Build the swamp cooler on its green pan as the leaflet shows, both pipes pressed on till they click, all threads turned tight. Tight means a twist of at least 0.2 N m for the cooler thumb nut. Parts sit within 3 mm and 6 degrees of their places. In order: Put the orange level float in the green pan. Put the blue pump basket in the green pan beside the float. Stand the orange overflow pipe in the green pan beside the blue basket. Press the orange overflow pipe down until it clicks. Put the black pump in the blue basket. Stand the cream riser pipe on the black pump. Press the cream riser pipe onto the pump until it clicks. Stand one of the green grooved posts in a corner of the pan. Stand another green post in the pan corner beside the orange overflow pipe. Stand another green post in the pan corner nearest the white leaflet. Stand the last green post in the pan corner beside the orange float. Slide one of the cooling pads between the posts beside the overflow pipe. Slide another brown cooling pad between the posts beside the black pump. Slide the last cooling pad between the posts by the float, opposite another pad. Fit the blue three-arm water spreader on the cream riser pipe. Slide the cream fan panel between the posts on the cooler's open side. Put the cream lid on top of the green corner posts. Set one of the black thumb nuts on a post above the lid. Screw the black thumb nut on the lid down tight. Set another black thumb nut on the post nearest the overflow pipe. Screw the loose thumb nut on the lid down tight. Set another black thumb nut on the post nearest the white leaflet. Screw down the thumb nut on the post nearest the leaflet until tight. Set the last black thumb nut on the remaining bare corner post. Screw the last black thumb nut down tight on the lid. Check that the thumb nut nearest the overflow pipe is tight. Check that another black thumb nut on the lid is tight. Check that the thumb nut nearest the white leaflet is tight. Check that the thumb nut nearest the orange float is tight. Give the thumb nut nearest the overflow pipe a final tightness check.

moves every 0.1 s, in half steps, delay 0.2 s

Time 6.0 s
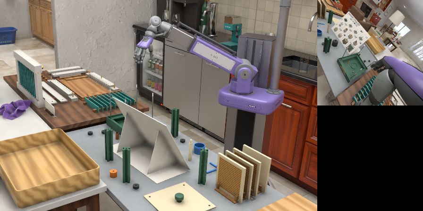C521 R485645814500600500445500416093t515490622i521603619m504605623r487605619l472601598e520606837

hold
R502498499
Ri501500500r500493502l500498501
Ri502500500m501500500r500464501l501481507
Rm502500500r501442485l504457503
Rm502500500r503439464l509440482
Ri501500500r504462462l509452467
Rr503484472
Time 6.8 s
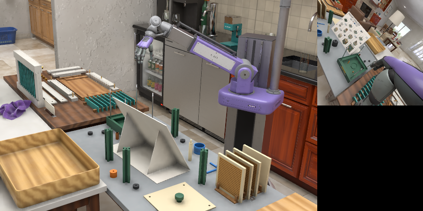C521 R485645814500600500445500416093t515490622i523603619m505605623r487570620l473581605e520606837

Rr501497490l502495487
Rr500499497l502499498
R500496500r500499498l501499498
R500486500e500486500
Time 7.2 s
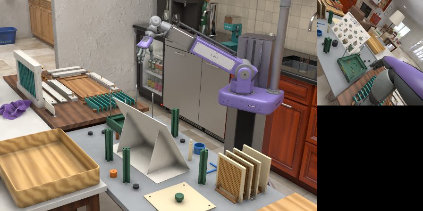C521 R485645814500600500445500416093t515490622i524603619m506605623r491532581l481534574e520606837

R500470500e500470500
R502456499l501500498e500458500
R502446499r500500499e500448500
R502444499e500446500
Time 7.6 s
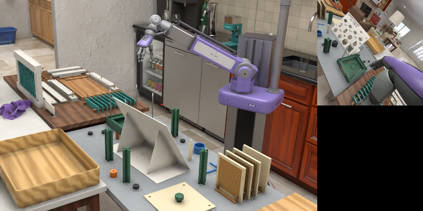C521 R485642814500600500445500416093t515490622i524603619m506605623r491531580l481533572e520603837

R500444500r500500499e497446499
R502450499e500450500
R502452499r500500499e500452500
R502452499e500454500
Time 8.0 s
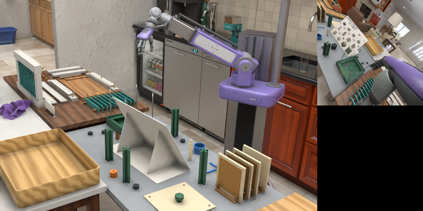C521 R485631814500600500445500416093t515490622i524603619m506605623r491531579l482533571e520592837

R500454500e500454500
R500454500e498456501
R502456499e500456500
R502454499e500454500
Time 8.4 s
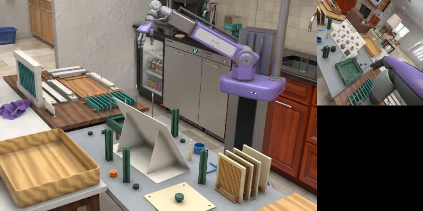C521 R485623814500600500445500416093t515490622i524603619m506605623r491531579l482533570e520583837

R502458499e500458500
R500468500e499468498
hold
hold
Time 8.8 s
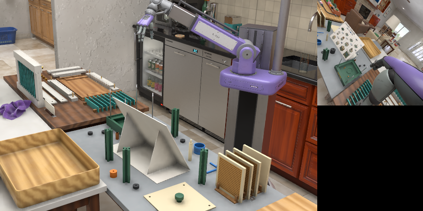C521 R485613814500600500445500416093t515490622i524603619m506605623r491531579l482533570e520574837

hold
R502496499
hold
hold
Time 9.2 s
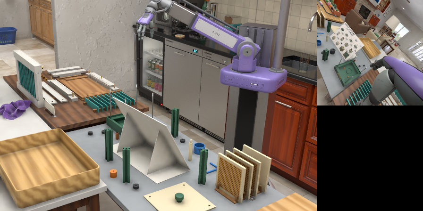C521 R485611814500600500445500416093t515490622i524603619m506605623r491531579l482533570e520572837

B501500500
B505500500
B512499500
B520499500
B528498500
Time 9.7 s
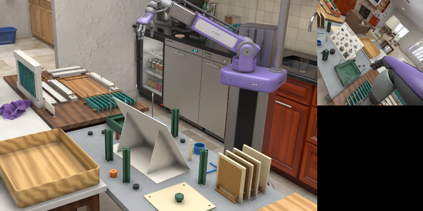C521 R485611813500600500445500416093t515490622i524603619m506605623r491531579l482533570e519572836

B535498500
B541497500
B548497500
B553497500
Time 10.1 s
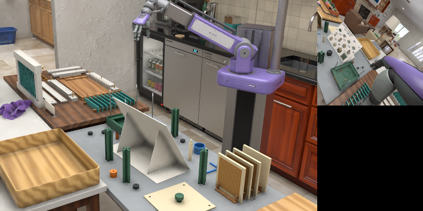C521 R479611805500600500445500416093t515490622i524603619m506605623r491531579l482533570e513572827

B557497500
B562496500
B565496500
B567496500
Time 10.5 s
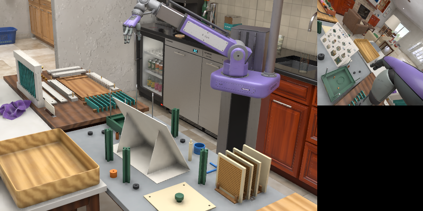C521 R466611788500600500445500416093t515490622i524603619m506605623r491531579l482533570e500572810

B569496499
B570496499
B571496500
B569496500
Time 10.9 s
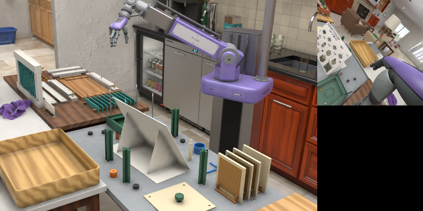C521 R450611765500600500445500416093t515490622i524603619m506605623r491531579l482533570e484572788

B568496500
B565496500
B561496500
B557496500
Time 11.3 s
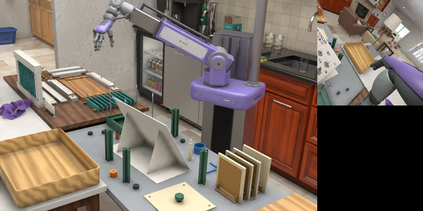C521 R432611742500600500445500416093t515490622i524603619m506605623r491531579l482533570e467572765

B552497500
B547497500
B541498500
B534498500
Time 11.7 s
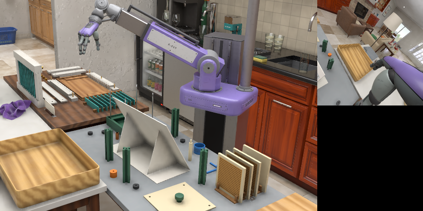C521 R418611723500600500445500416093t515490622i524603619m506605623r491531579l482533570e452572746

B527498500
B520499500
B512500500
hold
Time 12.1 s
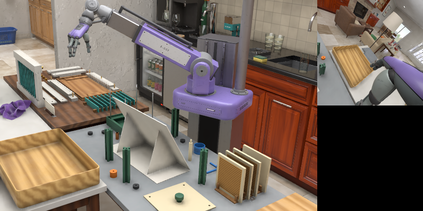C521 R410611712500600500445500416093t515490622i524603619m506605623r491531579l482533570e444572734

hold
hold
hold
hold
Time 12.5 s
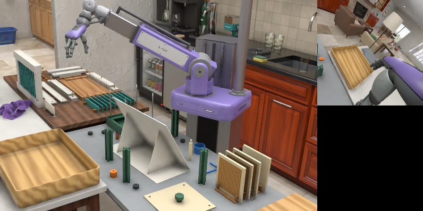C521 R407611708500600500445500416093t515490622i524603619m506605623r491531579l482533570e442572731

R505498487
R511498473
R520500449
R527508430500498500500
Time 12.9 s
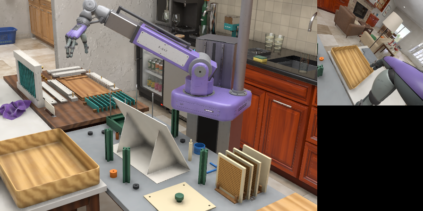C521 R408611708500600500445500416093t515490622i524603619m506605623r491531579l482533570e442572731

R532526409502496499500
R536544399503494496500
R535564401503490496500
R532582409503488496500
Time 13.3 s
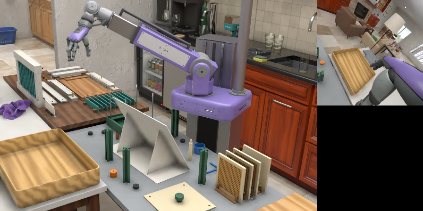C521 R412613695500600501446501416093t515490622i524603619m506605623r491531579l482533570e446574719

R528596418505484496500
R525602426506482495500
R522606430509480496500
R524606433509476496500
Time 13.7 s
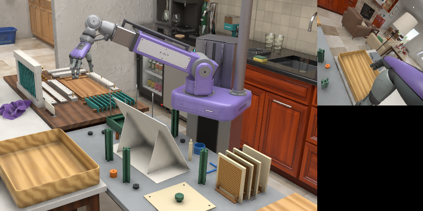C521 R419628676503600504453505412093t515490622i524603619m506605623r491531579l482533570e450586704

R523608432511472495500
R523604432511470495500
R525606431513468494500
R528604433515466495500
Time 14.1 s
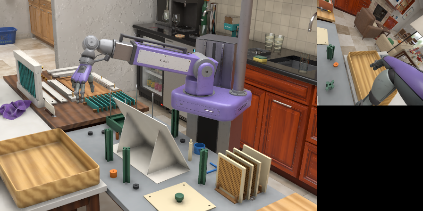C521 R423650663505599512469513406093t515490622i524603619m506605623r491531579l482533570e449602690

R535602435518462496500
R543600436521458497500
R554598437521454497500
R565594441521452499500
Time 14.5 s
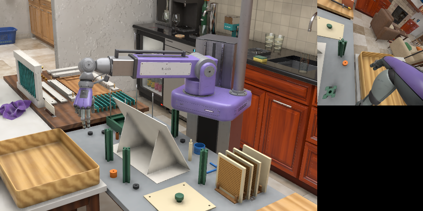C521 R429672649505597524493525403093t515490622i524603619m506605623r491531579l482533570e448619674

R577590448523450502500
R580584458521452503500
R571576468519458502500
R557570480515468504500
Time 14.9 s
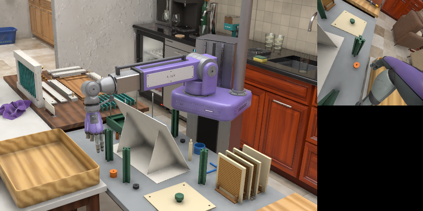C521 R441692638494591540524540412093t515490622i524603619m506605623r491531579l482533570e455634655

R534552488508482503500
R518538496503492501500
R504520500
hold
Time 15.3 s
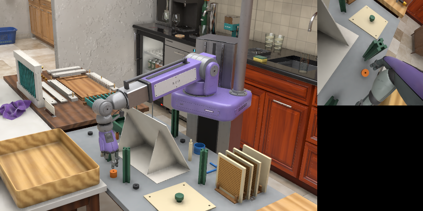C521 R452706633482586547543550425093t515490622i524603619m506605623r491531579l482533570e465645644

hold
hold
hold
hold
hold
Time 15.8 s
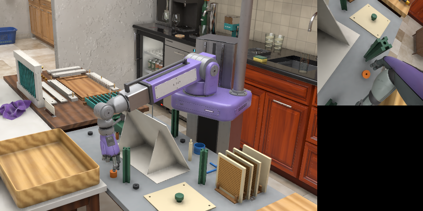C521 R453709633482586547543550425093t515490622i524603619m506605623r491531579l482533570e466647644

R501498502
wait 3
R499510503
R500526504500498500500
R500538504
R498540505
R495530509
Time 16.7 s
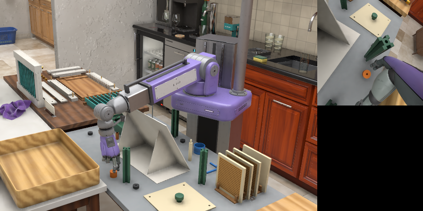C521 R453710633482586547543550425093t515490622i524603619m506605623r491531579l482533570e465649644

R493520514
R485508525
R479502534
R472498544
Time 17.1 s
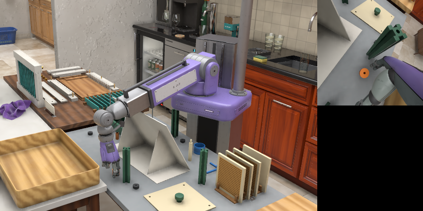C521 R452717635482586547544550425093t515490622i524603619m506605623r491531579l482533570e465655645

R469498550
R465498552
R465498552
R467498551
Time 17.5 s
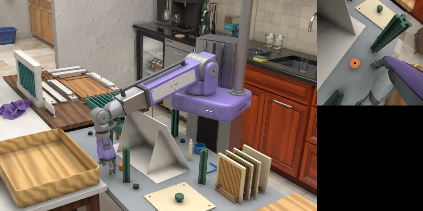C521 R448718641482586547544550425093t515490622i524603619m506605623r491531579l482533570e460655652

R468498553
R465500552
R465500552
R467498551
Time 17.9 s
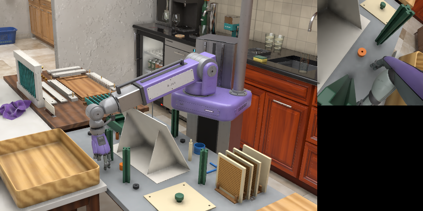C521 R440718653482586547544550425093t515490622i524603619m506605623r491531579l482533570e455655661

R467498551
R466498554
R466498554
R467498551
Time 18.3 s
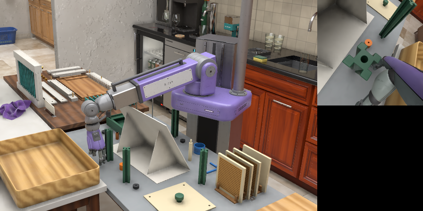C521 R433718663482586547544550425093t515490622i524603619m506605623r491531579l482533570e449655669

R467500551
R467500551
R465498552
R465498552
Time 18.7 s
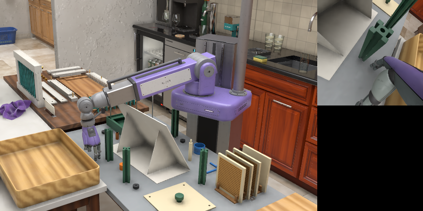C521 R426718674482587547544550425093t515490622i524603619m506605623r491531579l482533570e443655678

R468498553
R467500551
R467500551
R465500552
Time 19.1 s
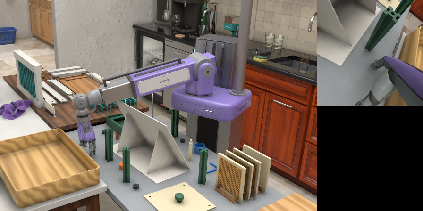C521 R420718683482587547544550425093t515490622i524603619m506605623r491531579l482533570e436655687

R469496550
R474486539
R483476526
R494470512
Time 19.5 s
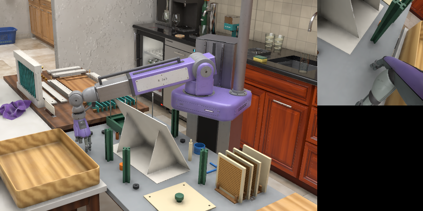C521 R412718695482586547544550425093t515490622i524603619m506605623r491531579l482533570e430655695

R503468501
R503478496
hold
hold
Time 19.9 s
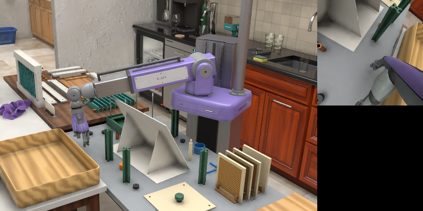C521 R410713698481586547544550425093t515490622i524603619m506605623r491531579l482533570e428651698

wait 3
R502500499
hold
hold
R502498499
hold
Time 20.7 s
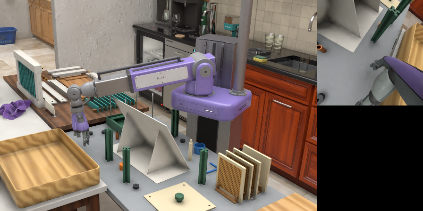C521 R410712698481586547544550425093t515490622i524603619m506605623r491531579l482533570e428650697

hold
R503488496
R507476488500498500500
R516464468500492500500
R523460451500488500500
R534460426502484499500
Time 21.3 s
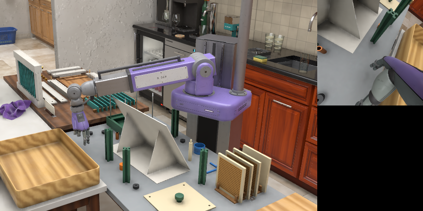C521 R411709696481586547544550426093t515490622i524603619m506605623r491531579l482533570e429648696

R540462408501480497500
R545472394501478497500
R548484391501478497500
R555498392502476499500
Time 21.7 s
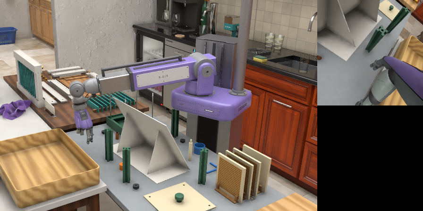C521 R417702683477586545552550431093t515490622i524603619m506605623r491531579l482533570e435642684

R564510401502472499500
R582524421501464497500
R599532442503458496500
R610534461503458496500
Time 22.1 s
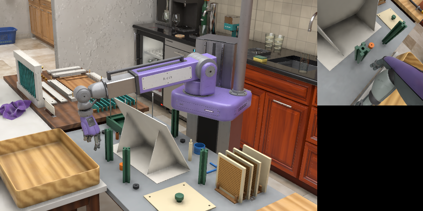C521 R427701661470585542564551442093t515490622i524603619m506605623r491531579l482533570e444641665

R608530471501464497500
R595526477501474497500
R578520478502484499500
R553518481
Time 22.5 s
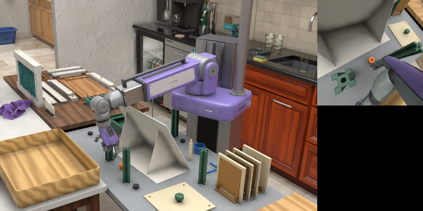C521 R447707651460585535578551463093t515490622i524603619m506605623r491531579l482533570e464646655

R532516487499498498500
R514510496
hold
hold
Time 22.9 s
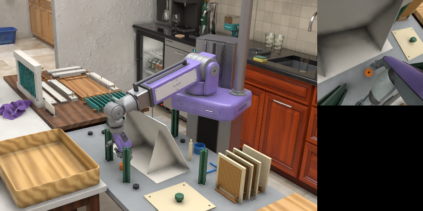C521 R459711647458585532580551470093t515490622i524603619m506605623r491531579l482533570e475650652

hold
R500498500
R500500500
R500510500
R499522503
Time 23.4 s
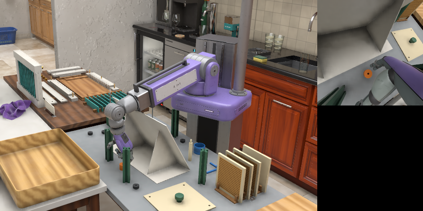C521 R460712647458585532581551469093t515490622i524603619m506605623r491531579l482533570e475650652

R497526504
R496524502
R493516503
R487510506498498501500
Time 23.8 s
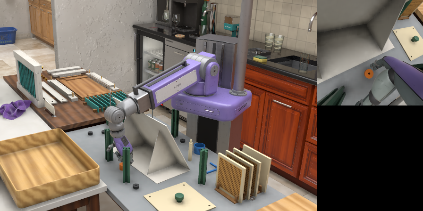C521 R460716647458585532580551469093t515490622i524603619m506605623r491531579l482533570e475653652

R482502509498496501500
R480500509498492501500
R476498509498490501500
R476500509498488501500
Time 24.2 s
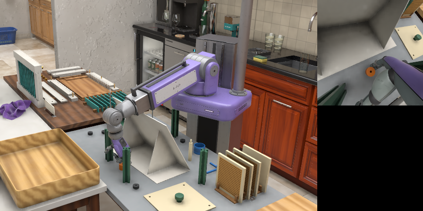C521 R457718648458585531581551470093t515490622i524603619m506605623r491531579l482533570e473655653

R473500508498488501500
R471500509498488501500
R469498510499490503500
R468498511499492503500
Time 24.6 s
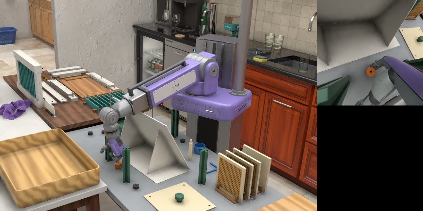C521 R452718649455585526583551476093t515490622i524603619m506605623r491531579l482533570e470655654

R464498513498500501500
R462500514496506502500
R467500514496512502500
R475500512499516503500
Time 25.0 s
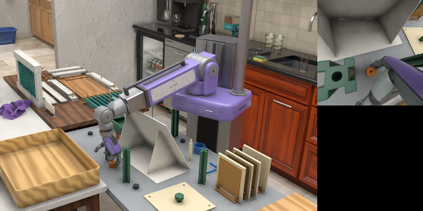C521 R445718652454585524583551478093t515490622i524603619m506605623r491531579l482533570e465655656

R486498509
R495498503
R501498502500502500500
hold
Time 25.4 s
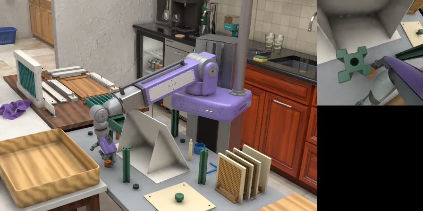C521 R440718654455585527580552471093t515490622i524603619m506605623r491531579l482533570e460655658

hold
R494500505498508501500
R485500510498518501500
R475498518499532503500
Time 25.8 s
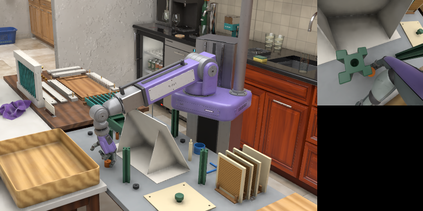C521 R440718654455585527580552470093t515490622i524603619m506605623r491531579l482533570e460655658

R468498526502542504500
R466498536502548504500
R462498542502548504500
R464496546502540504500
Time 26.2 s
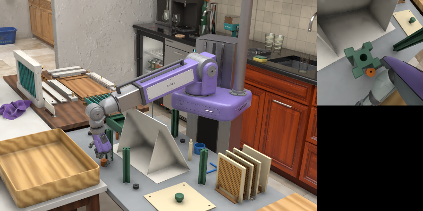C521 R435718658461584537570553452093t515490622i524603619m506605623r491531579l482533570e455655661

R463498548502532504500
R466498549501522502500
R466498549501518502500
R468498549501512502500
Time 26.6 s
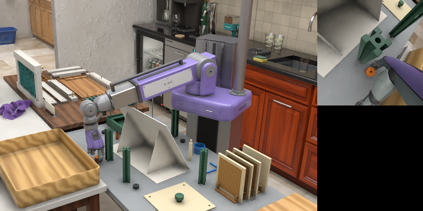C521 R429718666470583546556555437093t515490622i524603619m506605623r491531579l482533570e448655669

R467498551504510503500
R468498553503508501500
R469498552501508502500
R471498551501506502500
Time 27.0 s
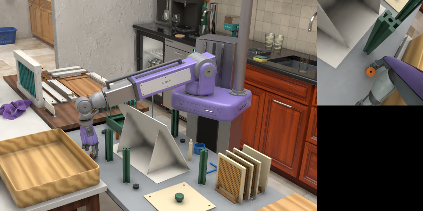C521 R422718677474583550548556432093t515490622i524603619m506605623r491531579l482533570e442655677

R471498551
R471498551503502501500
R471498551501504502500
R473498550
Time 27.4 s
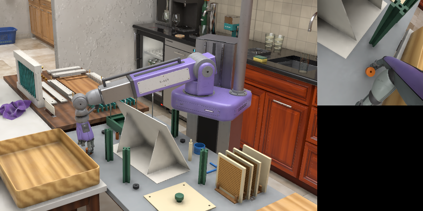C521 R416717687476582551545556431093t515490622i524603619m506605623r491531579l482533570e436655685

R474500548501502502500
R479500539
R485496529
R494486516
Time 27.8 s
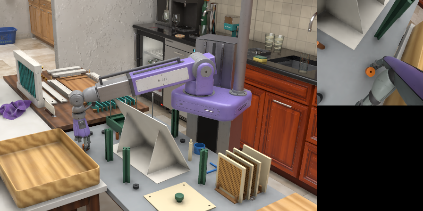C521 R410718698476582552543557430093t515490622i524603619m506605623r491531579l482533570e431655694

R500476504
R503470496
R504468494
R503478496
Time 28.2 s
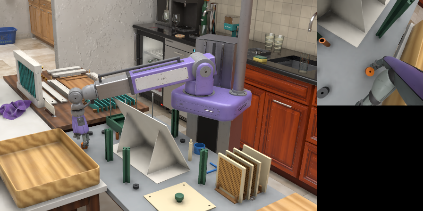C521 R409715701476582552543557430093t515490622i524603619m506605623r491531579l482533570e430653697

hold
hold
hold
R501498497496510497500t500502500i500499500m500498500
R501496497493520494500t500505500i500496501m500495500
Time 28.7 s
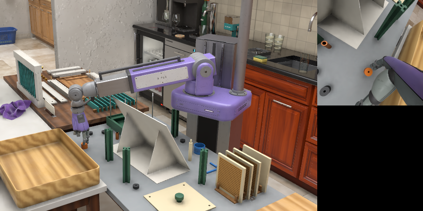C521 R409711700476582552543557430093t515490622i524603619m506605623r491531579l482533570e430650696

R500496496484534490500t500508500i500493502m500492500
R500496496477542489500t500510500i500491503m500490500
R500496496473550489500t500511500i500491503m500489500
R501498497471552490500t500511500i500491502m500489500
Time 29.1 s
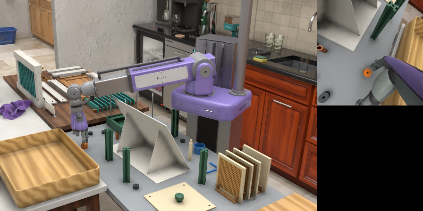C521 R409711700485585551536552423090t515495622i524599620m506600623r491531579l482533570e428650698

R504502498470554492500t500511500i500492501m500489500
R504506498469554495500t500509500i500491500m500489500
R505508497468552498500t500507500i500491500m500495500
R505510497470552501500t500505500i500496500m500496500
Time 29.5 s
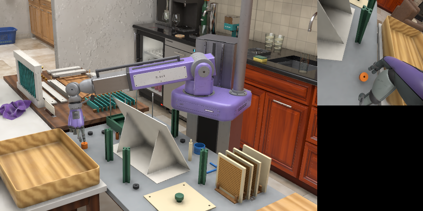C521 R410711698507594534508533406064t515508622i524588623m506587623r491531579l482533570e425651709

R505512497470552503500t500502500m500499500
R505514497472548507500t500506499i499493500m500492499r500500498l501500499
R506512499477538507500t500496500i500499500m500499500r500500499l500500501
R506508499485528505500t500499500i500499500l500500501
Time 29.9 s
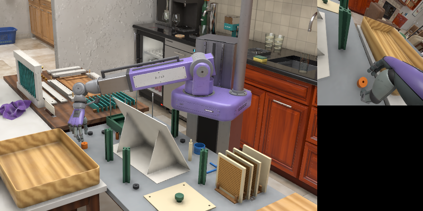C521 R411713697515598509472513405050t515516622i524581623m506580623r491531579l482533570e432655720

R504504500493514503500t500499500
hold
hold
hold
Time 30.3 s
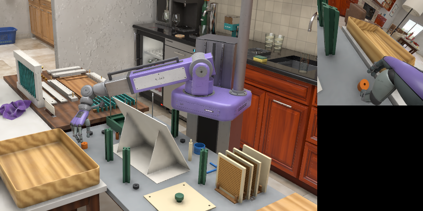C521 R412715696512599494453500412048t515516622i524578623m506578623r491531578l481532570e440659724

hold
R499514498t500503500i500496500m500496500
R497528499t500505500i500495500m500495500
R497536499i500495500m500495500
R500536500t500504500i500494500m500495500
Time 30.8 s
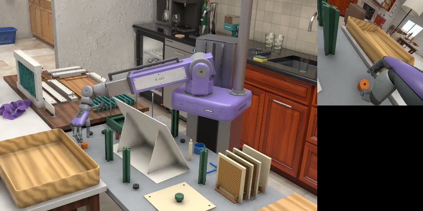C521 R412716696512599494453500412046t515517622i524578623m506578623r491531578l481532570e440660724

R502528499t500503500i500494500m500495500
R502518499t499503500i500493500m500495500
R502506499500500500500t499504500i500493500m500495500
Rt500504500i500493499m500495500
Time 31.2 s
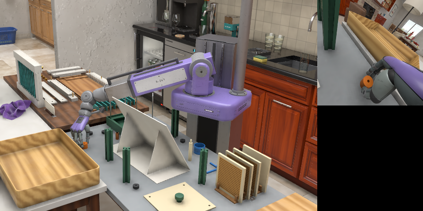C521 R412724696512599494453500412033t516522622i524570623m506571623r491531578l481532570e439666724

Rt500504500i500493499m500495500
R500500500t500499500i500499500m500495500
Rt501508498i499497500m500497499l501500500
Rt502520494i498492498m500493497r500499496l501499497
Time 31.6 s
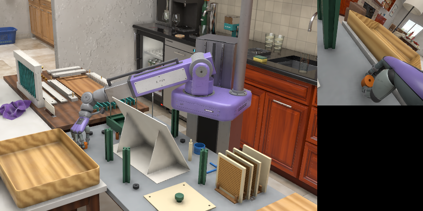C521 R412724696512599494453500412025t515524622i524564623m506566623r491531578l481532570e439667724

Rt503529490i498487497m500489495l502499496
R502492499t502522492i499489497m500491495r500499496
R502480499t502522493i499488497m500489496r500499496l502500496
R500458500i498489497r500499496l502500496
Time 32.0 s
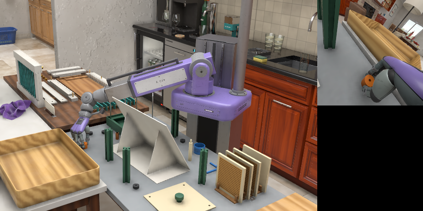C521 R412725696512599494453500412023t515526622i523563623m506565623r491530576l482531568e439667724

R499438498t502523492m499489496r500499496l501499496
R497416493r500499496l501499496
R493396486
R487384477500502500500t503526490i498487496m499487494r500499496l501500497
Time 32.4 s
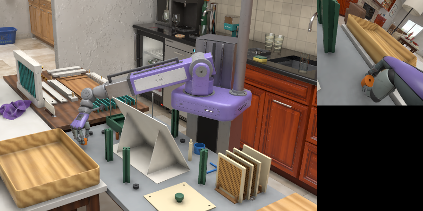C521 R412719696512599494453500412022t515526622i524562623m507565623r492529572l483531563e439661724

R484382466t503528489i498485496m499485494r500499496l500500498
R481396445499504498500t504530487i498484495m500485493r500500496
R475420419499506498500r500500497l500501499
R474448397498508501500t503530488m500484493r500500497l500501499
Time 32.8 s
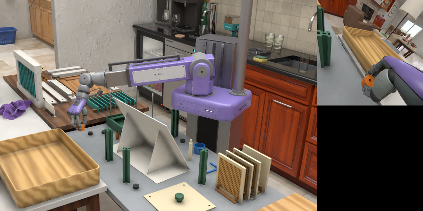C521 R409696691512599494452500412022t515526622i524562623m505564623r492528568l484530559e438643720

R474474384498510501500
R482492391498510501500
R485500403498508501500
R491500425498506501500t504530488r500501498
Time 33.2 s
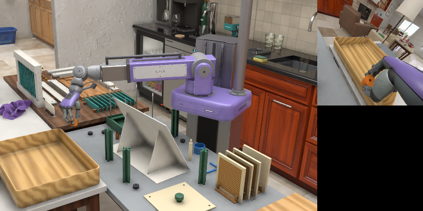C521 R404684673512599493448500415021t515527622i525562623m506565623r492528565l483531557e434633705

R495502447
R498502468
hold
hold
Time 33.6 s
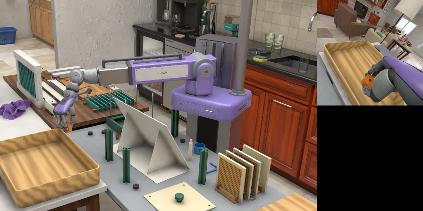C521 R402684657512599492444500417021t515527622i525562623m506565623r492529564l483531557e433633691

hold
hold
B494500500
B485499500
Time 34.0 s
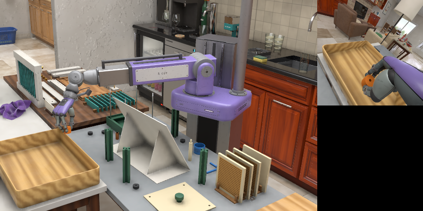C521 R402684655512599492444500417021t515527622i525562623m506565623r492529564l483531557e433634690

R504496503 B473499500
B462498500
B452498500
B444497499
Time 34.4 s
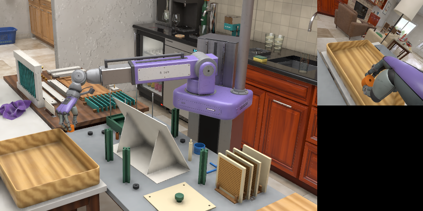C521 R404684659512599492444500417021t515527622i525562623m506565623r492529564l483531557e436634695

Rt505530488 B439497499
B434497500
B431497500
B429497499
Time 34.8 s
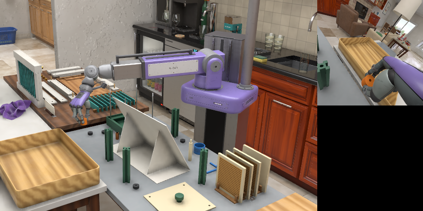C521 R417684682512599492444500417021t515527622i525562623m506565623r492529564l483531557e447634714

B431497499
B434497500
B440498500
B447498500
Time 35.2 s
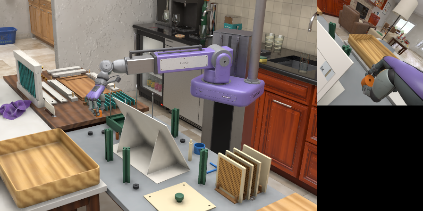C521 R432684707511599492444500417021t516527622i525562623m506564623r492529564l483531557e461634739

B456498500
B467498500
B477499499
B488500500
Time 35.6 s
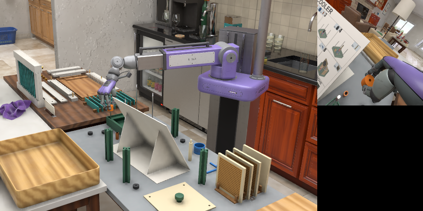C521 R443684725511599492444499417021t516527622i525562623m506564623r492529564l483531557e473634758

B491499500
B484497500
B470495500
B455492501
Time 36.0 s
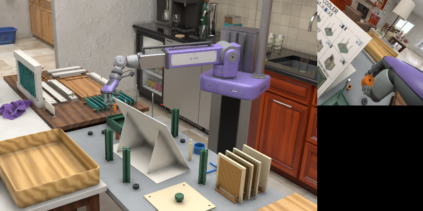C521 R445684729511599492444500417021t516527622i525562623m506564623r492529564l483531557e476634764

B445491501
B440490501
B439490501
B444490501
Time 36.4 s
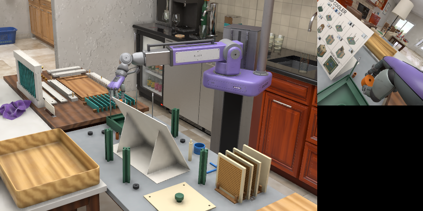C521 R453684747512599492444500417021t516527622i525562623m506564623r492529564l483531557e483634779

B452492501
B463494501
B478496500
hold
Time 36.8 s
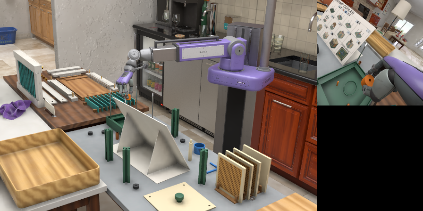C521 R462684768511599492444500417021t516527622i525562623m506564623r492529564l483531557e493634800

hold
hold
hold
hold
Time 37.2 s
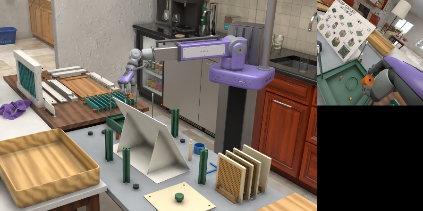C521 R464684771512599492444500417021t516527622i525562623m506564623r492529564l483531557e495634806

R509500491t502530487i496484495
R517508479500502500500
R528524465500504500500
R537540456500506500500
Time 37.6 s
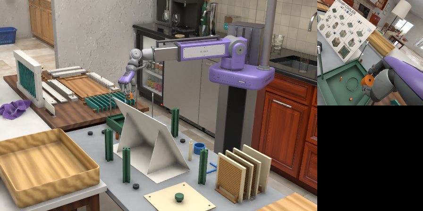C521 R464684770512599492444500417021t516527622i525562623m506564623r492529564l483531557e495634805

R548560451500508500500
R556574449500508500500
R551574458500506500500
R541566470
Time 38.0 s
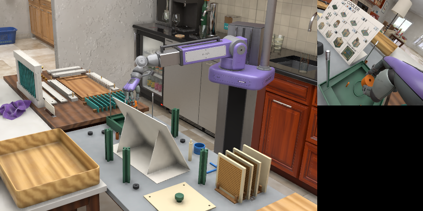C521 R472694760511599492440500420021t516527622i524562623m506564623r492529564l483531557e502640798

R525550484500502500500
R514538491
R504518498
R501506502
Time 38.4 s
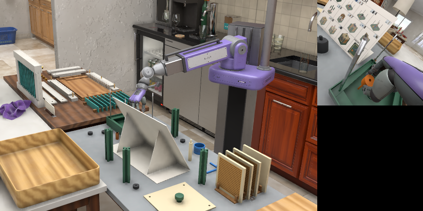C521 R479707755511599492439500421021t516527622i524562623m506564623r492529564l483531557e510651793

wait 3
Rt502529488l501499504
hold
hold
Rl502500504
Rl502500504
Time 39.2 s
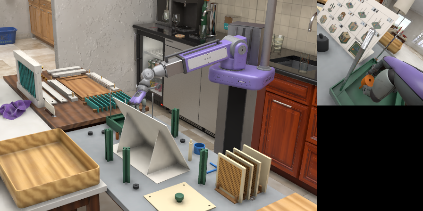C521 R480708755511599492439500421022t516527622i524562623m506564623r492529565l483530558e511654792

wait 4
R500500500
R500504500
R500510500
R501516502
R501518502
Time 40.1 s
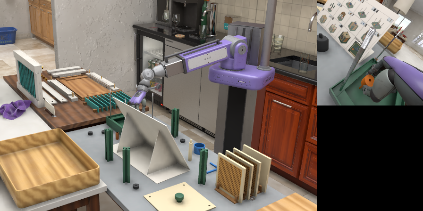C521 R479709755511599492439500421022t516527622i524563623m506564623r493529566l483529560e511654792

R501516502
hold
R502502499
hold
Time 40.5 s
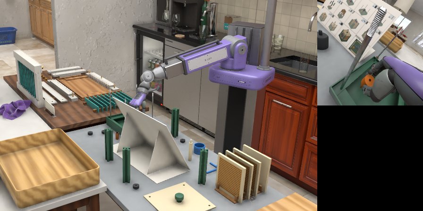C521 R479712755511599491439500421022t516527622i524563623m506564623r493529566l483529560e511657792

hold
hold
R501512502502500504500
R503524501504500505500
R502532499504500505500
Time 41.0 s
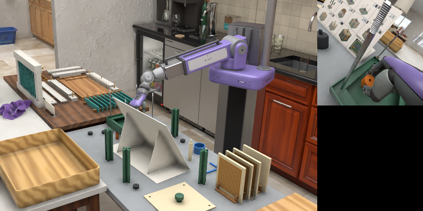C521 R480713755511599492439500421022t516527622i524563623m506564623r493529566l483529560e511657792

R502534499
R500532500
R500526500
R500514500
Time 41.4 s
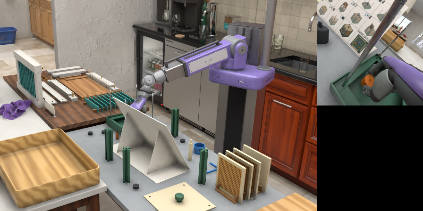C521 R480719755509599494439500421022t516527622i524563623m506564623r493529566l483529560e512662791

hold
hold
R501500502t501522492i498487497m500488495r500500498l500500502
R501502502t500508498i499496499m500496499r500500499l500500501
Rt500499500i499500500m500501500r499500500l501500500
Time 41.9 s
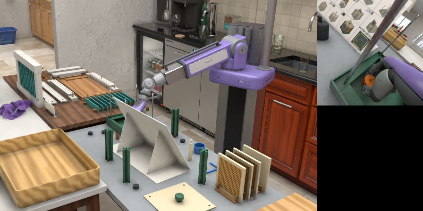C521 R480722754509599494439500421022t516527622i524563623m506564623r493529566l483529560e511665791

Ri500501500r500500501l501500499
Ri500501500m500501500
Rt500500499i500501500m500501500
Rt500498500i500504500m500503500
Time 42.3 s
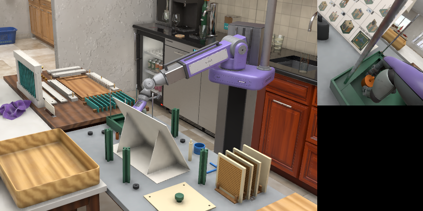C521 R480723755509599494439500421025t515524622i524564623m506566623r493529566l482529561e511665791

R500498500t500495500i500511500m500507500r499500503l500501503
R500488500t500493500i500511499m500509499r499500505l500501505
R501478502t500496500i500507500m500507500r499499506
R503474501r499500505l500502507
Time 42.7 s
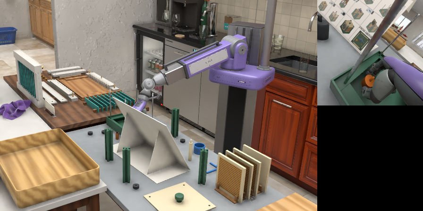C521 R480722755509599494439500421035t515521622i524571623m506571623r493529568l482529562e511665791

R503476501l500502505
R500482500r500501502
Rt500501500r500501502l501501502
Rr500501502l501501502
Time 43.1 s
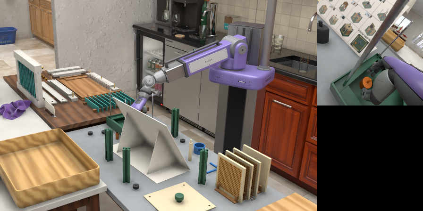C521 R480718755508599494439500421043t515518622i524576623m506576623r492529575l481531568e512661791

hold
Rr499501501l500501502
R502492499t500497500i499503500m500502500
R501478497t500494501i499507500m500506500r500501501
R500460491t500491501i500510500m500509500
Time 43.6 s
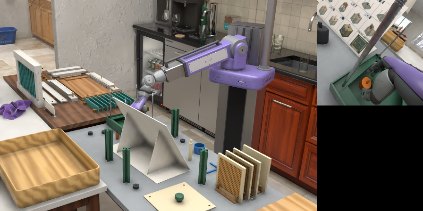C521 R480717755509599494439500421042t515519622i524576623m506576623r491531578l481532570e512661791

R498440481t500489500i500511500m500511500l501500500
R501424464t500491499i500508499m500509499
R506414442501500502500
R519416423m500502500
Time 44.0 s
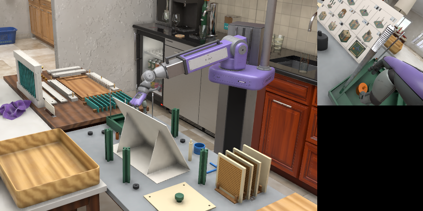C521 R479708752509599494439500421063t515509622i524587623m506587623r492531578l482532571e512655790

R534428409502500504500t500499500i500501500
R554452404502500504500
R572472404502500504500
R588490410502500504500
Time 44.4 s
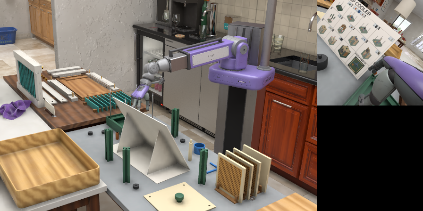C521 R484693736507600495438500421070t515505622i524590623m506591623r492531578l482532571e515641777

R597504419502500504500
R603514429502500504500
R608520438502500504500
R611522445502500504500
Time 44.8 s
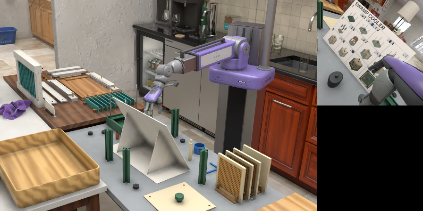C521 R502692718504600497438500421070t515505622i524590623m506591623r492531578l482532571e530639762

R612526447502500504500
R612528447
R610528448501500502500
R609532446
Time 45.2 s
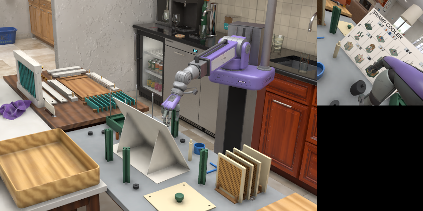C521 R524697706501600499438500422070t515505622i524590623m506591623r492531578l482532571e550642752

R606534443
R592536447500498500500
R576538455
R553538468
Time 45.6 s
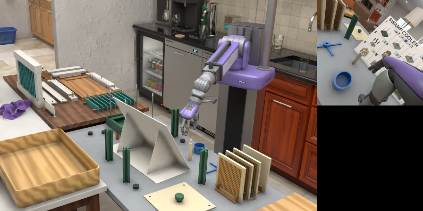C521 R545704695500600500438500422070t515505622i524590623m506591623r492531578l482532571e569648743

R530534484
R513524494
hold
hold
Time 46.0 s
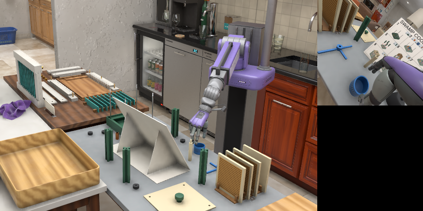C521 R555710689499600500438500421070t515505622i524590623m506591623r492531578l482532571e578654736

hold
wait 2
R497498504
hold
hold
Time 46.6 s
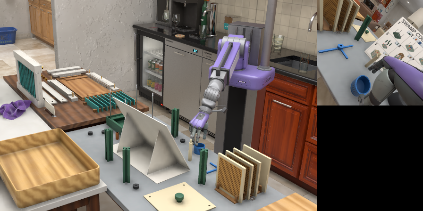C521 R555712689500600500439500421070t515505622i524590623m506591623r492531578l482532571e578655736

hold
R498512501t500503500i500497500m500497500
R499528503t500504500i500496500m500495500
R499538503i500495500
R499538503t500503500i500494500m500495500
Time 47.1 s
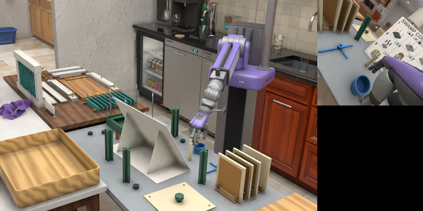C521 R555713689500600500439500421069t515505622i524590623m506590623r492531578l482532571e578656736

R498528501t500503500i500493500m500495500
R499518503i500494500m500495500
R499508503t500503500i500494500m500495500
Rt500503500i500494500m500495500
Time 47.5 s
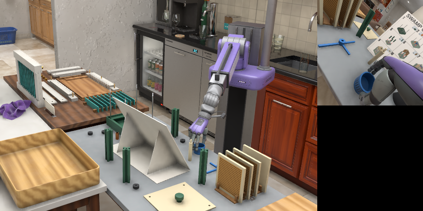C521 R555720689500600500439500421058t515510622i524582623m506584623r492531578l482532571e578662736

Rt500501500i500499500m500495500
Rt500499500i500501500m500494500
Rt500505499i500498500m500498499r500500499
Rt500514498i499493499m500495498r500499496l501500497
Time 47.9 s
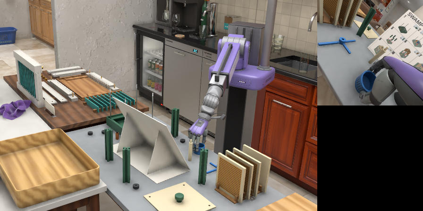C521 R555721689500600500439500421052t515511622i524578623m506578623r492531578l482532571e578663736

Rt500521496i499490499m500492497l502499496
R501492502m500490497r500499496
R499478503t501517497m500489498r500499496l502499496
R492460506i499489499r500499496l501499496
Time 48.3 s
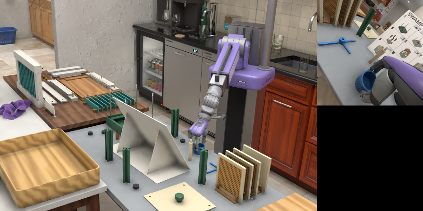C521 R555721689500600500439500421049t515514622i524578623m506578623r492531576l482532568e578663736

R478440515500502500500r500499496l501499496
R457428527r500499496l501500496
R433426541500502500500r500499496l501500496
R415430549500502500500t501518496r500499496
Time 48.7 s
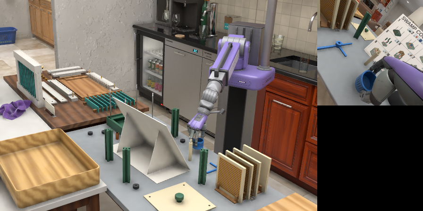C521 R552712691500600500438500422049t515514622i524578623m506578623r492529571l483530562e577657737

R405436556500504500500r500499496l500500498
R400442561
R399448561500504500500r500500497l500501498
R395452563
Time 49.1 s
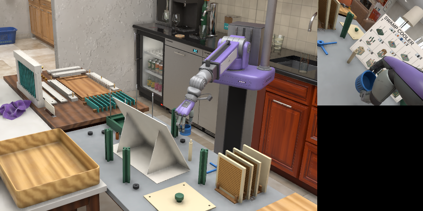C521 R538700699500600500437500422049t515514622i524578623m506578623r492528567l483530559e564646745

R393456564501504502500
R396460565501504502500r499501498
R397462567501504502500
R397468573500504500500
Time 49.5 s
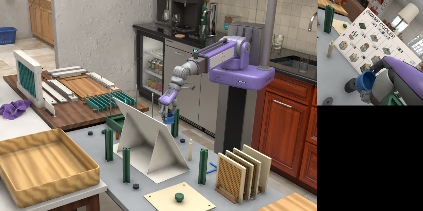C521 R514690713500600500435500424049t515514622i524578623m506578623r492528565l483531557e548638755

R401470576500506500500
R404476583501508502500
R409480588501508502500
R411492593501508502500
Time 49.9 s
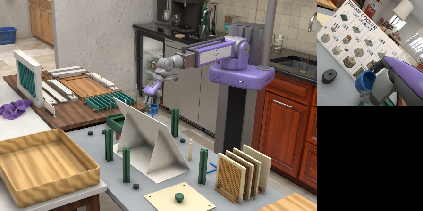C521 R494683728501600500433500426049t515514622i524578623m506578623r492529564l483531556e531633765

R414504594500508500500
R421526590501508502500
R428552583501508502500
R441580563501506502500
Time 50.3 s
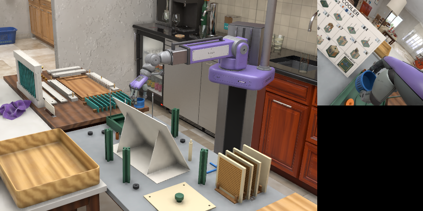C521 R476683746500600499429500430049t515514622i524578623m506578623r492529564l483531556e517631779

R456604543500506500500
R472606524
R486596513
R494576505
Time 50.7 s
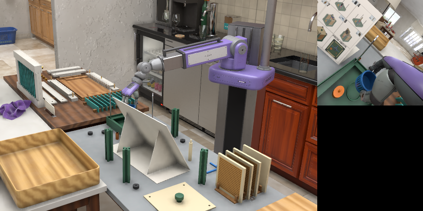C521 R465700758500600499426500433049t515514622i524578623m506578623r492529564l483531556e507644788

R499554503
R501530502
hold
hold
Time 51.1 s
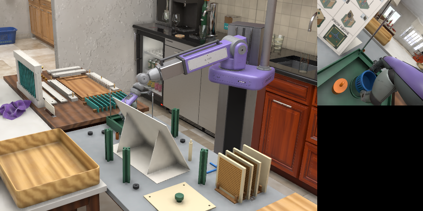C521 R463715759500600499426500433049t515514622i524578623m506578623r492529564l483531556e504658790

hold
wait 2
R502498499
hold
R502500499
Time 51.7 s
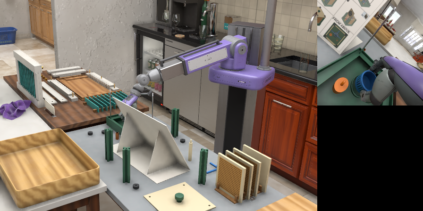C521 R463715759500600500426500433049t515514622i524578623m506578623r492529564l483531556e504659790

hold
hold
hold
Rr500500498l501500503
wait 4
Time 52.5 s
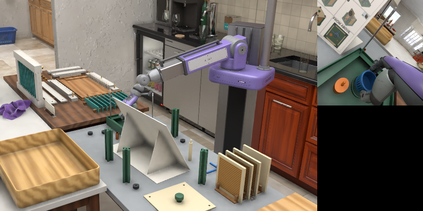C521 R464716759500600500426500433049t515514622i524578623m506578623r492529564l483531558e504659789

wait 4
R504498503
R504502505
R504508505
R501512502
R500512500502500499500
R500512500504500498500
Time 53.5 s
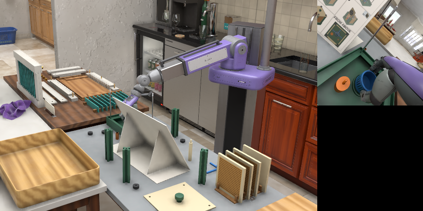C521 R464716759500600499426500433049t515514622i524578623m506578623r492529564l483531558e505660790

hold
hold
hold
R500502500t501514497i499492499m500492498r500500499l500500502
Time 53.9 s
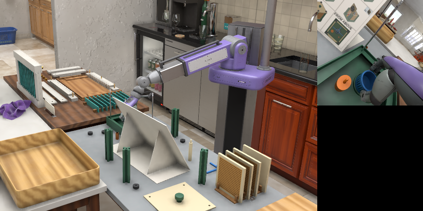C521 R464719759501600501426501433049t515514622i524578623m506578623r492529564l483531558e504661789

R500504500t500505500i500497500m500497500l500500501
Rt500499500i500501500m500501500r500500499l501500500
R503500501r499500500l501500500
Ri500501500m500501500r499500500
Rt500499500i500501500m500501500r499500500
Rt500497500i500503500m500503500r500500499
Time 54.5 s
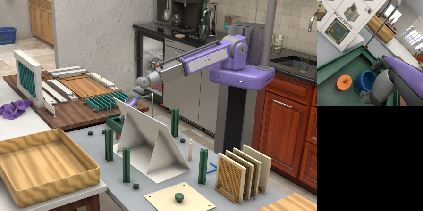C521 R464719759501600501426501433052t515512622i524580623m506580623r492529565l483531558e504662789

R501498502t500493499i500507500m500508499r500500503l500500503
R501488502i500507500r500501507l500500505
R500476500t500497500m500505500r500501506l500501509
R500468500l500501506
R500468500t500501500r500501503l500502504
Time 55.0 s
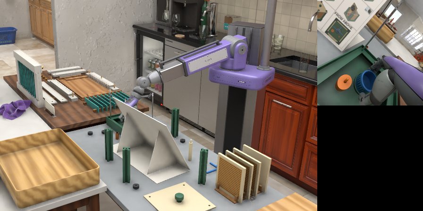C521 R464719759501600501426501433065t515506622i524586623m506587623r492529568l482531560e504661789

R501480502r499501503l500501502
Rr499501503l500501502
Rr499501503l500500502
R500498500r500501503
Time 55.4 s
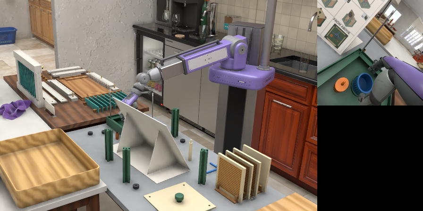C521 R464714759501600501426501433066t515507622i524587623m506589623r492530574l482532566e505657789

Rl500500502
R498494496500498500500t500502500i500495500m500497500l501500503
R492486493500494500500t500506500i500491500m500493500
R482478480501488502500t500509500i500489500m500490500
R465470463501480502500t500510500i500489500m500489500
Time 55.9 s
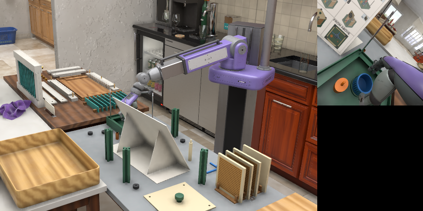C521 R464713759501600501426501433063t515508622i524585623m506587623r491532578l482532570e504657789

R451468444501472502500t500508500i500495500m500489500
R436468431502464504500t500506500i500496500m500495500
R430474422503454505500t499505500i500497500m500496500
R431484420501444506500t500496500i500499500
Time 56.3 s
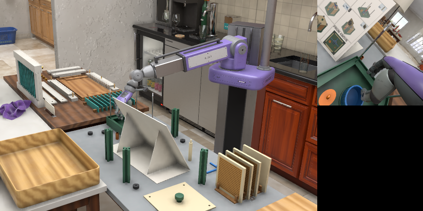C521 R456707750499600502438501422040t516519622i524574623m506573623r491532578l482532570e496653784

R451498424501436506500t500503499i499495500m500494499r500499498l500500499
R483512431499432507500t500501500i500499500m500499500r500499500l500500501
R516522439499434507500t500504500m500501500
R536526445499442507500t500500501i500501500m500501500
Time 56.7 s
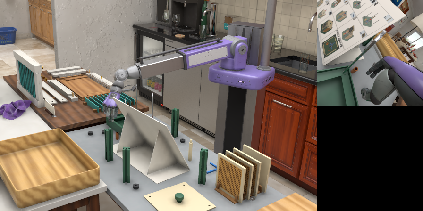C521 R444705734494600503473501404034t515520621i524570623m506569623r491531578l482532570e475651772

R538526458498456505500t500507499i499497500m500497499r500500497l501500499
R526526476499474503500t500502500i500501500m500501500r500500499l500501500
R515518489498488501500
R505508497
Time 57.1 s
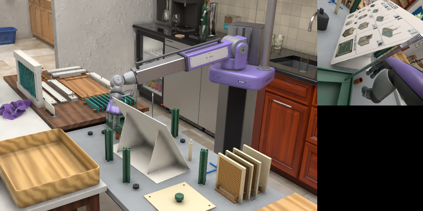C521 R450711724489599499509500400029t515525622i523569623m506569622r491531578l482532570e471655763

hold
hold
hold
R503512501t500501500i500499500m500498500
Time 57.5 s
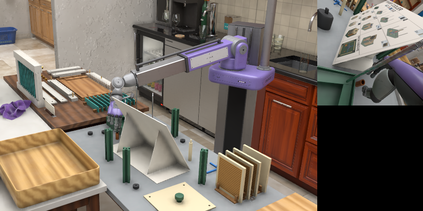C521 R450713723489599499512500401032t515525622i524571623m506571623r491531578l481533570e471658762

R503528501t500504500i500495500m500495500
R503538501t500508500i500492500m500494500
R501536502t500504500i500495500m500495500
R501526502t500503500i500495500m500495500
R501516502t500503500i500496500m500496500
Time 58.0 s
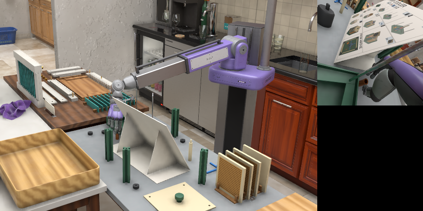C521 R451718723489599499512500401024t515528622i524567623m506567623r491531578l481533570e471662762

R501506502
Rt500502499m500498499l501500500
Rt501509497i499495499m500495498r500499497l501499498
Rt501516494i498491498m500491497r500499496l502499496
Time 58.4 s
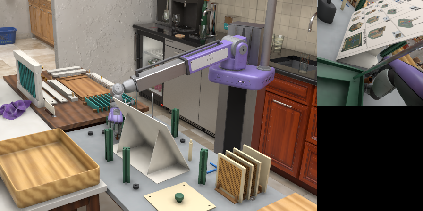C521 R451722723489599499512500401014t515532622i524562623m506562623r491531578l481533570e471666762

Rt501513496i499493499m500493498r500499496
Ri499493498r500499496l502499496
Rt501510497i499495499m500496499r500499496l501499496
R500490500t500506498i499497499m500498499r500499496l501499496
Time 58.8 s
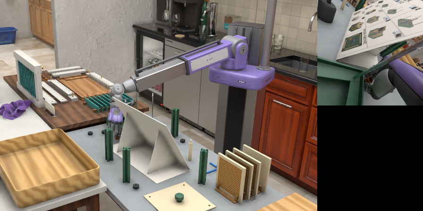C521 R451722723489599499512500401010t515534621i523560622m506559622r492530575l483531567e471666762

R501476502t500504499i500498500r500499496l501500496
R495458509502506499500t500502499m500499499r500499496
R483442521502514499500i500498500r500500497l500501500
R473430541500532500500m500499500l500501502
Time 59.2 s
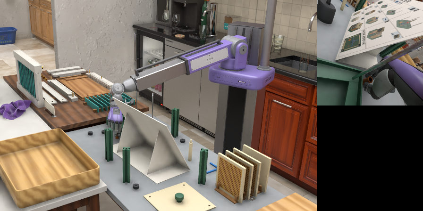C521 R451720723489599499512500401011t516534621i524560622m506559622r492529571l483530562e471664762

R469422566498550501500t500502500i499499500r500501500l500500503
R485424585500564500500t500503500m500499500r500501501l500500503
R509426593500570500500l500500503
R541440596500566500500t500503499i500499500
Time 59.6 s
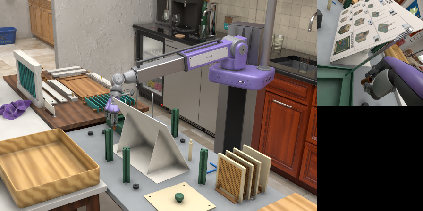C521 R446708731490599501492500400012t515533621i524560622m506560623r492529570l483531561e472653769

R561454601501556502500t500502499r500500501l500501503
R570478602501552502500t500501499m500500499
R570500602500556500500r499500502l500501503
R562526593502564499500i500499500
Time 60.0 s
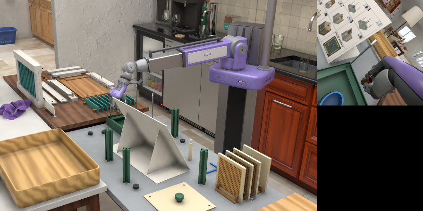C521 R452696750491599505450500414012t515533622i524561623m506560623r492530572l483531564e490643783

R548550577502572499500t501505499i500498500m500498500
R535568559502570499500t501510497i499496499m500496499r500500496l501500498
R522576543503558501500t501511497i499495499m499495499r500499496l501500496
R513570527503540501500t501509498r500499496l502500496
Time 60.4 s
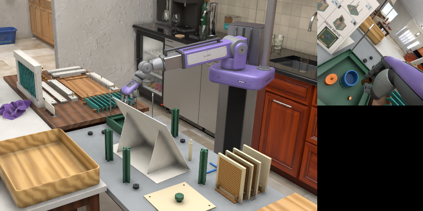C521 R464700768494600508418500443012t515533622i524561622m506560622r491530574l482532566e510645793

R506554513502520499500t500507498r500499496l501500496
R502534504502508499500t500505498i500497499m500497499r500499496
Rt500504498m501499499r500500496
Rt500503499i500499500r500501498l501499501
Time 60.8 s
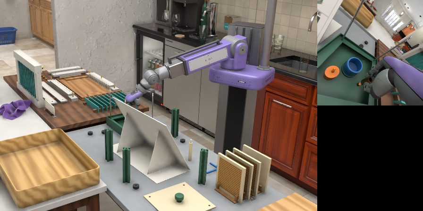C521 R467713775497600509405500470010t516534622i524560622m505559622r492529570l483532561e516656792

Rt500502500m500499500r500501501l501500503
Rt500501500m500499500r500501503l500500505
Ri499500500r500500503l500500505
Rr500500503l500500505
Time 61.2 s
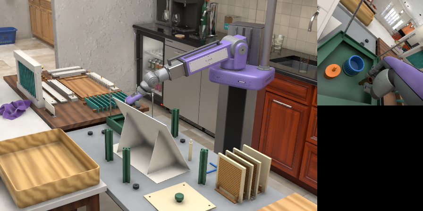C521 R467715775497599510404500471011t516533622i524560622m506559622r492529568l483531560e516658791

Rl501498500
Ri500499500l501498500
hold
hold
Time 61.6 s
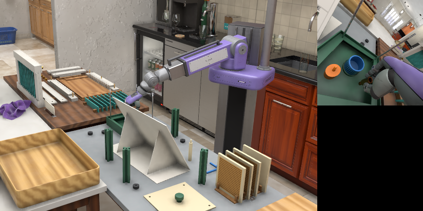C521 R467715775497599510404500471012t516533622i523561623m506559623r492530573l483530564e516658791

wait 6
R501500502
R501502502
R501508502
R501514502
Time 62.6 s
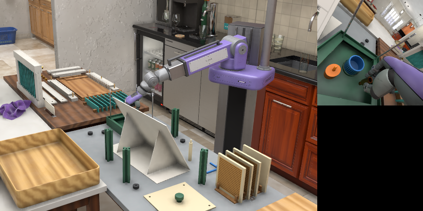C521 R467715775497599510404500471012t516533622i524561623m506559623r492530573l483529564e516658791

R501516502
R500512500497500499500
R500510500
R500508500
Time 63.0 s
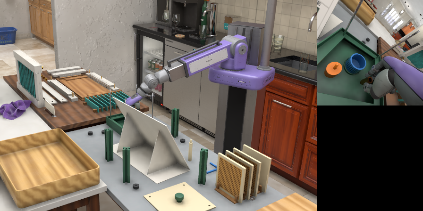C521 R467718775497599510404500471012t516533622i524561623m506559623r492530573l483529564e516660791

hold
hold
hold
R501500502t500501500
R501502502t500501500i500501500m500501500
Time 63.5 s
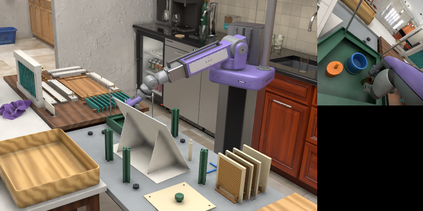C521 R467719775498600509404500471012t516533622i524561623m506559623r492530573l483529564e515662791

Rt500499500
Ri500501500
Rt500498500i500501500m500501500
Rt500498500i500502500m500502500
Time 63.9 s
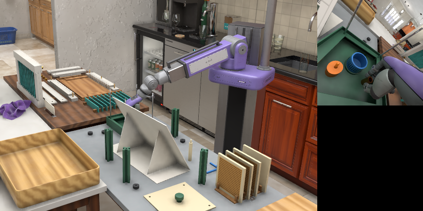C521 R467720775498600509404500471014t515532622i524562623m506560623r492530573l483529564e515662792

Rt500496500i500504500m500505500
R500496500t500497500i500504500m500505500r500501502l500501502
R500484500m500504500r500501503l500502504
R500472500l500501503
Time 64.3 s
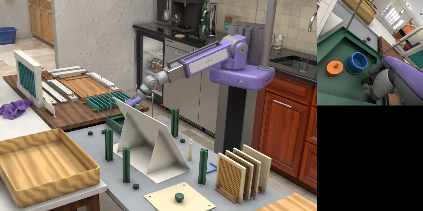C521 R467720775498600509404500471020t515529622i524564623m506564623r492530573l483529564e515662792

R500470500r499501503l500501502
R500474500503500501500l500501502
hold
R502494499l500501502
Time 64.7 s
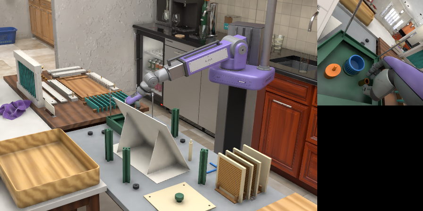C521 R467715775498600509404500471023t515528622i524566623m506567623r491531577l483530567e515658792

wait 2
Rl500501501
R501498502t500504500i500497500m500497500l500501502
R501496502t500506500i500496500m500495500
R498496501i500496500m500495500
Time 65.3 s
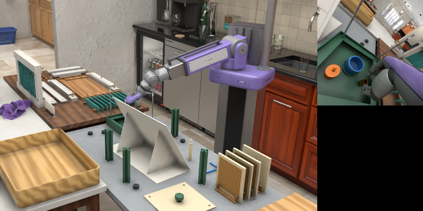C521 R467714775497599510404500471023t515528622i524566623m506567623r491532578l482531569e516657791

Rt500505500i500495499m500495500
R500502500t500504500i500495499m500495500
Rt500504500m500495500
R501506502t500504500i500499500
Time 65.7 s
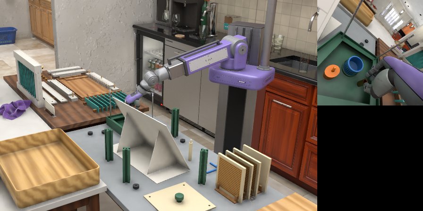C521 R466714775497599510404500471012t515534622i524562623m506561623r491532579l482532570e515657791

R501510502
R501516502i500498500
R500520500t500503499i499499500m500498500l500501500
R500528500t500499500i500498499m500501500l500501501
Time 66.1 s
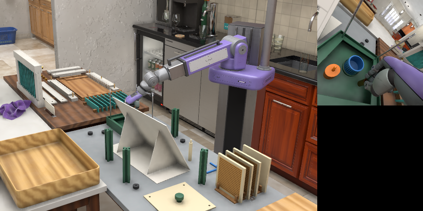C521 R466715775497599510404500471004t516538622i524559622m506556623r491532579l482532570e516658791

R498534501i500499500m500501500
R498536501i500501500m500499499
Rt502507498i499496499m500494498r500499497l501500499
R498526501t504516494i498491497m499489496r501499496l501499496
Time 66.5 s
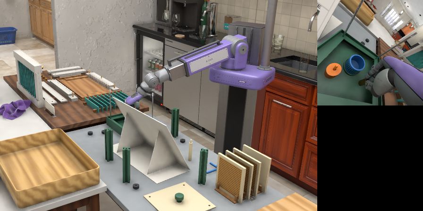C521 R467716775497599510404500471001t514541620i524557622m506557623r491532579l482533570e515659791

R497514499t505525488i497486495m499484493
R498502501r500499496l501499496
R498492501t505523489i498491497m499486493r500499496l501500496
R498488501498500501500t503519491i499493498m498488494r500499496
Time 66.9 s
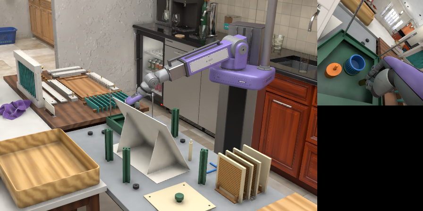C521 R467716775497599510404500471000t514542620i523554621m506556623r492531576l482532567e515659791

Rt502514494i500496499m498491496r500499496l501500496
Rt501509496i500501500m500494497r500499496l501500496
Rt500495502i501505501m501506502r500501503l499500504
Rm501505502r500501504
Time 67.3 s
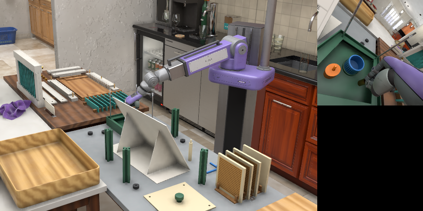C521 R467715775497599510404500471000t515544620i523552620m505551621r492530572l483531562e516658791

Rt500494502i501504501m500505501
R502498499t500493501i500505501m500506500r500501503
Rt500491500i500508501m500508500r500501503l500501502
R500496500t500490500i500510501m500510500r499501503l500501505
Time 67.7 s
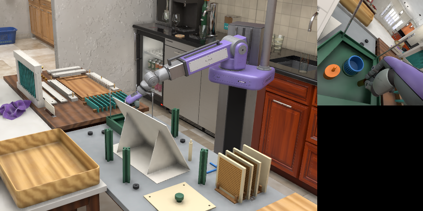C521 R466715775497599510404500471001t515540622i523556622m506556623r492530574l482531566e516658791

hold
Ri500504500r500500501l500501502
R501502502l500500501
R503512501
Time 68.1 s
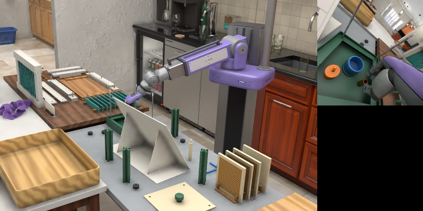C521 R466714775497599510404500471022t515529622i524567623m506566623r491532578l482532570e516657791

R503524501
R502526499
R500522500
hold
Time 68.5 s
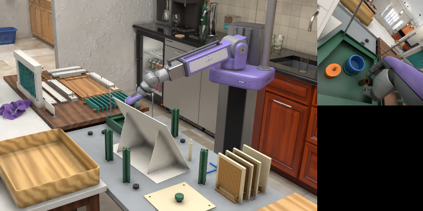C521 R467716775497599510404500471025t515528622i523568623m506567623r492531578l482532570e516659791

R501504502
hold
hold
hold
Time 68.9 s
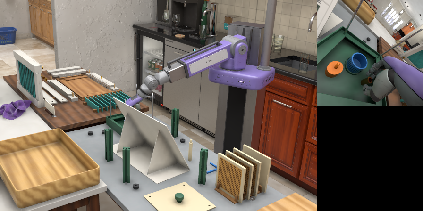C521 R467720775497599510404500471025t515528622i523568623m506568623r492531578l482532570e516662791

Rt500504500i500496500m500497500
Rt500505500i500494500m500496500
Rt500505500i500494499m500496500
Rt501500500i500498500m500501500
Rt501505498i500497499m500498499r500500498l501500500
Rt501511496i499494499m500495498r500499496l501500497
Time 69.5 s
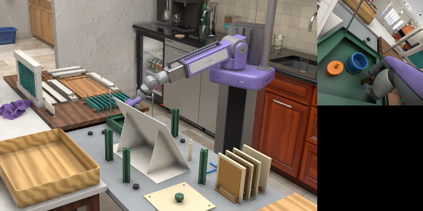C521 R467720775497599510404500471016t515532622i524562623m506564623r492531578l482532570e516662791

Rt502517494i499491498m500491497l502499496
Rr500499496
Rt502515494i499491497m499494498r500499496l502499496
R500496500i498492498r500499496l501499496
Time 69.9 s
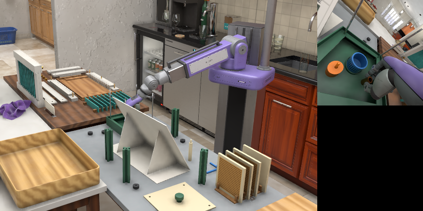C521 R467720775497599510404500471010t515535621i524560622m506561621r492531576l482532568e516662791

R500492500t502513496i498493499m500496499r500499496l501499496
R500490500t502514495i498493498m500495498r500499496l501500496
R498490501t502513495i499493498m500496498r500499496l501500497
Rt502509497i499496499m500497499r500499496l501500497
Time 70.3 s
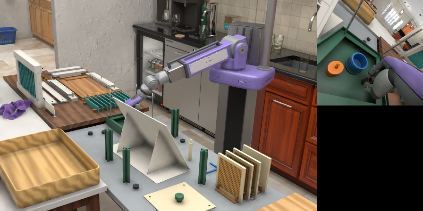C521 R467719775497599510404500471009t515535621i524560622m506560622r492530572l483530563e516662791

Rt501506498i500498500m500499500r500499496l500500498
Rt501505499l500501499
Rt501504499i500499500m500501500r500501498l500501502
Rt501503499i499500500r499501501l500501504
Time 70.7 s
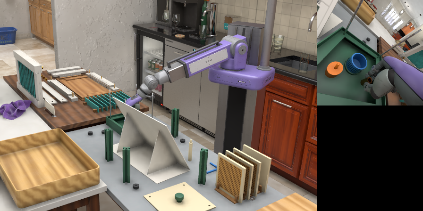C521 R467719775497599510404500471010t515534622i524559622m506560622r492528567l484530558e516661791

R503496501t501502499r499501503l500501505
Rl500500502
R501498502t500501500i500499500r500500499l500500499
R501500502t500499500r501500497
Ri501500500m500501500l501500498
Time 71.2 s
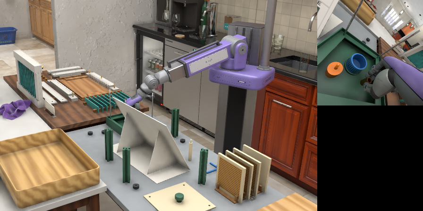C521 R467718775497599510404500471013t515534622i524561623m506562622r492529569l483531560e516661791

Rt500499500i500501500
Rt500498500m500502500r500499499
R500500500t500496500i500503500m500503500
Rt500493500i500509500m500507500r499500503l500500502
R498498501t500495500m500505500r499500504l499501505
R498488501i500504500r500500505l499500505
R500478500r500501503
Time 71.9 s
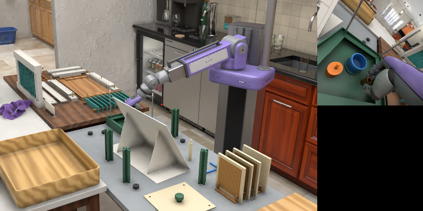C521 R467719775497599510404500471021t515529622i524565623m506566622r492529568l483531559e516661791

R500472500r500501503l500500506
R500474500m500500501r499502505l500501506
R501484502r500501503l500501502
R501492502r500501502l500501502
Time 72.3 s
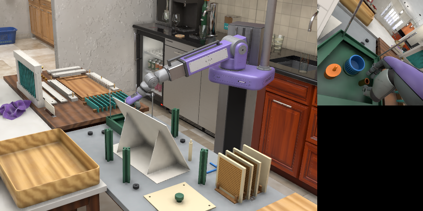C521 R466715775497599510404500471027t515527622i524569623m506569622r492529573l482531565e516658791

Rr500501501l500501502
Rl500501503
hold
R502492499t500497500i500503500m500503500
R502478499t500493500i500507500m500506500
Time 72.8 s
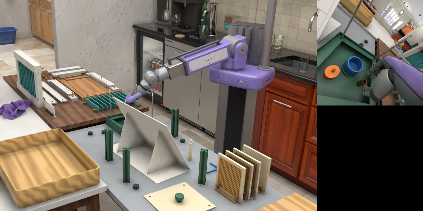C521 R466713775497599510404500471027t515526622i524569623m506569623r492531578l482532570e516656791

R502458499t500490500i500509500m500509500
R503436496t500489500i500511500m500511500
R507412492t500489500i500511500m500511500
R513394485
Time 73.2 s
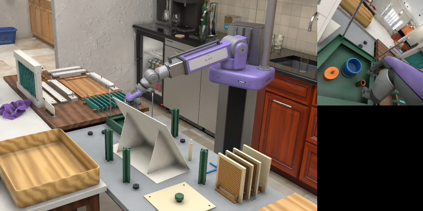C521 R467709775497599510404500471039t515520622i524575623m506575623r491532578l482532570e516653791

R518384478
R522378472
R526380466497500499500
R531384459
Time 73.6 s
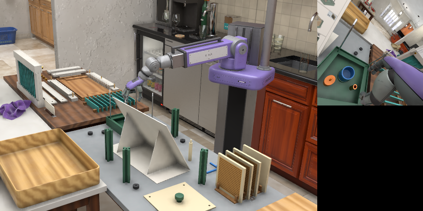C521 R468692773497599510404500471060t515510622i524585623m506585623r491532578l482532570e519637789

R541396445
R550412432497500499500
R561446418
R565494409496500497500
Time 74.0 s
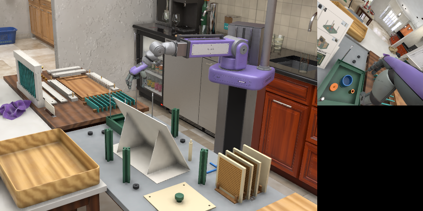C521 R475667764497600509404500471061t515510622i524586623m506586623r491532578l482532570e524618783

R566536407
R562562411496500497500
R560572416495500498500
R562576420
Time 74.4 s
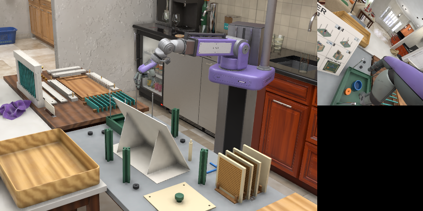C521 R487663746498600507404500471061t515510622i524586623m506586623r491532578l482532570e533615770

R562576422496498500500
R562574422495498498500
R564574421495500498500
R565570423495500498500
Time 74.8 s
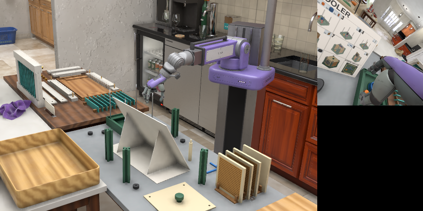C521 R500678729498600505404500471061t515510622i524586623m506586623r491532578l482532570e543628757

R559566432495500498500
R548562446495500498500
R532554465
R518544482
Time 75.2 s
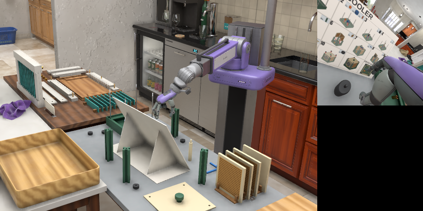C521 R512693713499600502404500471061t515510622i524586623m506586623r491532578l482532570e553640745

R506528495
hold
R499500503
R499498503499500498500
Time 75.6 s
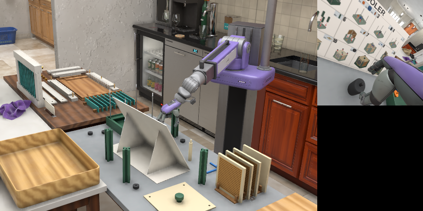C521 R517702708499600501404500471061t515510622i524586623m506586623r491532578l482532570e556648740

hold
hold
hold
hold
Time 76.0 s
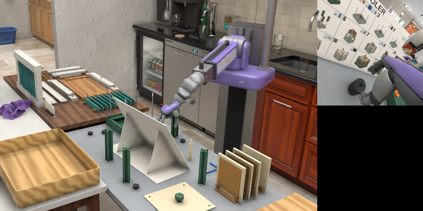C521 R517702708500600500404500471061t515510622i524586623m506586623r491532578l482532570e556648741

R501512502t500502500m500498500
R500526500t500505500i500497500m500495500
R500538500m500495500
R498542501i500497500m500494500
R499542503i500497500m500494500
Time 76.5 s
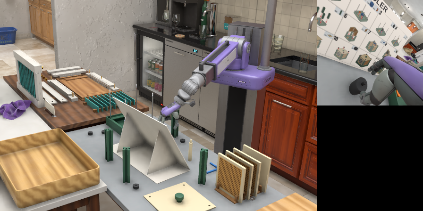C521 R517706708500600500404500471056t515512622i524584623m506582623r491532578l482532570e556650740

R499538503t500501500m500494500
R501528502498500501500t500502500i500497500m500494500
R501518502t500503500m500494500
R501508502t500498500i500498500m500494500
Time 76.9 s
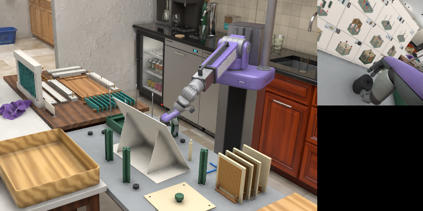C521 R517714708500600500404500471048t515515622i524581623m506575623r491532578l482532570e555657740

Ri500497500m500499499
hold
Ri500496500
Ri500494500
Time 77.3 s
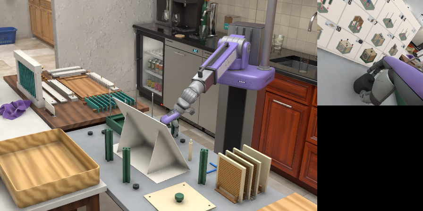C521 R517716708500600500404500471047t515513622i524578623m506572623r491532578l482532570e555659740

Ri500493500
Ri500492500
Rt500501500i500496500
Rt501510499i499495499m500496499r500499499l501500499
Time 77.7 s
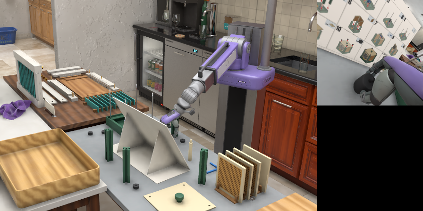C521 R517716708500600500404500471044t515513622i524572623m506573623r491532578l482532570e556659740

Rt501519496i498492498m500492498r500499496l501499496
Rt502525494i498488497m500489497l502499496
Rt501520496m500492498r500499496l502499496
R499492503t501515497i499490498m500494498r500499496l502500496
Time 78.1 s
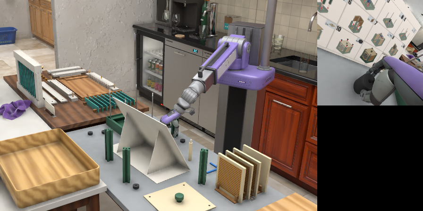C521 R517716708500600500404500471040t515516622i524571623m506571622r492531576l482532568e556659740

R499478503r500499496l501499496
R491464509r500499496l501499496
R475450523r500499496l500499496
R455444541t501516497i499489498m500493498r500499496
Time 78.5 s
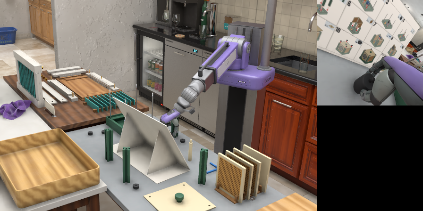C521 R517714708500600500404500471040t515516622i524571623m506571622r492530572l484531562e556658740

R433442560t501519496i499488498m500492498r500499496l500500498
R419444572500502500500t502521495i498487497m500491497r500499496l500501498
R414444576500504500500t502522495m499490497r500500496
R413444579500506500500
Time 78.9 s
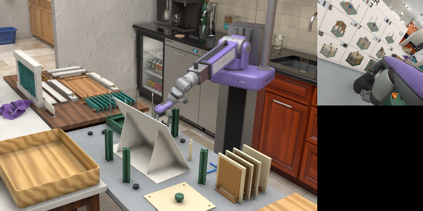C521 R507703717500600500404500471040t515516622i525570623m507571622r492528568l483530559e549650747

R413446583501506502500r500500497
R415458587501506502500
R417474590501506502500
R415492591500506500500
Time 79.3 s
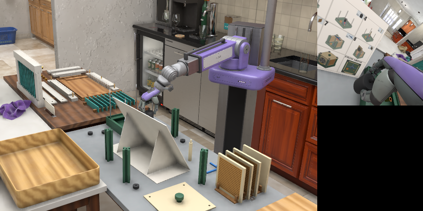C521 R489693733500600500403500475040t515516622i524570623m506570622r492528565l483531557e535641759

R414512589
R422528579501504502500
R435538564
R454540544
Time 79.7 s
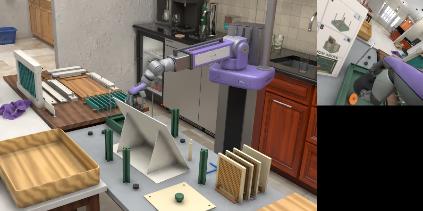C521 R472693751501600499403500478040t515516622i524570623m506570622r492528565l483531557e521639773

R474538525
R490526511500502500500
hold
hold
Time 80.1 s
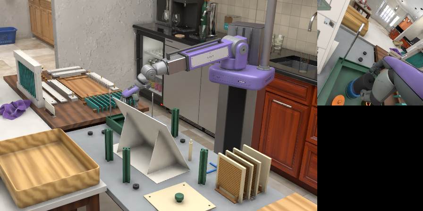C521 R464701759500600500402500479040t515516622i524570623m506570622r492528565l483531557e512646780

hold
Rt501522495r500501498l501500503
hold
hold
Rl501499503
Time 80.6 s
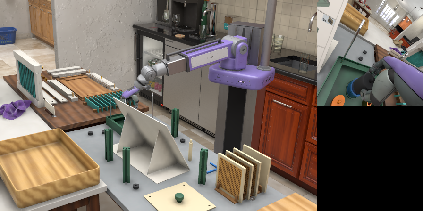C521 R463702759500600500402500479040t515516622i524570623m506570622r492528564l483531557e512647780

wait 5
R501500502
R499502503
R499510503
R501516502
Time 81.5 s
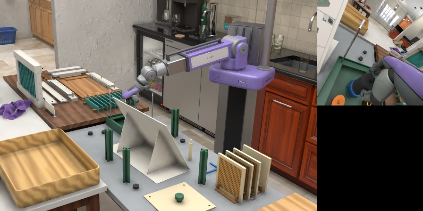C521 R463702759500600500402500479040t515516622i524570623m506570622r493529565l483530559e512647780

R501518502
R500516500
hold
hold
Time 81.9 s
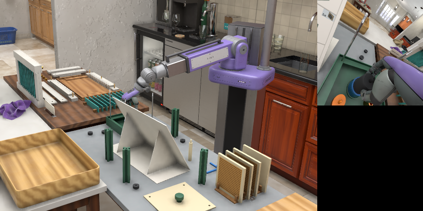C521 R463705759500600500402500479040t515516622i524570623m506570622r493529565l483530559e511650780

R501498502
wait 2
R502506499503500501500
R502514499
R502522499504500500500
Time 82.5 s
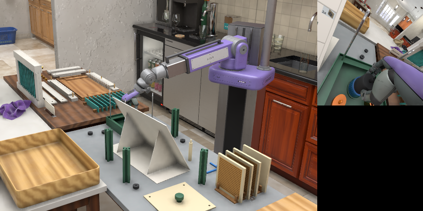C521 R463707759500600500402500479040t515516622i524570623m506570622r493529565l483530559e511651780

R502524499
R502522499
R501516502
hold
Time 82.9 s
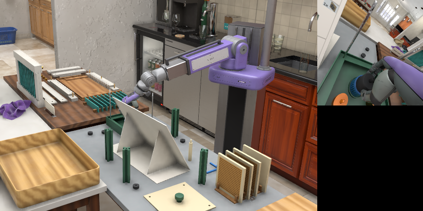C521 R463710759500600502402500479040t515516622i524570623m506570622r493529565l483530559e511655779

hold
hold
R500500500t501511498i499494499m500495499r500500499l500500502
Rt500501500i500501500m500501500r500500501l500500501
Rt500499500r499500500l501500500
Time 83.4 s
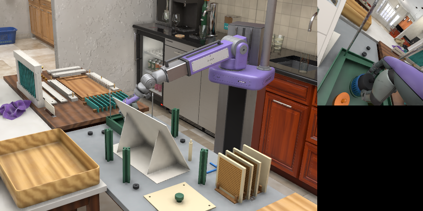C521 R463713759500600502402500479040t515516622i524570623m506570622r493529565l483530559e511657779

Rt500499500r500500499l501500499
Rt500499500i500501500m500501500r500500499
R503500501t500499500
Rt500495500i500505500m500505500r500500501l500500501
R505496502t500494499i500510500m500510500r499501507l501500504
R504484503t500497500r499501506l500501507
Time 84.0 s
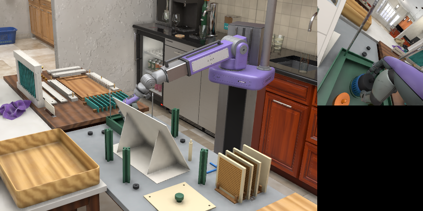C521 R463713759500600502402500479045t515513622i524573623m506573622r493529565l482530559e511657779

R503472501t500501500
R500466500t500503500m501502500r499501503
R500466500r499501503l501501502
R501478502t500502500r499501503l501501502
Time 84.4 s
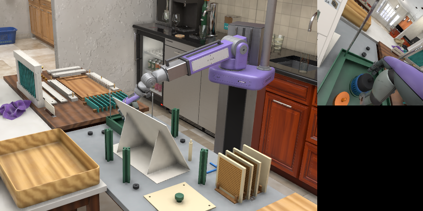C521 R464711759500600502402500479058t515509622i524582623m506582623r492530571l482530565e512655779

Rr500501503l501501502
Rr500501503l500501502
R500498500l500501502
Rr500500502l500501502
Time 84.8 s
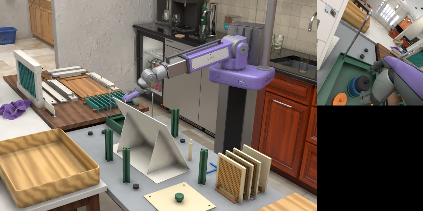C521 R464706759500600502402500479056t514512622i524583623m507583623r492531575l482531567e512651779

R502490499t501503500i500496500m500497500l500501503
R505480497t500507500i500492500m500493500
R516464488t500510500i500489500m500490500
R531448472t500510500i500495500m500494500
R547438454i500495500m500496500
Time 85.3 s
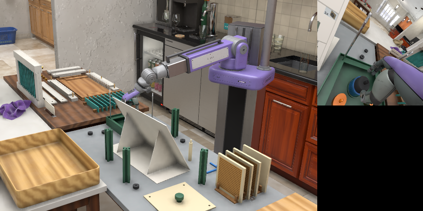C521 R464705759500600502402500479050t515515622i524579623m507580623r492531578l482532570e512650779

R565436436500498500500t500495500i500499500m500499500
R577440424t501503498i499493499m500493499r500499497l501500498
R585448418498498501500t500501500i500499500m500498500r500500499l501500500
R585458413498498501500t500506499i500498500
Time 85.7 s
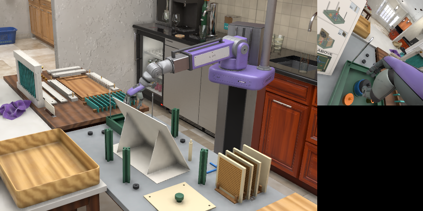C521 R471695752500600502402500479034t515524622i524572623m507573623r492531578l482532570e520640772

R585470409499496498500t501513497i500495499m500496499r500499497l501500498
R585482404499496498500t500499500i500501500m500501500r500500501l500500501
R586492402499496498500t500497501
R585500400497496499500m500503501
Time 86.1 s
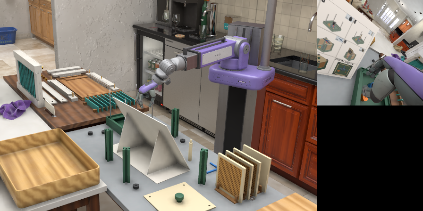C521 R490685733499600502403499478026t515528621i524568623m507569622r492531577l482532569e535633759

R583506399497496499500
R581512400497496499500
R581514400
R581514404499496498500
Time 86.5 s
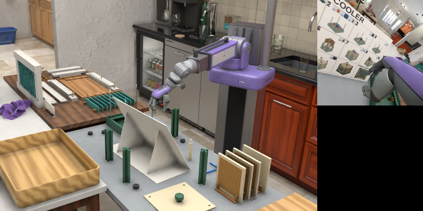C521 R505684715499600502403499475030t515525622i524570623m507571623r492531578l482532570e548633743

R583512403
R583512403499496498500
R582514402
R573516412497498499500
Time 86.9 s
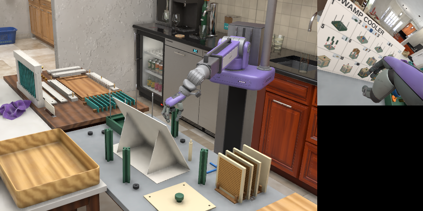C521 R523688692499600501404499473031t515525622i524570623m507571623r492531579l482532570e561636725

R565518423497498499500
R549520446
R532522465
R515518484
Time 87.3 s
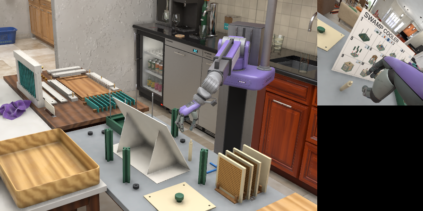C521 R539691674499600501404499472031t515525622i524570623m507571623r492531579l482532570e573639709

hold
hold
hold
R499496503500498500500
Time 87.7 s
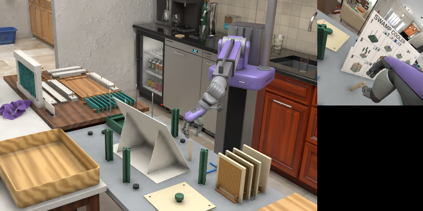C521 R543695668499600500404500471031t515525622i524570623m507571623r492531579l482532570e576642704

R499500503t500502500m500498500
R499512503t500505500i500496500m500495500
R499524503i500493500m500492500
R499536503t500504500i500491500m500495500
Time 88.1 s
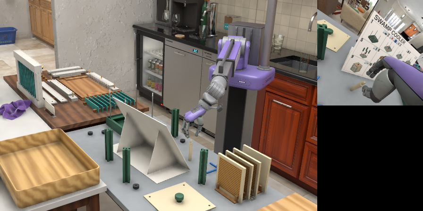C521 R543695668500600501404500471030t515525622i524570623m507571623r492531579l482532570e576642704

R497542504t500504500i500496500m500495500
R497544504497500499500i500497500m500497500
R499538503t500504500m500497500
R500528504t500503499i500497499m500498499r500500499
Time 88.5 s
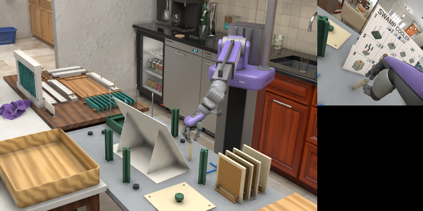C521 R543702669499600501404500471017t515531622i524562623m507563623r492531579l482532570e576648704

R499516503t501512496i499493499m499494498r500499496l501500498
R499508503t502520492i498489497m499489496l502499496
Rt503524489i498487496m499487494r500499496
Rt503521490i498488496m500489495r500499496l502499496
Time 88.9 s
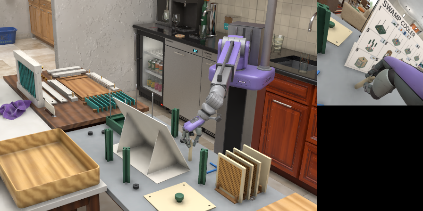C521 R543708669500600499404500470011t515534621i524560622m506560622r492531578l482532570e576653704

Rt502517493i498491497m500492496r500499496l501499496
Rt501512495i498494498m500494497r500499496l501499496
Rt501511496m499495498r500499496l501499496
Rr500499496l501500497
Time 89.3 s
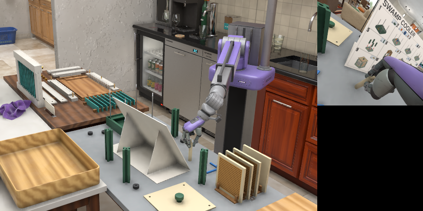C521 R543708669500600499404500470008t515535621i524559622m506559622r492530572l483530563e576653704

R499494503t501512496m500494498r500499496
R499482503t502513495i499493498r500499496l500501498
R488470517t502514495i499492498m500493497r500499496
R470464539
R449464564r500500497l500501499
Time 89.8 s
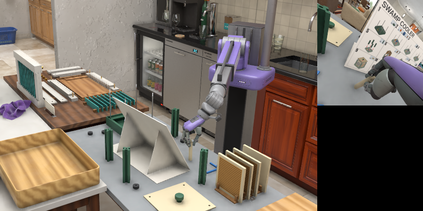C521 R543706669500600500404500470009t515535621i524559622m506559622r492528568l483530559e576652704

R431470584t501512496i498493498m500494497
R424474596t500508497i499495499m500496498
R419476600t500506498i499496499m500497499r499501498
R419474600t500505498
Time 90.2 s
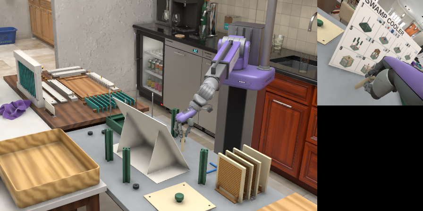C521 R532700682500600499404500470009t515535621i524559622m506559622r492528565l483531557e568647715

R419470600t500504499i499497499m500498499
R421464599t500503499i500498499m500499499r500501499l501500502
R423462599t500502500i500499500m500499500r500501501l501500504
R422460597t500503499r500501502
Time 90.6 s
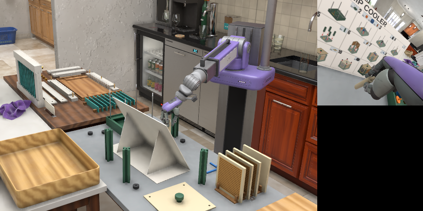C521 R516695701500600499405500470010t515534621i523559622m506559622r492529564l483531557e556642733

R421458595r500500502l501500504
R420458593t500502499r499500502l500500504
R418460594i499500500m500500499r499500502l500500504
R418468592r500500502l500500504
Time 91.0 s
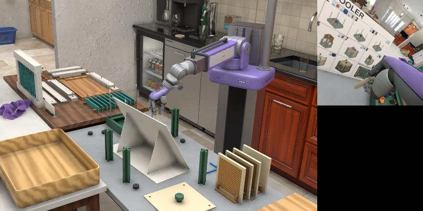C521 R500687721500600499405500470011t515534621i524559622m506560623r492529568l483531560e544636750

R415476596t500503500i500499500m500499500
R414484594t501507498i500496499m500497499r500500499l501500501
R413492592t501512496i499494498m500494498r500500497l501500498
R419498587t501511496r500499496l501500497
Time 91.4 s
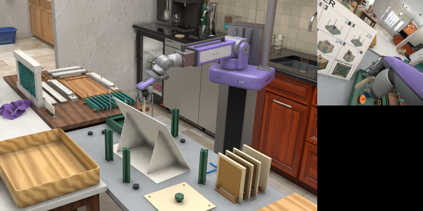C521 R485681737500600499405500470012t515533621i523560622m506560622r492529571l483531563e530631765

R431506575t501509497i499495499r500499496l501500497
R449512555t502514495i499492498m500493497r500499496l501500497
R468518535t502516493i498491497m499492496r500500496l501500497
R484514518t502516494i498491497m499491496
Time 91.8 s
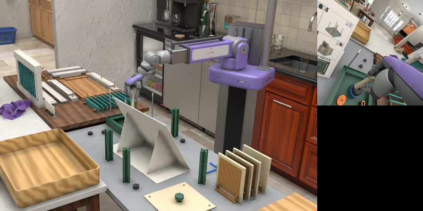C521 R468681756500600499405500470009t515535621i524559622m506559622r492529568l483531560e516630779

R495508509t501512496i499493498m500494498r500500497l500500499
R499500503t501514495i499491497m500492497
hold
Rt501513495i498492498m500492497
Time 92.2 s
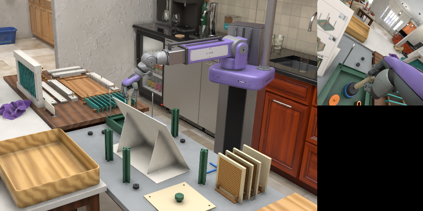C521 R464684759500600499404500470009t515535621i524559622m506559622r492528565l483531557e512633783

Rm500493497
Rr499501498
Rt501512496i499493498l501500504
Rm499494497
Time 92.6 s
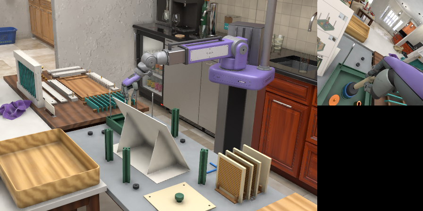C521 R464684759500600500404500471009t515535621i524558622m506559622r493528564l483531557e512633783

hold
Rl502500504
Rm500494498
hold
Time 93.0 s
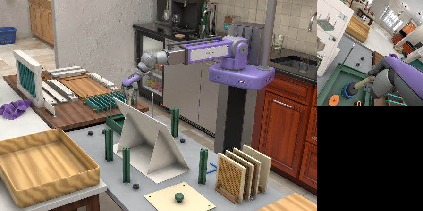C521 R464684759500600500404500471009t515535621i524558622m506559622r492529565l483530559e512633783

hold
hold
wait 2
R499500503
R498502505
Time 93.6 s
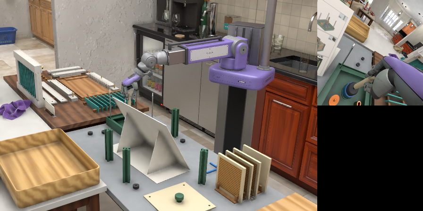C521 R464684759500600500404500471009t515535621i524558622m506559623r492529565l483530560e512633783

R498506505
R499508503
R502514499503500501500
R504518498
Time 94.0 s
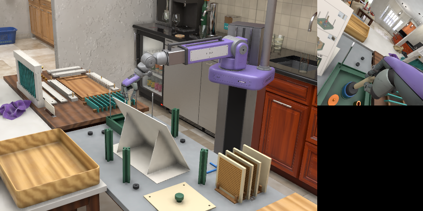C521 R464685760500600499404500471009t515535621i524558622m506559623r492529565l483530560e512633783

R504518498504500503500
R502514499
R502508499
hold
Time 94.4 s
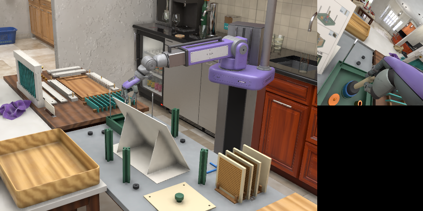C521 R464688759499600502404499470009t515535621i524558622m506559623r492529565l483530560e513636782

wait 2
Rt500506498i499497499m500497499r500500499l500500501
R500500500t500501500i500501500m500501500r500499500l501500500
Rt500499500r499500500l501500500
Rr500500499l501500500
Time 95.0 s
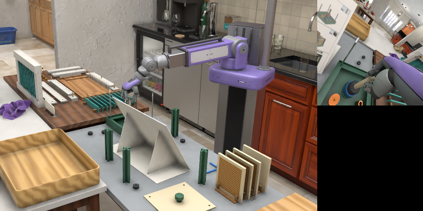C521 R464689759498600502404499470009t515535621i524559622m506559623r492529565l482530560e513637782

Rt500499500i500501500m500501500r500501500
Rt500499500
Rt500495500i500505501m500506500l500500501
R501496502t500494500i500507501m500506500r499500505l500501504
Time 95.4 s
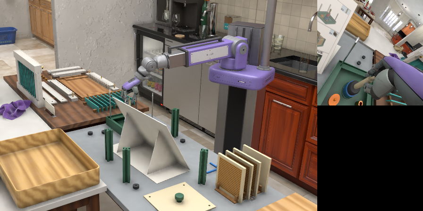C521 R464690759498600502404499471013t515533622i524561622m506561623r493529565l482530560e513637782

R501482502t500496500r499501507
R500464500502500499500t500499500i499502500l501501503
R493448499502500490500r499502505l501502506
R485444496504500480500r500501503
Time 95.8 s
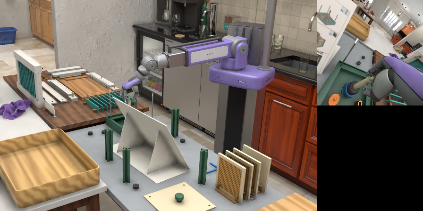C521 R464688759499600502404499471024t515528622i524567623m506567623r492530571l482530563e513636782

R473460495503500474500r500501503l500502505
R469480490504500476500r500500502
R477494493503500483500
Rr500500501
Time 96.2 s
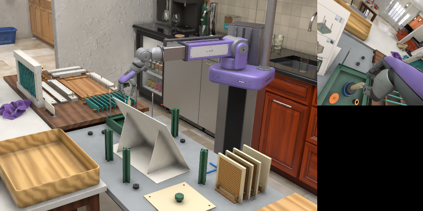C521 R461679758512599504405512471024t515528622i523567623m506567623r492532576l482532569e505626780

R501498502l500500501
hold
hold
hold
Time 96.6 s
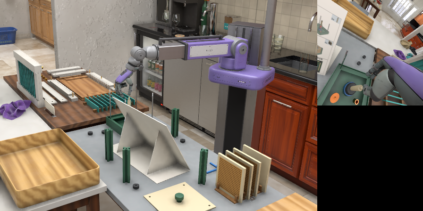C521 R459678758517598505406518471024t515528622i523567623m506567623r492532578l482532570e498625778

R501504502
R500508500
R500510500501500502500
R500510500
R501516502
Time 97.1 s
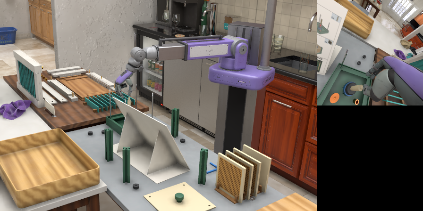C521 R459680758517598505406517471024t515528622i523567623m506567623r492532578l482532570e498625778

R501522502
R501530502
R500538500
R498536501
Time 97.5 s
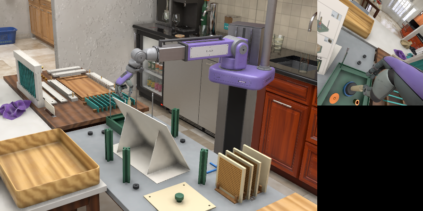C521 R459681758516599505406517471024t515527621i523567623m506567623r492532578l482532570e498627778

R498534501t501502502
R498524501t502502503
R500514500
R500514500t502503503
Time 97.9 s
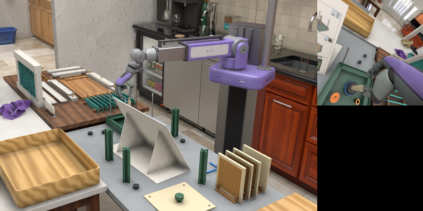C521 R459682758518598506406519471025t514527620i523567623m506567623r492532578l482532570e497628777

hold
R501516502
Rt502503501
Rt502503501
R500512500
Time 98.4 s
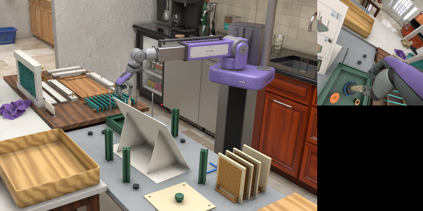C521 R459681758517598506406518471025t515527623i523567623m506567623r492532578l482532570e498627777

R500500500t502503500
R500492500
R501488502
R511486504496500506500t500500499
R526490508493500514500t499498499
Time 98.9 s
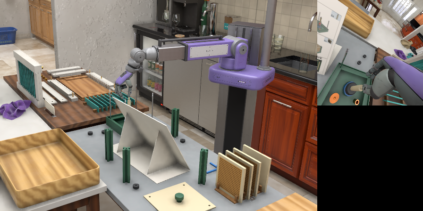C521 R459681758517598506406518471022t516530623i523567623m506567623r492532578l482532570e498626777

R534502511492500521500
R529518510494500525500
R519532507494500520500
R508538503
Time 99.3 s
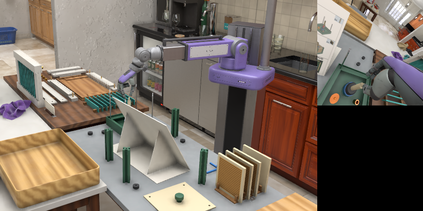C521 R462679758511599503405511471023t516529622i523567623m506567623r492532578l482532570e506627780

R503538501
R500532500
R501524502
hold
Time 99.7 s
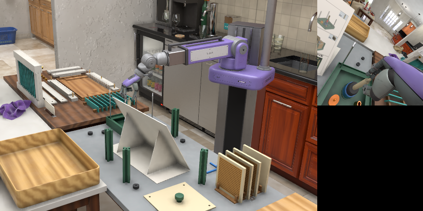C521 R464686759499600500404499470024t516528622i523567623m506567623r492532578l482532570e512634782

R501502502
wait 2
Rt499504500i500496500m500496500
Rt499506500i500495500m500495500
Ri500495500m500495500
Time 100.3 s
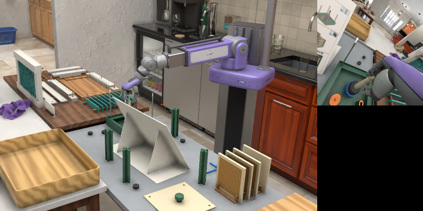C521 R464689759500600500404500470024t516528622i523567623m506567623r492532578l482532570e512637782

Rt500504499m500498500
Rt501509497i500495499m500495498r500499497l501500498
Rt500501500i500499500m500499500r500499500l501500501
Rt501506498i499496499m500496499r500499499l501500500
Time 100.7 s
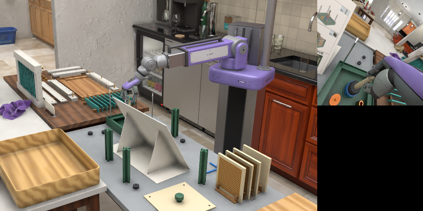C521 R464689759500600500404500470012t515535622i524561623m506561623r492532577l482532570e512637782

Rt502512495i499493498m500494497r500499496l501499497
Rt502513495l502499496
R500496500r500499496l502499496
R500492500t501514495i498492498m500493498r500499496l502500496
R501490502t501515494m499493497r500499496l501499496
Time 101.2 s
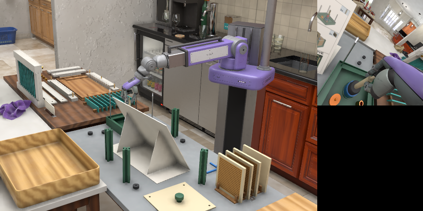C521 R464689759500600500404500470009t515536621i524560622m506560622r492530574l483531566e512637782

R501492502m499492497r500499496l501499496
R501494502t501514495i499492498m500493497r500499496l500500496
Rt501510496i499494498m500495498r500499496
Rt501508497i499495499m500496499r500499496
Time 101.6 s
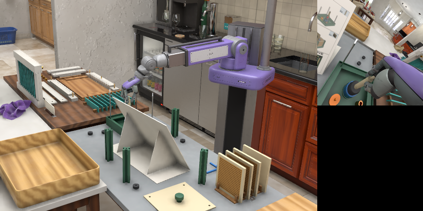C521 R464688759500600500404500470009t515536621i523560622m506560622r492529570l484530561e512636783

Rt501506498i499497499m500498499r500500496l500501498
Rt501504499i500498500m500499500l501500500
Rt500503499i500499500r499501499l501500502
Rt500502499m500499500r499501502l500500505
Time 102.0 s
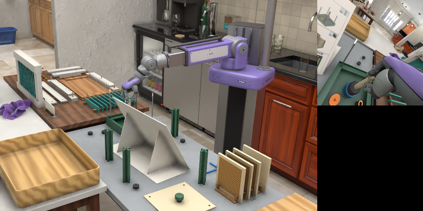C521 R464688759500600500404500470010t515535621i523560622m506560623r492528566l483531558e512636783

Ri500499500
R500502500t500501500m500499500l500500501
R500508500t500501500i500499500m500500499r501499498l501500498
R503508501t501500500i500501500m500501500
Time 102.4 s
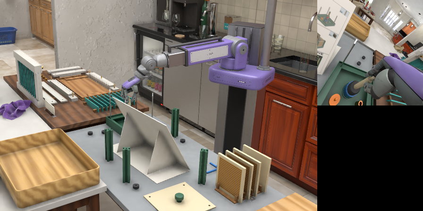C521 R464688759500600500404500470011t515534622i524560622m506561623r492529569l482531561e512636783

Rt500499500l501500498
Ri500502500m500502500r500500498
Rt500498500i500503500m500503500
R498500501t500495500i500506500m500506500r499500501l500500502
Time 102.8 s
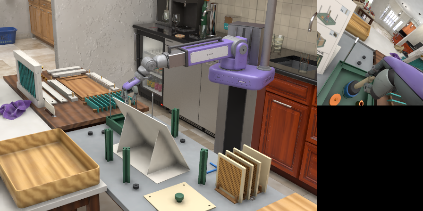C521 R465689759500600500404500470013t515533622i524561623m506561623r493528567l483531558e513637782

Rt500492500i500509500m500508500r499500503l500499505
R498490501t500489500i500511500m500510500r499502506l499501508
R500476500t500490500i500510500m500509500r499502506l500501505
R502456499i500506500m500506500r500502506l500501504
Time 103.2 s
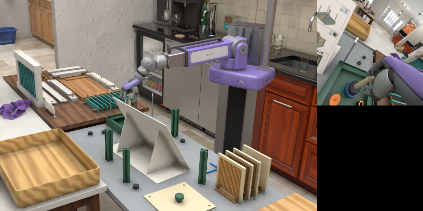C521 R464690759500600500404500470027t515527622i524569623m506569623r492529569l483530561e512637782

R504436498500502500500r500501504
R522430481500510500500r500501503l500501502
R547432455500522500500r500501502l500501505
R576452437500534500500r500500502
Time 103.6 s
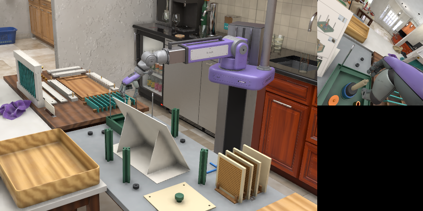C521 R465680759500600500404500472043t515519622i524577623m506576623r492531576l482531566e512631782

R594476438500544500500
R607496445500548500500
R613506453500548500500
R616514460502546499500
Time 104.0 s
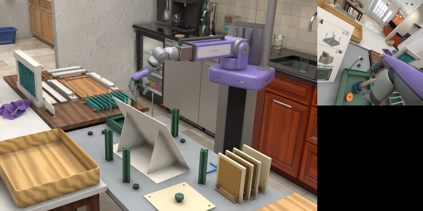C521 R480672747499600500400499496043t515518622i524577623m506576623r492531578l482532570e526623769

R620518468501546497500
R616520474501544497500
R615518476499544498500
R602520481499538498500
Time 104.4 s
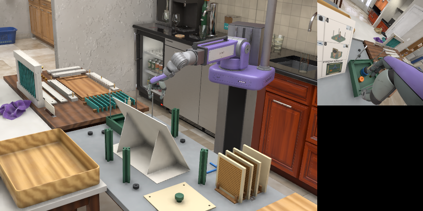C521 R504675739499600500404499528043t515518622i524577623m506576623r492531579l482532570e545625756

R588522485501530497500
R562526491501520497500
R535526494501512497500
R515518499
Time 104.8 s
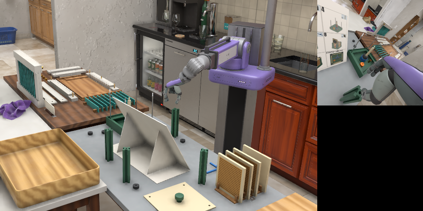C521 R523679736498600500414499551043t515518622i524577623m506576623r492531579l482532570e561628747

hold
R501502502
hold
hold
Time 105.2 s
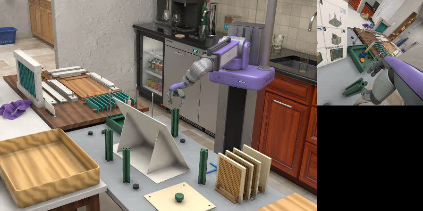C521 R526682735499600500416499554043t515518622i524577623m506576623r492531579l482532570e564631745

hold
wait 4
R499516503t500503500i500498500m500497500
R499532503499502498500t500505500i500495500m500495500
R499542503t500505500m500495500
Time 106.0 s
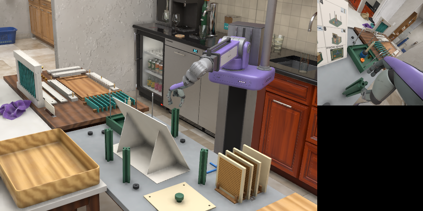C521 R526682735500600500416499554043t515518622i524577623m506576623r492531579l482532570e564631745

R498542501t500504500i500495500m500495500
R498532501t500504500i500495500m500495500
R501520502t500504500i500495500m500495500
Rt500504500i500495500m500495500
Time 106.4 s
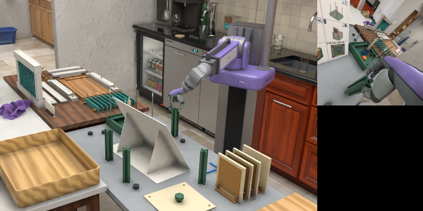C521 R526691735500600500416500554032t515524622i524571623m506570623r492531579l482532570e564637745

Rt500501500i500495500m500495500
R498500501t500499500i500495500m500500499
Rt500505499i499499500m500498499r500500499
Rt501511497i499499499m500497498r500499497l500500498
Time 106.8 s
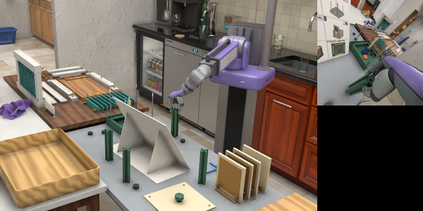C521 R526692735500600500416500554025t515525622i524565623m506565623r492531579l482532570e564639745

Rt502515496i499496499m500494498r500499496l501499496
Rr500499496l502499496
Ri499494498m500493498r500499496l502500496
Rt501512497r500499496l501500496
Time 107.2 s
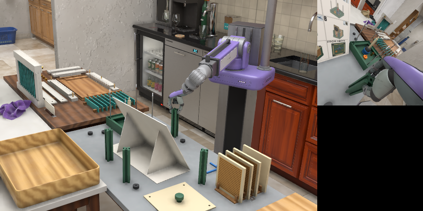C521 R526693735500600500416500554023t515528622i524566623m506566623r492530576l482531567e564639745

Ri499494499r500499496l501499496
Rr500499496l501499496
Rr500499496l501500496
R499494503
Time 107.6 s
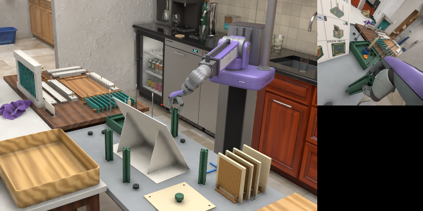C521 R526693735500600500416500554022t516528622i523565623m507565623r492529572l484530562e564639745

R499482503r500499496l500500498
R495464503
R486444504500498500500r500500496l500500499
R467432509500492500500
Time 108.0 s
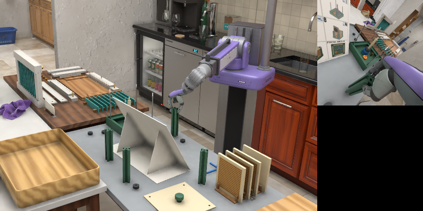C521 R526690735500600500416500554022t516528622i523565623m507565623r492528568l484530558e564638745

R440424513500486500500
R417424517498480501500
R404428521498474501500r500500497
R400432523501470502500
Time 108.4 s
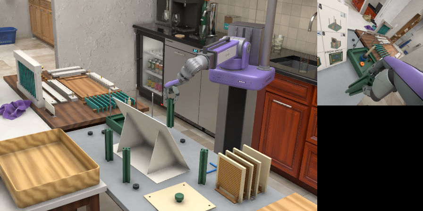C521 R517677737501600500413500549022t516528622i523565623m507565623r492528566l484531557e559628747

R399432526501464502500
R402430527499460503500
R404428530498458501500
R404426532498454501500
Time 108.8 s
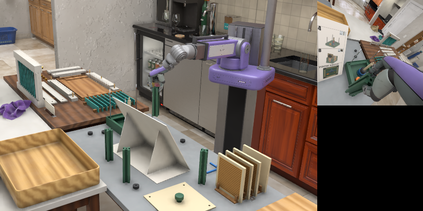C521 R497663741501600500404501528022t516528622i523565623m507565623r492528565l484531556e544617754

R407424533499452503500
R409424537499452503500
R410428538499452503500
R406432545500452500500
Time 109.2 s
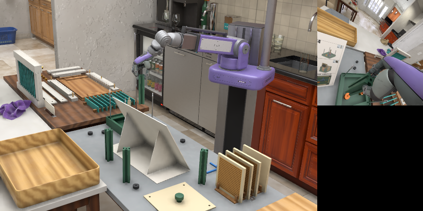C521 R479648747501600500400501497022t516528622i523565623m507565623r492528565l484531556e527605765

R402438546500456500500
R400452550498460501500
R397468549499464503500
R402484546499468503500
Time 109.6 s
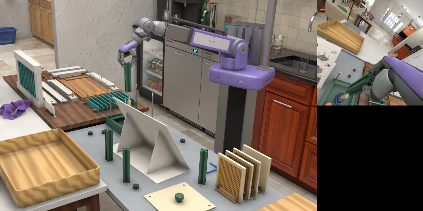C521 R459635756501600500406501465022t516528622i523565623m507565623r492528565l484531556e508593778

R415498540500474500500
R436508533500482500500
R459514522500490500500
R480514509
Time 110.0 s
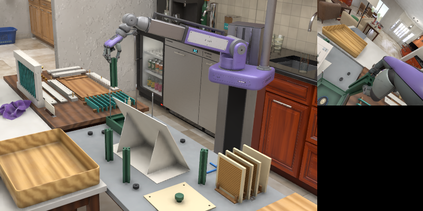C521 R440633764501600500415501447022t516528622i523565623m507565623r492528565l484531556e487589789

R494508505
R501502502499500503500
hold
hold
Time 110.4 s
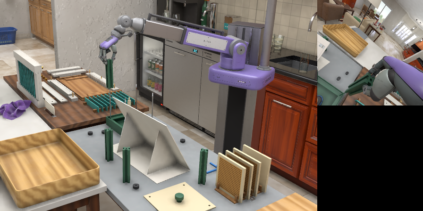C521 R436636766501600500417501444022t516528622i523565623m507565623r492528565l484531556e480591792

R502496499
hold
hold
hold
hold
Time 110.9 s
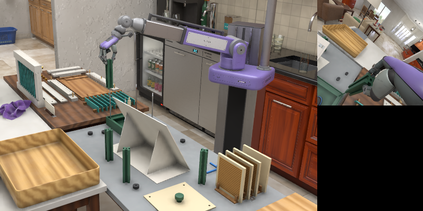C521 R436636766500600500417500444022t516528622i523565623m507565623r492528565l484531556e480592792

R504496500
hold
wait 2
Rl501500503
hold
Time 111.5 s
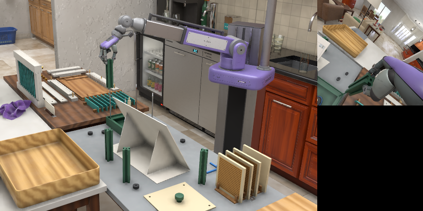C521 R436635766500600500417500444022t516528622i523565623m507565623r492528565l484531556e481591792

hold
Rr499501498l501500503
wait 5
R501500502500498500500
R500502504
R500508504
R501514502
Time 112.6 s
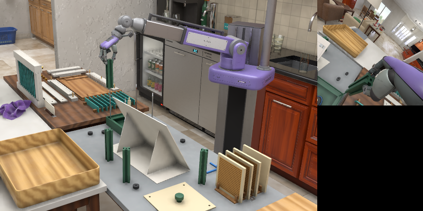C521 R436636766500600500418500443022t516528622i523565623m507565623r492529566l484530558e481591792

R502516499
R503514501
R503508501
hold
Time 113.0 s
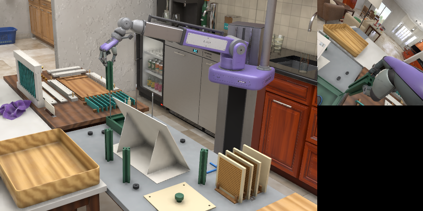C521 R436639766500600500418500443022t516528622i523565623m507565623r492529566l484530558e480594793

hold
hold
R503500501
R504502500
R504508498503500501500
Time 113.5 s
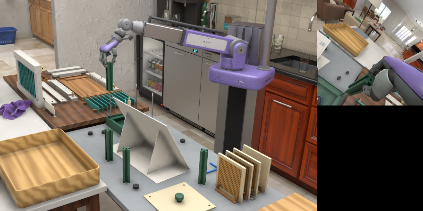C521 R436640766500600500418500443022t516528622i523565623m507565623r492529566l484530558e481595793

R502512499
R501514502500500500500
R501512502
R501508502
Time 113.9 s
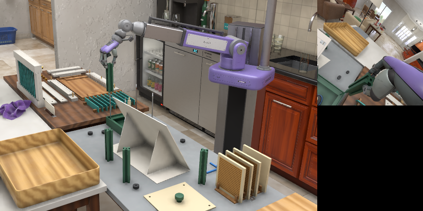C521 R437642766499600501418500443022t516528622i523565623m507565623r492529566l484530558e481597792

hold
R503498501
hold
hold
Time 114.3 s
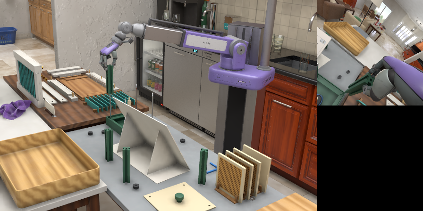C521 R436644766500600500418500443022t516528622i523565623m507565623r492529566l484530558e481599792

R503510501
R503526501
R501550502
R500568500
R503584501
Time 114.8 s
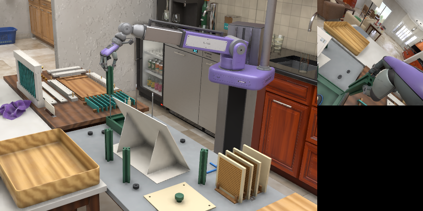C521 R437646766500600500418500443022t516528622i523565623m507565623r492529566l484530558e481601792

R503594501
R503592501
R503582501499500498500
R503566501
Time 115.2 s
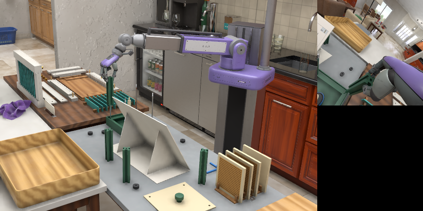C521 R437663766500600500418500443022t516528622i523565623m507565623r492529566l484530558e481615793

R503554501
R503538501
R503526501
R500516500501500502500
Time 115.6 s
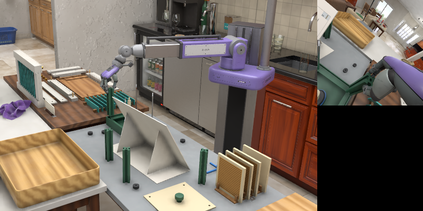C521 R437677766501600500418500443022t516528622i523565623m507565623r492529566l484530558e481627793

R500510500500500504500
R501504502
R501500502501500502500
hold
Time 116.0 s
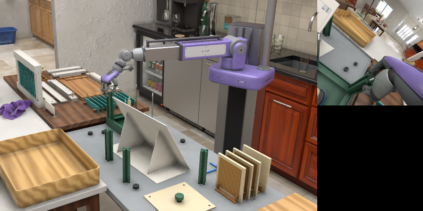C521 R437682766499600500418499443022t516528622i523565623m507565623r492529566l484530558e482631793

hold
hold
R503498501t500506499i500497500m500497499r500500499l500500501
R503500501t501500500i500501500m500501500r500500501l500500501
Rt500499500r500500499l501500500
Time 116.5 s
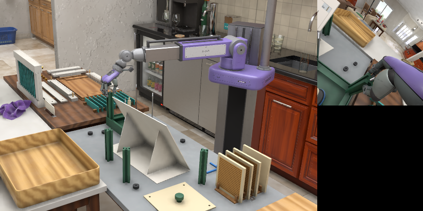C521 R436682766499600501418499443022t516528622i523565623m507565623r492529566l484530558e482632792

R501502502r500500499l501500500
Rt500499500i500501500m500501500r500500499
R500502500t500499500
R500502500t500495500i500506500m500505500r499500500l500500501
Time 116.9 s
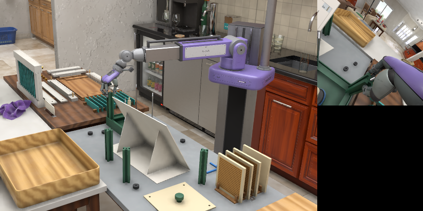C521 R437682766499600500418499443025t516527622i523567623m507567623r492529566l483530558e482632793

Rt500492500i500507500m500507500r499500503l500499504
R503500501t499494500i500505500r500500505l499501508
Rt499498500i500502499r500502508l500501506
R503488501t500501500l500501504
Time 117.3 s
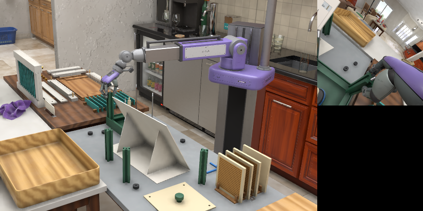C521 R436683766499600501418499443035t516522622i523572624m507571623r492528567l483530559e482632793

R503474501r499502505l500501502
R503454501r499501504l500502506
R501440493t500501500
R497436466500504500500l500501504
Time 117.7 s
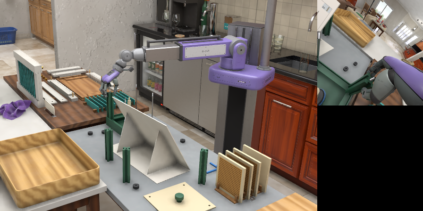C521 R437681766499600500418499443039t515520622i523574623m507574623r492530575l482531565e482631793

R490446436500508500500
R467480421500514500500r500500499
R442512419500522500500
R426528424500526500500
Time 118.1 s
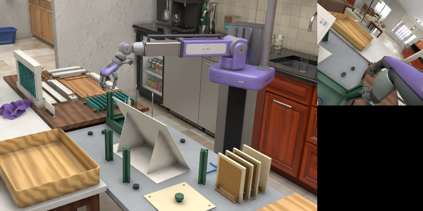C521 R436670760499600501416499445038t515521622i523574623m507574623r491531579l482532570e481621787

R426528429500528500500
R439524436498520501500
R451520448498512501500
R468518464
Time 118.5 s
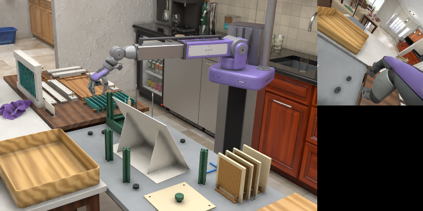C521 R423674745500600501408500460038t515521622i523574623m507574623r491531579l482532570e470624769

R481516478
R493510490
R499502498
hold
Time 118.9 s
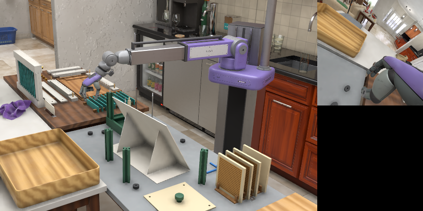C521 R415678736500600501406500465038t515521622i523574623m507574623r491531579l482532570e462628760

hold
R501496502500502500500
hold
B504503500
B510509500
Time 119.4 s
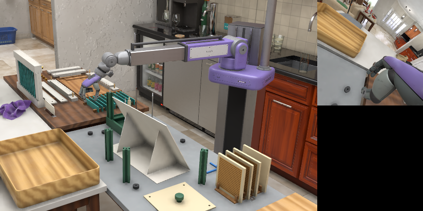C521 R415679736500600500406500465038t515521622i523574623m507574623r491531579l482532570e462628760

B517517500
B523524500
R504498498 B529530500
B535535500
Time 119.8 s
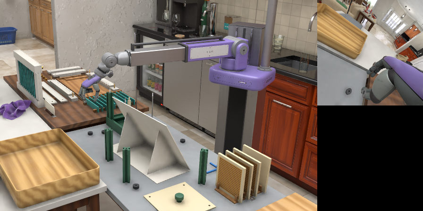C521 R415678731500600500406500466038t515521622i523574623m507574623r491531579l482532570e463628755

B540541499
B544544499
B548548500
B550549500
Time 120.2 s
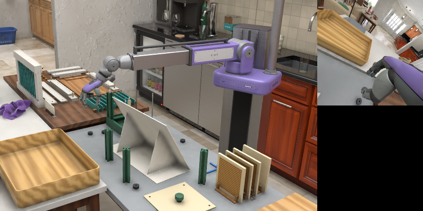C521 R420679712500600500406500466038t515521622i523574623m507574623r491531579l482532570e467628736

B551552500
B551552499
B551551500
B549548500
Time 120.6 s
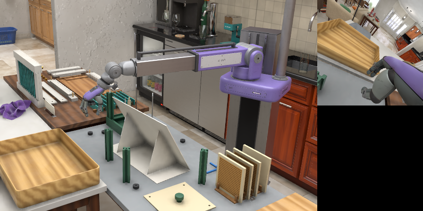C521 R425679684500600501406500466038t515521622i523574623m507574623r491531579l482532570e473628708

B545545500
B542543499
B537538500
B532532500
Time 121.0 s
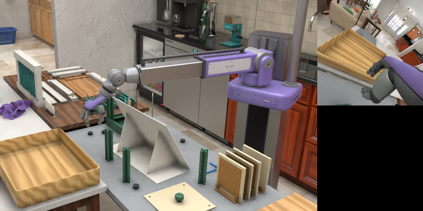C521 R431679656500600501406500466038t515521622i523574623m507574623r491531579l482532570e479628680

B526526500
B520519500
B513513500
hold
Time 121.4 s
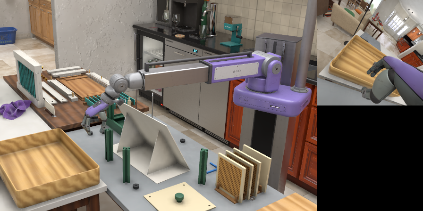C521 R436679637500600501406500466038t515521622i523574623m507574623r491531579l482532570e483628661

hold
hold
hold
hold
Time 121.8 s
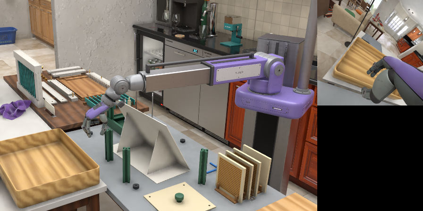C521 R437678633500600501406500466038t515521622i523574623m507574623r491531579l482532570e484628657

hold
hold
R514496496500504500500t500499500i500501500m500501500
R531494490500510500500t500497500i500503500m500502500
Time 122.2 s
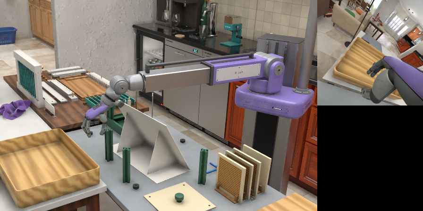C521 R436679633500600501406500466038t515521622i523574623m507574623r491531579l482532570e484628656

R554494479500516500500
R575496471500524500500
R596496464500532500500
R607496460499536498500
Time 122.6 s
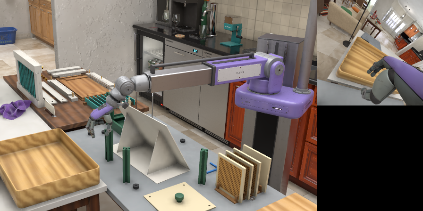C521 R444678630500600501404500474042t515519622i523577623m507576623r491531579l482532570e490628653

R605500464499532498500
R590508471499526498500
R560518482500516500500
R531522492
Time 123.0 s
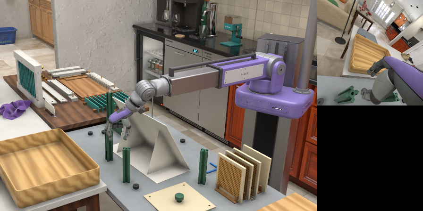C521 R464678622500600500400500496043t515518622i523577623m507576623r491531579l482532570e509628643

R512516497
hold
hold
hold
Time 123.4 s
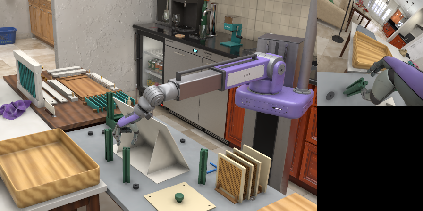C521 R470682620500600500400500501043t515518622i523577623m507576623r491531579l482532570e518631639

hold
hold
R501498502500502500500
R500498504
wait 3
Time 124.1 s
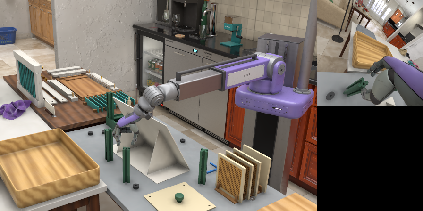C521 R470682620500600500400500502043t515518622i523577623m507576623r491531579l482532570e517631639

R501514502t500503500i500499500m500498500
R499532503t500506500i500495500m500495500
R497542504m500495500
R497540504t500505500i500496500m500495500
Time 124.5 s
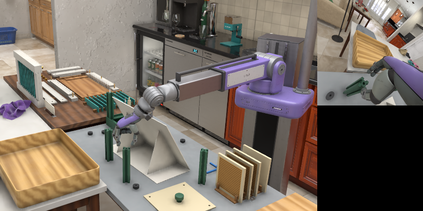C521 R470684620500600500400500502041t515520622i523576623m507575623r491531579l482532570e517632639

R499532503t500504500i500496500m500494500
R501520502t500504500i500496500m500495500
R501508502t500505500i500496500m500494500
Rt499500500i500496500m500499500
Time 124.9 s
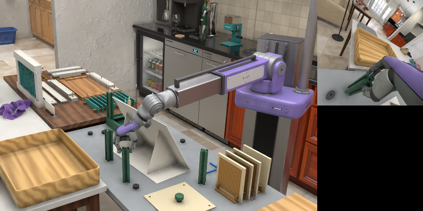C521 R469692620500600500400500502029t515526622i523570623m507568623r491531579l482532570e517639639

Ri500495500
Ri500495500
Ri500495499
Rt501507498i500499499m499497499
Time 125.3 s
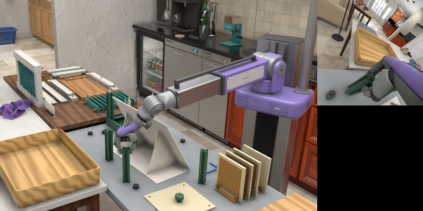C521 R469693620500600500400500502026t515525623i524565623m507567623r491531579l482532570e517640639

Rt501513496i500498499m499494498r500499496l501500498
Rt501512497l501499496
Rt501510498i499496500r500499496
Rt501509498i499495499r500499496l501499496
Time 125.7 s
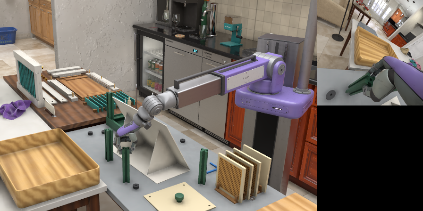C521 R469693620500600500400500502023t515527622i524565623m506566623r491531577l482532569e517640639

Rr500499496l501499496
Rr500499496l501500496
R501492502r500499496l501500496
R501478502r500499496l501500496
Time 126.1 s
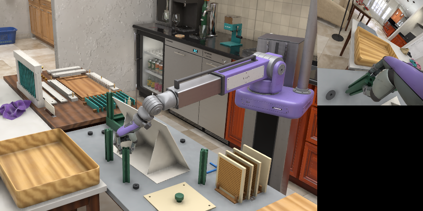C521 R469693620500600500400500502023t515527622i524565623m506566623r491530573l483531563e517640639

R499456503r500499496
R500432504r500499496l500500497
R497410512500502500500t501510497i499495499m500494498r500500496
R495390522t501511497i499494499r500500496
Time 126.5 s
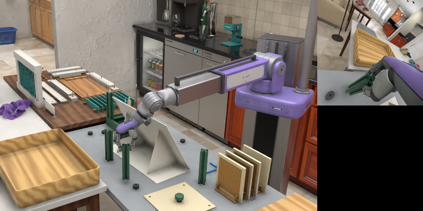C521 R469687621500600500400500502023t515527622i524565623m506566623r492528569l484531559e517637639

R492378535500502500500t501512497m500493498
R488376545500504500500r500500497
R486380555500506500500t501513496
R483384563500506500500
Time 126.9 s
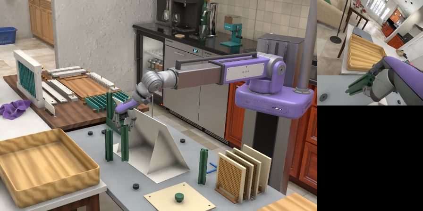C521 R467665625500600500400500503023t515527622i523565623m506566623r492528565l483531556e516619642

R483386572500508500500
R481394577500508500500
R482400584500510500500
R483408590500514500500
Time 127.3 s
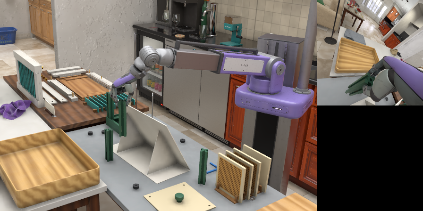C521 R464642638500600500400500508022t515528622i523565623m506566623r492528565l483531556e513599652

R484416601502516499500
R487426608502518499500
R490436615500522500500
R496450622500526500500
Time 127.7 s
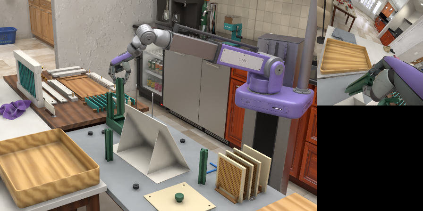C521 R461627654500600499401501516022t515528622i523565623m506566623r492528565l483531556e510584665

R497462625503528501500
R504474629503530501500
R509484631500532500500
R513492631500534500500
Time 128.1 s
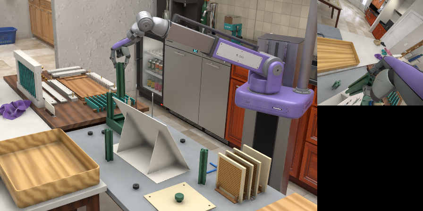C521 R459616681500600500406500534022t515528622i523565623m506566623r492528565l483531556e509575682

R516500632502534499500
R520506630502532499500
R520510630502530499500
R521512627502528499500
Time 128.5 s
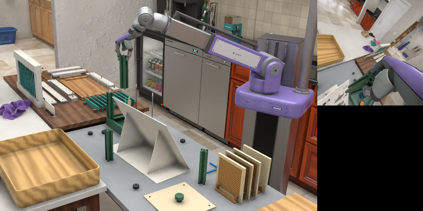C521 R462615708500600499416501555022t515528622i523565623m506566623r492528565l483531556e509573699

R520516630502526499500
R520518630503524501500
R518518627503520501500
R518520627502518499500
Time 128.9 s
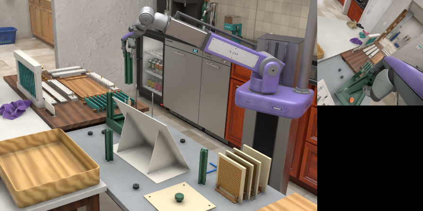C521 R466618734500600499428501570022t515528622i523565623m506566623r492528565l483531556e511576717

R515522626500516500500
R514526628500514500500
R513528626503512501500
R513532625502510499500
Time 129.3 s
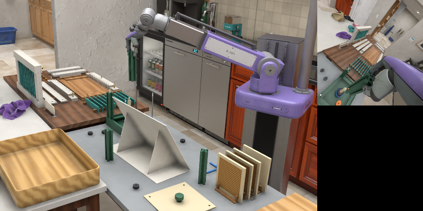C521 R469622759500600499437501578022t515528622i523565623m506566623r492528565l483531556e512580736

R511534612502508499500
R508536596501506502500
R507536570
R504534542
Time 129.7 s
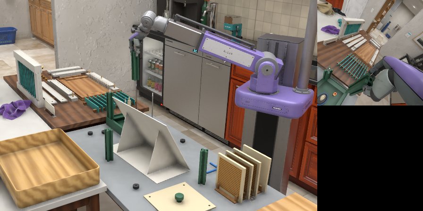C521 R471629784501600499443501582022t515528622i523565623m506566623r492528565l483531556e513585756

R504526518502502499500
R502512504
hold
hold
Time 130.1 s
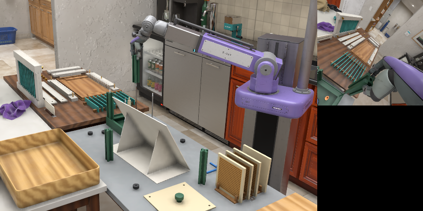C521 R472636792500600499444501583022t515528622i523565623m506566623r492528565l483531556e514591765

hold
R502498499
hold
R503498496
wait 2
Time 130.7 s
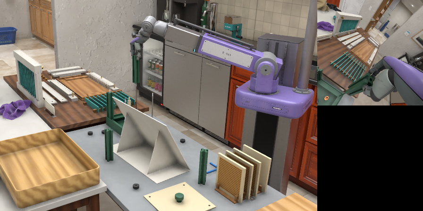C521 R472636792500600500444500583022t515528622i523565623m506566623r492528565l483531556e514592765

hold
Rr500501498l501500503
hold
hold
hold
Rl501500503
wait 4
R504498498500506500500
R504498498500510500500
R504500498500508500500
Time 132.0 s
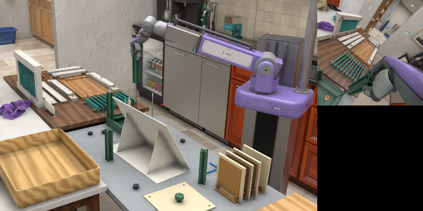C521 R472636792500600500444500583022t515528622i523565623m506566623r492529565l484531558e514592764

R502502499500504500500
hold
hold
hold
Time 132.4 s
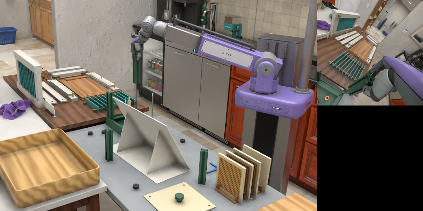C521 R472636792500600499448501586022t515528622i523565623m506566623r492529565l484531558e513592764

hold
R502500499
R502504499
R501506497
R501510497
R501512497
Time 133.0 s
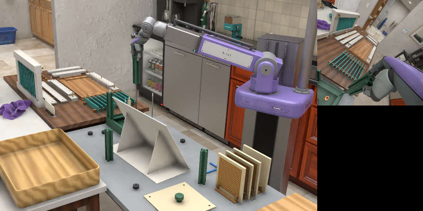C521 R472637792500600499448501586022t515528622i523565623m506566623r492529565l484531558e513593764

R502510499
hold
hold
hold
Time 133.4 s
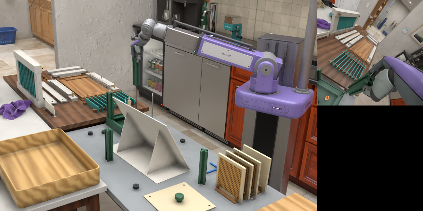C521 R472639791500600500448501586022t515528622i523565623m506566623r492529565l484531558e513595764

R504498494503500501500
R505502491505502502500
R504508494
R503512496
R501514497
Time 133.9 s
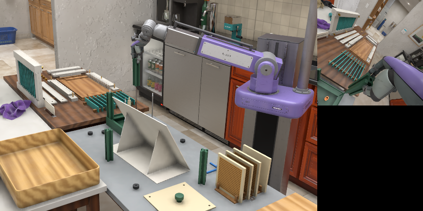C521 R472640791500600502449498586022t515528622i523565623m506566623r492529565l484531558e514596762

R501512497
R502508499
hold
hold
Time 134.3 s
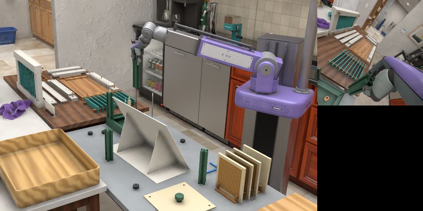C521 R472643791500600502449498586022t515528622i523565623m506566623r492529565l484531558e514598762

hold
R499490498
R501482497
R502484499
R502492499
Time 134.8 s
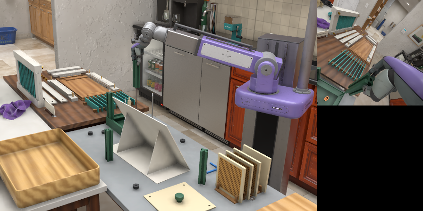C521 R472642791500600502449498586022t515528622i523565623m506566623r492529565l484531558e514598762

hold
hold
R502498499500498500500
R502500499
R502504499
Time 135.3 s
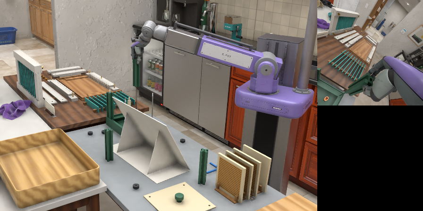C521 R472641791500600502449498586022t515528622i523565623m506566623r492529565l484531558e514597762

R500506500
R500508500
R502508499
hold
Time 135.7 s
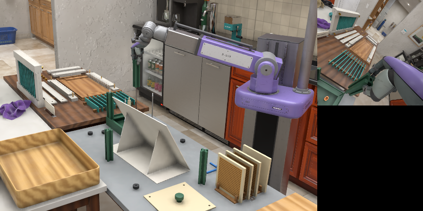C521 R472642791500600502448498586022t515528622i523565623m506566623r492529565l484531558e514598762

hold
hold
R501512497
R501528497
R501552497
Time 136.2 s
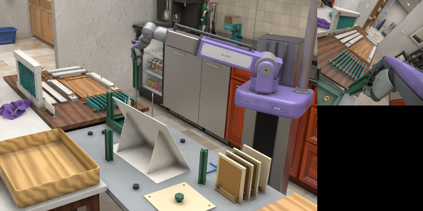C521 R472643791500600502448498586022t515528622i523565623m506566623r492529565l484531558e514599762

R502570499501500502500
R502588499
R501594497
R501592497498500501500
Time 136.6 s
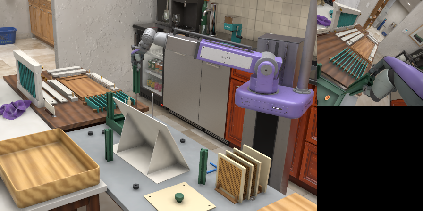C521 R472653791499600502448498586022t515528622i523565623m506566623r492529565l484531558e514607762

R501582497
R503570496496500502500
R503556496
R501538497
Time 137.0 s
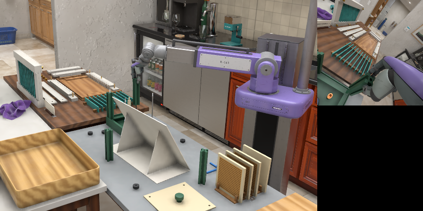C521 R472671791499600501448498586022t515528622i523565623m506566623r492529565l484531558e515622762

R501524497
R501514497502500499500
R502510499504500498500
R502506499504500498500
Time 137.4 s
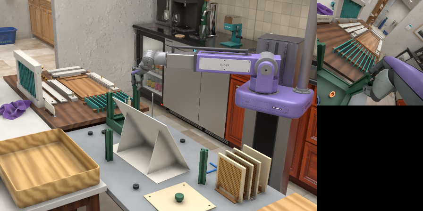C521 R472680791498600500448499586022t515528622i523565623m506566623r492529565l484531558e515630762

hold
hold
R501496497
hold
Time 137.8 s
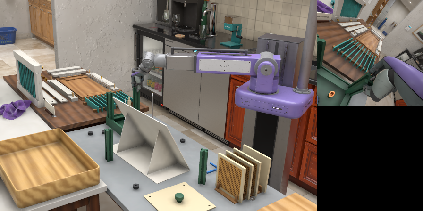C521 R472682791499600502448498585022t515528622i523565623m506566623r492529565l484531558e515632762

hold
R502498499t501509497i499495499m500494498r500500498l500500502
R502500499t500503499i500498499m500498499r500500499l500500501
Rt500499500i500501500m500501500r499500500l501500500
R501500497r499500500l501500500
R501500497t500499500i500501500m500501500r500500499
R502500499t500499500i500501500m500501500r500500499
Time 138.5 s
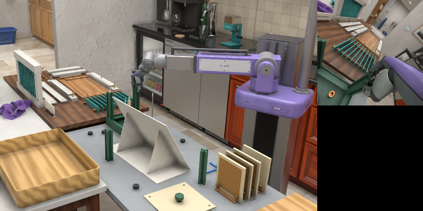C521 R472683791499600502448498585025t515527622i523567623m506568623r492529566l483531558e515632762

R502502499t500497500i500503500m500503500
Rt500492500i500507500m500507500r500500503l500500502
Rt500489500i500509500m500508499l500500505
Rt500494500i500506500r499502509l500500507
R502486499t500498500l500501508
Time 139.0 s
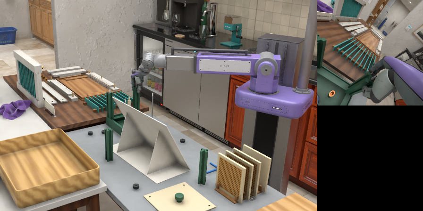C521 R472683791499600502448498585035t515522622i523572623m506573624r492529567l483530559e515633761

R501468497t500501500r499502506
R503442492r500501503
R505424482r500501502l500501502
R513414454500498500500l500501502
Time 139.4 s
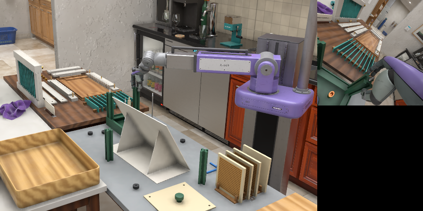C521 R473679790499600502448498586043t515518622i523576623m506577623r491531576l483531567e515630761

R523416423l500501502
R533426396500496500500l500501502
R535440386500496500500
R536450379500496500500l500500502
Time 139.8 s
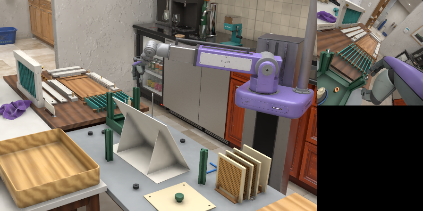C521 R476663780499600502447497585043t515518622i523576623m506577623r491532578l482532569e518617754

R537458376
R538464374499496498500l500500501
R538472374
R537478372
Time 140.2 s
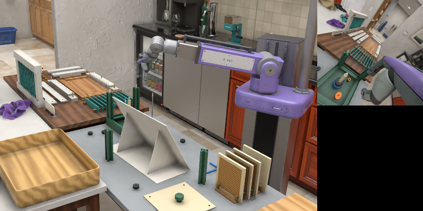C521 R483653756499600503446497584043t515518622i523576623m506577623r491532578l482532570e525609735

R539486371499498498500
R539492371497496499500
R539500371498496501500
R540506370498496501500
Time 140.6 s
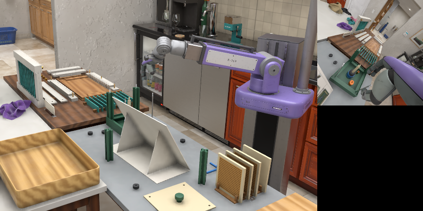C521 R490649730499600503444497583043t515518622i523576623m506577623r491532578l482532570e533605715

R543514371499494498500
R545520375499490498500
R547526376497486499500
R551528379497482499500
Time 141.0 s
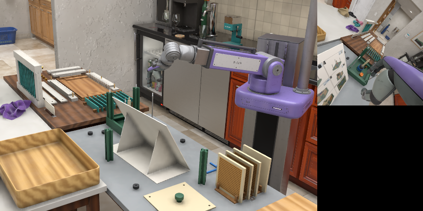C521 R498651705499600503441497581043t515518622i523576623m506577623r491532578l482532570e540606695

R554532381496476497500
R558534384496472497500
R563536386497468499500
R567536389497466499500
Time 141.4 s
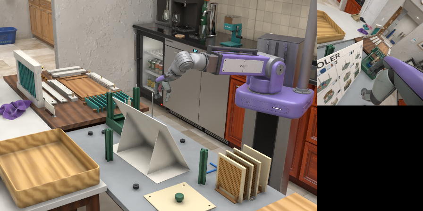C521 R508656681499600502430497572043t515518622i523576623m506577623r491532578l482532570e550610677

R570536391496466497500
R573536392496466497500
R572536395497466499500
R576536395497468499500
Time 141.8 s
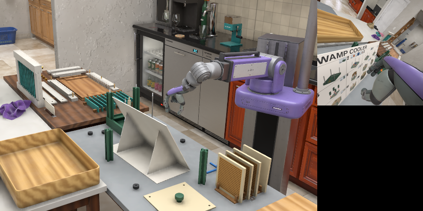C521 R522663659499600501416498555043t515518622i523576623m506577623r491532578l482532570e564616664

R578536394498472496500
R578536399498476496500
R575538402499480498500
R568542415497484499500
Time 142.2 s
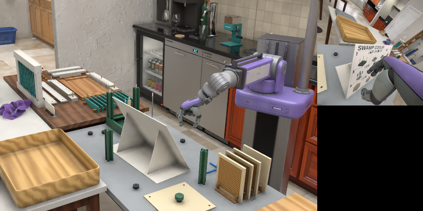C521 R537670638499600501407499536043t515518622i523576623m506577623r491532578l482532570e578621652

R556542431497488499500
R535538457497492499500
R520532477
R507520492499498498500
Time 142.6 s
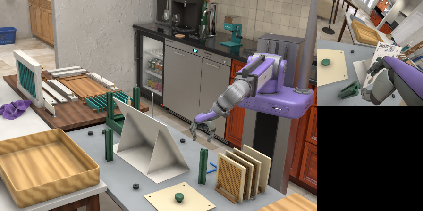C521 R550678622499600500404499527043t515518622i523576623m506577623r491532578l482532570e589627641

hold
hold
hold
hold
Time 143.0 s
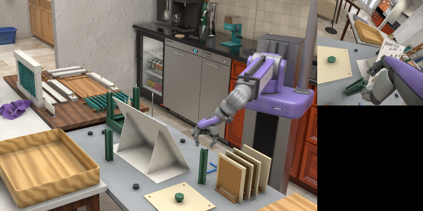C521 R551682620500600500403500525043t515518622i523576623m506577623r491532578l482532570e591631638

hold
R497498504
hold
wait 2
R499516503t500503500i500496500m500497500
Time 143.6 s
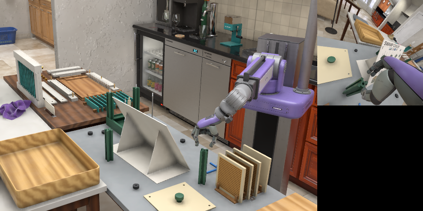C521 R551682620500600500403500525043t515518622i523576623m506577623r491532578l482532570e590631639

R499532503t500505500i500495500m500496500
R499542503i500495500m500496500
R498542501t500504500i500494500m500496500
R498532501t500503500i500495500m500496500
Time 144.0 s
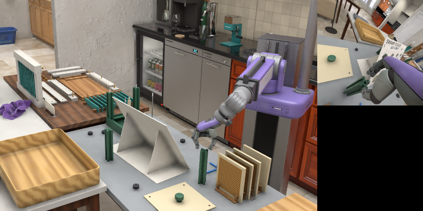C521 R551686620500600500403500525036t515522622i523572623m506574623r491532578l482532570e590633639

R499520503500502500500t500503500i500494500m500496500
R501508502t500504500i500494500m500496500
Rt500504500i500494499m500496500
Rt500499500i500499500m500496500
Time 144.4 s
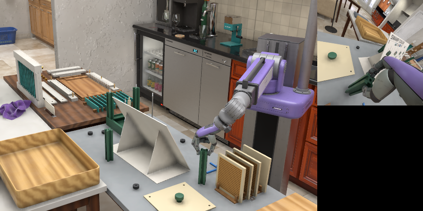C521 R551692620500600500403500526028t515525622i524566623m506569623r491532578l482532570e590639638

Rm500496500
Rm500498500
Rt501507499i500497500
Rt501512497i499495499m500498499r500499496l501500497
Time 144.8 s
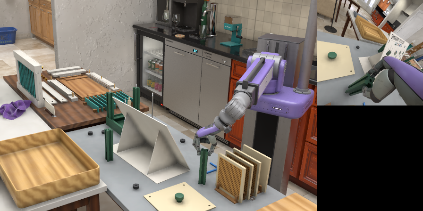C521 R551692620500600500404500526026t515524622i524565623m506565623r491532578l482532570e590639638

Rt501515496i499493498m500496498l502499496
Rr500499496
Ri499492498m499494498r500499496l502499496
Ri499493499r500499496l501499496
Rr500499496l501499496
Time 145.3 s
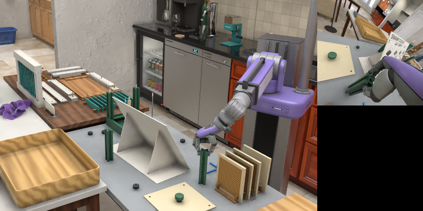C521 R551692620500600500404500526023t515527621i524564623m507565622r492531575l483531567e590639638

R499492503m500495498r500499496l501499496
R499480503r500499496
R496458506r500499496l500500498
R492434511r500499496l500501498
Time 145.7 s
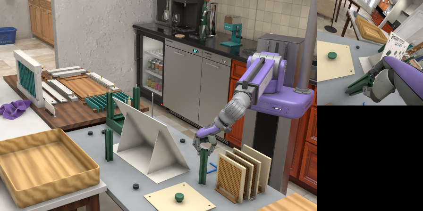C521 R551692620500600500404500526022t515527622i524563623m506565622r492530571l484530561e590639638

R483416524500502500500
R471404542500504500500r500500496l500501499
R458398560500508500500
R448404573500510500500
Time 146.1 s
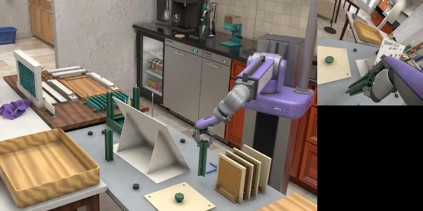C521 R549681622500600500404500527022t515527622i524563623m506565622r492528567l483530558e589630640

R441412581500510500500r500500497l501500500
R436420585500512500500
R434424589500514500500
R430430591501514502500
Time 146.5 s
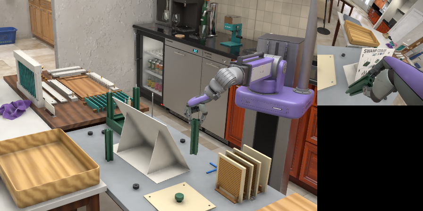C521 R540662635500600500405501532022t515527622i524563623m506565622r492529565l483531557e581614650

R429438593501516502500
R426442595501518502500
R423448594501520502500
R419454596503522501500
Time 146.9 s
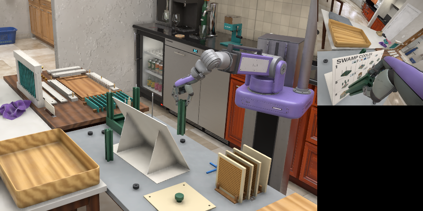C521 R526647653500600499409501541022t515527622i524563623m506565622r492528564l483531556e570603663

R417460597503522501500
R416464598501524502500
R415470600501526502500
R414476598501526502500
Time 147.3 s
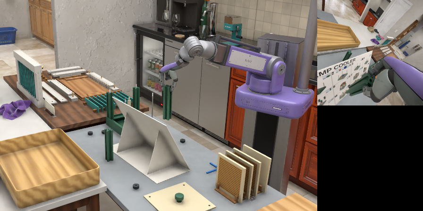C521 R510638672501600499416501554022t515527622i524563623m506565622r492528564l483531556e555595674

R414480598503526501500
R415484600503524501500
R415490600501522502500
R416494602501520502500
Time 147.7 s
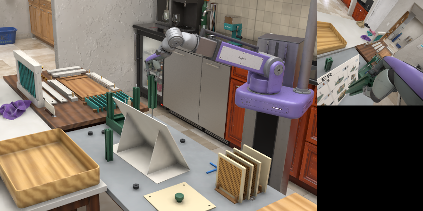C521 R493633692500600499426501568022t515527622i524563623m506565622r492528564l483531556e538590686

R416498602501518502500
R417502601501516502500
R423508594501514502500
R435512582501510502500
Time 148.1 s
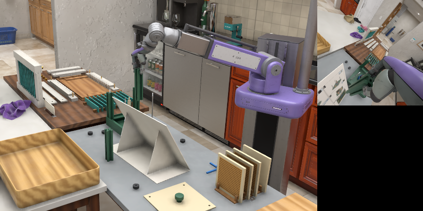C521 R476631712500600499437501577022t515527622i524563623m506565622r492528564l483531556e520588700

R450516563503508501500
R467518542
R480516523
R493508508
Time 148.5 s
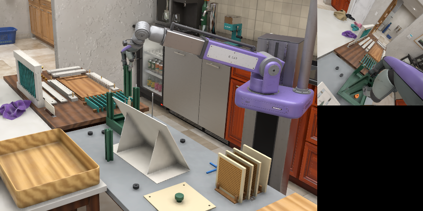C521 R463633729500600499443501582022t515527622i524563623m506565622r492528564l483531556e506590712

hold
hold
hold
hold
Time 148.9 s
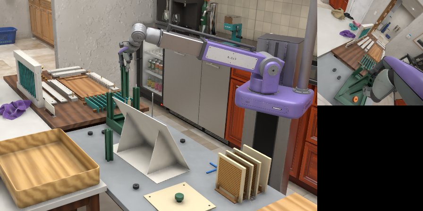C521 R460635732500600500443500582022t515527622i524563623m506565622r492528564l483531556e503592714

hold
R504498498
hold
R504498498
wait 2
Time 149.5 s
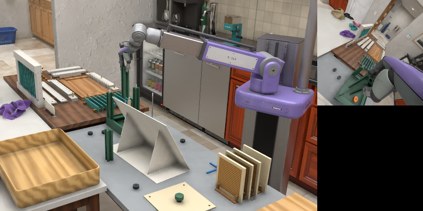C521 R461636732500600500443500582022t515527622i524563623m506565622r492528564l483531556e504592714

Rl501500503
Ri499494499
hold
Rl501500503
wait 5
R502498499498508501500
R502500499498514501500
R502502499
R502504499
hold
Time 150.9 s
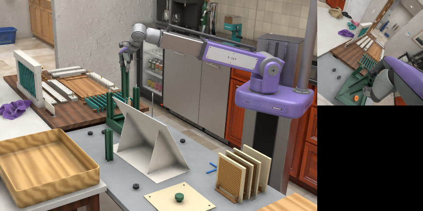C521 R461636732499600499447500585022t515527622i523563623m506565622r492528565l483530558e503592714

hold
hold
R502498504
R502500504500498500500
R502504504
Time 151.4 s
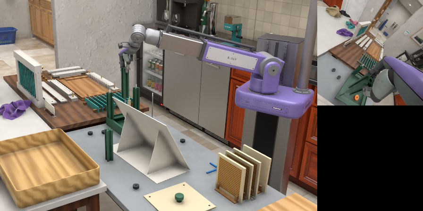C521 R461637732500600500449500586022t515527622i523563623m506565622r492528565l483530558e503592713

R501508502
R503510501
R502512499
hold
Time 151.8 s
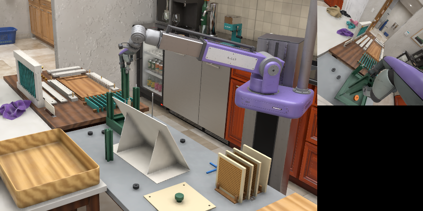C521 R461638732500600500448500585022t515527622i523563623m506565622r492528565l483530558e503593714

hold
hold
R502500499
R502504499
R502508499
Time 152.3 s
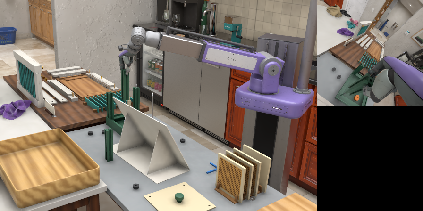C521 R461639732500600500448500585022t515527622i523563623m506565622r492528565l483530558e503595714

R503512501
R503516501
R503516501
R502510499
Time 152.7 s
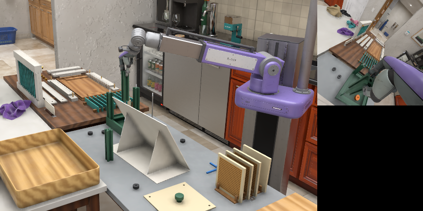C521 R461641732500600500448500585022t515527622i523563623m506565622r492528565l483530558e503597714

hold
hold
hold
R501510502
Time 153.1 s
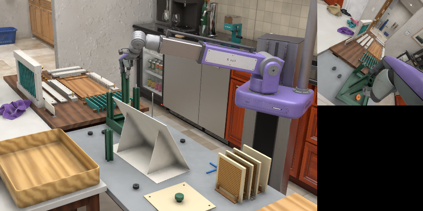C521 R461644732500600500448500585022t515527622i523563623m506565622r492528565l483530558e503599714

R501526502
R500550500
R502568499
R502584499
R503592501503500501500
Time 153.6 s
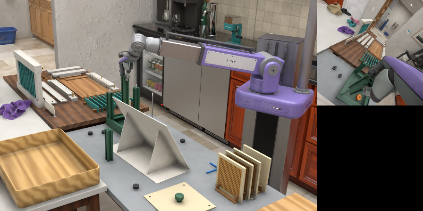C521 R460649732500600500448500585022t515527622i523563623m506565622r492528565l483530558e503603714

R503590501
R503582501503500501500
R502568499502500499500
R500554500502500499500
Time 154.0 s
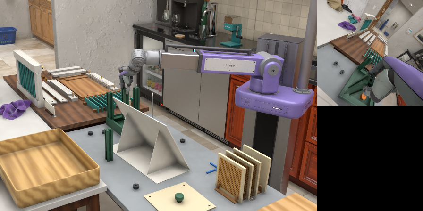C521 R461667732499600501448499585022t515527622i523563623m506565622r492528565l483530558e504619714

R500538500
R503524501
R502514499498500501500
R502510499496500502500
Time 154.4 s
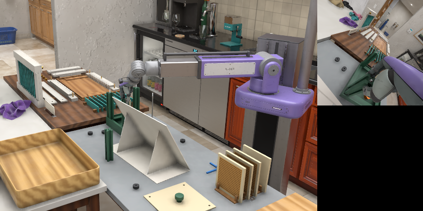C521 R460679733500600502448498585022t514527622i523563623m506565622r492528565l483530558e503629713

R502506499496500502500
hold
hold
hold
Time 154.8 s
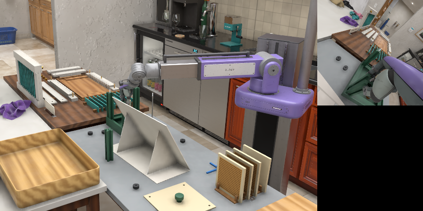C521 R461682732499600500448499585022t514527622i523563623m506565622r492528565l483530558e504631714

R500498500t501506498i500497499m500498499r500500499l500500501
R500500500t500501500i500501500m500501500r500500501l500500501
Rt500499500r499500500l501500500
R502500499r500500499l501500500
R502502499t500499500i500501500m500501500r500500499
Rt500499500
R503502501t500495500i500506500m500505500r500500501l500500501
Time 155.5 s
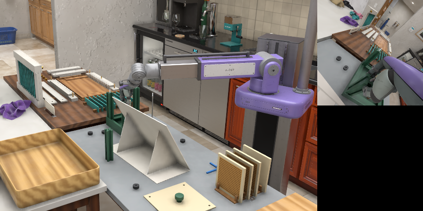C521 R460682732499600500448500585025t514525622i524565623m506566622r492528566l483530558e504632714

R503502501t501490500i500511500m500509500r499500503l500501505
R502502499r499502506l500500504
R501498497t501496500m500505500r499502506l500501508
R501486497t500501500m500502500r499502505
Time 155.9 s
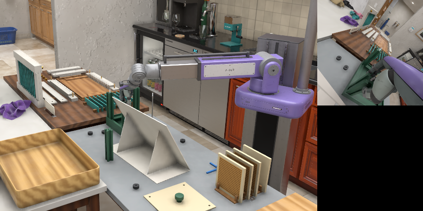C521 R461683732499600500448500585035t514521622i524570623m506571622r492528567l483530559e504632714

R502472499t500503500r499502504
R502450499r500501503
R502432495r500500502l500501502
R496414478r500500502l500501502
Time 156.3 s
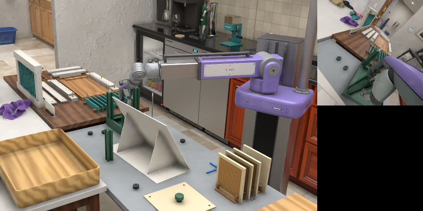C521 R461681732499600500448500585044t515517622i524576623m506576622r491531575l482531566e504630713

R490404456l500501502
R483408431499502498500r500500501l500501502
R477420418l500501502
R466434405500502500500
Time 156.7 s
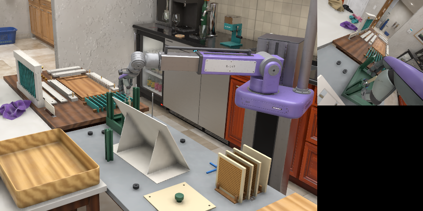C521 R460665728499600500448500585043t515519622i524576623m506576623r491531577l482532568e503617710

R459448400500504500500
R452468394l500500501
R449488393500504500500
R454514393
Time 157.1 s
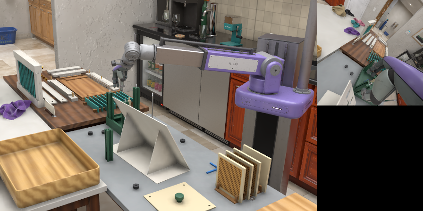C521 R453651710500600500450500586043t515519622i524576623m506576623r491531578l482533570e495605694

R462534392498504501500
R481554398
R497568409500502500500
R510582422500502500500
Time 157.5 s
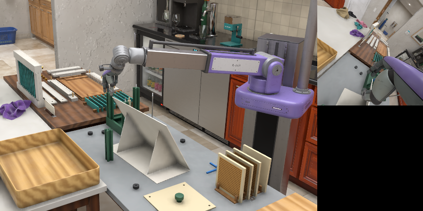C521 R444653688500600500452500588043t515519622i524576623m506576623r491531578l482532570e484606674

R517588432
R518584454498502501500
R514572473
R509554487
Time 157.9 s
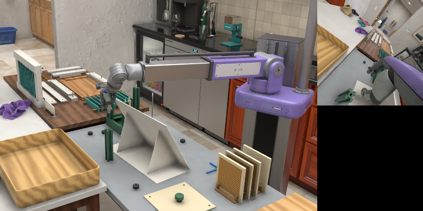C521 R444669671500600500453500588043t515519622i524576623m506576623r491531578l482532570e484620659

R506536495
R502518499
hold
hold
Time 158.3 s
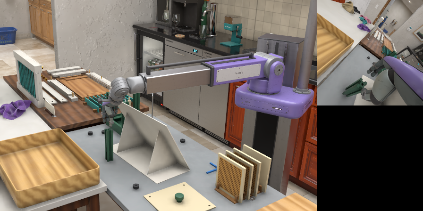C521 R446681667500600500454500589043t515519622i524576623m506576623r491531578l482532570e485631655

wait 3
R504496503
hold
R502496504
hold
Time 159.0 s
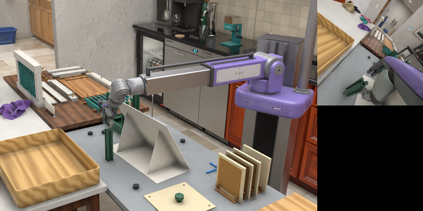C521 R446682667500600500454500589043t515519622i524576623m506576623r491531578l482532570e485631655

hold
hold
R503514501t500503500i500494499m500497500
R503532501t500504500i500492499m500496500
R503544501t500504500i500494500m500496500
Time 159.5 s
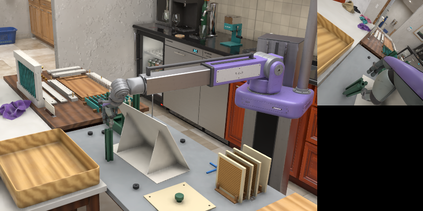C521 R446682667500600500454500589043t515519622i524576623m506576623r491531578l482532570e485631656

R500542500t500504500m500496500
R500530500500500500500t500504500i500498500m500496500
R501520502t500504500i500495500m500496500
Rt500504500i500495500m500496500
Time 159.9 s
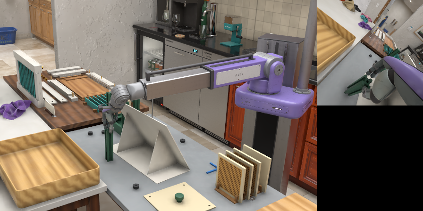C521 R446690667500600500454500589032t515523622i524569623m506571622r491531578l482532570e485638656

Rt500504500i500496500m500496500
R503498501t500499500i500500499m500496500
Rt500501500i500499500m500501500
Rt500506498i500496499m500499499r500500499l501500500
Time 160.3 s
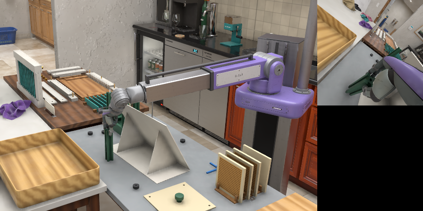C521 R446692667500600500454500589025t515526622i524566623m506567623r491531578l482532570e485640656

Rt501512497i499493499m500497499r500499496l501499497
Rt501513496i499492498m500494498l502499496
Rr500499496
Rr500499496l502500496
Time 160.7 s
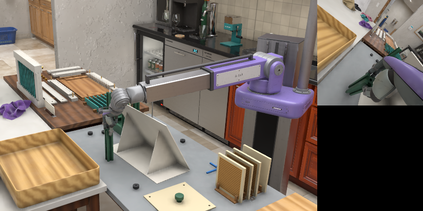C521 R446692667500600500454500589024t515526622i524565623m506566622r491531578l482532569e485640656

Ri499493499r500499496l501499496
Rr500499496l501499496
Rr500499496l501499496
Rt501512497r500499496l501500497
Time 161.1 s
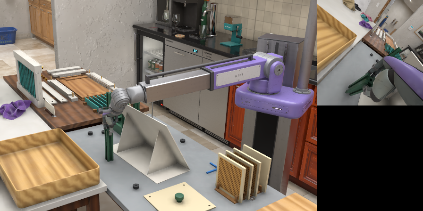C521 R446693667500600500454500589023t515527621i524564623m507566622r492530573l483531564e485640656

Rr500499496l500500497
Rr500499496
hold
Rr500500496l500501499
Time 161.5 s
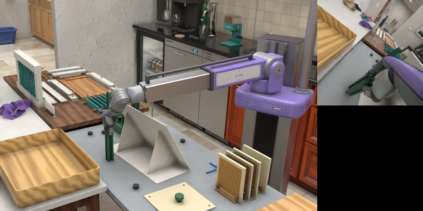C521 R446692667500600500454500589023t514527622i524564623m507565622r492529569l484530559e485640656

R501492502
R501480502
R501460502
R501438502
R502414504500498500500
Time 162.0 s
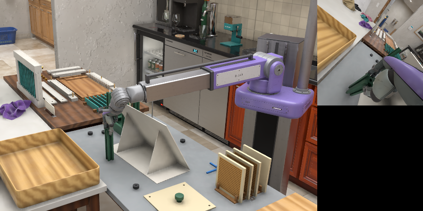C521 R446692667500600500454500589023t514527622i524564623m507565622r492528565l483531557e485639656

R502392508500496500500
R502378513500492500500
R501372517500490500500
R503372521500486500500
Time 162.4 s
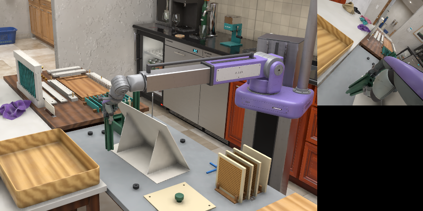C521 R446676668500600500453500588023t514527622i524564623m507565622r492528565l483531557e485625656

R503372525500484500500
R506372531500480500500
R507376539500476500500
R512378545500470500500
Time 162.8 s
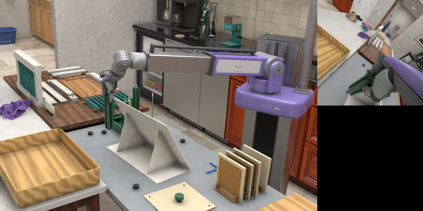C521 R446650672500600500445500583022t514527622i524564623m507565622r492528565l483531557e487603661

R519384555500464500500
R530398568500454500500
R547422584500444500500
R560452598500436500500
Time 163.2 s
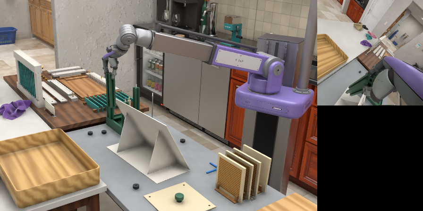C521 R448626680501600500429501571022t514527622i524564623m507565622r492528565l483531557e493582673

R568484605500434500500
R573504607500434500500
R572518605500440500500
R572524605500444500500
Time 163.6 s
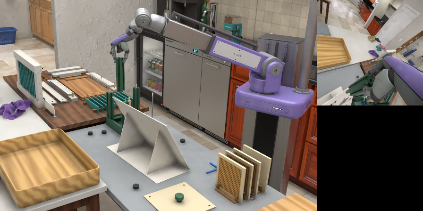C521 R459615699501600500406501535022t514527622i524564623m507565622r492528565l483531557e509574698

R570528606500448500500
R569530604500450500500
R570530606500450500500
R568530605500452500500
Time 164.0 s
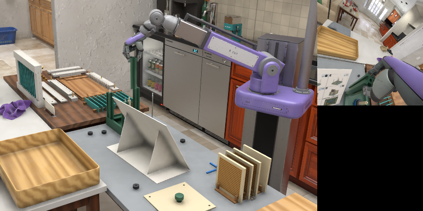C521 R473620720500600500400500496022t514527622i524564623m507565622r492528565l483531557e524579725

R567532603500454500500
R562534599502456499500
R553536583501462497500
R539534563501472497500
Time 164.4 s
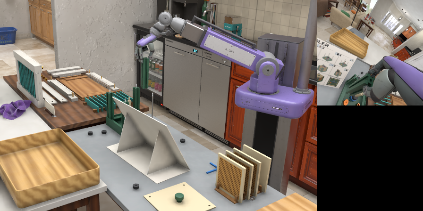C521 R487626741499600500407499464022t514527622i524564623m507565622r492528565l483531557e534585750

R524532537501484497500
R513526518502492499500
hold
hold
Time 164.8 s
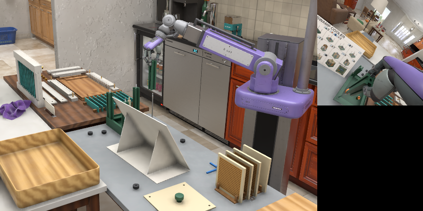C521 R495633754500600500416500445022t514527622i524564623m507565622r492528565l483531557e539591765

hold
hold
hold
R500500496
hold
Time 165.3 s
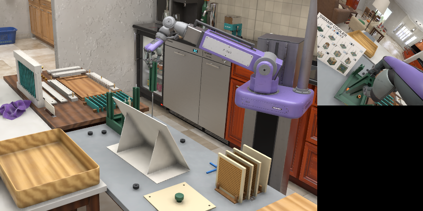C521 R496635755500600500417500444022t514527622i524564623m507565622r492528565l483531557e539593766

hold
hold
Ri499495499r500501498l501500502
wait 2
Rl501500502
hold
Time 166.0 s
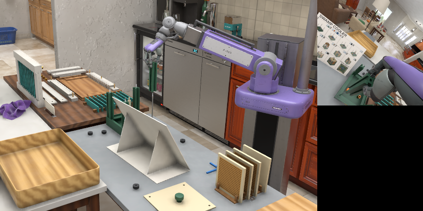C521 R496635755500600500417500444022t514527622i524564623m507565622r492529565l483531557e539593765

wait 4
R500500496500506500500
R501502493500512500500
R502504495500510500500
R501506497
R500504500500502500500
hold
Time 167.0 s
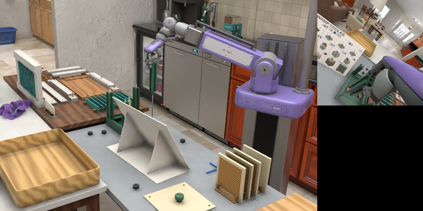C521 R496636754500600500414500449022t514527622i524564623m507565622r492529565l483531557e540594764

hold
hold
R502500499
R502504499500502500500
R502506499
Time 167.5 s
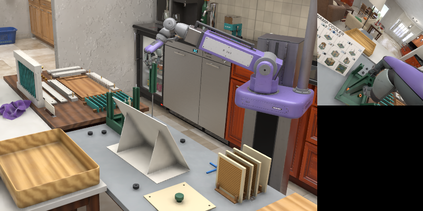C521 R496637754500600500414500450022t514527622i524564623m507565622r492529565l483531557e540594764

R502510499
R500512500
R500508500
hold
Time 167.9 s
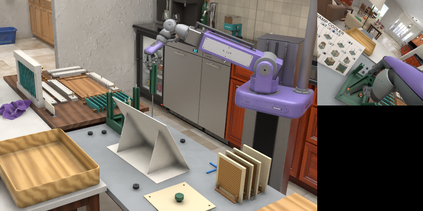C521 R496639754500600500413500450022t514527622i524564623m507565622r492529565l483531557e541595763

hold
R500500500498500501500
R498504501497498499500
R498510501
R500514500
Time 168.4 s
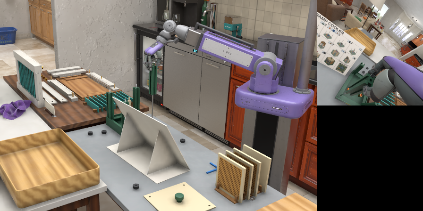C521 R496640754500600500413500450022t514527622i524564623m507565622r492529565l483531557e541597764

R502516499
R502514499
R502510499
hold
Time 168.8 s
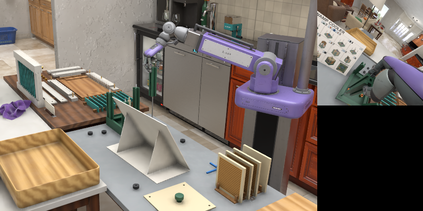C521 R495643755501600499414500450022t514527622i524564623m507565622r492529565l483531557e540599764

hold
hold
R499510498
R499526498
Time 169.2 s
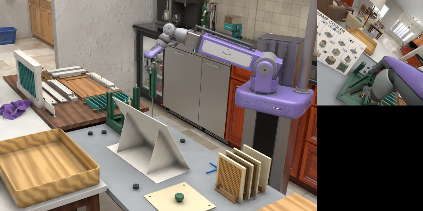C521 R495644755501600499414500450022t514527622i524564623m507565622r492529565l483531557e540600764

R500550500
R500568500
R502586499
R501594497
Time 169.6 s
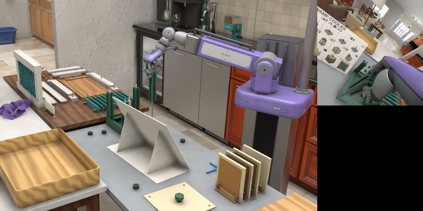C521 R495651755501600499414500450022t514527622i524564623m507565622r492529565l483531557e540604764

R500590500499500503500
R500582500
R502568499
R501554497501500502500
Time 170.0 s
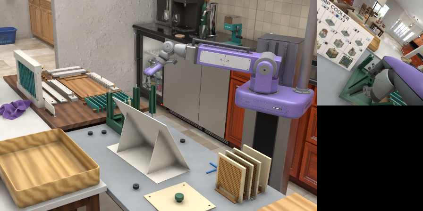C521 R495670755500600498414499450022t514527622i524564623m507565622r492529565l483531557e541619764

R499538498
R499526498
R502516499501500497500
R502512499500500496500
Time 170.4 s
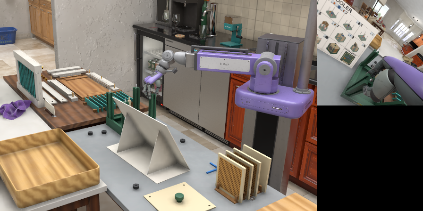C521 R495680755499600498414499450022t514527622i524564623m507565622r492529565l483531557e541629765

hold
hold
hold
R502500499t501506498i500497499m500498499r500500499l500500501
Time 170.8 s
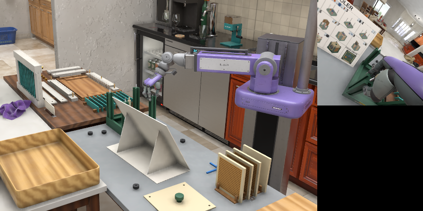C521 R495682755501600498414500450022t514527622i524564623m507565622r492529565l483531557e540631765

R501502497t501500500i500499500m500501500r500500501l500500501
Rt500499500i500501500r499500500l501500500
R500502500m500501500r500500499l501500500
R500502500t500499500i500502500m500501500r500500499
R500502500m500502500
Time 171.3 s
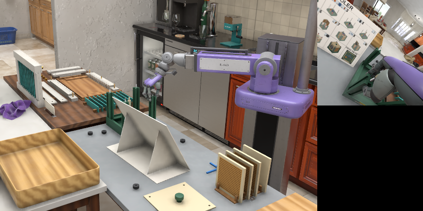C521 R495683755501600498414500450025t514525622i524564623m507566622r492529566l483531558e540631764

R501502497t500495500i500506500m500505500r500500501l500500501
R502502499t501493500i500509500m500507501r499501506l500500502
R502502499i500507499m500505500r499501507l499500509
R503500501t501499500r499501504l499500506
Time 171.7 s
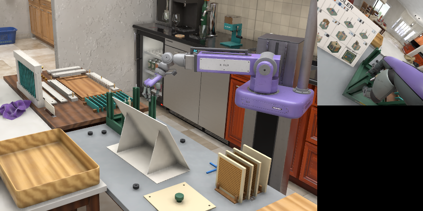C521 R495683755501600498414500450029t514524622i524567623m507569622r492529566l483531557e540632764

R503486501t500502500i500501499m500501500r500501503l500500505
R502470499r500501503l500501502
R499446494r500501503l500501502
R500428482r500501503l500501502
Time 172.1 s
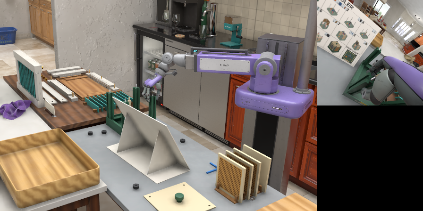C521 R496683755501600498414500450039t515520622i524574623m507574622r492530572l482531564e541632765

R500416453r500501503l500501505
R499418423
R498426397
R499438385
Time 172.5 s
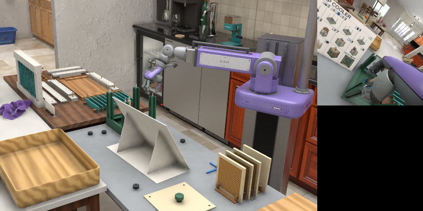C521 R496670751501600499414500450038t515521622i524574623m507574623r492531576l482532567e541621761

R500448378
R501456376
R503462375
R504466372498498501500
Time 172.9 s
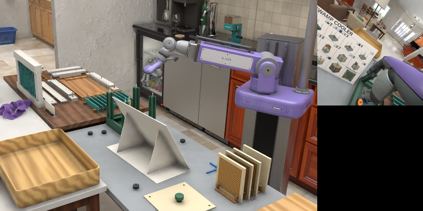C521 R495657729501600499414501450038t515521622i524574623m507574623r492532578l482532570e541610744

R504472374
R507478370
R514484371
R519486372500498500500
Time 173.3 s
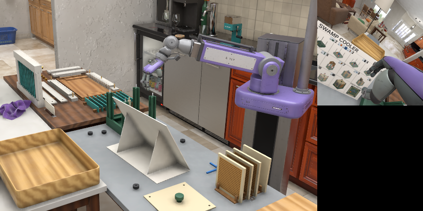C521 R496650704501600499414501449038t515521622i524574623m507574623r492532578l482532570e541605724

R526490373
R531496375
R541502377498498501500
R550506381
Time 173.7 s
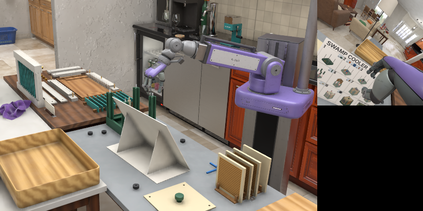C521 R499647678501600500414501448038t515521622i524574623m507574623r492532578l482532570e544603703

R561510385
R567514389
R573518397
R577522401
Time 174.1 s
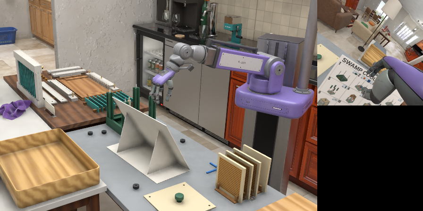C521 R509648653501600500415501448038t515521622i524574623m507574623r492532578l482532570e551604683

R583526405
R587528408500498500500
R591532412
R591536417
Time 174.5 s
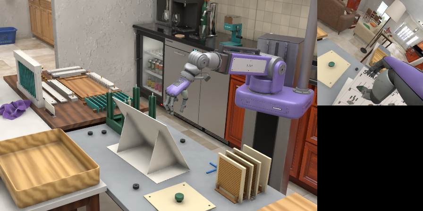C521 R522652635501600500415500448038t515521622i524574623m507574623r492532578l482532570e564607667

R592542423497498499500
R592548428
R590554433
R586560439500498500500
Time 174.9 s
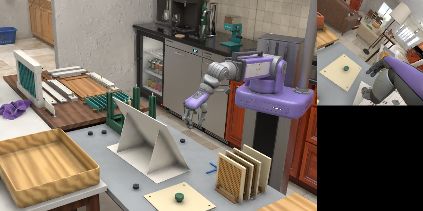C521 R542660615500600500415500447038t515521622i524574623m507574623r492532578l482532570e579614653

R573562452
R556560465
R535550481499498498500
R516536492
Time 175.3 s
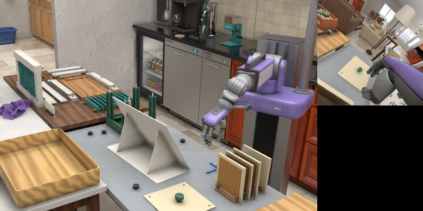C521 R560672603500600500416500446038t515521622i524574623m507574623r492532578l482532570e593623643

R504520500
hold
hold
hold
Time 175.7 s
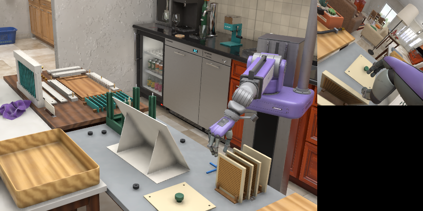C521 R564681600500600500416500446038t515521622i524574623m507574623r492532578l482532570e596630641

hold
hold
R498498505
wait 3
B497498500
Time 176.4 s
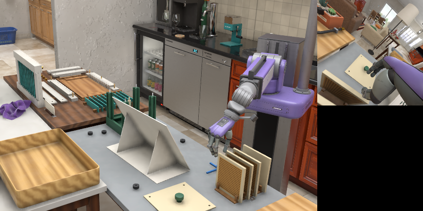C521 R564681600500600500416500446038t515521622i524574623m507574623r492532578l482532570e596630641

B487493500
B473485500
B461478500
B454474500
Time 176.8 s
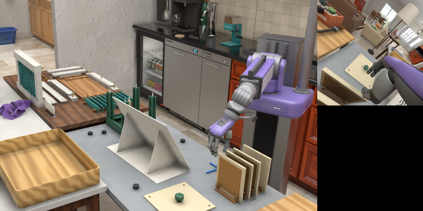C521 R565681603500600500416500445038t515521622i524574623m507574623r492532578l482532570e596630644

R497498504 B454475501
B460478501
B472484500
B487492500
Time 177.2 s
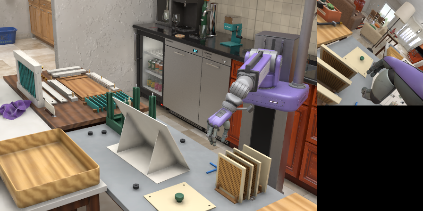C521 R566680625500600499416500445038t515521622i524574623m507574623r492532578l482532570e598630664

hold
hold
hold
hold
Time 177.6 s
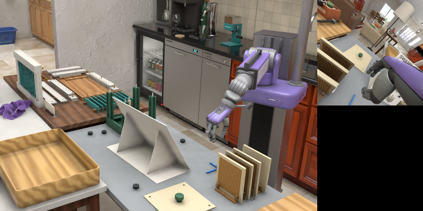C521 R566681630500600499416500445038t515521622i524574623m507574623r492532578l482532570e598630672

R509494496t500501500m500499500
R523492483t500505500i500496500m500495500
R542488467
R560486454t500504500i500496500m500495500
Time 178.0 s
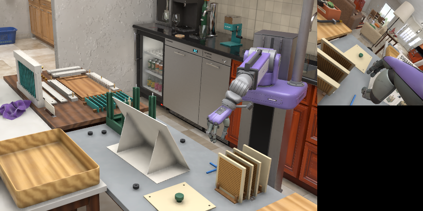C521 R568680630500600500416500445037t515522622i524574623m507574623r492532578l482532570e598630671

R578484441500498500500t500503500i500496500
R587484432t500503500i499499500r500499499
R584494434t500499500r500499500
R566506444t500501500i499500500
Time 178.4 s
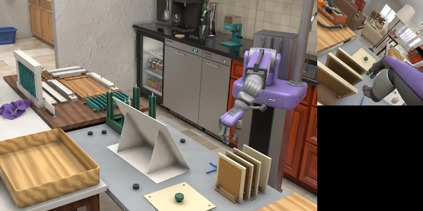C521 R581678619500600500417500445027t515527622i524569623m507568623r492532578l482532570e607628664

R545518463t500505499i500497500m499497499r500500498l501500500
R522522481t500501500i501500500m500499500r500500499l500500501
R508516494t500501500i501500500m500499500
Rt500498501i500499500m500501501
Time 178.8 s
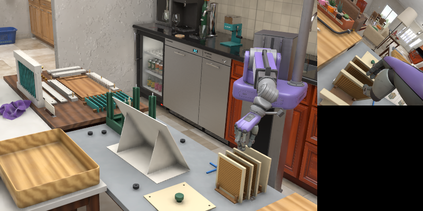C521 R593680609500600500417500445022t515529621i523567623m506566622r492531578l482532570e618628653

Ri500499500
Rt500499500
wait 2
R499514503t500504500i500497500m500496500
R499530503t500505500i500496500m500494500
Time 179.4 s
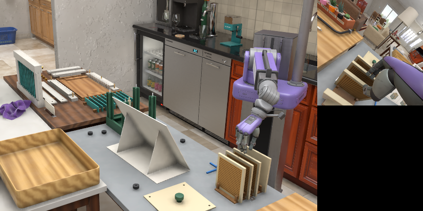C521 R593681608500600500417500445024t515528622i524567623m506567623r492531578l482532570e619630652

R499542503i500495500m500494500
R499540503t500504500i500495499m500494499
R499532503t500504500i500496499m500494499
R499518503t500504500i500497499m500495500
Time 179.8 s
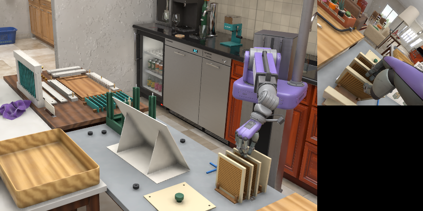C521 R594687608500600500417500445014t515532622i524563623m506561623r492531578l482532570e619634652

R497508504t500504500i500499500m500496500
Rt500499500i500501501m500501500
R498500501i500501500
Ri500499500
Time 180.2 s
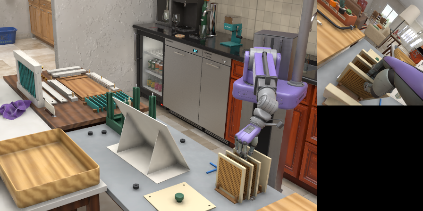C521 R593691608500600500417500445008t515535622i524559622m506557623r492531578l482532570e619638652

hold
hold
Ri500498500
Ri500495499
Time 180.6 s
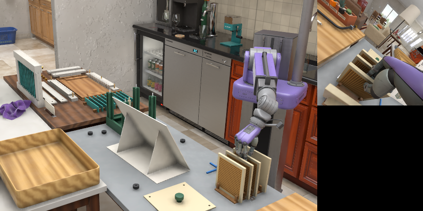C521 R593691608500600500417500445010t515534622i524559622m506558623r492531578l482532570e619639652

hold
Ri500497499
Rt501510497i499498500m500496499r500500499l501500499
Rt502519493i498494498m499492496r500499496l501500497
Rt503524490i497490497m499489495l502499496
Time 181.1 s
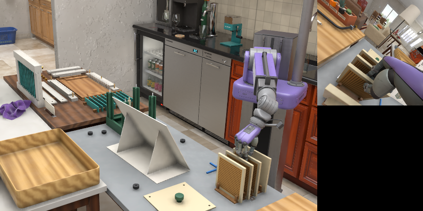C521 R593691608500600500417500445009t515533622i524556621m506558623r492531578l482532570e619639652

Ri498489496r500499496l502499496
Ri498488496r500499496l502500496
Rr500499496l501499496
R499492503r500499496l501499496
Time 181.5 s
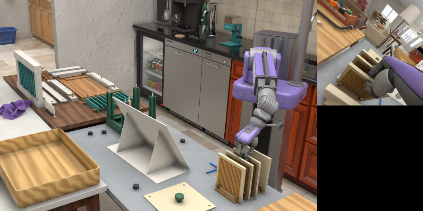C521 R593691608500600500417500445005t515536622i523556621m506556622r492530574l483531566e619639652

R499480503r500499496l501499496
R499460503r500499496
R499436503r500499496l500500498
R496414506r500499496
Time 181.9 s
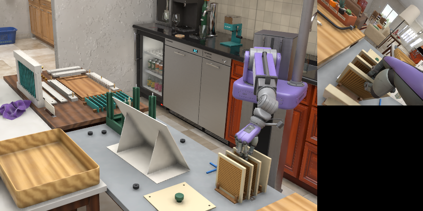C521 R593691608500600500417500445005t515536622i524555621m506556622r492529571l484530562e619637652

R490396516
R481388529i498490496r500500497l500501499
R470386545501504502500
R460388556501506502500
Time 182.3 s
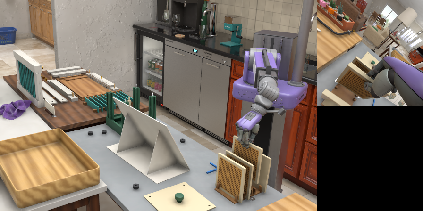C521 R593674609500600500417500445005t515536622i524555621m506556622r492528567l483530558e618625653

R452396567500508500500r499501498l501501500
R446402577500510500500
R441410581500512500500
R438416585502514499500
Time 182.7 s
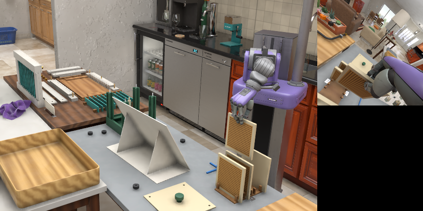C521 R586652619500600500415500447005t515536622i525555621m506556622r492528565l483531557e613607661

R434424584502518499500
R429428589501522502500
R424434591501528502500
R420442593501532502500
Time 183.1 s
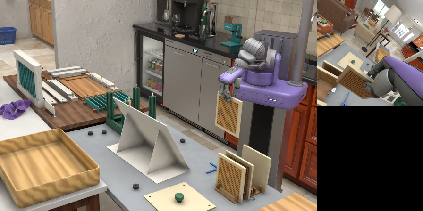C521 R574635636501600500410500456005t515536622i525555621m506556622r492529565l483531557e605593674

R416452593502536499500
R414460594502538499500
R412468595503542501500
R410476596501544502500
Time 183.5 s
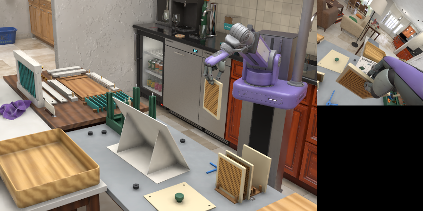C521 R558623654500600499403500475005t515536622i525555621m506556622r492529565l483531557e595584684

R408484599501544502500
R410490600501544502500
R412496599503544501500
R411500602503544501500
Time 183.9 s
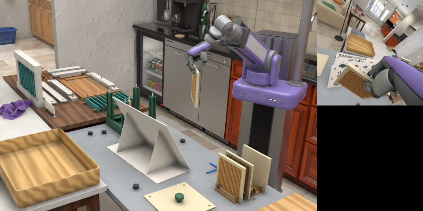C521 R541618673501600499400501504005t515536622i525555621m506556622r492529565l483531557e583580693

R411504602503540501500
R412508604501538502500
R413512606501536502500
R416514604503534501500
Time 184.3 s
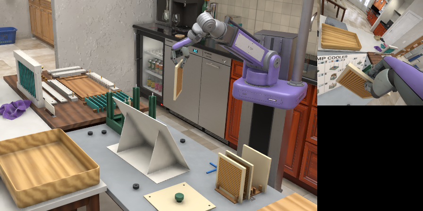C521 R524618692501600499405501532005t515536622i525555621m506556622r492529565l483531557e568579702

R416514604503532501500
R416516604501530502500
R416518604501526502500
R416516604501524502500
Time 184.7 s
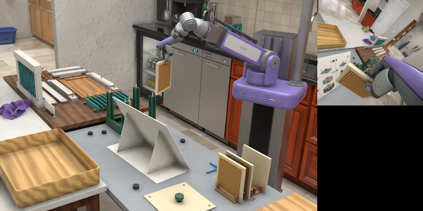C521 R507620713501600499415501553005t515536622i525555621m506556622r492529565l483531557e552580713

R416516604503522501500
R415516605503522501500
R416518604503520501500
R418518603501518502500
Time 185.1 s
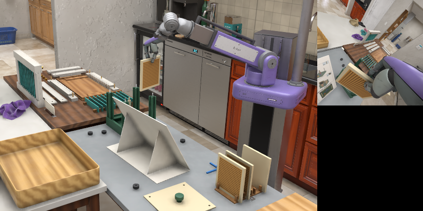C521 R491624734501600499425501566005t515536622i525555621m506556622r492529565l483531557e536582726

R416518604501518502500
R417520601501516502500
R416522602501516502500
R424526596501514502500i496489496r500500498
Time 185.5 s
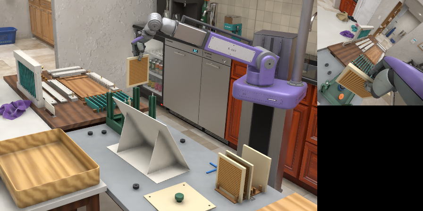C521 R474627754501600499434501575005t515536622i525555621m506556622r492529565l483531557e518585740

R434528584503510501500
R449528566503508501500
R465528543
R480522523501504502500
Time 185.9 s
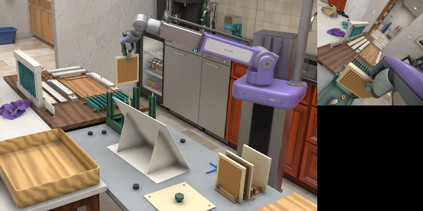C521 R459632773501600499442501581005t515536622i523556621m506556622r492529564l483531557e502588754

R495512509
R501502502
hold
hold
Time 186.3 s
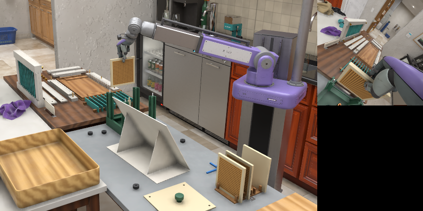C521 R454636779500600500444500583005t515536622i522556621m506556622r492529564l483531557e497592759

hold
hold
R503498496
hold
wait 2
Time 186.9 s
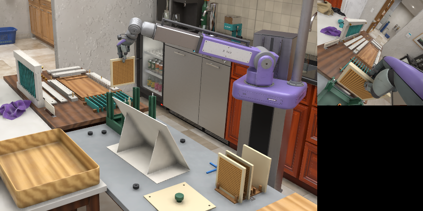C521 R454636779500600500444500583005t515536622i522556621m506556622r492529564l483531557e497592758

Ri499488496m500490495l501499503
hold
hold
Rl501500503
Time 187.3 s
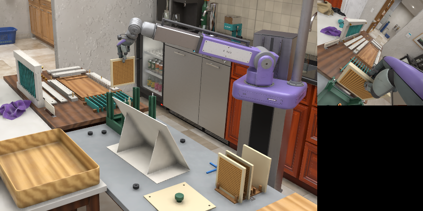C521 R454636779500600500444500583005t515536622i523556621m506556622r492529564l483531557e497592758

Rl501500503
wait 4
R507500501497504504500
R512502506494508505500
R514508507492508506500
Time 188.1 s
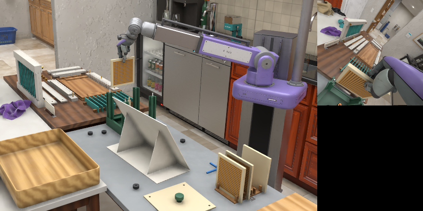C521 R454636779500600500444500583004t515536622i524555621m507556622r492529565l483530559e497592758

R512514506494506505500
R506520504497504504500
R503520501
R502512499
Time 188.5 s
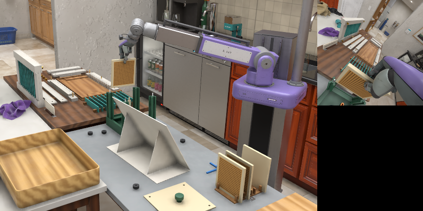C521 R456638780496600496448502585004t515536622i524555621m507556622r492529565l483530559e500594760

hold
hold
R500500500
R500502500
R500506500
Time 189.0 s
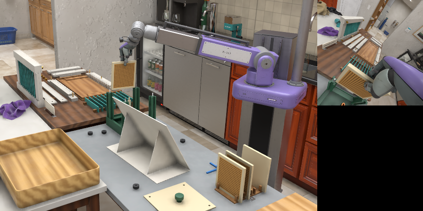C521 R456641780496600495449502586004t515536622i524555621m507556622r492529565l483530559e500596760

R503506501
R505508502
R506508504
R505510502499500498500
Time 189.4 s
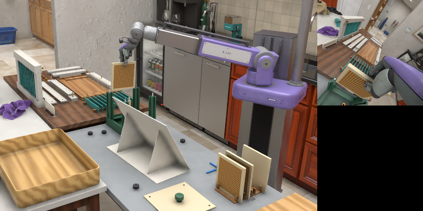C521 R456643780496600495449502586004t515536622i524555621m507556622r492529565l483530559e500597760

R502512499501500497500
hold
R500502500
hold
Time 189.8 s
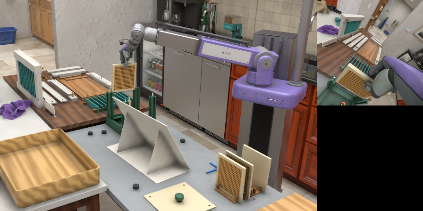C521 R457645780496600495449502586004t515536622i524555621m507556622r492529565l483530559e500599761

hold
hold
R498508496503500496500
R494520492504500494500
R491536491506502493500
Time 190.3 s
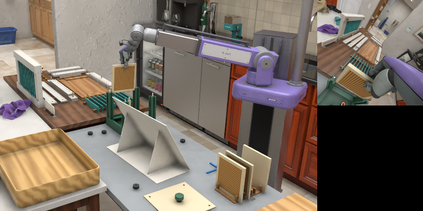C521 R456645780497600496449502586004t515536622i524555621m507556622r492529565l483530559e500600761

R492548493504502494500
R496564495503500496500
R499576498
R502582499
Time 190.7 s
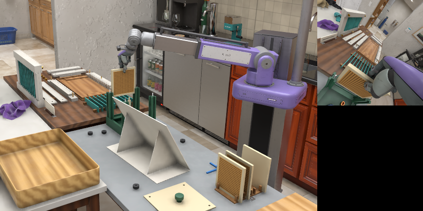C521 R455652779501600499450502586004t515536622i524555621m507556622r492529565l483530559e496605758

R502582499
R502572499
R502564499
R502548499
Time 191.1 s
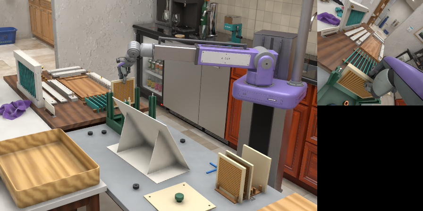C521 R454669779502600499449502586004t515536622i524555621m507556622r492529565l483530559e496619758

R503534501
R503526501
R501520502
R500512500
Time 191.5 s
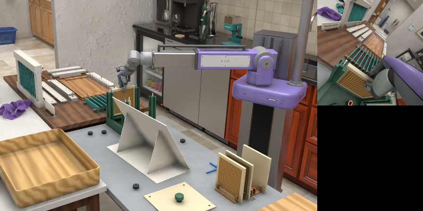C521 R454680779502600499449502586004t515536622i524555621m507556622r492529565l483530559e496629758

hold
hold
R502498499
hold
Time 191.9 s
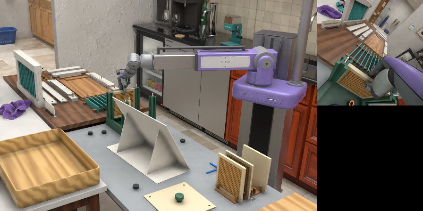C521 R454683779502600499449502586004t515536622i524555621m507556622r492529565l483530559e496631758

Rt501511496i499495498m499495498r500500499l500500502
R502500499t500499500i500499500m500499500r500500499l500500499
Ri500501500m500501500r499500500l501500500
Rr499500500l501500500
Rt500500499i500501500m500501499r500500501
Ri500501500m500501499r501500500
Rt500496500i500505501m500505500r500500501
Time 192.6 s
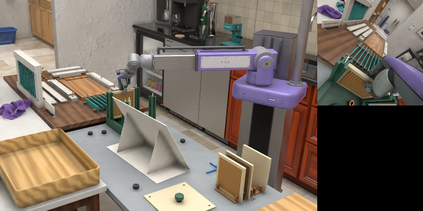C521 R454683779502600499449502586009t515534622i524557622m507558622r492529565l482530559e496632758

Rt500492500i499510501m500508500r499500503l501500504
R502492499t500493500m500508501l500501508
R502478499t500497500r499502508l500501506
R507460492t500501500i500502500m499502500l500501504
R513444481500498500500r499502506l501501502
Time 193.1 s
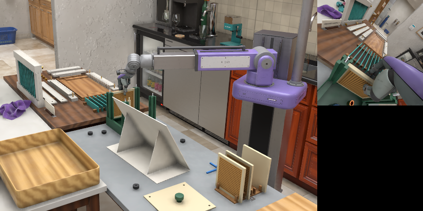C521 R454683779502600499449502586023t515527622i524565623m507565622r492529569l482530562e496631758

R528442456500494500500l501501502
R545452428500490500500r500501503l500501502
R561466405500488500500l500501502
R568476395500486500500l500501504
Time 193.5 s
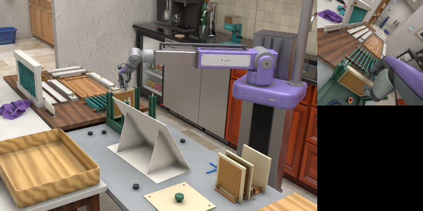C521 R457673775502600499448502585024t515528622i523567623m506567622r491531576l482531566e499623754

R570480391500484500500l500501503
R570484391500484500500
R568490392499484498500
R570494391499482498500
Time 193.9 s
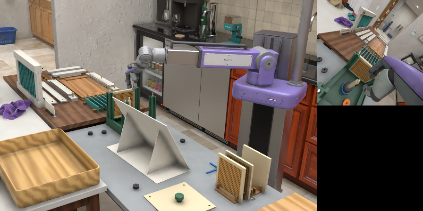C521 R469668755501600500440501580024t515528622i523567623m506567622r491532578l482532570e513619739

R572496391497480499500
R573496392498480501500
R573500392498480501500
R573502392500478500500
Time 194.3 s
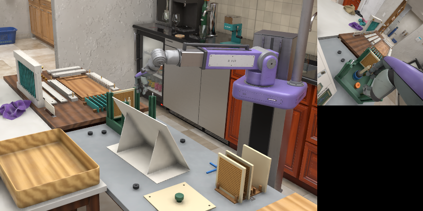C521 R483666733501600500431501572024t515528622i523567623m506567622r491532578l482532570e528618724

R572506395499476498500
R574508394499474498500
R575510396497472499500
R576510395497470499500
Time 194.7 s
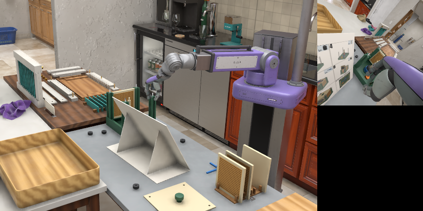C521 R498667712501600501421500561024t515528622i523567623m506567622r491532578l482532570e544619709

R576510398497468499500
R576510398499468498500
R576510400499466498500
R577510397497466499500
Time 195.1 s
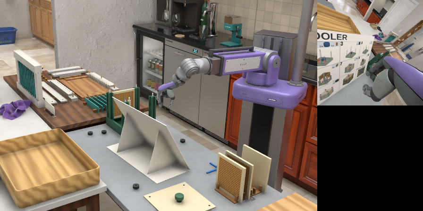C521 R513669691501600501410500544024t515528622i523567623m506567622r491532578l482532570e559620697

R578510399498466501500
R579510401498464501500
R581510400497464499500
R582510402499464498500
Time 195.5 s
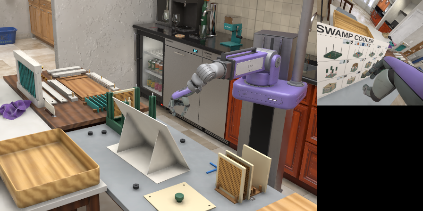C521 R527671673501600501403500525024t515528622i523567623m506567622r491532578l482532570e573622686

R581508400499464498500
R580508402497464499500
R582508402497466499500
R582508402497466499500
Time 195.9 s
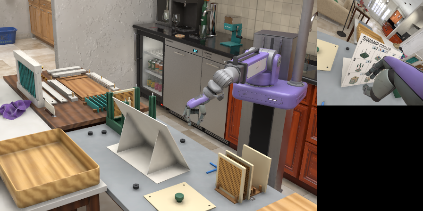C521 R543673653500600501400500500024t515528622i523567623m506567622r491532578l482532570e586624675

R582508402499466498500
R580510402499466498500
R582510402497466499500
R581512404497468499500
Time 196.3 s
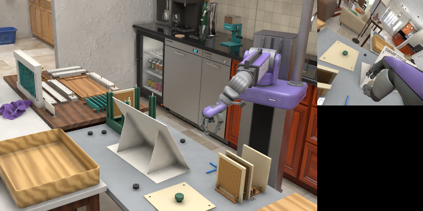C521 R561675630500600501403500474024t515528622i523567623m506567622r491532578l482532570e597625664

R573512412497470499500
R563516424497474499500
R549516444499480498500
R531518463499486498500
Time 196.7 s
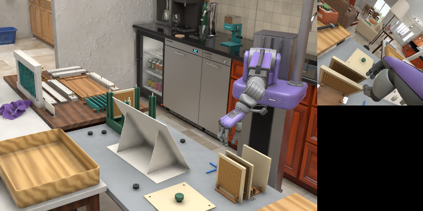C521 R578677611499600501411500454024t515528622i523567623m506567622r491532578l482532570e608627651

R515514480
hold
hold
hold
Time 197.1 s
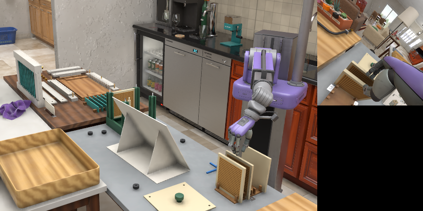C521 R585681602500600500417500445024t515528622i523567623m506567622r491532578l482532570e612630645

R499498503
hold
R498498505
hold
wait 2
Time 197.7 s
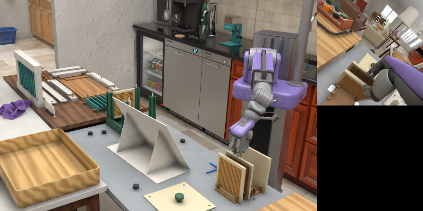C521 R585681602500600500417500445024t515528622i523567623m506567622r491532578l482532570e612630645

R497514504t500501500
R497530504t500504500i500496500m500496500
R497542504
R498540501t500504501i500496500
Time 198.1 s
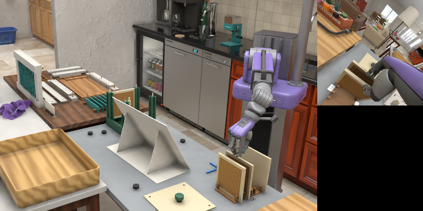C521 R585682602500600500417500445024t515528622i523567623m506567622r491532578l482532570e612631645

R499532503t500504500i500496499m500496500
R499520503t500504500i500496499
R499508503t500505500m500496501
Rm500496500
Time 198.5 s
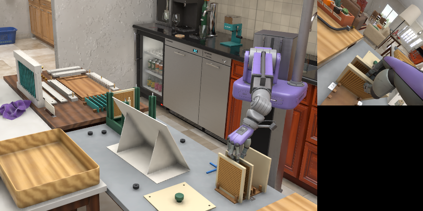C521 R585690602500600500417500445014t515533622i524562623m506563622r491532578l482532570e612638645

Rt500504500m500496500
Rt500499500m500499500
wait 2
Rt501510497i500502500m500495498r500499498
Rt502518493i499498499m500491496r500499496l501499497
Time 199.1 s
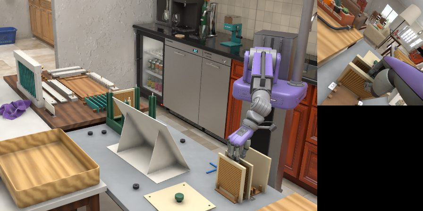C521 R585691603500600500417500445009t515535623i524559622m506559623r491532578l482532570e612639645

Rt503524489i499493498m499487494
Rt502521490r500499496l502499496
Rm499486493r500499496l502500496
R499492503r500499496l502500496
R499478503r500499496l501499496
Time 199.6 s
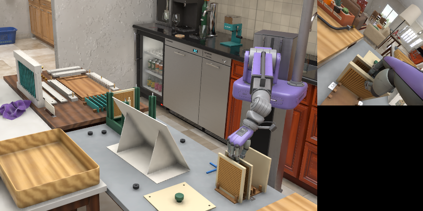C521 R585691602500600500417500445005t515539621i523559622m506559623r492531575l483531567e612639645

R499458503t502520491r500499496l500499496
R499436503
R494418510r500499496l500500497
R483402526r500499496
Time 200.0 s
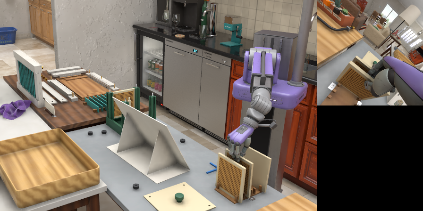C521 R585688603500600500417500445005t516539622i524559622m508558623r492529571l484530561e612636646

R469400546
R454404566r500500496l500501498
R445414579
R439424586
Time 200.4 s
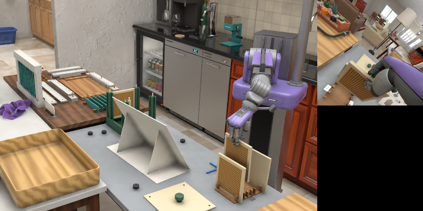C521 R582670607500600500417500445005t516539622i524559622m508558623r492528567l483530558e609621650

R435432591
R431436592500500500500
R426440592
R424444591
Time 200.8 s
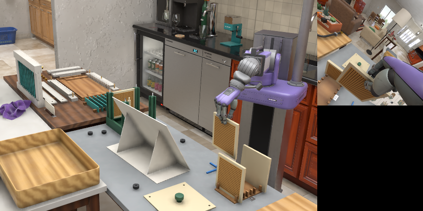C521 R570654623500600500417500445005t516539622i524559622m508558623r492528565l483531556e600608665

R421448590
R418452590
R415456587
R412458586
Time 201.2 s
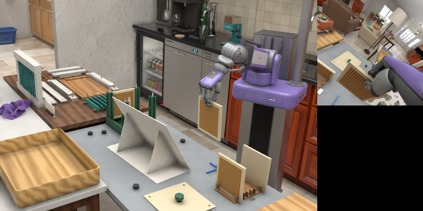C521 R555643641500600499417500444005t516539622i524559622m508558623r492528565l483531556e589600681

R410462587
R408466586
R408472586
R409474588501498502500
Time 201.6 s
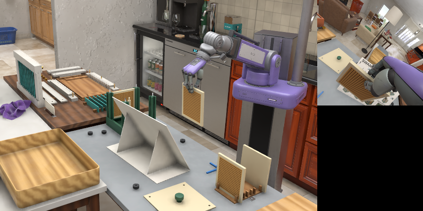C521 R538635659500600499417500444005t516539622i524559622m508558623r492528565l483531556e575593694

R408478590
R408484590
R409488592
R410490591
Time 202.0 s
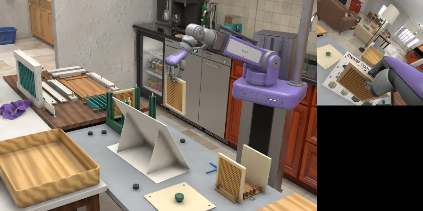C521 R522630674500600500417500444005t516539622i524559622m508558623r492528565l483531556e559589708

R413494592
R411496593
R411498593
R409500594
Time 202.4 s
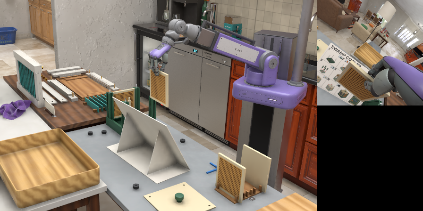C521 R501628694500600500418500443005t516539622i524559622m508558623r492528565l483531556e543587722

R411504593
R413504592
R413506592
R413506592
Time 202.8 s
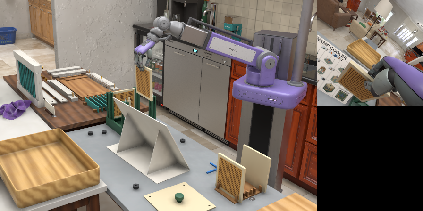C521 R485628711500600500418500443005t516539622i524559622m508558623r492528565l483531556e526586737

R413510592
R415512591
R420516584
R430518573t501519492m497486493r500500498
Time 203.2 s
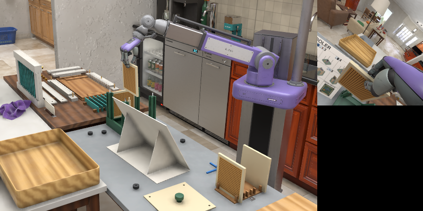C521 R465630732500600500417500443005t516539622i524559622m508558623r492528565l483531556e509587752

R449520555
R468520535
R484516518m500488494l501500501
R494508507
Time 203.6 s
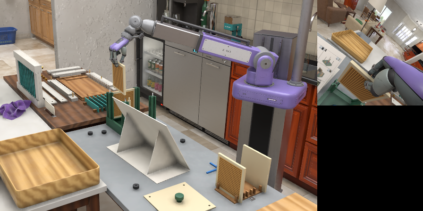C521 R450634747500600500417500444005t516539622i524560622m506557623r492528564l483531556e496590765

R501500502500500500500
hold
hold
hold
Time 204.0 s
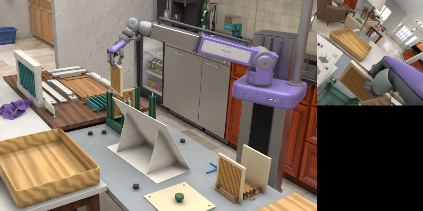C521 R448636749500600500417500444005t516539622i524559622m507557623r492528564l483531556e493592767

hold
R503496496
R505496496
Rt500519491
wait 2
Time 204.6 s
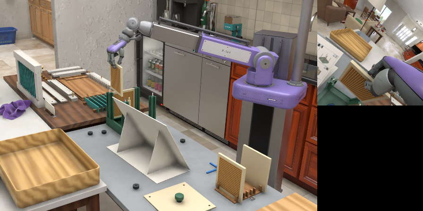C521 R448636749500600500417500444005t516539622i524559622m507557623r492528564l483531556e493592767

Rt499519491l501500504
hold
hold
Rl501499503
Rm498489495
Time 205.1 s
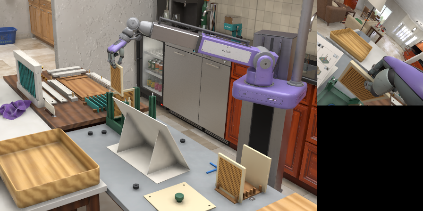C521 R448636749500600500417500444005t516539622i524559622m507557623r492528565l483531558e494592767

hold
hold
hold
hold
R507500497502494504500
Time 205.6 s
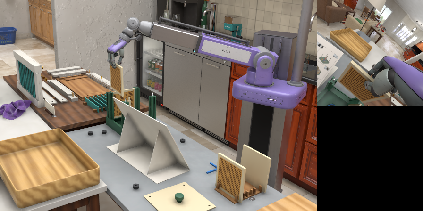C521 R448636749500600500417500444005t515539622i523560622m505558623r493528565l483530559e494592767

R511502495503490507500
R513508494503488507500
R511514495503490505500
R507520497
R504522498
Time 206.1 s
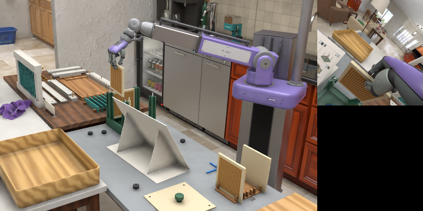C521 R449637748497600501420498440005t515539622i523560622m505558623r493528565l483530559e495593766

R502514499
hold
hold
hold
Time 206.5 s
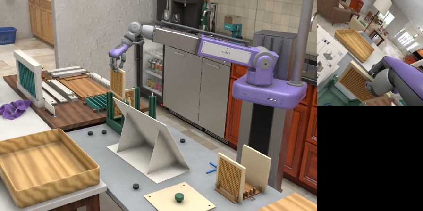C521 R450641748496600502422498437005t515539622i523560622m505558623r493528565l483530559e496597766

R501498502
R501500502
R503502501499500503500
R504506498
R505508496
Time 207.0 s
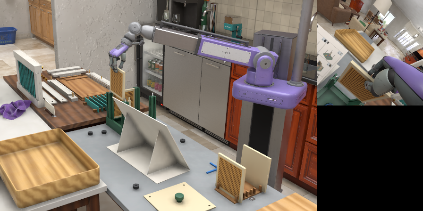C521 R450642748496600502422498437005t515539622i523560622m505558623r493528565l483530559e496597766

R504508494
R503510496499500498500
R503512501
R502510504
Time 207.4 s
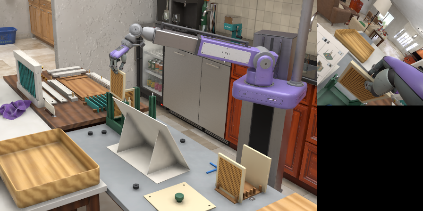C521 R450643747495600501422497437005t515539622i523560622m505558623r493528565l483530559e497599766

hold
hold
hold
R499508503496500497500
R494520507494500496500
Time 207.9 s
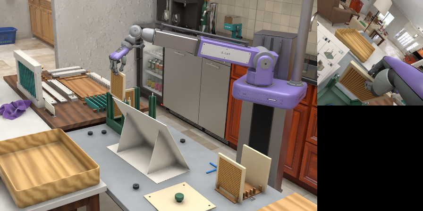C521 R451645747495600501422497437005t515539622i523560622m505558623r493528565l483530559e497600766

R494536510493500494500
R494548507494500496500
R498564505496500497500
R501574502
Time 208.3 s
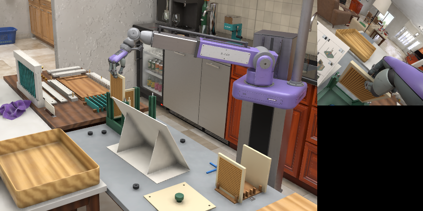C521 R449651749498600497422497437005t515539622i523560622m505558623r493528565l483530559e495604769

R503582501
R502582499
R502574499
R502562499
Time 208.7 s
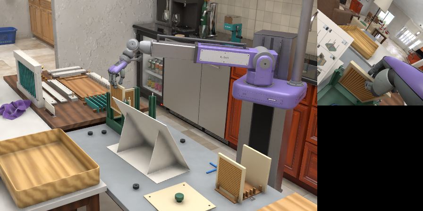C521 R449666749499600496422497437005t515539622i523560622m505558623r493528565l483530559e494617770

R502546499
R502534499
R502528499
R502522499
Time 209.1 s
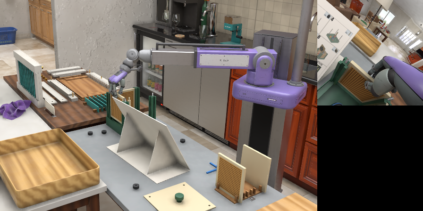C521 R449679749499600496422497437005t515539622i523560622m505558623r493528565l483530559e494628770

R503512501
hold
hold
hold
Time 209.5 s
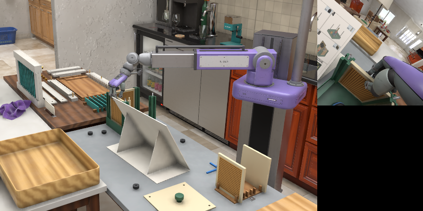C521 R449683749499600496422497437005t515539622i523560622m505558623r493528565l483530559e494632770

R502498499t500510496i500497499m500494497r500500499l500500502
R502500499t501500500i500501500m500499500r500499500l501500500
Rt500499500m500501500r499500500l501500500
Rr500500499l501500500
Rt500500499i500501500m500501500
Rt500499500m500501500
Rt500495499i500505500m500505499r500500501l500500501
R500496500t500491500i500508501m500507500r499500503l500500502
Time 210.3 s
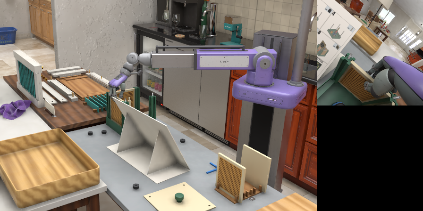C521 R449683749499600496422497437009t515537622i524561622m505560623r493528565l483530559e494633770

R500484500t500493500i500508501m501506500r499502507l500502506
R501468497r499502507l500501506
R509446487i500501500r499501505
R520432473i500499500r499500504l500501502
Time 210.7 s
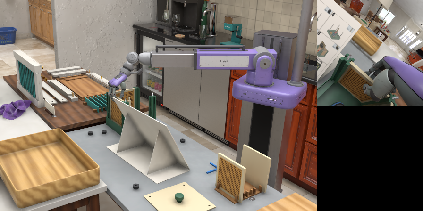C521 R449681749499600496422497437024t515529622i524569623m505567623r492529570l482530563e494632770

R540432444i500498500r500501503l501501502
R558442417i500498500r500501503l501501502
R572456400500502500500i500498500r500501502l500501502
R576462393r500501502l500501502
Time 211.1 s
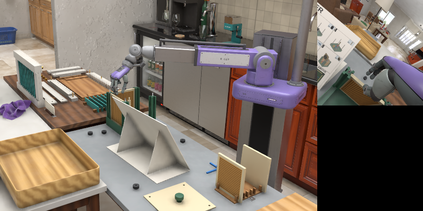C521 R453670744499600496422497437025t515528622i524569623m506567623r491530575l482531566e498622765

R576472393l500501502
R576476395l500500503
R580482393l500500502
R582486393499500498500
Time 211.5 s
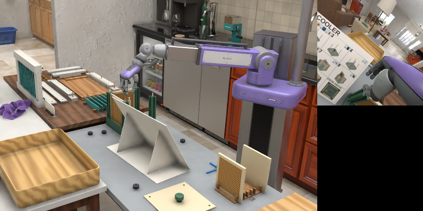C521 R469662721499600496421497438024t515528622i524567623m506567623r492531578l482532569e512616748

R580492393501502497500
R581496395
R584502396
R583506399500500500500
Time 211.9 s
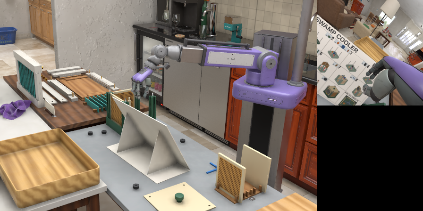C521 R485660699499600497421498439024t515528622i524567623m506567623r492531578l482532570e527614730

R585512400500502500500
R585514400
R586516402500502500500
R587516403500502500500
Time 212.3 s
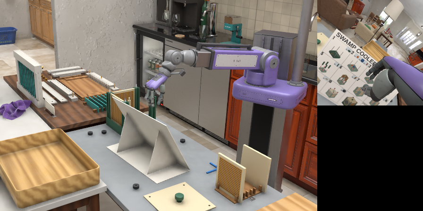C521 R502662678499600498420498440024t515528622i524567623m506567623r492531578l482532570e542615713

R589518403499502498500
R588520405499502498500
R589520403502502499500
R588518405502502499500
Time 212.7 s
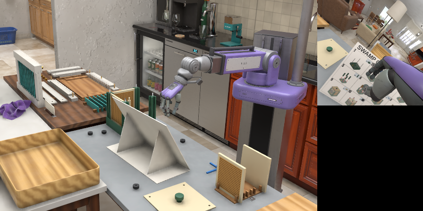C521 R519666658499600498419498441024t515528622i524567623m506567623r492531578l482532570e557618697

R588518405499502498500
R589518407499502498500
R589516407
R590514404500502500500
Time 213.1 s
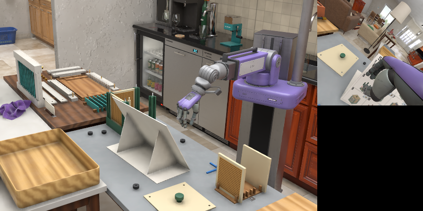C521 R537670639499600499418499443024t515528622i524567623m506567623r492531578l482532570e572621680

R590514404
R588516405
R586518406499500498500
R585520409
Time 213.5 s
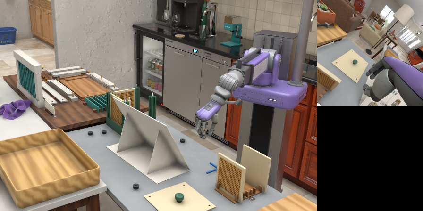C521 R555673619499600500417499444024t515528622i524567623m506567623r492531578l482532570e586623663

R577520419499502498500
R562522435
R541522456
R524522475
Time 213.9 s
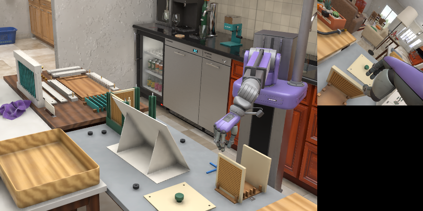C521 R572677601499600500417500445024t515528622i524567623m506567623r492531578l482532570e600627646

R509512491
hold
R499498503
hold
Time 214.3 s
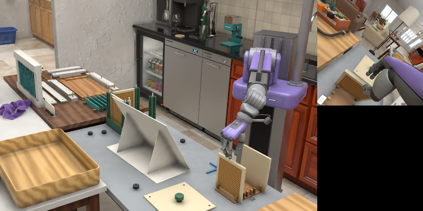C521 R576681596500600500417500445024t515528622i524567623m506567623r492531578l482532570e605630639

hold
hold
hold
R496498506
R494498507
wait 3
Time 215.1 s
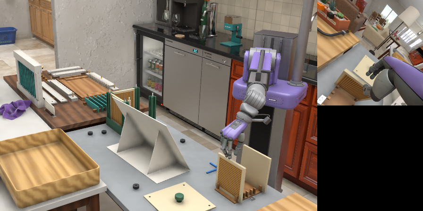C521 R576681597500600500417500445024t515528622i524567623m506567623r492531578l482532570e604630640

R501514502t500502500i500498500m501497500
R501530502t500504501i500495500m501494500
R499540503
R498538501500500500500t500504500i500495499m500494499
R499530503t500506500i500495499m500494500
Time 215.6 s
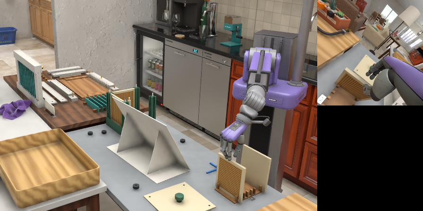C521 R576684597500600500417500445020t515530622i524565623m507564623r492531578l482532570e604633640

R499520503m500495500
R499508503t500505500i500499500m500495500
Rt500500499m500500499
hold
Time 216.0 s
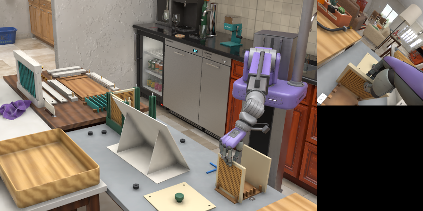C521 R576691597500600500417500445009t515535622i524560622m507558623r492531578l482532570e604638639

Ri500496499
hold
Ri500496499
Rt501505499i499500500m499499500
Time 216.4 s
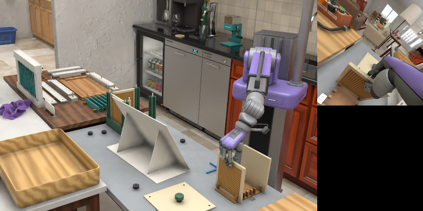C521 R576691597500600500417500445009t515534622i524559622m507558623r492531578l482532570e604639639

Rt502514495i499496499m499494498r500499496l501500498
Rt503521491i498491497m499491496l501499496
Rt502521491i498489497m499489495r500499496l502499496
Ri498489496r500499496l502499496
Rr500499496l501500496
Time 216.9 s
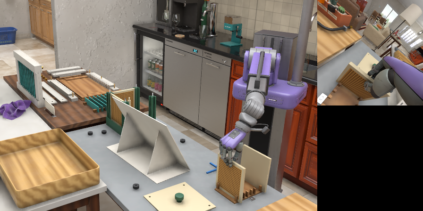C521 R576691597500600500417500445005t515537621i524557622m506557623r492531576l482532568e604639639

R499492503r500499496l501499496
R499478503t503521491r500499496l501499496
R499456503r500499496l501500496
R499432503r500499496
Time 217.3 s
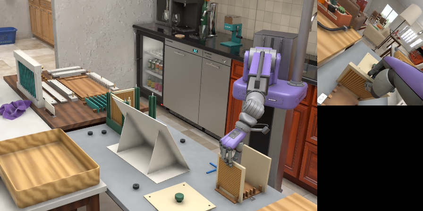C521 R576691597500600500417500445005t515537621i524556621m505557622r492530572l484531563e604639639

R489420519500504500500r500499496
R469422550500512500500t502520491r500500496l500500498
R448434582500520500500
R436448599500526500500
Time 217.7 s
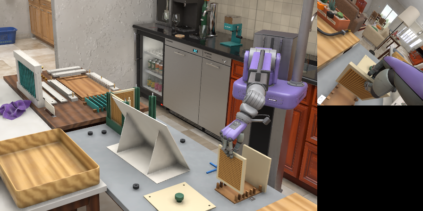C521 R575680598500600500416500445005t515537621i524557621m505557622r492528568l484531558e604629640

R431456606500528500500m500489495r500500497
R430462609500530500500
R428464609502530499500
R428464609503532501500
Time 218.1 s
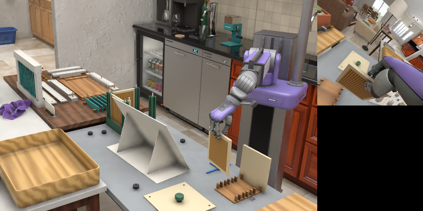C521 R565669613500600500410500457005t515537621i524557621m505557622r492529566l484530557e597620654

R428464609501534502500
R428462609501536502500
R428460609500536500500
R428458609502536499500
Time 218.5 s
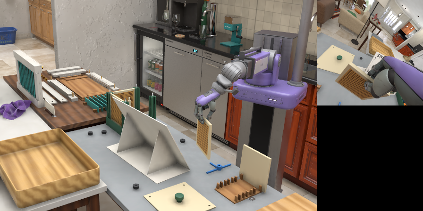C521 R550661637500600500402500480005t515537621i524557621m506557623r492528565l484530556e588614668

R430458609503538501500
R429456607503538501500
R429456607501538502500
R429454607501538502500
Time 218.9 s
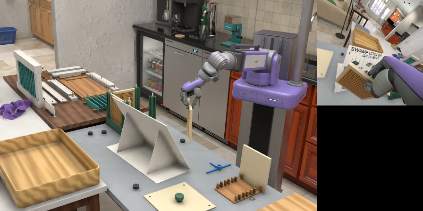C521 R536653658501600499400501505005t515537621i524557621m506557623r492528565l484530556e578608681

R432456608503538501500
R431456606503536501500
R429458607503536501500
R427460608501534502500
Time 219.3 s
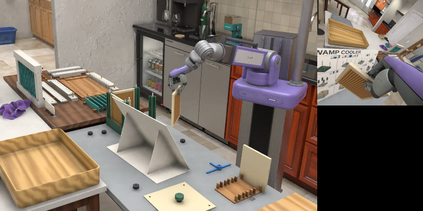C521 R522645679500600499405500530005t515537621i524557621m506557623r492528565l484530556e567601692

R428466609500534500500
R428470609500532500500
R426476610503532501500
R424482611503532501500
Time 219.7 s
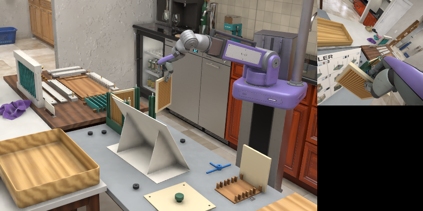C521 R508637701500600499415501552005t515537621i524557621m506557623r492528565l484530556e553594703

R422488610503532501500
R423494609501532502500
R427500603501530502500
R436506590503526501500
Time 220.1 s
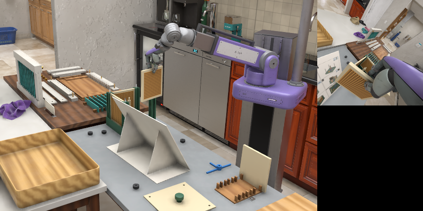C521 R493633723501600499428501569005t515537621i524557621m506557623r492528565l484530556e537590716

R449510571503520501500
R467516547501512502500
R482516526501506502500
hold
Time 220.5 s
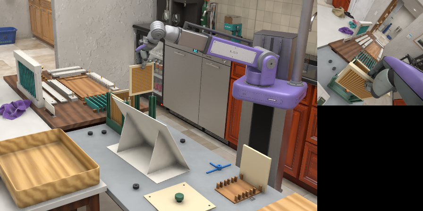C521 R480634741501600500441500581005t515537621i524557621m506557623r492528565l484530556e523591727

R499500503m499488494l500501501
hold
hold
hold
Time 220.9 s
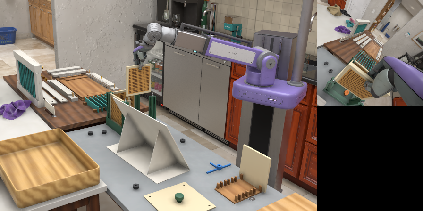C521 R478636744500600500443500582005t515537621i524556621m507557623r492528564l483531556e520593729

hold
R504498498
hold
R504498498
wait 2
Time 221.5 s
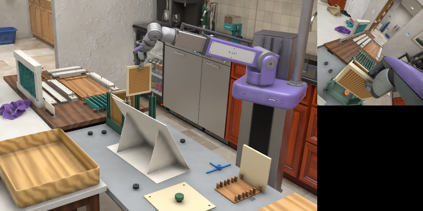C521 R478636744500600500443500582005t515537621i524556621m507557623r492528564l483531556e520593729

hold
Rl501500503
hold
hold
Rl501499503
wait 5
R505500502499502503500
R508504503497504504500
R511510504498504505500
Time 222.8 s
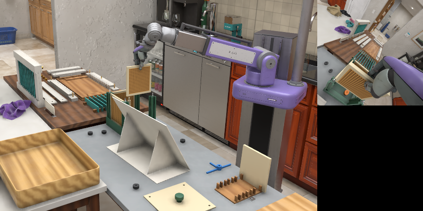C521 R478636744500600500443500582005t515537621i524556621m507557623r493528565l483530559e521593729

R510514502
R507520501499502503500
R503520501
R501514502
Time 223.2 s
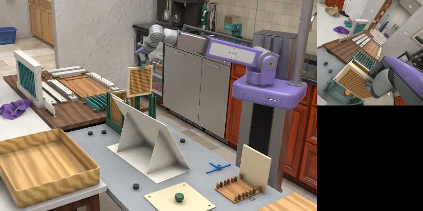C521 R480639744497600499445499584005t515537621i524556621m507557623r493528565l483530559e523595730

hold
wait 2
R502500499
R502502499
R502504499
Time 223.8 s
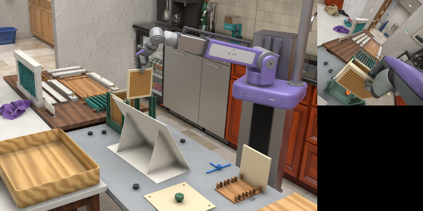C521 R480641744497600499446499584005t515537621i524556621m507557623r493528565l483530559e523597730

R501506502
R504508503
R506508504
R505510502
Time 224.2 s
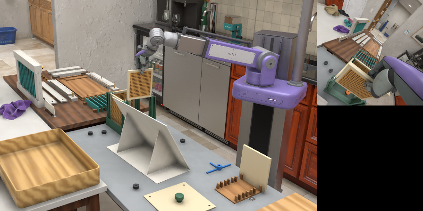C521 R480642744497600499446499584005t515537621i524556621m507557623r493528565l483530559e523598730

R500512500502500499500
R499510498
hold
hold
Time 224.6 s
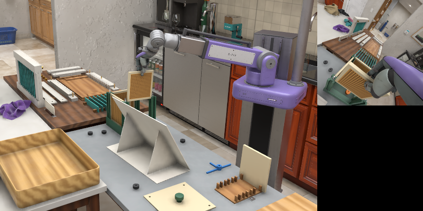C521 R480645745497600499446499584005t515537621i524556621m507557623r493528565l483530559e524600730

hold
R497508499501498497500
R491522495504498494500
R490538494505500491500
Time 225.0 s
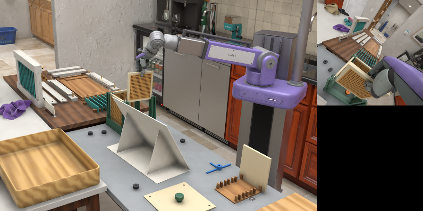C521 R480646744497600500446499584005t515537621i524556621m507557623r493528565l483530559e524601730

R493548494504500494500
R496564497503500496500
R499574498
R500582500
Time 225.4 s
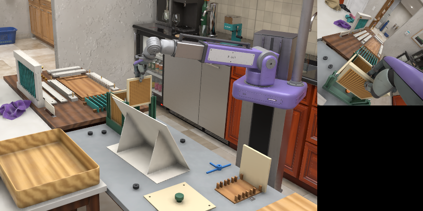C521 R479654743502600502445499584005t515537621i524556621m507557623r493528565l483530559e520607728

R501582502
R501574502
R503562501
R502548499
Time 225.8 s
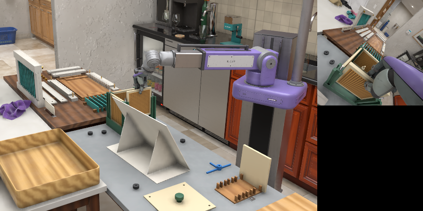C521 R478671743502600503445499584005t515537621i524556621m507557623r493528565l483530559e520620728

R502534499
R500526500
R501520502
R501514502
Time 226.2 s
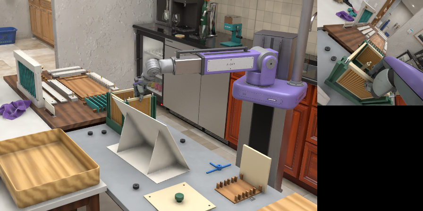C521 R478680743502600503445499584005t515537621i524556621m507557623r493528565l483530559e520629727

R503504501
hold
hold
hold
R500500500t501510496i499495498m499494497r500500499l500500502
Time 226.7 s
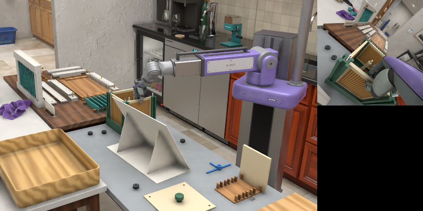C521 R478683743502600503445499584005t515537621i524557621m506557623r493528565l483530559e520632728

Rt500499500i500499500m500499500r500500499l500500499
Ri500501500m500501500r499500500l501500500
Rr499500500l501500500
Rt500500499i500501500m500501500r500501500
Rt500499500i500501500m500501500r501500500
Rt500495500i500505500m500506500r500500501l500500501
R502498499t500491500i500511501m500511500r499501506l500500502
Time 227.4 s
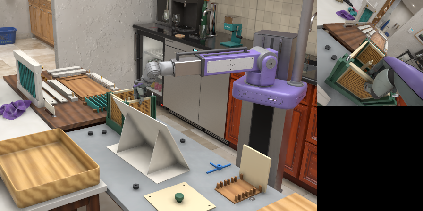C521 R478683743502600503445499584009t515534621i524558622m507559623r493529566l483530558e520632728

R502486499t500489500i500516501m500513500r499501506l500501507
R504470498t500490500i500514501m500510500r499500505l500501506
R510448493m500506500r499501503l500501505
R520434482500502500500i500502500r499501503l500501503
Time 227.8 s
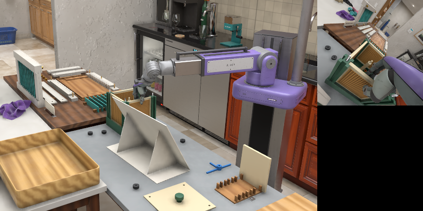C521 R479681743502600503445499584031t515525622i524572623m507571623r492529571l483530563e520631727

R545438454500504500500r500501503
R570456427498508501500i500498500r500501503l500501502
R587484412498510501500r500501503l500501502
R590504409500510500500l500501504
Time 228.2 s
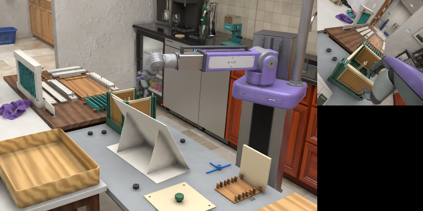C521 R485670737502600503447499585040t515521622i524576623m507575623r492530576l482531566e524622724

R590526409499510498500
R588538410499510498500
R587548412497512499500
R587554412497512499500
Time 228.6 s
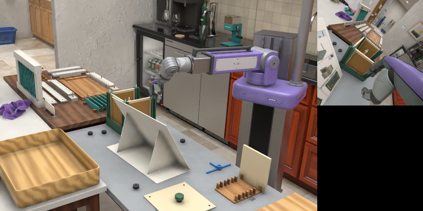C521 R502672719501600502453499588039t515520622i524575623m507575623r491531579l482532570e538622709

R585556413497512499500
R586558415497512499500
R585556418497514499500
R585554418497512499500
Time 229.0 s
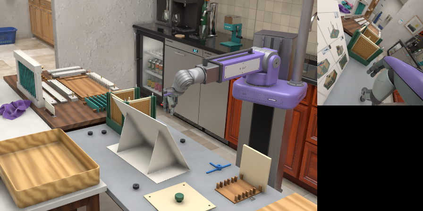C521 R519682701501600501460499592039t515520622i524575623m507575623r491531579l482532570e551630694

R586554415499512498500
R589552416499512498500
R590550415497510499500
R589546418497508499500
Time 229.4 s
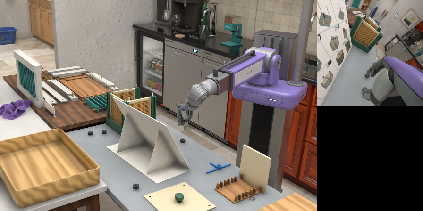C521 R536693685500600501468499595039t515520622i524575623m507575623r491531579l482532570e563639680

R593544416499506498500
R593544416499506498500
R593546416497506499500
R588546420
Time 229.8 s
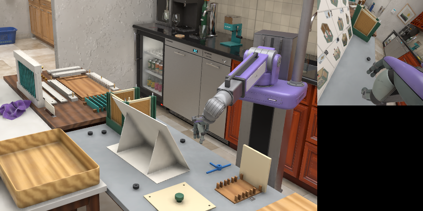C521 R554702668500600501473499596039t515520622i524575623m507575623r491531579l482532570e577647665

R577546433499504498500
R561546447
R539544466
R520534482
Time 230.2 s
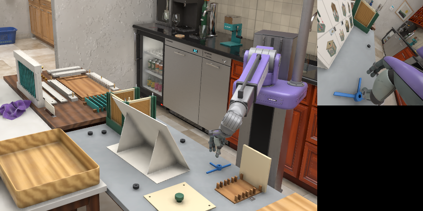C521 R571711653499600501476499597039t515520622i524575623m507575623r491531579l482532570e590654651

R508518494
R502506499
hold
hold
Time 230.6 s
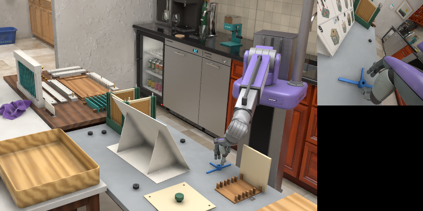C521 R575717649500600500476500597039t515520622i524575623m507575623r491531579l482532570e594660646

hold
hold
R497498504
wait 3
R499512503t500501500i500499500m500498500
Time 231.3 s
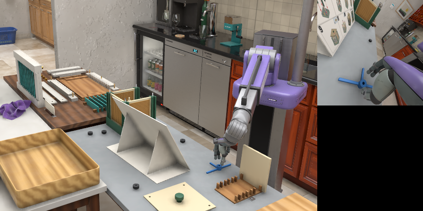C521 R574717649500600500476500597039t515520622i524575623m507575623r491531579l482532570e594660646

R499524503t500504500i500495500m500495500
R499530503m500495500
R499530503t500504500i500495500m500495500
R499524503t500503500i500495500m500495500
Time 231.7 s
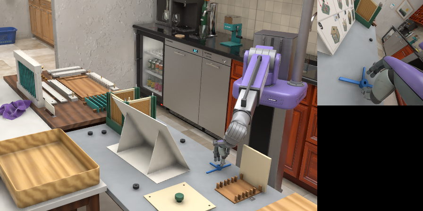C521 R574720649500600500476500597034t515522622i524572623m507571623r491531579l482532570e593662646

R499516503t500503500i500495500m500495500
Rt500503500i500495500m500495500
Rt500504501i500495500m500495500
Rt500499500i500494499m500495500
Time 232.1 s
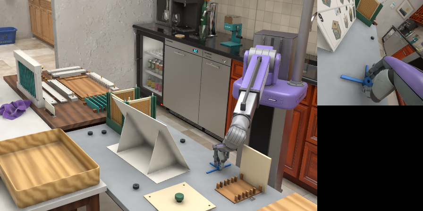C521 R574724650500600500476500597025t515526622i524566623m507565623r491531579l482532570e593667646

Ri500493499m500494500
Rm500494500
R500502500m500499500
Ri499496499
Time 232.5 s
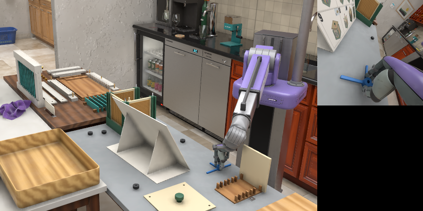C521 R574725650500600500476500597020t515525622i524560622m507559623r491531579l482532570e593667646

R500494500i500495499
R499482503
R491464509500498500500t501510498i499497499m499495498r500500498
R478446519500494500500t502518495i498495498m499491496r500499496l501499497
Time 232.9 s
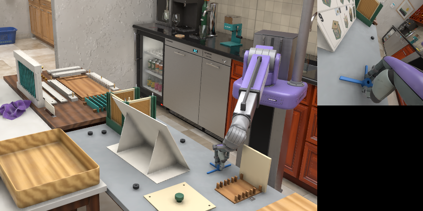C521 R574724649500600500476500597019t515524622i524557622m507559623r491531579l482532570e593667646

R458436538500488500500t502513497i498498499m500494498l501499496
R437436554500482500500t501513497i498494499m500494498r500499496l502499496
R422440568500478500500t501514496i498492498m500493497r500499496l502499496
R415446573500476500500t501516495i498490497m499491496r500499496l501499496
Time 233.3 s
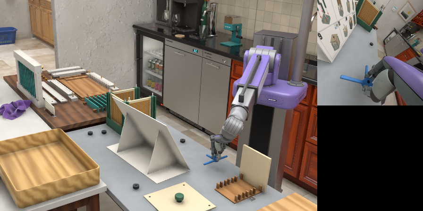C521 R569714654500600500471500596016t515527622i524558622m506558623r492530576l483531567e591659650

R412450577499476503500t501518494i498490497m499490495r500499496l501499496
R411452578499474503500t502521493i498489497m499489495r500499496l501500497
R411452578501474502500t502522492r500499496l500500497
R411450578501472502500r500499496
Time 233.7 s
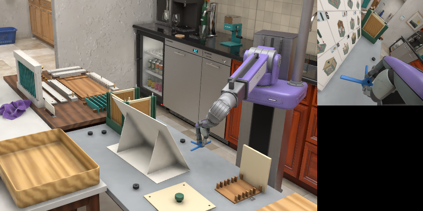C521 R552703669501600499456501590015t515527622i523557622m506557623r492529572l484530562e581649665

R412450580501470502500r500499496l500500498
R414450580501470502500m500489495r500500496l500501498
R412448581501468502500
R414448580501466502500
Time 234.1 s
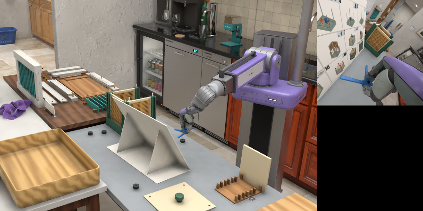C521 R534693684501600500439501579014t514527622i523556622m506557623r492528568l484530558e571641681

R416448580499464503500r500500497
R417446581499462503500
R420446582501460502500
R420448582501458502500
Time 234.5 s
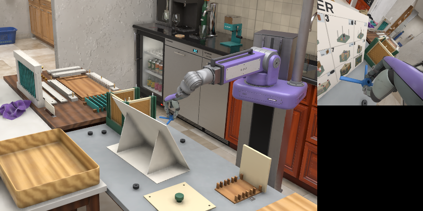C521 R517683700501600499422501562015t514527622i523556622m507557623r492528565l483531557e562632699

R417450586499456503500
R419454587499456503500
R417458590499454503500
R417466590499454503500
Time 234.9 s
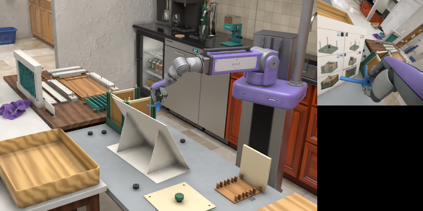C521 R503674715502600500409502541015t514527622i523556622m507557623r492528565l483531557e552624718

R416478593501456502500
R415486596501458502500
R417494595499462503500
R418502594499464503500
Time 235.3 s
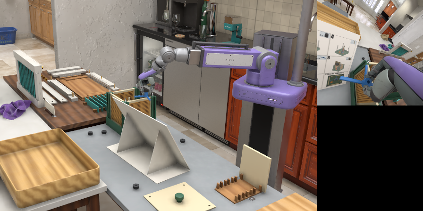C521 R484667735501600500400501507015t514527622i523556622m507557623r492528565l483531557e538619739

R427512588501468502500
R438520574501474502500
R458524551501482502500
R475526532501490502500
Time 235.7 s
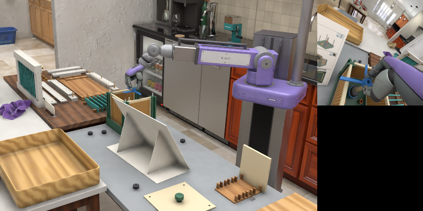C521 R468668753501600500401501483015t514527622i523556622m507557623r492528565l483531557e522619760

R488520517
R497510504500498500500
hold
R502498499
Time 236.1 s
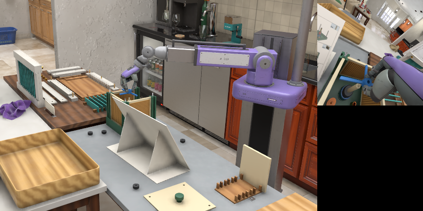C521 R463673759500600500403500476015t514527622i523556622m507557623r492528565l483531557e515623768

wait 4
R503498496
Rt504522492i498491497m498488494
R504498498
hold
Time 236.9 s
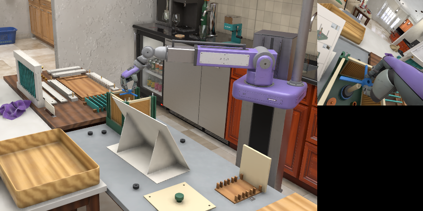C521 R463673759500600500403500476015t514527622i523556622m507557623r492528565l483531557e514623768

hold
Rt502522492m501490495
Rl501500503
hold
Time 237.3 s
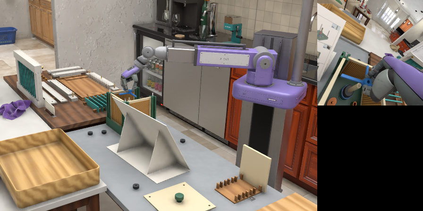C521 R464673759500600500403500476014t516527622i523556622m505556622r492528565l483531557e515623768

Ri499493498m499492496l501500503
Rl501500503
Rt502523492m499491496
Rt502522492i498492498
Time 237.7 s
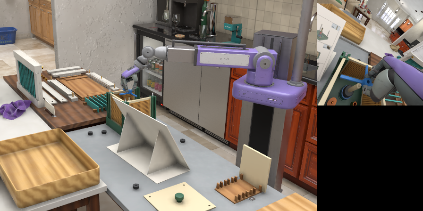C521 R464673759500600500403500476014t516527622i524557622m506557623r492528565l483531558e515623768

hold
hold
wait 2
R499500498504498503500
R498504496507498506500
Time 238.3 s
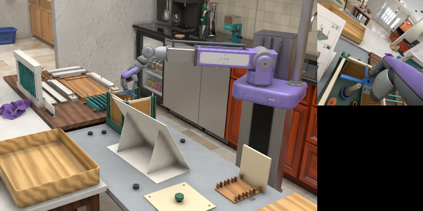C521 R464673759500600500403500476014t516528622i524557622m506557623r492528566l483531558e515623768

R500512496506498504500
R501518497
R500520500
R500516500
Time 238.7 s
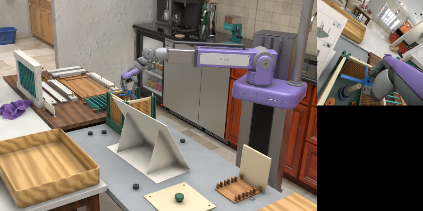C521 R463675759498600503403499475014t516528622i524557622m506557623r492528566l483531558e515625767

R502510499
hold
hold
hold
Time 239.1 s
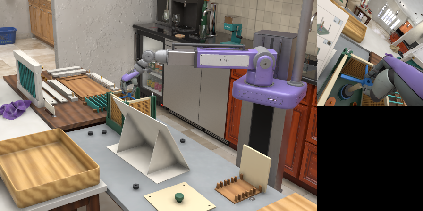C521 R463678759498600503403499475014t516528622i524557622m506557623r492528566l483531558e515628767

hold
R500500500502500499500
R500502500
R500506500
R502512499
R502516499
R502516499
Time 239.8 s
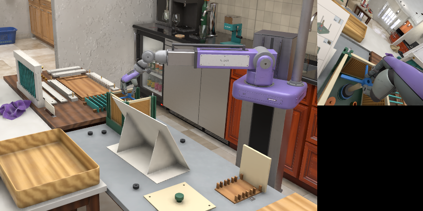C521 R463679759499600504403500475014t516528622i524557622m506557623r492528566l483531558e515628766

R501514502
hold
R502502499
hold
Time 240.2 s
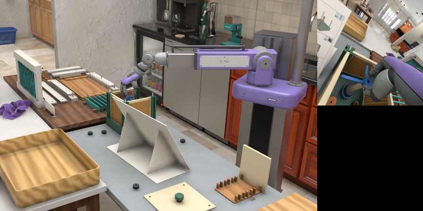C521 R463682759499600504403500475014t516528622i524557622m506557623r492528566l483531558e515631766

hold
hold
R500500500t501511497i499496499m500495498r500500499l500499501
R500502500t501500500i500499500m500499500r499500500l500500499
Rt500499500i500501500m500501500r500500499l500501500
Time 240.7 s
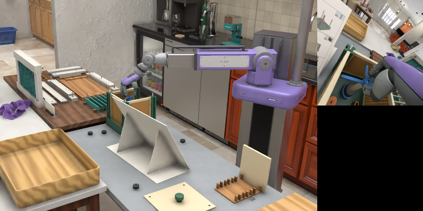C521 R463682759499600504403500475015t516527622i524557622m506557623r492528566l483531558e515631766

Rr500500499l500501500
Rt500500499i500501500m500501499r501500500
Rt500499500i500501501m500501500
R504500500t500496500i500506501m500506500r500500501l501500501
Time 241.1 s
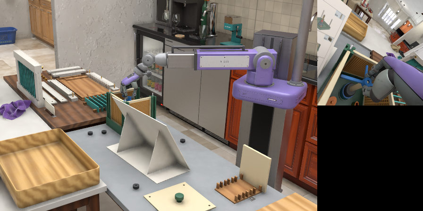C521 R463683759499600504403500475018t516525622i524558622m506559623r492528565l483531558e515632766

R505498502t500493500i500514501m500514500r499501505l500501504
R505486502i500517500m500514499r499501505l500500506
R505470497t499498500i499516499m500508500l500499507
R513454481t499501500i500504499m500502500r499501503l500500507
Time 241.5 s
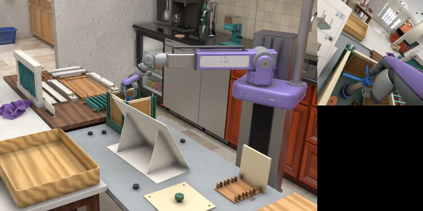C521 R464683759499600504403500475028t516522622i524564623m506565623r493528567l483531559e515632766

R526446461500498500500t500503500i500498500r500501503l500501506
R546448434t500503500i500495500r500501503l500502505
R560454412500496500500i500497500r500501503l500501502
R567464399r499501503l500501502
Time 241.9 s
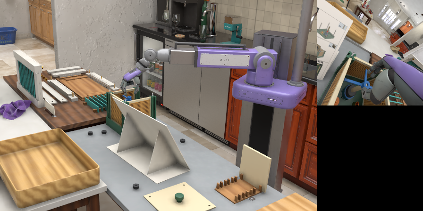C521 R467674754499600504403500474038t515521622i524575623m506573623r492530575l482531567e518625764

R570468396500496500500l500501502
R571474393
R571478393497496499500
R570480391497496499500
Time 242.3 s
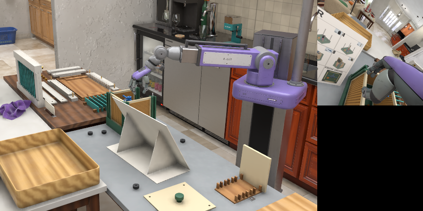C521 R480667734498600505404500472036t515522622i524573623m506573623r491531578l482532570e530619748

R568484392497496499500
R566486391499496498500
R568486390499496498500
R567488389497496499500
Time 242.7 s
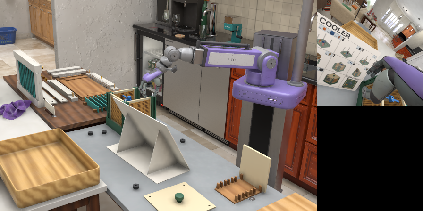C521 R494663712498600504405499470036t515522622i524573623m506573623r491531578l481533570e543616732

R568492390497494499500
R568494390
R568496392499494498500
R570500391497494499500
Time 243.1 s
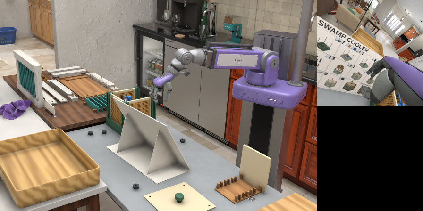C521 R508661690498600503406500467036t515522622i524573623m506573623r491531578l481533570e554614715

R574504394497494499500
R577508397497494499500
R582510402499492498500
R586512406499492498500
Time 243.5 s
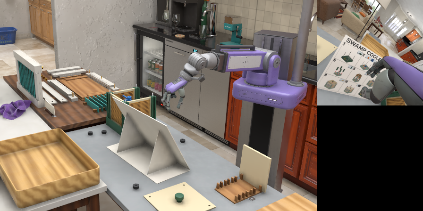C521 R522661668498600503407499464036t515522622i524573623m506573623r491531578l481533570e565614699

R590514413497492499500
R596516417497492499500
R601518423497490499500
R605520428499490498500
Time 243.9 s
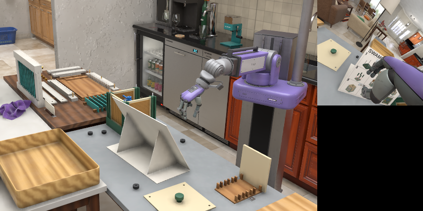C521 R540664649498600502409499459036t515522622i524573623m506573623r491531578l481533570e578616684

R606522434498490496500
R609522440498490496500
R612522442496492497500
R613520449497492499500
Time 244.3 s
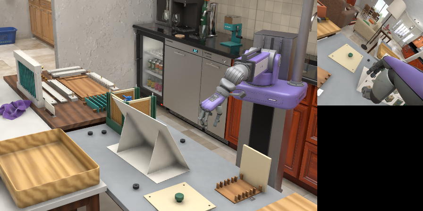C521 R558668636498600502411500454036t515522622i524573623m506573623r491531578l481533570e594620673

R615520452499492498500
R616520456499492498500
R614524459498492496500
R602526467
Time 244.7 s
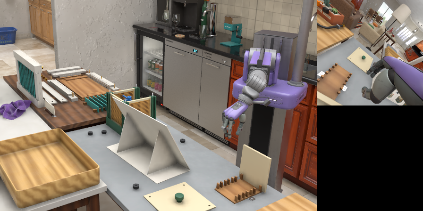C521 R584673623499600501414499448036t515522622i524573623m506573623r491531578l481533570e611623666

R583526474499496498500
R554524483499496498500
R530524493
R511514499
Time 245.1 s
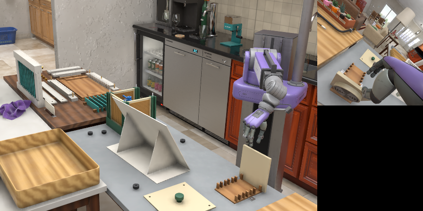C521 R604678617499600500416499445036t515522622i524573623m506573623r491531578l481533570e627628660

hold
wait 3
R497498504
R495498504
hold
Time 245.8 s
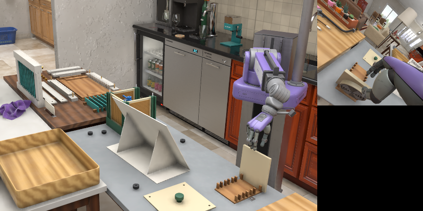C521 R606681616500600500417500445036t515522622i524573623m506573623r491531578l481533570e630630660

hold
hold
R497512504t500502500i500499500m500497500
R495526504t500504500i500497500m500495500
R495536504t500504500i500497500m500495500
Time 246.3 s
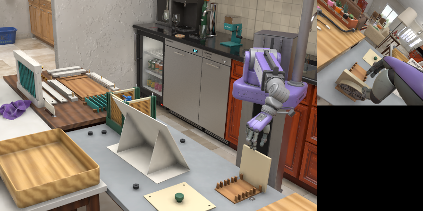C521 R606681616500600500417500445036t515522622i524573623m506573623r491531578l481533570e629630660

R495536503t500504500i500497500m500495500
R496528502500498500500t500504500i500497500m500495500
R496516502i500497500m500495500
R499506503t500504500i500497500m500495500
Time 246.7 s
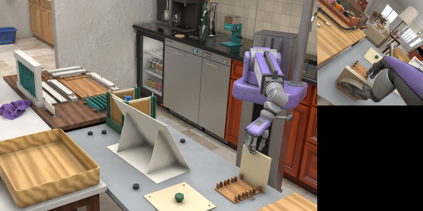C521 R605688617500600500417500445027t515526622i524570623m506567623r491531578l481533570e629635660

R499502503t500504500i500497500m500495500
Rt500504500i500497500m500495500
Rt500504500i500496500m500495500
Rt500504500i500496500m500495500
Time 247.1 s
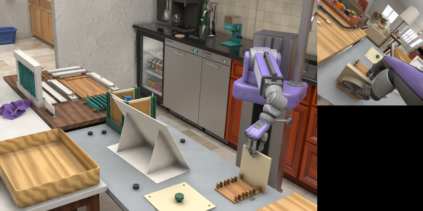C521 R605690617500600500417500444018t515531622i524566623m506561623r491531578l481533570e629637660

Rt500504500i500496499m500495500
Rt500499500i500496499m500499500
hold
Ri500500501m500500499
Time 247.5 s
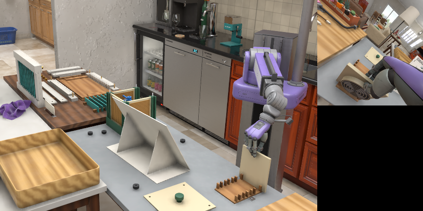C521 R605690617500600500417500444009t515534622i524560622m507556624r491531578l481533570e629637660

hold
hold
Ri500497500
Ri500496499
Ri500495499
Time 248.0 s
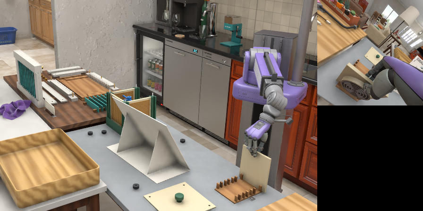C521 R605690617500600500417500444011t515532622i524560622m507557623r491531578l481533570e629637660

Ri500496499
Ri500497499
Rt500508498i499499500m500497499r500500499l501500500
Rt501517495i498495499m499493497r500499496l501499497
Rt502523491i498491497m499489495l502499496
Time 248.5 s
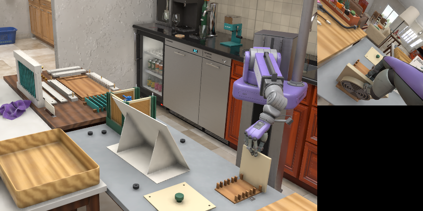C521 R605690617500600500417500444009t515532622i524555621m507556623r491531578l481533570e629637660

Ri498489496m499489494r500499496
Rt503522491i498488496m499488494r500499496l502500496
R499492503r500499496l501499496
R499480503r500499496l501499496
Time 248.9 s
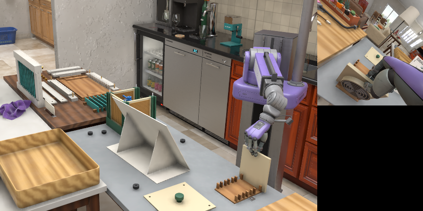C521 R605690617500600500417500444005t515535622i524555621m507555623r491531575l483532566e629637660

R499460503t503522490r500499496l501499496
R499436503i497490496r500499496l501500496
R495412504r500499496
R486392509r500499496l500500498
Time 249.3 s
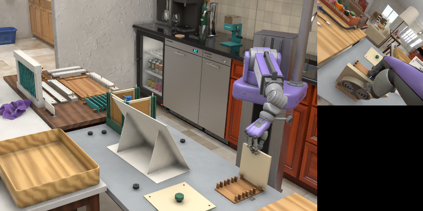C521 R605687617500600500417500444004t515535622i524554621m506555622r491529571l483530561e629635660

R476382516r500500496l500500498
R461380525
R447384534
R435390540m499489495r500500497
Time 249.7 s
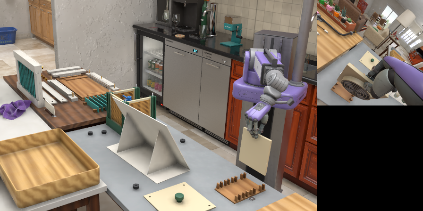C521 R603667618500600500417500444004t515535622i522555621m506555622r492528567l483530557e627619662

R428398545
R423406552
R417412559
R413422563
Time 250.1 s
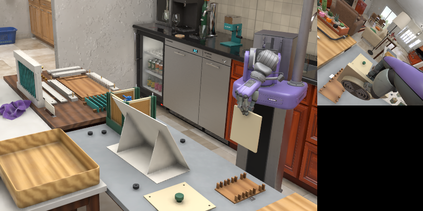C521 R591645625500600500417500444004t515535622i522554621m506554623r492528565l483531556e617601668

R410430567
R406436573
R406444578
R406454582
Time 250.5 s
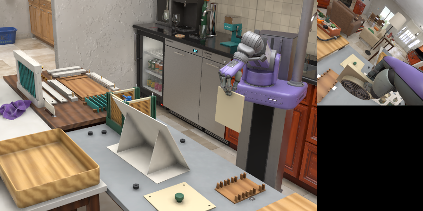C521 R574629637500600500417500444004t515535622i522554621m506554623r492528565l483531556e604589677

R408462586
R408466590
R409472594t502523490
R414478598
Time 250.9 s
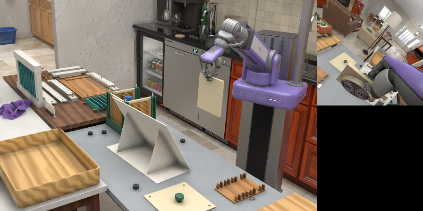C521 R555620653501600500417500444004t515535622i522554621m506554623r492528565l483531556e589581690

R416482604
R424486607
R426490610
R431494612
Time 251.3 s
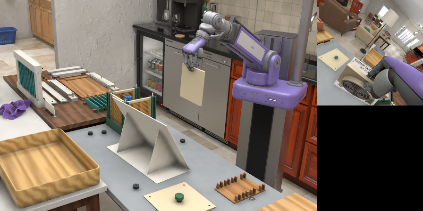C521 R538615673500600500417500444004t515535622i522554621m506554623r492528565l483531556e575578706

R435496615
R438500618
R442504616
R442508616
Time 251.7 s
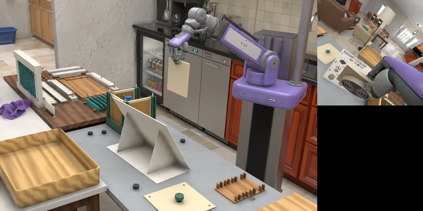C521 R523614695500600500417500444004t515535622i522554621m506554623r492528565l483531556e564577724

R443510618i499491497
R443512618
R443514618
R444518615
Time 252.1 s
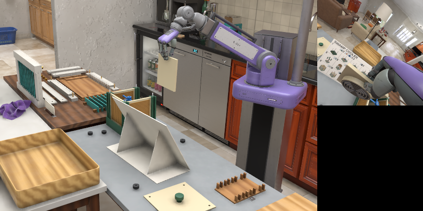C521 R512616719500600500417500444004t515535622i523554621m506554623r492528565l483531556e554578742

R444520615
R443524613
R443528613
R442534612
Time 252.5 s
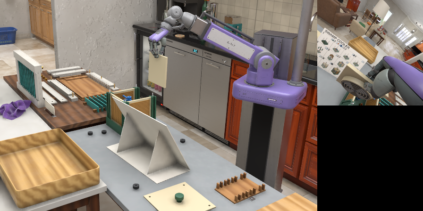C521 R500620742500600500417500444004t515535622i523554621m506555623r492528565l483531556e543580761

R447538603
R456540585
R467540562
R481536535
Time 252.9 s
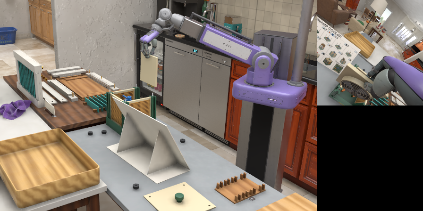C521 R489627765500600500417500444004t515535622i523554621m506555623r492528565l483531556e532585780

R492526517
R498512505
hold
Rm499488494
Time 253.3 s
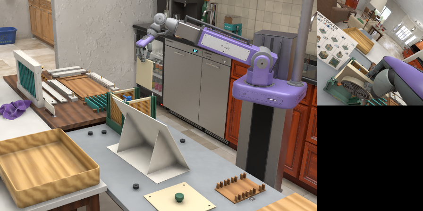C521 R484635774500600500417500444004t515535622i523554621m506555623r492528565l483531556e528592787

hold
hold
R502498499
hold
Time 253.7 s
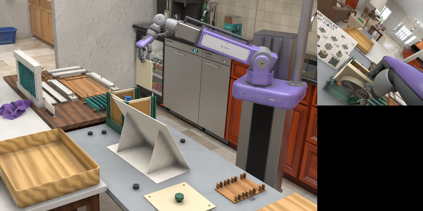C521 R483635774500600500417500444004t515535622i523554621m506554623r492528565l483531556e528592787

R505498496
R505498496
hold
hold
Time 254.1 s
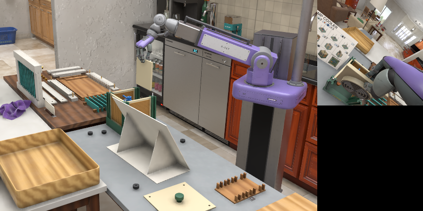C521 R484635774500600500417500444004t515535622i523554621m506554623r492528565l483531556e528592787

Rm499488493l501500504
hold
Rl501500504
Rl501500504
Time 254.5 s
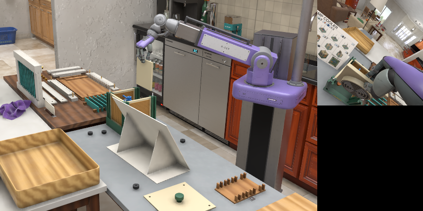C521 R484635774500600500417500444004t515535622i523554621m507554623r492528565l483531556e528592787

Ri498492497m497489495
hold
hold
hold
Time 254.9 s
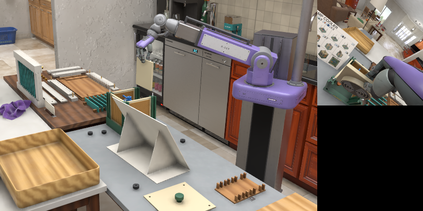C521 R484635774500600500417500444004t515535622i523554621m508555623r492528566l483530559e528592787

hold
R498500501498500496500
R495502503498502492500
R492506502498502490500
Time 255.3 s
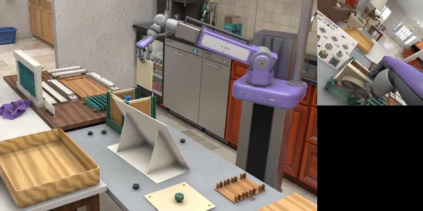C521 R484635774500600500417500444005t515535622i523554621m507555623r492528566l483530559e528592787

R494512501498502492500
R498518501499500494500
R500518500
R502510499500500500500
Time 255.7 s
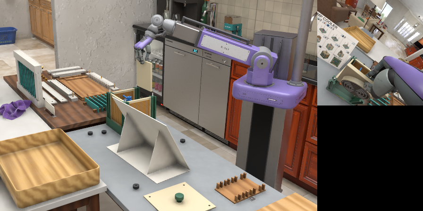C521 R483638774506600499417504445005t515535622i523554621m507555623r492528566l483530559e524593788

hold
hold
hold
R501498497499498498500
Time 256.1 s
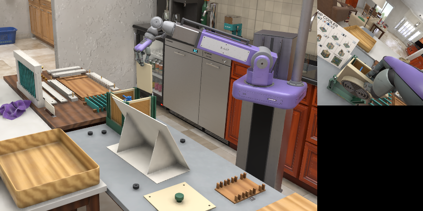C521 R483640774507600499417505445005t515535622i523554621m507555623r492528566l483530559e524595788

R499500498499496498500
R500504500
R500506500
R499508503
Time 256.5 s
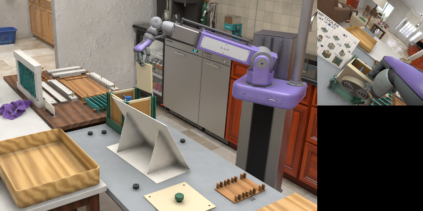C521 R482640774508600498418505443005t515535622i523554621m507555623r492528566l483530559e523595788

R497508504
R499510503
R504512498501500502500
hold
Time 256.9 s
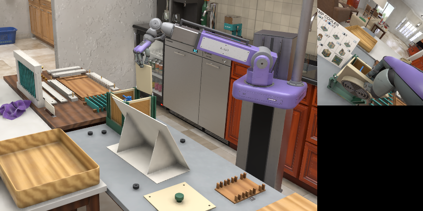C521 R482642775508600498418505443005t515535622i523554621m507555623r492528566l483530559e523597789

hold
hold
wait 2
R504508494503500501500
R506520490506500504500
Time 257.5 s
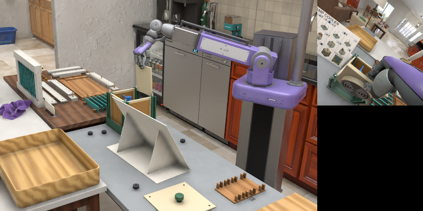C521 R482644775507600499418505443005t515535622i523554621m507555623r492528566l483530559e523599788

R507536488509500505500
R508548489506500504500
R505564491504500503500
R503574496
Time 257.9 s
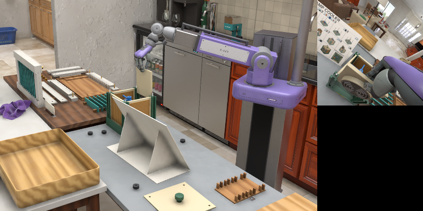C521 R483650773505600503418505444005t515535622i523554621m507555623r492528566l483530559e525602786

R502582499
R502582499
R502574499
R502564499
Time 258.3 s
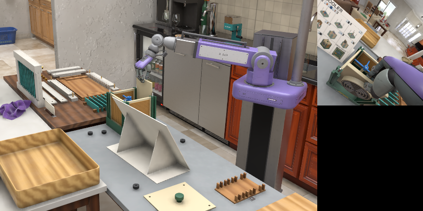C521 R483665773504600504418505444005t515535622i523554621m507555623r492528566l483530559e527614784

R502546499
R502534499
R502524499
R502520499
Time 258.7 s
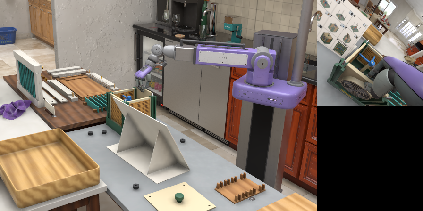C521 R483678773504600503418505444005t515535622i523554621m507555623r492528566l483530559e527626784

R502512499
hold
hold
hold
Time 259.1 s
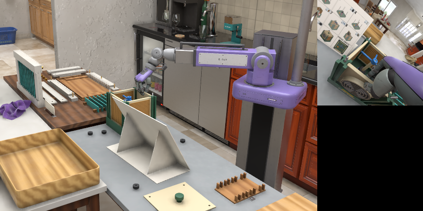C521 R483682773504600503418505444005t515535622i523554621m507555623r492528566l483530559e527629784

hold
R500500500t502518493i499494498m499492496r500500498l500500502
Rt500506498i500498499m500497499r500500499l500500501
Rt500499500i500501500m500501500r499500500l501500500
Rr499500500l501500500
Rm500501500r500500499
Rt500500499i500501501m500501500r500500499
R502500499t500498500i500503501m500503500
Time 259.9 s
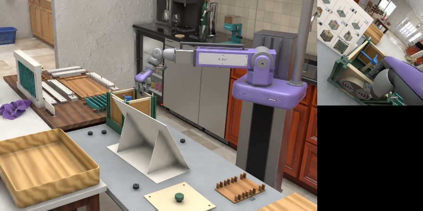C521 R483682773504600504418505444008t515533622i523556621m507556623r492528566l482530559e527630784

R504498500t500494500i500509502m500508500r500500503l500500502
R504486500t500492500i500511501m500511500r499501505
R504470498t500491500i500512501m500512500l500501508
R504450485t500490500i501511500m500512500r500501503l500501506
R507436468t500490500i501511500m500511500r500501503
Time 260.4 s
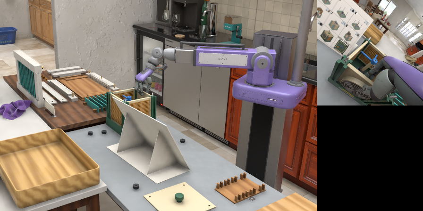C521 R484681773504600504418505444021t515528622i523564623m507564623r492528569l482530560e527629785

R514434436i500509499m499508500r500501503l501501502
R520440406t500497500r500501503l501501502
R525450384500498500500r500501503l500501502
R526456382r500501503l500501502
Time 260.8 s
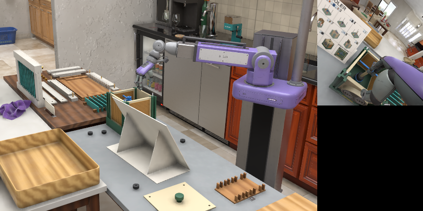C521 R486668764504600504417505444047t515516622i524578623m506578623r492530574l482531566e529620779

R527462379l500501502
R526464377498498501500l500501503
R526468377
R527470379
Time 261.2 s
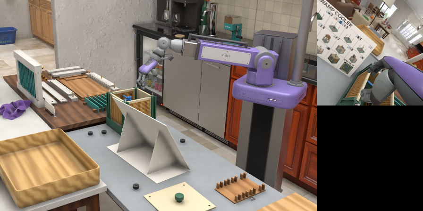C521 R491660740504600504418505443049t515516622i523580623m506579623r492531577l482532569e534612760

R526472377497498499500
R525470375
R525472375498498501500
R526474377498498501500
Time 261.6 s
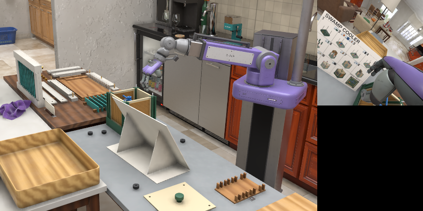C521 R496654715503600504419505442049t515516622i523580623m506579623r492531578l482532570e538608740

R526476377498496501500
R526476377
R526480377496496502500
R528482376
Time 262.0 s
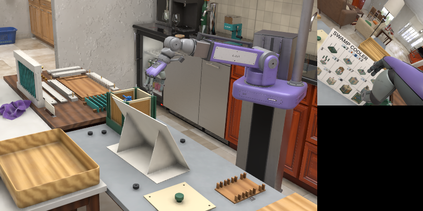C521 R501649690503600504420505441049t515516622i523580623m506579623r492531578l482532570e541603720

R527486374496496502500
R527488374
R527494374498496501500
R529498378498496501500
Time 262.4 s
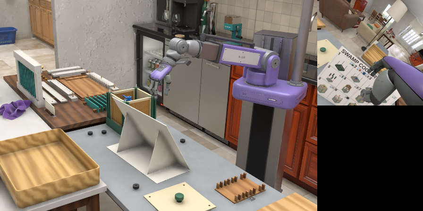C521 R506646665502600503421503439049t515516622i523580623m506579623r492531578l482532570e545600700

R530506377496496502500
R529516380496496502500
R528528383498496501500
R529538384497496499500
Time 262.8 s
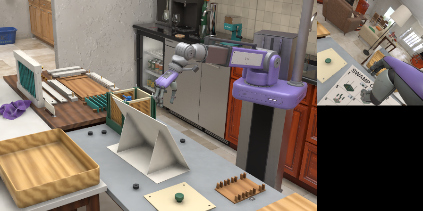C521 R511646642501600502422502437049t515516622i523580623m506579623r492531578l482532570e548600678

R527552390496496500500
R525564398496496502500
R523578403
R522584410498498501500
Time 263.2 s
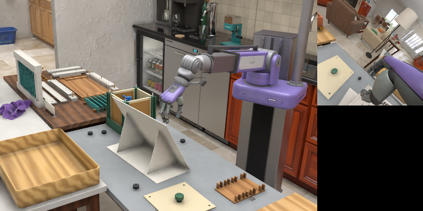C521 R517655616501600501424501435049t515516622i523580623m506579623r492531578l482532570e551606658

R521592419
R520598426498498501500
R517606434498498501500
R515610442
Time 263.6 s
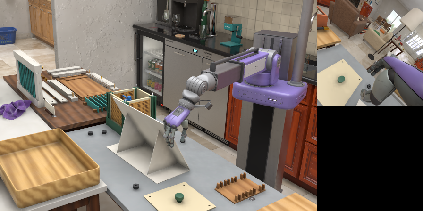C521 R521673598500600501425501434049t515516622i523580623m506579623r492531578l482532570e554621641

R511612453
R510614460498498501500
R508602474
R505584487
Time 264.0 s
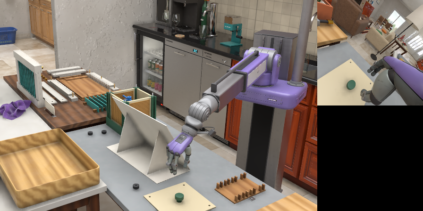C521 R524696586500600501426500433049t515516622i523580623m506579623r492531578l482532570e556640629

R502562495
R500542500
R501520502
hold
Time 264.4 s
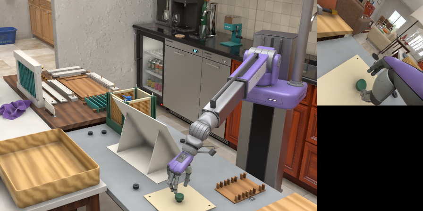C521 R525711583500600500426500433049t515516622i523580623m506579623r492531578l482532570e556656625

hold
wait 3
R497494504
hold
hold
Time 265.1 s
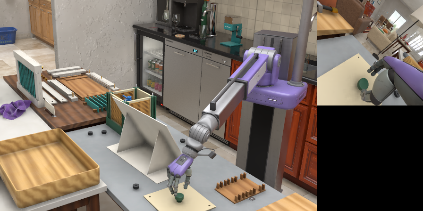C521 R525714583500600500426500433049t515516622i523580623m506579623r492531578l482532570e556659625

hold
R499512503t500501500i500498500m500497500
R499526503t500504500i500494500m500494500
R499536503
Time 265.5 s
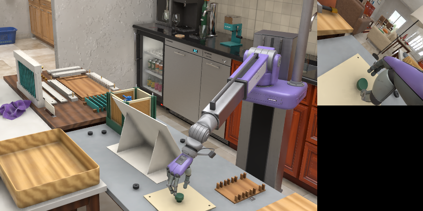C521 R525713583500600500426500433049t515516622i523580623m506579623r492531578l482532570e556658625

R501534502i500495500m500494500
R502528504t500502500i500496500m500494500
R501516502t500503500i500496500m500494500
R499506503t500504500i500496500m500494500
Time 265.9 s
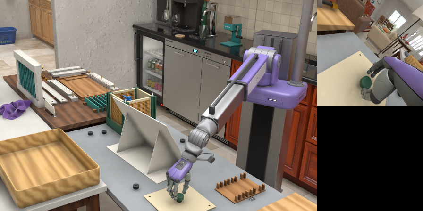C521 R525719583500600500426500433040t515519622i523574623m506574623r492531578l482532570e556664625

Rt500505499i500496500m500499499
Rt500500499i500496500
Ri500496500
Rt501508499i500498500m500494499
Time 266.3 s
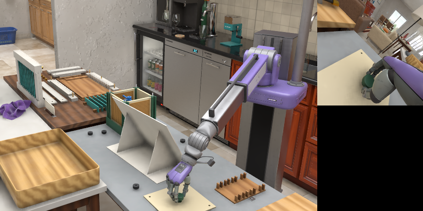C521 R525723583500600500426500433031t515522622i523569623m506568624r492531578l482532570e556666625

Rt502524494i499491498m500488496r500499496l501499497
Rt503529491i499489497m500486495
Ri499488496m500486494r500499496l502499496
Rt503529489i498486496m499484494r500499496l502500496
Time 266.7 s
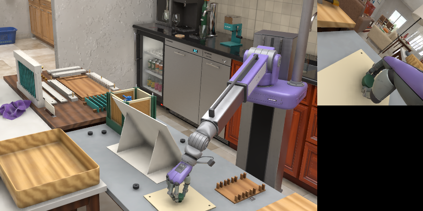C521 R525723583500600500426500433028t515524622i523567623m506567623r492531576l482532569e556666625

Rr500499496l502500496
Rt503530489m499483494r500499496l501499496
Rt503530488i498485496m500483493r500499496l501499496
R501492502t503531488m500482493r500499496l500499496
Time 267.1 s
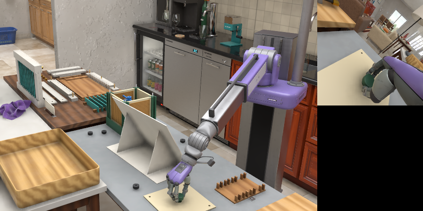C521 R525723583500600500426500433028t515524622i523567622m505567623r492530572l484531563e556666625

R501478502t503531487i498484496r500499496
R501454502t503533486i498483496m499481492r500499496l500500498
R501428502t504536484i498482495m499479491r500500496
R504406505i498481495l500501499
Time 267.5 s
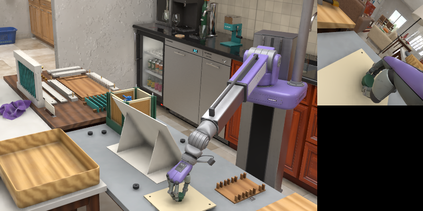C521 R525720583500600500426500433027t516524622i523567623m506567623r492528568l483530559e556665625

R505384506r500500497
R509370509t503536484
R512366512499500498500
R514366516
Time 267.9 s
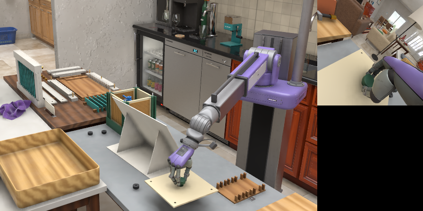C521 R526701583500600500426500433027t516524622i524567623m506566623r492528565l483531557e557650626

R514368520
R513368527
R514368533
R509370542
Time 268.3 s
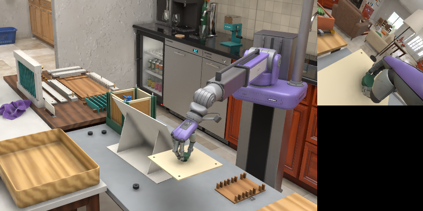C521 R528675586500600500426500433027t515524622i524567623m506566623r492528564l483531557e559628629

R505376553
R497386568
R487400586
R475418601
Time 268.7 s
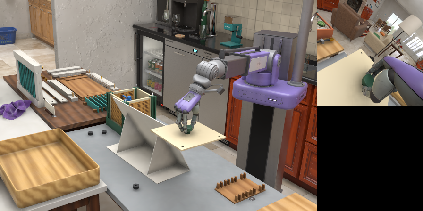C521 R530650595500600499426500433027t515524622i524567623m506566623r492528564l483531557e561606637

R465438612
R457458620500498500500
R454474623
R454484626
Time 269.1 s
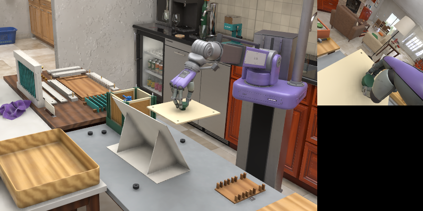C521 R525635615500600499426500433027t515524622i524567623m506566623r492528564l483531557e559592654

R453492624
R451500625
R451504625
R451508625
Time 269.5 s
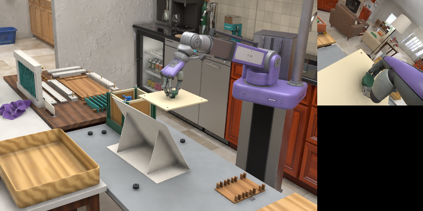C521 R516633640500600499427499432027t515524622i524567623m506566623r492528564l483531557e552590676

R451510625
R452512622503498501500
R452514622
R453516624
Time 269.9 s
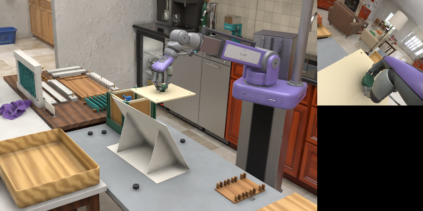C521 R506635665500600499427500432027t515524622i524567623m506566623r492528564l483531557e545592697

R454518622
R452520622
R453522620t504536484m499479490r499501498l501500500
R452522622
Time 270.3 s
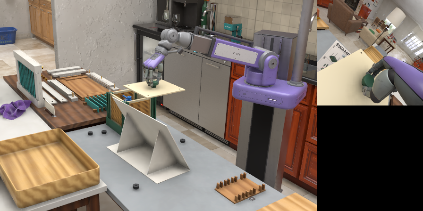C521 R496639689500600500428500431027t515524622i524567623m506566623r492528564l483531557e537595718

R453522620500500500500
R452524618
R452526618
R452526618
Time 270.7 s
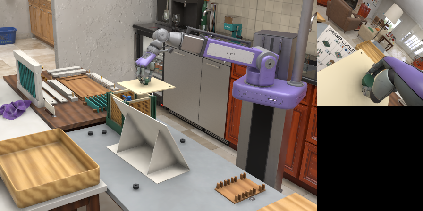C521 R486644713500600499428500431027t515524622i524567623m506566623r492529564l483531556e529599738

R451528621
R453530615
R454536613
R457540606
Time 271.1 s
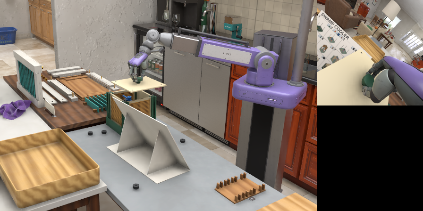C521 R476650737500600499428499431027t515524622i524567623m506566623r492529564l483531556e519604758

R465544590
R475540563
R487536537
R494524516
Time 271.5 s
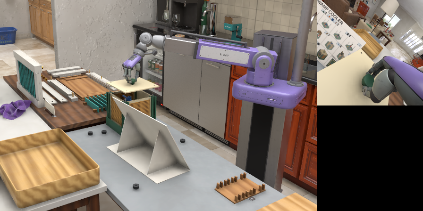C521 R468659757500600499428500431027t515524622i524567623m506566623r492529564l483531556e511611775

R500510504
hold
R502496499
R502496499500498500500
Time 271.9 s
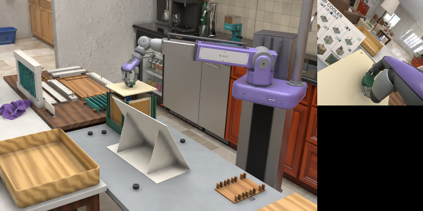C521 R466664761500600499428500431027t515524622i524567623m506566623r492529564l483531556e509616780

hold
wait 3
R503498496
R505498496
hold
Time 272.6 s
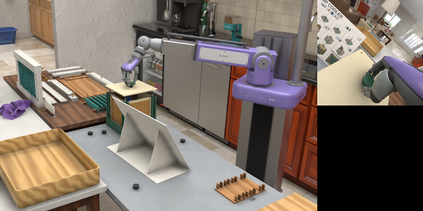C521 R466664761500600499428500430027t515524622i524567623m506566623r492529564l483531556e508616780

hold
Rt505536484m499478489
hold
Rl501499505
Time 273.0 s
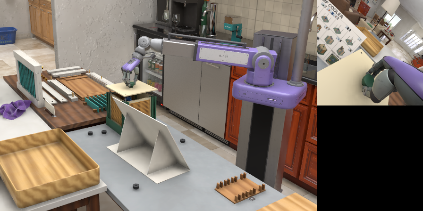C521 R467664761500600499428500430027t515524622i524567623m506566623r492529564l483531556e509616779

Rm501480490
Rt503536484
Rt502536484m501481491l502500505
Rl502500505
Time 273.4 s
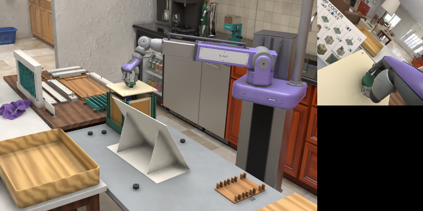C521 R467664761500600499428500430027t517524622i524567623m504565622r492529565l483530558e509616779

Rm499485493
hold
hold
hold
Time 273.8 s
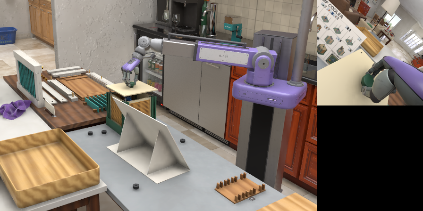C521 R467664761500600499428500430027t517524622i524567623m507565623r492529565l483529561e509616779

hold
R500498500504502503500
R500500500504504503500
R500506500504504503500
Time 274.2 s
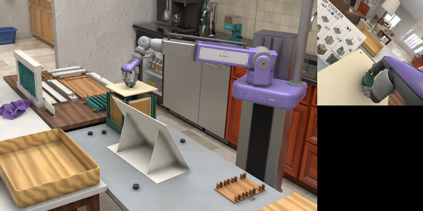C521 R467664761500600499428500430027t516525622i525567623m506566623r492529565l483529562e509616779

R503514501
R502514499
R502512499
R502514499
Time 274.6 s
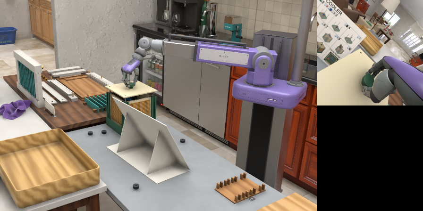C521 R466665761499600502427500432027t516525622i525567623m506566623r492529565l483529562e510617778

R503520501
R502520499
R502516499
R502508499
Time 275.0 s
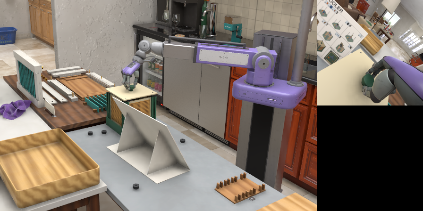C521 R466670761499600502427500432027t516525622i525567623m506566623r492529565l483529562e510621778

hold
hold
hold
R502498499t501519494i498491498m500492497r500500499l500500501
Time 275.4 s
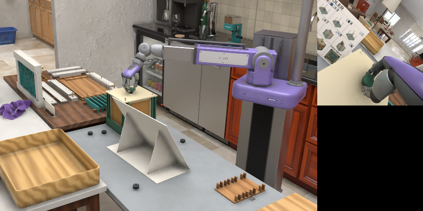C521 R466672761499600502427500432027t516524622i524567623m506566623r492529565l482529563e510623778

R502500499t499500500i500501500m500501500r500500501l500500499
Rt500499500r500500501l501500500
Rr499500500l501500500
Rt500500499i500501500m500500499r500500499l501500500
Rt500499500m500501500l501500500
Rt500496500i500505500m500505500r500500501l500500501
R503496501t500494500i499507500m500509500r499500505l500502504
R503486501t500496500r499499506l501502504
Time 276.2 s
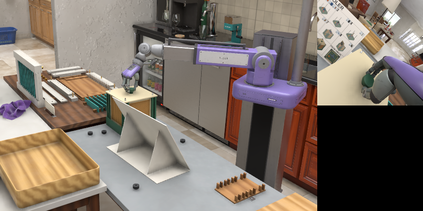C521 R466672761499600502427500432033t515521622i525570623m506569623r493529565l482529562e510623778

R504472498r499501508l501501503
R516458486500496500500r500502506l501501502
R532450469500490500500t500501500i500501500r500502505l501501502
R560464445500480500500l501501502
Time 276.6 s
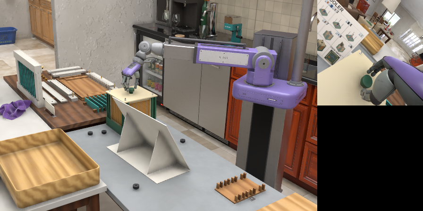C521 R467669761499600502427500432045t515517622i524576623m506577623r492529573l481530566e510621778

R580484427500474500500r499501503l501501502
R594506418499468498500l500501502
R597524421499466498500l500501502
R598544427499462498500
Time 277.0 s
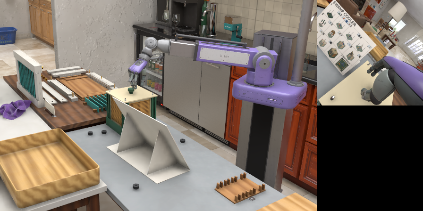C521 R479663749498600502437500422044t515518622i524577623m506578623r491531577l482531569e518615772

R595556435499460498500
R592568443499454498500l500501501
R591578448499448498500
R587586454499440498500
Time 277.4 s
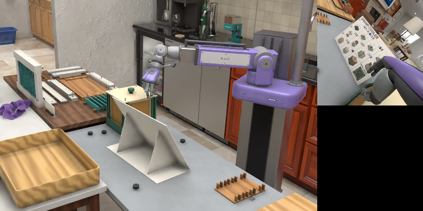C521 R496671737498600501456501410044t515518622i524577623m506578623r491532578l482532570e531622762

R586590457499432498500
R581590461498428496500
R581590461498424496500
R580590464499426498500
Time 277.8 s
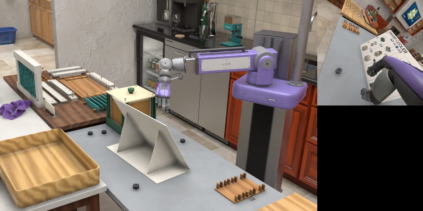C521 R516689726498600501501501400044t515518622i524577623m506578623r491532578l481532570e537635756

R579586465499430498500
R568580470501444497500
R553572477501460497500
R532556487499478498500
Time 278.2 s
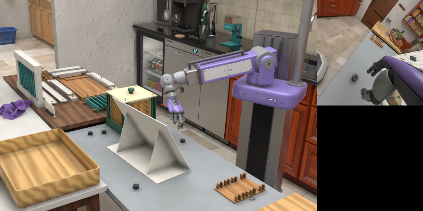C521 R531707719499600500548500412044t515518622i524577623m506578623r491532578l481532570e539649747

R515540495499490498500
R506522499
hold
R500500500
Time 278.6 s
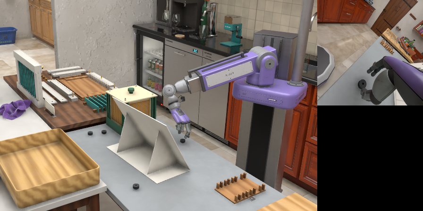C521 R537717716500600500560500420044t515518622i524577623m506578623r491532578l481532570e541659741

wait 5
R498500501
hold
hold
hold
R501512502t500503500i500495500m500497500
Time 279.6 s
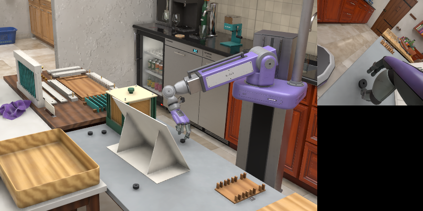C521 R537718717500600500560500420044t515518622i524577623m506578623r491532578l481532570e540660741

R501524502501500502500t500505500i500494500m500495500
R501532502i500494500
R502530499t500504500i500493500m500495500
R502526499t500504500i500493500m500495500
R500516500t500504500i500493500
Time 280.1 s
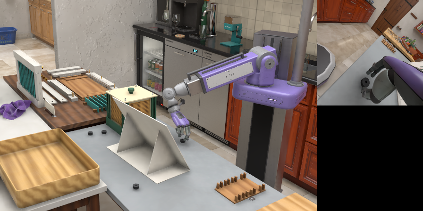C521 R537722717500600500560500420036t515522622i524572623m506573623r491532578l481532570e541663741

Rt500504500i500493499m501495500
Rt499505500i500494499m501496500
Rt499505500i500495499m500495500
Rt500500499i500501500m500495500
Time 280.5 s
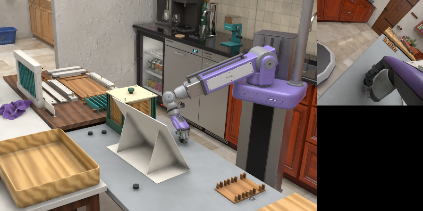C521 R537726717500600500560500420025t516526622i524563623m506568623r491532578l481532570e540667741

Rt501505498i499500500m500498499
Rt502514496i499495499m500495498r500499496l501500498
Rt501519494i498492498m499494497l502499496
R500492500t500511497i499495499m499495498r501499496
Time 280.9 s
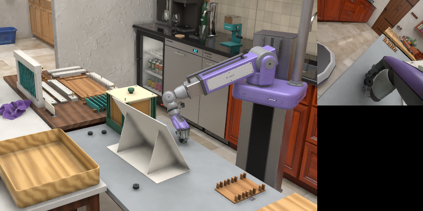C521 R537726717500600500560500420021t515527622i524562623m507564623r491532578l481532570e540667741

R500478500t500512496i499494498m500493497r501499496l502500496
R491460504500506500500t501514495i499492498m500492496r500499496l502500496
R476442514500518500500t501515495r500499496
R451428523500536500500r500499496l501499496
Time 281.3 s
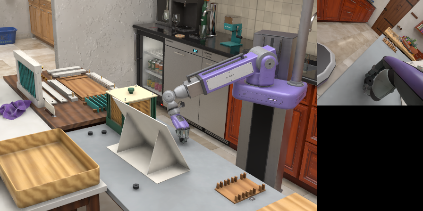C521 R537725717500600500560500420018t515530622i523561623m506565623r492531575l483531566e540665741

R430418531500554500500t501517494i498491498m500491497r500499496l500499496
R415410531500566500500t501520493i498490497m500490496r500499496l500499496
R414406528500570500500t501521492m499489496r500499496l500500497
R412400524500570500500m499489496r500500496
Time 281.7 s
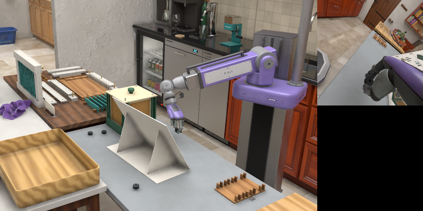C521 R528711721500600500541500409018t515530621i524561623m506565622r492529570l484531560e538654748

R414402523500566500500r500500496
R412404524501560502500
R410408525501554502500
R405410529499548503500
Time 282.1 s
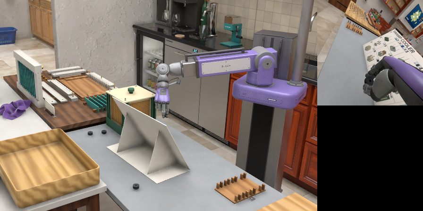C521 R511691726501600500495500400017t515530621i523560622m506565622r492529566l483531557e533638755

R403416533499540503500
R397422540501534502500
R394430542501530502500
R391438550501526502500
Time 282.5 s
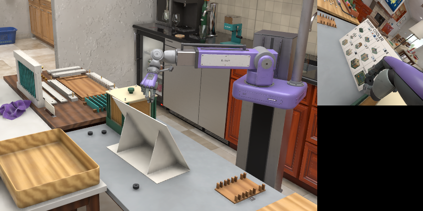C521 R492674732500600500462500407017t515530621i523560622m506565622r492528565l483531557e524624759

R391450556500522500500
R392464562500518500500
R391478569501518502500t500520493i499490497r500500498
R395492577501518502500
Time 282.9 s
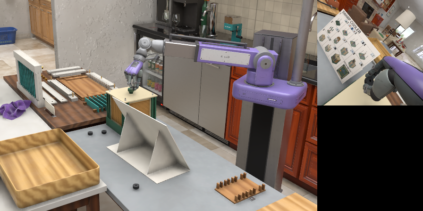C521 R471661741501600500446501416017t515530621i523560622m506565622r492528565l483531557e507613766

R398506579501516502500
R410520576501514502500
R426532564501512502500
R451538545501508502500
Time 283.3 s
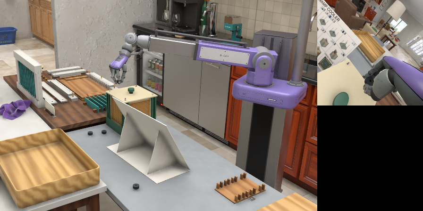C521 R449659756501600500437501423017t514530621i524559622m506565622r492528565l483531557e489611777

R473536526501504502500
R490524511
R499512503
hold
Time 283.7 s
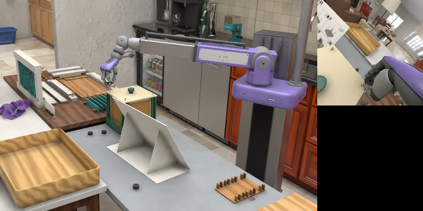C521 R438665766501600500432501427017t514530621i524559622m506565622r492528565l483531557e478617785

R502498499
hold
hold
hold
hold
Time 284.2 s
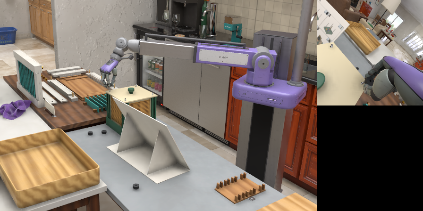C521 R437668767500600500432500427017t514530621i524559622m506565622r492528565l483531557e478619786

R504496498
Rt503520493m500488495
hold
hold
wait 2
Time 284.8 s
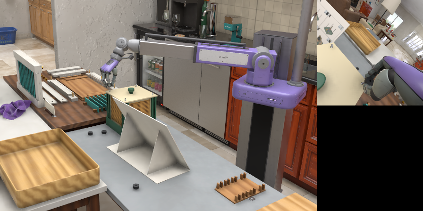C521 R437668767500600500432500427017t515530622i524559622m506565622r492528565l483531557e478619786

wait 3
R505498496
R506502493
R506508493
R503514496
R502514499
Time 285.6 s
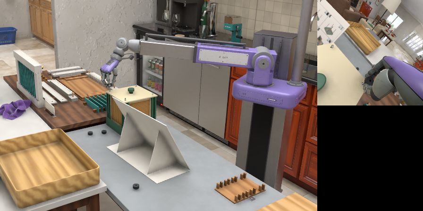C521 R438668766500600500432500427017t515530622i524559622m506565622r492528565l483531557e479619785

R502512499
R502514499
R502518499
R502514499
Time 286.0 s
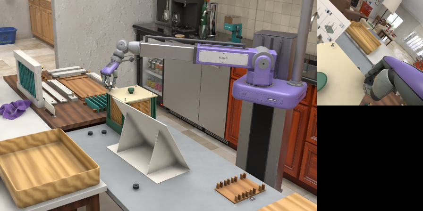C521 R438671766500600500432500427017t515530622i524559622m506565622r492528565l483531557e479621785

hold
hold
R502498499500528500500t501519493i498492498m499489496
R501498497500558500500t501517494i498493498m500490496
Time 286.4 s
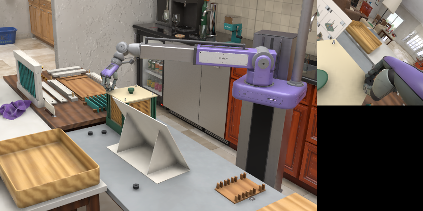C521 R438674766500600500432500427016t515530622i524559622m506564622r492528565l483531557e479624785

R499498498500588500500t501515495i498494499m500491497
R498498496502608499500t501514496
R498498496503620501500t502513496m499492497
R497500499503620501500i499495499
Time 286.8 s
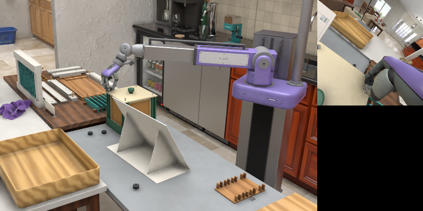C521 R438674766501600500416501446017t514530622i523559622m507565622r492528565l483531557e485624779

R498500501501620502500
R498498501503620501500t503512496
R498498501503608501500
R498498501503588501500
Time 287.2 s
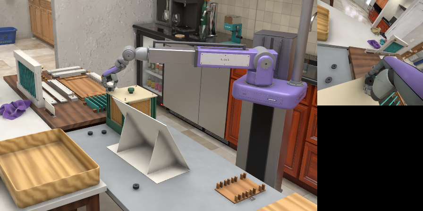C521 R437674765501600499406501533017t514530622i523559622m506565623r492528565l483531557e489624760

R500498500503554501500i499496499
hold
hold
hold
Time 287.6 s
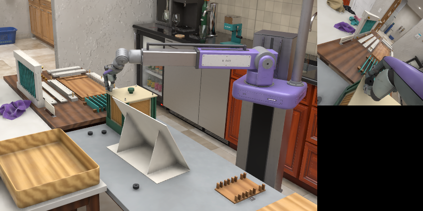C521 R436673766499600500441500581017t514530622i523559622m506565622r492528565l483531557e481624748

R505498502499490498500t501506499i500498500m500496499r500500499
R509498505499476498500t500499500i500499500m500499500r500500501
R508498503500448500500i500501500m500501500r499500500
R505498502500424500500r500500499
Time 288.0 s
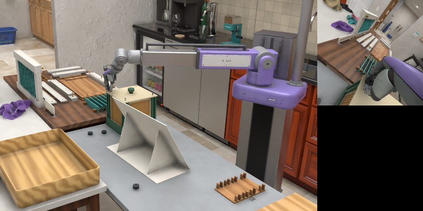C521 R436673766500600500441500581018t514530622i523560622m506565623r492528565l483531557e481624748

R505498502500416500500t499499500i499500500m500502500r500500499
R504498503500418500500i499500500
R504498503498422501500t499495500i499504500m500505500r500500501
R503498501498422501500i500508500r500500503l500499505
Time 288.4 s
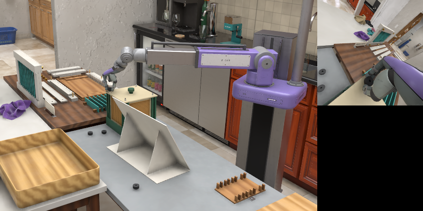C521 R437673766501600500412501547022t515528622i523562623m506567623r492528565l483531557e488624757

R503498501499422503500t500497500i501509499m500502500r499502506l499500508
R500498500499424503500t501500500i501505499r499502508l499500506
R498494501498448501500t501501500i501501500r499501505l500502509
R496492497r500500505l500502506
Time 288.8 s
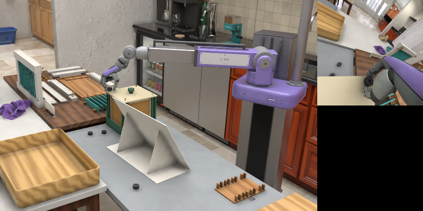C521 R437673766501600501400501503031t514524622i523568623m506571623r492528568l483530559e490624769

R492492479r500501503l500502505
R486496465i500499500r500501502
R472498465t501502500r500501501l500501502
R461500479t501505499
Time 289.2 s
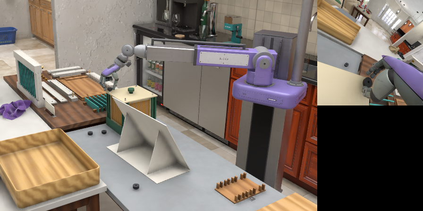C521 R436673765500600500404500473032t515523622i524571623m506570623r492530576l482532569e487623774

R454500502t501507499
R457500522t499507498
R479498541t497506499
R509498547t498501500
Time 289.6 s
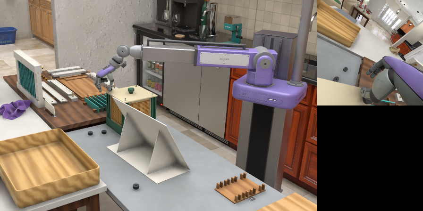C521 R429673760500600500404500473033t518522622i524570623m506570623r492531578l482532570e480623770

R534498535t499499500
R545498516t500496501
R544498495t501495501
R537498476t502493502
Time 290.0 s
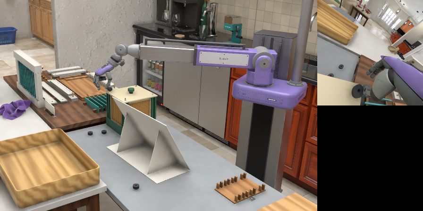C521 R429673768500600500404500473026t514529621i524570623m506570623r492531578l482533570e480623777

R521498459t505493501
R500500453t507497501
R478500462t507501500
R462500476t505505500
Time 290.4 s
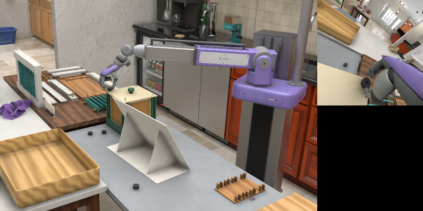C521 R435673766500600500404500473034t511521622i524570623m506570623r492531578l482533570e486623774

R456498501t502505499
R458498520t499505499
R482498537t498504499
R508498545t497502500
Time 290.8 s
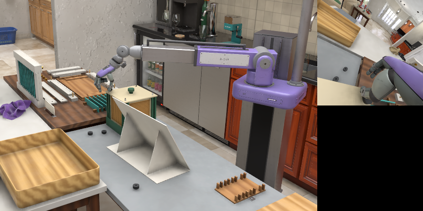C521 R429673761500600500404500473033t519522623i524570623m506570623r492531578l482533570e480623770

R532498536t496499500
R546498518t496496501
R548500495t497492502
R541500474t500490502
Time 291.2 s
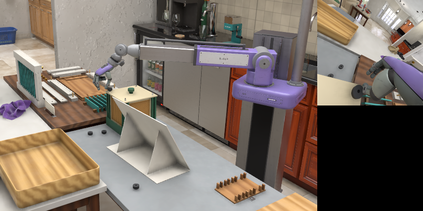C521 R428673768500600500404500473024t517531621i524570623m506570623r492531578l482533570e479623777

R521498459t503491502
R501498455t506496501
R478498462t507500500
R463500473t506504500
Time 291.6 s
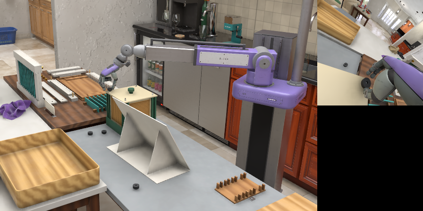C521 R435673766500600500404500473034t510521622i524570623m506570623r492531578l482533570e486623774

R454500497t504508499
R458498520t501510499
R480498538t498510498
R509498547t495506499
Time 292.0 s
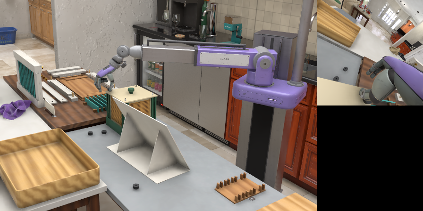C521 R429673761500600500404500473038t519517623i524570623m506570623r492531578l482533570e480623770

R532498536t496501499
R543498517t496496501
R546500494t498494501
R539500475t500491502
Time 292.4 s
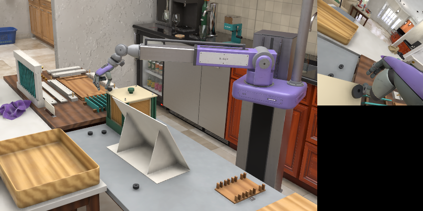C521 R429673768500600500404500474024t516531620i524570623m506570623r492531578l482533570e479623777

R522498458t503490502
R502498453t507494502
R478498459t508499501
R461500474t507504500
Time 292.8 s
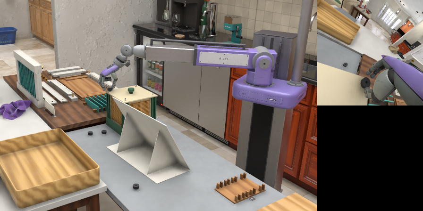C521 R435673767500600500404500473031t509525621i524570623m506570623r492531578l482533570e486623774

R453500498t504507500
R457498521t500507499
R481498540t498505499
R511498546t496503499
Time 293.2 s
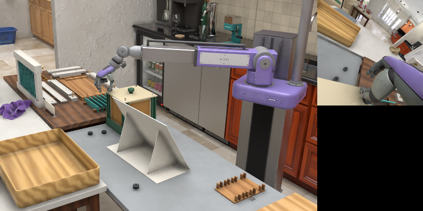C521 R430673760500600500404500473036t519519623i524570623m506570623r492531578l482533570e480623770

R534498535t497500500
R545498516t497496501
R546498494t498492502
R543500478t500491502
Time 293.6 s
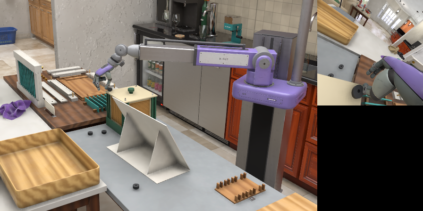C521 R428673768500600500404500473024t516531621i524570623m506570623r492531578l482533570e479623777

R532502478t503491502
R521504488t506495501
R510504498t504499500
Rt501502499
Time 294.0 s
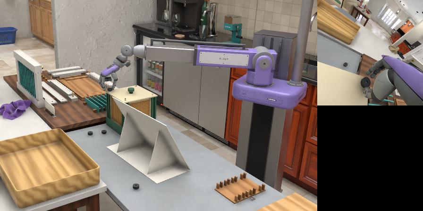C521 R435673767500600500404500473032t510524622i524570623m506570623r492531578l482533570e487624775

Rt500503499
Rt500503500
Rt500502500
R502494499
R499492498
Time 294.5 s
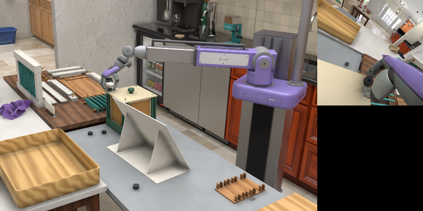C521 R437674766500600500404500473031t515524622i524570623m506570623r492531578l482533570e488624775

R494492487
R488494470
R478496464
R468498469
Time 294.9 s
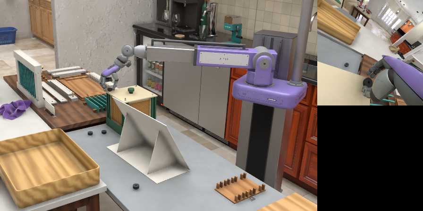C521 R436673765500600500404500473032t515523622i524570623m506570623r492531578l482533570e487624774

R457500489t501506499
R452500512t500507499
R466500531t498507499
R494498547t497505499
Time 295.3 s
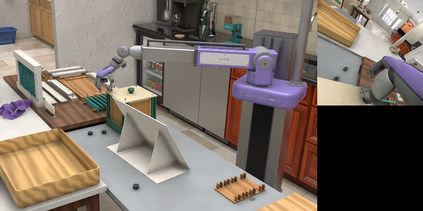C521 R429673760500600500404500473034t518522623i524570623m506570623r492531578l482533570e481623770

R522498543t499500500
R541496525
R546498505t500495501
R541498485t501494501
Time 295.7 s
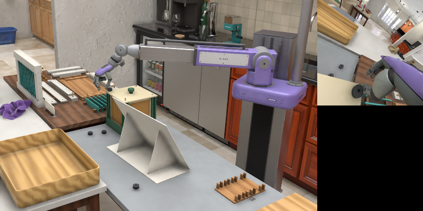C521 R429673768500600500404500473026t515529621i524570623m506570623r492531578l482533570e479623776

R534500477t503493501
R525504482t506495501
R514504493t506498501
R506502499t502501500
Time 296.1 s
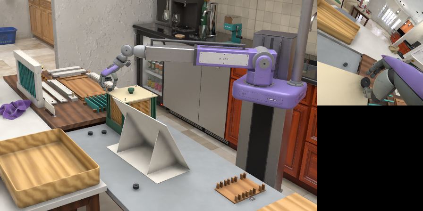C521 R436673767500600500404500473033t513523622i524570623m506570623r492531578l482533570e486624776

Rt499502500
hold
Rt499502500
hold
R500494500
R496492495
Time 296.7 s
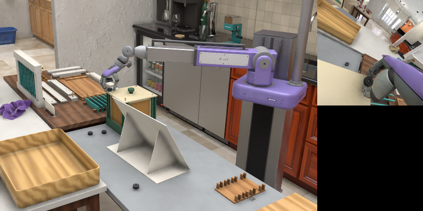C521 R437674766500600500404500473031t515524622i524570623m506570623r492531578l482533570e488624775

R491494480
R486498465
R475498465
R460498477t502505499
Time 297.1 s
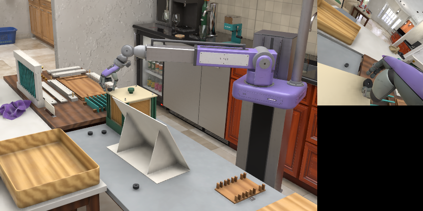C521 R436673764500600500404500473034t514522623i524570623m506570623r492531578l482533570e487624774

R453498500t501507498
R457500521t499508498
R481500540
R509498547t499500500
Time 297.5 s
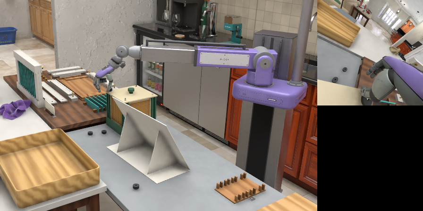C521 R428673761500600500404500473031t517525622i524570623m506570623r492531578l482533570e480624770

R532496536t499498501
R543498517t499496501
R546500494t500494501
R541500478t502493502
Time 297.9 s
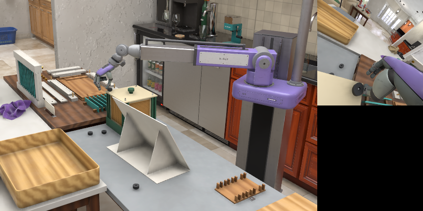C521 R429673769500600500404500473025t514530621i524570623m506570623r492531578l482533570e479624777

R530502479t504493502
R519504489t506496501
R510502498t504499500
Rt501502499
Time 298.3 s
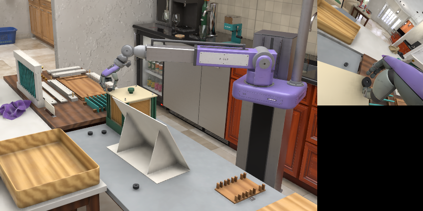C521 R436674766500600500404500473033t514522623i524570623m506570623r492531578l482533570e487624775

R502498499t499503499
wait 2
R499494498
R496492495
R492494479
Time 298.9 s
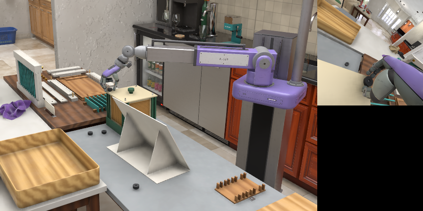C521 R437674766500600500404500473031t515524622i524570623m506570623r492531578l482533570e488624775

R486498467
R474498464t501502500
R460498477t502505500
R453498500t501507499
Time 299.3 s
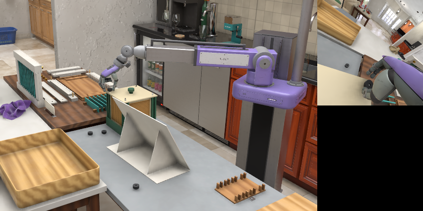C521 R435673763500600500404500473035t513520622i524570623m506570623r492531578l482533570e486624772

R456498523t499508499
R481500540t498505499
R509498547t499502500
R535498537t499498500
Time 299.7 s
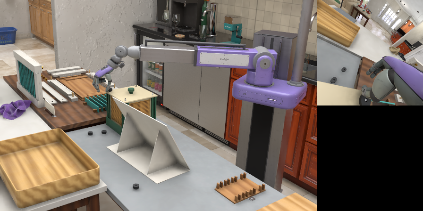C521 R427673762500600500404500473030t516526622i524570623m506570623r492531578l482533570e478624771

R544498519
R546500494t500494501
R540498477t502493502
R531500476t504493502
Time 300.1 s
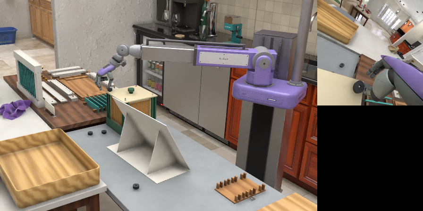C521 R431674769500600500404500473025t513530621i524570623m506570623r492531578l482533570e482624778

R521502488t506496501
Rt504500500
Rt500502499
hold
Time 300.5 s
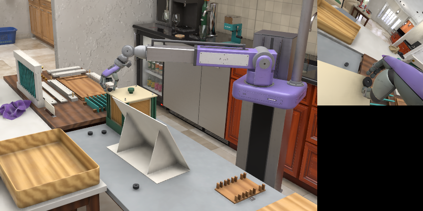C521 R437674766500600500404500473033t515522623i524570623m506570623r492531578l482533570e488624775

Rt499502500
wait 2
Rt500503500i500497500m500497500
R503498501t500506500i500495500m500495500
Ri500495500
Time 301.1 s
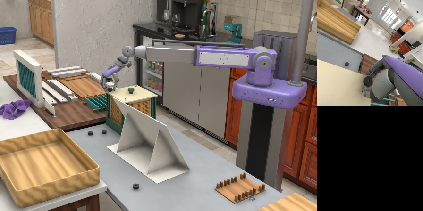C521 R437674766500600500404500473031t515524622i524570623m506570623r492531578l482533570e488624775

Rt500505500i500495500m500495500
Rt499500499i500495499m500495500
R500498500i500495499m501500500
Rt500508498i499497500m500498499
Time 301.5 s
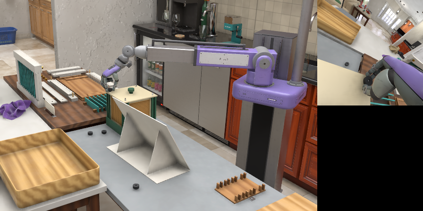C521 R437674766500600500404500473021t515529623i524565623m506565623r492531578l482533570e488624775

Rt502519494i499494499m500493497r500499496l501499498
Rt502523492i498492498m499491496l502499496
Rt502522492i498490497m499491496r500499496
R500498500500508500500t502524491i498489497m499489496r500499496l502500496
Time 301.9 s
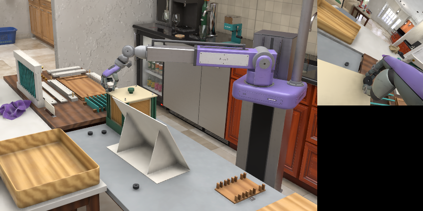C521 R437674767500600500404500473019t516530622i524563623m506564623r492531576l482532569e488624775

R500500500500522500500t503526489i498488496m500489495r500499496l501499496
R500502500500542500500t503527488i498487496m500489495r500499496l501499496
R500502500501562502500r500499496l501499496
R500502500501572502500t503527489r500499496l501500496
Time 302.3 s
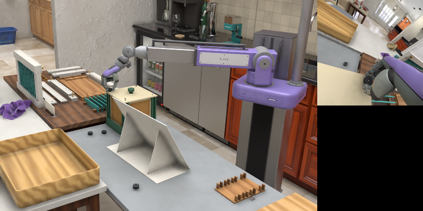C521 R437674767500600500402500483017t515530622i524563623m506563622r492530572l483531563e488624774

R500502500500576500500t503526489r500499496
R500502500502576499500r500499496l500500498
R500500500502576499500
R500500500502576499500r500500497l500501499
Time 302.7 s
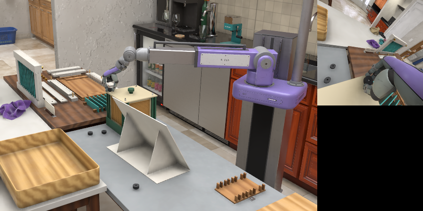C521 R437674766500600499405500531017t515531622i524563622m505563622r492528568l484530559e490625763

R500502500502572499500
R500500500502566499500
R501500502502560499500t506526489m500488495r499501498
R501500502500556500500
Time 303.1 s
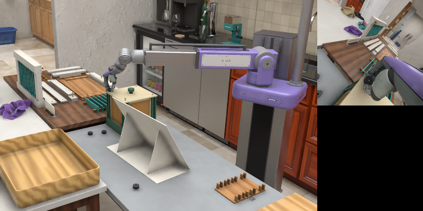C521 R437674766500600500432500573017t513531622i524562622m505564622r492528565l483531557e485625752

R501500502500554500500
R501500502500552500500
R501500502502548499500
R503500501502538499500
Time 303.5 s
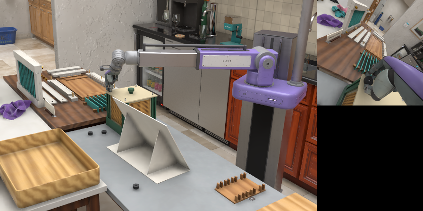C521 R437674766499600500463500593017t513531622i524562622m506564622r492529565l483531557e477625745

Rt508526489r500500498
R503500501
hold
Rt509526489m500487495
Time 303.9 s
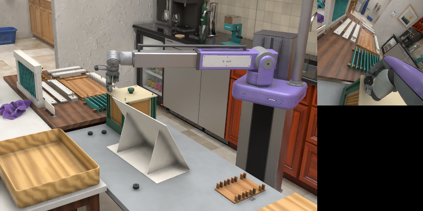C521 R437674766500600500483499599017t512531622i524562622m506564622r492529564l483531557e471625742

Rt507520492i498490497m500490496r500500499
R503500501499492498500t502507498i499497499m500497499
R503498501499478498500t499500500i500501500m499500500r499500500
R503498501500448500500t500499500m499501500r499500500
R503500501498424501500i500501500m500501500r500500499
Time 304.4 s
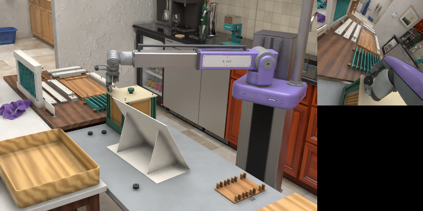C521 R437674766500600500482500598018t513530622i525562622m506564622r492529564l483531557e471625742

R503500501498420501500t500500499i500501500m500501500r500500499
R503498501501424502500t499498500i500503500m500503500
R503498501501424502500t499495500i500505500m500505500r500500503l500499504
R503498501499426503500r500501507l500500504
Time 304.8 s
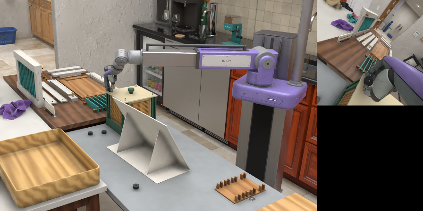C521 R437675766501600500437501578023t514527622i525564622m506566623r492529565l483531557e481625748

R501496502499450503500t501496500i499503500m501502500r500501505l500500509
Rr500500503l500500505
Rt501500500r499502507l499501505
Rt501501500l500502504
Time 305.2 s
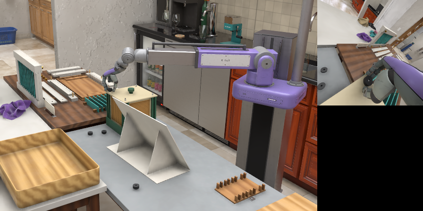C521 R437674767500600500412500547031t514523622i524569622m506570623r492529571l483531563e488625757

Rt501502500l500502504
Ri500501500r500501502l500501504
Rl500500503
Rt500503500i500499500m500497500
Rt500504500i500498500m500495500
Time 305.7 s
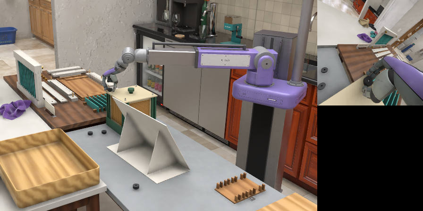C521 R437674767500600500411499546030t515525622i524570623m507570623r491531578l482533569e489625757

R504498500t500504500
Rt500504500i500498500m500495500
Rt500499500i500498500m500495500
R500498500m499500500
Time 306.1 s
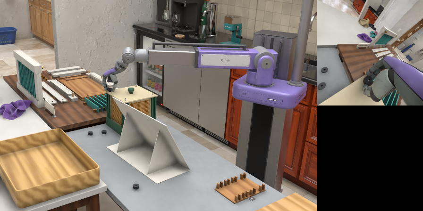C521 R437674767499600500411499546024t515528622i524568623m507566623r491532578l482532570e489625757

Ri500498501m500501500
Rt500499500
Ri500496500
Ri500493499
Ri500493499
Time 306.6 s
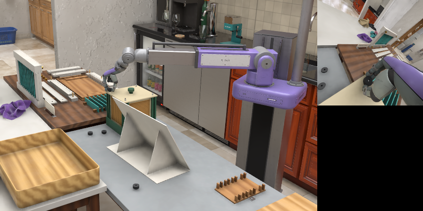C521 R437674767500600500411499546024t515527622i524566623m506565623r491532578l482532570e489625758

Rt501510498i499494499m499495498r500499498l501500500
Rt502520494i498490498m499490496r500499496l501499497
Rt503527489i497486496m499486494l501499496
R504498498499508498500t502518493i498489497m500492497r500499496l502499496
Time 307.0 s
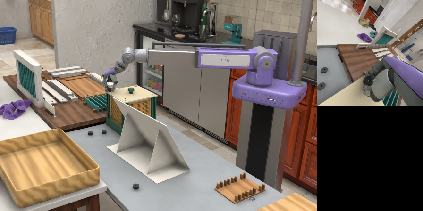C521 R437674767500600500411499546020t515528622i524563623m506564622r491531578l482532570e489625758

R503500501499522498500t502516494r500499496l502500496
R503502501500534500500r500499496l501500496
R503502501500540500500r500499496l501499496
R502500499500546500500t504519494i498488497m500491497r500499496l500499496
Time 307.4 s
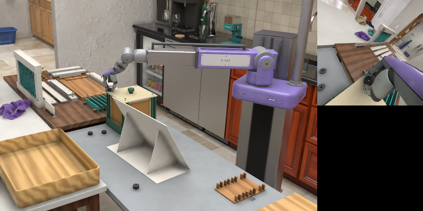C521 R437675767500600500416500555018t514529621i524562623m506563622r492530573l484531564e488625756

R502500499502556499500t506521492i497486496m499490496r500499496l500500496
R503500501502562499500t508524491i497485496m499488495r500499496
R503500501500560500500r500500496l500501498
R504500500499556498500r500500496
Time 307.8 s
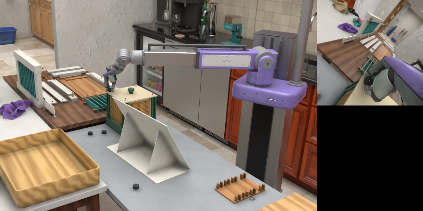C521 R437675767500600500439500579017t511530621i524562623m506563622r492529569l483531559e483625750

R504500500499552498500t511524490r500500496
R504500500501550497500
R504500500502548499500t513525490r500500497
R504500498500538500500
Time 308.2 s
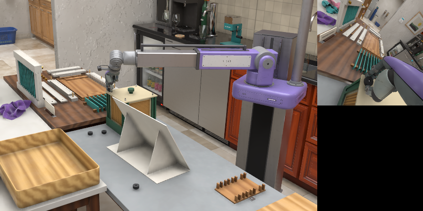C521 R437675767500600500473500596016t509530621i524560622m506563622r492529565l483531557e474625744

R504500498500522500500t515525490
hold
hold
R504498498t513519493i498491497m499491496r500500499
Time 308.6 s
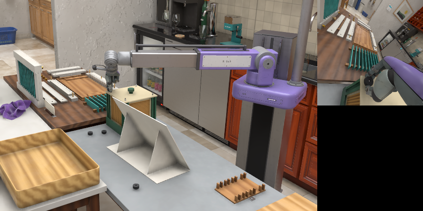C521 R437675767499600500493500600016t508530621i524560622m506563622r492529564l483531556e468625742

R504496498499500498500t505507499i499497500m500497499
R504494498499494498500t500499500i500501500m500501500r499500500l500500499
R504490500500488500500r499500500l500500499
R504480500500478500500t501499500r500500499l500500501
R504470498500470500500t501499500i499500500m500501500r501500500l500500501
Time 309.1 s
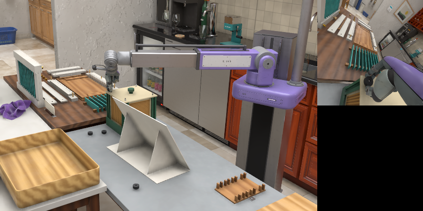C521 R437674767500600500491500600019t507529621i525562623m506565623r492528564l483531556e468624742

R504466498500464500500t500497500i499502501m500503500
R502472499500464500500t502494500i500508500m500507500r500500503l500500502
R503482501498476501500t504494500i500510500m500507500l501499506
R502492499t505497501i500508500r499501508l500500510
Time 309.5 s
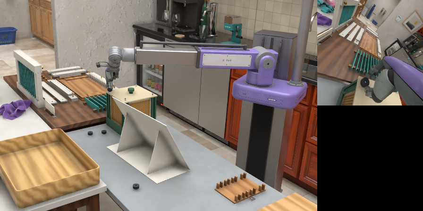C521 R437669767501600500470500595023t508527621i524563623m506566623r492528564l482531556e473621743

Rt504499500i500504499r499502510l500500506
R500498500501500502500t503500500i500501499l500500506
Rt502501500r500502504l500500504
Rr500501502l500502505
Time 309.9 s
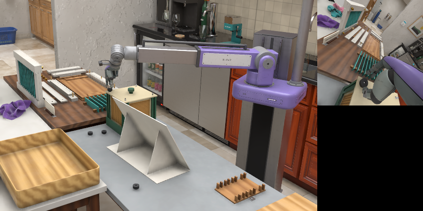C521 R437668766500600500463501593035t513522621i524572624m506572623r491530574l482531565e476619745

Rl500502504
R505494497t500496500i500504500m500504500r500500501l500501502
R511488490l500500501
R525480477500498500500l500500501
R540478463500494500500
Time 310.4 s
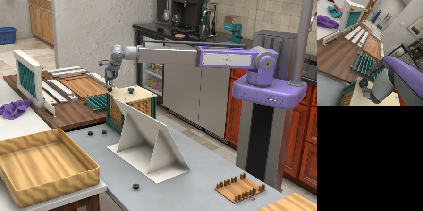C521 R437668767500600500463500593036t515522622i524573623m506573623r491531578l482532570e476619745

R557480447500490500500
R568484434500486500500
R571488431500486500500
R567494440499490498500
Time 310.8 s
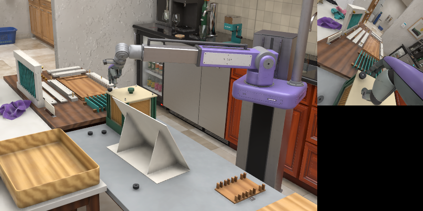C521 R444664760500600500460500592042t514519621i524576623m506576623r491531578l482532570e484616739

R554498455499494498500
R538500469499496498500
R523498483
R510498493
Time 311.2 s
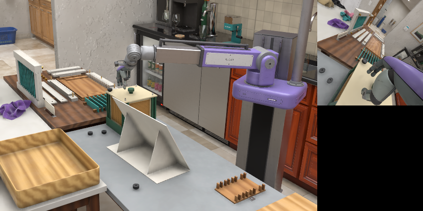C521 R457663747500600500453500588042t514519621i524576623m506576623r491531578l482532570e498615730

hold
hold
hold
hold
hold
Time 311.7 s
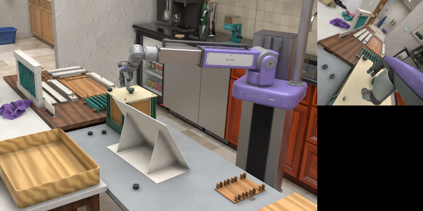C521 R460663745501600500452500588042t514519621i524576623m506576623r491531578l482532570e501615728

R501500502
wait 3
B503502500
B511509500
B523519500
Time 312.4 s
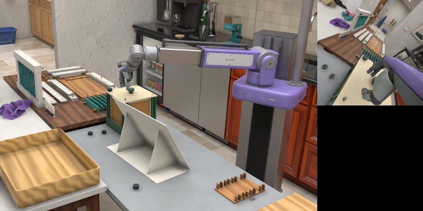C521 R460663745501600500452500588042t514519621i524576623m506576623r491531578l482532570e501615729

B535529500
B542535500
B546538500
B545537500
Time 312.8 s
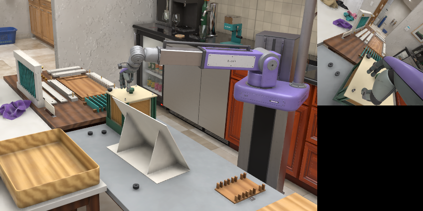C521 R461663735500600499452501588042t514519621i524576623m506576623r491531578l482532570e502615718

B541533500
B534527499
B523519500
B511509500
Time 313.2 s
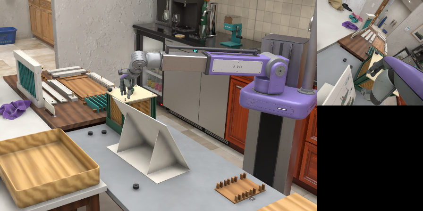C521 R464663711501600500452500588042t514519621i524576623m506576623r491531578l482532570e504615694

hold
hold
hold
hold
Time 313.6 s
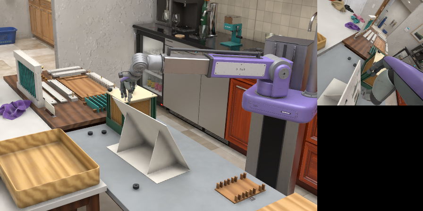C521 R465663703500600500452500588042t514519621i524576623m506576623r491531578l482532570e505615687

hold
hold
hold
R504486494
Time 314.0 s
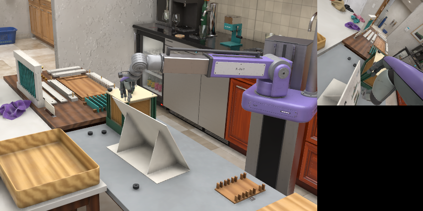C521 R464663703501600500452500588042t514519621i524576623m506576623r491531578l482532570e505615687

R508472483
R515460462500498500500
R522456439500496500500
R530454413500494500500
R535458392500494500500
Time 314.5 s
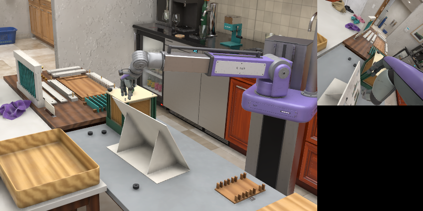C521 R466659700501600500452500588042t514519621i524576623m506576623r491531578l482532570e506611683

R536466379500492500500
R535478373500490500500
R532494372499488498500
R528506372499488498500
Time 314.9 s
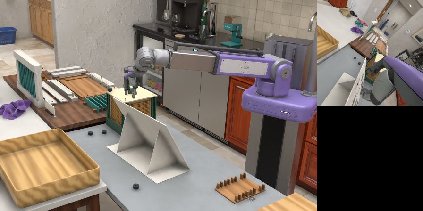C521 R472650680500600500448500585042t514519621i524576623m506576623r491531578l482532570e512604667

R522518374497486499500
R520530373498482501500
R515540378498478501500
R512550381500476500500
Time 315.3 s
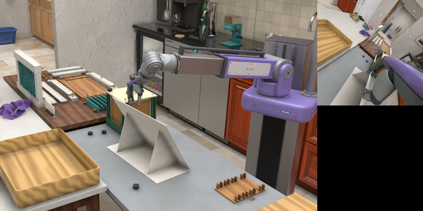C521 R477651653501600500441500581042t514519621i524576623m506576623r491531578l482532570e518605646

R509566392499476498500
R508582401497478499500
R506596415498480501500
R506606429498482501500
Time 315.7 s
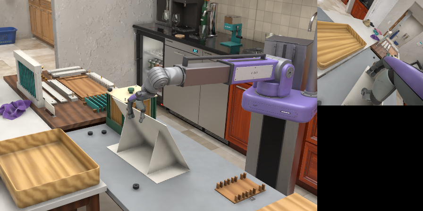C521 R480660632500600501431500572042t514519621i524576623m506576623r491531578l482532570e522614627

R506616442498484501500
R504620456498486501500
R503624465498488501500
R502622472497492499500
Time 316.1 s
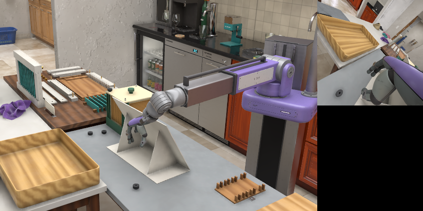C521 R481683614500600501421500561042t514519621i524576623m506576623r491531578l482532570e524632616

R503608483497494499500
R502594490500496500500
R501568497
R502544499
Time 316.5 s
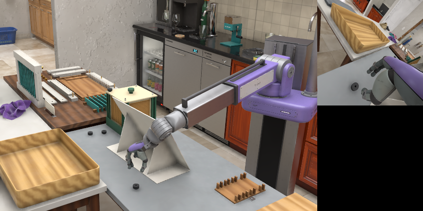C521 R481707607501600500417501556042t514519621i524576623m506576623r491531578l482532570e524653612

R503520501
hold
R501498502
hold
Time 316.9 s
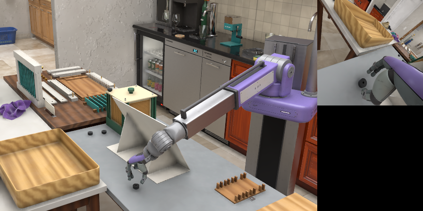C521 R481718607500600501416500555042t514519621i524576623m506576623r491531578l482532570e525663611

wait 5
R499510503t501504500i500497500m500497500
R499522503t501505500i500495500m500496500
R499530503i500495500m500496500
R499530503498498501500t500504500i500495500m500496500
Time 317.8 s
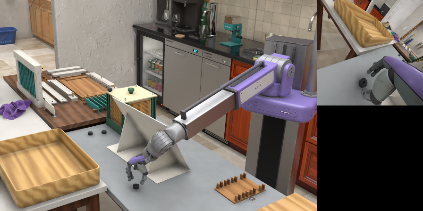C521 R481720607500600500417500555039t515521621i524574623m506575623r491531578l482532570e525663611

R499522503i500495500m500496500
R501514502t500503500i500495500m500496500
Rt500503500i500495500m500496500
Rt500503500i500495500m500496500
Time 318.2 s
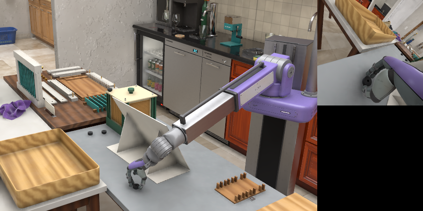C521 R481725607500600500416500554028t515525622i524568623m506570623r491531578l482532570e524668611

Rt500503500i500495499m500496500
Rt500499500i500499500m500496500
Rm500496500
Rm500496500
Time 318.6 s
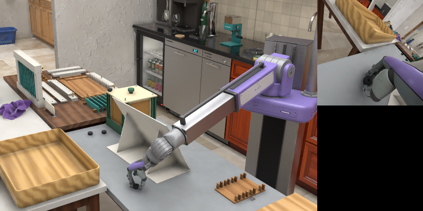C521 R481726607500600500416500554022t515527622i524564623m506565623r491531578l482532570e524669611

Rm500495500
Rt500505499i499497499m500499499r500500499
Rt501512497i499494499m500497498r500499496l501500498
Rl502499496
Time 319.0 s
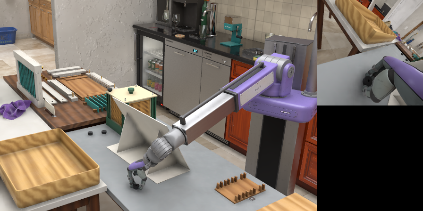C521 R481726607500600500416500554022t515525622i524564623m506561623r491531578l482532570e524669611

Rt501513497i499494499m500495498r500499496
Rt501514496i499492498m500493497r500499496l502499496
R501492502t501515496i499491498r500499496l501499496
R501478502r500499496l501499496
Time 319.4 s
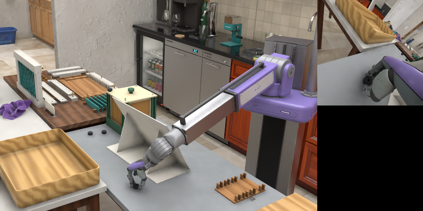C521 R481726607500600500416500554019t515528621i524563623m506562622r492530575l483531567e524669611

R501456502r500499496l501499496
R500432504i498492498r500499496l501500497
R499408507t501515495r500499496
R500388513r500499496l500501499
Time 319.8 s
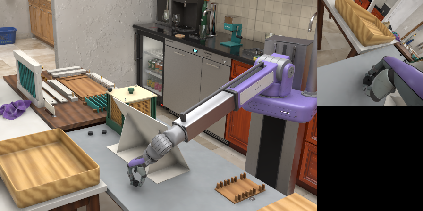C521 R481720607500600500416500554019t515528622i524562623m507561622r492529571l484530561e525666611

R499376521500498500500
R498370528500496500500t502517494i499490497m499493497r500500496l500501499
R495370536500494500500t502519493i499489497m499492497l500501499
R495374546500494500500t502521492i498488497m499491496l500501499
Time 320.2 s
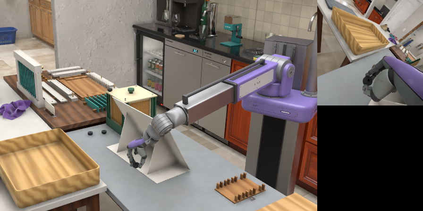C521 R481698610500600500416500554018t515528622i524562623m506561622r492528567l484530559e525648614

R494382558500492500500r500500497
R494388571500490500500
R491398584500488500500r500501498
R491412597500486500500
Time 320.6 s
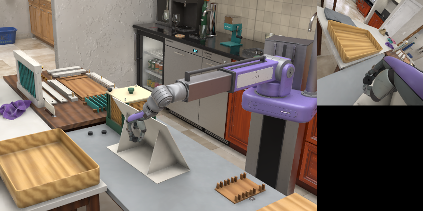C521 R479674619500600499413501549018t515529621i524563623m506561622r492528565l483531557e525626623

R491428608501484502500
R492440619501482502500
R491452626502480499500
R492466628502480499500
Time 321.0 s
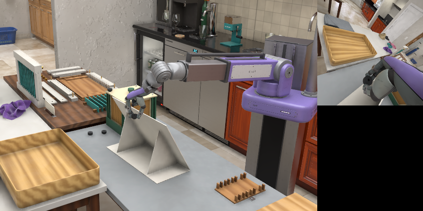C521 R478657639500600499408500540018t515529621i524563623m505561622r492529564l483531557e526611642

R491474630500478500500
R491484630500476500500
R492488632500476500500
R494494631501474502500
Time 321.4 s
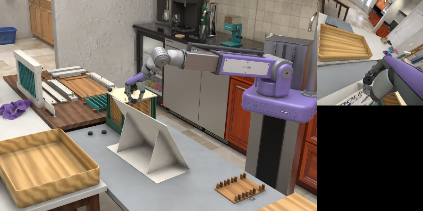C521 R476650665501600500403501526018t515529621i524563623m505561622r492529564l483531557e526605667

R494498631501474502500
R495500633501474502500
R495504633500474500500
R495506633502474499500
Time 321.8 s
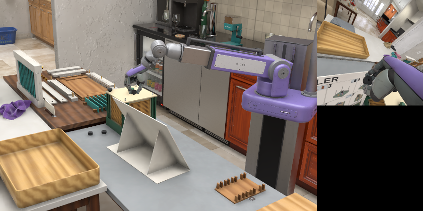C521 R474649688500600500400500510018t515529621i524563623m505561622r492529564l483531557e526604694

R495510631502474499500
R496510632500474500500
R497512630500476500500
R498514631503478501500
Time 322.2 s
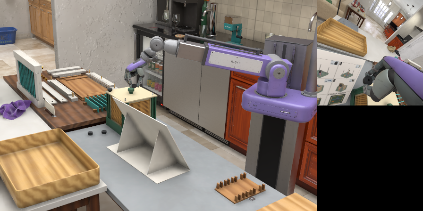C521 R473651718501600500401500489018t515529621i524563623m505561622r492529564l483531557e525605720

R498516631503478501500
R499516629500480500500
R499516629500482500500t501520493i498487497m500492497
R500518631502484499500
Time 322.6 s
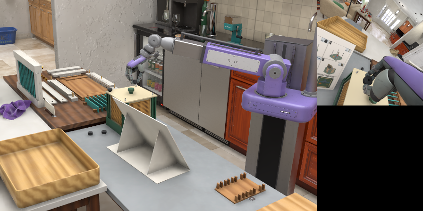C521 R472654744500600500404500474018t515529621i524563623m505561622r492529564l483531557e523607746

R501522628502484499500
R501526628502484499500
R501528619500486500500
R502530598500488500500
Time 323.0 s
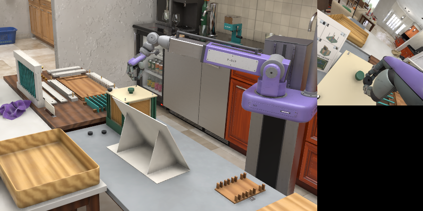C521 R472659770500600500407500462018t514529622i523562623m506561622r492529564l483531557e520611771

R504532573500492500500
R501530544500494500500
R501522521t502518493i499490497m500493497
R501512506t502514495i499492498m500495498
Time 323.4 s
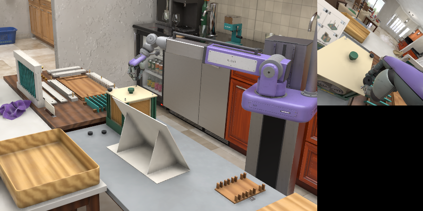C521 R472664788500600499410500456018t514529622i523562623m506561622r492529564l483531557e517616791

hold
hold
hold
hold
hold
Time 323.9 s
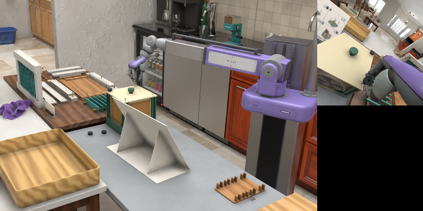C521 R472668791500600499411500455018t514528621i524562623m506561622r492529564l483531557e517619795

R502498495
hold
hold
R501498497
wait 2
Rt503515496
hold
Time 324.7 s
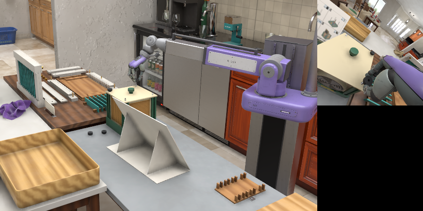C521 R472668791500600499411500455018t514528621i524562623m506561622r492529564l483531557e517619794

hold
hold
hold
R500498496
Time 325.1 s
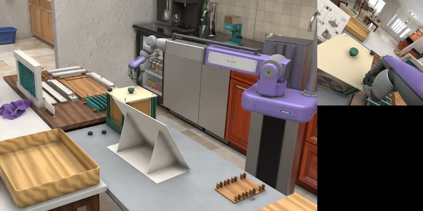C521 R472668791500600499411500455018t515528622i524562623m506561622r492529564l483531557e517619794

R498502496
R498508496
R501514497
R501514497
R501512497
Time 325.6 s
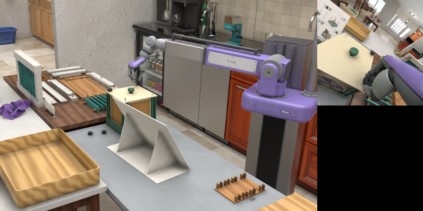C521 R472668790501600499411500455018t515528622i524562623m506561622r492529564l483531557e516620794

R501516497
R501518497
R502512499
hold
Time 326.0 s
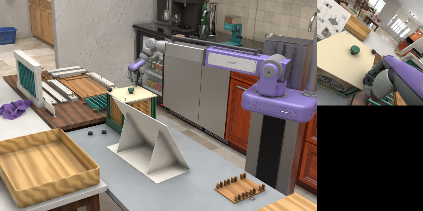C521 R472672790500600500411500455018t515528622i524562623m506561622r492529564l483531557e517622794

Rm500496499
R501498497
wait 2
R501498497502528499500t502513496m500497499
R501500497502558499500t502512496i499493498
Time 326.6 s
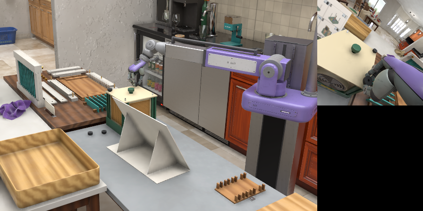C521 R472673790500600499411500455018t515528622i524562623m506561623r492529564l483531557e516624794

R502500499502588499500
R502500499501608502500t503514496
R502500499503620501500m500496498
R502500499503620501500t504515495i498493498
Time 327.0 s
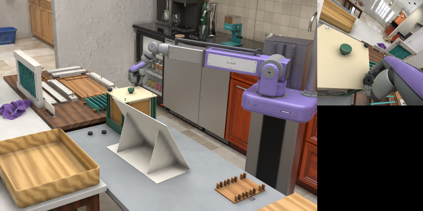C521 R472674791501600500401501487019t514527622i524561623m506561623r492529564l483531557e520624786

R501498497502620499500t504514496
R501498497503620501500
R499498498503606501500t503513496
R500498500504586498500
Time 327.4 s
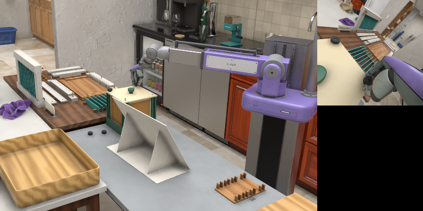C521 R472674791500600498430502572019t515528621i523562623m506562623r492529564l483531557e519624767

R500498500502554499500
hold
hold
hold
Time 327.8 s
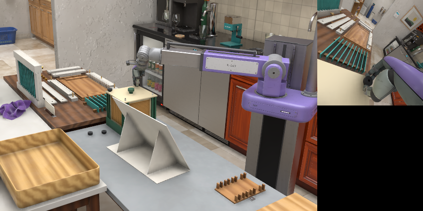C521 R472674791499600500474500596019t514528622i523562623m506562622r492529564l483531557e508624758

R499498498501490497500t502507498i500496499m500498499
R498498496501476497500t500499500i500499500m500499500r500499500
R498498496499448498500i500501500m500501500r500499500
R501498497500424500500t500499500r500500499
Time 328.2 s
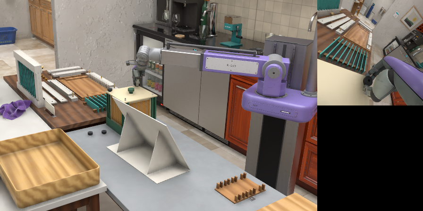C521 R472674791500600500470500595020t514528622i524562623m506562623r492529564l483531557e508624758

R502498499501416502500t500499500i500501500m500501500r500501500
R502498499501420502500m500501500
R501498497498424501500t500497500i500503499m500504500
R502498499498424501500i500503499m500504499r500500499
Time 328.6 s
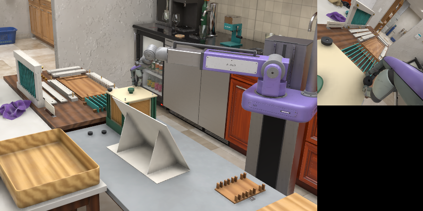C521 R472673791501600501429500570023t514526622i524565623m506564623r493529565l483531557e517624764

R502498499498422501500m500503500r500500501l500500501
R502498499500426500500t501500500i500503499m500503500r499501506l500499505
R499494498498450501500t501501500i500503500m500503500r499501507l499500509
R495492498498480501500r499500504l500500505
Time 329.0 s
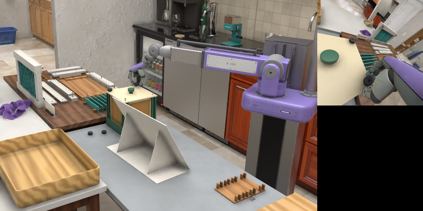C521 R472673790501600501403500524029t514524622i524567622m506568623r493529566l483531557e522624775

R485494483r500501503l500500506
R474498473r500501503l500500505
R462500476t501502500
R456500492t502506500r499501503
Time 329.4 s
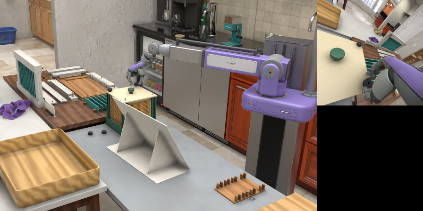C521 R471673790500600500400500509032t514523622i524570623m506570622r492530572l482531564e521623779

R457500516t501509499l500501502
R466500536t499509499r500500502
R495500545t497507499r500500501
R525500539t497502499l501501501
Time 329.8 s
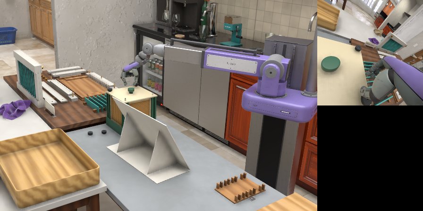C521 R462673789500600500400500509031t518524622i524570623m506570622r491531577l482531569e514623778

R543498521t499498500
R547498500l500501501
R539498479t500495501
R527498463t501495501
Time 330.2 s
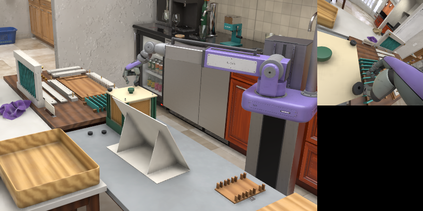C521 R466673795500600500400500509027t514528621i524570623m506570622r491531578l482532570e516623785

R504498456t504494501
R484498457
R465500472t506501500
R455500490t505505500
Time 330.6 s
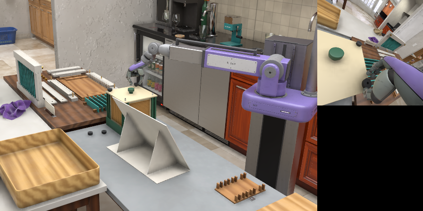C521 R470673789500600500400500509035t512520622i524570623m506570622r491531578l481532570e521623780

R456500514t503507499
R465498534t500509499
R494498543t497508499
R522498541t494505499
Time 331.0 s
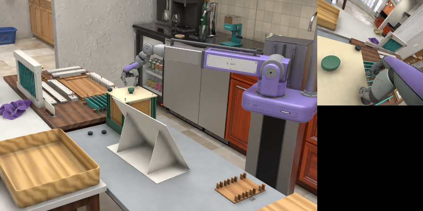C521 R463673788500600500400500509036t520519623i524570623m506570622r491531578l481532570e514623779

R542500522t496501500
R547500502t496496501
R539498479t498494501
R527498463t500492502
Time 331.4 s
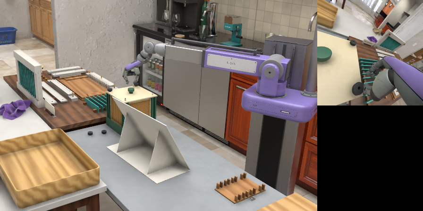C521 R466673795500600500400500509023t515532620i524570623m506570622r491531578l481532570e516623785

R503498454t502492502
R484500457t505496501
R464500471t507499500
R455500490t507504500
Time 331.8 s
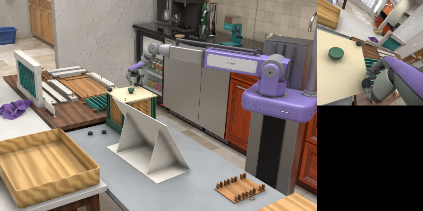C521 R470673790500600500400500509034t510521623i524570623m506570622r491531578l481532570e521623780

R454498515t505508499
R465498534t501510499
R492498544t497510498
R522500541t494506499
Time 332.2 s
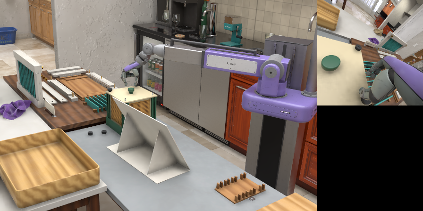C521 R462673789501600500400501510035t522520623i524570623m506570622r491531578l481532570e514623779

R542498522t495502499
R547498500t495498501
R540498477t497495501
R527500463t500493502
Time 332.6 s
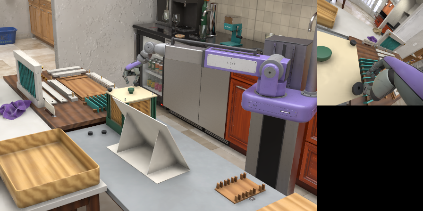C521 R466673795500600500400500509023t515532620i524570623m506570622r491531578l481532570e516623785

R504500456t502492502
R482500458t506495501
R464498471t508498501
R455498488t508504500
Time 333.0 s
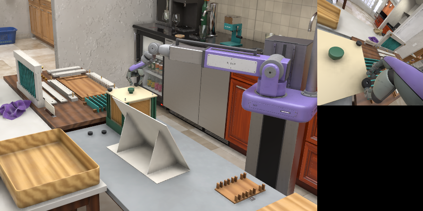C521 R470673790500600500400500509033t509522622i524570623m506570622r491531578l481532570e521624780

R453498513t505508499
R464500532t501511499
R492500544t498510498
R522500543t494506499
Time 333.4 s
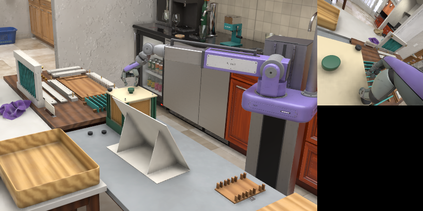C521 R462673789501600500400501509035t521520623i524570623m506570622r491531578l481532570e514623779

R542498522t495502499
R547498500t495497501
R538498478t497495501
R528498467t500492502
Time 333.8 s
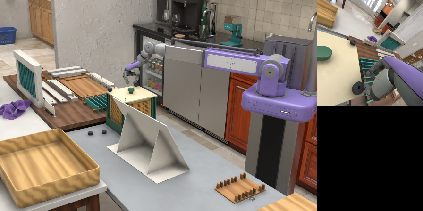C521 R465673795500600500400500509024t516531620i524570623m506570622r491531578l481532570e516624785

R519500469t502492502
R514504482t506494502
Rt505497501
Rt502500500
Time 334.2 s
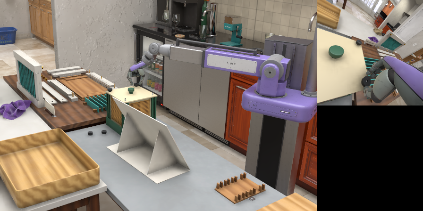C521 R472673791500600500400500509031t512524622i524570623m506570622r491531578l481532570e522624781

Rt500502499
Rl501500501
hold
R499496498
R497494499
R490494489
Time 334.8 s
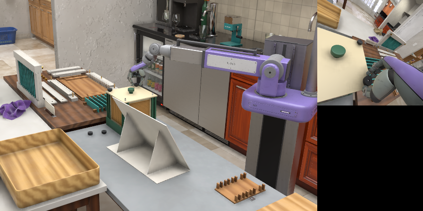C521 R472674791500600500400500509030t515525622i524570623m506570622r491531578l482532570e523624780

R480496476
R467498473
R458498482
R455500504t502507499
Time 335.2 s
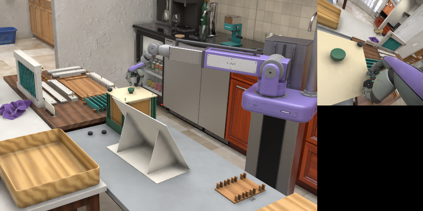C521 R470673788500600500400500509034t513521622i524570623m506570622r491531578l482532570e521624779

R459500526t500509499
R478500542t498509499
R509500547t496506499
R535498532t498500500
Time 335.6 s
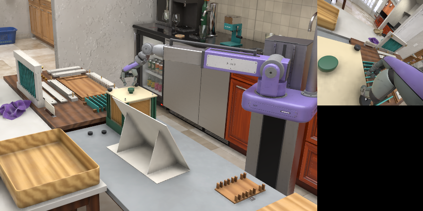C521 R461673790501600500400501510030t518525622i524570623m506570622r491531578l482532570e513624779

R547498511t499498500
R545498488t500496501
R535498470t501496501
R524500467t502494501
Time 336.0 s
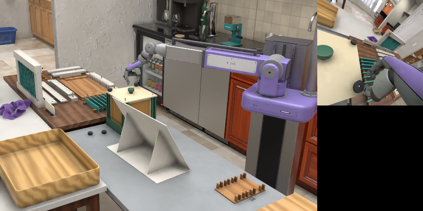C521 R468673795500600500400500509026t514529621i524570623m506570622r491531578l482532570e517624785

R516502477t505496501
R510504489
Rt501501500
hold
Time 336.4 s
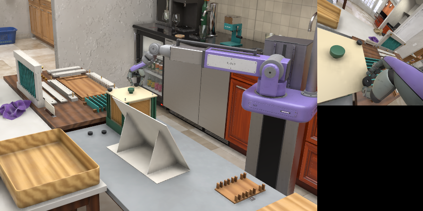C521 R472674791500600500400500509032t515523622i524570623m506570622r491531578l482532570e522624780

hold
R502498499500490500500t499501500
R504498498500476500500
R504498498500448500500
R504498498500426500500
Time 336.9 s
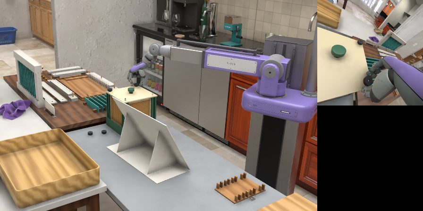C521 R472674790500600500400500507031t515524622i524570623m506570622r491531578l482532570e523624781

R502498499500428500500
R500498500498440501500
R499498498498438501500
R499498498500434500500
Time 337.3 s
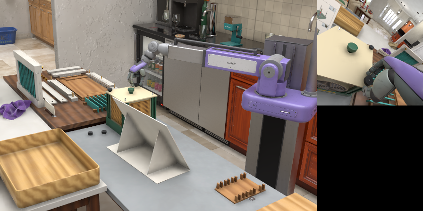C521 R473674790500600501406501466030t515525622i524570623m506570622r491531578l482532570e519624790

R502498499500452500500
R502498499
hold
hold
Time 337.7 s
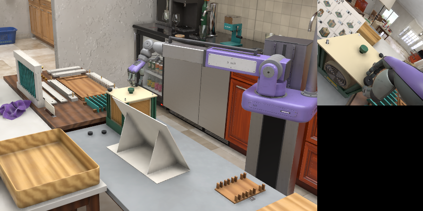C521 R473674790500600501427500432030t515525622i524570623m506570622r491531578l482532570e512624799

R501498497500504500500t500504500i500499501m500498501
R501498497500508500500t500505500i500498501m500496501
R501498497500512500500t500505500i500495500m500496500
R502498499500512500500t500505500i500493499m500494500
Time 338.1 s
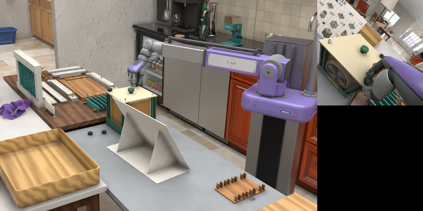C521 R473674790500600500427500432028t515526622i524570623m506569623r491531578l482532570e512624799

R502498499500518500500t500505500i500491499m500494500
R502498499500528500500t500501500i500498500m500499500
R501498497500550500500t501506497i499497499m500498498r500500499l501500499
R501498497502570499500t502512496i499494499m500495497r500499496l501499497
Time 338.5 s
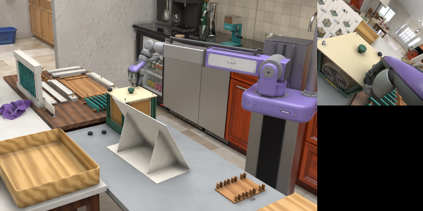C521 R473674790500600500420500441020t514530623i524564623m506565624r491531578l482532570e514624797

R501498497502592499500t503515495i499492498m500493497l502499496
R501498497503610501500t502513496r500499496l502499496
R502498499503618501500t502514495i498492498r500499496l502500496
R501498497503620501500r500499496l501499496
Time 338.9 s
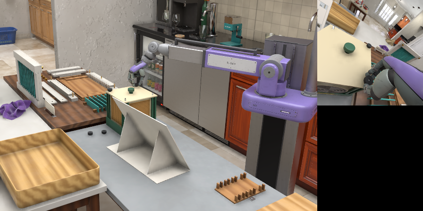C521 R473674790501600500401501489018t515531622i525564623m506565623r491531575l483531567e521624787

R501498497503620501500t502513496i498491498m500493498r500499496l501499496
R501498497503622501500r500499496l501499496
R502498499502622499500r500499496
R500498500502620499500r500499496
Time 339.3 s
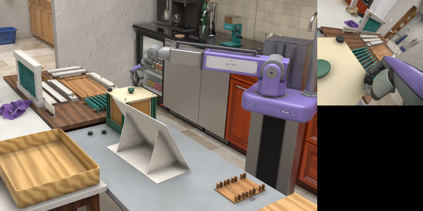C521 R473674790500600499425501566018t515531622i524564623m506565623r492529571l484530562e521624768

R500498500501622497500r500499496l500501499
R502498499501622497500
R502496499501622497500
R502496499501620497500t503514495r500500497l500501499
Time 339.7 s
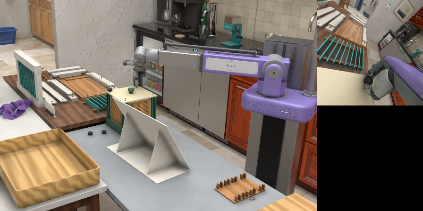C521 R472674790499600499498501600018t515531622i524564623m506564623r492528567l483530558e504624757

R502496499500604496500
R502496499498582496500
R504496498498546496500
Rr500501498
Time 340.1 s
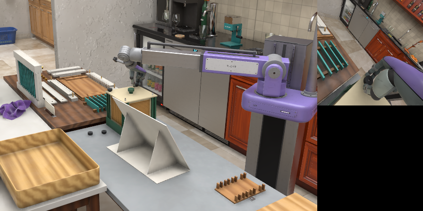C521 R472674790499600500567500574018t515531622i524564623m506564623r492528565l483531557e483624760

hold
hold
R502496499500490500500t501507498i499496499m500497499r500500499
R502498499500476500500t499500500i500501500m500501500r500499500
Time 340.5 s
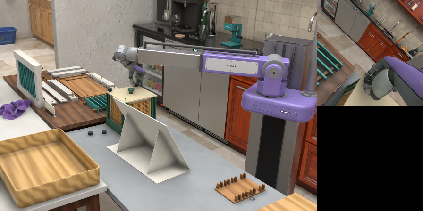C521 R473674790500600500577500564018t516530622i524564623m506564623r492529564l483531557e478624763

R502498499500448500500t500499500
R502498499500422500500m500501500
R504498498500402500500t499499500i500501500m500501500
R504498498500394500500m500501500
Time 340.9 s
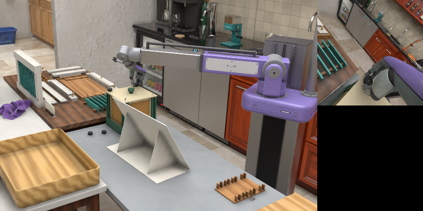C521 R472674790500600500559500581021t516529622i525565623m506565623r492528565l483531557e482625761

R504498498500390500500t499496500i500505500m500505500r500500501
R502498499499388503500t499496499r500500503l500500502
R501498497499388503500i499503500r499502507l500500505
R501498497499390503500t499499500r499502507l499500507
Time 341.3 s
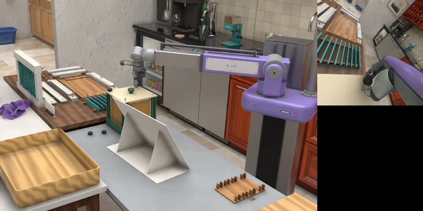C521 R473674790502600500491501600027t516526622i525568623m506568623r492528565l483531557e500624756

R504498498499388503500r499502508l499501507
R502498499499388503500t500501500r500502506l499501507
R502496499499390503500l500501506
R500496500499392503500r500501502l500501505
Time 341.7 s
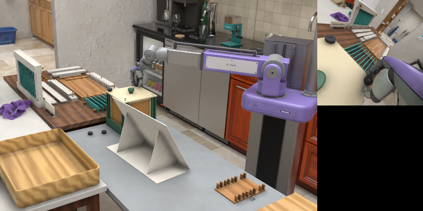C521 R473674790502600500424501565031t515524622i524570623m506570623r491530574l482532565e517624764

R500496500497400504500
R500498500497416504500
R501498497499448503500
hold
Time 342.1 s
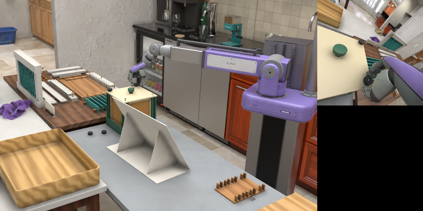C521 R473674790501600501400501500030t515525622i524570623m506570623r491531578l482532570e523624780

hold
hold
R500498500497504499500t500501500i500498500m500498500
R500498500497508499500t500504500i500495500m500495500
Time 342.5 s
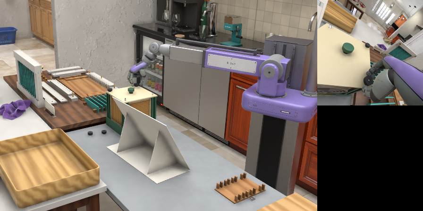C521 R473674790500600501401500484030t515525622i524570623m506570623r491531578l482532570e522624786

R501498497500512500500i500495500m500495500
R501498497500514500500t500504500i500494500m500495500
R501498497500518500500t500504500i500494499
R501498497500528500500t500504500i500499500m500500499
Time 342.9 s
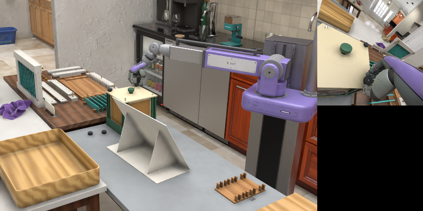C521 R473674790500600500400500490023t515528622i524566623m506566623r491531578l482532570e522624785

R504500498502548499500t500504499i499497500m500496499
R504500498502568499500t502513496i498493499m500492497r500499496l501499498
R502498499502584499500t503520492i498487497m500487495l502499496
R502498499500594500500t503520492i498486497m499487495r500499496
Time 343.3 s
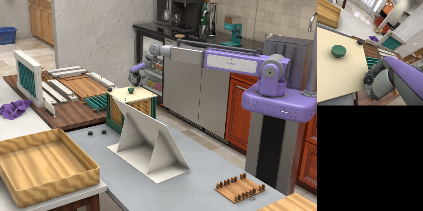C521 R473674790501600500401501516020t515530622i524565623m506566623r491531578l482532570e523624780

R501498497503598501500r500499496l502500496
R501498497502598499500r500499496l501499496
R502498499502598499500t504520492i497488497r500499496l501499496
R502498499502600499500r500499496l501499496
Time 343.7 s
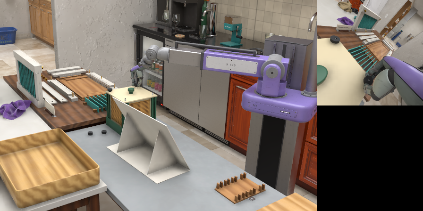C521 R473674790500600500430500572017t514531621i524563623m505564623r492530573l483531565e519624766

R503498501502600499500t505518493i498490497m500491496r500499496l501500496
R504498500500600500500r500499496
R504498498500600500500r500499496l500500498
R504498498499598498500t507521492i497489497m500491496r500500496l500501498
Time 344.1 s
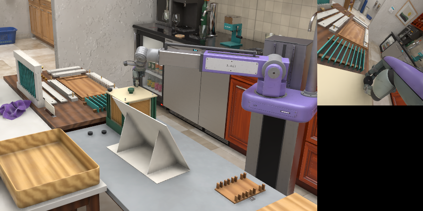C521 R472674790500600500491500600017t513531621i525563623m505563622r492529569l484530559e505624757

R502498499499588498500t509521492
R502498499499578498500t511521492i497489497r500500497
R502496499499566498500t513521492m500490496r500500497
R502496499499556498500
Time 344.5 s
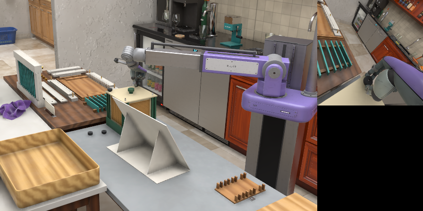C521 R473674790500600500547501588016t509531621i525562623m506563622r492529565l483531557e488624758

R502496499500536500500
Rt515521491i497489497
hold
Rt516521491
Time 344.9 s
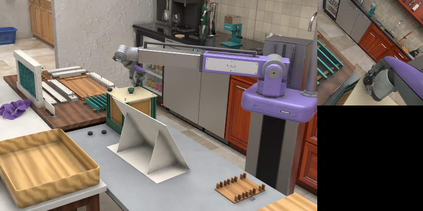C521 R473674790500600500577500564016t509531621i525562623m506563622r492528564l483531556e478624763

hold
hold
hold
R503496501t517521491i496488496
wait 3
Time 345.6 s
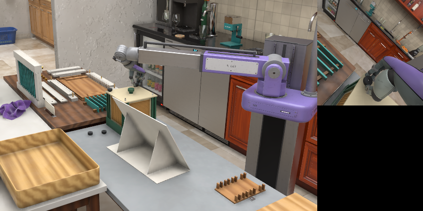C521 R473674790500600500576500565016t509531621i524562623m506563622r492528564l483531556e478624763

R501496502500492500500t512517494i498491498m499493498
R500494500500478500500t504506498i499497499m500498499r500500499
R502494499500450500500t500499500i500501500m500501500r500500501
R502496499500424500500r499500500
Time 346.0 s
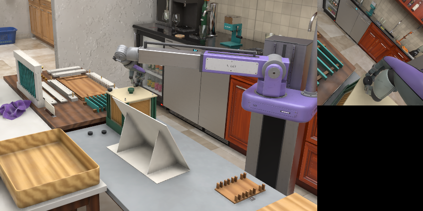C521 R473674790500600499575500566017t510531621i523563623m506563622r492528564l483531556e479624763

R502496499500414500500t500499500m500501500r500500499
R502496499501412502500i500501500m500502500r500500499
R502498499501412502500t500498500i500503500m500503500
R504498498501410502500t501496500i500505500m500505500r500500503l500499504
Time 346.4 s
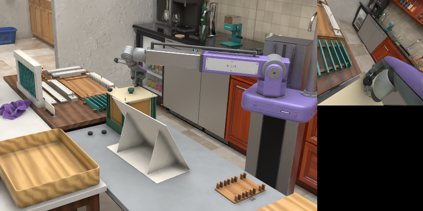C521 R473674791501600499539500592021t511528622i523565623m506564622r492528565l483531556e489624758

R504498498501412502500t503497500l499500505
R504498498501414502500r499502509l500500506
R501498497499416503500t503500500l500500506
R501498497499422503500r499501504l500501508
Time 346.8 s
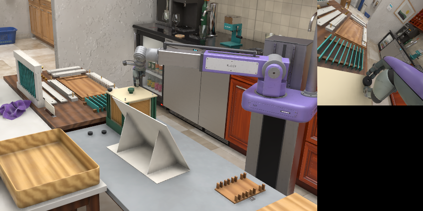C521 R473674791501600500479500598030t512524622i523569623m506569623r492528567l483531559e506624758

R501498497499450503500r500501505l500502507
Rm500501500r500501503
Rr500501503
Rl500500502
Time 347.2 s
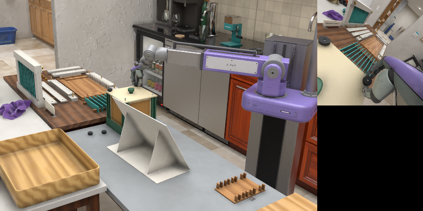C521 R473674791501600500435500576030t515524622i523570623m506570623r491530575l482531567e517624763

R502498499500500500500
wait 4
R501502497
hold
hold
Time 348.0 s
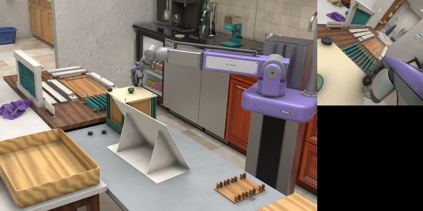C521 R473674791500600500434500575031t515524622i523570623m506571623r491531579l482532570e518624764

hold
R498496496
hold
hold
R501498497
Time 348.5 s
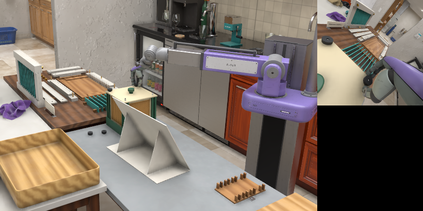C521 R473674790500600500434500575031t515524622i523570623m506571623r491531579l482532570e517624764

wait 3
Rt500503500i500498500m500497500
Rt500504500i500496500m500496500
Rt500504500m500496500
Rt500504500i500496500m500496500
Rt500503500i500496500m500496500
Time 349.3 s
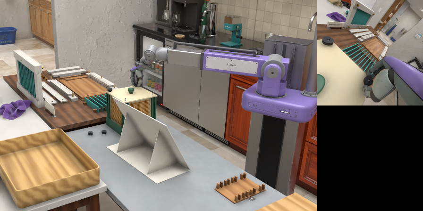C521 R472674790500600500434500575027t515526622i523568623m506568623r491531579l482532570e517624763

Rt500503500i500496500m500498500
Rt500501500i500499500m500499500r500500499
Rt501510497i499495499m500495498r500499497l501500499
Rt502520492i499490497m500490495r500499496l501499496
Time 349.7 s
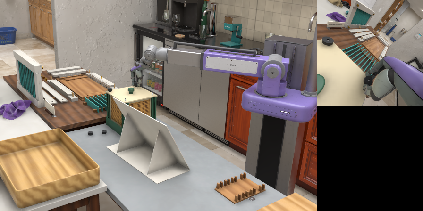C521 R472674790500600500434500575021t515529622i524564623m506566623r491531579l482532570e517624763

Rt503526489i498487496m500486494r500499496l502499496
R502500499500508500500i498487496r500499496l502499496
R502500499500522500500r500499496l502500496
R502502499500534500500r500499496l501499496
R502502499500540500500r500499496l501499496
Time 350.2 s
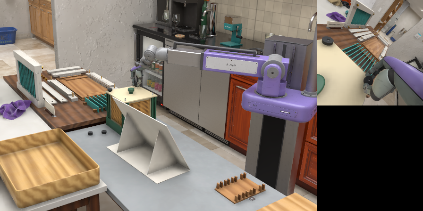C521 R472674790500600500435500576017t515531621i523563623m507564622r492530575l483531566e517624763

R504502498500546500500m499485494r500499496l500499496
R504502498502556499500t506524490r500499496
R504502500502562499500t508524490r500499496
R504502500499560498500t510524490i498489497m498483493r500499496l500501499
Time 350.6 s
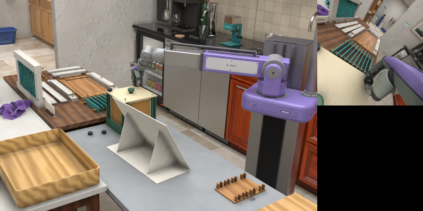C521 R472674790500600500457500590017t511532621i524562622m507566623r492529570l484530560e512624759

R506500499499558498500t513524490r500500496l500501499
R506500499499554498500
R507500501500552500500t517523490m498482492l500501499
R506500499499550498500
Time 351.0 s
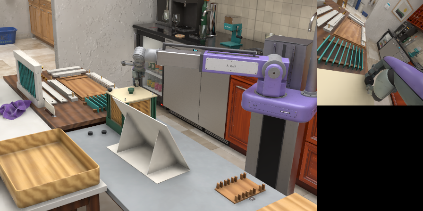C521 R472674790500600500495500600015t507533620i525560622m507566623r492528567l483530558e502625756

R508500498499540498500t519523490r500501497
R506500499499522498500
Rt520524490i496490497
hold
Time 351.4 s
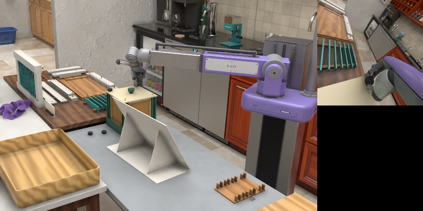C521 R472674790500600500526500597014t507534620i525560622m505566623r492528565l483531556e493625756

hold
Rt511512496i498494499m500491497r500500499
R507498497t499500500i500499500m501500500r500500501
R507494497500498500500i500501500m500501500r499500500
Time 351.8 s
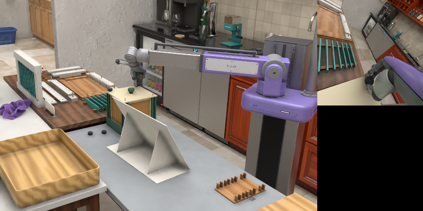C521 R472674790500600500528500596015t508533620i525560622m505566623r492529564l483531556e492624756

R506490499500492500500t500499500r500500499
R506480499500480500500t501499500i499501500m499500500r500500499
R506470499499472498500t501498500i499502500r500500501
R505466497500464500500t501495500i500505500m500504500l500500501
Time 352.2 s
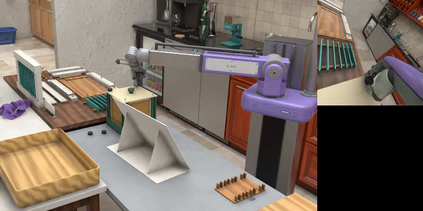C521 R472674790500600500525500597018t506532621i526561623m505569623r492529564l483531556e493624756

R502472499500464500500t504491501i499510500m501506500r499501505l500499505
R502484499500476500500t506493501i499508500r500501506l500500509
R502492499500490500500t506496501m501501500l500501510
R502498499i499501500r500501503
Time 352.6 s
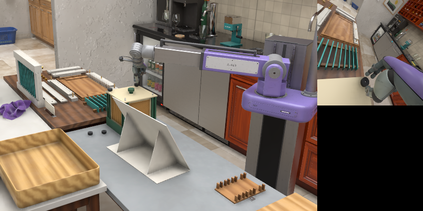C521 R473668790500600500503500600028t508527621i526567623m505572623r492529566l483531558e499619756

Rr499501503
Rt501500500r499501503
Rr499501503l500501502
Rl500501502
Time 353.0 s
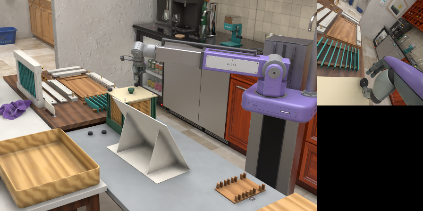C521 R472668790500600500499500600035t514523622i524572623m506573623r492531573l482532567e501619756

R504494494500498500500t501497500i500504500m501502499r500500502l500501502
R506484484500496500500t501496500m501503499
R510476464500492500500r500500501
R515472442500486500500
R521472415500480500500
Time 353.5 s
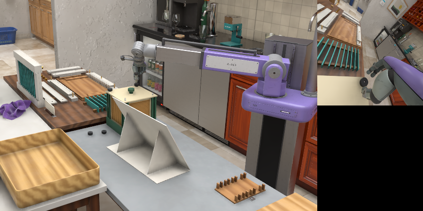C521 R473667789500600500498500600039t515521622i524575623m506575623r491531578l481533569e501618755

R527470394500474500500
R530472382500470500500
R532474376500468500500
R532474376498466501500
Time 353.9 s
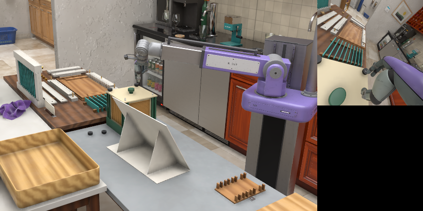C521 R476661774500600500485500599042t515519622i524576623m507576622r491532578l481533569e509614742

R531476375498466501500
R531480375498464501500
R531480375499464498500
R531480375499464498500
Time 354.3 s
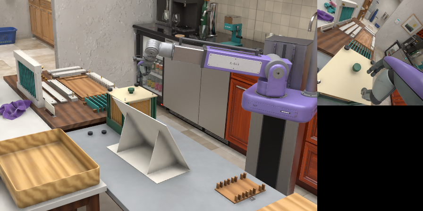C521 R483656749500600501463499593042t515519622i524576623m507576622r491532578l481533569e522610723

R531482375497464499500
R532484376498462501500
R531484375498460501500
R533486374497456499500
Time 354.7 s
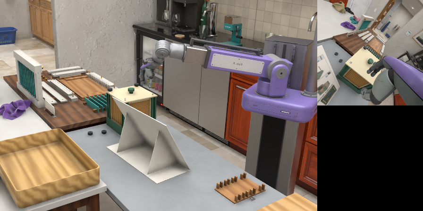C521 R489653724500600501441499581042t515519622i524576623m507576622r491532578l481533569e533607706

R534488375497456499500
R536490375497452499500
R538490374498450501500
R539492377498448501500
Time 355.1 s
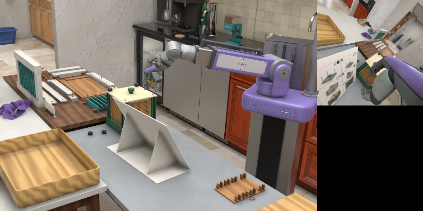C521 R495650699500600501420500560042t515519622i524576623m507576622r491532578l481533569e544605691

R542494378497446499500
R544496377499444498500
R548496378499440498500
R552498380497438499500
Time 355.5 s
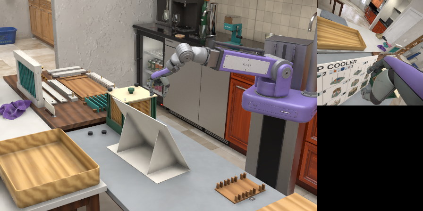C521 R503648674500600501404499529042t515519622i524576623m507576622r491532578l482533569e554604679

R558500384497436499500
R561502387497434499500
R565504390497432499500
R568506390497430499500
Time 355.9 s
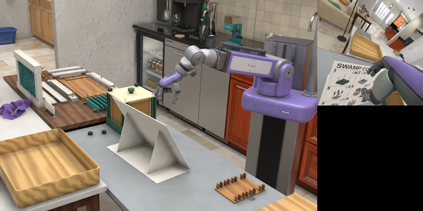C521 R514648650500600501401500487042t515519622i524576623m507576622r491532578l482533569e562604669

R572508391497432499500
R574508394497434499500
R575510396497436499500
R576512398496438497500
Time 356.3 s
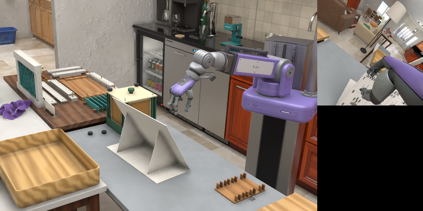C521 R528650627499600501418500443042t515519622i524576623m507576622r491532578l482533569e568605660

R578514399498440496500
R581514400499444498500
R581514400497446499500
R582516402497448499500
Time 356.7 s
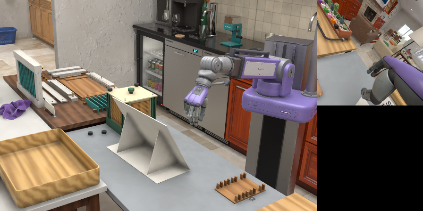C521 R543652607500600501449501414042t515519622i524576623m507576622r491532578l482533569e572607649

R582516402498448496500
R584516401499450498500
R583518403499452498500
R583522405499454498500
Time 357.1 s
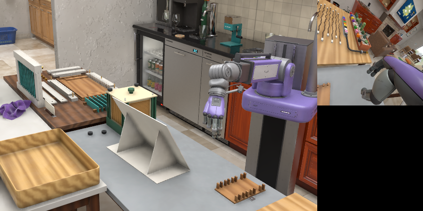C521 R560655586499600501483501401042t515519622i524576623m507576622r491532578l482533569e577609634

R580522407498456496500
R573522412498460496500
R564524425499466498500
R550522443497476499500
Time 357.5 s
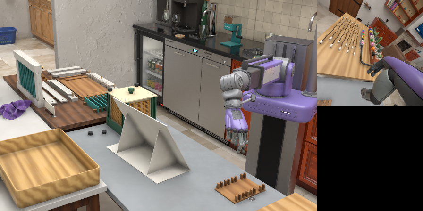C521 R577660567499600501515501401042t515519622i524576623m507576622r491532578l482533569e582612615

R533522462497484499500
R516516482499492498500
hold
R500498500
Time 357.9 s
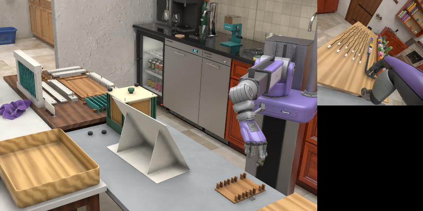C521 R588664555500600500533501406042t515519622i524576623m507576622r491532578l482533569e586616602

hold
R499498503
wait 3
R499498507
hold
R498496505
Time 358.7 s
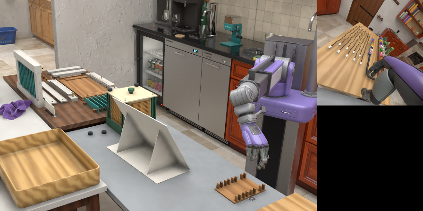C521 R588666554500600501534500406042t515519622i524576623m507576622r491532578l482533569e586617601

hold
hold
hold
B499498500
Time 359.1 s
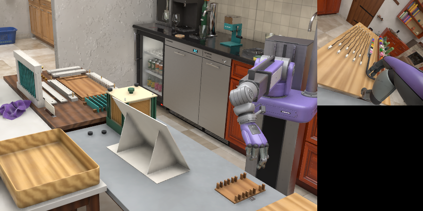C521 R588665554500600501534500406042t515519622i524576623m507576622r491532578l482533569e586617601

B498494500
B495489500
B492483500
B489476500
B488470500
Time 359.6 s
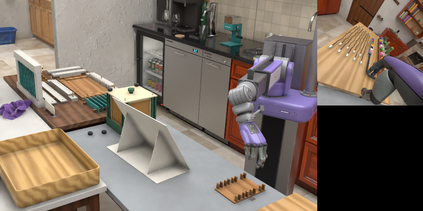C521 R587665556500600501534501406042t515519622i524576623m507576622r491532578l482533569e585617603

B485465499
B483460499
B480455499
B479450500
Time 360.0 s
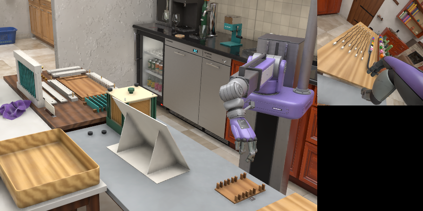C521 R581665565500600501534500406042t515519622i524576623m507576622r491532578l482533569e577617614

B476446500
B475442500
B473438499
B473437499
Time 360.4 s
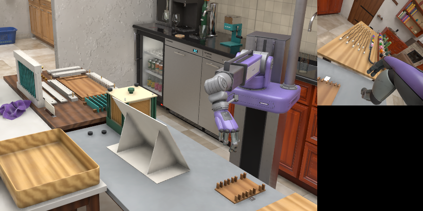C521 R567665585500600501534500406042t515519622i524576623m507576622r491532578l482533569e565617632

B471434499
B471433499
B470430499
B470430499
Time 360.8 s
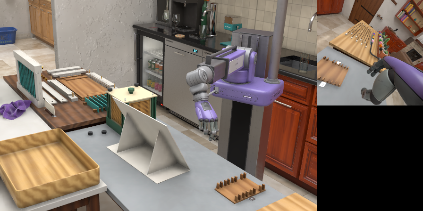C521 R551665609500600501534500406042t515519622i524576623m507576622r491532578l482533569e549617656

B469428500
B469429500
B469430499
B470431499
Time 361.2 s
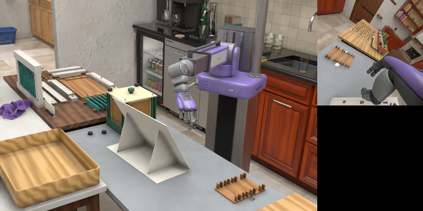C521 R534665636500600501534500406042t515519622i524576623m507576622r491532578l482533569e532617683

B472433499
B472435499
B473438499
B474441500
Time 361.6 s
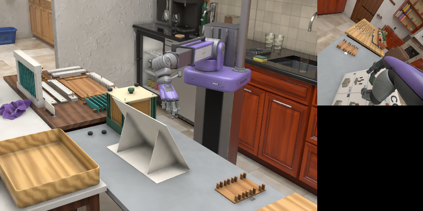C521 R516665662500600501533500406042t515519622i524576623m507576622r491532578l482533569e514617709

B476445500
B478450499
B480454499
B482458500
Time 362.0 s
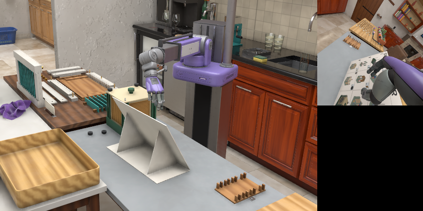C521 R501665685500600500533500406042t515519622i524576623m507576622r491532578l482533569e500617732

B484463500
B487469500
B489475500
B492480500
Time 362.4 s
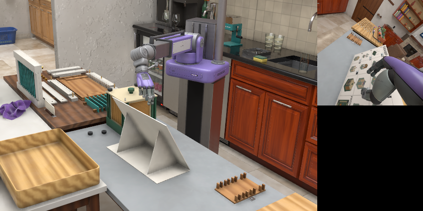C521 R490665701500600500533500406042t515519622i524576623m507576622r491532578l482533569e489617749

B494486499
B497492500
B498495500
B498490500
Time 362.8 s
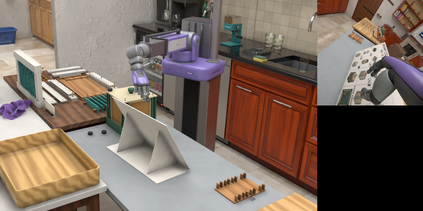C521 R485665710500600500533500406042t515519622i524576623m507576622r491532578l482533569e484617756

B497479500
B495465500
B493454500
B491445500
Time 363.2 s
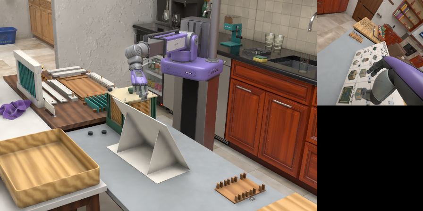C521 R482666712500600501533501406042t515519622i524576623m507576622r491532578l482533569e480617760

B491439500
B490435500
B490433501
B490434501
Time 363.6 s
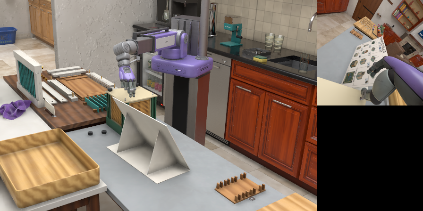C521 R466665728500600501533500406042t515519622i524576623m507576622r491532578l482533569e464617775

B491439500
B492446500
B493453500
B494463500
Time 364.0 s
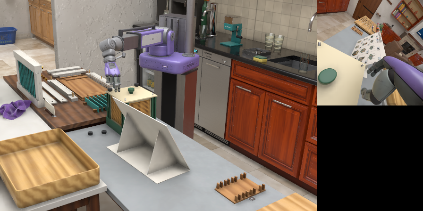C521 R446665746500600500533500406042t515519622i524576623m507576622r491532578l482533569e444617793

B496475500
B498489500
hold
hold
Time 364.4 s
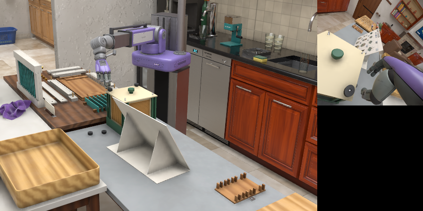C521 R433665757501600500533500406042t515519622i524576623m507576622r491532578l482533569e432617804

hold
hold
R491502495500494500500
R483512484500488500500
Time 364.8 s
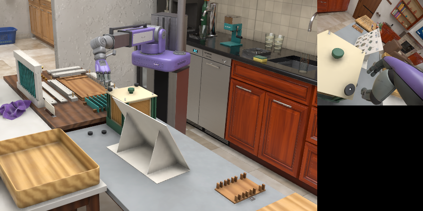C521 R434665757500600501533500406042t515519622i524576623m507576622r491532578l482533569e432617804

R476532474500480500500
R475556470500476500500
R476582469500470500500
R479600470499466498500
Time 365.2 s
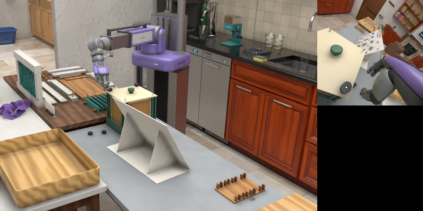C521 R431668754500600501540501409042t515519622i524576623m507576622r491532578l482533569e428619800

R480614472497460499500
R481618474498458501500
R488616475500456500500
R498610472500456500500
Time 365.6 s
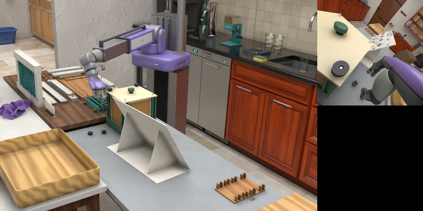C521 R427688747501600501561500420042t515519622i524576623m507576622r491532578l482533569e419636789

R517592474500464500500
R534568477500478500500
R533544486500490500500
R520530495
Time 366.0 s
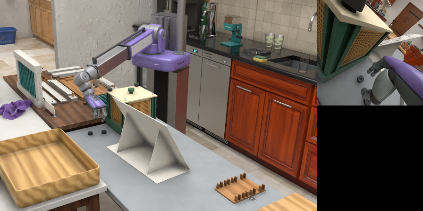C521 R426710742500600501581500441042t515519622i524576623m507576622r491532578l482533569e413656776

R506516499
R503504501
hold
hold
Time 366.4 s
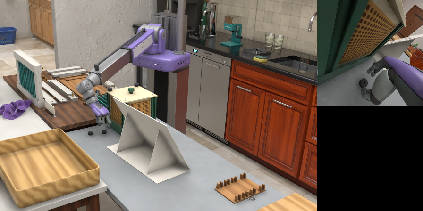C521 R431718739500600501584501445042t515519622i524576623m507576622r491532578l482533569e417662773

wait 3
R501496502
R501494502
hold
hold
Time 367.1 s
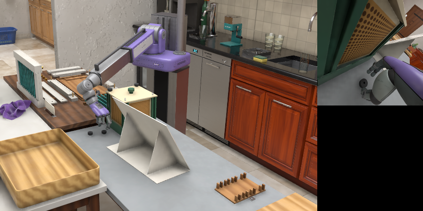C521 R431718739500600501583500445042t515519622i524576623m507576622r491532578l482533569e417662773

hold
R499510503498498501500t500504500i500496500m500497500l501500501
R499522503t500506500i500495500m500496500
R500532500i500494500m500496500
R500532500t500504500i500494500m500496500l500500501
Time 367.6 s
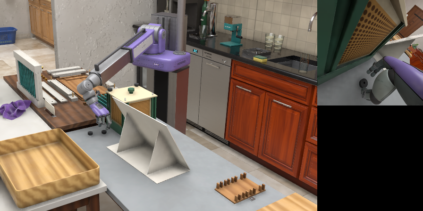C521 R431719739500600501584500446038t515521622i524574623m507574622r491532578l482533570e417663773

R501524502t500503500i500494500m500496500
R499514503t500503500i500494500m500496500
Rt500504500i500494499m500496500
R499500503t499504500i500494499m500496500
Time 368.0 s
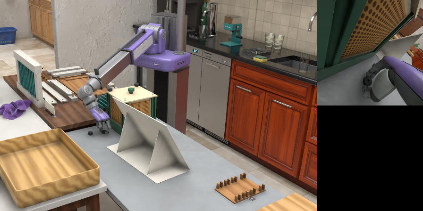C521 R431725739500600501584500446027t516526622i524566623m507569622r491532578l482532570e417668773

Rt500499500i500499500m500496500
Rt500499500i499501500m500496500
Rm500496500
Rt500502500i499499500m500501500
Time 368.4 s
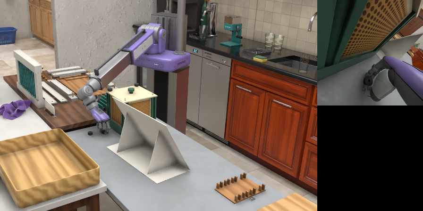C521 R431726739500600500584500446022t515527622i524563623m507565623r491532578l482532570e417669773

Rt501511497i499495499m499498499r500499498l501500499
Rt501513496i500494499m499497498r500499496l502499496
Rt501513496i499493499m499494498
Rt501514496i499492498m500493497r500499496l502499496
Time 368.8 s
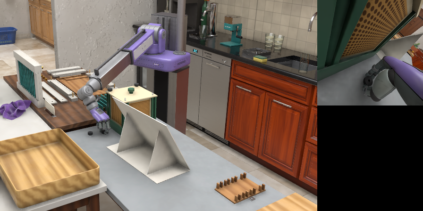C521 R431726739500600500584500446020t515528622i523563623m506564623r491531578l482532570e417669773

Rt501514496i499491498m500492497r500499496l501499496
Rt502516495i499490497m500492497r500499496l501499496
R501492502r500499496l501499496
R501480502t502517494r500499496l501500496
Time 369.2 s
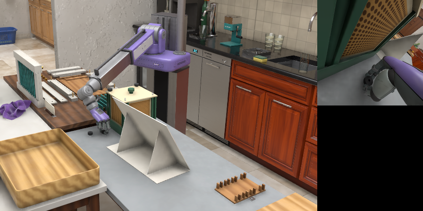C521 R431726739500600500584500446019t515529622i524563623m506563622r491530573l483531564e417669773

R501462502m500492497r500499496
R499442498t502518494i498490498r500499496l500500498
R499424489r500500496l500500498
R500406480499502498500t502518494m499491497r500500496
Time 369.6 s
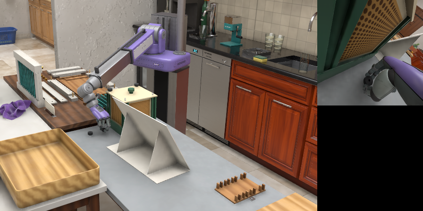C521 R431721739500600500584500446019t515529621i524562623m507563622r492529569l484530559e417666773

R504392471499504498500t503519493i498489497r500500496l500501499
R508388465500508500500t503521493m499490496
R517386465500512500500i498489497r500500497
R529388473500516500500t503522492i498488497
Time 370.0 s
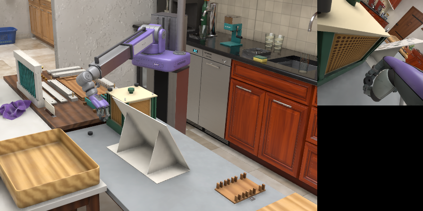C521 R432702734500600500583500444019t515529622i524562623m506563622r492529565l483531557e417651770

R543390484498522501500m500490496
R556394496498526501500
R564402505499528498500
R576412511499526498500
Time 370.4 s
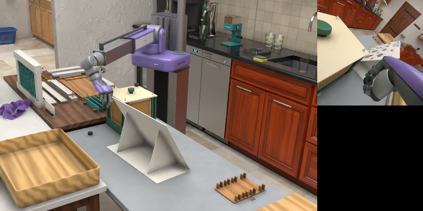C521 R437683729500600500577500436018t515529622i523562623m506563622r492528564l483531556e424632767

R578436514500522500500
R577466517500516500500
R562494515500510500500
R538512511
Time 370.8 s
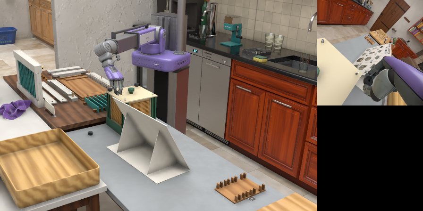C521 R453665730500600500563500422018t515529622i524562623m506563622r492528564l483531556e439617773

R518516505
R504510503
R501502502
hold
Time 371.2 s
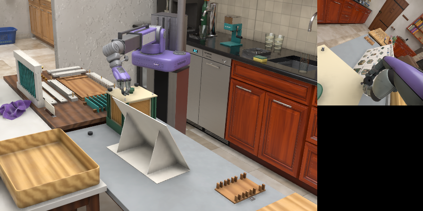C521 R461667732500600500560500420018t515529622i524562623m506563622r492528564l483531556e448618776

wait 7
R502502504
R502508504
R501514502
R499514503
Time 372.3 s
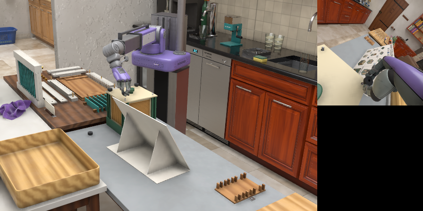C521 R461668732500600500560500420018t515529622i524562623m506563622r492528564l483531556e448619776

R499512503
R499514503
R499516503
R499512503
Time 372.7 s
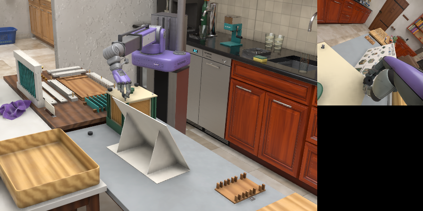C521 R461671732500600500560500420018t515529622i524562623m506563622r492528564l483531556e448621776

hold
hold
R499498503500528500500t504521493
R499498503500558500500t503519493i498490497m499491496
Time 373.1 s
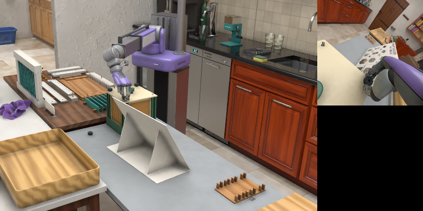C521 R461673731500600500560500420018t515529622i524562623m506563622r492528564l483531556e448624776

R502498504500588500500t503517494i498491498m499492497
R501500502500606500500t503516495m500493497
R501498502499618503500t503515495i499491498
R501498502499620503500
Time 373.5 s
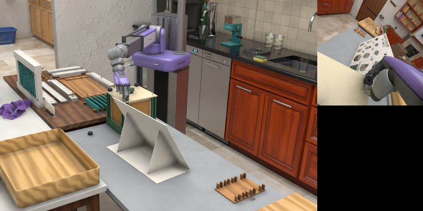C521 R461673731500600501530501405019t515529622i523562623m506563622r492528564l483531556e455624781

R501498502499622503500i499492498
R498498501499620503500t503514496
R498498501499606503500
R498498501499586503500
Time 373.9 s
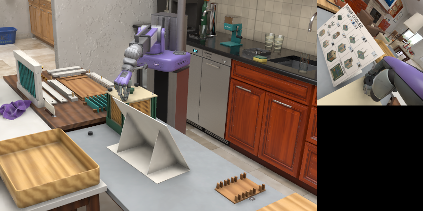C521 R461673731501600501451501413019t514529622i524562623m507563622r492528564l483531556e474623782

R499498503501554502500
hold
hold
Rt505512497i499495499m499494498
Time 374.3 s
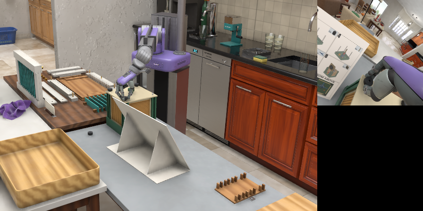C521 R461673731500600500410500456019t513528622i523561623m507563622r492528564l483531556e485624772

Rt505510497i499496499m499495498
R499498503500494500500t502505499i500498500m500498500r500500499
R500498504500486500500t499500500i500499500m501500500r500500501l500501500
R500498504500464500500i499500500r499500500l500500499
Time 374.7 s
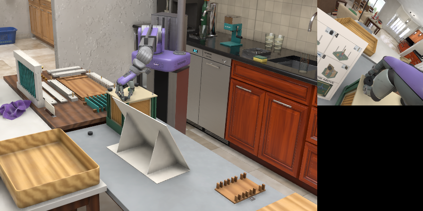C521 R461673731500600500410500457019t515528622i524561623m506563622r492528564l483531556e485624772

R500498504500434500500t499499500i499500500m500501500r500500499l500499500
R500498504499416498500i500501500r500500499l500499500
R500498504497414499500t499499500m500502500l500500501
R499498503497416499500t499495500i500504500m500505500r500500501
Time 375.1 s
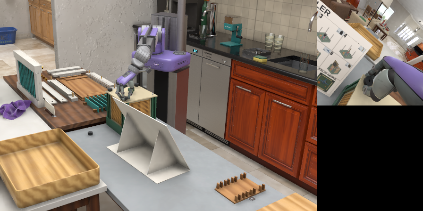C521 R461673731500600501422500437022t515527622i523563623m507564623r492528565l483531556e482624777

R499498503497416499500t500497500i500508500m500506500r500501505l500500502
R499496503499418498500t501499500r500501505l500500506
R499496503499418498500i500503500m500501500r500502509l500501509
R498494501499436498500r500502508l500502508
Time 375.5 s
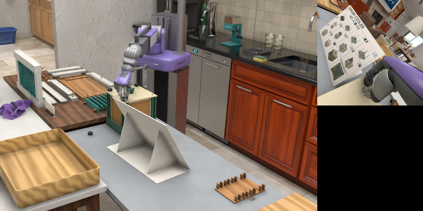C521 R461674731499600500470500404030t514524622i523568623m507569623r492529566l482531557e470624784

R497492499499466498500r499502506
R508492494r499501504l500501505
R524494486l500500504
R533496476r500500501l500500502
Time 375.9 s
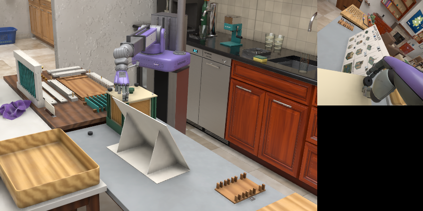C521 R461673731500600500513500401031t515524622i523571623m507570623r492531576l482532566e459623783

R525498464t502504499l500500502
R504498458t502507499
R480500454t501509498
R462498471t498508498
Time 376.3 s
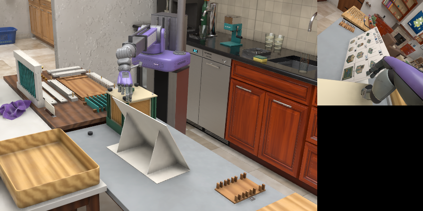C521 R466672727500600500513500401037t515519623i523571623m507570623r491531578l482532569e463623778

R452498501t496505499l500500501
R459498530t498500500
R478498546t499498501
R500498547t500495501
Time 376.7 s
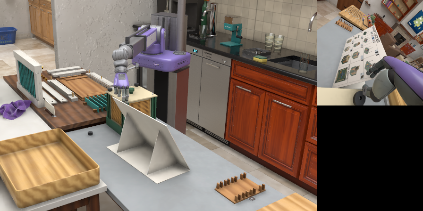C521 R460673721500600500513500401028t515528621i523571623m507570623r491531578l482532570e458623772

R521498539t501495501
R535498523t503494501
R544498504t505496501
R539498484t506499501
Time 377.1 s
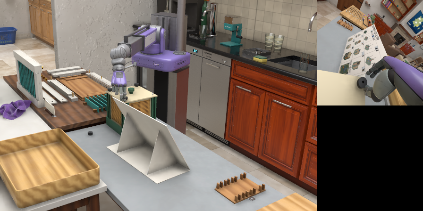C521 R459673729500600500513500401029t511526621i523571623m507570623r491531578l482532570e457623780

R526498466t506503500
R505498455t504506499
R481498456t501507499
R464498475t499506499
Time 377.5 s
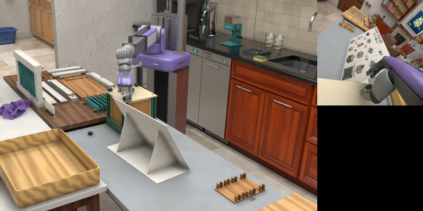C521 R466673726500600500513500401037t517519623i523571623m507570623r491531578l482532570e463623778

R453498503t497503499
R461498530t497501500
R477498544t496497501
R500498547t497495501
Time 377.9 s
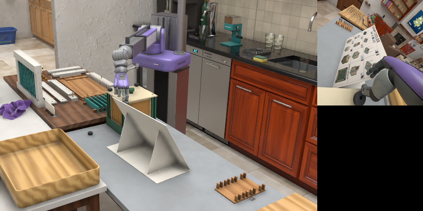C521 R460673721500600500513500401027t519529621i523571623m507570623r491531578l482532570e458623772

R522498541t499492502
R537498527t501492502
R545498507t505493501
R539498484t506498501
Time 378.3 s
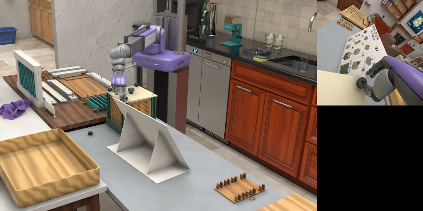C521 R458673728500600500513500401028t510528621i523571623m507570623r491531578l482532570e457623780

R526498466t506502500
R504498458t504505499
R481498456t501507499
R463498473t499508499
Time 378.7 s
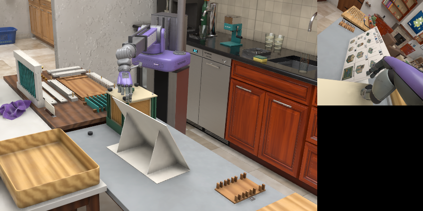C521 R466673726500600500513500401038t516517623i523571623m507570623r491531578l482532570e463623778

R453498503t495507499
R458498529t494503499
R477498544t495499500
R498498547t496495501
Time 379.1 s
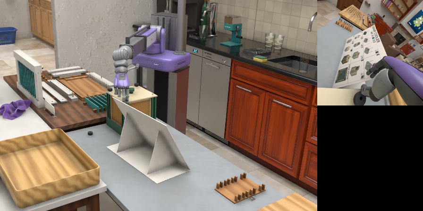C521 R460673721500600500513500401027t519528621i523571623m507570623r491531578l482532570e458623772

R521498543t498492502
R535498528t500491502
R545498505t504492502
R539498484t507497501
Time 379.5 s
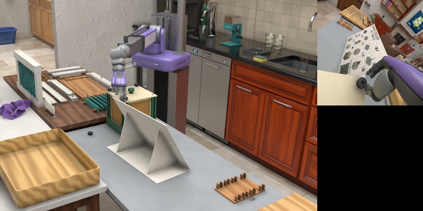C521 R458673727500600500513500401024t512531620i523571623m507570623r491531578l482532570e457623780

R528498467t508502500
R506498457t507507499
R481498456t503510499
R463498473t500510499
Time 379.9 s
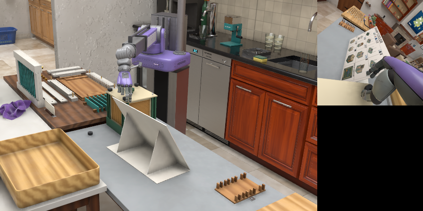C521 R466673726500600500513500401040t515516623i523571623m507570623r491531578l482532570e463623778

R452498501t497508499
R460498528t497504499
R477498544t496499500
R500498547t497497501
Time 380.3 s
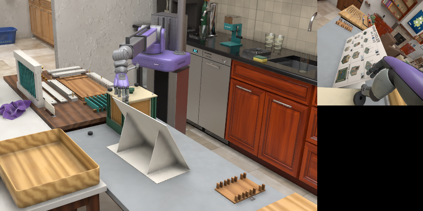C521 R460673721500600500513500401027t519529621i523571623m507570623r491531578l482532570e458623772

R521498543t498492502
R526500532t500491502
R520504524t505491502
R507504514t507495501
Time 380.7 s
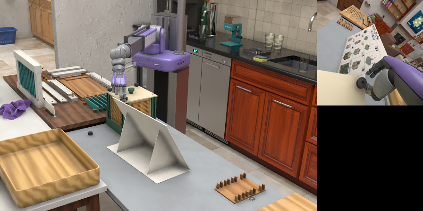C521 R458673728500600500513500401024t510532620i523571623m507570623r491531578l482532570e457623780

Rt504498500
Rt501501500
hold
Rt499502500
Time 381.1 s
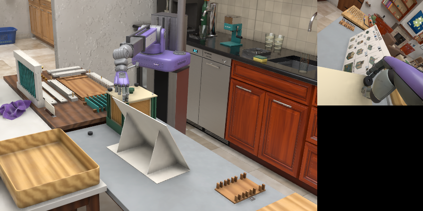C521 R461674731500600500513500401033t516522622i523571623m507570623r491531578l482532570e459624783

hold
R500494500
R503492496
R517492490
R531496481
R530498470
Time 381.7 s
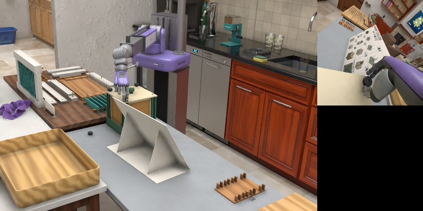C521 R461673731500600500513500401031t515524622i523571623m507570623r491531578l482532570e459624783

R517498461t502505499
R492498455t501508499
R472498460t499509498
R456498486t497508498
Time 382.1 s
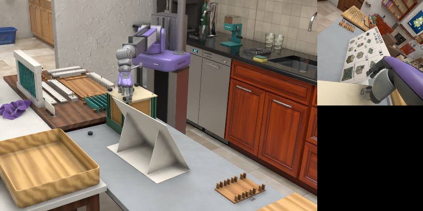C521 R466673725500600500513500401037t516518623i523571623m507570623r491531578l482532570e463624777

R452500516t497503499
R470498539t499499500
R488498545t500497501
R512498543t500495502
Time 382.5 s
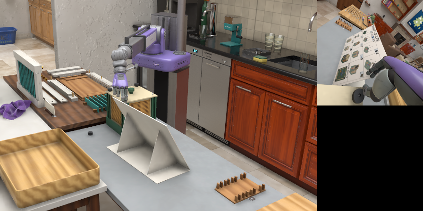C521 R459673721500600500513500401027t515528621i523571623m507570623r491531578l482532570e457624773

R526498536t501494502
R524500528t504494501
R511504519t506497501
Rt504500500
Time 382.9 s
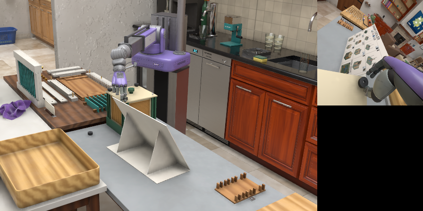C521 R459673729500600500513500401030t510525622i523571623m507570623r491531578l482532570e458624781

Rt500502500
hold
hold
R500494500
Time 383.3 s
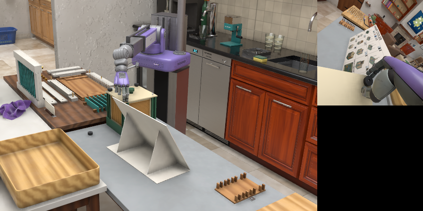C521 R461674731500600500513500401032t516523622i523571623m507570623r491531578l482532570e459624783

R503490496
R517492490
R531496481
R530498470t500502499
R517498461
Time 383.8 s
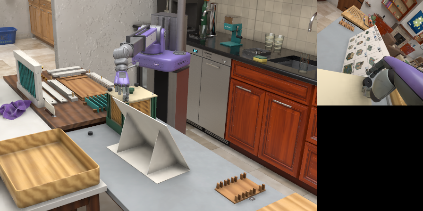C521 R462673730500600500513500401032t515523623i523571623m507570623r491531578l482532570e460624782

R492498455t501508498
R470498461t499508498
R454498487t497507499
R454498515t498502500
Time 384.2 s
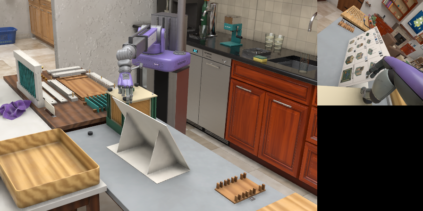C521 R466673723500600500513500401034t518522622i523571623m507570623r491531578l482532570e463624775

R470498539t499498501
R489496547t500497501
R510498544t501495501
R526498536t502494501
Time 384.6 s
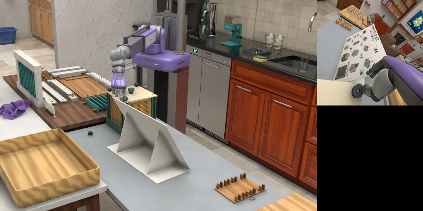C521 R458673723500600500513500401027t515529621i523571623m507570623r491531578l482532570e456624775

R524500526
R513500518t505497501
R500500509t503500500
Rt500502500
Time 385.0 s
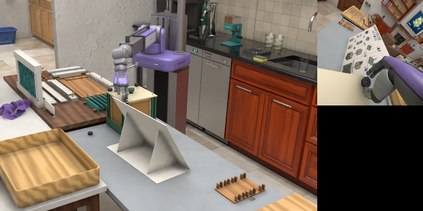C521 R461674730500600500513500401032t514523622i523571623m507570623r491531578l482532570e459624782

hold
R499498503
hold
hold
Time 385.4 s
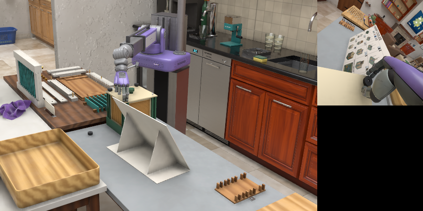C521 R461674731500600500513500401031t515524622i523571623m507570623r491531578l482532570e459624783

R499498503498488501500
R499498503498474501500
R499498503500468500500
R499496503500468500500
R501496502499468498500
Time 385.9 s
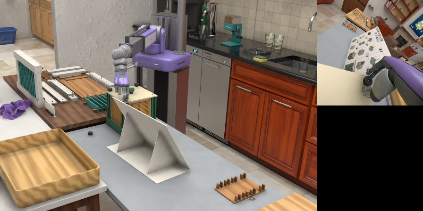C521 R461674731500600500521500402031t515525622i523571623m507570623r491531578l482532570e457624783

R499498503499468498500
R499498503500468500500
R499498503500470500500
R499496503500480500500
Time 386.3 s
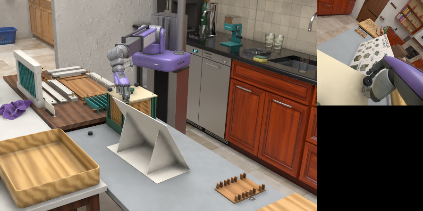C521 R461674731500600499542499409031t515525622i523571623m507570623r491531578l482532570e452624780

hold
hold
hold
Rt500504500i500492500m499496500
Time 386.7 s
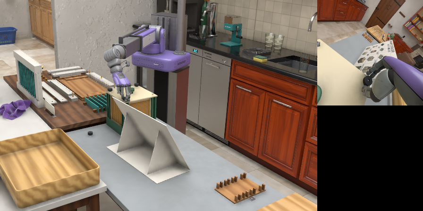C521 R461674731500600499555500417031t515525622i523571623m507570623r491531578l482532570e449624777

R500498504t500506500i500491499m499495500
Ri500491499m500495500
Rt500505500i500498500m500495500
Rt500500499i500499500m500495500
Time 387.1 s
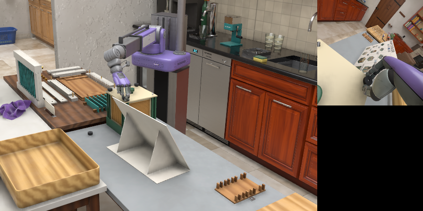C521 R461674732500600500555500416022t515528622i524565623m506566623r491531578l482532570e449624777

Rt500502499i500498500m500499500
Rt501512496i499492499m500495498r500499498l500500499
Rt502523492i498487497m500491495r500499496l501499497
Rt503528488i498484496m499487494l502499496
Rr500499496l502499496
R499498503500508500500t504527489r500499496l502500496
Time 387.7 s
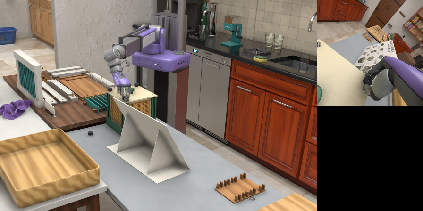C521 R461674731500600500555500416018t515530622i524564623m506563623r491531577l482532569e449624777

R499500503502522499500i497485496r500499496l501499496
R499502503502544499500r500499496l501499496
R499502503500568500500t506527488r500499496l500499496
R500502504498582501500r500499496
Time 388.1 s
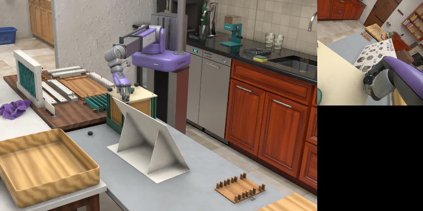C521 R461674731500600500549500413017t513530622i525562623m506562622r491530573l484531563e450624778

R499502503498586501500r500499496
R499500503500586500500r500500496l500501499
R499500503501586502500
R499502503501588502500r500500496l500501499
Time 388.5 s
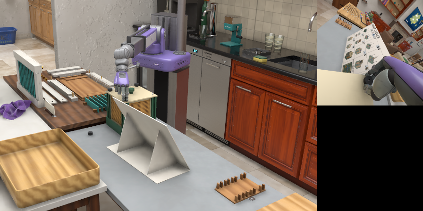C521 R461674732501600500500500400017t513531622i524563623m506562622r492528569l484530559e462625784

R499502503499588503500
R499500503499588503500
R499500503501588502500
R499500503500588500500
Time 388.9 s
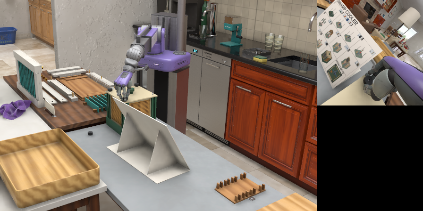C521 R461674732501600500450501413017t514530622i524563623m506562622r492528566l483531557e475625782

R499500503500590500500
R499500503501584502500
R499500503503574501500
R499500503503566501500t507528488r500501497
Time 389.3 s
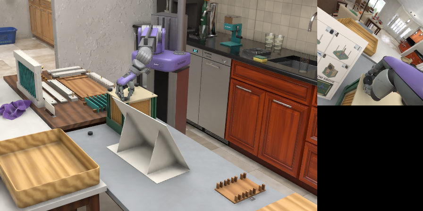C521 R461674732501600499410500457017t514530622i524563623m506562622r492528565l483531557e486624771

R499500503502562499500
R499500503502558499500
R499500503502554499500
R499500503502552499500
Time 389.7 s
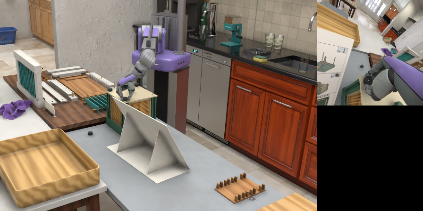C521 R461674732500600499401500510017t513530622i524562623m506562622r492529564l483531556e489624758

R499500503500548500500t509528488i497485495
R499500503500538500500
hold
R499500503502508499500
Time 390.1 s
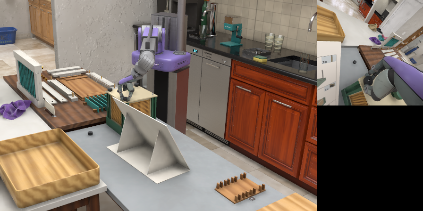C521 R461674732500600499410500544017t512530622i524562623m506562622r492529564l483531556e488624749

hold
Rt511528488
R499500503500498500500t509521492i497488497m500491496r500500499
R499498503500490500500t503507498i499496499m500497499l501500500
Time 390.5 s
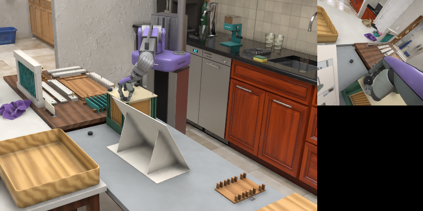C521 R461674732500600500415500552017t512530622i525562623m506563622r492529564l483531556e487624746

R499498503500478500500t499500500i500500499m500501500r499500500l500500499
R499498503500450500500t500499500i500501500r499500500l500500501
R499498503500422500500m500501500r500500499l500500501
R500498504500400500500t500500499i500501500m500501500r501500500
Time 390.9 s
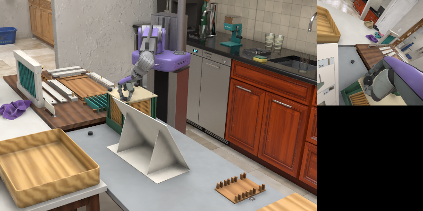C521 R461674732500600500411500546019t512529622i524563623m506563623r492529564l483531556e488624748

R500498504499390498500t499498500i500502500m500503500
R499496503497386499500t500494500i500506500m500507500r500500503l500500502
R499496503497386499500t501495500r499501506l500500508
R499496503498398501500t502498500m500503500l500500506
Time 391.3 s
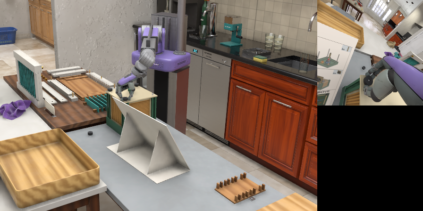C521 R461675732500600501401500484023t513527622i525565623m506566623r492529564l483531557e488624765

R499496503498416501500t502501500i499501500l500501508
R499496503497448499500r500501503
Rr500501503l500502504
R497498504497496499500r500501503l500501502
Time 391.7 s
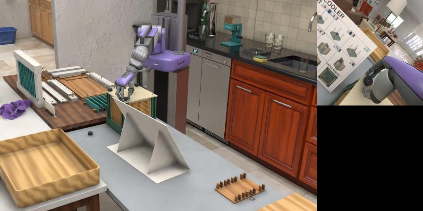C521 R461674732499600501435500424032t514524622i524570623m506571623r492530571l482531563e479624780

Rr500501503l500501502
R499498503
Rr500500502l500500502
Rr500500502l500500503
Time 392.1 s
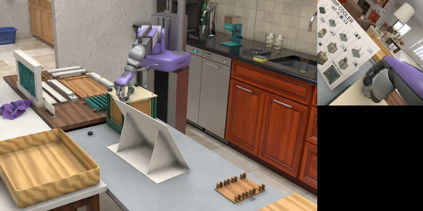C521 R461674732500600500442500418031t514524622i524570623m506571623r492531575l482532567e476625782

Rt501503500i500497500m501497500
Rt501505500i500496500m501496500
Ri500495500m500496500
R499496503t500504500i500495500m500496500
Rt500499500i500495500m500496500
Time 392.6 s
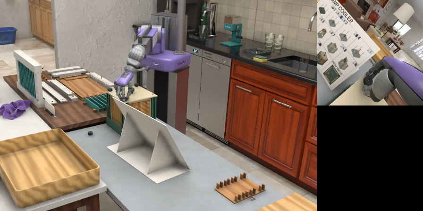C521 R461674732500600500442500418025t515527622i524567623m507568623r492531578l482532570e476625782

Ri500495499m500496500
Rt500502500i500499500m499500500
Rt501513497i499494499m500496498r500499498l501500499
R500498504t502522492i498489497m500491496r500499496l501499496
Rt503527489i498485496m500487495l502499496
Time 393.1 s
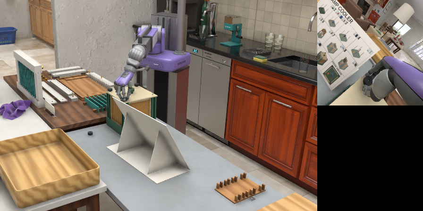C521 R461674731500600500442500418022t515527622i524564623m506564623r492531578l482532570e476624782

R499498503500508500500m499487495r500499496l502499496
R499500503500524500500i498485496r500499496l502500496
R499502503500536500500m499487494r500499496l501499496
R497502504500540500500r500499496l501499496
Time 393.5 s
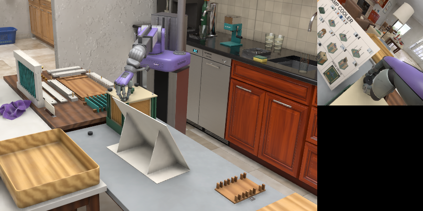C521 R461674732500600500441500419018t516530622i524563623m507564622r492530575l483531566e477625782

R497502504502546499500m499486494r500499496l500499496
R497502504502554499500r500499496
R497500504500560500500t507525489r500499496l500500498
R498500505500560500500i496487496r500499496l500501498
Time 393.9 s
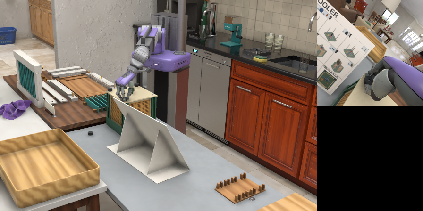C521 R461674731500600500422500438017t512531621i525561623m506564622r492529570l484530561e482625777

R498500505500558500500t511525490r500500496
R498500505503554501500
R498500505503552501500
R498500505502550499500t513525489i496487496r500501497
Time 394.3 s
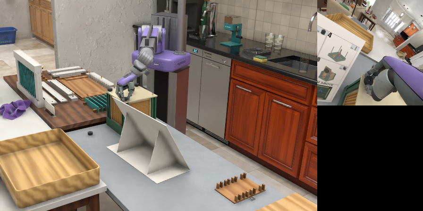C521 R461674731500600499405500469015t510532621i525561623m506564622r492528566l483531558e487625768

R498500505500538500500
R499500507500520500500
Rt515525489i496487496
hold
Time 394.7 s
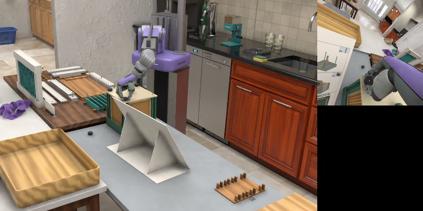C521 R461675731500600499400500504015t509531621i525560622m506564622r492529564l483531557e489624760

R497500508502502499500t516525489i496486496
Rt513520493i497489497m500489496
R498498505t504507498i499496499m500496499r500500499
R498496505t499500500i500501500m500501500r500500501l501500500
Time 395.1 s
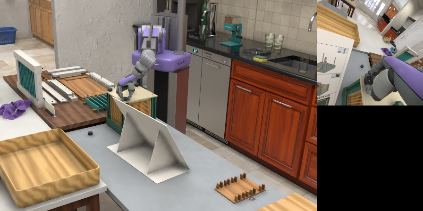C521 R461675731500600499400500507016t510531621i525561623m506564622r492529564l483531557e489625759

R498494505500496500500r499500500l500500499
R499490507500488500500t501500499i499502500m500501499r500500499l499500500
R499480507500478500500t501500500m500501500r500500499l500500501
R498470505500470500500t501498499i500503500m500503500l500500501
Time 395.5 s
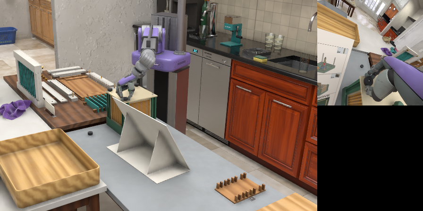C521 R461674731500600500400500506019t508529622i526562623m506565623r492529565l483531556e489624759

R499466503500464500500t502494499i499507499m500507500r500500503l501500504
R501472502500464500500t504493500i499509499m500507500r500499506l500501505
R501482502500476500500t504495501i499506500r499501509l500500506
Rm500501500l500501509
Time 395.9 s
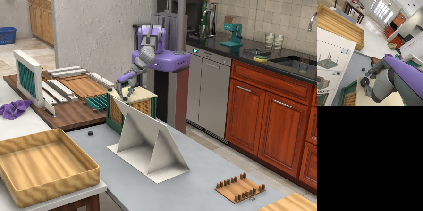C521 R461670732500600500401500487025t510527621i525566623m506569623r493529565l483531557e488620765

Rt502500501r499502507l500501509
Rr499502504
Rr500501503
hold
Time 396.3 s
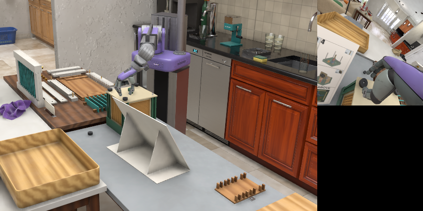C521 R461668732500600500403500477035t514522622i524572623m506573623r492530575l482532567e487619767

hold
R490488502500494500500t501497500i500504500m500504500l500500501
R478480500500486500500
R454476497500470500500
R433482494499456498500
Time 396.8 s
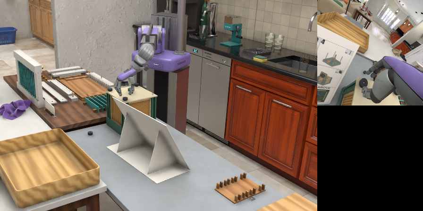C521 R461668732500600500403500476035t514522622i524572623m506573623r492531578l482532570e487618767

R420500489499438498500t500499500
R418518486497428499500
R426536484498424501500
R431548486498422501500
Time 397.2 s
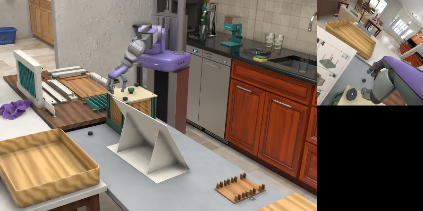C521 R451664730501600501411501454041t515520622i524576623m506577623r492531578l482532570e473616772

R438554492497422499500
R443554496497424499500
R443558501497422499500
R443564505497424499500
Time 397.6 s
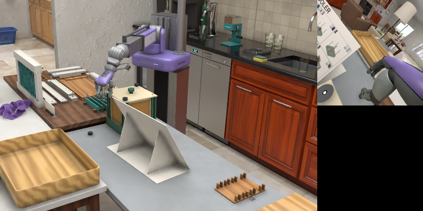C521 R435674727500600501452501412042t515519622i524576623m506577623r492531578l482532570e452624777

R438580514499426498500
R440592522499434498500
R444602531499450498500
R455604535499468498500
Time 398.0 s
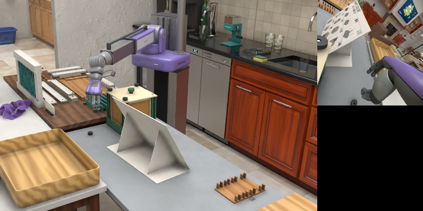C521 R424687727500600501502501400042t515519622i524576623m506577623r492531578l482532570e429635778

R468598531500482500500
R480584523500492500500
R491562513
R496540506
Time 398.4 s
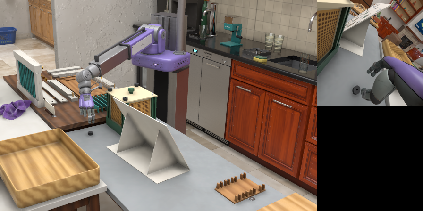C521 R414708733500600500528500404042t515519622i524576623m506577623r492531578l482532570e414654780

R499520503
hold
hold
R499498503
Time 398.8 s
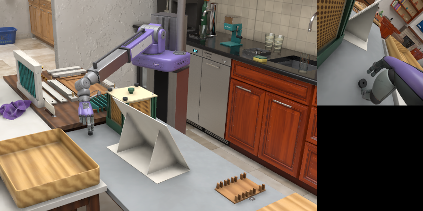C521 R413718734500600500529500404042t515519622i524576623m506577623r492531578l482532570e413662781

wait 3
R501508502t500504500i500497500m500497500
R501520502t500505500i500495500m500496500
R501530502t500505500m500496500
R501530502498500501500t500505500i500495500m500496500
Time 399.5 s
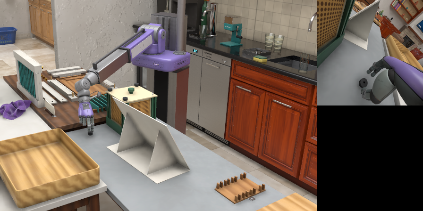C521 R413719734500600501529500404039t515521622i524574623m506575623r492531578l482532570e413663781

R499522503t500504500i500495500m500496500
R499514503t500504500i500495500m500496500
Rt500504500i500495500m500496500
Rt500504500i500495500m500496500
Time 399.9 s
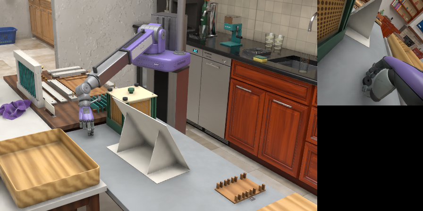C521 R413725734500600500529500404027t515526622i524568623m506570623r492531578l482532570e413668781

Rt500505500i499495500m500496501
Rt500499500i499500500m500496501
Rm500495500
Rt500506498i500496499m500498499
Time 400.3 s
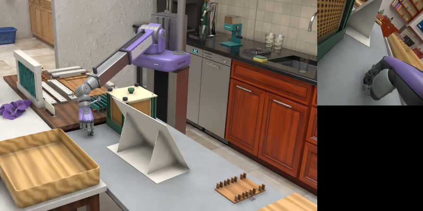C521 R413726734500600500529500404021t515529623i524565623m506565623r492531578l482532570e413669781

Rt501516495i499491498m500496497r500499497l501500498
R501490502t501515496i499493499m500497498r500499496l502499496
R501478502t502515496i499492499m500495498r500499496
R502456504t502516495i499490498m500493498r500499496l501499496
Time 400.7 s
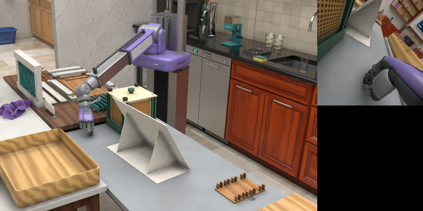C521 R413726734500600500529500404019t515529622i524564623m506564623r492531577l482532569e413669781

R504432503500498500500t502517494m500492497r500499496l501499496
R512408501i498490498r500499496l501499496
R521390501500496500500r500499496l501500496
R531380501500492500500m500494498r500499496l501500497
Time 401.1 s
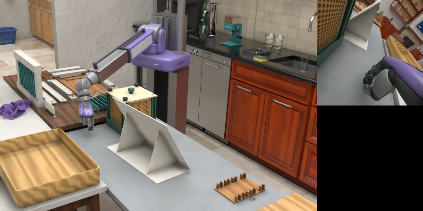C521 R414716734500600500530500405018t515530622i525563623m506563623r492530573l483530563e414663781

R541376503500490500500t503520493i498489497m500493497r500499496l500500497
R551382505499488498500t503522492i498488497m500491497r500499496
R562386508499488498500t504524491i498486497m499490496r500500496l500501498
R572394512500486500500
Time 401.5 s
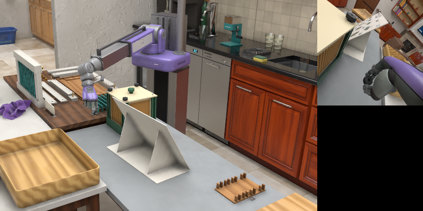C521 R421693734500600500535500406018t515530622i524564623m506563622r492528568l484530559e418643781

R584404518500484500500r500500497l500501499
R593418524502482499500t504524490r500500497
R605432530501480497500
R613448533499478498500
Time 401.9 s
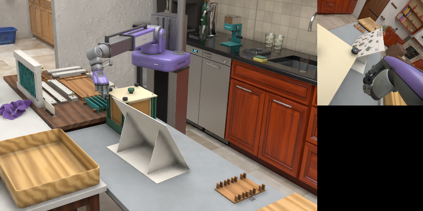C521 R436672736499600500544500410018t515530622i524563623m506562622r492528565l483531557e429625783

R616462536499476498500
R620476538502474499500
R623486539502476499500
R621496540499478498500
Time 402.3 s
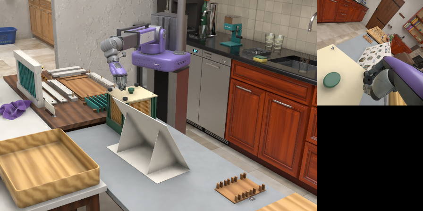C521 R455664742500600500555500417017t515530622i524563623m506562622r492528564l483531556e445615787

R619502541499480498500
R609508539499484498500
R594514535501486497500
R571518528501490497500
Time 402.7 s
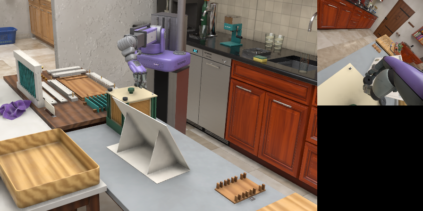C521 R483663750499600500569500428017t515530622i524563623m506562622r492528564l483531556e464614792

R543520520t504522492i497488497m500492497
R520516510500498500500t503517494i498490498m500495498
hold
Rt503518494
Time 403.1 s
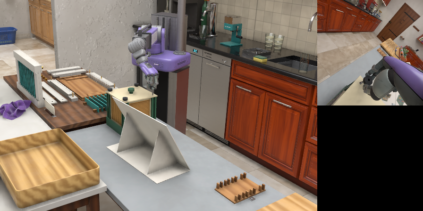C521 R496667755500600500573500431018t515530622i524563623m506562622r492528564l483531556e475618796

hold
hold
hold
hold
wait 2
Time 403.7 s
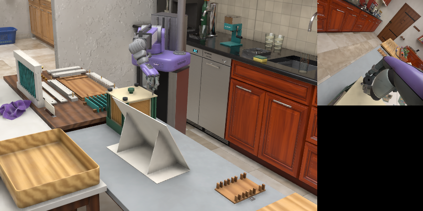C521 R496667755500600500573500432018t515530622i524563623m506563622r492528564l483531556e476619796

hold
R499500503
R498502501
R500508500
R501514502
R499516503
R499514503
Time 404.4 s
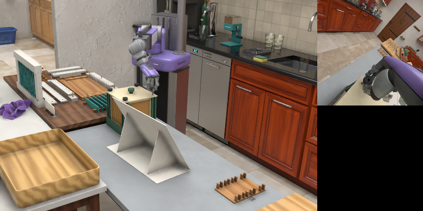C521 R496669755500600500573500432018t515530622i524563623m506563622r492528564l483531556e476619796

R499516503
R499518503
hold
hold
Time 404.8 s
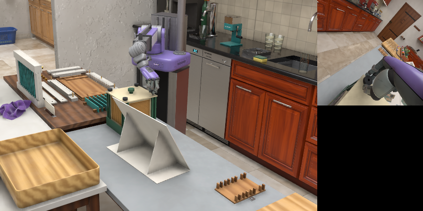C521 R496672755500600500573500432018t515530622i524563623m506563622r492528564l483531556e476622796

Rt503519493i498489497
R499500503
hold
Rt503518494
Rt503520493i498488497m500494498
R499500503500514500500i498487497m500493498
R499500503500540500500m500494498
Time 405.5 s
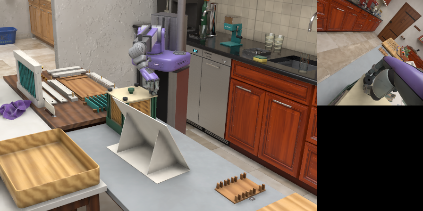C521 R496673755500600500573500432018t515530622i524563623m506563623r492528564l483531556e476624796

R499500503500572500500t503518494i498488497
R500500504500600500500i498489497m500495498
R500500504500616500500t504517494
R499500503498620501500i498490497
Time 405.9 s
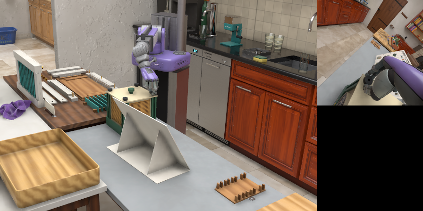C521 R496673755500600501554500416018t514530622i524563623m506563623r492528564l483531556e480624801

R499500503499622503500t504516495
R501500502499622503500
R500498500499614503500t504515495m500495498
R498498501499600503500
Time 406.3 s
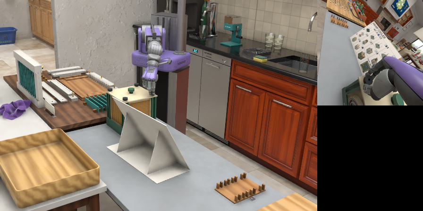C521 R496674755501600501467501406018t515530622i524564623m506563623r492528564l483531556e497624808

R498498501499572503500
R498498501499538503500
hold
hold
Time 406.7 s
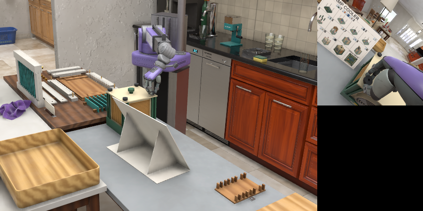C521 R496673755500600500419500441019t515530622i524563623m506563623r492528564l483531556e511624800

Rt503513496i498491498m500497499
R498498501500498500500t503511497i498493499
R498498501500490500500t501504499i500498500m500499500
R498498501499478498500t500499500i501500500m500501500r500500501
R501498502499450498500r500500501
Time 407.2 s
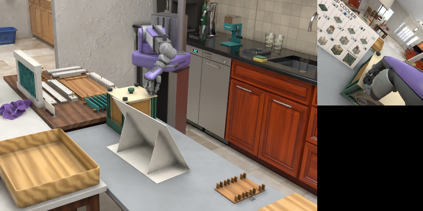C521 R496673755500600500418500442019t515529622i524564623m506563623r492528564l483531556e512624799

R501498502500424500500i500501500m500501500r500500499
R499498503500412500500t500499500i500501500m500501500r500500499
R499498503499412498500t500497500i500504500m500503500
R499498503499416498500t500496500i500508500m500506500r500500503l500500504
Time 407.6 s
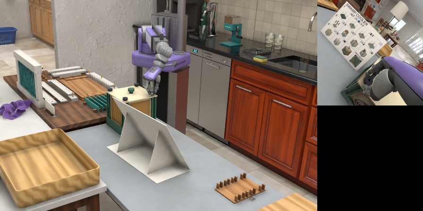C521 R496673755500600500440500420022t515528622i525565623m506565623r492528565l483531557e507624805

R496498502497416499500i499504499m500506499
R496498502497416499500i499501499m500503500r499502507l500500509
R498496501499422498500r499501506
R500494500499450498500l500501507
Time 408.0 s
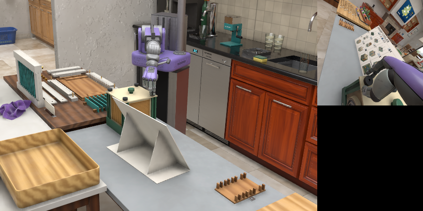C521 R496673755500600500488500401030t515525622i525571624m506569623r492528566l483531558e493624808

R503492496t500501500m500499500r500501503l500501506
R519496493r500501503
R534498488l500501502
R534498477r500501502l500501502
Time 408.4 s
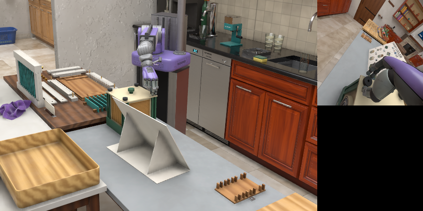C521 R496673754500600499532499405031t515524622i524570623m506571623r492530575l482531567e485623805

R522498463t501504499
R500498453t500506498
R479500457t498507498
R459500479500500500500t497506498
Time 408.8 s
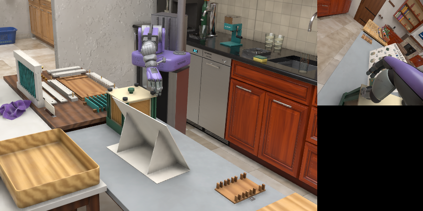C521 R502672751500600500532499405035t516520623i524570623m506570623r492531578l482532569e490623801

R450500506t496502499
R460498532t498499500
R479498543t499497501
R504498545t500496502
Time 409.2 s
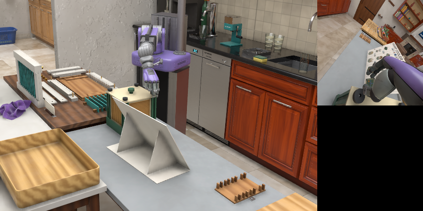C521 R496673745500600500532500405026t515529620i524570623m506570623r492531578l482532570e485623796

R522498536t501495502
R536498520t503495502
R543498502t505498501
R537498480t506501500
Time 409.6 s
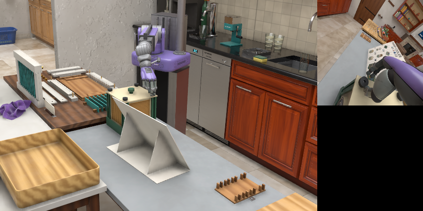C521 R495673753500600499532499405030t511525622i524570623m506570623r492531578l482532570e484623803

R525498464t506504499
R503498454t504507499
R479498457t501508499
R458498478t498506499
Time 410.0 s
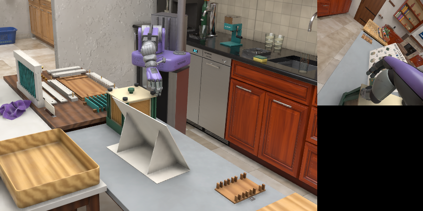C521 R502673750500600500532500405037t517518623i524570623m506570623r492531578l482532570e490623801

R452500505t495503499
R462500531t495500500
R479500543t495495501
R502500546t497492502
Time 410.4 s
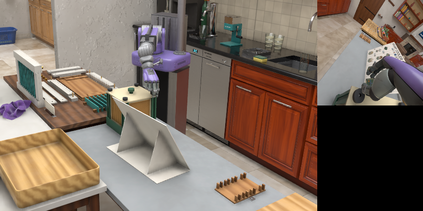C521 R497673745500600500532500405024t519531621i524570623m506570623r492531578l482532570e485623796

R521498539t499490502
R537498522t502491502
R544498504t505494501
R538500482t506498501
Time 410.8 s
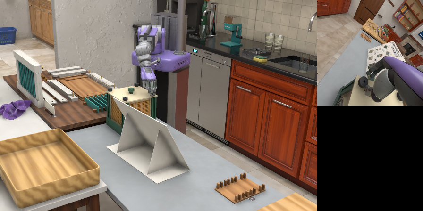C521 R495673753500600500532500405029t510527621i524570623m506570623r492531578l482532570e484623803

R525498464t506503500
R503498454t504507499
R479498457t501508499
R459498479t498509499
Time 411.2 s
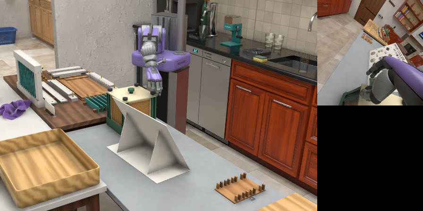C521 R502673750500600500532500405038t516517623i524570623m506570623r492531578l482532570e490624801

R450498506t494505499
R459500530t493501500
R477500544t493496501
R502500546t495492502
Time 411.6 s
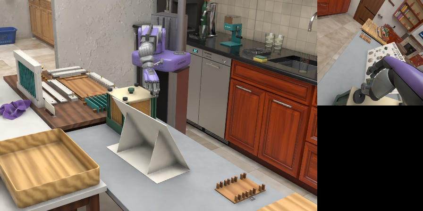C521 R498673745500600500532500405026t521529621i524570623m506570623r492531578l482532570e485623796

R522500541t498490502
R535500523t501491502
R544498504t505494501
R537498480t507498501
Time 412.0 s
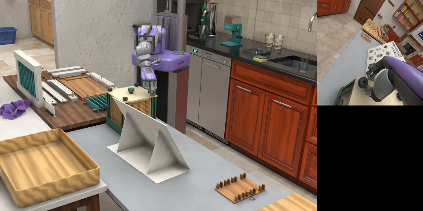C521 R495673752500600500532499405028t509527621i524570623m506570623r492531578l482532570e484624803

R523498465t508503500
R501498455t506507499
R479498457t502510498
R459498479t498511498
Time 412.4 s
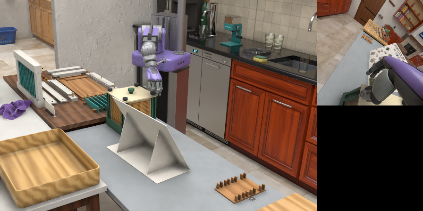C521 R502673750500600500532500405040t516515623i524570623m506570623r492531578l482532570e490624800

R450500506t494507499
R459500530t493502500
R477500544t494497501
R502500546t496493502
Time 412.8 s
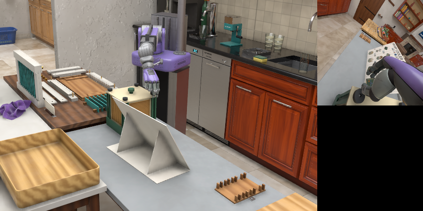C521 R497673745500600500532500405024t519531620i524570623m506570623r492531578l482532570e485623796

R517500541t499491503
R519502531t502490503
R510502522t505493502
R501502511t505497500
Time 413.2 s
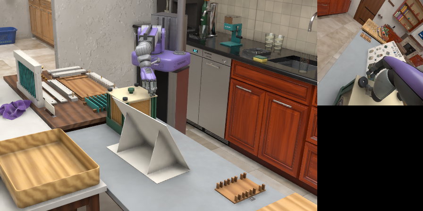C521 R495673753500600500532499405027t509528621i524570623m506570623r492531578l482532570e484624803

Rt502501499
hold
hold
R500494500t500501500
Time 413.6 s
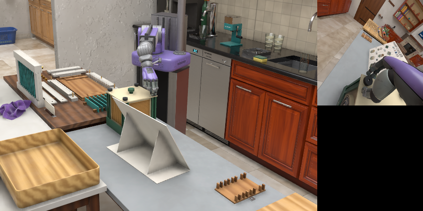C521 R496674755500600500532500405032t515523622i524570623m506570623r492531578l482532570e485624806

R504494498
R519494493
R534498488
R535498475
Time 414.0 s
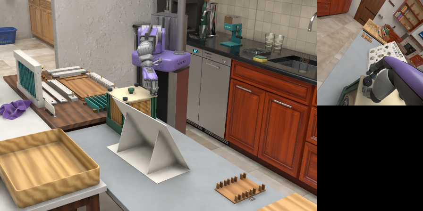C521 R497673755500600500532500405031t515524622i524570623m506570623r492531578l482532570e485624805

R522498463
R498498454t500505499
R477498456t499506499
R458498478t497506499
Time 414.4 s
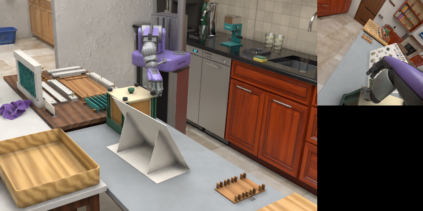C521 R503673749500600500532500405035t517520623i524570623m506570623r492531578l482532570e490624801

R450500506t495503499
R460500532t498500500
R477498544t499496501
R504498545
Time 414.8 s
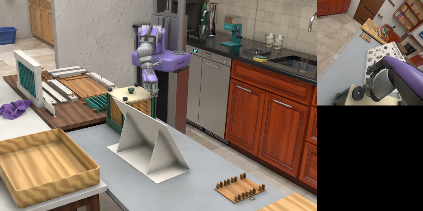C521 R495673746500600500532500405026t515529621i524570623m506570623r492531578l482532570e485624796

R519498540t501495501
R519500531t503495501
R507502519t505497501
R498500510t502500500
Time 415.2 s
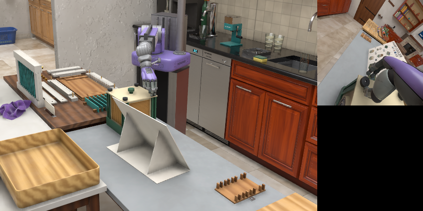C521 R496674754500600500532499405031t512524622i524570623m506570623r492531578l482532570e484624804

Rt500501500
R499498503
Rt500502500
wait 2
R500494500
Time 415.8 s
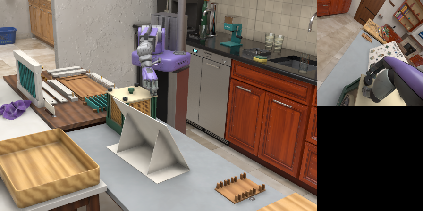C521 R496674755500600500532500405031t515524622i524570623m506570623r492531578l482532570e485624806

R505494496
R521494492
R535498490
R535498477
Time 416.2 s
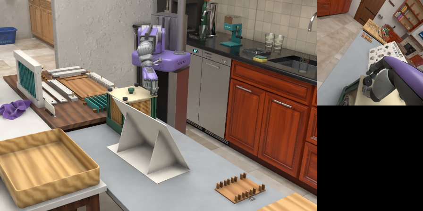C521 R497674754500600500532500405030t515525622i524570623m506570623r492531578l482532570e485624805

R524498462t500503499
R499498452
R476498454
R455498479
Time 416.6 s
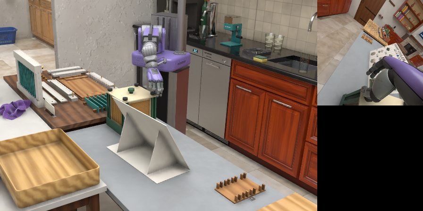C521 R503673749500600500532500405031t516524622i524570623m506570623r492531578l482532570e490624800

R449498509
R461498534
R478498546t500497500
R503498547t500497501
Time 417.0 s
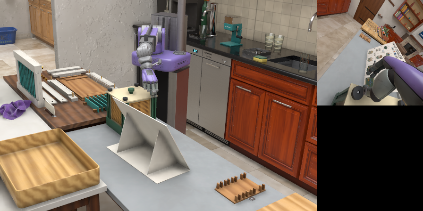C521 R495673746500600500532500405028t515527621i524570623m506570623r492531578l482532570e485624795

R520498542t501497501
R519500531
R508502516
R499500507t501501500
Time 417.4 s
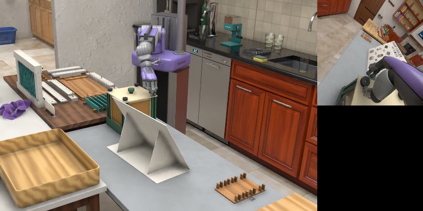C521 R496673754500600499532499405032t514524622i524570623m506570623r492531578l482532570e484624804

hold
hold
hold
R498500501500490500500
R498500501500476500500
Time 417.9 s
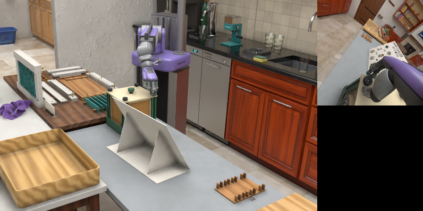C521 R496674755500600500532500405031t515525622i524570623m506570623r492531578l482532570e485624806

R498500501500448500500
R497500504500426500500
R496498502499428498500
R498498501501440497500
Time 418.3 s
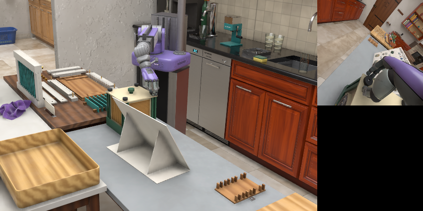C521 R496674755500600500553500415031t515525622i524570623m506570623r492531578l482532570e482624803

R499498503502438499500
R498498501500434500500
R498496501500452500500
hold
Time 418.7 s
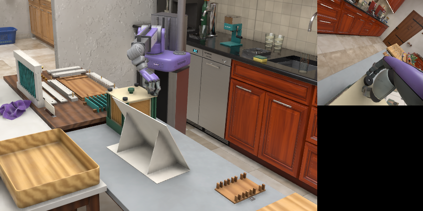C521 R496674755500600500586500448031t515525622i524570623m506570623r492531578l482532570e474625793

hold
R499498503
R499498503500500500500
R499498503500502500500t500504500i500498500m500497500
R499498503500506500500t500506500i500497500m500495500
R499498503500510500500i500497500m500495500
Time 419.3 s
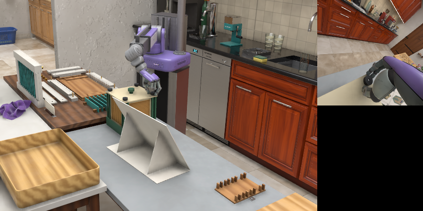C521 R496674755500600500592500461031t515525622i524570623m506570623r492531578l482532570e472624787

R499498503500510500500t500505500i500497500m500495500
R499498503500514500500t500502500i500497500m500500499
R499498503500522500500t500500499i500497500m500500499
R499498503500538500500t500504499i500501500m500497499
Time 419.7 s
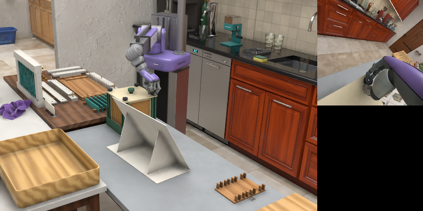C521 R496674755500600500590500457022t515530622i524567623m506566623r492531578l482532570e473624789

R499498503500560500500t501509497i499498499m500494499r500499497l500500499
R499498503498584501500r500499496l501499496
R499498503498604501500t502510497i499496499r500499496
R502498504498614501500t503511497i499495499m500495498r500499496l502499496
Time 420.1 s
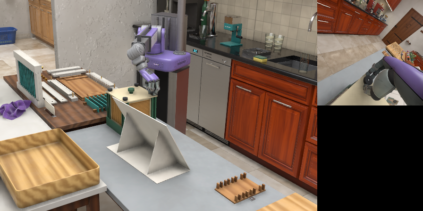C521 R496674755500600501576500435020t514530622i524567623m506565623r492531578l482532570e475624795

R501498502498618501500t503512496r500499496l502500496
R501498502498620501500t503513496i499494499m499494498r500499496l501500496
R501496502499620503500r500499496l501499496
R500496500499620503500r500499496l500499496
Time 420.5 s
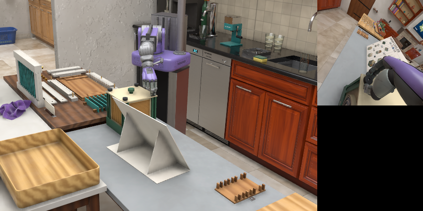C521 R496675755501600501511501401019t514531622i523566622m507564622r492530573l483531564e489625807

R499498498499622503500m500494498r500499496
R499498498499624503500r500499496l500500498
R499496498501622502500t503514495r500499496l500501498
R497496499501622502500
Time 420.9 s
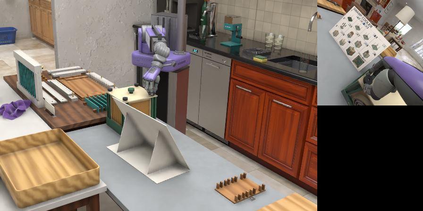C521 R496674755501600500434501425018t514531622i523566623m506563622r492529569l483530559e507625804

R497496499502622504500
R497496499504612503500r500501498
R497496499503594501500
R496496502503564501500
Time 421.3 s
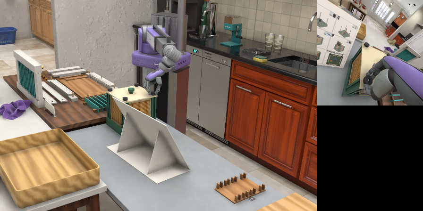C521 R496674755501600499400501498018t514530622i523565622m506563622r492528566l483531557e519624785

R496496502503532501500
Rr499500498
hold
hold
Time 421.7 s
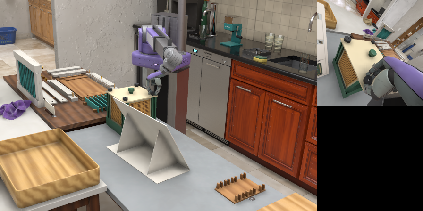C521 R496674755500600500410500544018t514531622i523565622m506563622r492529565l483531557e519625772

hold
R496496502500490500500t502507498i500498500m500497499r500500499
R496496502500476500500t500501500i500501500m500501500r501500500
R496498502500448500500t500499500r501500500
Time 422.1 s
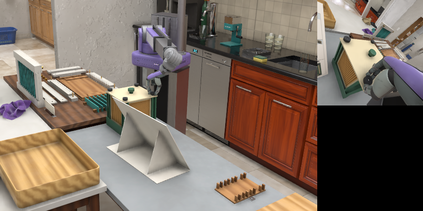C521 R496674755500600500410500544018t514531622i523565622m506563622r492528564l483531557e518625771

R496498502500422500500i500501500m500501500r499500500
R497498504500402500500t500500499i500501500m500501500r499500500
R499498503500396500500t499500499i500502500m500501500
R499498503500392500500t499498499i500504500m500504500
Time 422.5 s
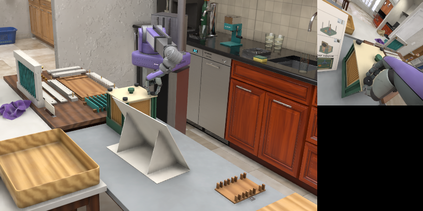C521 R496674755500600500400500506023t515527622i523566623m506565623r492528565l483531557e519624780

R499498503498390501500t498498500i500502500
R499498503497392499500
R499498503499394498500t500499500m500502500r500500503l500499504
R499496503499402498500r500501506l500500504
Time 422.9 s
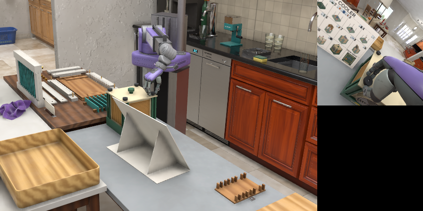C521 R496674755500600500422500437028t514525622i523569623m506568623r492528565l483531557e513625798

R499496503497416499500t501500500i500501500l500501509
R499496503497448499500t501500500m500501500l500501505
R496498502497478499500r499502505l500500506
Rt501500500r499502505l500500505
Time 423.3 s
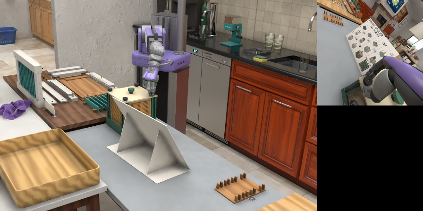C521 R496674755500600500474500403030t514525622i523569623m506570623r492529571l483531563e499624808

Ri501500500r500501503
Rr500501503
Rl500501502
hold
R499500503
Rl500501501
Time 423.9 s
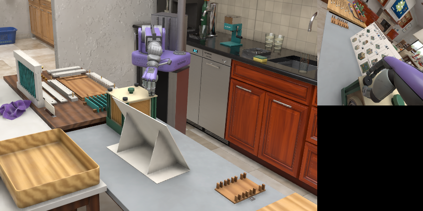C521 R496674755500600499478499402030t515525622i524570623m506570623r492532578l482531569e497625808

hold
hold
R499498503500504500500t500503500i500499500m500497500
R499498503500508500500t500505500i500497500m500496500
R501498502500512500500m500496500
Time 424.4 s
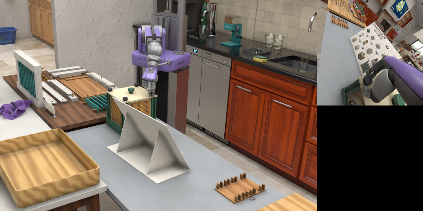C521 R496674755500600499478499402030t515525622i524570623m506570623r491532578l482532570e497625809

R498498501500512500500t500504500i500497500m500496500
R498498501500518500500t500501500i500497500m500496500
R498498501500528500500t500499500i500497500m500496500
R501498502500550500500i500497500m500496500
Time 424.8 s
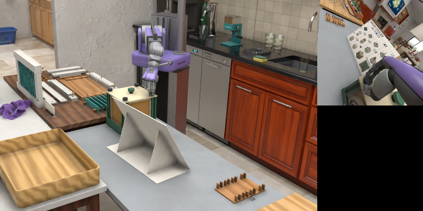C521 R496674755500600500470500405022t515529622i524566623m506565623r491532578l482532570e499625808

R501500502500568500500i500501500m500495500
R499498503500582500500t501507499i499499500m500498499
R499498503501586502500t502516496i499495499m500494497r500499496l501499497
R501500502501588502500t504524492i498490498m500489495l502499496
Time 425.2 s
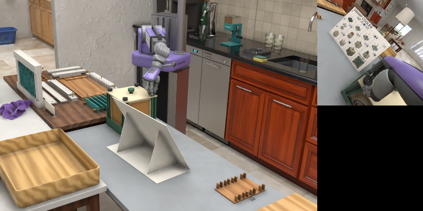C521 R496674755500600499438500422022t514527622i524565623m506563624r491532578l482532570e505625805

R500500500501588502500t504523491m499488494r500499496
R498498501500590500500t505524491i498489497m499486494r500499496l502500496
R498498501502586499500r500499496l501499496
R497498499502582499500m500488495r500499496l501499496
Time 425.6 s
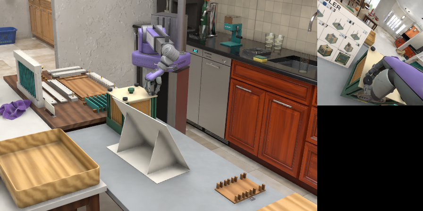C521 R496675755500600499404500471018t513530622i523564623m506563623r492531575l483531566e516625794

R498498501503574501500t508523491r500499496l501499496
R499498503501566502500t511523491r500499496l501500496
R498498501500556500500t513523491r500499496
R498498501502536499500t513523491r500499496l500500498
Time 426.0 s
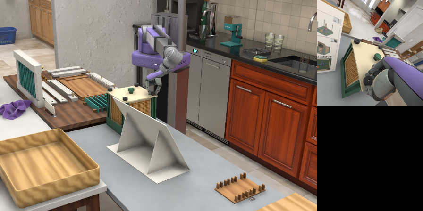C521 R496675755499600500403500525016t508531621i524562622m506561622r492529570l484530561e519625779

Rt514522492m499488495r500500496l500501498
hold
Rt514523491r500500497
hold
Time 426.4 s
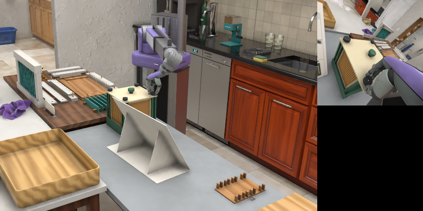C521 R496675755499600500410499544016t509531621i524563622m506561622r492529566l483531557e519625771

R497498499499496498500t508512497i499495499m500494498r500500499
R497496499499486498500t499500500i500499500m500501500r500500501
R497496499499464498500t500499500i500501500
R497496499500434500500m500501500
R498496501498414501500t501500500i500501500
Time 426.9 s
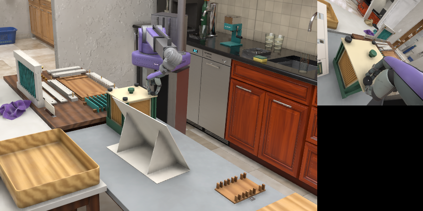C521 R496674755500600500408500539018t508529622i524564623m506562623r492529566l483531557e518625772

R499498503498410501500t501500500m500501500
R499498503499412498500t500497499i500505500m500505499l500500501
R499498503499412498500t503495499i500506500m501508499r500500503l499500506
R499498503497412499500t504497500m501506500l500499507
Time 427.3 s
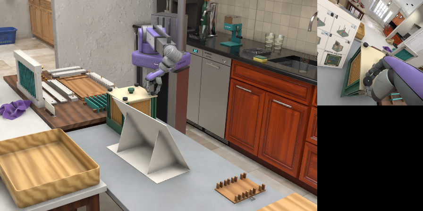C521 R496674755500600500401500483022t509527622i524565623m505564623r492529566l483531557e518624786

R499498503497414499500t504499500i500502500r499502508l500500506
R497498504497414499500t503501500l500500506
R499498503499416498500t502501500r499502506l500500505
R497498504497434499500l500500504
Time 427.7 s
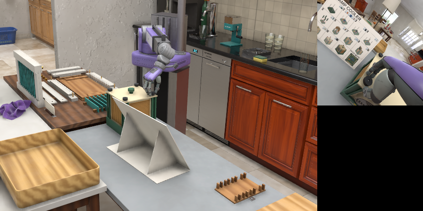C521 R496674755500600500428500430032t513524621i524570623m506571623r492530572l483531563e511624801

R498498501497466499500r500501503l500501502
Rl500501502
Rl500501502
Rl500501502
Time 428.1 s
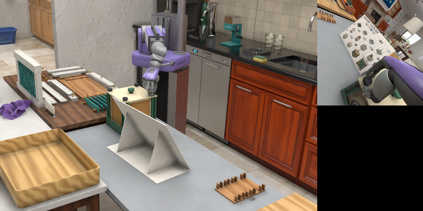C521 R496674755500600499459499409031t514525622i524570623m506571623r491531578l482531568e502625807

Rl500501502
hold
Rt500501500m500499500
R499498503t500504500i500497500m500495500
hold
Rt500504500i500496500m500495500
R499498503t500504500i500496500m500495500
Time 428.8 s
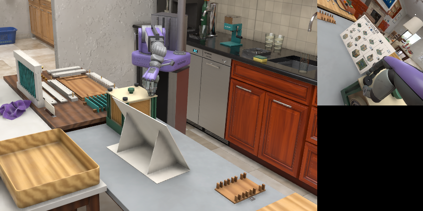C521 R496674755500600499459499409026t515527622i524569623m506568623r491532579l482532570e502625807

Rt500499500i500496500m500495500
Ri500496500m500498500
R499498503t501504499i500499500m500498499
Rt502515496i499494499m499493497r500499496l501500498
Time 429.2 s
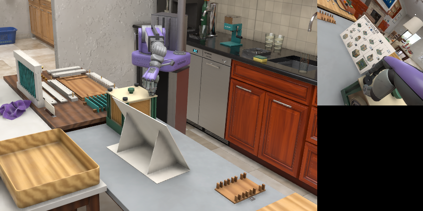C521 R496674755500600499459499409022t514528622i524565623m506564623r491532579l482532570e502625808

Rt503524492i498490497m499488495l501499496
R499498503500502500500i498489497r500499496l502499496
R498500501500516500500t503522492i498488497m500487495r500499496l502499496
R498502501502530499500r500499496l501500496
R499502503502538499500r500499496l501499496
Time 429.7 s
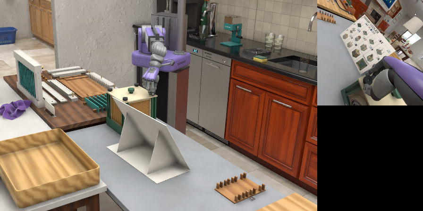C521 R496674755500600499458499409018t514531621i524564623m506563623r491531575l483531567e502625808

R499502503500542500500t505524490i498487496m499486494r500499496l501499496
R499502503501550502500t506526489m498485493r500499496l501500496
R499502503501560502500r500499496
R499502503500562500500t508525489r500499496
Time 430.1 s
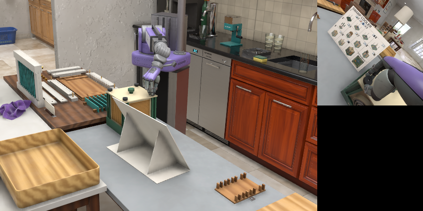C521 R496674755501600500438500421017t512531622i524563623m507563623r492530571l484530561e507625805

R497502504500560500500r500500496l500500498
R497500504502556499500
R497500504503552501500t510526489r500500496
R497500504502550499500
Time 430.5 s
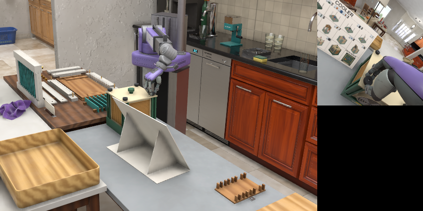C521 R496674755500600499413500451017t510531621i524562622m505563623r492529567l484531558e514625797

R496500502500546500500
R498500501500530500500t513525489i497487496r500500497
hold
R497500504t516526489
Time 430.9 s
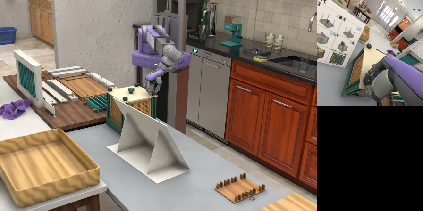C521 R496674755500600499401500483015t508532621i525562622m505561622r492528565l483531556e518625789

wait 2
R496498502t509514496i498494498m501493497r500500499
Rt499500500i499500500m500501500r500500501l501500500
R496494502500496500500i500501500r500500501l501500500
R499490503500490500500t500500499r500500499l499500500
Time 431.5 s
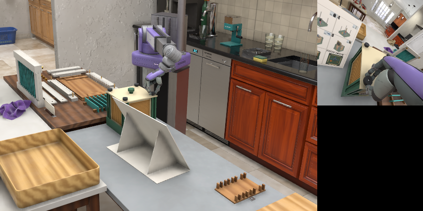C521 R496674755500600500401500488016t508531621i525562622m505562623r492528564l483531556e518625787

R499480503500478500500t501500500i500501500m500501500r500500499l499500500
R499470503500470500500i500501500
R499468503500464500500t502495500i500505500m500505500r500500501l501500501
R499472503500464500500t504492500i500509500m500508500r499501505l500500506
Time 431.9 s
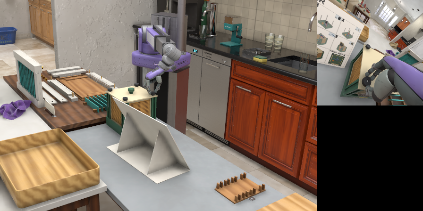C521 R496672755500600500403500478019t507529621i525564622m505563623r492528564l483530556e517623789

R498482501500476500500t505494500i499507500m501507500r499501506l500501511
Rt505497501m501505500
Rm501502500r500502507l500501504
Rt502500500r500502506l500501502
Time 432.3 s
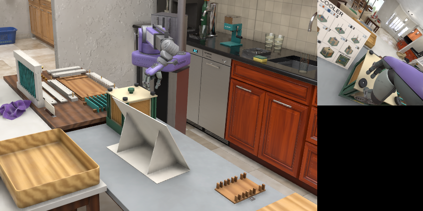C521 R496667755500600501409500459034t511523621i525572622m505571623r492529571l483531563e515619795

Rt502500500r500501503l500501502
Ri499500500r500501502l500501505
hold
R497494504500498500500t500499500i500502500m500502500l500501502
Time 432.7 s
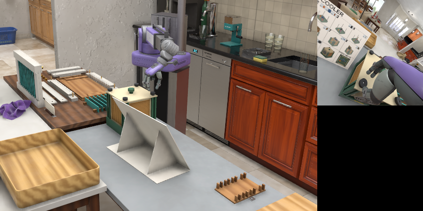C521 R496668755500600500409500459035t514523622i524572622m506572623r492531576l482532566e515619795

R490486507500494500500l500500502
R480476509500490500500
R470466512497486499500
R468464511498484501500
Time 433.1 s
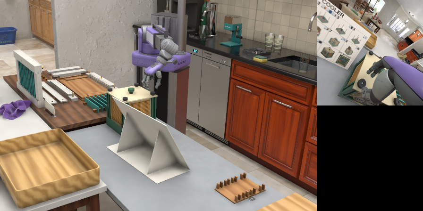C521 R495666756500600501410500456037t515522622i524574623m506574623r492532578l482532570e514618795

R470474512500486500500
R479486508500490500500
R489492505
hold
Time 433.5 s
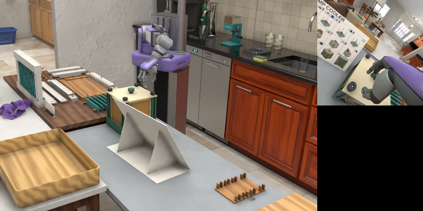C521 R489661758500600500415500448038t515522622i524574623m506574623r492532578l482532571e508613800

hold
hold
B496500500
B484500500
B467500500
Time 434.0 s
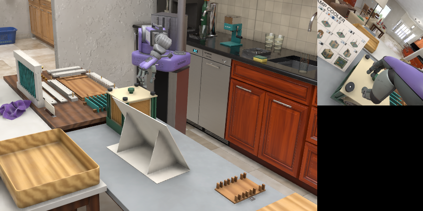C521 R488660758500600500415500447038t515522622i524574623m506574623r492532578l482532571e507613801

B454500500
B449500500
B453500500
B464500501
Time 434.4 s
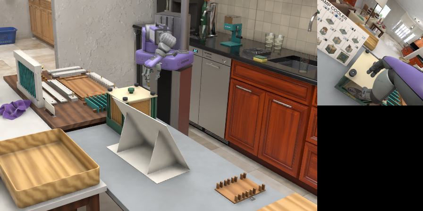C521 R497660770500600500415500447038t515522622i524574623m506574623r492532578l482532571e513613811

B480500501
hold
hold
hold
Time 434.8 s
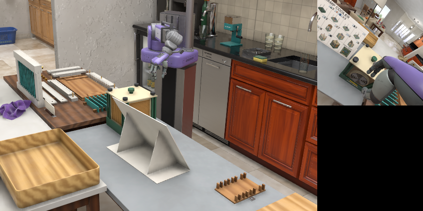C521 R504660781500600499415499447038t515521622i524574623m506574623r492532578l482532571e522613823

hold
R489496510500494500500
R471498514500486500500
R449502522500474500500
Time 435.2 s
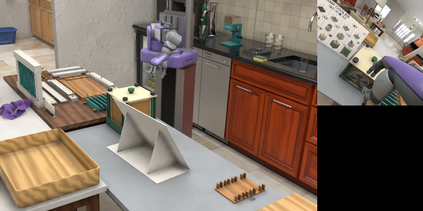C521 R504660780500600500416500446038t515521622i524574623m506574623r492532578l482532571e522613823

R432506530499464498500
R412508537499454498500
R399510539498448501500
R403514533498454501500
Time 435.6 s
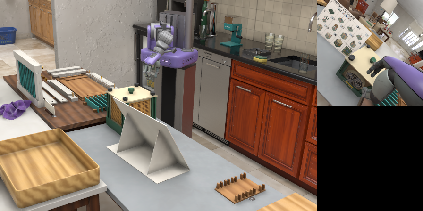C521 R493661785501600500428500431038t515521622i524574623m506574623r492532578l482532571e512613830

R419518525498464501500
R447524514500478500500
R471524509500488500500
R489516505
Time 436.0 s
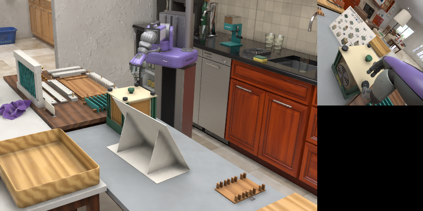C521 R475664790501600499451500413038t515521622i524574623m506574623r492532578l482532571e491616841

hold
hold
R498498501
hold
hold
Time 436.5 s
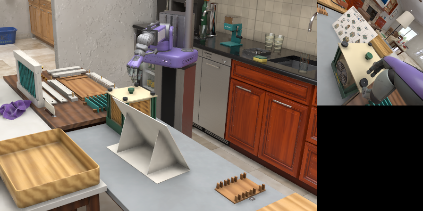C521 R473667791501600500454500411038t515521622i524574623m506574623r492532578l482532571e487619842

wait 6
R497512504
R497524504
R497530504
R499528503
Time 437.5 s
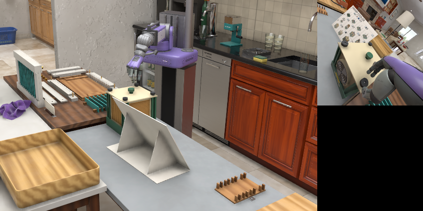C521 R473669791501600500454500411038t515521622i524574623m506574623r492532578l482532571e487620842

R499516503
R499506503
hold
hold
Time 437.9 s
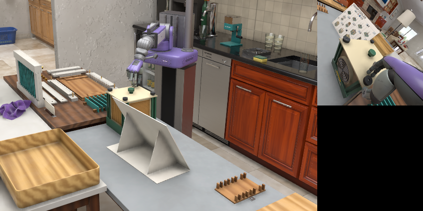C521 R473674791501600500454500411038t515521622i524574623m506574623r492532578l482532571e487624842

hold
hold
hold
R498496501
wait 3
R496500502
R496500500
hold
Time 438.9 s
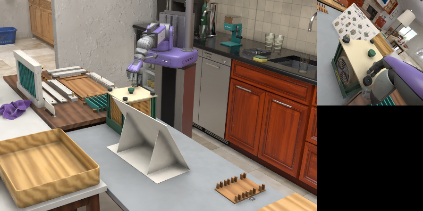C521 R473674791501600500454500411038t515521622i524574623m506574623r492532578l482532571e487624842

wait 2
Rt500503500i500499500m500497500
Rt500505500i500497500m500495500
hold
Rt500504500i500497500m500495500
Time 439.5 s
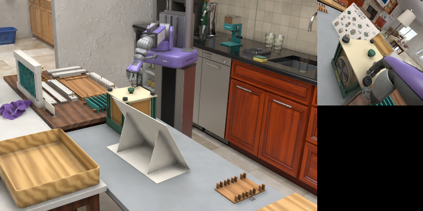C521 R472674790501600500454500411037t515522622i524574623m506574623r492532578l482532571e486624842

Rt500503500m500495500
Rt500503500i500498500m500495500
Rt500499500i500498500m500495500
Rm500495500
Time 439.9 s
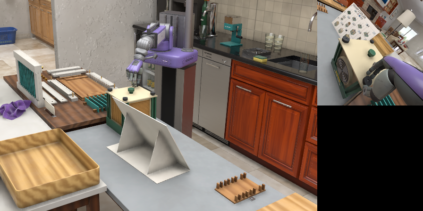C521 R472674790501600500454500411027t515527622i524571623m506567623r492532578l482532571e486624842

Ri500498500m500495500
Rm500501500
Ri500498500
hold
Ri500498500
Ri500498500
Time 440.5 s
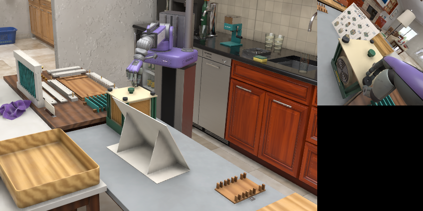C521 R472674790501600500454500411024t515526622i524567623m506564623r492532578l482532571e486624842

Ri500498500
Ri500498500m500499500
Ri500498500
Ri500497500
Rt500505499i499500500m500497499
Rt501515496i498495499m500492497r500499496l501500497
Rt501515496l502499496
Rt502516495i499492498m500492497r500499496
R498500501501508502500t502517494m500491496r500499496l502499496
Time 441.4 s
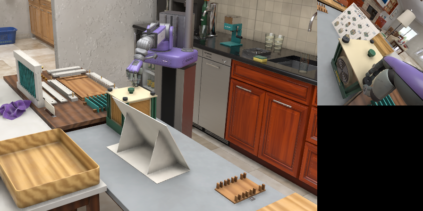C521 R472674790501600500454500411020t515528621i523564623m506562623r492531576l482532569e486624842

R498502501501524502500t502519494i499490498m499490496r500499496l501499496
R499502503500540500500m499490496r500499496l501499496
R499502503500552500500t503522492i498489497m499489496r500499496l501499496
R498502501500556500500t505524491i498488496m500488495r500499496l501500497
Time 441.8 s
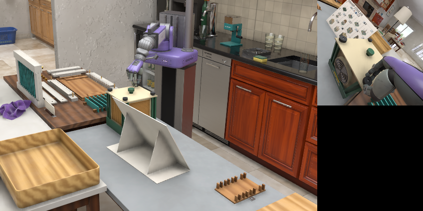C521 R472674790500600500445500417018t514529621i524563623m506561622r492530572l483530564e488625841

R498502501501554502500t507525490i498487496m500487495r500499496
R499502503501550502500m500487494r500499496l500501498
R499500503500546500500t511525490i498490497r499499496
R497500504500534500500t513525490m498486493r499500496l500501498
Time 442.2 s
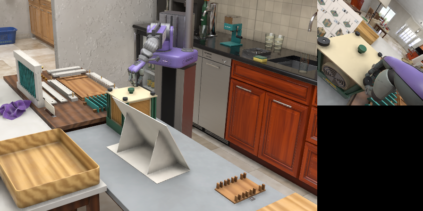C521 R472674790500600500419500441016t509530621i524561622m507561623r492529568l483530560e494625836

R499500503500518500500
Rt515525490m498485493
Rt516525489r500500498
R498500501
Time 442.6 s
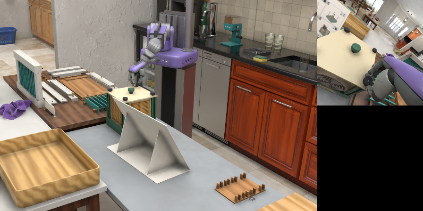C521 R472674790500600499409499458015t507531621i524560622m506562623r492529565l483531557e498625831

R498500501500504500500t517525489i497490497
R498500501500518500500
R498500501500530500500t519525489
R498500501500526500500
hold
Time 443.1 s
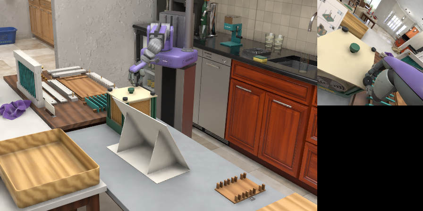C521 R472674791499600500407499464015t508531620i524561622m506561623r492529564l483531557e498625830

Rt520525489i497488496
hold
hold
R499500498500518500500
R499500498500530500500
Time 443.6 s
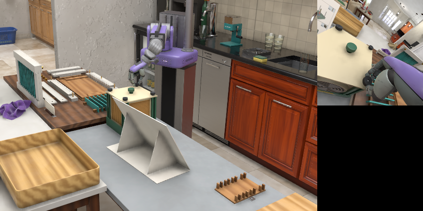C521 R472674791499600500404499471014t508531620i525561622m506560622r492529564l483531557e499625828

R499500498500526500500
Ri496487496m499488494
hold
Rt519525489i497486496m499493497
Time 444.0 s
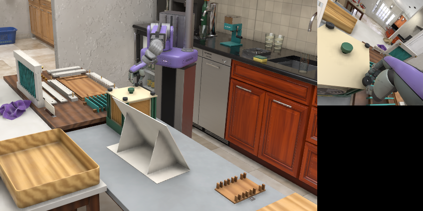C521 R472674791499600500401499484012t508532620i524562622m506557621r492529564l483531557e500625824

hold
Rt511513496i499493498m500497499r500500499
R501498493t501500500i501500500m501500500r500500501
R501496493499498498500t500499500m501501500r499500500
R500492496500492500500i500501500r500500499
R500484496500484500500t503499500m500501499r500500499
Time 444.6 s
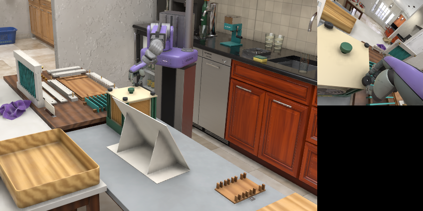C521 R472674791499600500401499485013t507531620i523563623m505557621r492529564l483531557e501625824

R501474497500474500500i499501500
R500468500499466498500t503496500i500505500m500504499r500500501l500500501
R499470503499462498500t505493500i500510500m500511500r500500503l500500502
R499476503498468501500t505494501i501508500m500511502r499502509l500500509
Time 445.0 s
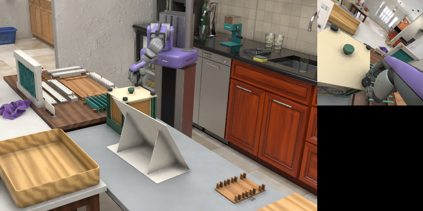C521 R472672790499600501403499475018t507528621i523564623m505560621r492529565l483531557e500623826

R499488503498482501500m501508502l500500506
Rt503500501r500501506l500501509
Ri500499500r500501504
Rm500501500r500501503l500502505
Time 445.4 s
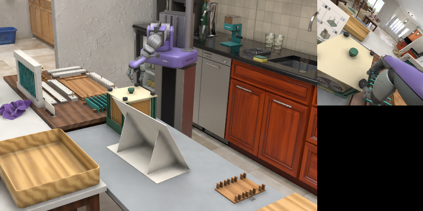C521 R472667790499600500411499455034t513522621i524573623m506570622r492530572l482530563e498619831

Rr500501503l500501502
Rl500501502
R498496501t501498500i500502500m500502500
R492490497500498500500
R481484493500494500500l500500501
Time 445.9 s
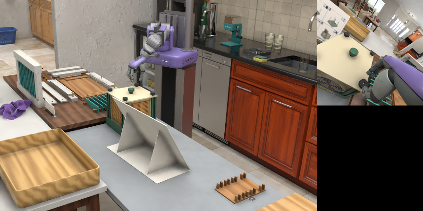C521 R472668790499600500411499455034t514523622i524572623m506572623r492531578l482532569e498619831

R464478484500488500500
R448476474500482500500
R427482462499476498500
R413492453499470498500
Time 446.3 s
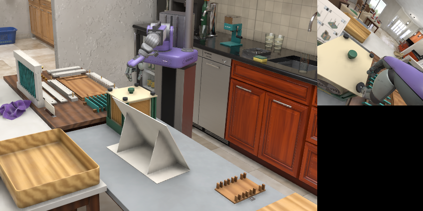C521 R469665789499600500412500452038t515521622i524574623m506574623r492531578l482532570e494617830

R405502443500464500500
R403510440500460500500
R413518442498464501500
R429524448498472501500
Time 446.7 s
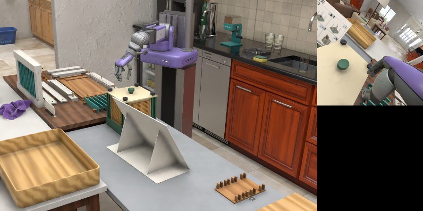C521 R453663779500600501424501435038t515521622i524574623m506574623r492531578l482532570e477615824

R453530462498482501500
R475534479497490499500
R490534494
R496526500498498501500
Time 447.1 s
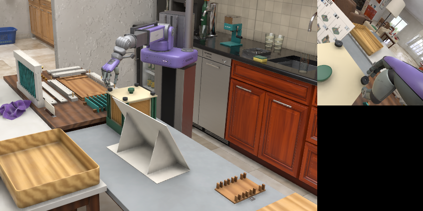C521 R439668768500600501438501421038t515521622i524574623m506574623r492531578l482532570e461619816

R499516503
hold
hold
hold
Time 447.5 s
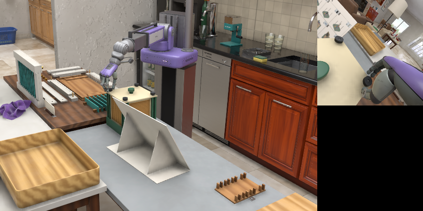C521 R437674767500600500440500420038t515521622i524574623m506574623r492531578l482532570e459624815

hold
Rt500504500i500498500m500497500
Rt500505500i500496500m500495500
Rt500505500m500495500
Rt500504500i500497500m500495500
Rt500504500i500497500m500495500
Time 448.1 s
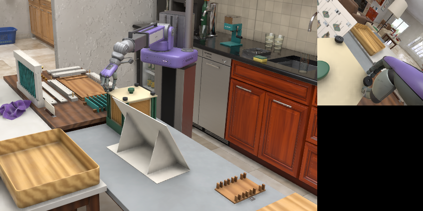C521 R437674767500600500440500420033t515524622i524572623m506571623r492531578l482532570e459624815

Rt500504500i500497500m500495500
Rt500499500i500497500m500495500
Ri500497500m500495500
Ri500497500m500500499
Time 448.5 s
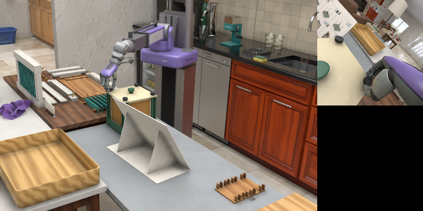C521 R437674767500600500440500420024t515528622i524568623m506565623r492531578l482532570e459624815

R500498504i500497500m500501499
Ri500497500
Ri500496500
R499496503t500506499i500498500m500497500r500500499
Rt501516495i499494498m499492497r500499496l501500497
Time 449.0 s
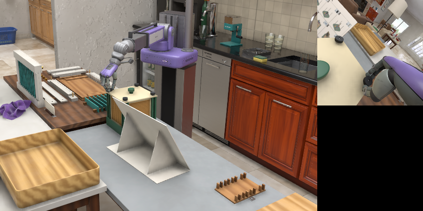C521 R437674767500600500440500420023t515526622i524564623m506565623r492531578l482532570e459624815

Rt502523492i498490497m499488496l502499496
Rt501518494i498491497m500491496r500499496
R499498503500508500500i499491498m500491496r500499496l502499496
R497500504500524500500r500499496l501499496
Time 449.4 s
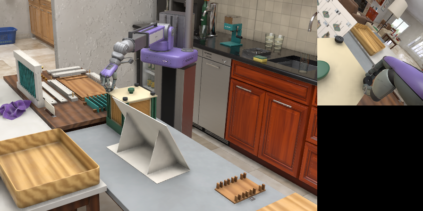C521 R437674767500600500440500420019t516529621i524563623m506563622r492531576l482532568e459624815

R499500503500540500500r500499496l501499496
R499500503500552500500t502518494r500499496l501499496
R499500503500556500500t504520493i498491498m499488496r500499496
R498500505500554500500t506523491i498490497m499486494r500499496l500500498
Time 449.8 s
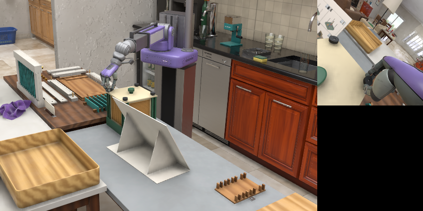C521 R437674767500600500432500426018t515529621i524562623m506564622r492530572l483530563e462624813

R498500505500550500500t508525490i497489497m499485494r500499496l500501498
R498500505500544500500t510524490r500500496
R498500505503534501500l500501499
R498500505503518501500t513524490i497489496r500500497l500501499
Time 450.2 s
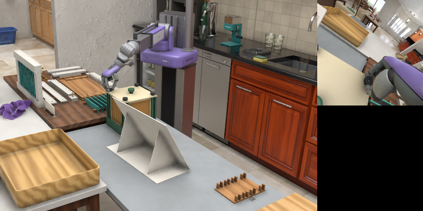C521 R438674767500600499411500455016t510531621i525561622m506564623r492528568l483530559e468624806

hold
hold
R496500506500518500500t515524490r499501498
R496500506499530498500
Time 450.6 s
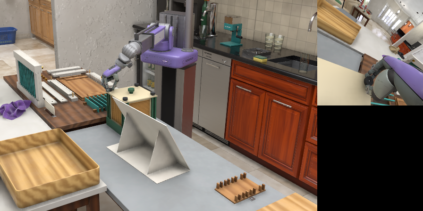C521 R438674767500600500404500473016t509531621i525560622m506564623r492528565l483531557e470625802

R496500506500526500500
Rt516525489i496488496
R498500505502504499500
hold
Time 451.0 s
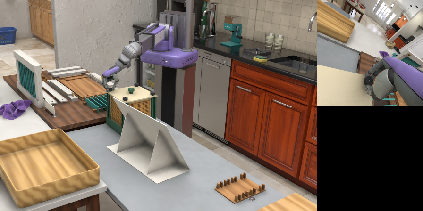C521 R437674767500600499401500485016t509531621i525560622m506563623r492529564l483531557e470625799

Rt517525489
R499500507500510500500
R498500505500524500500
R498500505500528500500
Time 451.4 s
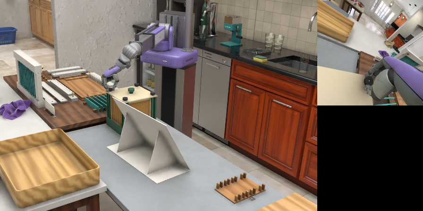C521 R437674767500600500401500486016t510531621i525560622m506563623r492529564l483531557e470624799

R498500505500520500500
hold
hold
R499498507t513520492i497490497m500488495r500500499
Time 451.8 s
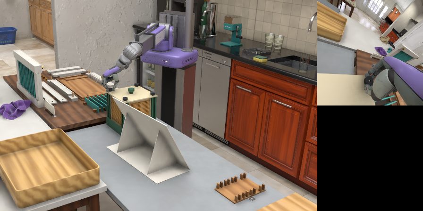C521 R437674766500600499400500500016t512531621i525561622m506564623r492529564l483531557e471625795

R499496507502500499500t505507498i499497499m500496498
R498494505502496499500t500499500i500501500m500501500r499500500
R496488506501490497500r499500500
R497478508499480498500t501499500i500501500r500500499
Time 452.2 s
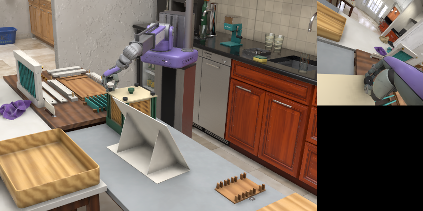C521 R437674767500600500400500500018t511530621i525561622m506565623r492529564l483531557e471624795

R500470504500470500500m500501500r500500499
R501470502500464500500t500498499i500502500m500503500
R500474500500464500500t501494500i500508500m500507500r500500503l500500502
R499482503498476501500t502494501i499509501r500501507l500500508
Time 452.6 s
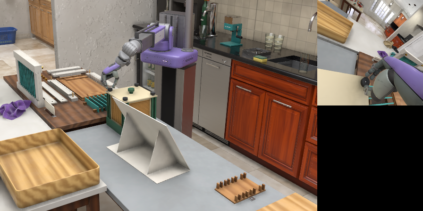C521 R437670767500600500401500484021t512528621i525563622m506565623r492529564l483531557e470621799

Rr500501505l500499508
R499498503499498498500t502499500l500500506
R499498503r500501503
Rl500501502
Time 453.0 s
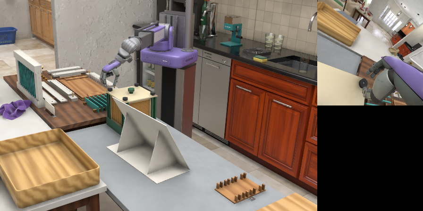C521 R437668767500600500404500470035t514522622i524572623m506572623r492530571l482531563e469619803

Rt501500500r499501503l500501502
Rr499501503l500501502
R501496497500496500500t500498501i500502500m500502500r499501503l500501502
R504490489500488500500r500501503l500501502
R512484474500476500500t500499500r500500502l500501502
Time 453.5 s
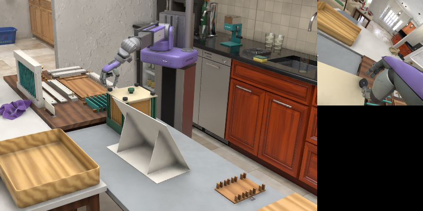C521 R437668767500600500405500470035t515522622i524572623m506572623r491531575l482532566e469619803

R521482459500462500500l501500503
R532484445498448501500r500500501
R540486435498436501500
R544488430497430499500
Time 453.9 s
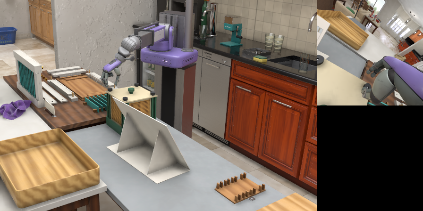C521 R440665760500600501412501452038t515521622i524574623m506574623r491531578l482532569e469617802

R543494433499428498500
R542498438497426499500
R541504443497426499500
R543508446497428499500
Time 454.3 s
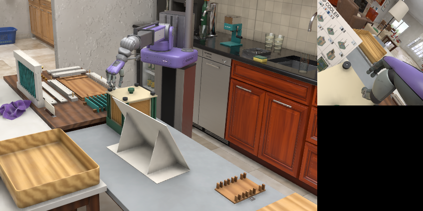C521 R449664746500600501445501417038t515521622i524574623m506574623r491532579l482532570e468615796

R544514448499430498500
R539522457499442498500
R527530469498460496500
R516534486498478496500
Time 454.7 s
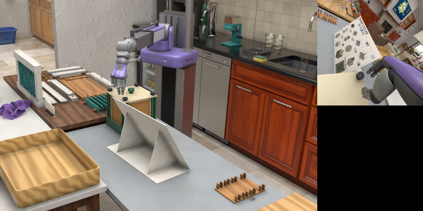C521 R458666735499600501490501400038t515521622i524574623m506574623r491532579l482532570e464617789

R507530497499490498500
R503522501
R501510502
hold
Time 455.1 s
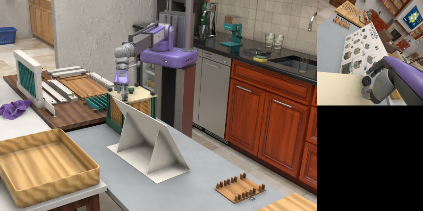C521 R461673732500600500505500400038t515521622i524574623m506574623r491532579l482532570e462623784

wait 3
Rt500503500i499494500m500497500
Rt500505500i499493500m500495500
Ri500493500
Rt500504500i500493499m500495500
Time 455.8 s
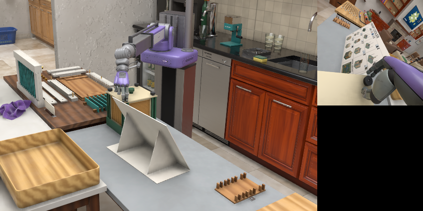C521 R461674732500600500505500400036t515522622i524573623m506573623r491532579l482532570e462624784

Rt500504500i500493499m500495500
R497498504t500504500i500496499m500495500
Rt500504500i499500500m500495500
Rt500499500m500495500
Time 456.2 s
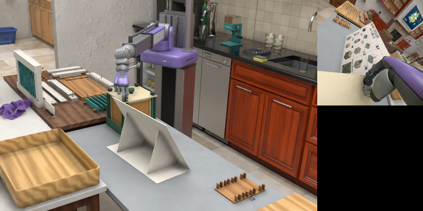C521 R461674731500600500505500400024t515527622i524565623m506567623r491532579l482532570e462624784

R499496503t500504499i499498500m500498499
Rt501513496i499492498m500494497r500499496l501500498
Rt502522492i499488497m500489495l501499496
Rt502518493i499490497m500491496r500499496
R499498503498508501500t502518494i499490498r500499496l501499496
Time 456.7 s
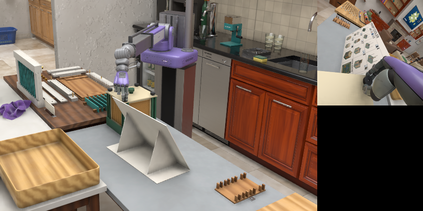C521 R461674732500600500505500400019t515530622i523565623m506563623r491531577l482532569e462624784

R499500503498524501500m499491497r500499496l502500496
R501500502500540500500r500499496
R499500503500552500500r500499496l501500496
R499500503500554500500t505521492i498489497m500489495r500499496l500499496
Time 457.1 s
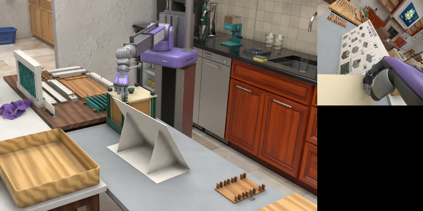C521 R461674732500600500494500400018t514530621i524564623m506563623r491530573l484531563e464624784

R499500503500554500500t507523491i498489497m500488495r500499496
R499500503500550500500t510526489i497488496m499486493r500499496l500500498
R497500504501546502500r500500496l500501498
R497500504501536502500t514526489m499485493r500500496
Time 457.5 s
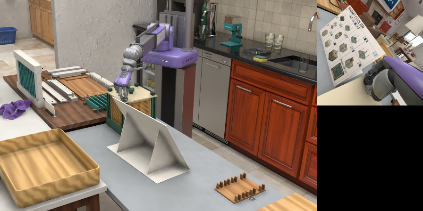C521 R461674731501600500460500408017t509531621i524562623m507564623r492529569l483530559e472624784

Ri498489497
Rt515526489r500500497
R497500504500502500500
Rt516526489i497489497
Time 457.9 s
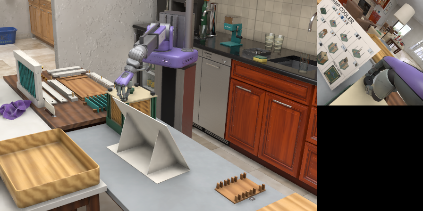C521 R461674731500600500443500418016t508531621i524561622m507564623r492529565l483531556e478625782

R497500504500504500500t517526488
R497500504500518500500
R497500504500530500500
R498500501500524500500t517527488i497487496
hold
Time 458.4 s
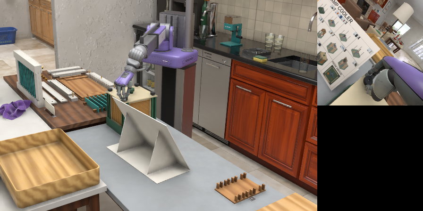C521 R461674732500600499440500420017t510531621i524562623m507564623r492529565l483531556e479625781

hold
R499500503501518502500
R499500503501532502500
R499500503500526500500
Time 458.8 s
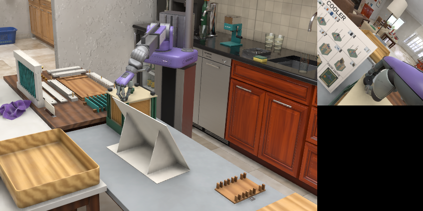C521 R461674732500600499432499427017t510531621i524562622m507564623r492529565l483531556e481625780

hold
hold
R497498504t514521492i497490497m498487495
R497496504t505507498i499497499m499496498r500500499
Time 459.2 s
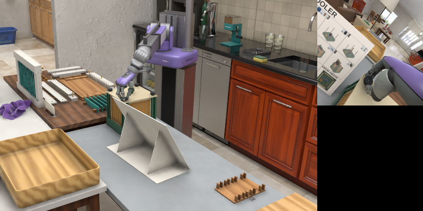C521 R461674732499600499423499436017t510531621i524562622m508564623r492529565l483531556e483625778

R497494504502498499500t500499500i500501500m500501500r500500501
R497490504500490500500r499500500
R499478503500480500500t501499500i500501500m501501500r500500499
R499468503500470500500m500501500r500500499
R501468502500464500500t501498500i500502500m500503500
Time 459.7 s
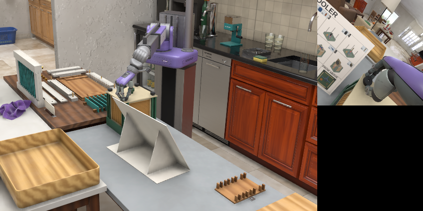C521 R461674732500600500424500435020t508529621i525563623m507565623r492528565l483531556e483624778

R499474503500464500500t502494500i500507500m500506500r500500503l500500502
R499482503500476500500t504493500i499508500m499506500r500500505l500500508
Rt504496500r500502508l499500506
Rt503499501r500502507l499501509
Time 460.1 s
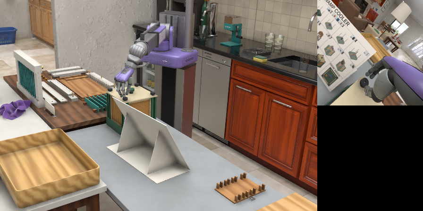C521 R461669732499600500442500419026t510527621i525566623m508568623r492528566l483531557e478619781

Rt502500501r500501503l500501505
Rr499501504l500501506
Rt501500500l500501502
Rl500501502
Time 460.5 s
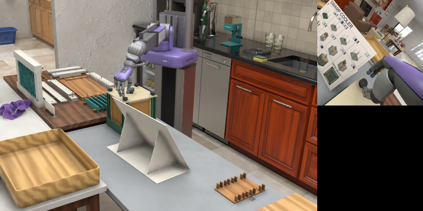C521 R461668731499600500445500416035t514523622i524572623m506572623r492530574l482532566e477619782

Rr500501501l500501502
hold
hold
R502498504
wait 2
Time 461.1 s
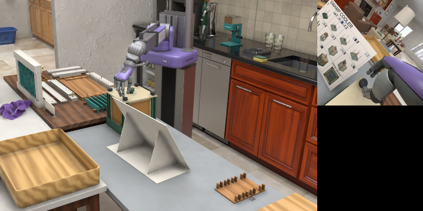C521 R461668731499600500445500416035t515523622i524572623m506572623r491532578l482533570e477619782

R499496503
hold
R503492505t500498500i500502500m500502500
R510486511
R525480519499496498500
R541478529499492498500
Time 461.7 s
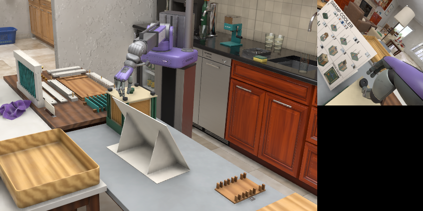C521 R461667732499600500445500416035t515522622i524572623m506573623r491532578l482533570e478618782

R559480541500488500500
R579486549500482500500
R592494558500478500500
R594502564499474498500
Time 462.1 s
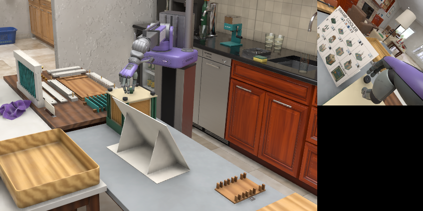C521 R469664737500600500449500414038t515521622i524574623m507574623r491532578l482533570e483616788

R588510564499478498500
R577518561501482497500
R558526548502490499500
R537532531502494499500
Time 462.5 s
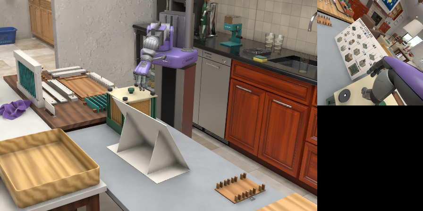C521 R487665748500600499463499407038t515521622i524574623m507574623r491532578l482533570e496616801

R518534516
R505528506
R500520504
R499510503
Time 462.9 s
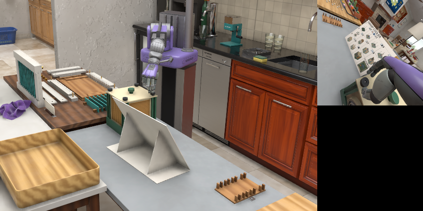C521 R496671755500600500468500405038t515521622i524574623m507574623r491532578l482533570e502622808

hold
hold
hold
hold
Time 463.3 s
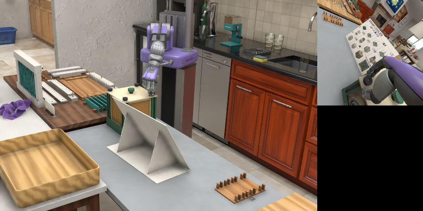C521 R496674755500600500468500405038t515521622i524574623m507574623r491532578l482533570e502624808

Rt500504500i500498500m500496500
Rt500506500i500497500m500495500
R498498501i500497500m500495500
Rt500505500i500498500m500495500
Rt500504500i500497500m500495500
Rt500504500m500495500
Rt500499500m500495500
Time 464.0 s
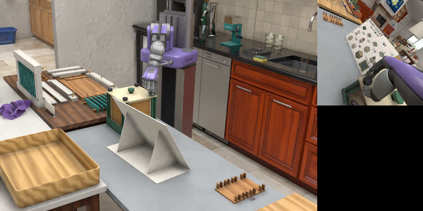C521 R496674755500600500468500405028t515527622i524571623m506569623r491532578l482533570e502624808

Ri500497501m500495500
Rm500500499
Ri500496500m500500499
Ri500493499
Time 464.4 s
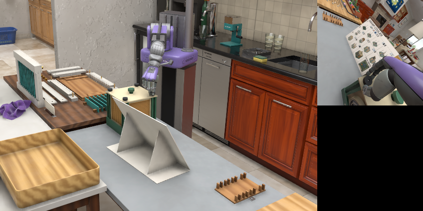C521 R496674755500600500468500405024t515527622i524568623m507564624r491532578l482533570e502624808

Ri500493499
R499496503t500502500i500498500
Rt501511497i499495499m499495498r500499498l501499499
Rt502520493i498491497m499491496r500499496l501499497
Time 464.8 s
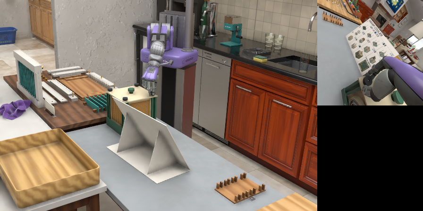C521 R496674755500600500468500405022t515526622i524563623m507565623r491532578l482533570e502624808

Rt503526489i497485496m499487495l501499496
R499498503498508501500t502518494i498489497m500492497r500499496l502499496
R499500503498522501500m500492497r500499496l502500496
R499500503500540500500r500499496l501500496
R499500503500552500500r500499496l501499496
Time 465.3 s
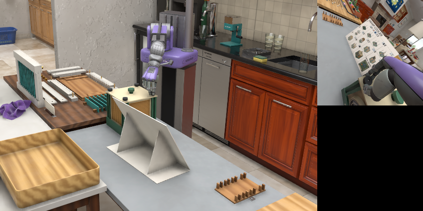C521 R496674755500600500467500406018t514529622i523563623m506563622r491531575l483531566e502624808

R497500504500556500500t504520493i498489497m499489496r500499496l500499496
R497500504500554500500t506522491i498488497m499487495r500499496l500500496
R497500504501550502500t509524490i498487496m499486494r500499496
R497500504501546502500r500500496
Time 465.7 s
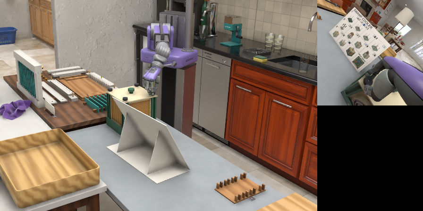C521 R496674755500600499439500421018t511530621i524562623m506564623r492529570l484530560e509624805

R497500504500534500500t512524490r500500496
R495498504502518499500i496489497m500486494r500500496l501500499
Rt515523491
hold
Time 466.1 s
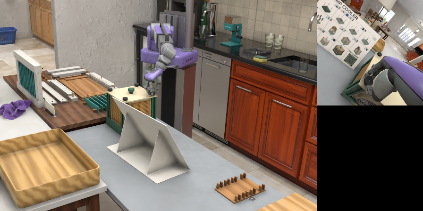C521 R497674755500600499419499442015t507532620i526559622m506563622r492529566l483531557e515625800

R495500504500502500500t516524490i496488496l500500501
hold
hold
R495500504500516500500t517524490
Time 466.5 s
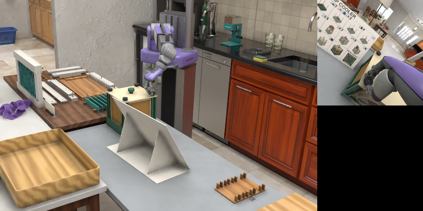C521 R496674755500600499417500444015t508531621i525560622m506563622r492528565l484531556e515624799

R495498504500530500500
R497498504502526499500t518525489i496487496
hold
hold
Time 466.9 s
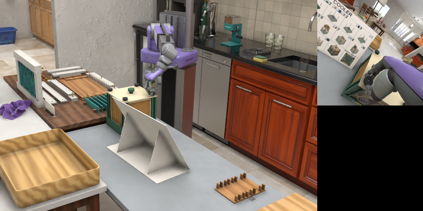C521 R496674755500600499412499452016t510531621i525560622m506563622r492528565l483531556e517625797

Rt513519493i497490497m499489496
R495496504t504507498i499497499m500496498r500500499
R495494504500496500500t499500500i500501500m500501500r500499500l500500499
R497488504500490500500t499500500r500500499l500500499
R498478505500480500500t501500500i500501500m500501500r500501500l500500501
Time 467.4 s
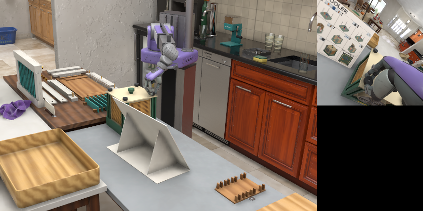C521 R496674755500600499410500456017t511530621i526560622m506563623r492528565l483531556e517624796

R500470504500470500500t501500499i499500500r500501500l500500501
R499470503500464500500t501498499i500502500m500503500
R499474503500464500500t501494500i499507500m500507500r500500503l500499504
R498482501500476500500t503494500i499508500m500507500r500501507l500500504
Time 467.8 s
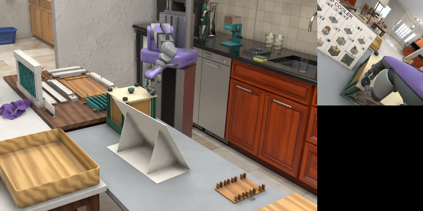C521 R496671755500600500417500445020t511529621i526562622m506565623r492529565l483531556e515621799

Rt503496501i499507500r500501505l500501507
Ri499504500r499502508l500501507
Rr499502507l500501507
Rt501500500r499500504l499501504
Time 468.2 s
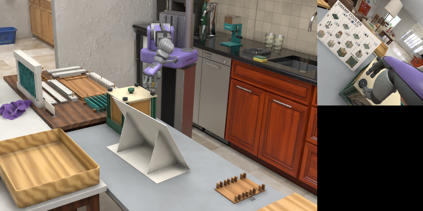C521 R496667755500600500428500431033t513523621i525570623m506572623r492529570l483531561e512619802

Rr500501503l500501502
Rl500501504
R497494508500498500500t501499500i500502500m500502500
R492488515
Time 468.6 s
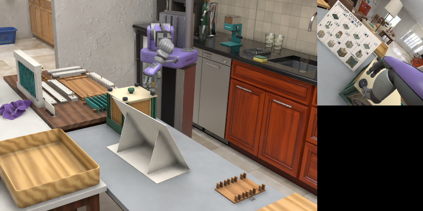C521 R496667755500600500427500431035t515522622i524572623m506572623r491531577l482532567e512619802

R483484530500494500500t500499500
R473484546500490500500
R462486565499484498500
R453490582499476498500
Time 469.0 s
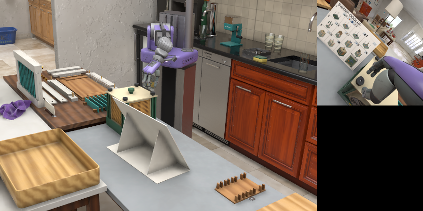C521 R494666758500600500430500429037t515521622i524574623m506574623r491532579l482532570e511617805

R445496595500472500500
R441504599500472500500
R440512593500476500500
R443516580500480500500
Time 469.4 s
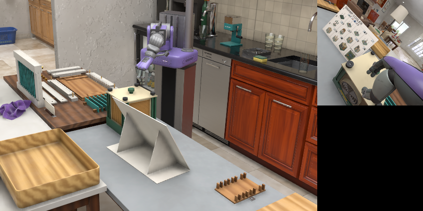C521 R484664775500600500442500418038t515521622i524574623m506574623r491532579l482532570e500616822

R453520560500486500500
R468526540500492500500
R483530521
R493530508
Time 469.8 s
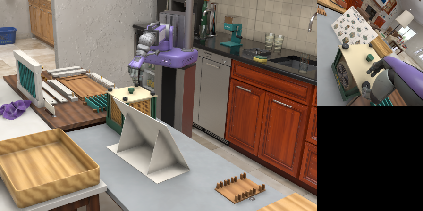C521 R474668789501600499453500412038t515521622i524574623m506574623r491532579l482532570e489619840

R497522504
hold
hold
hold
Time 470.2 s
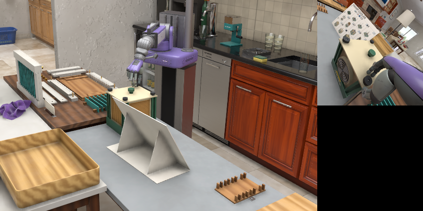C521 R473674791500600500454500411038t515521622i524574623m506574623r491532579l482532570e487624842

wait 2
Rt500504500i500498500m500497500
R498498501t500505500i500497500m500496500
Rt500505500i500497500m500496500
Rt500504500i500497500m500496500
Rt500504500i500497500m500496500
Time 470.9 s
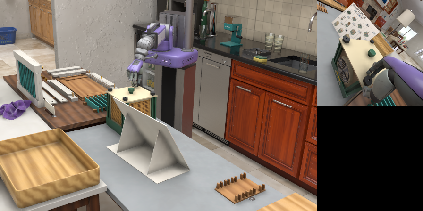C521 R473674791500600500453500411031t515525622i524572623m506571623r491532579l482532570e487624842

Rm500496500
Rt500504500i500497500m500496500
Rt500504500m500496500
Rt500499500i500497500m500501500
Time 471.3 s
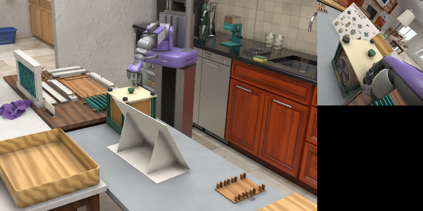C521 R473674791500600500453500411024t515529622i524569623m506567623r491532579l482532570e487624842

Rm500501500
Ri500497501
Ri500497500
Rt500501500i499498500
Rt501509498i499497499m500496499r500499498l500500499
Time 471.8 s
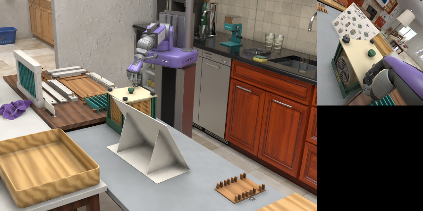C521 R473674791500600500453500411023t515528622i524565623m506567623r491532579l482532570e487624842

Rt501514496i499495499m500493498r500499496l501499496
hold
R496500502500508500500t501514495i499493498m500493497r500499496l502499496
R496502502500522500500t502516494i498491498m499492497r500499496l501499496
R498502501500538500500t502517494m499492497r500499496
R498502501500552500500t503520492i498490497m499491496r500499496l501499496
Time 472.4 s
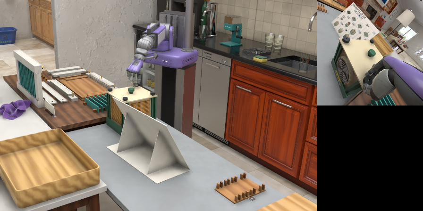C521 R473674791500600500452500412019t515531622i524564623m506565623r492531575l483531566e487624842

R496502502501558502500t504522491i498488497m500490496r500499496l501500496
R496500502501556502500t507525489i498487496m500489495r500499496
R496500502500550500500m500489496r500499496l500500498
R496500502500546500500t510524490r500499496l500500498
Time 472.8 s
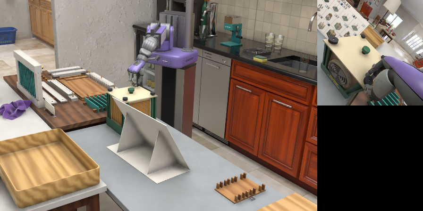C521 R473674790500600499428500431017t511531621i524563623m506564622r492529571l484530561e493625838

R496500502502536499500t512524490r500500496
hold
Rt515525490m499488495r500500497
hold
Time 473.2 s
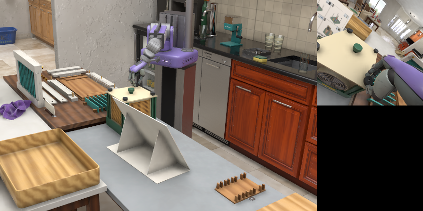C521 R473674790500600499410500456016t508532621i525562622m507564622r492528567l484530557e498625831

Rt517525489r500500497
R497500504500504500500
R497500504500518500500t518526489
R497500504500530500500
R496500502500526500500t519525489
hold
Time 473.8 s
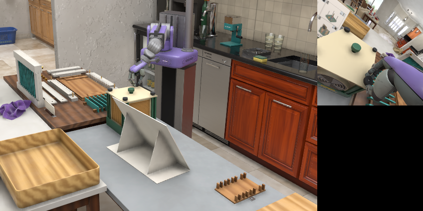C521 R473674790500600500408500461016t508532621i525562622m507564622r492528565l483531557e498625830

Rt520526488i496487496
hold
hold
R497500499500518500500
R497500499500530500500
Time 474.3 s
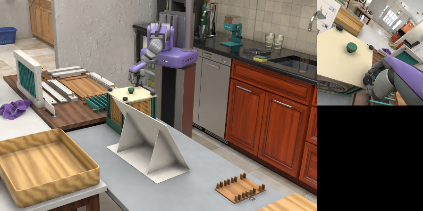C521 R473674791500600500404500471015t508532621i525562622m506562622r492528565l483531557e499625828

R497500499500526500500
hold
hold
Ri496485495m499492496
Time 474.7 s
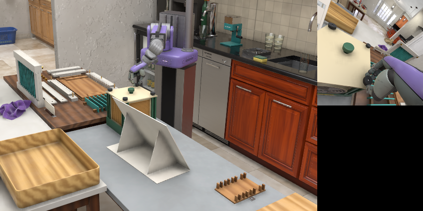C521 R473674791500600500401500483014t507533620i525562622m506562622r492528565l483531557e500625824

hold
R499498498t511513496i497492498m500496499r500500499l500501500
Rt499500500i500499500m501501501r500500501l500500499
R499496498500500500500t500499500i501500500r499500500l500500501
R499492498500494500500i501500500m500502500r499500500l500500501
R500484500500484500500t502499500i500501500r500500499
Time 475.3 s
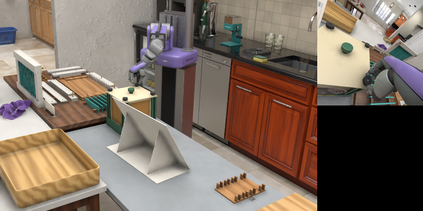C521 R473674791500600500401500484015t507532621i524564623m506561621r492528565l483531556e500625824

R500474500500474500500i500501500m500502500
R499470503500466500500t503496500i500505500m500505500r501500500
R499470503500462500500t505492500i500508500m500509500r500500504l500501504
R499478503500468500500t506493501i499507500m500507501r499502509l500500506
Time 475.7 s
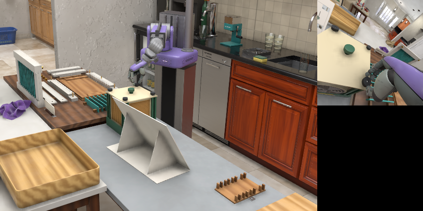C521 R473672790500600500403500475019t506530621i525565623m506563622r492528565l483531557e500622826

R499488503t505496501l500500510
Rt504499501i499501500r499502508l499501507
Rr500501503l500501503
Rr500501503l500501502
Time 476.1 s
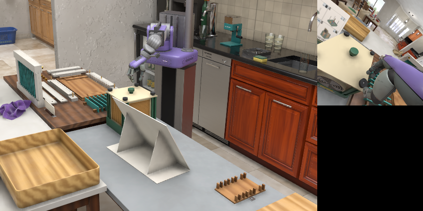C521 R473668790500600501410500456034t512522621i524572623m506572623r492530573l483531563e498619831

Rm500501500l500501504
hold
R499496503t501498500i500502500m500503500
R499484503t501495500i500505500m500505500
R501468502t500492500i500508500m500508500l500500501
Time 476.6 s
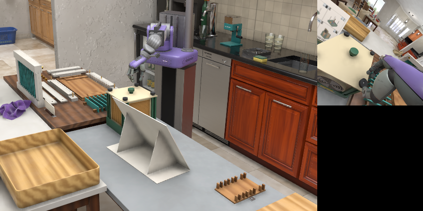C521 R473668790500600500410500456035t514522622i524573623m506572623r491531578l482532569e498619831

R506442504t500490500i500510500m500510500
R516422506t500489500i500511500m500511500
R537406509t500488500i500511500m500511500
R555402514t500488500i500511499m500511500
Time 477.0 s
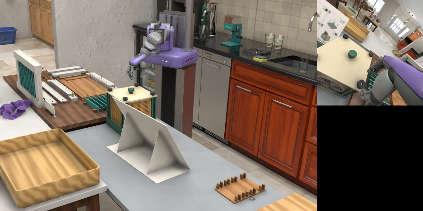C521 R473662791500600500410500456051t515515622i524581623m506581623r491531578l482532570e498614831

R563410517t500488500i500510498m500511500
R559426516t500489500i500510498m500511500
R545446512t500490500i500509497m500510500
R530462508m500507500
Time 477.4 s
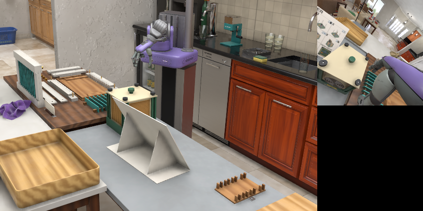C521 R483643793499600500410500456079t515500622i524594622m506595623r491531578l482532570e506599833

R513480505
R504492503499498498500
R499498503
hold
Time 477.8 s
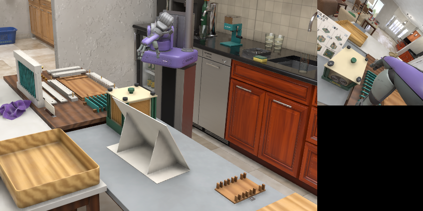C521 R490635794499600500410500456093t515490622i524603619m506605623r491531578l482532570e512592834

hold
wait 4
R498500501
hold
hold
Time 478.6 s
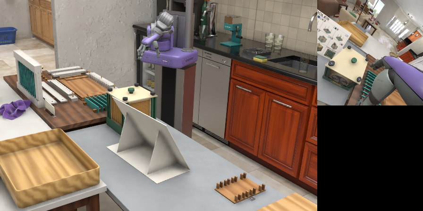C521 R490635794500600500411500455093t515490622i524603619m506605623r491531578l482532570e512592834

hold
hold
hold
hold
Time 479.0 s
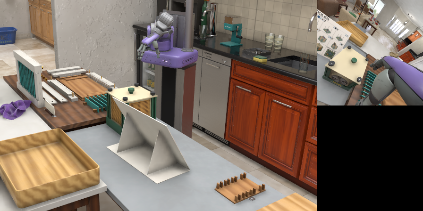C521 R490635794500600500411500455093t515490622i524603619m506605623r491531578l482532570e512592834

hold
hold
hold
hold
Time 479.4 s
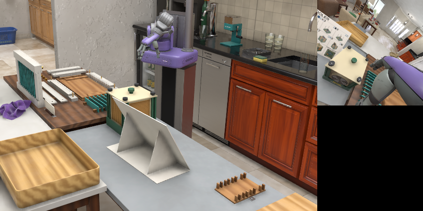C521 R490635794500600500411500455093t515490622i524603619m506605623r491531578l482532570e512592834

done
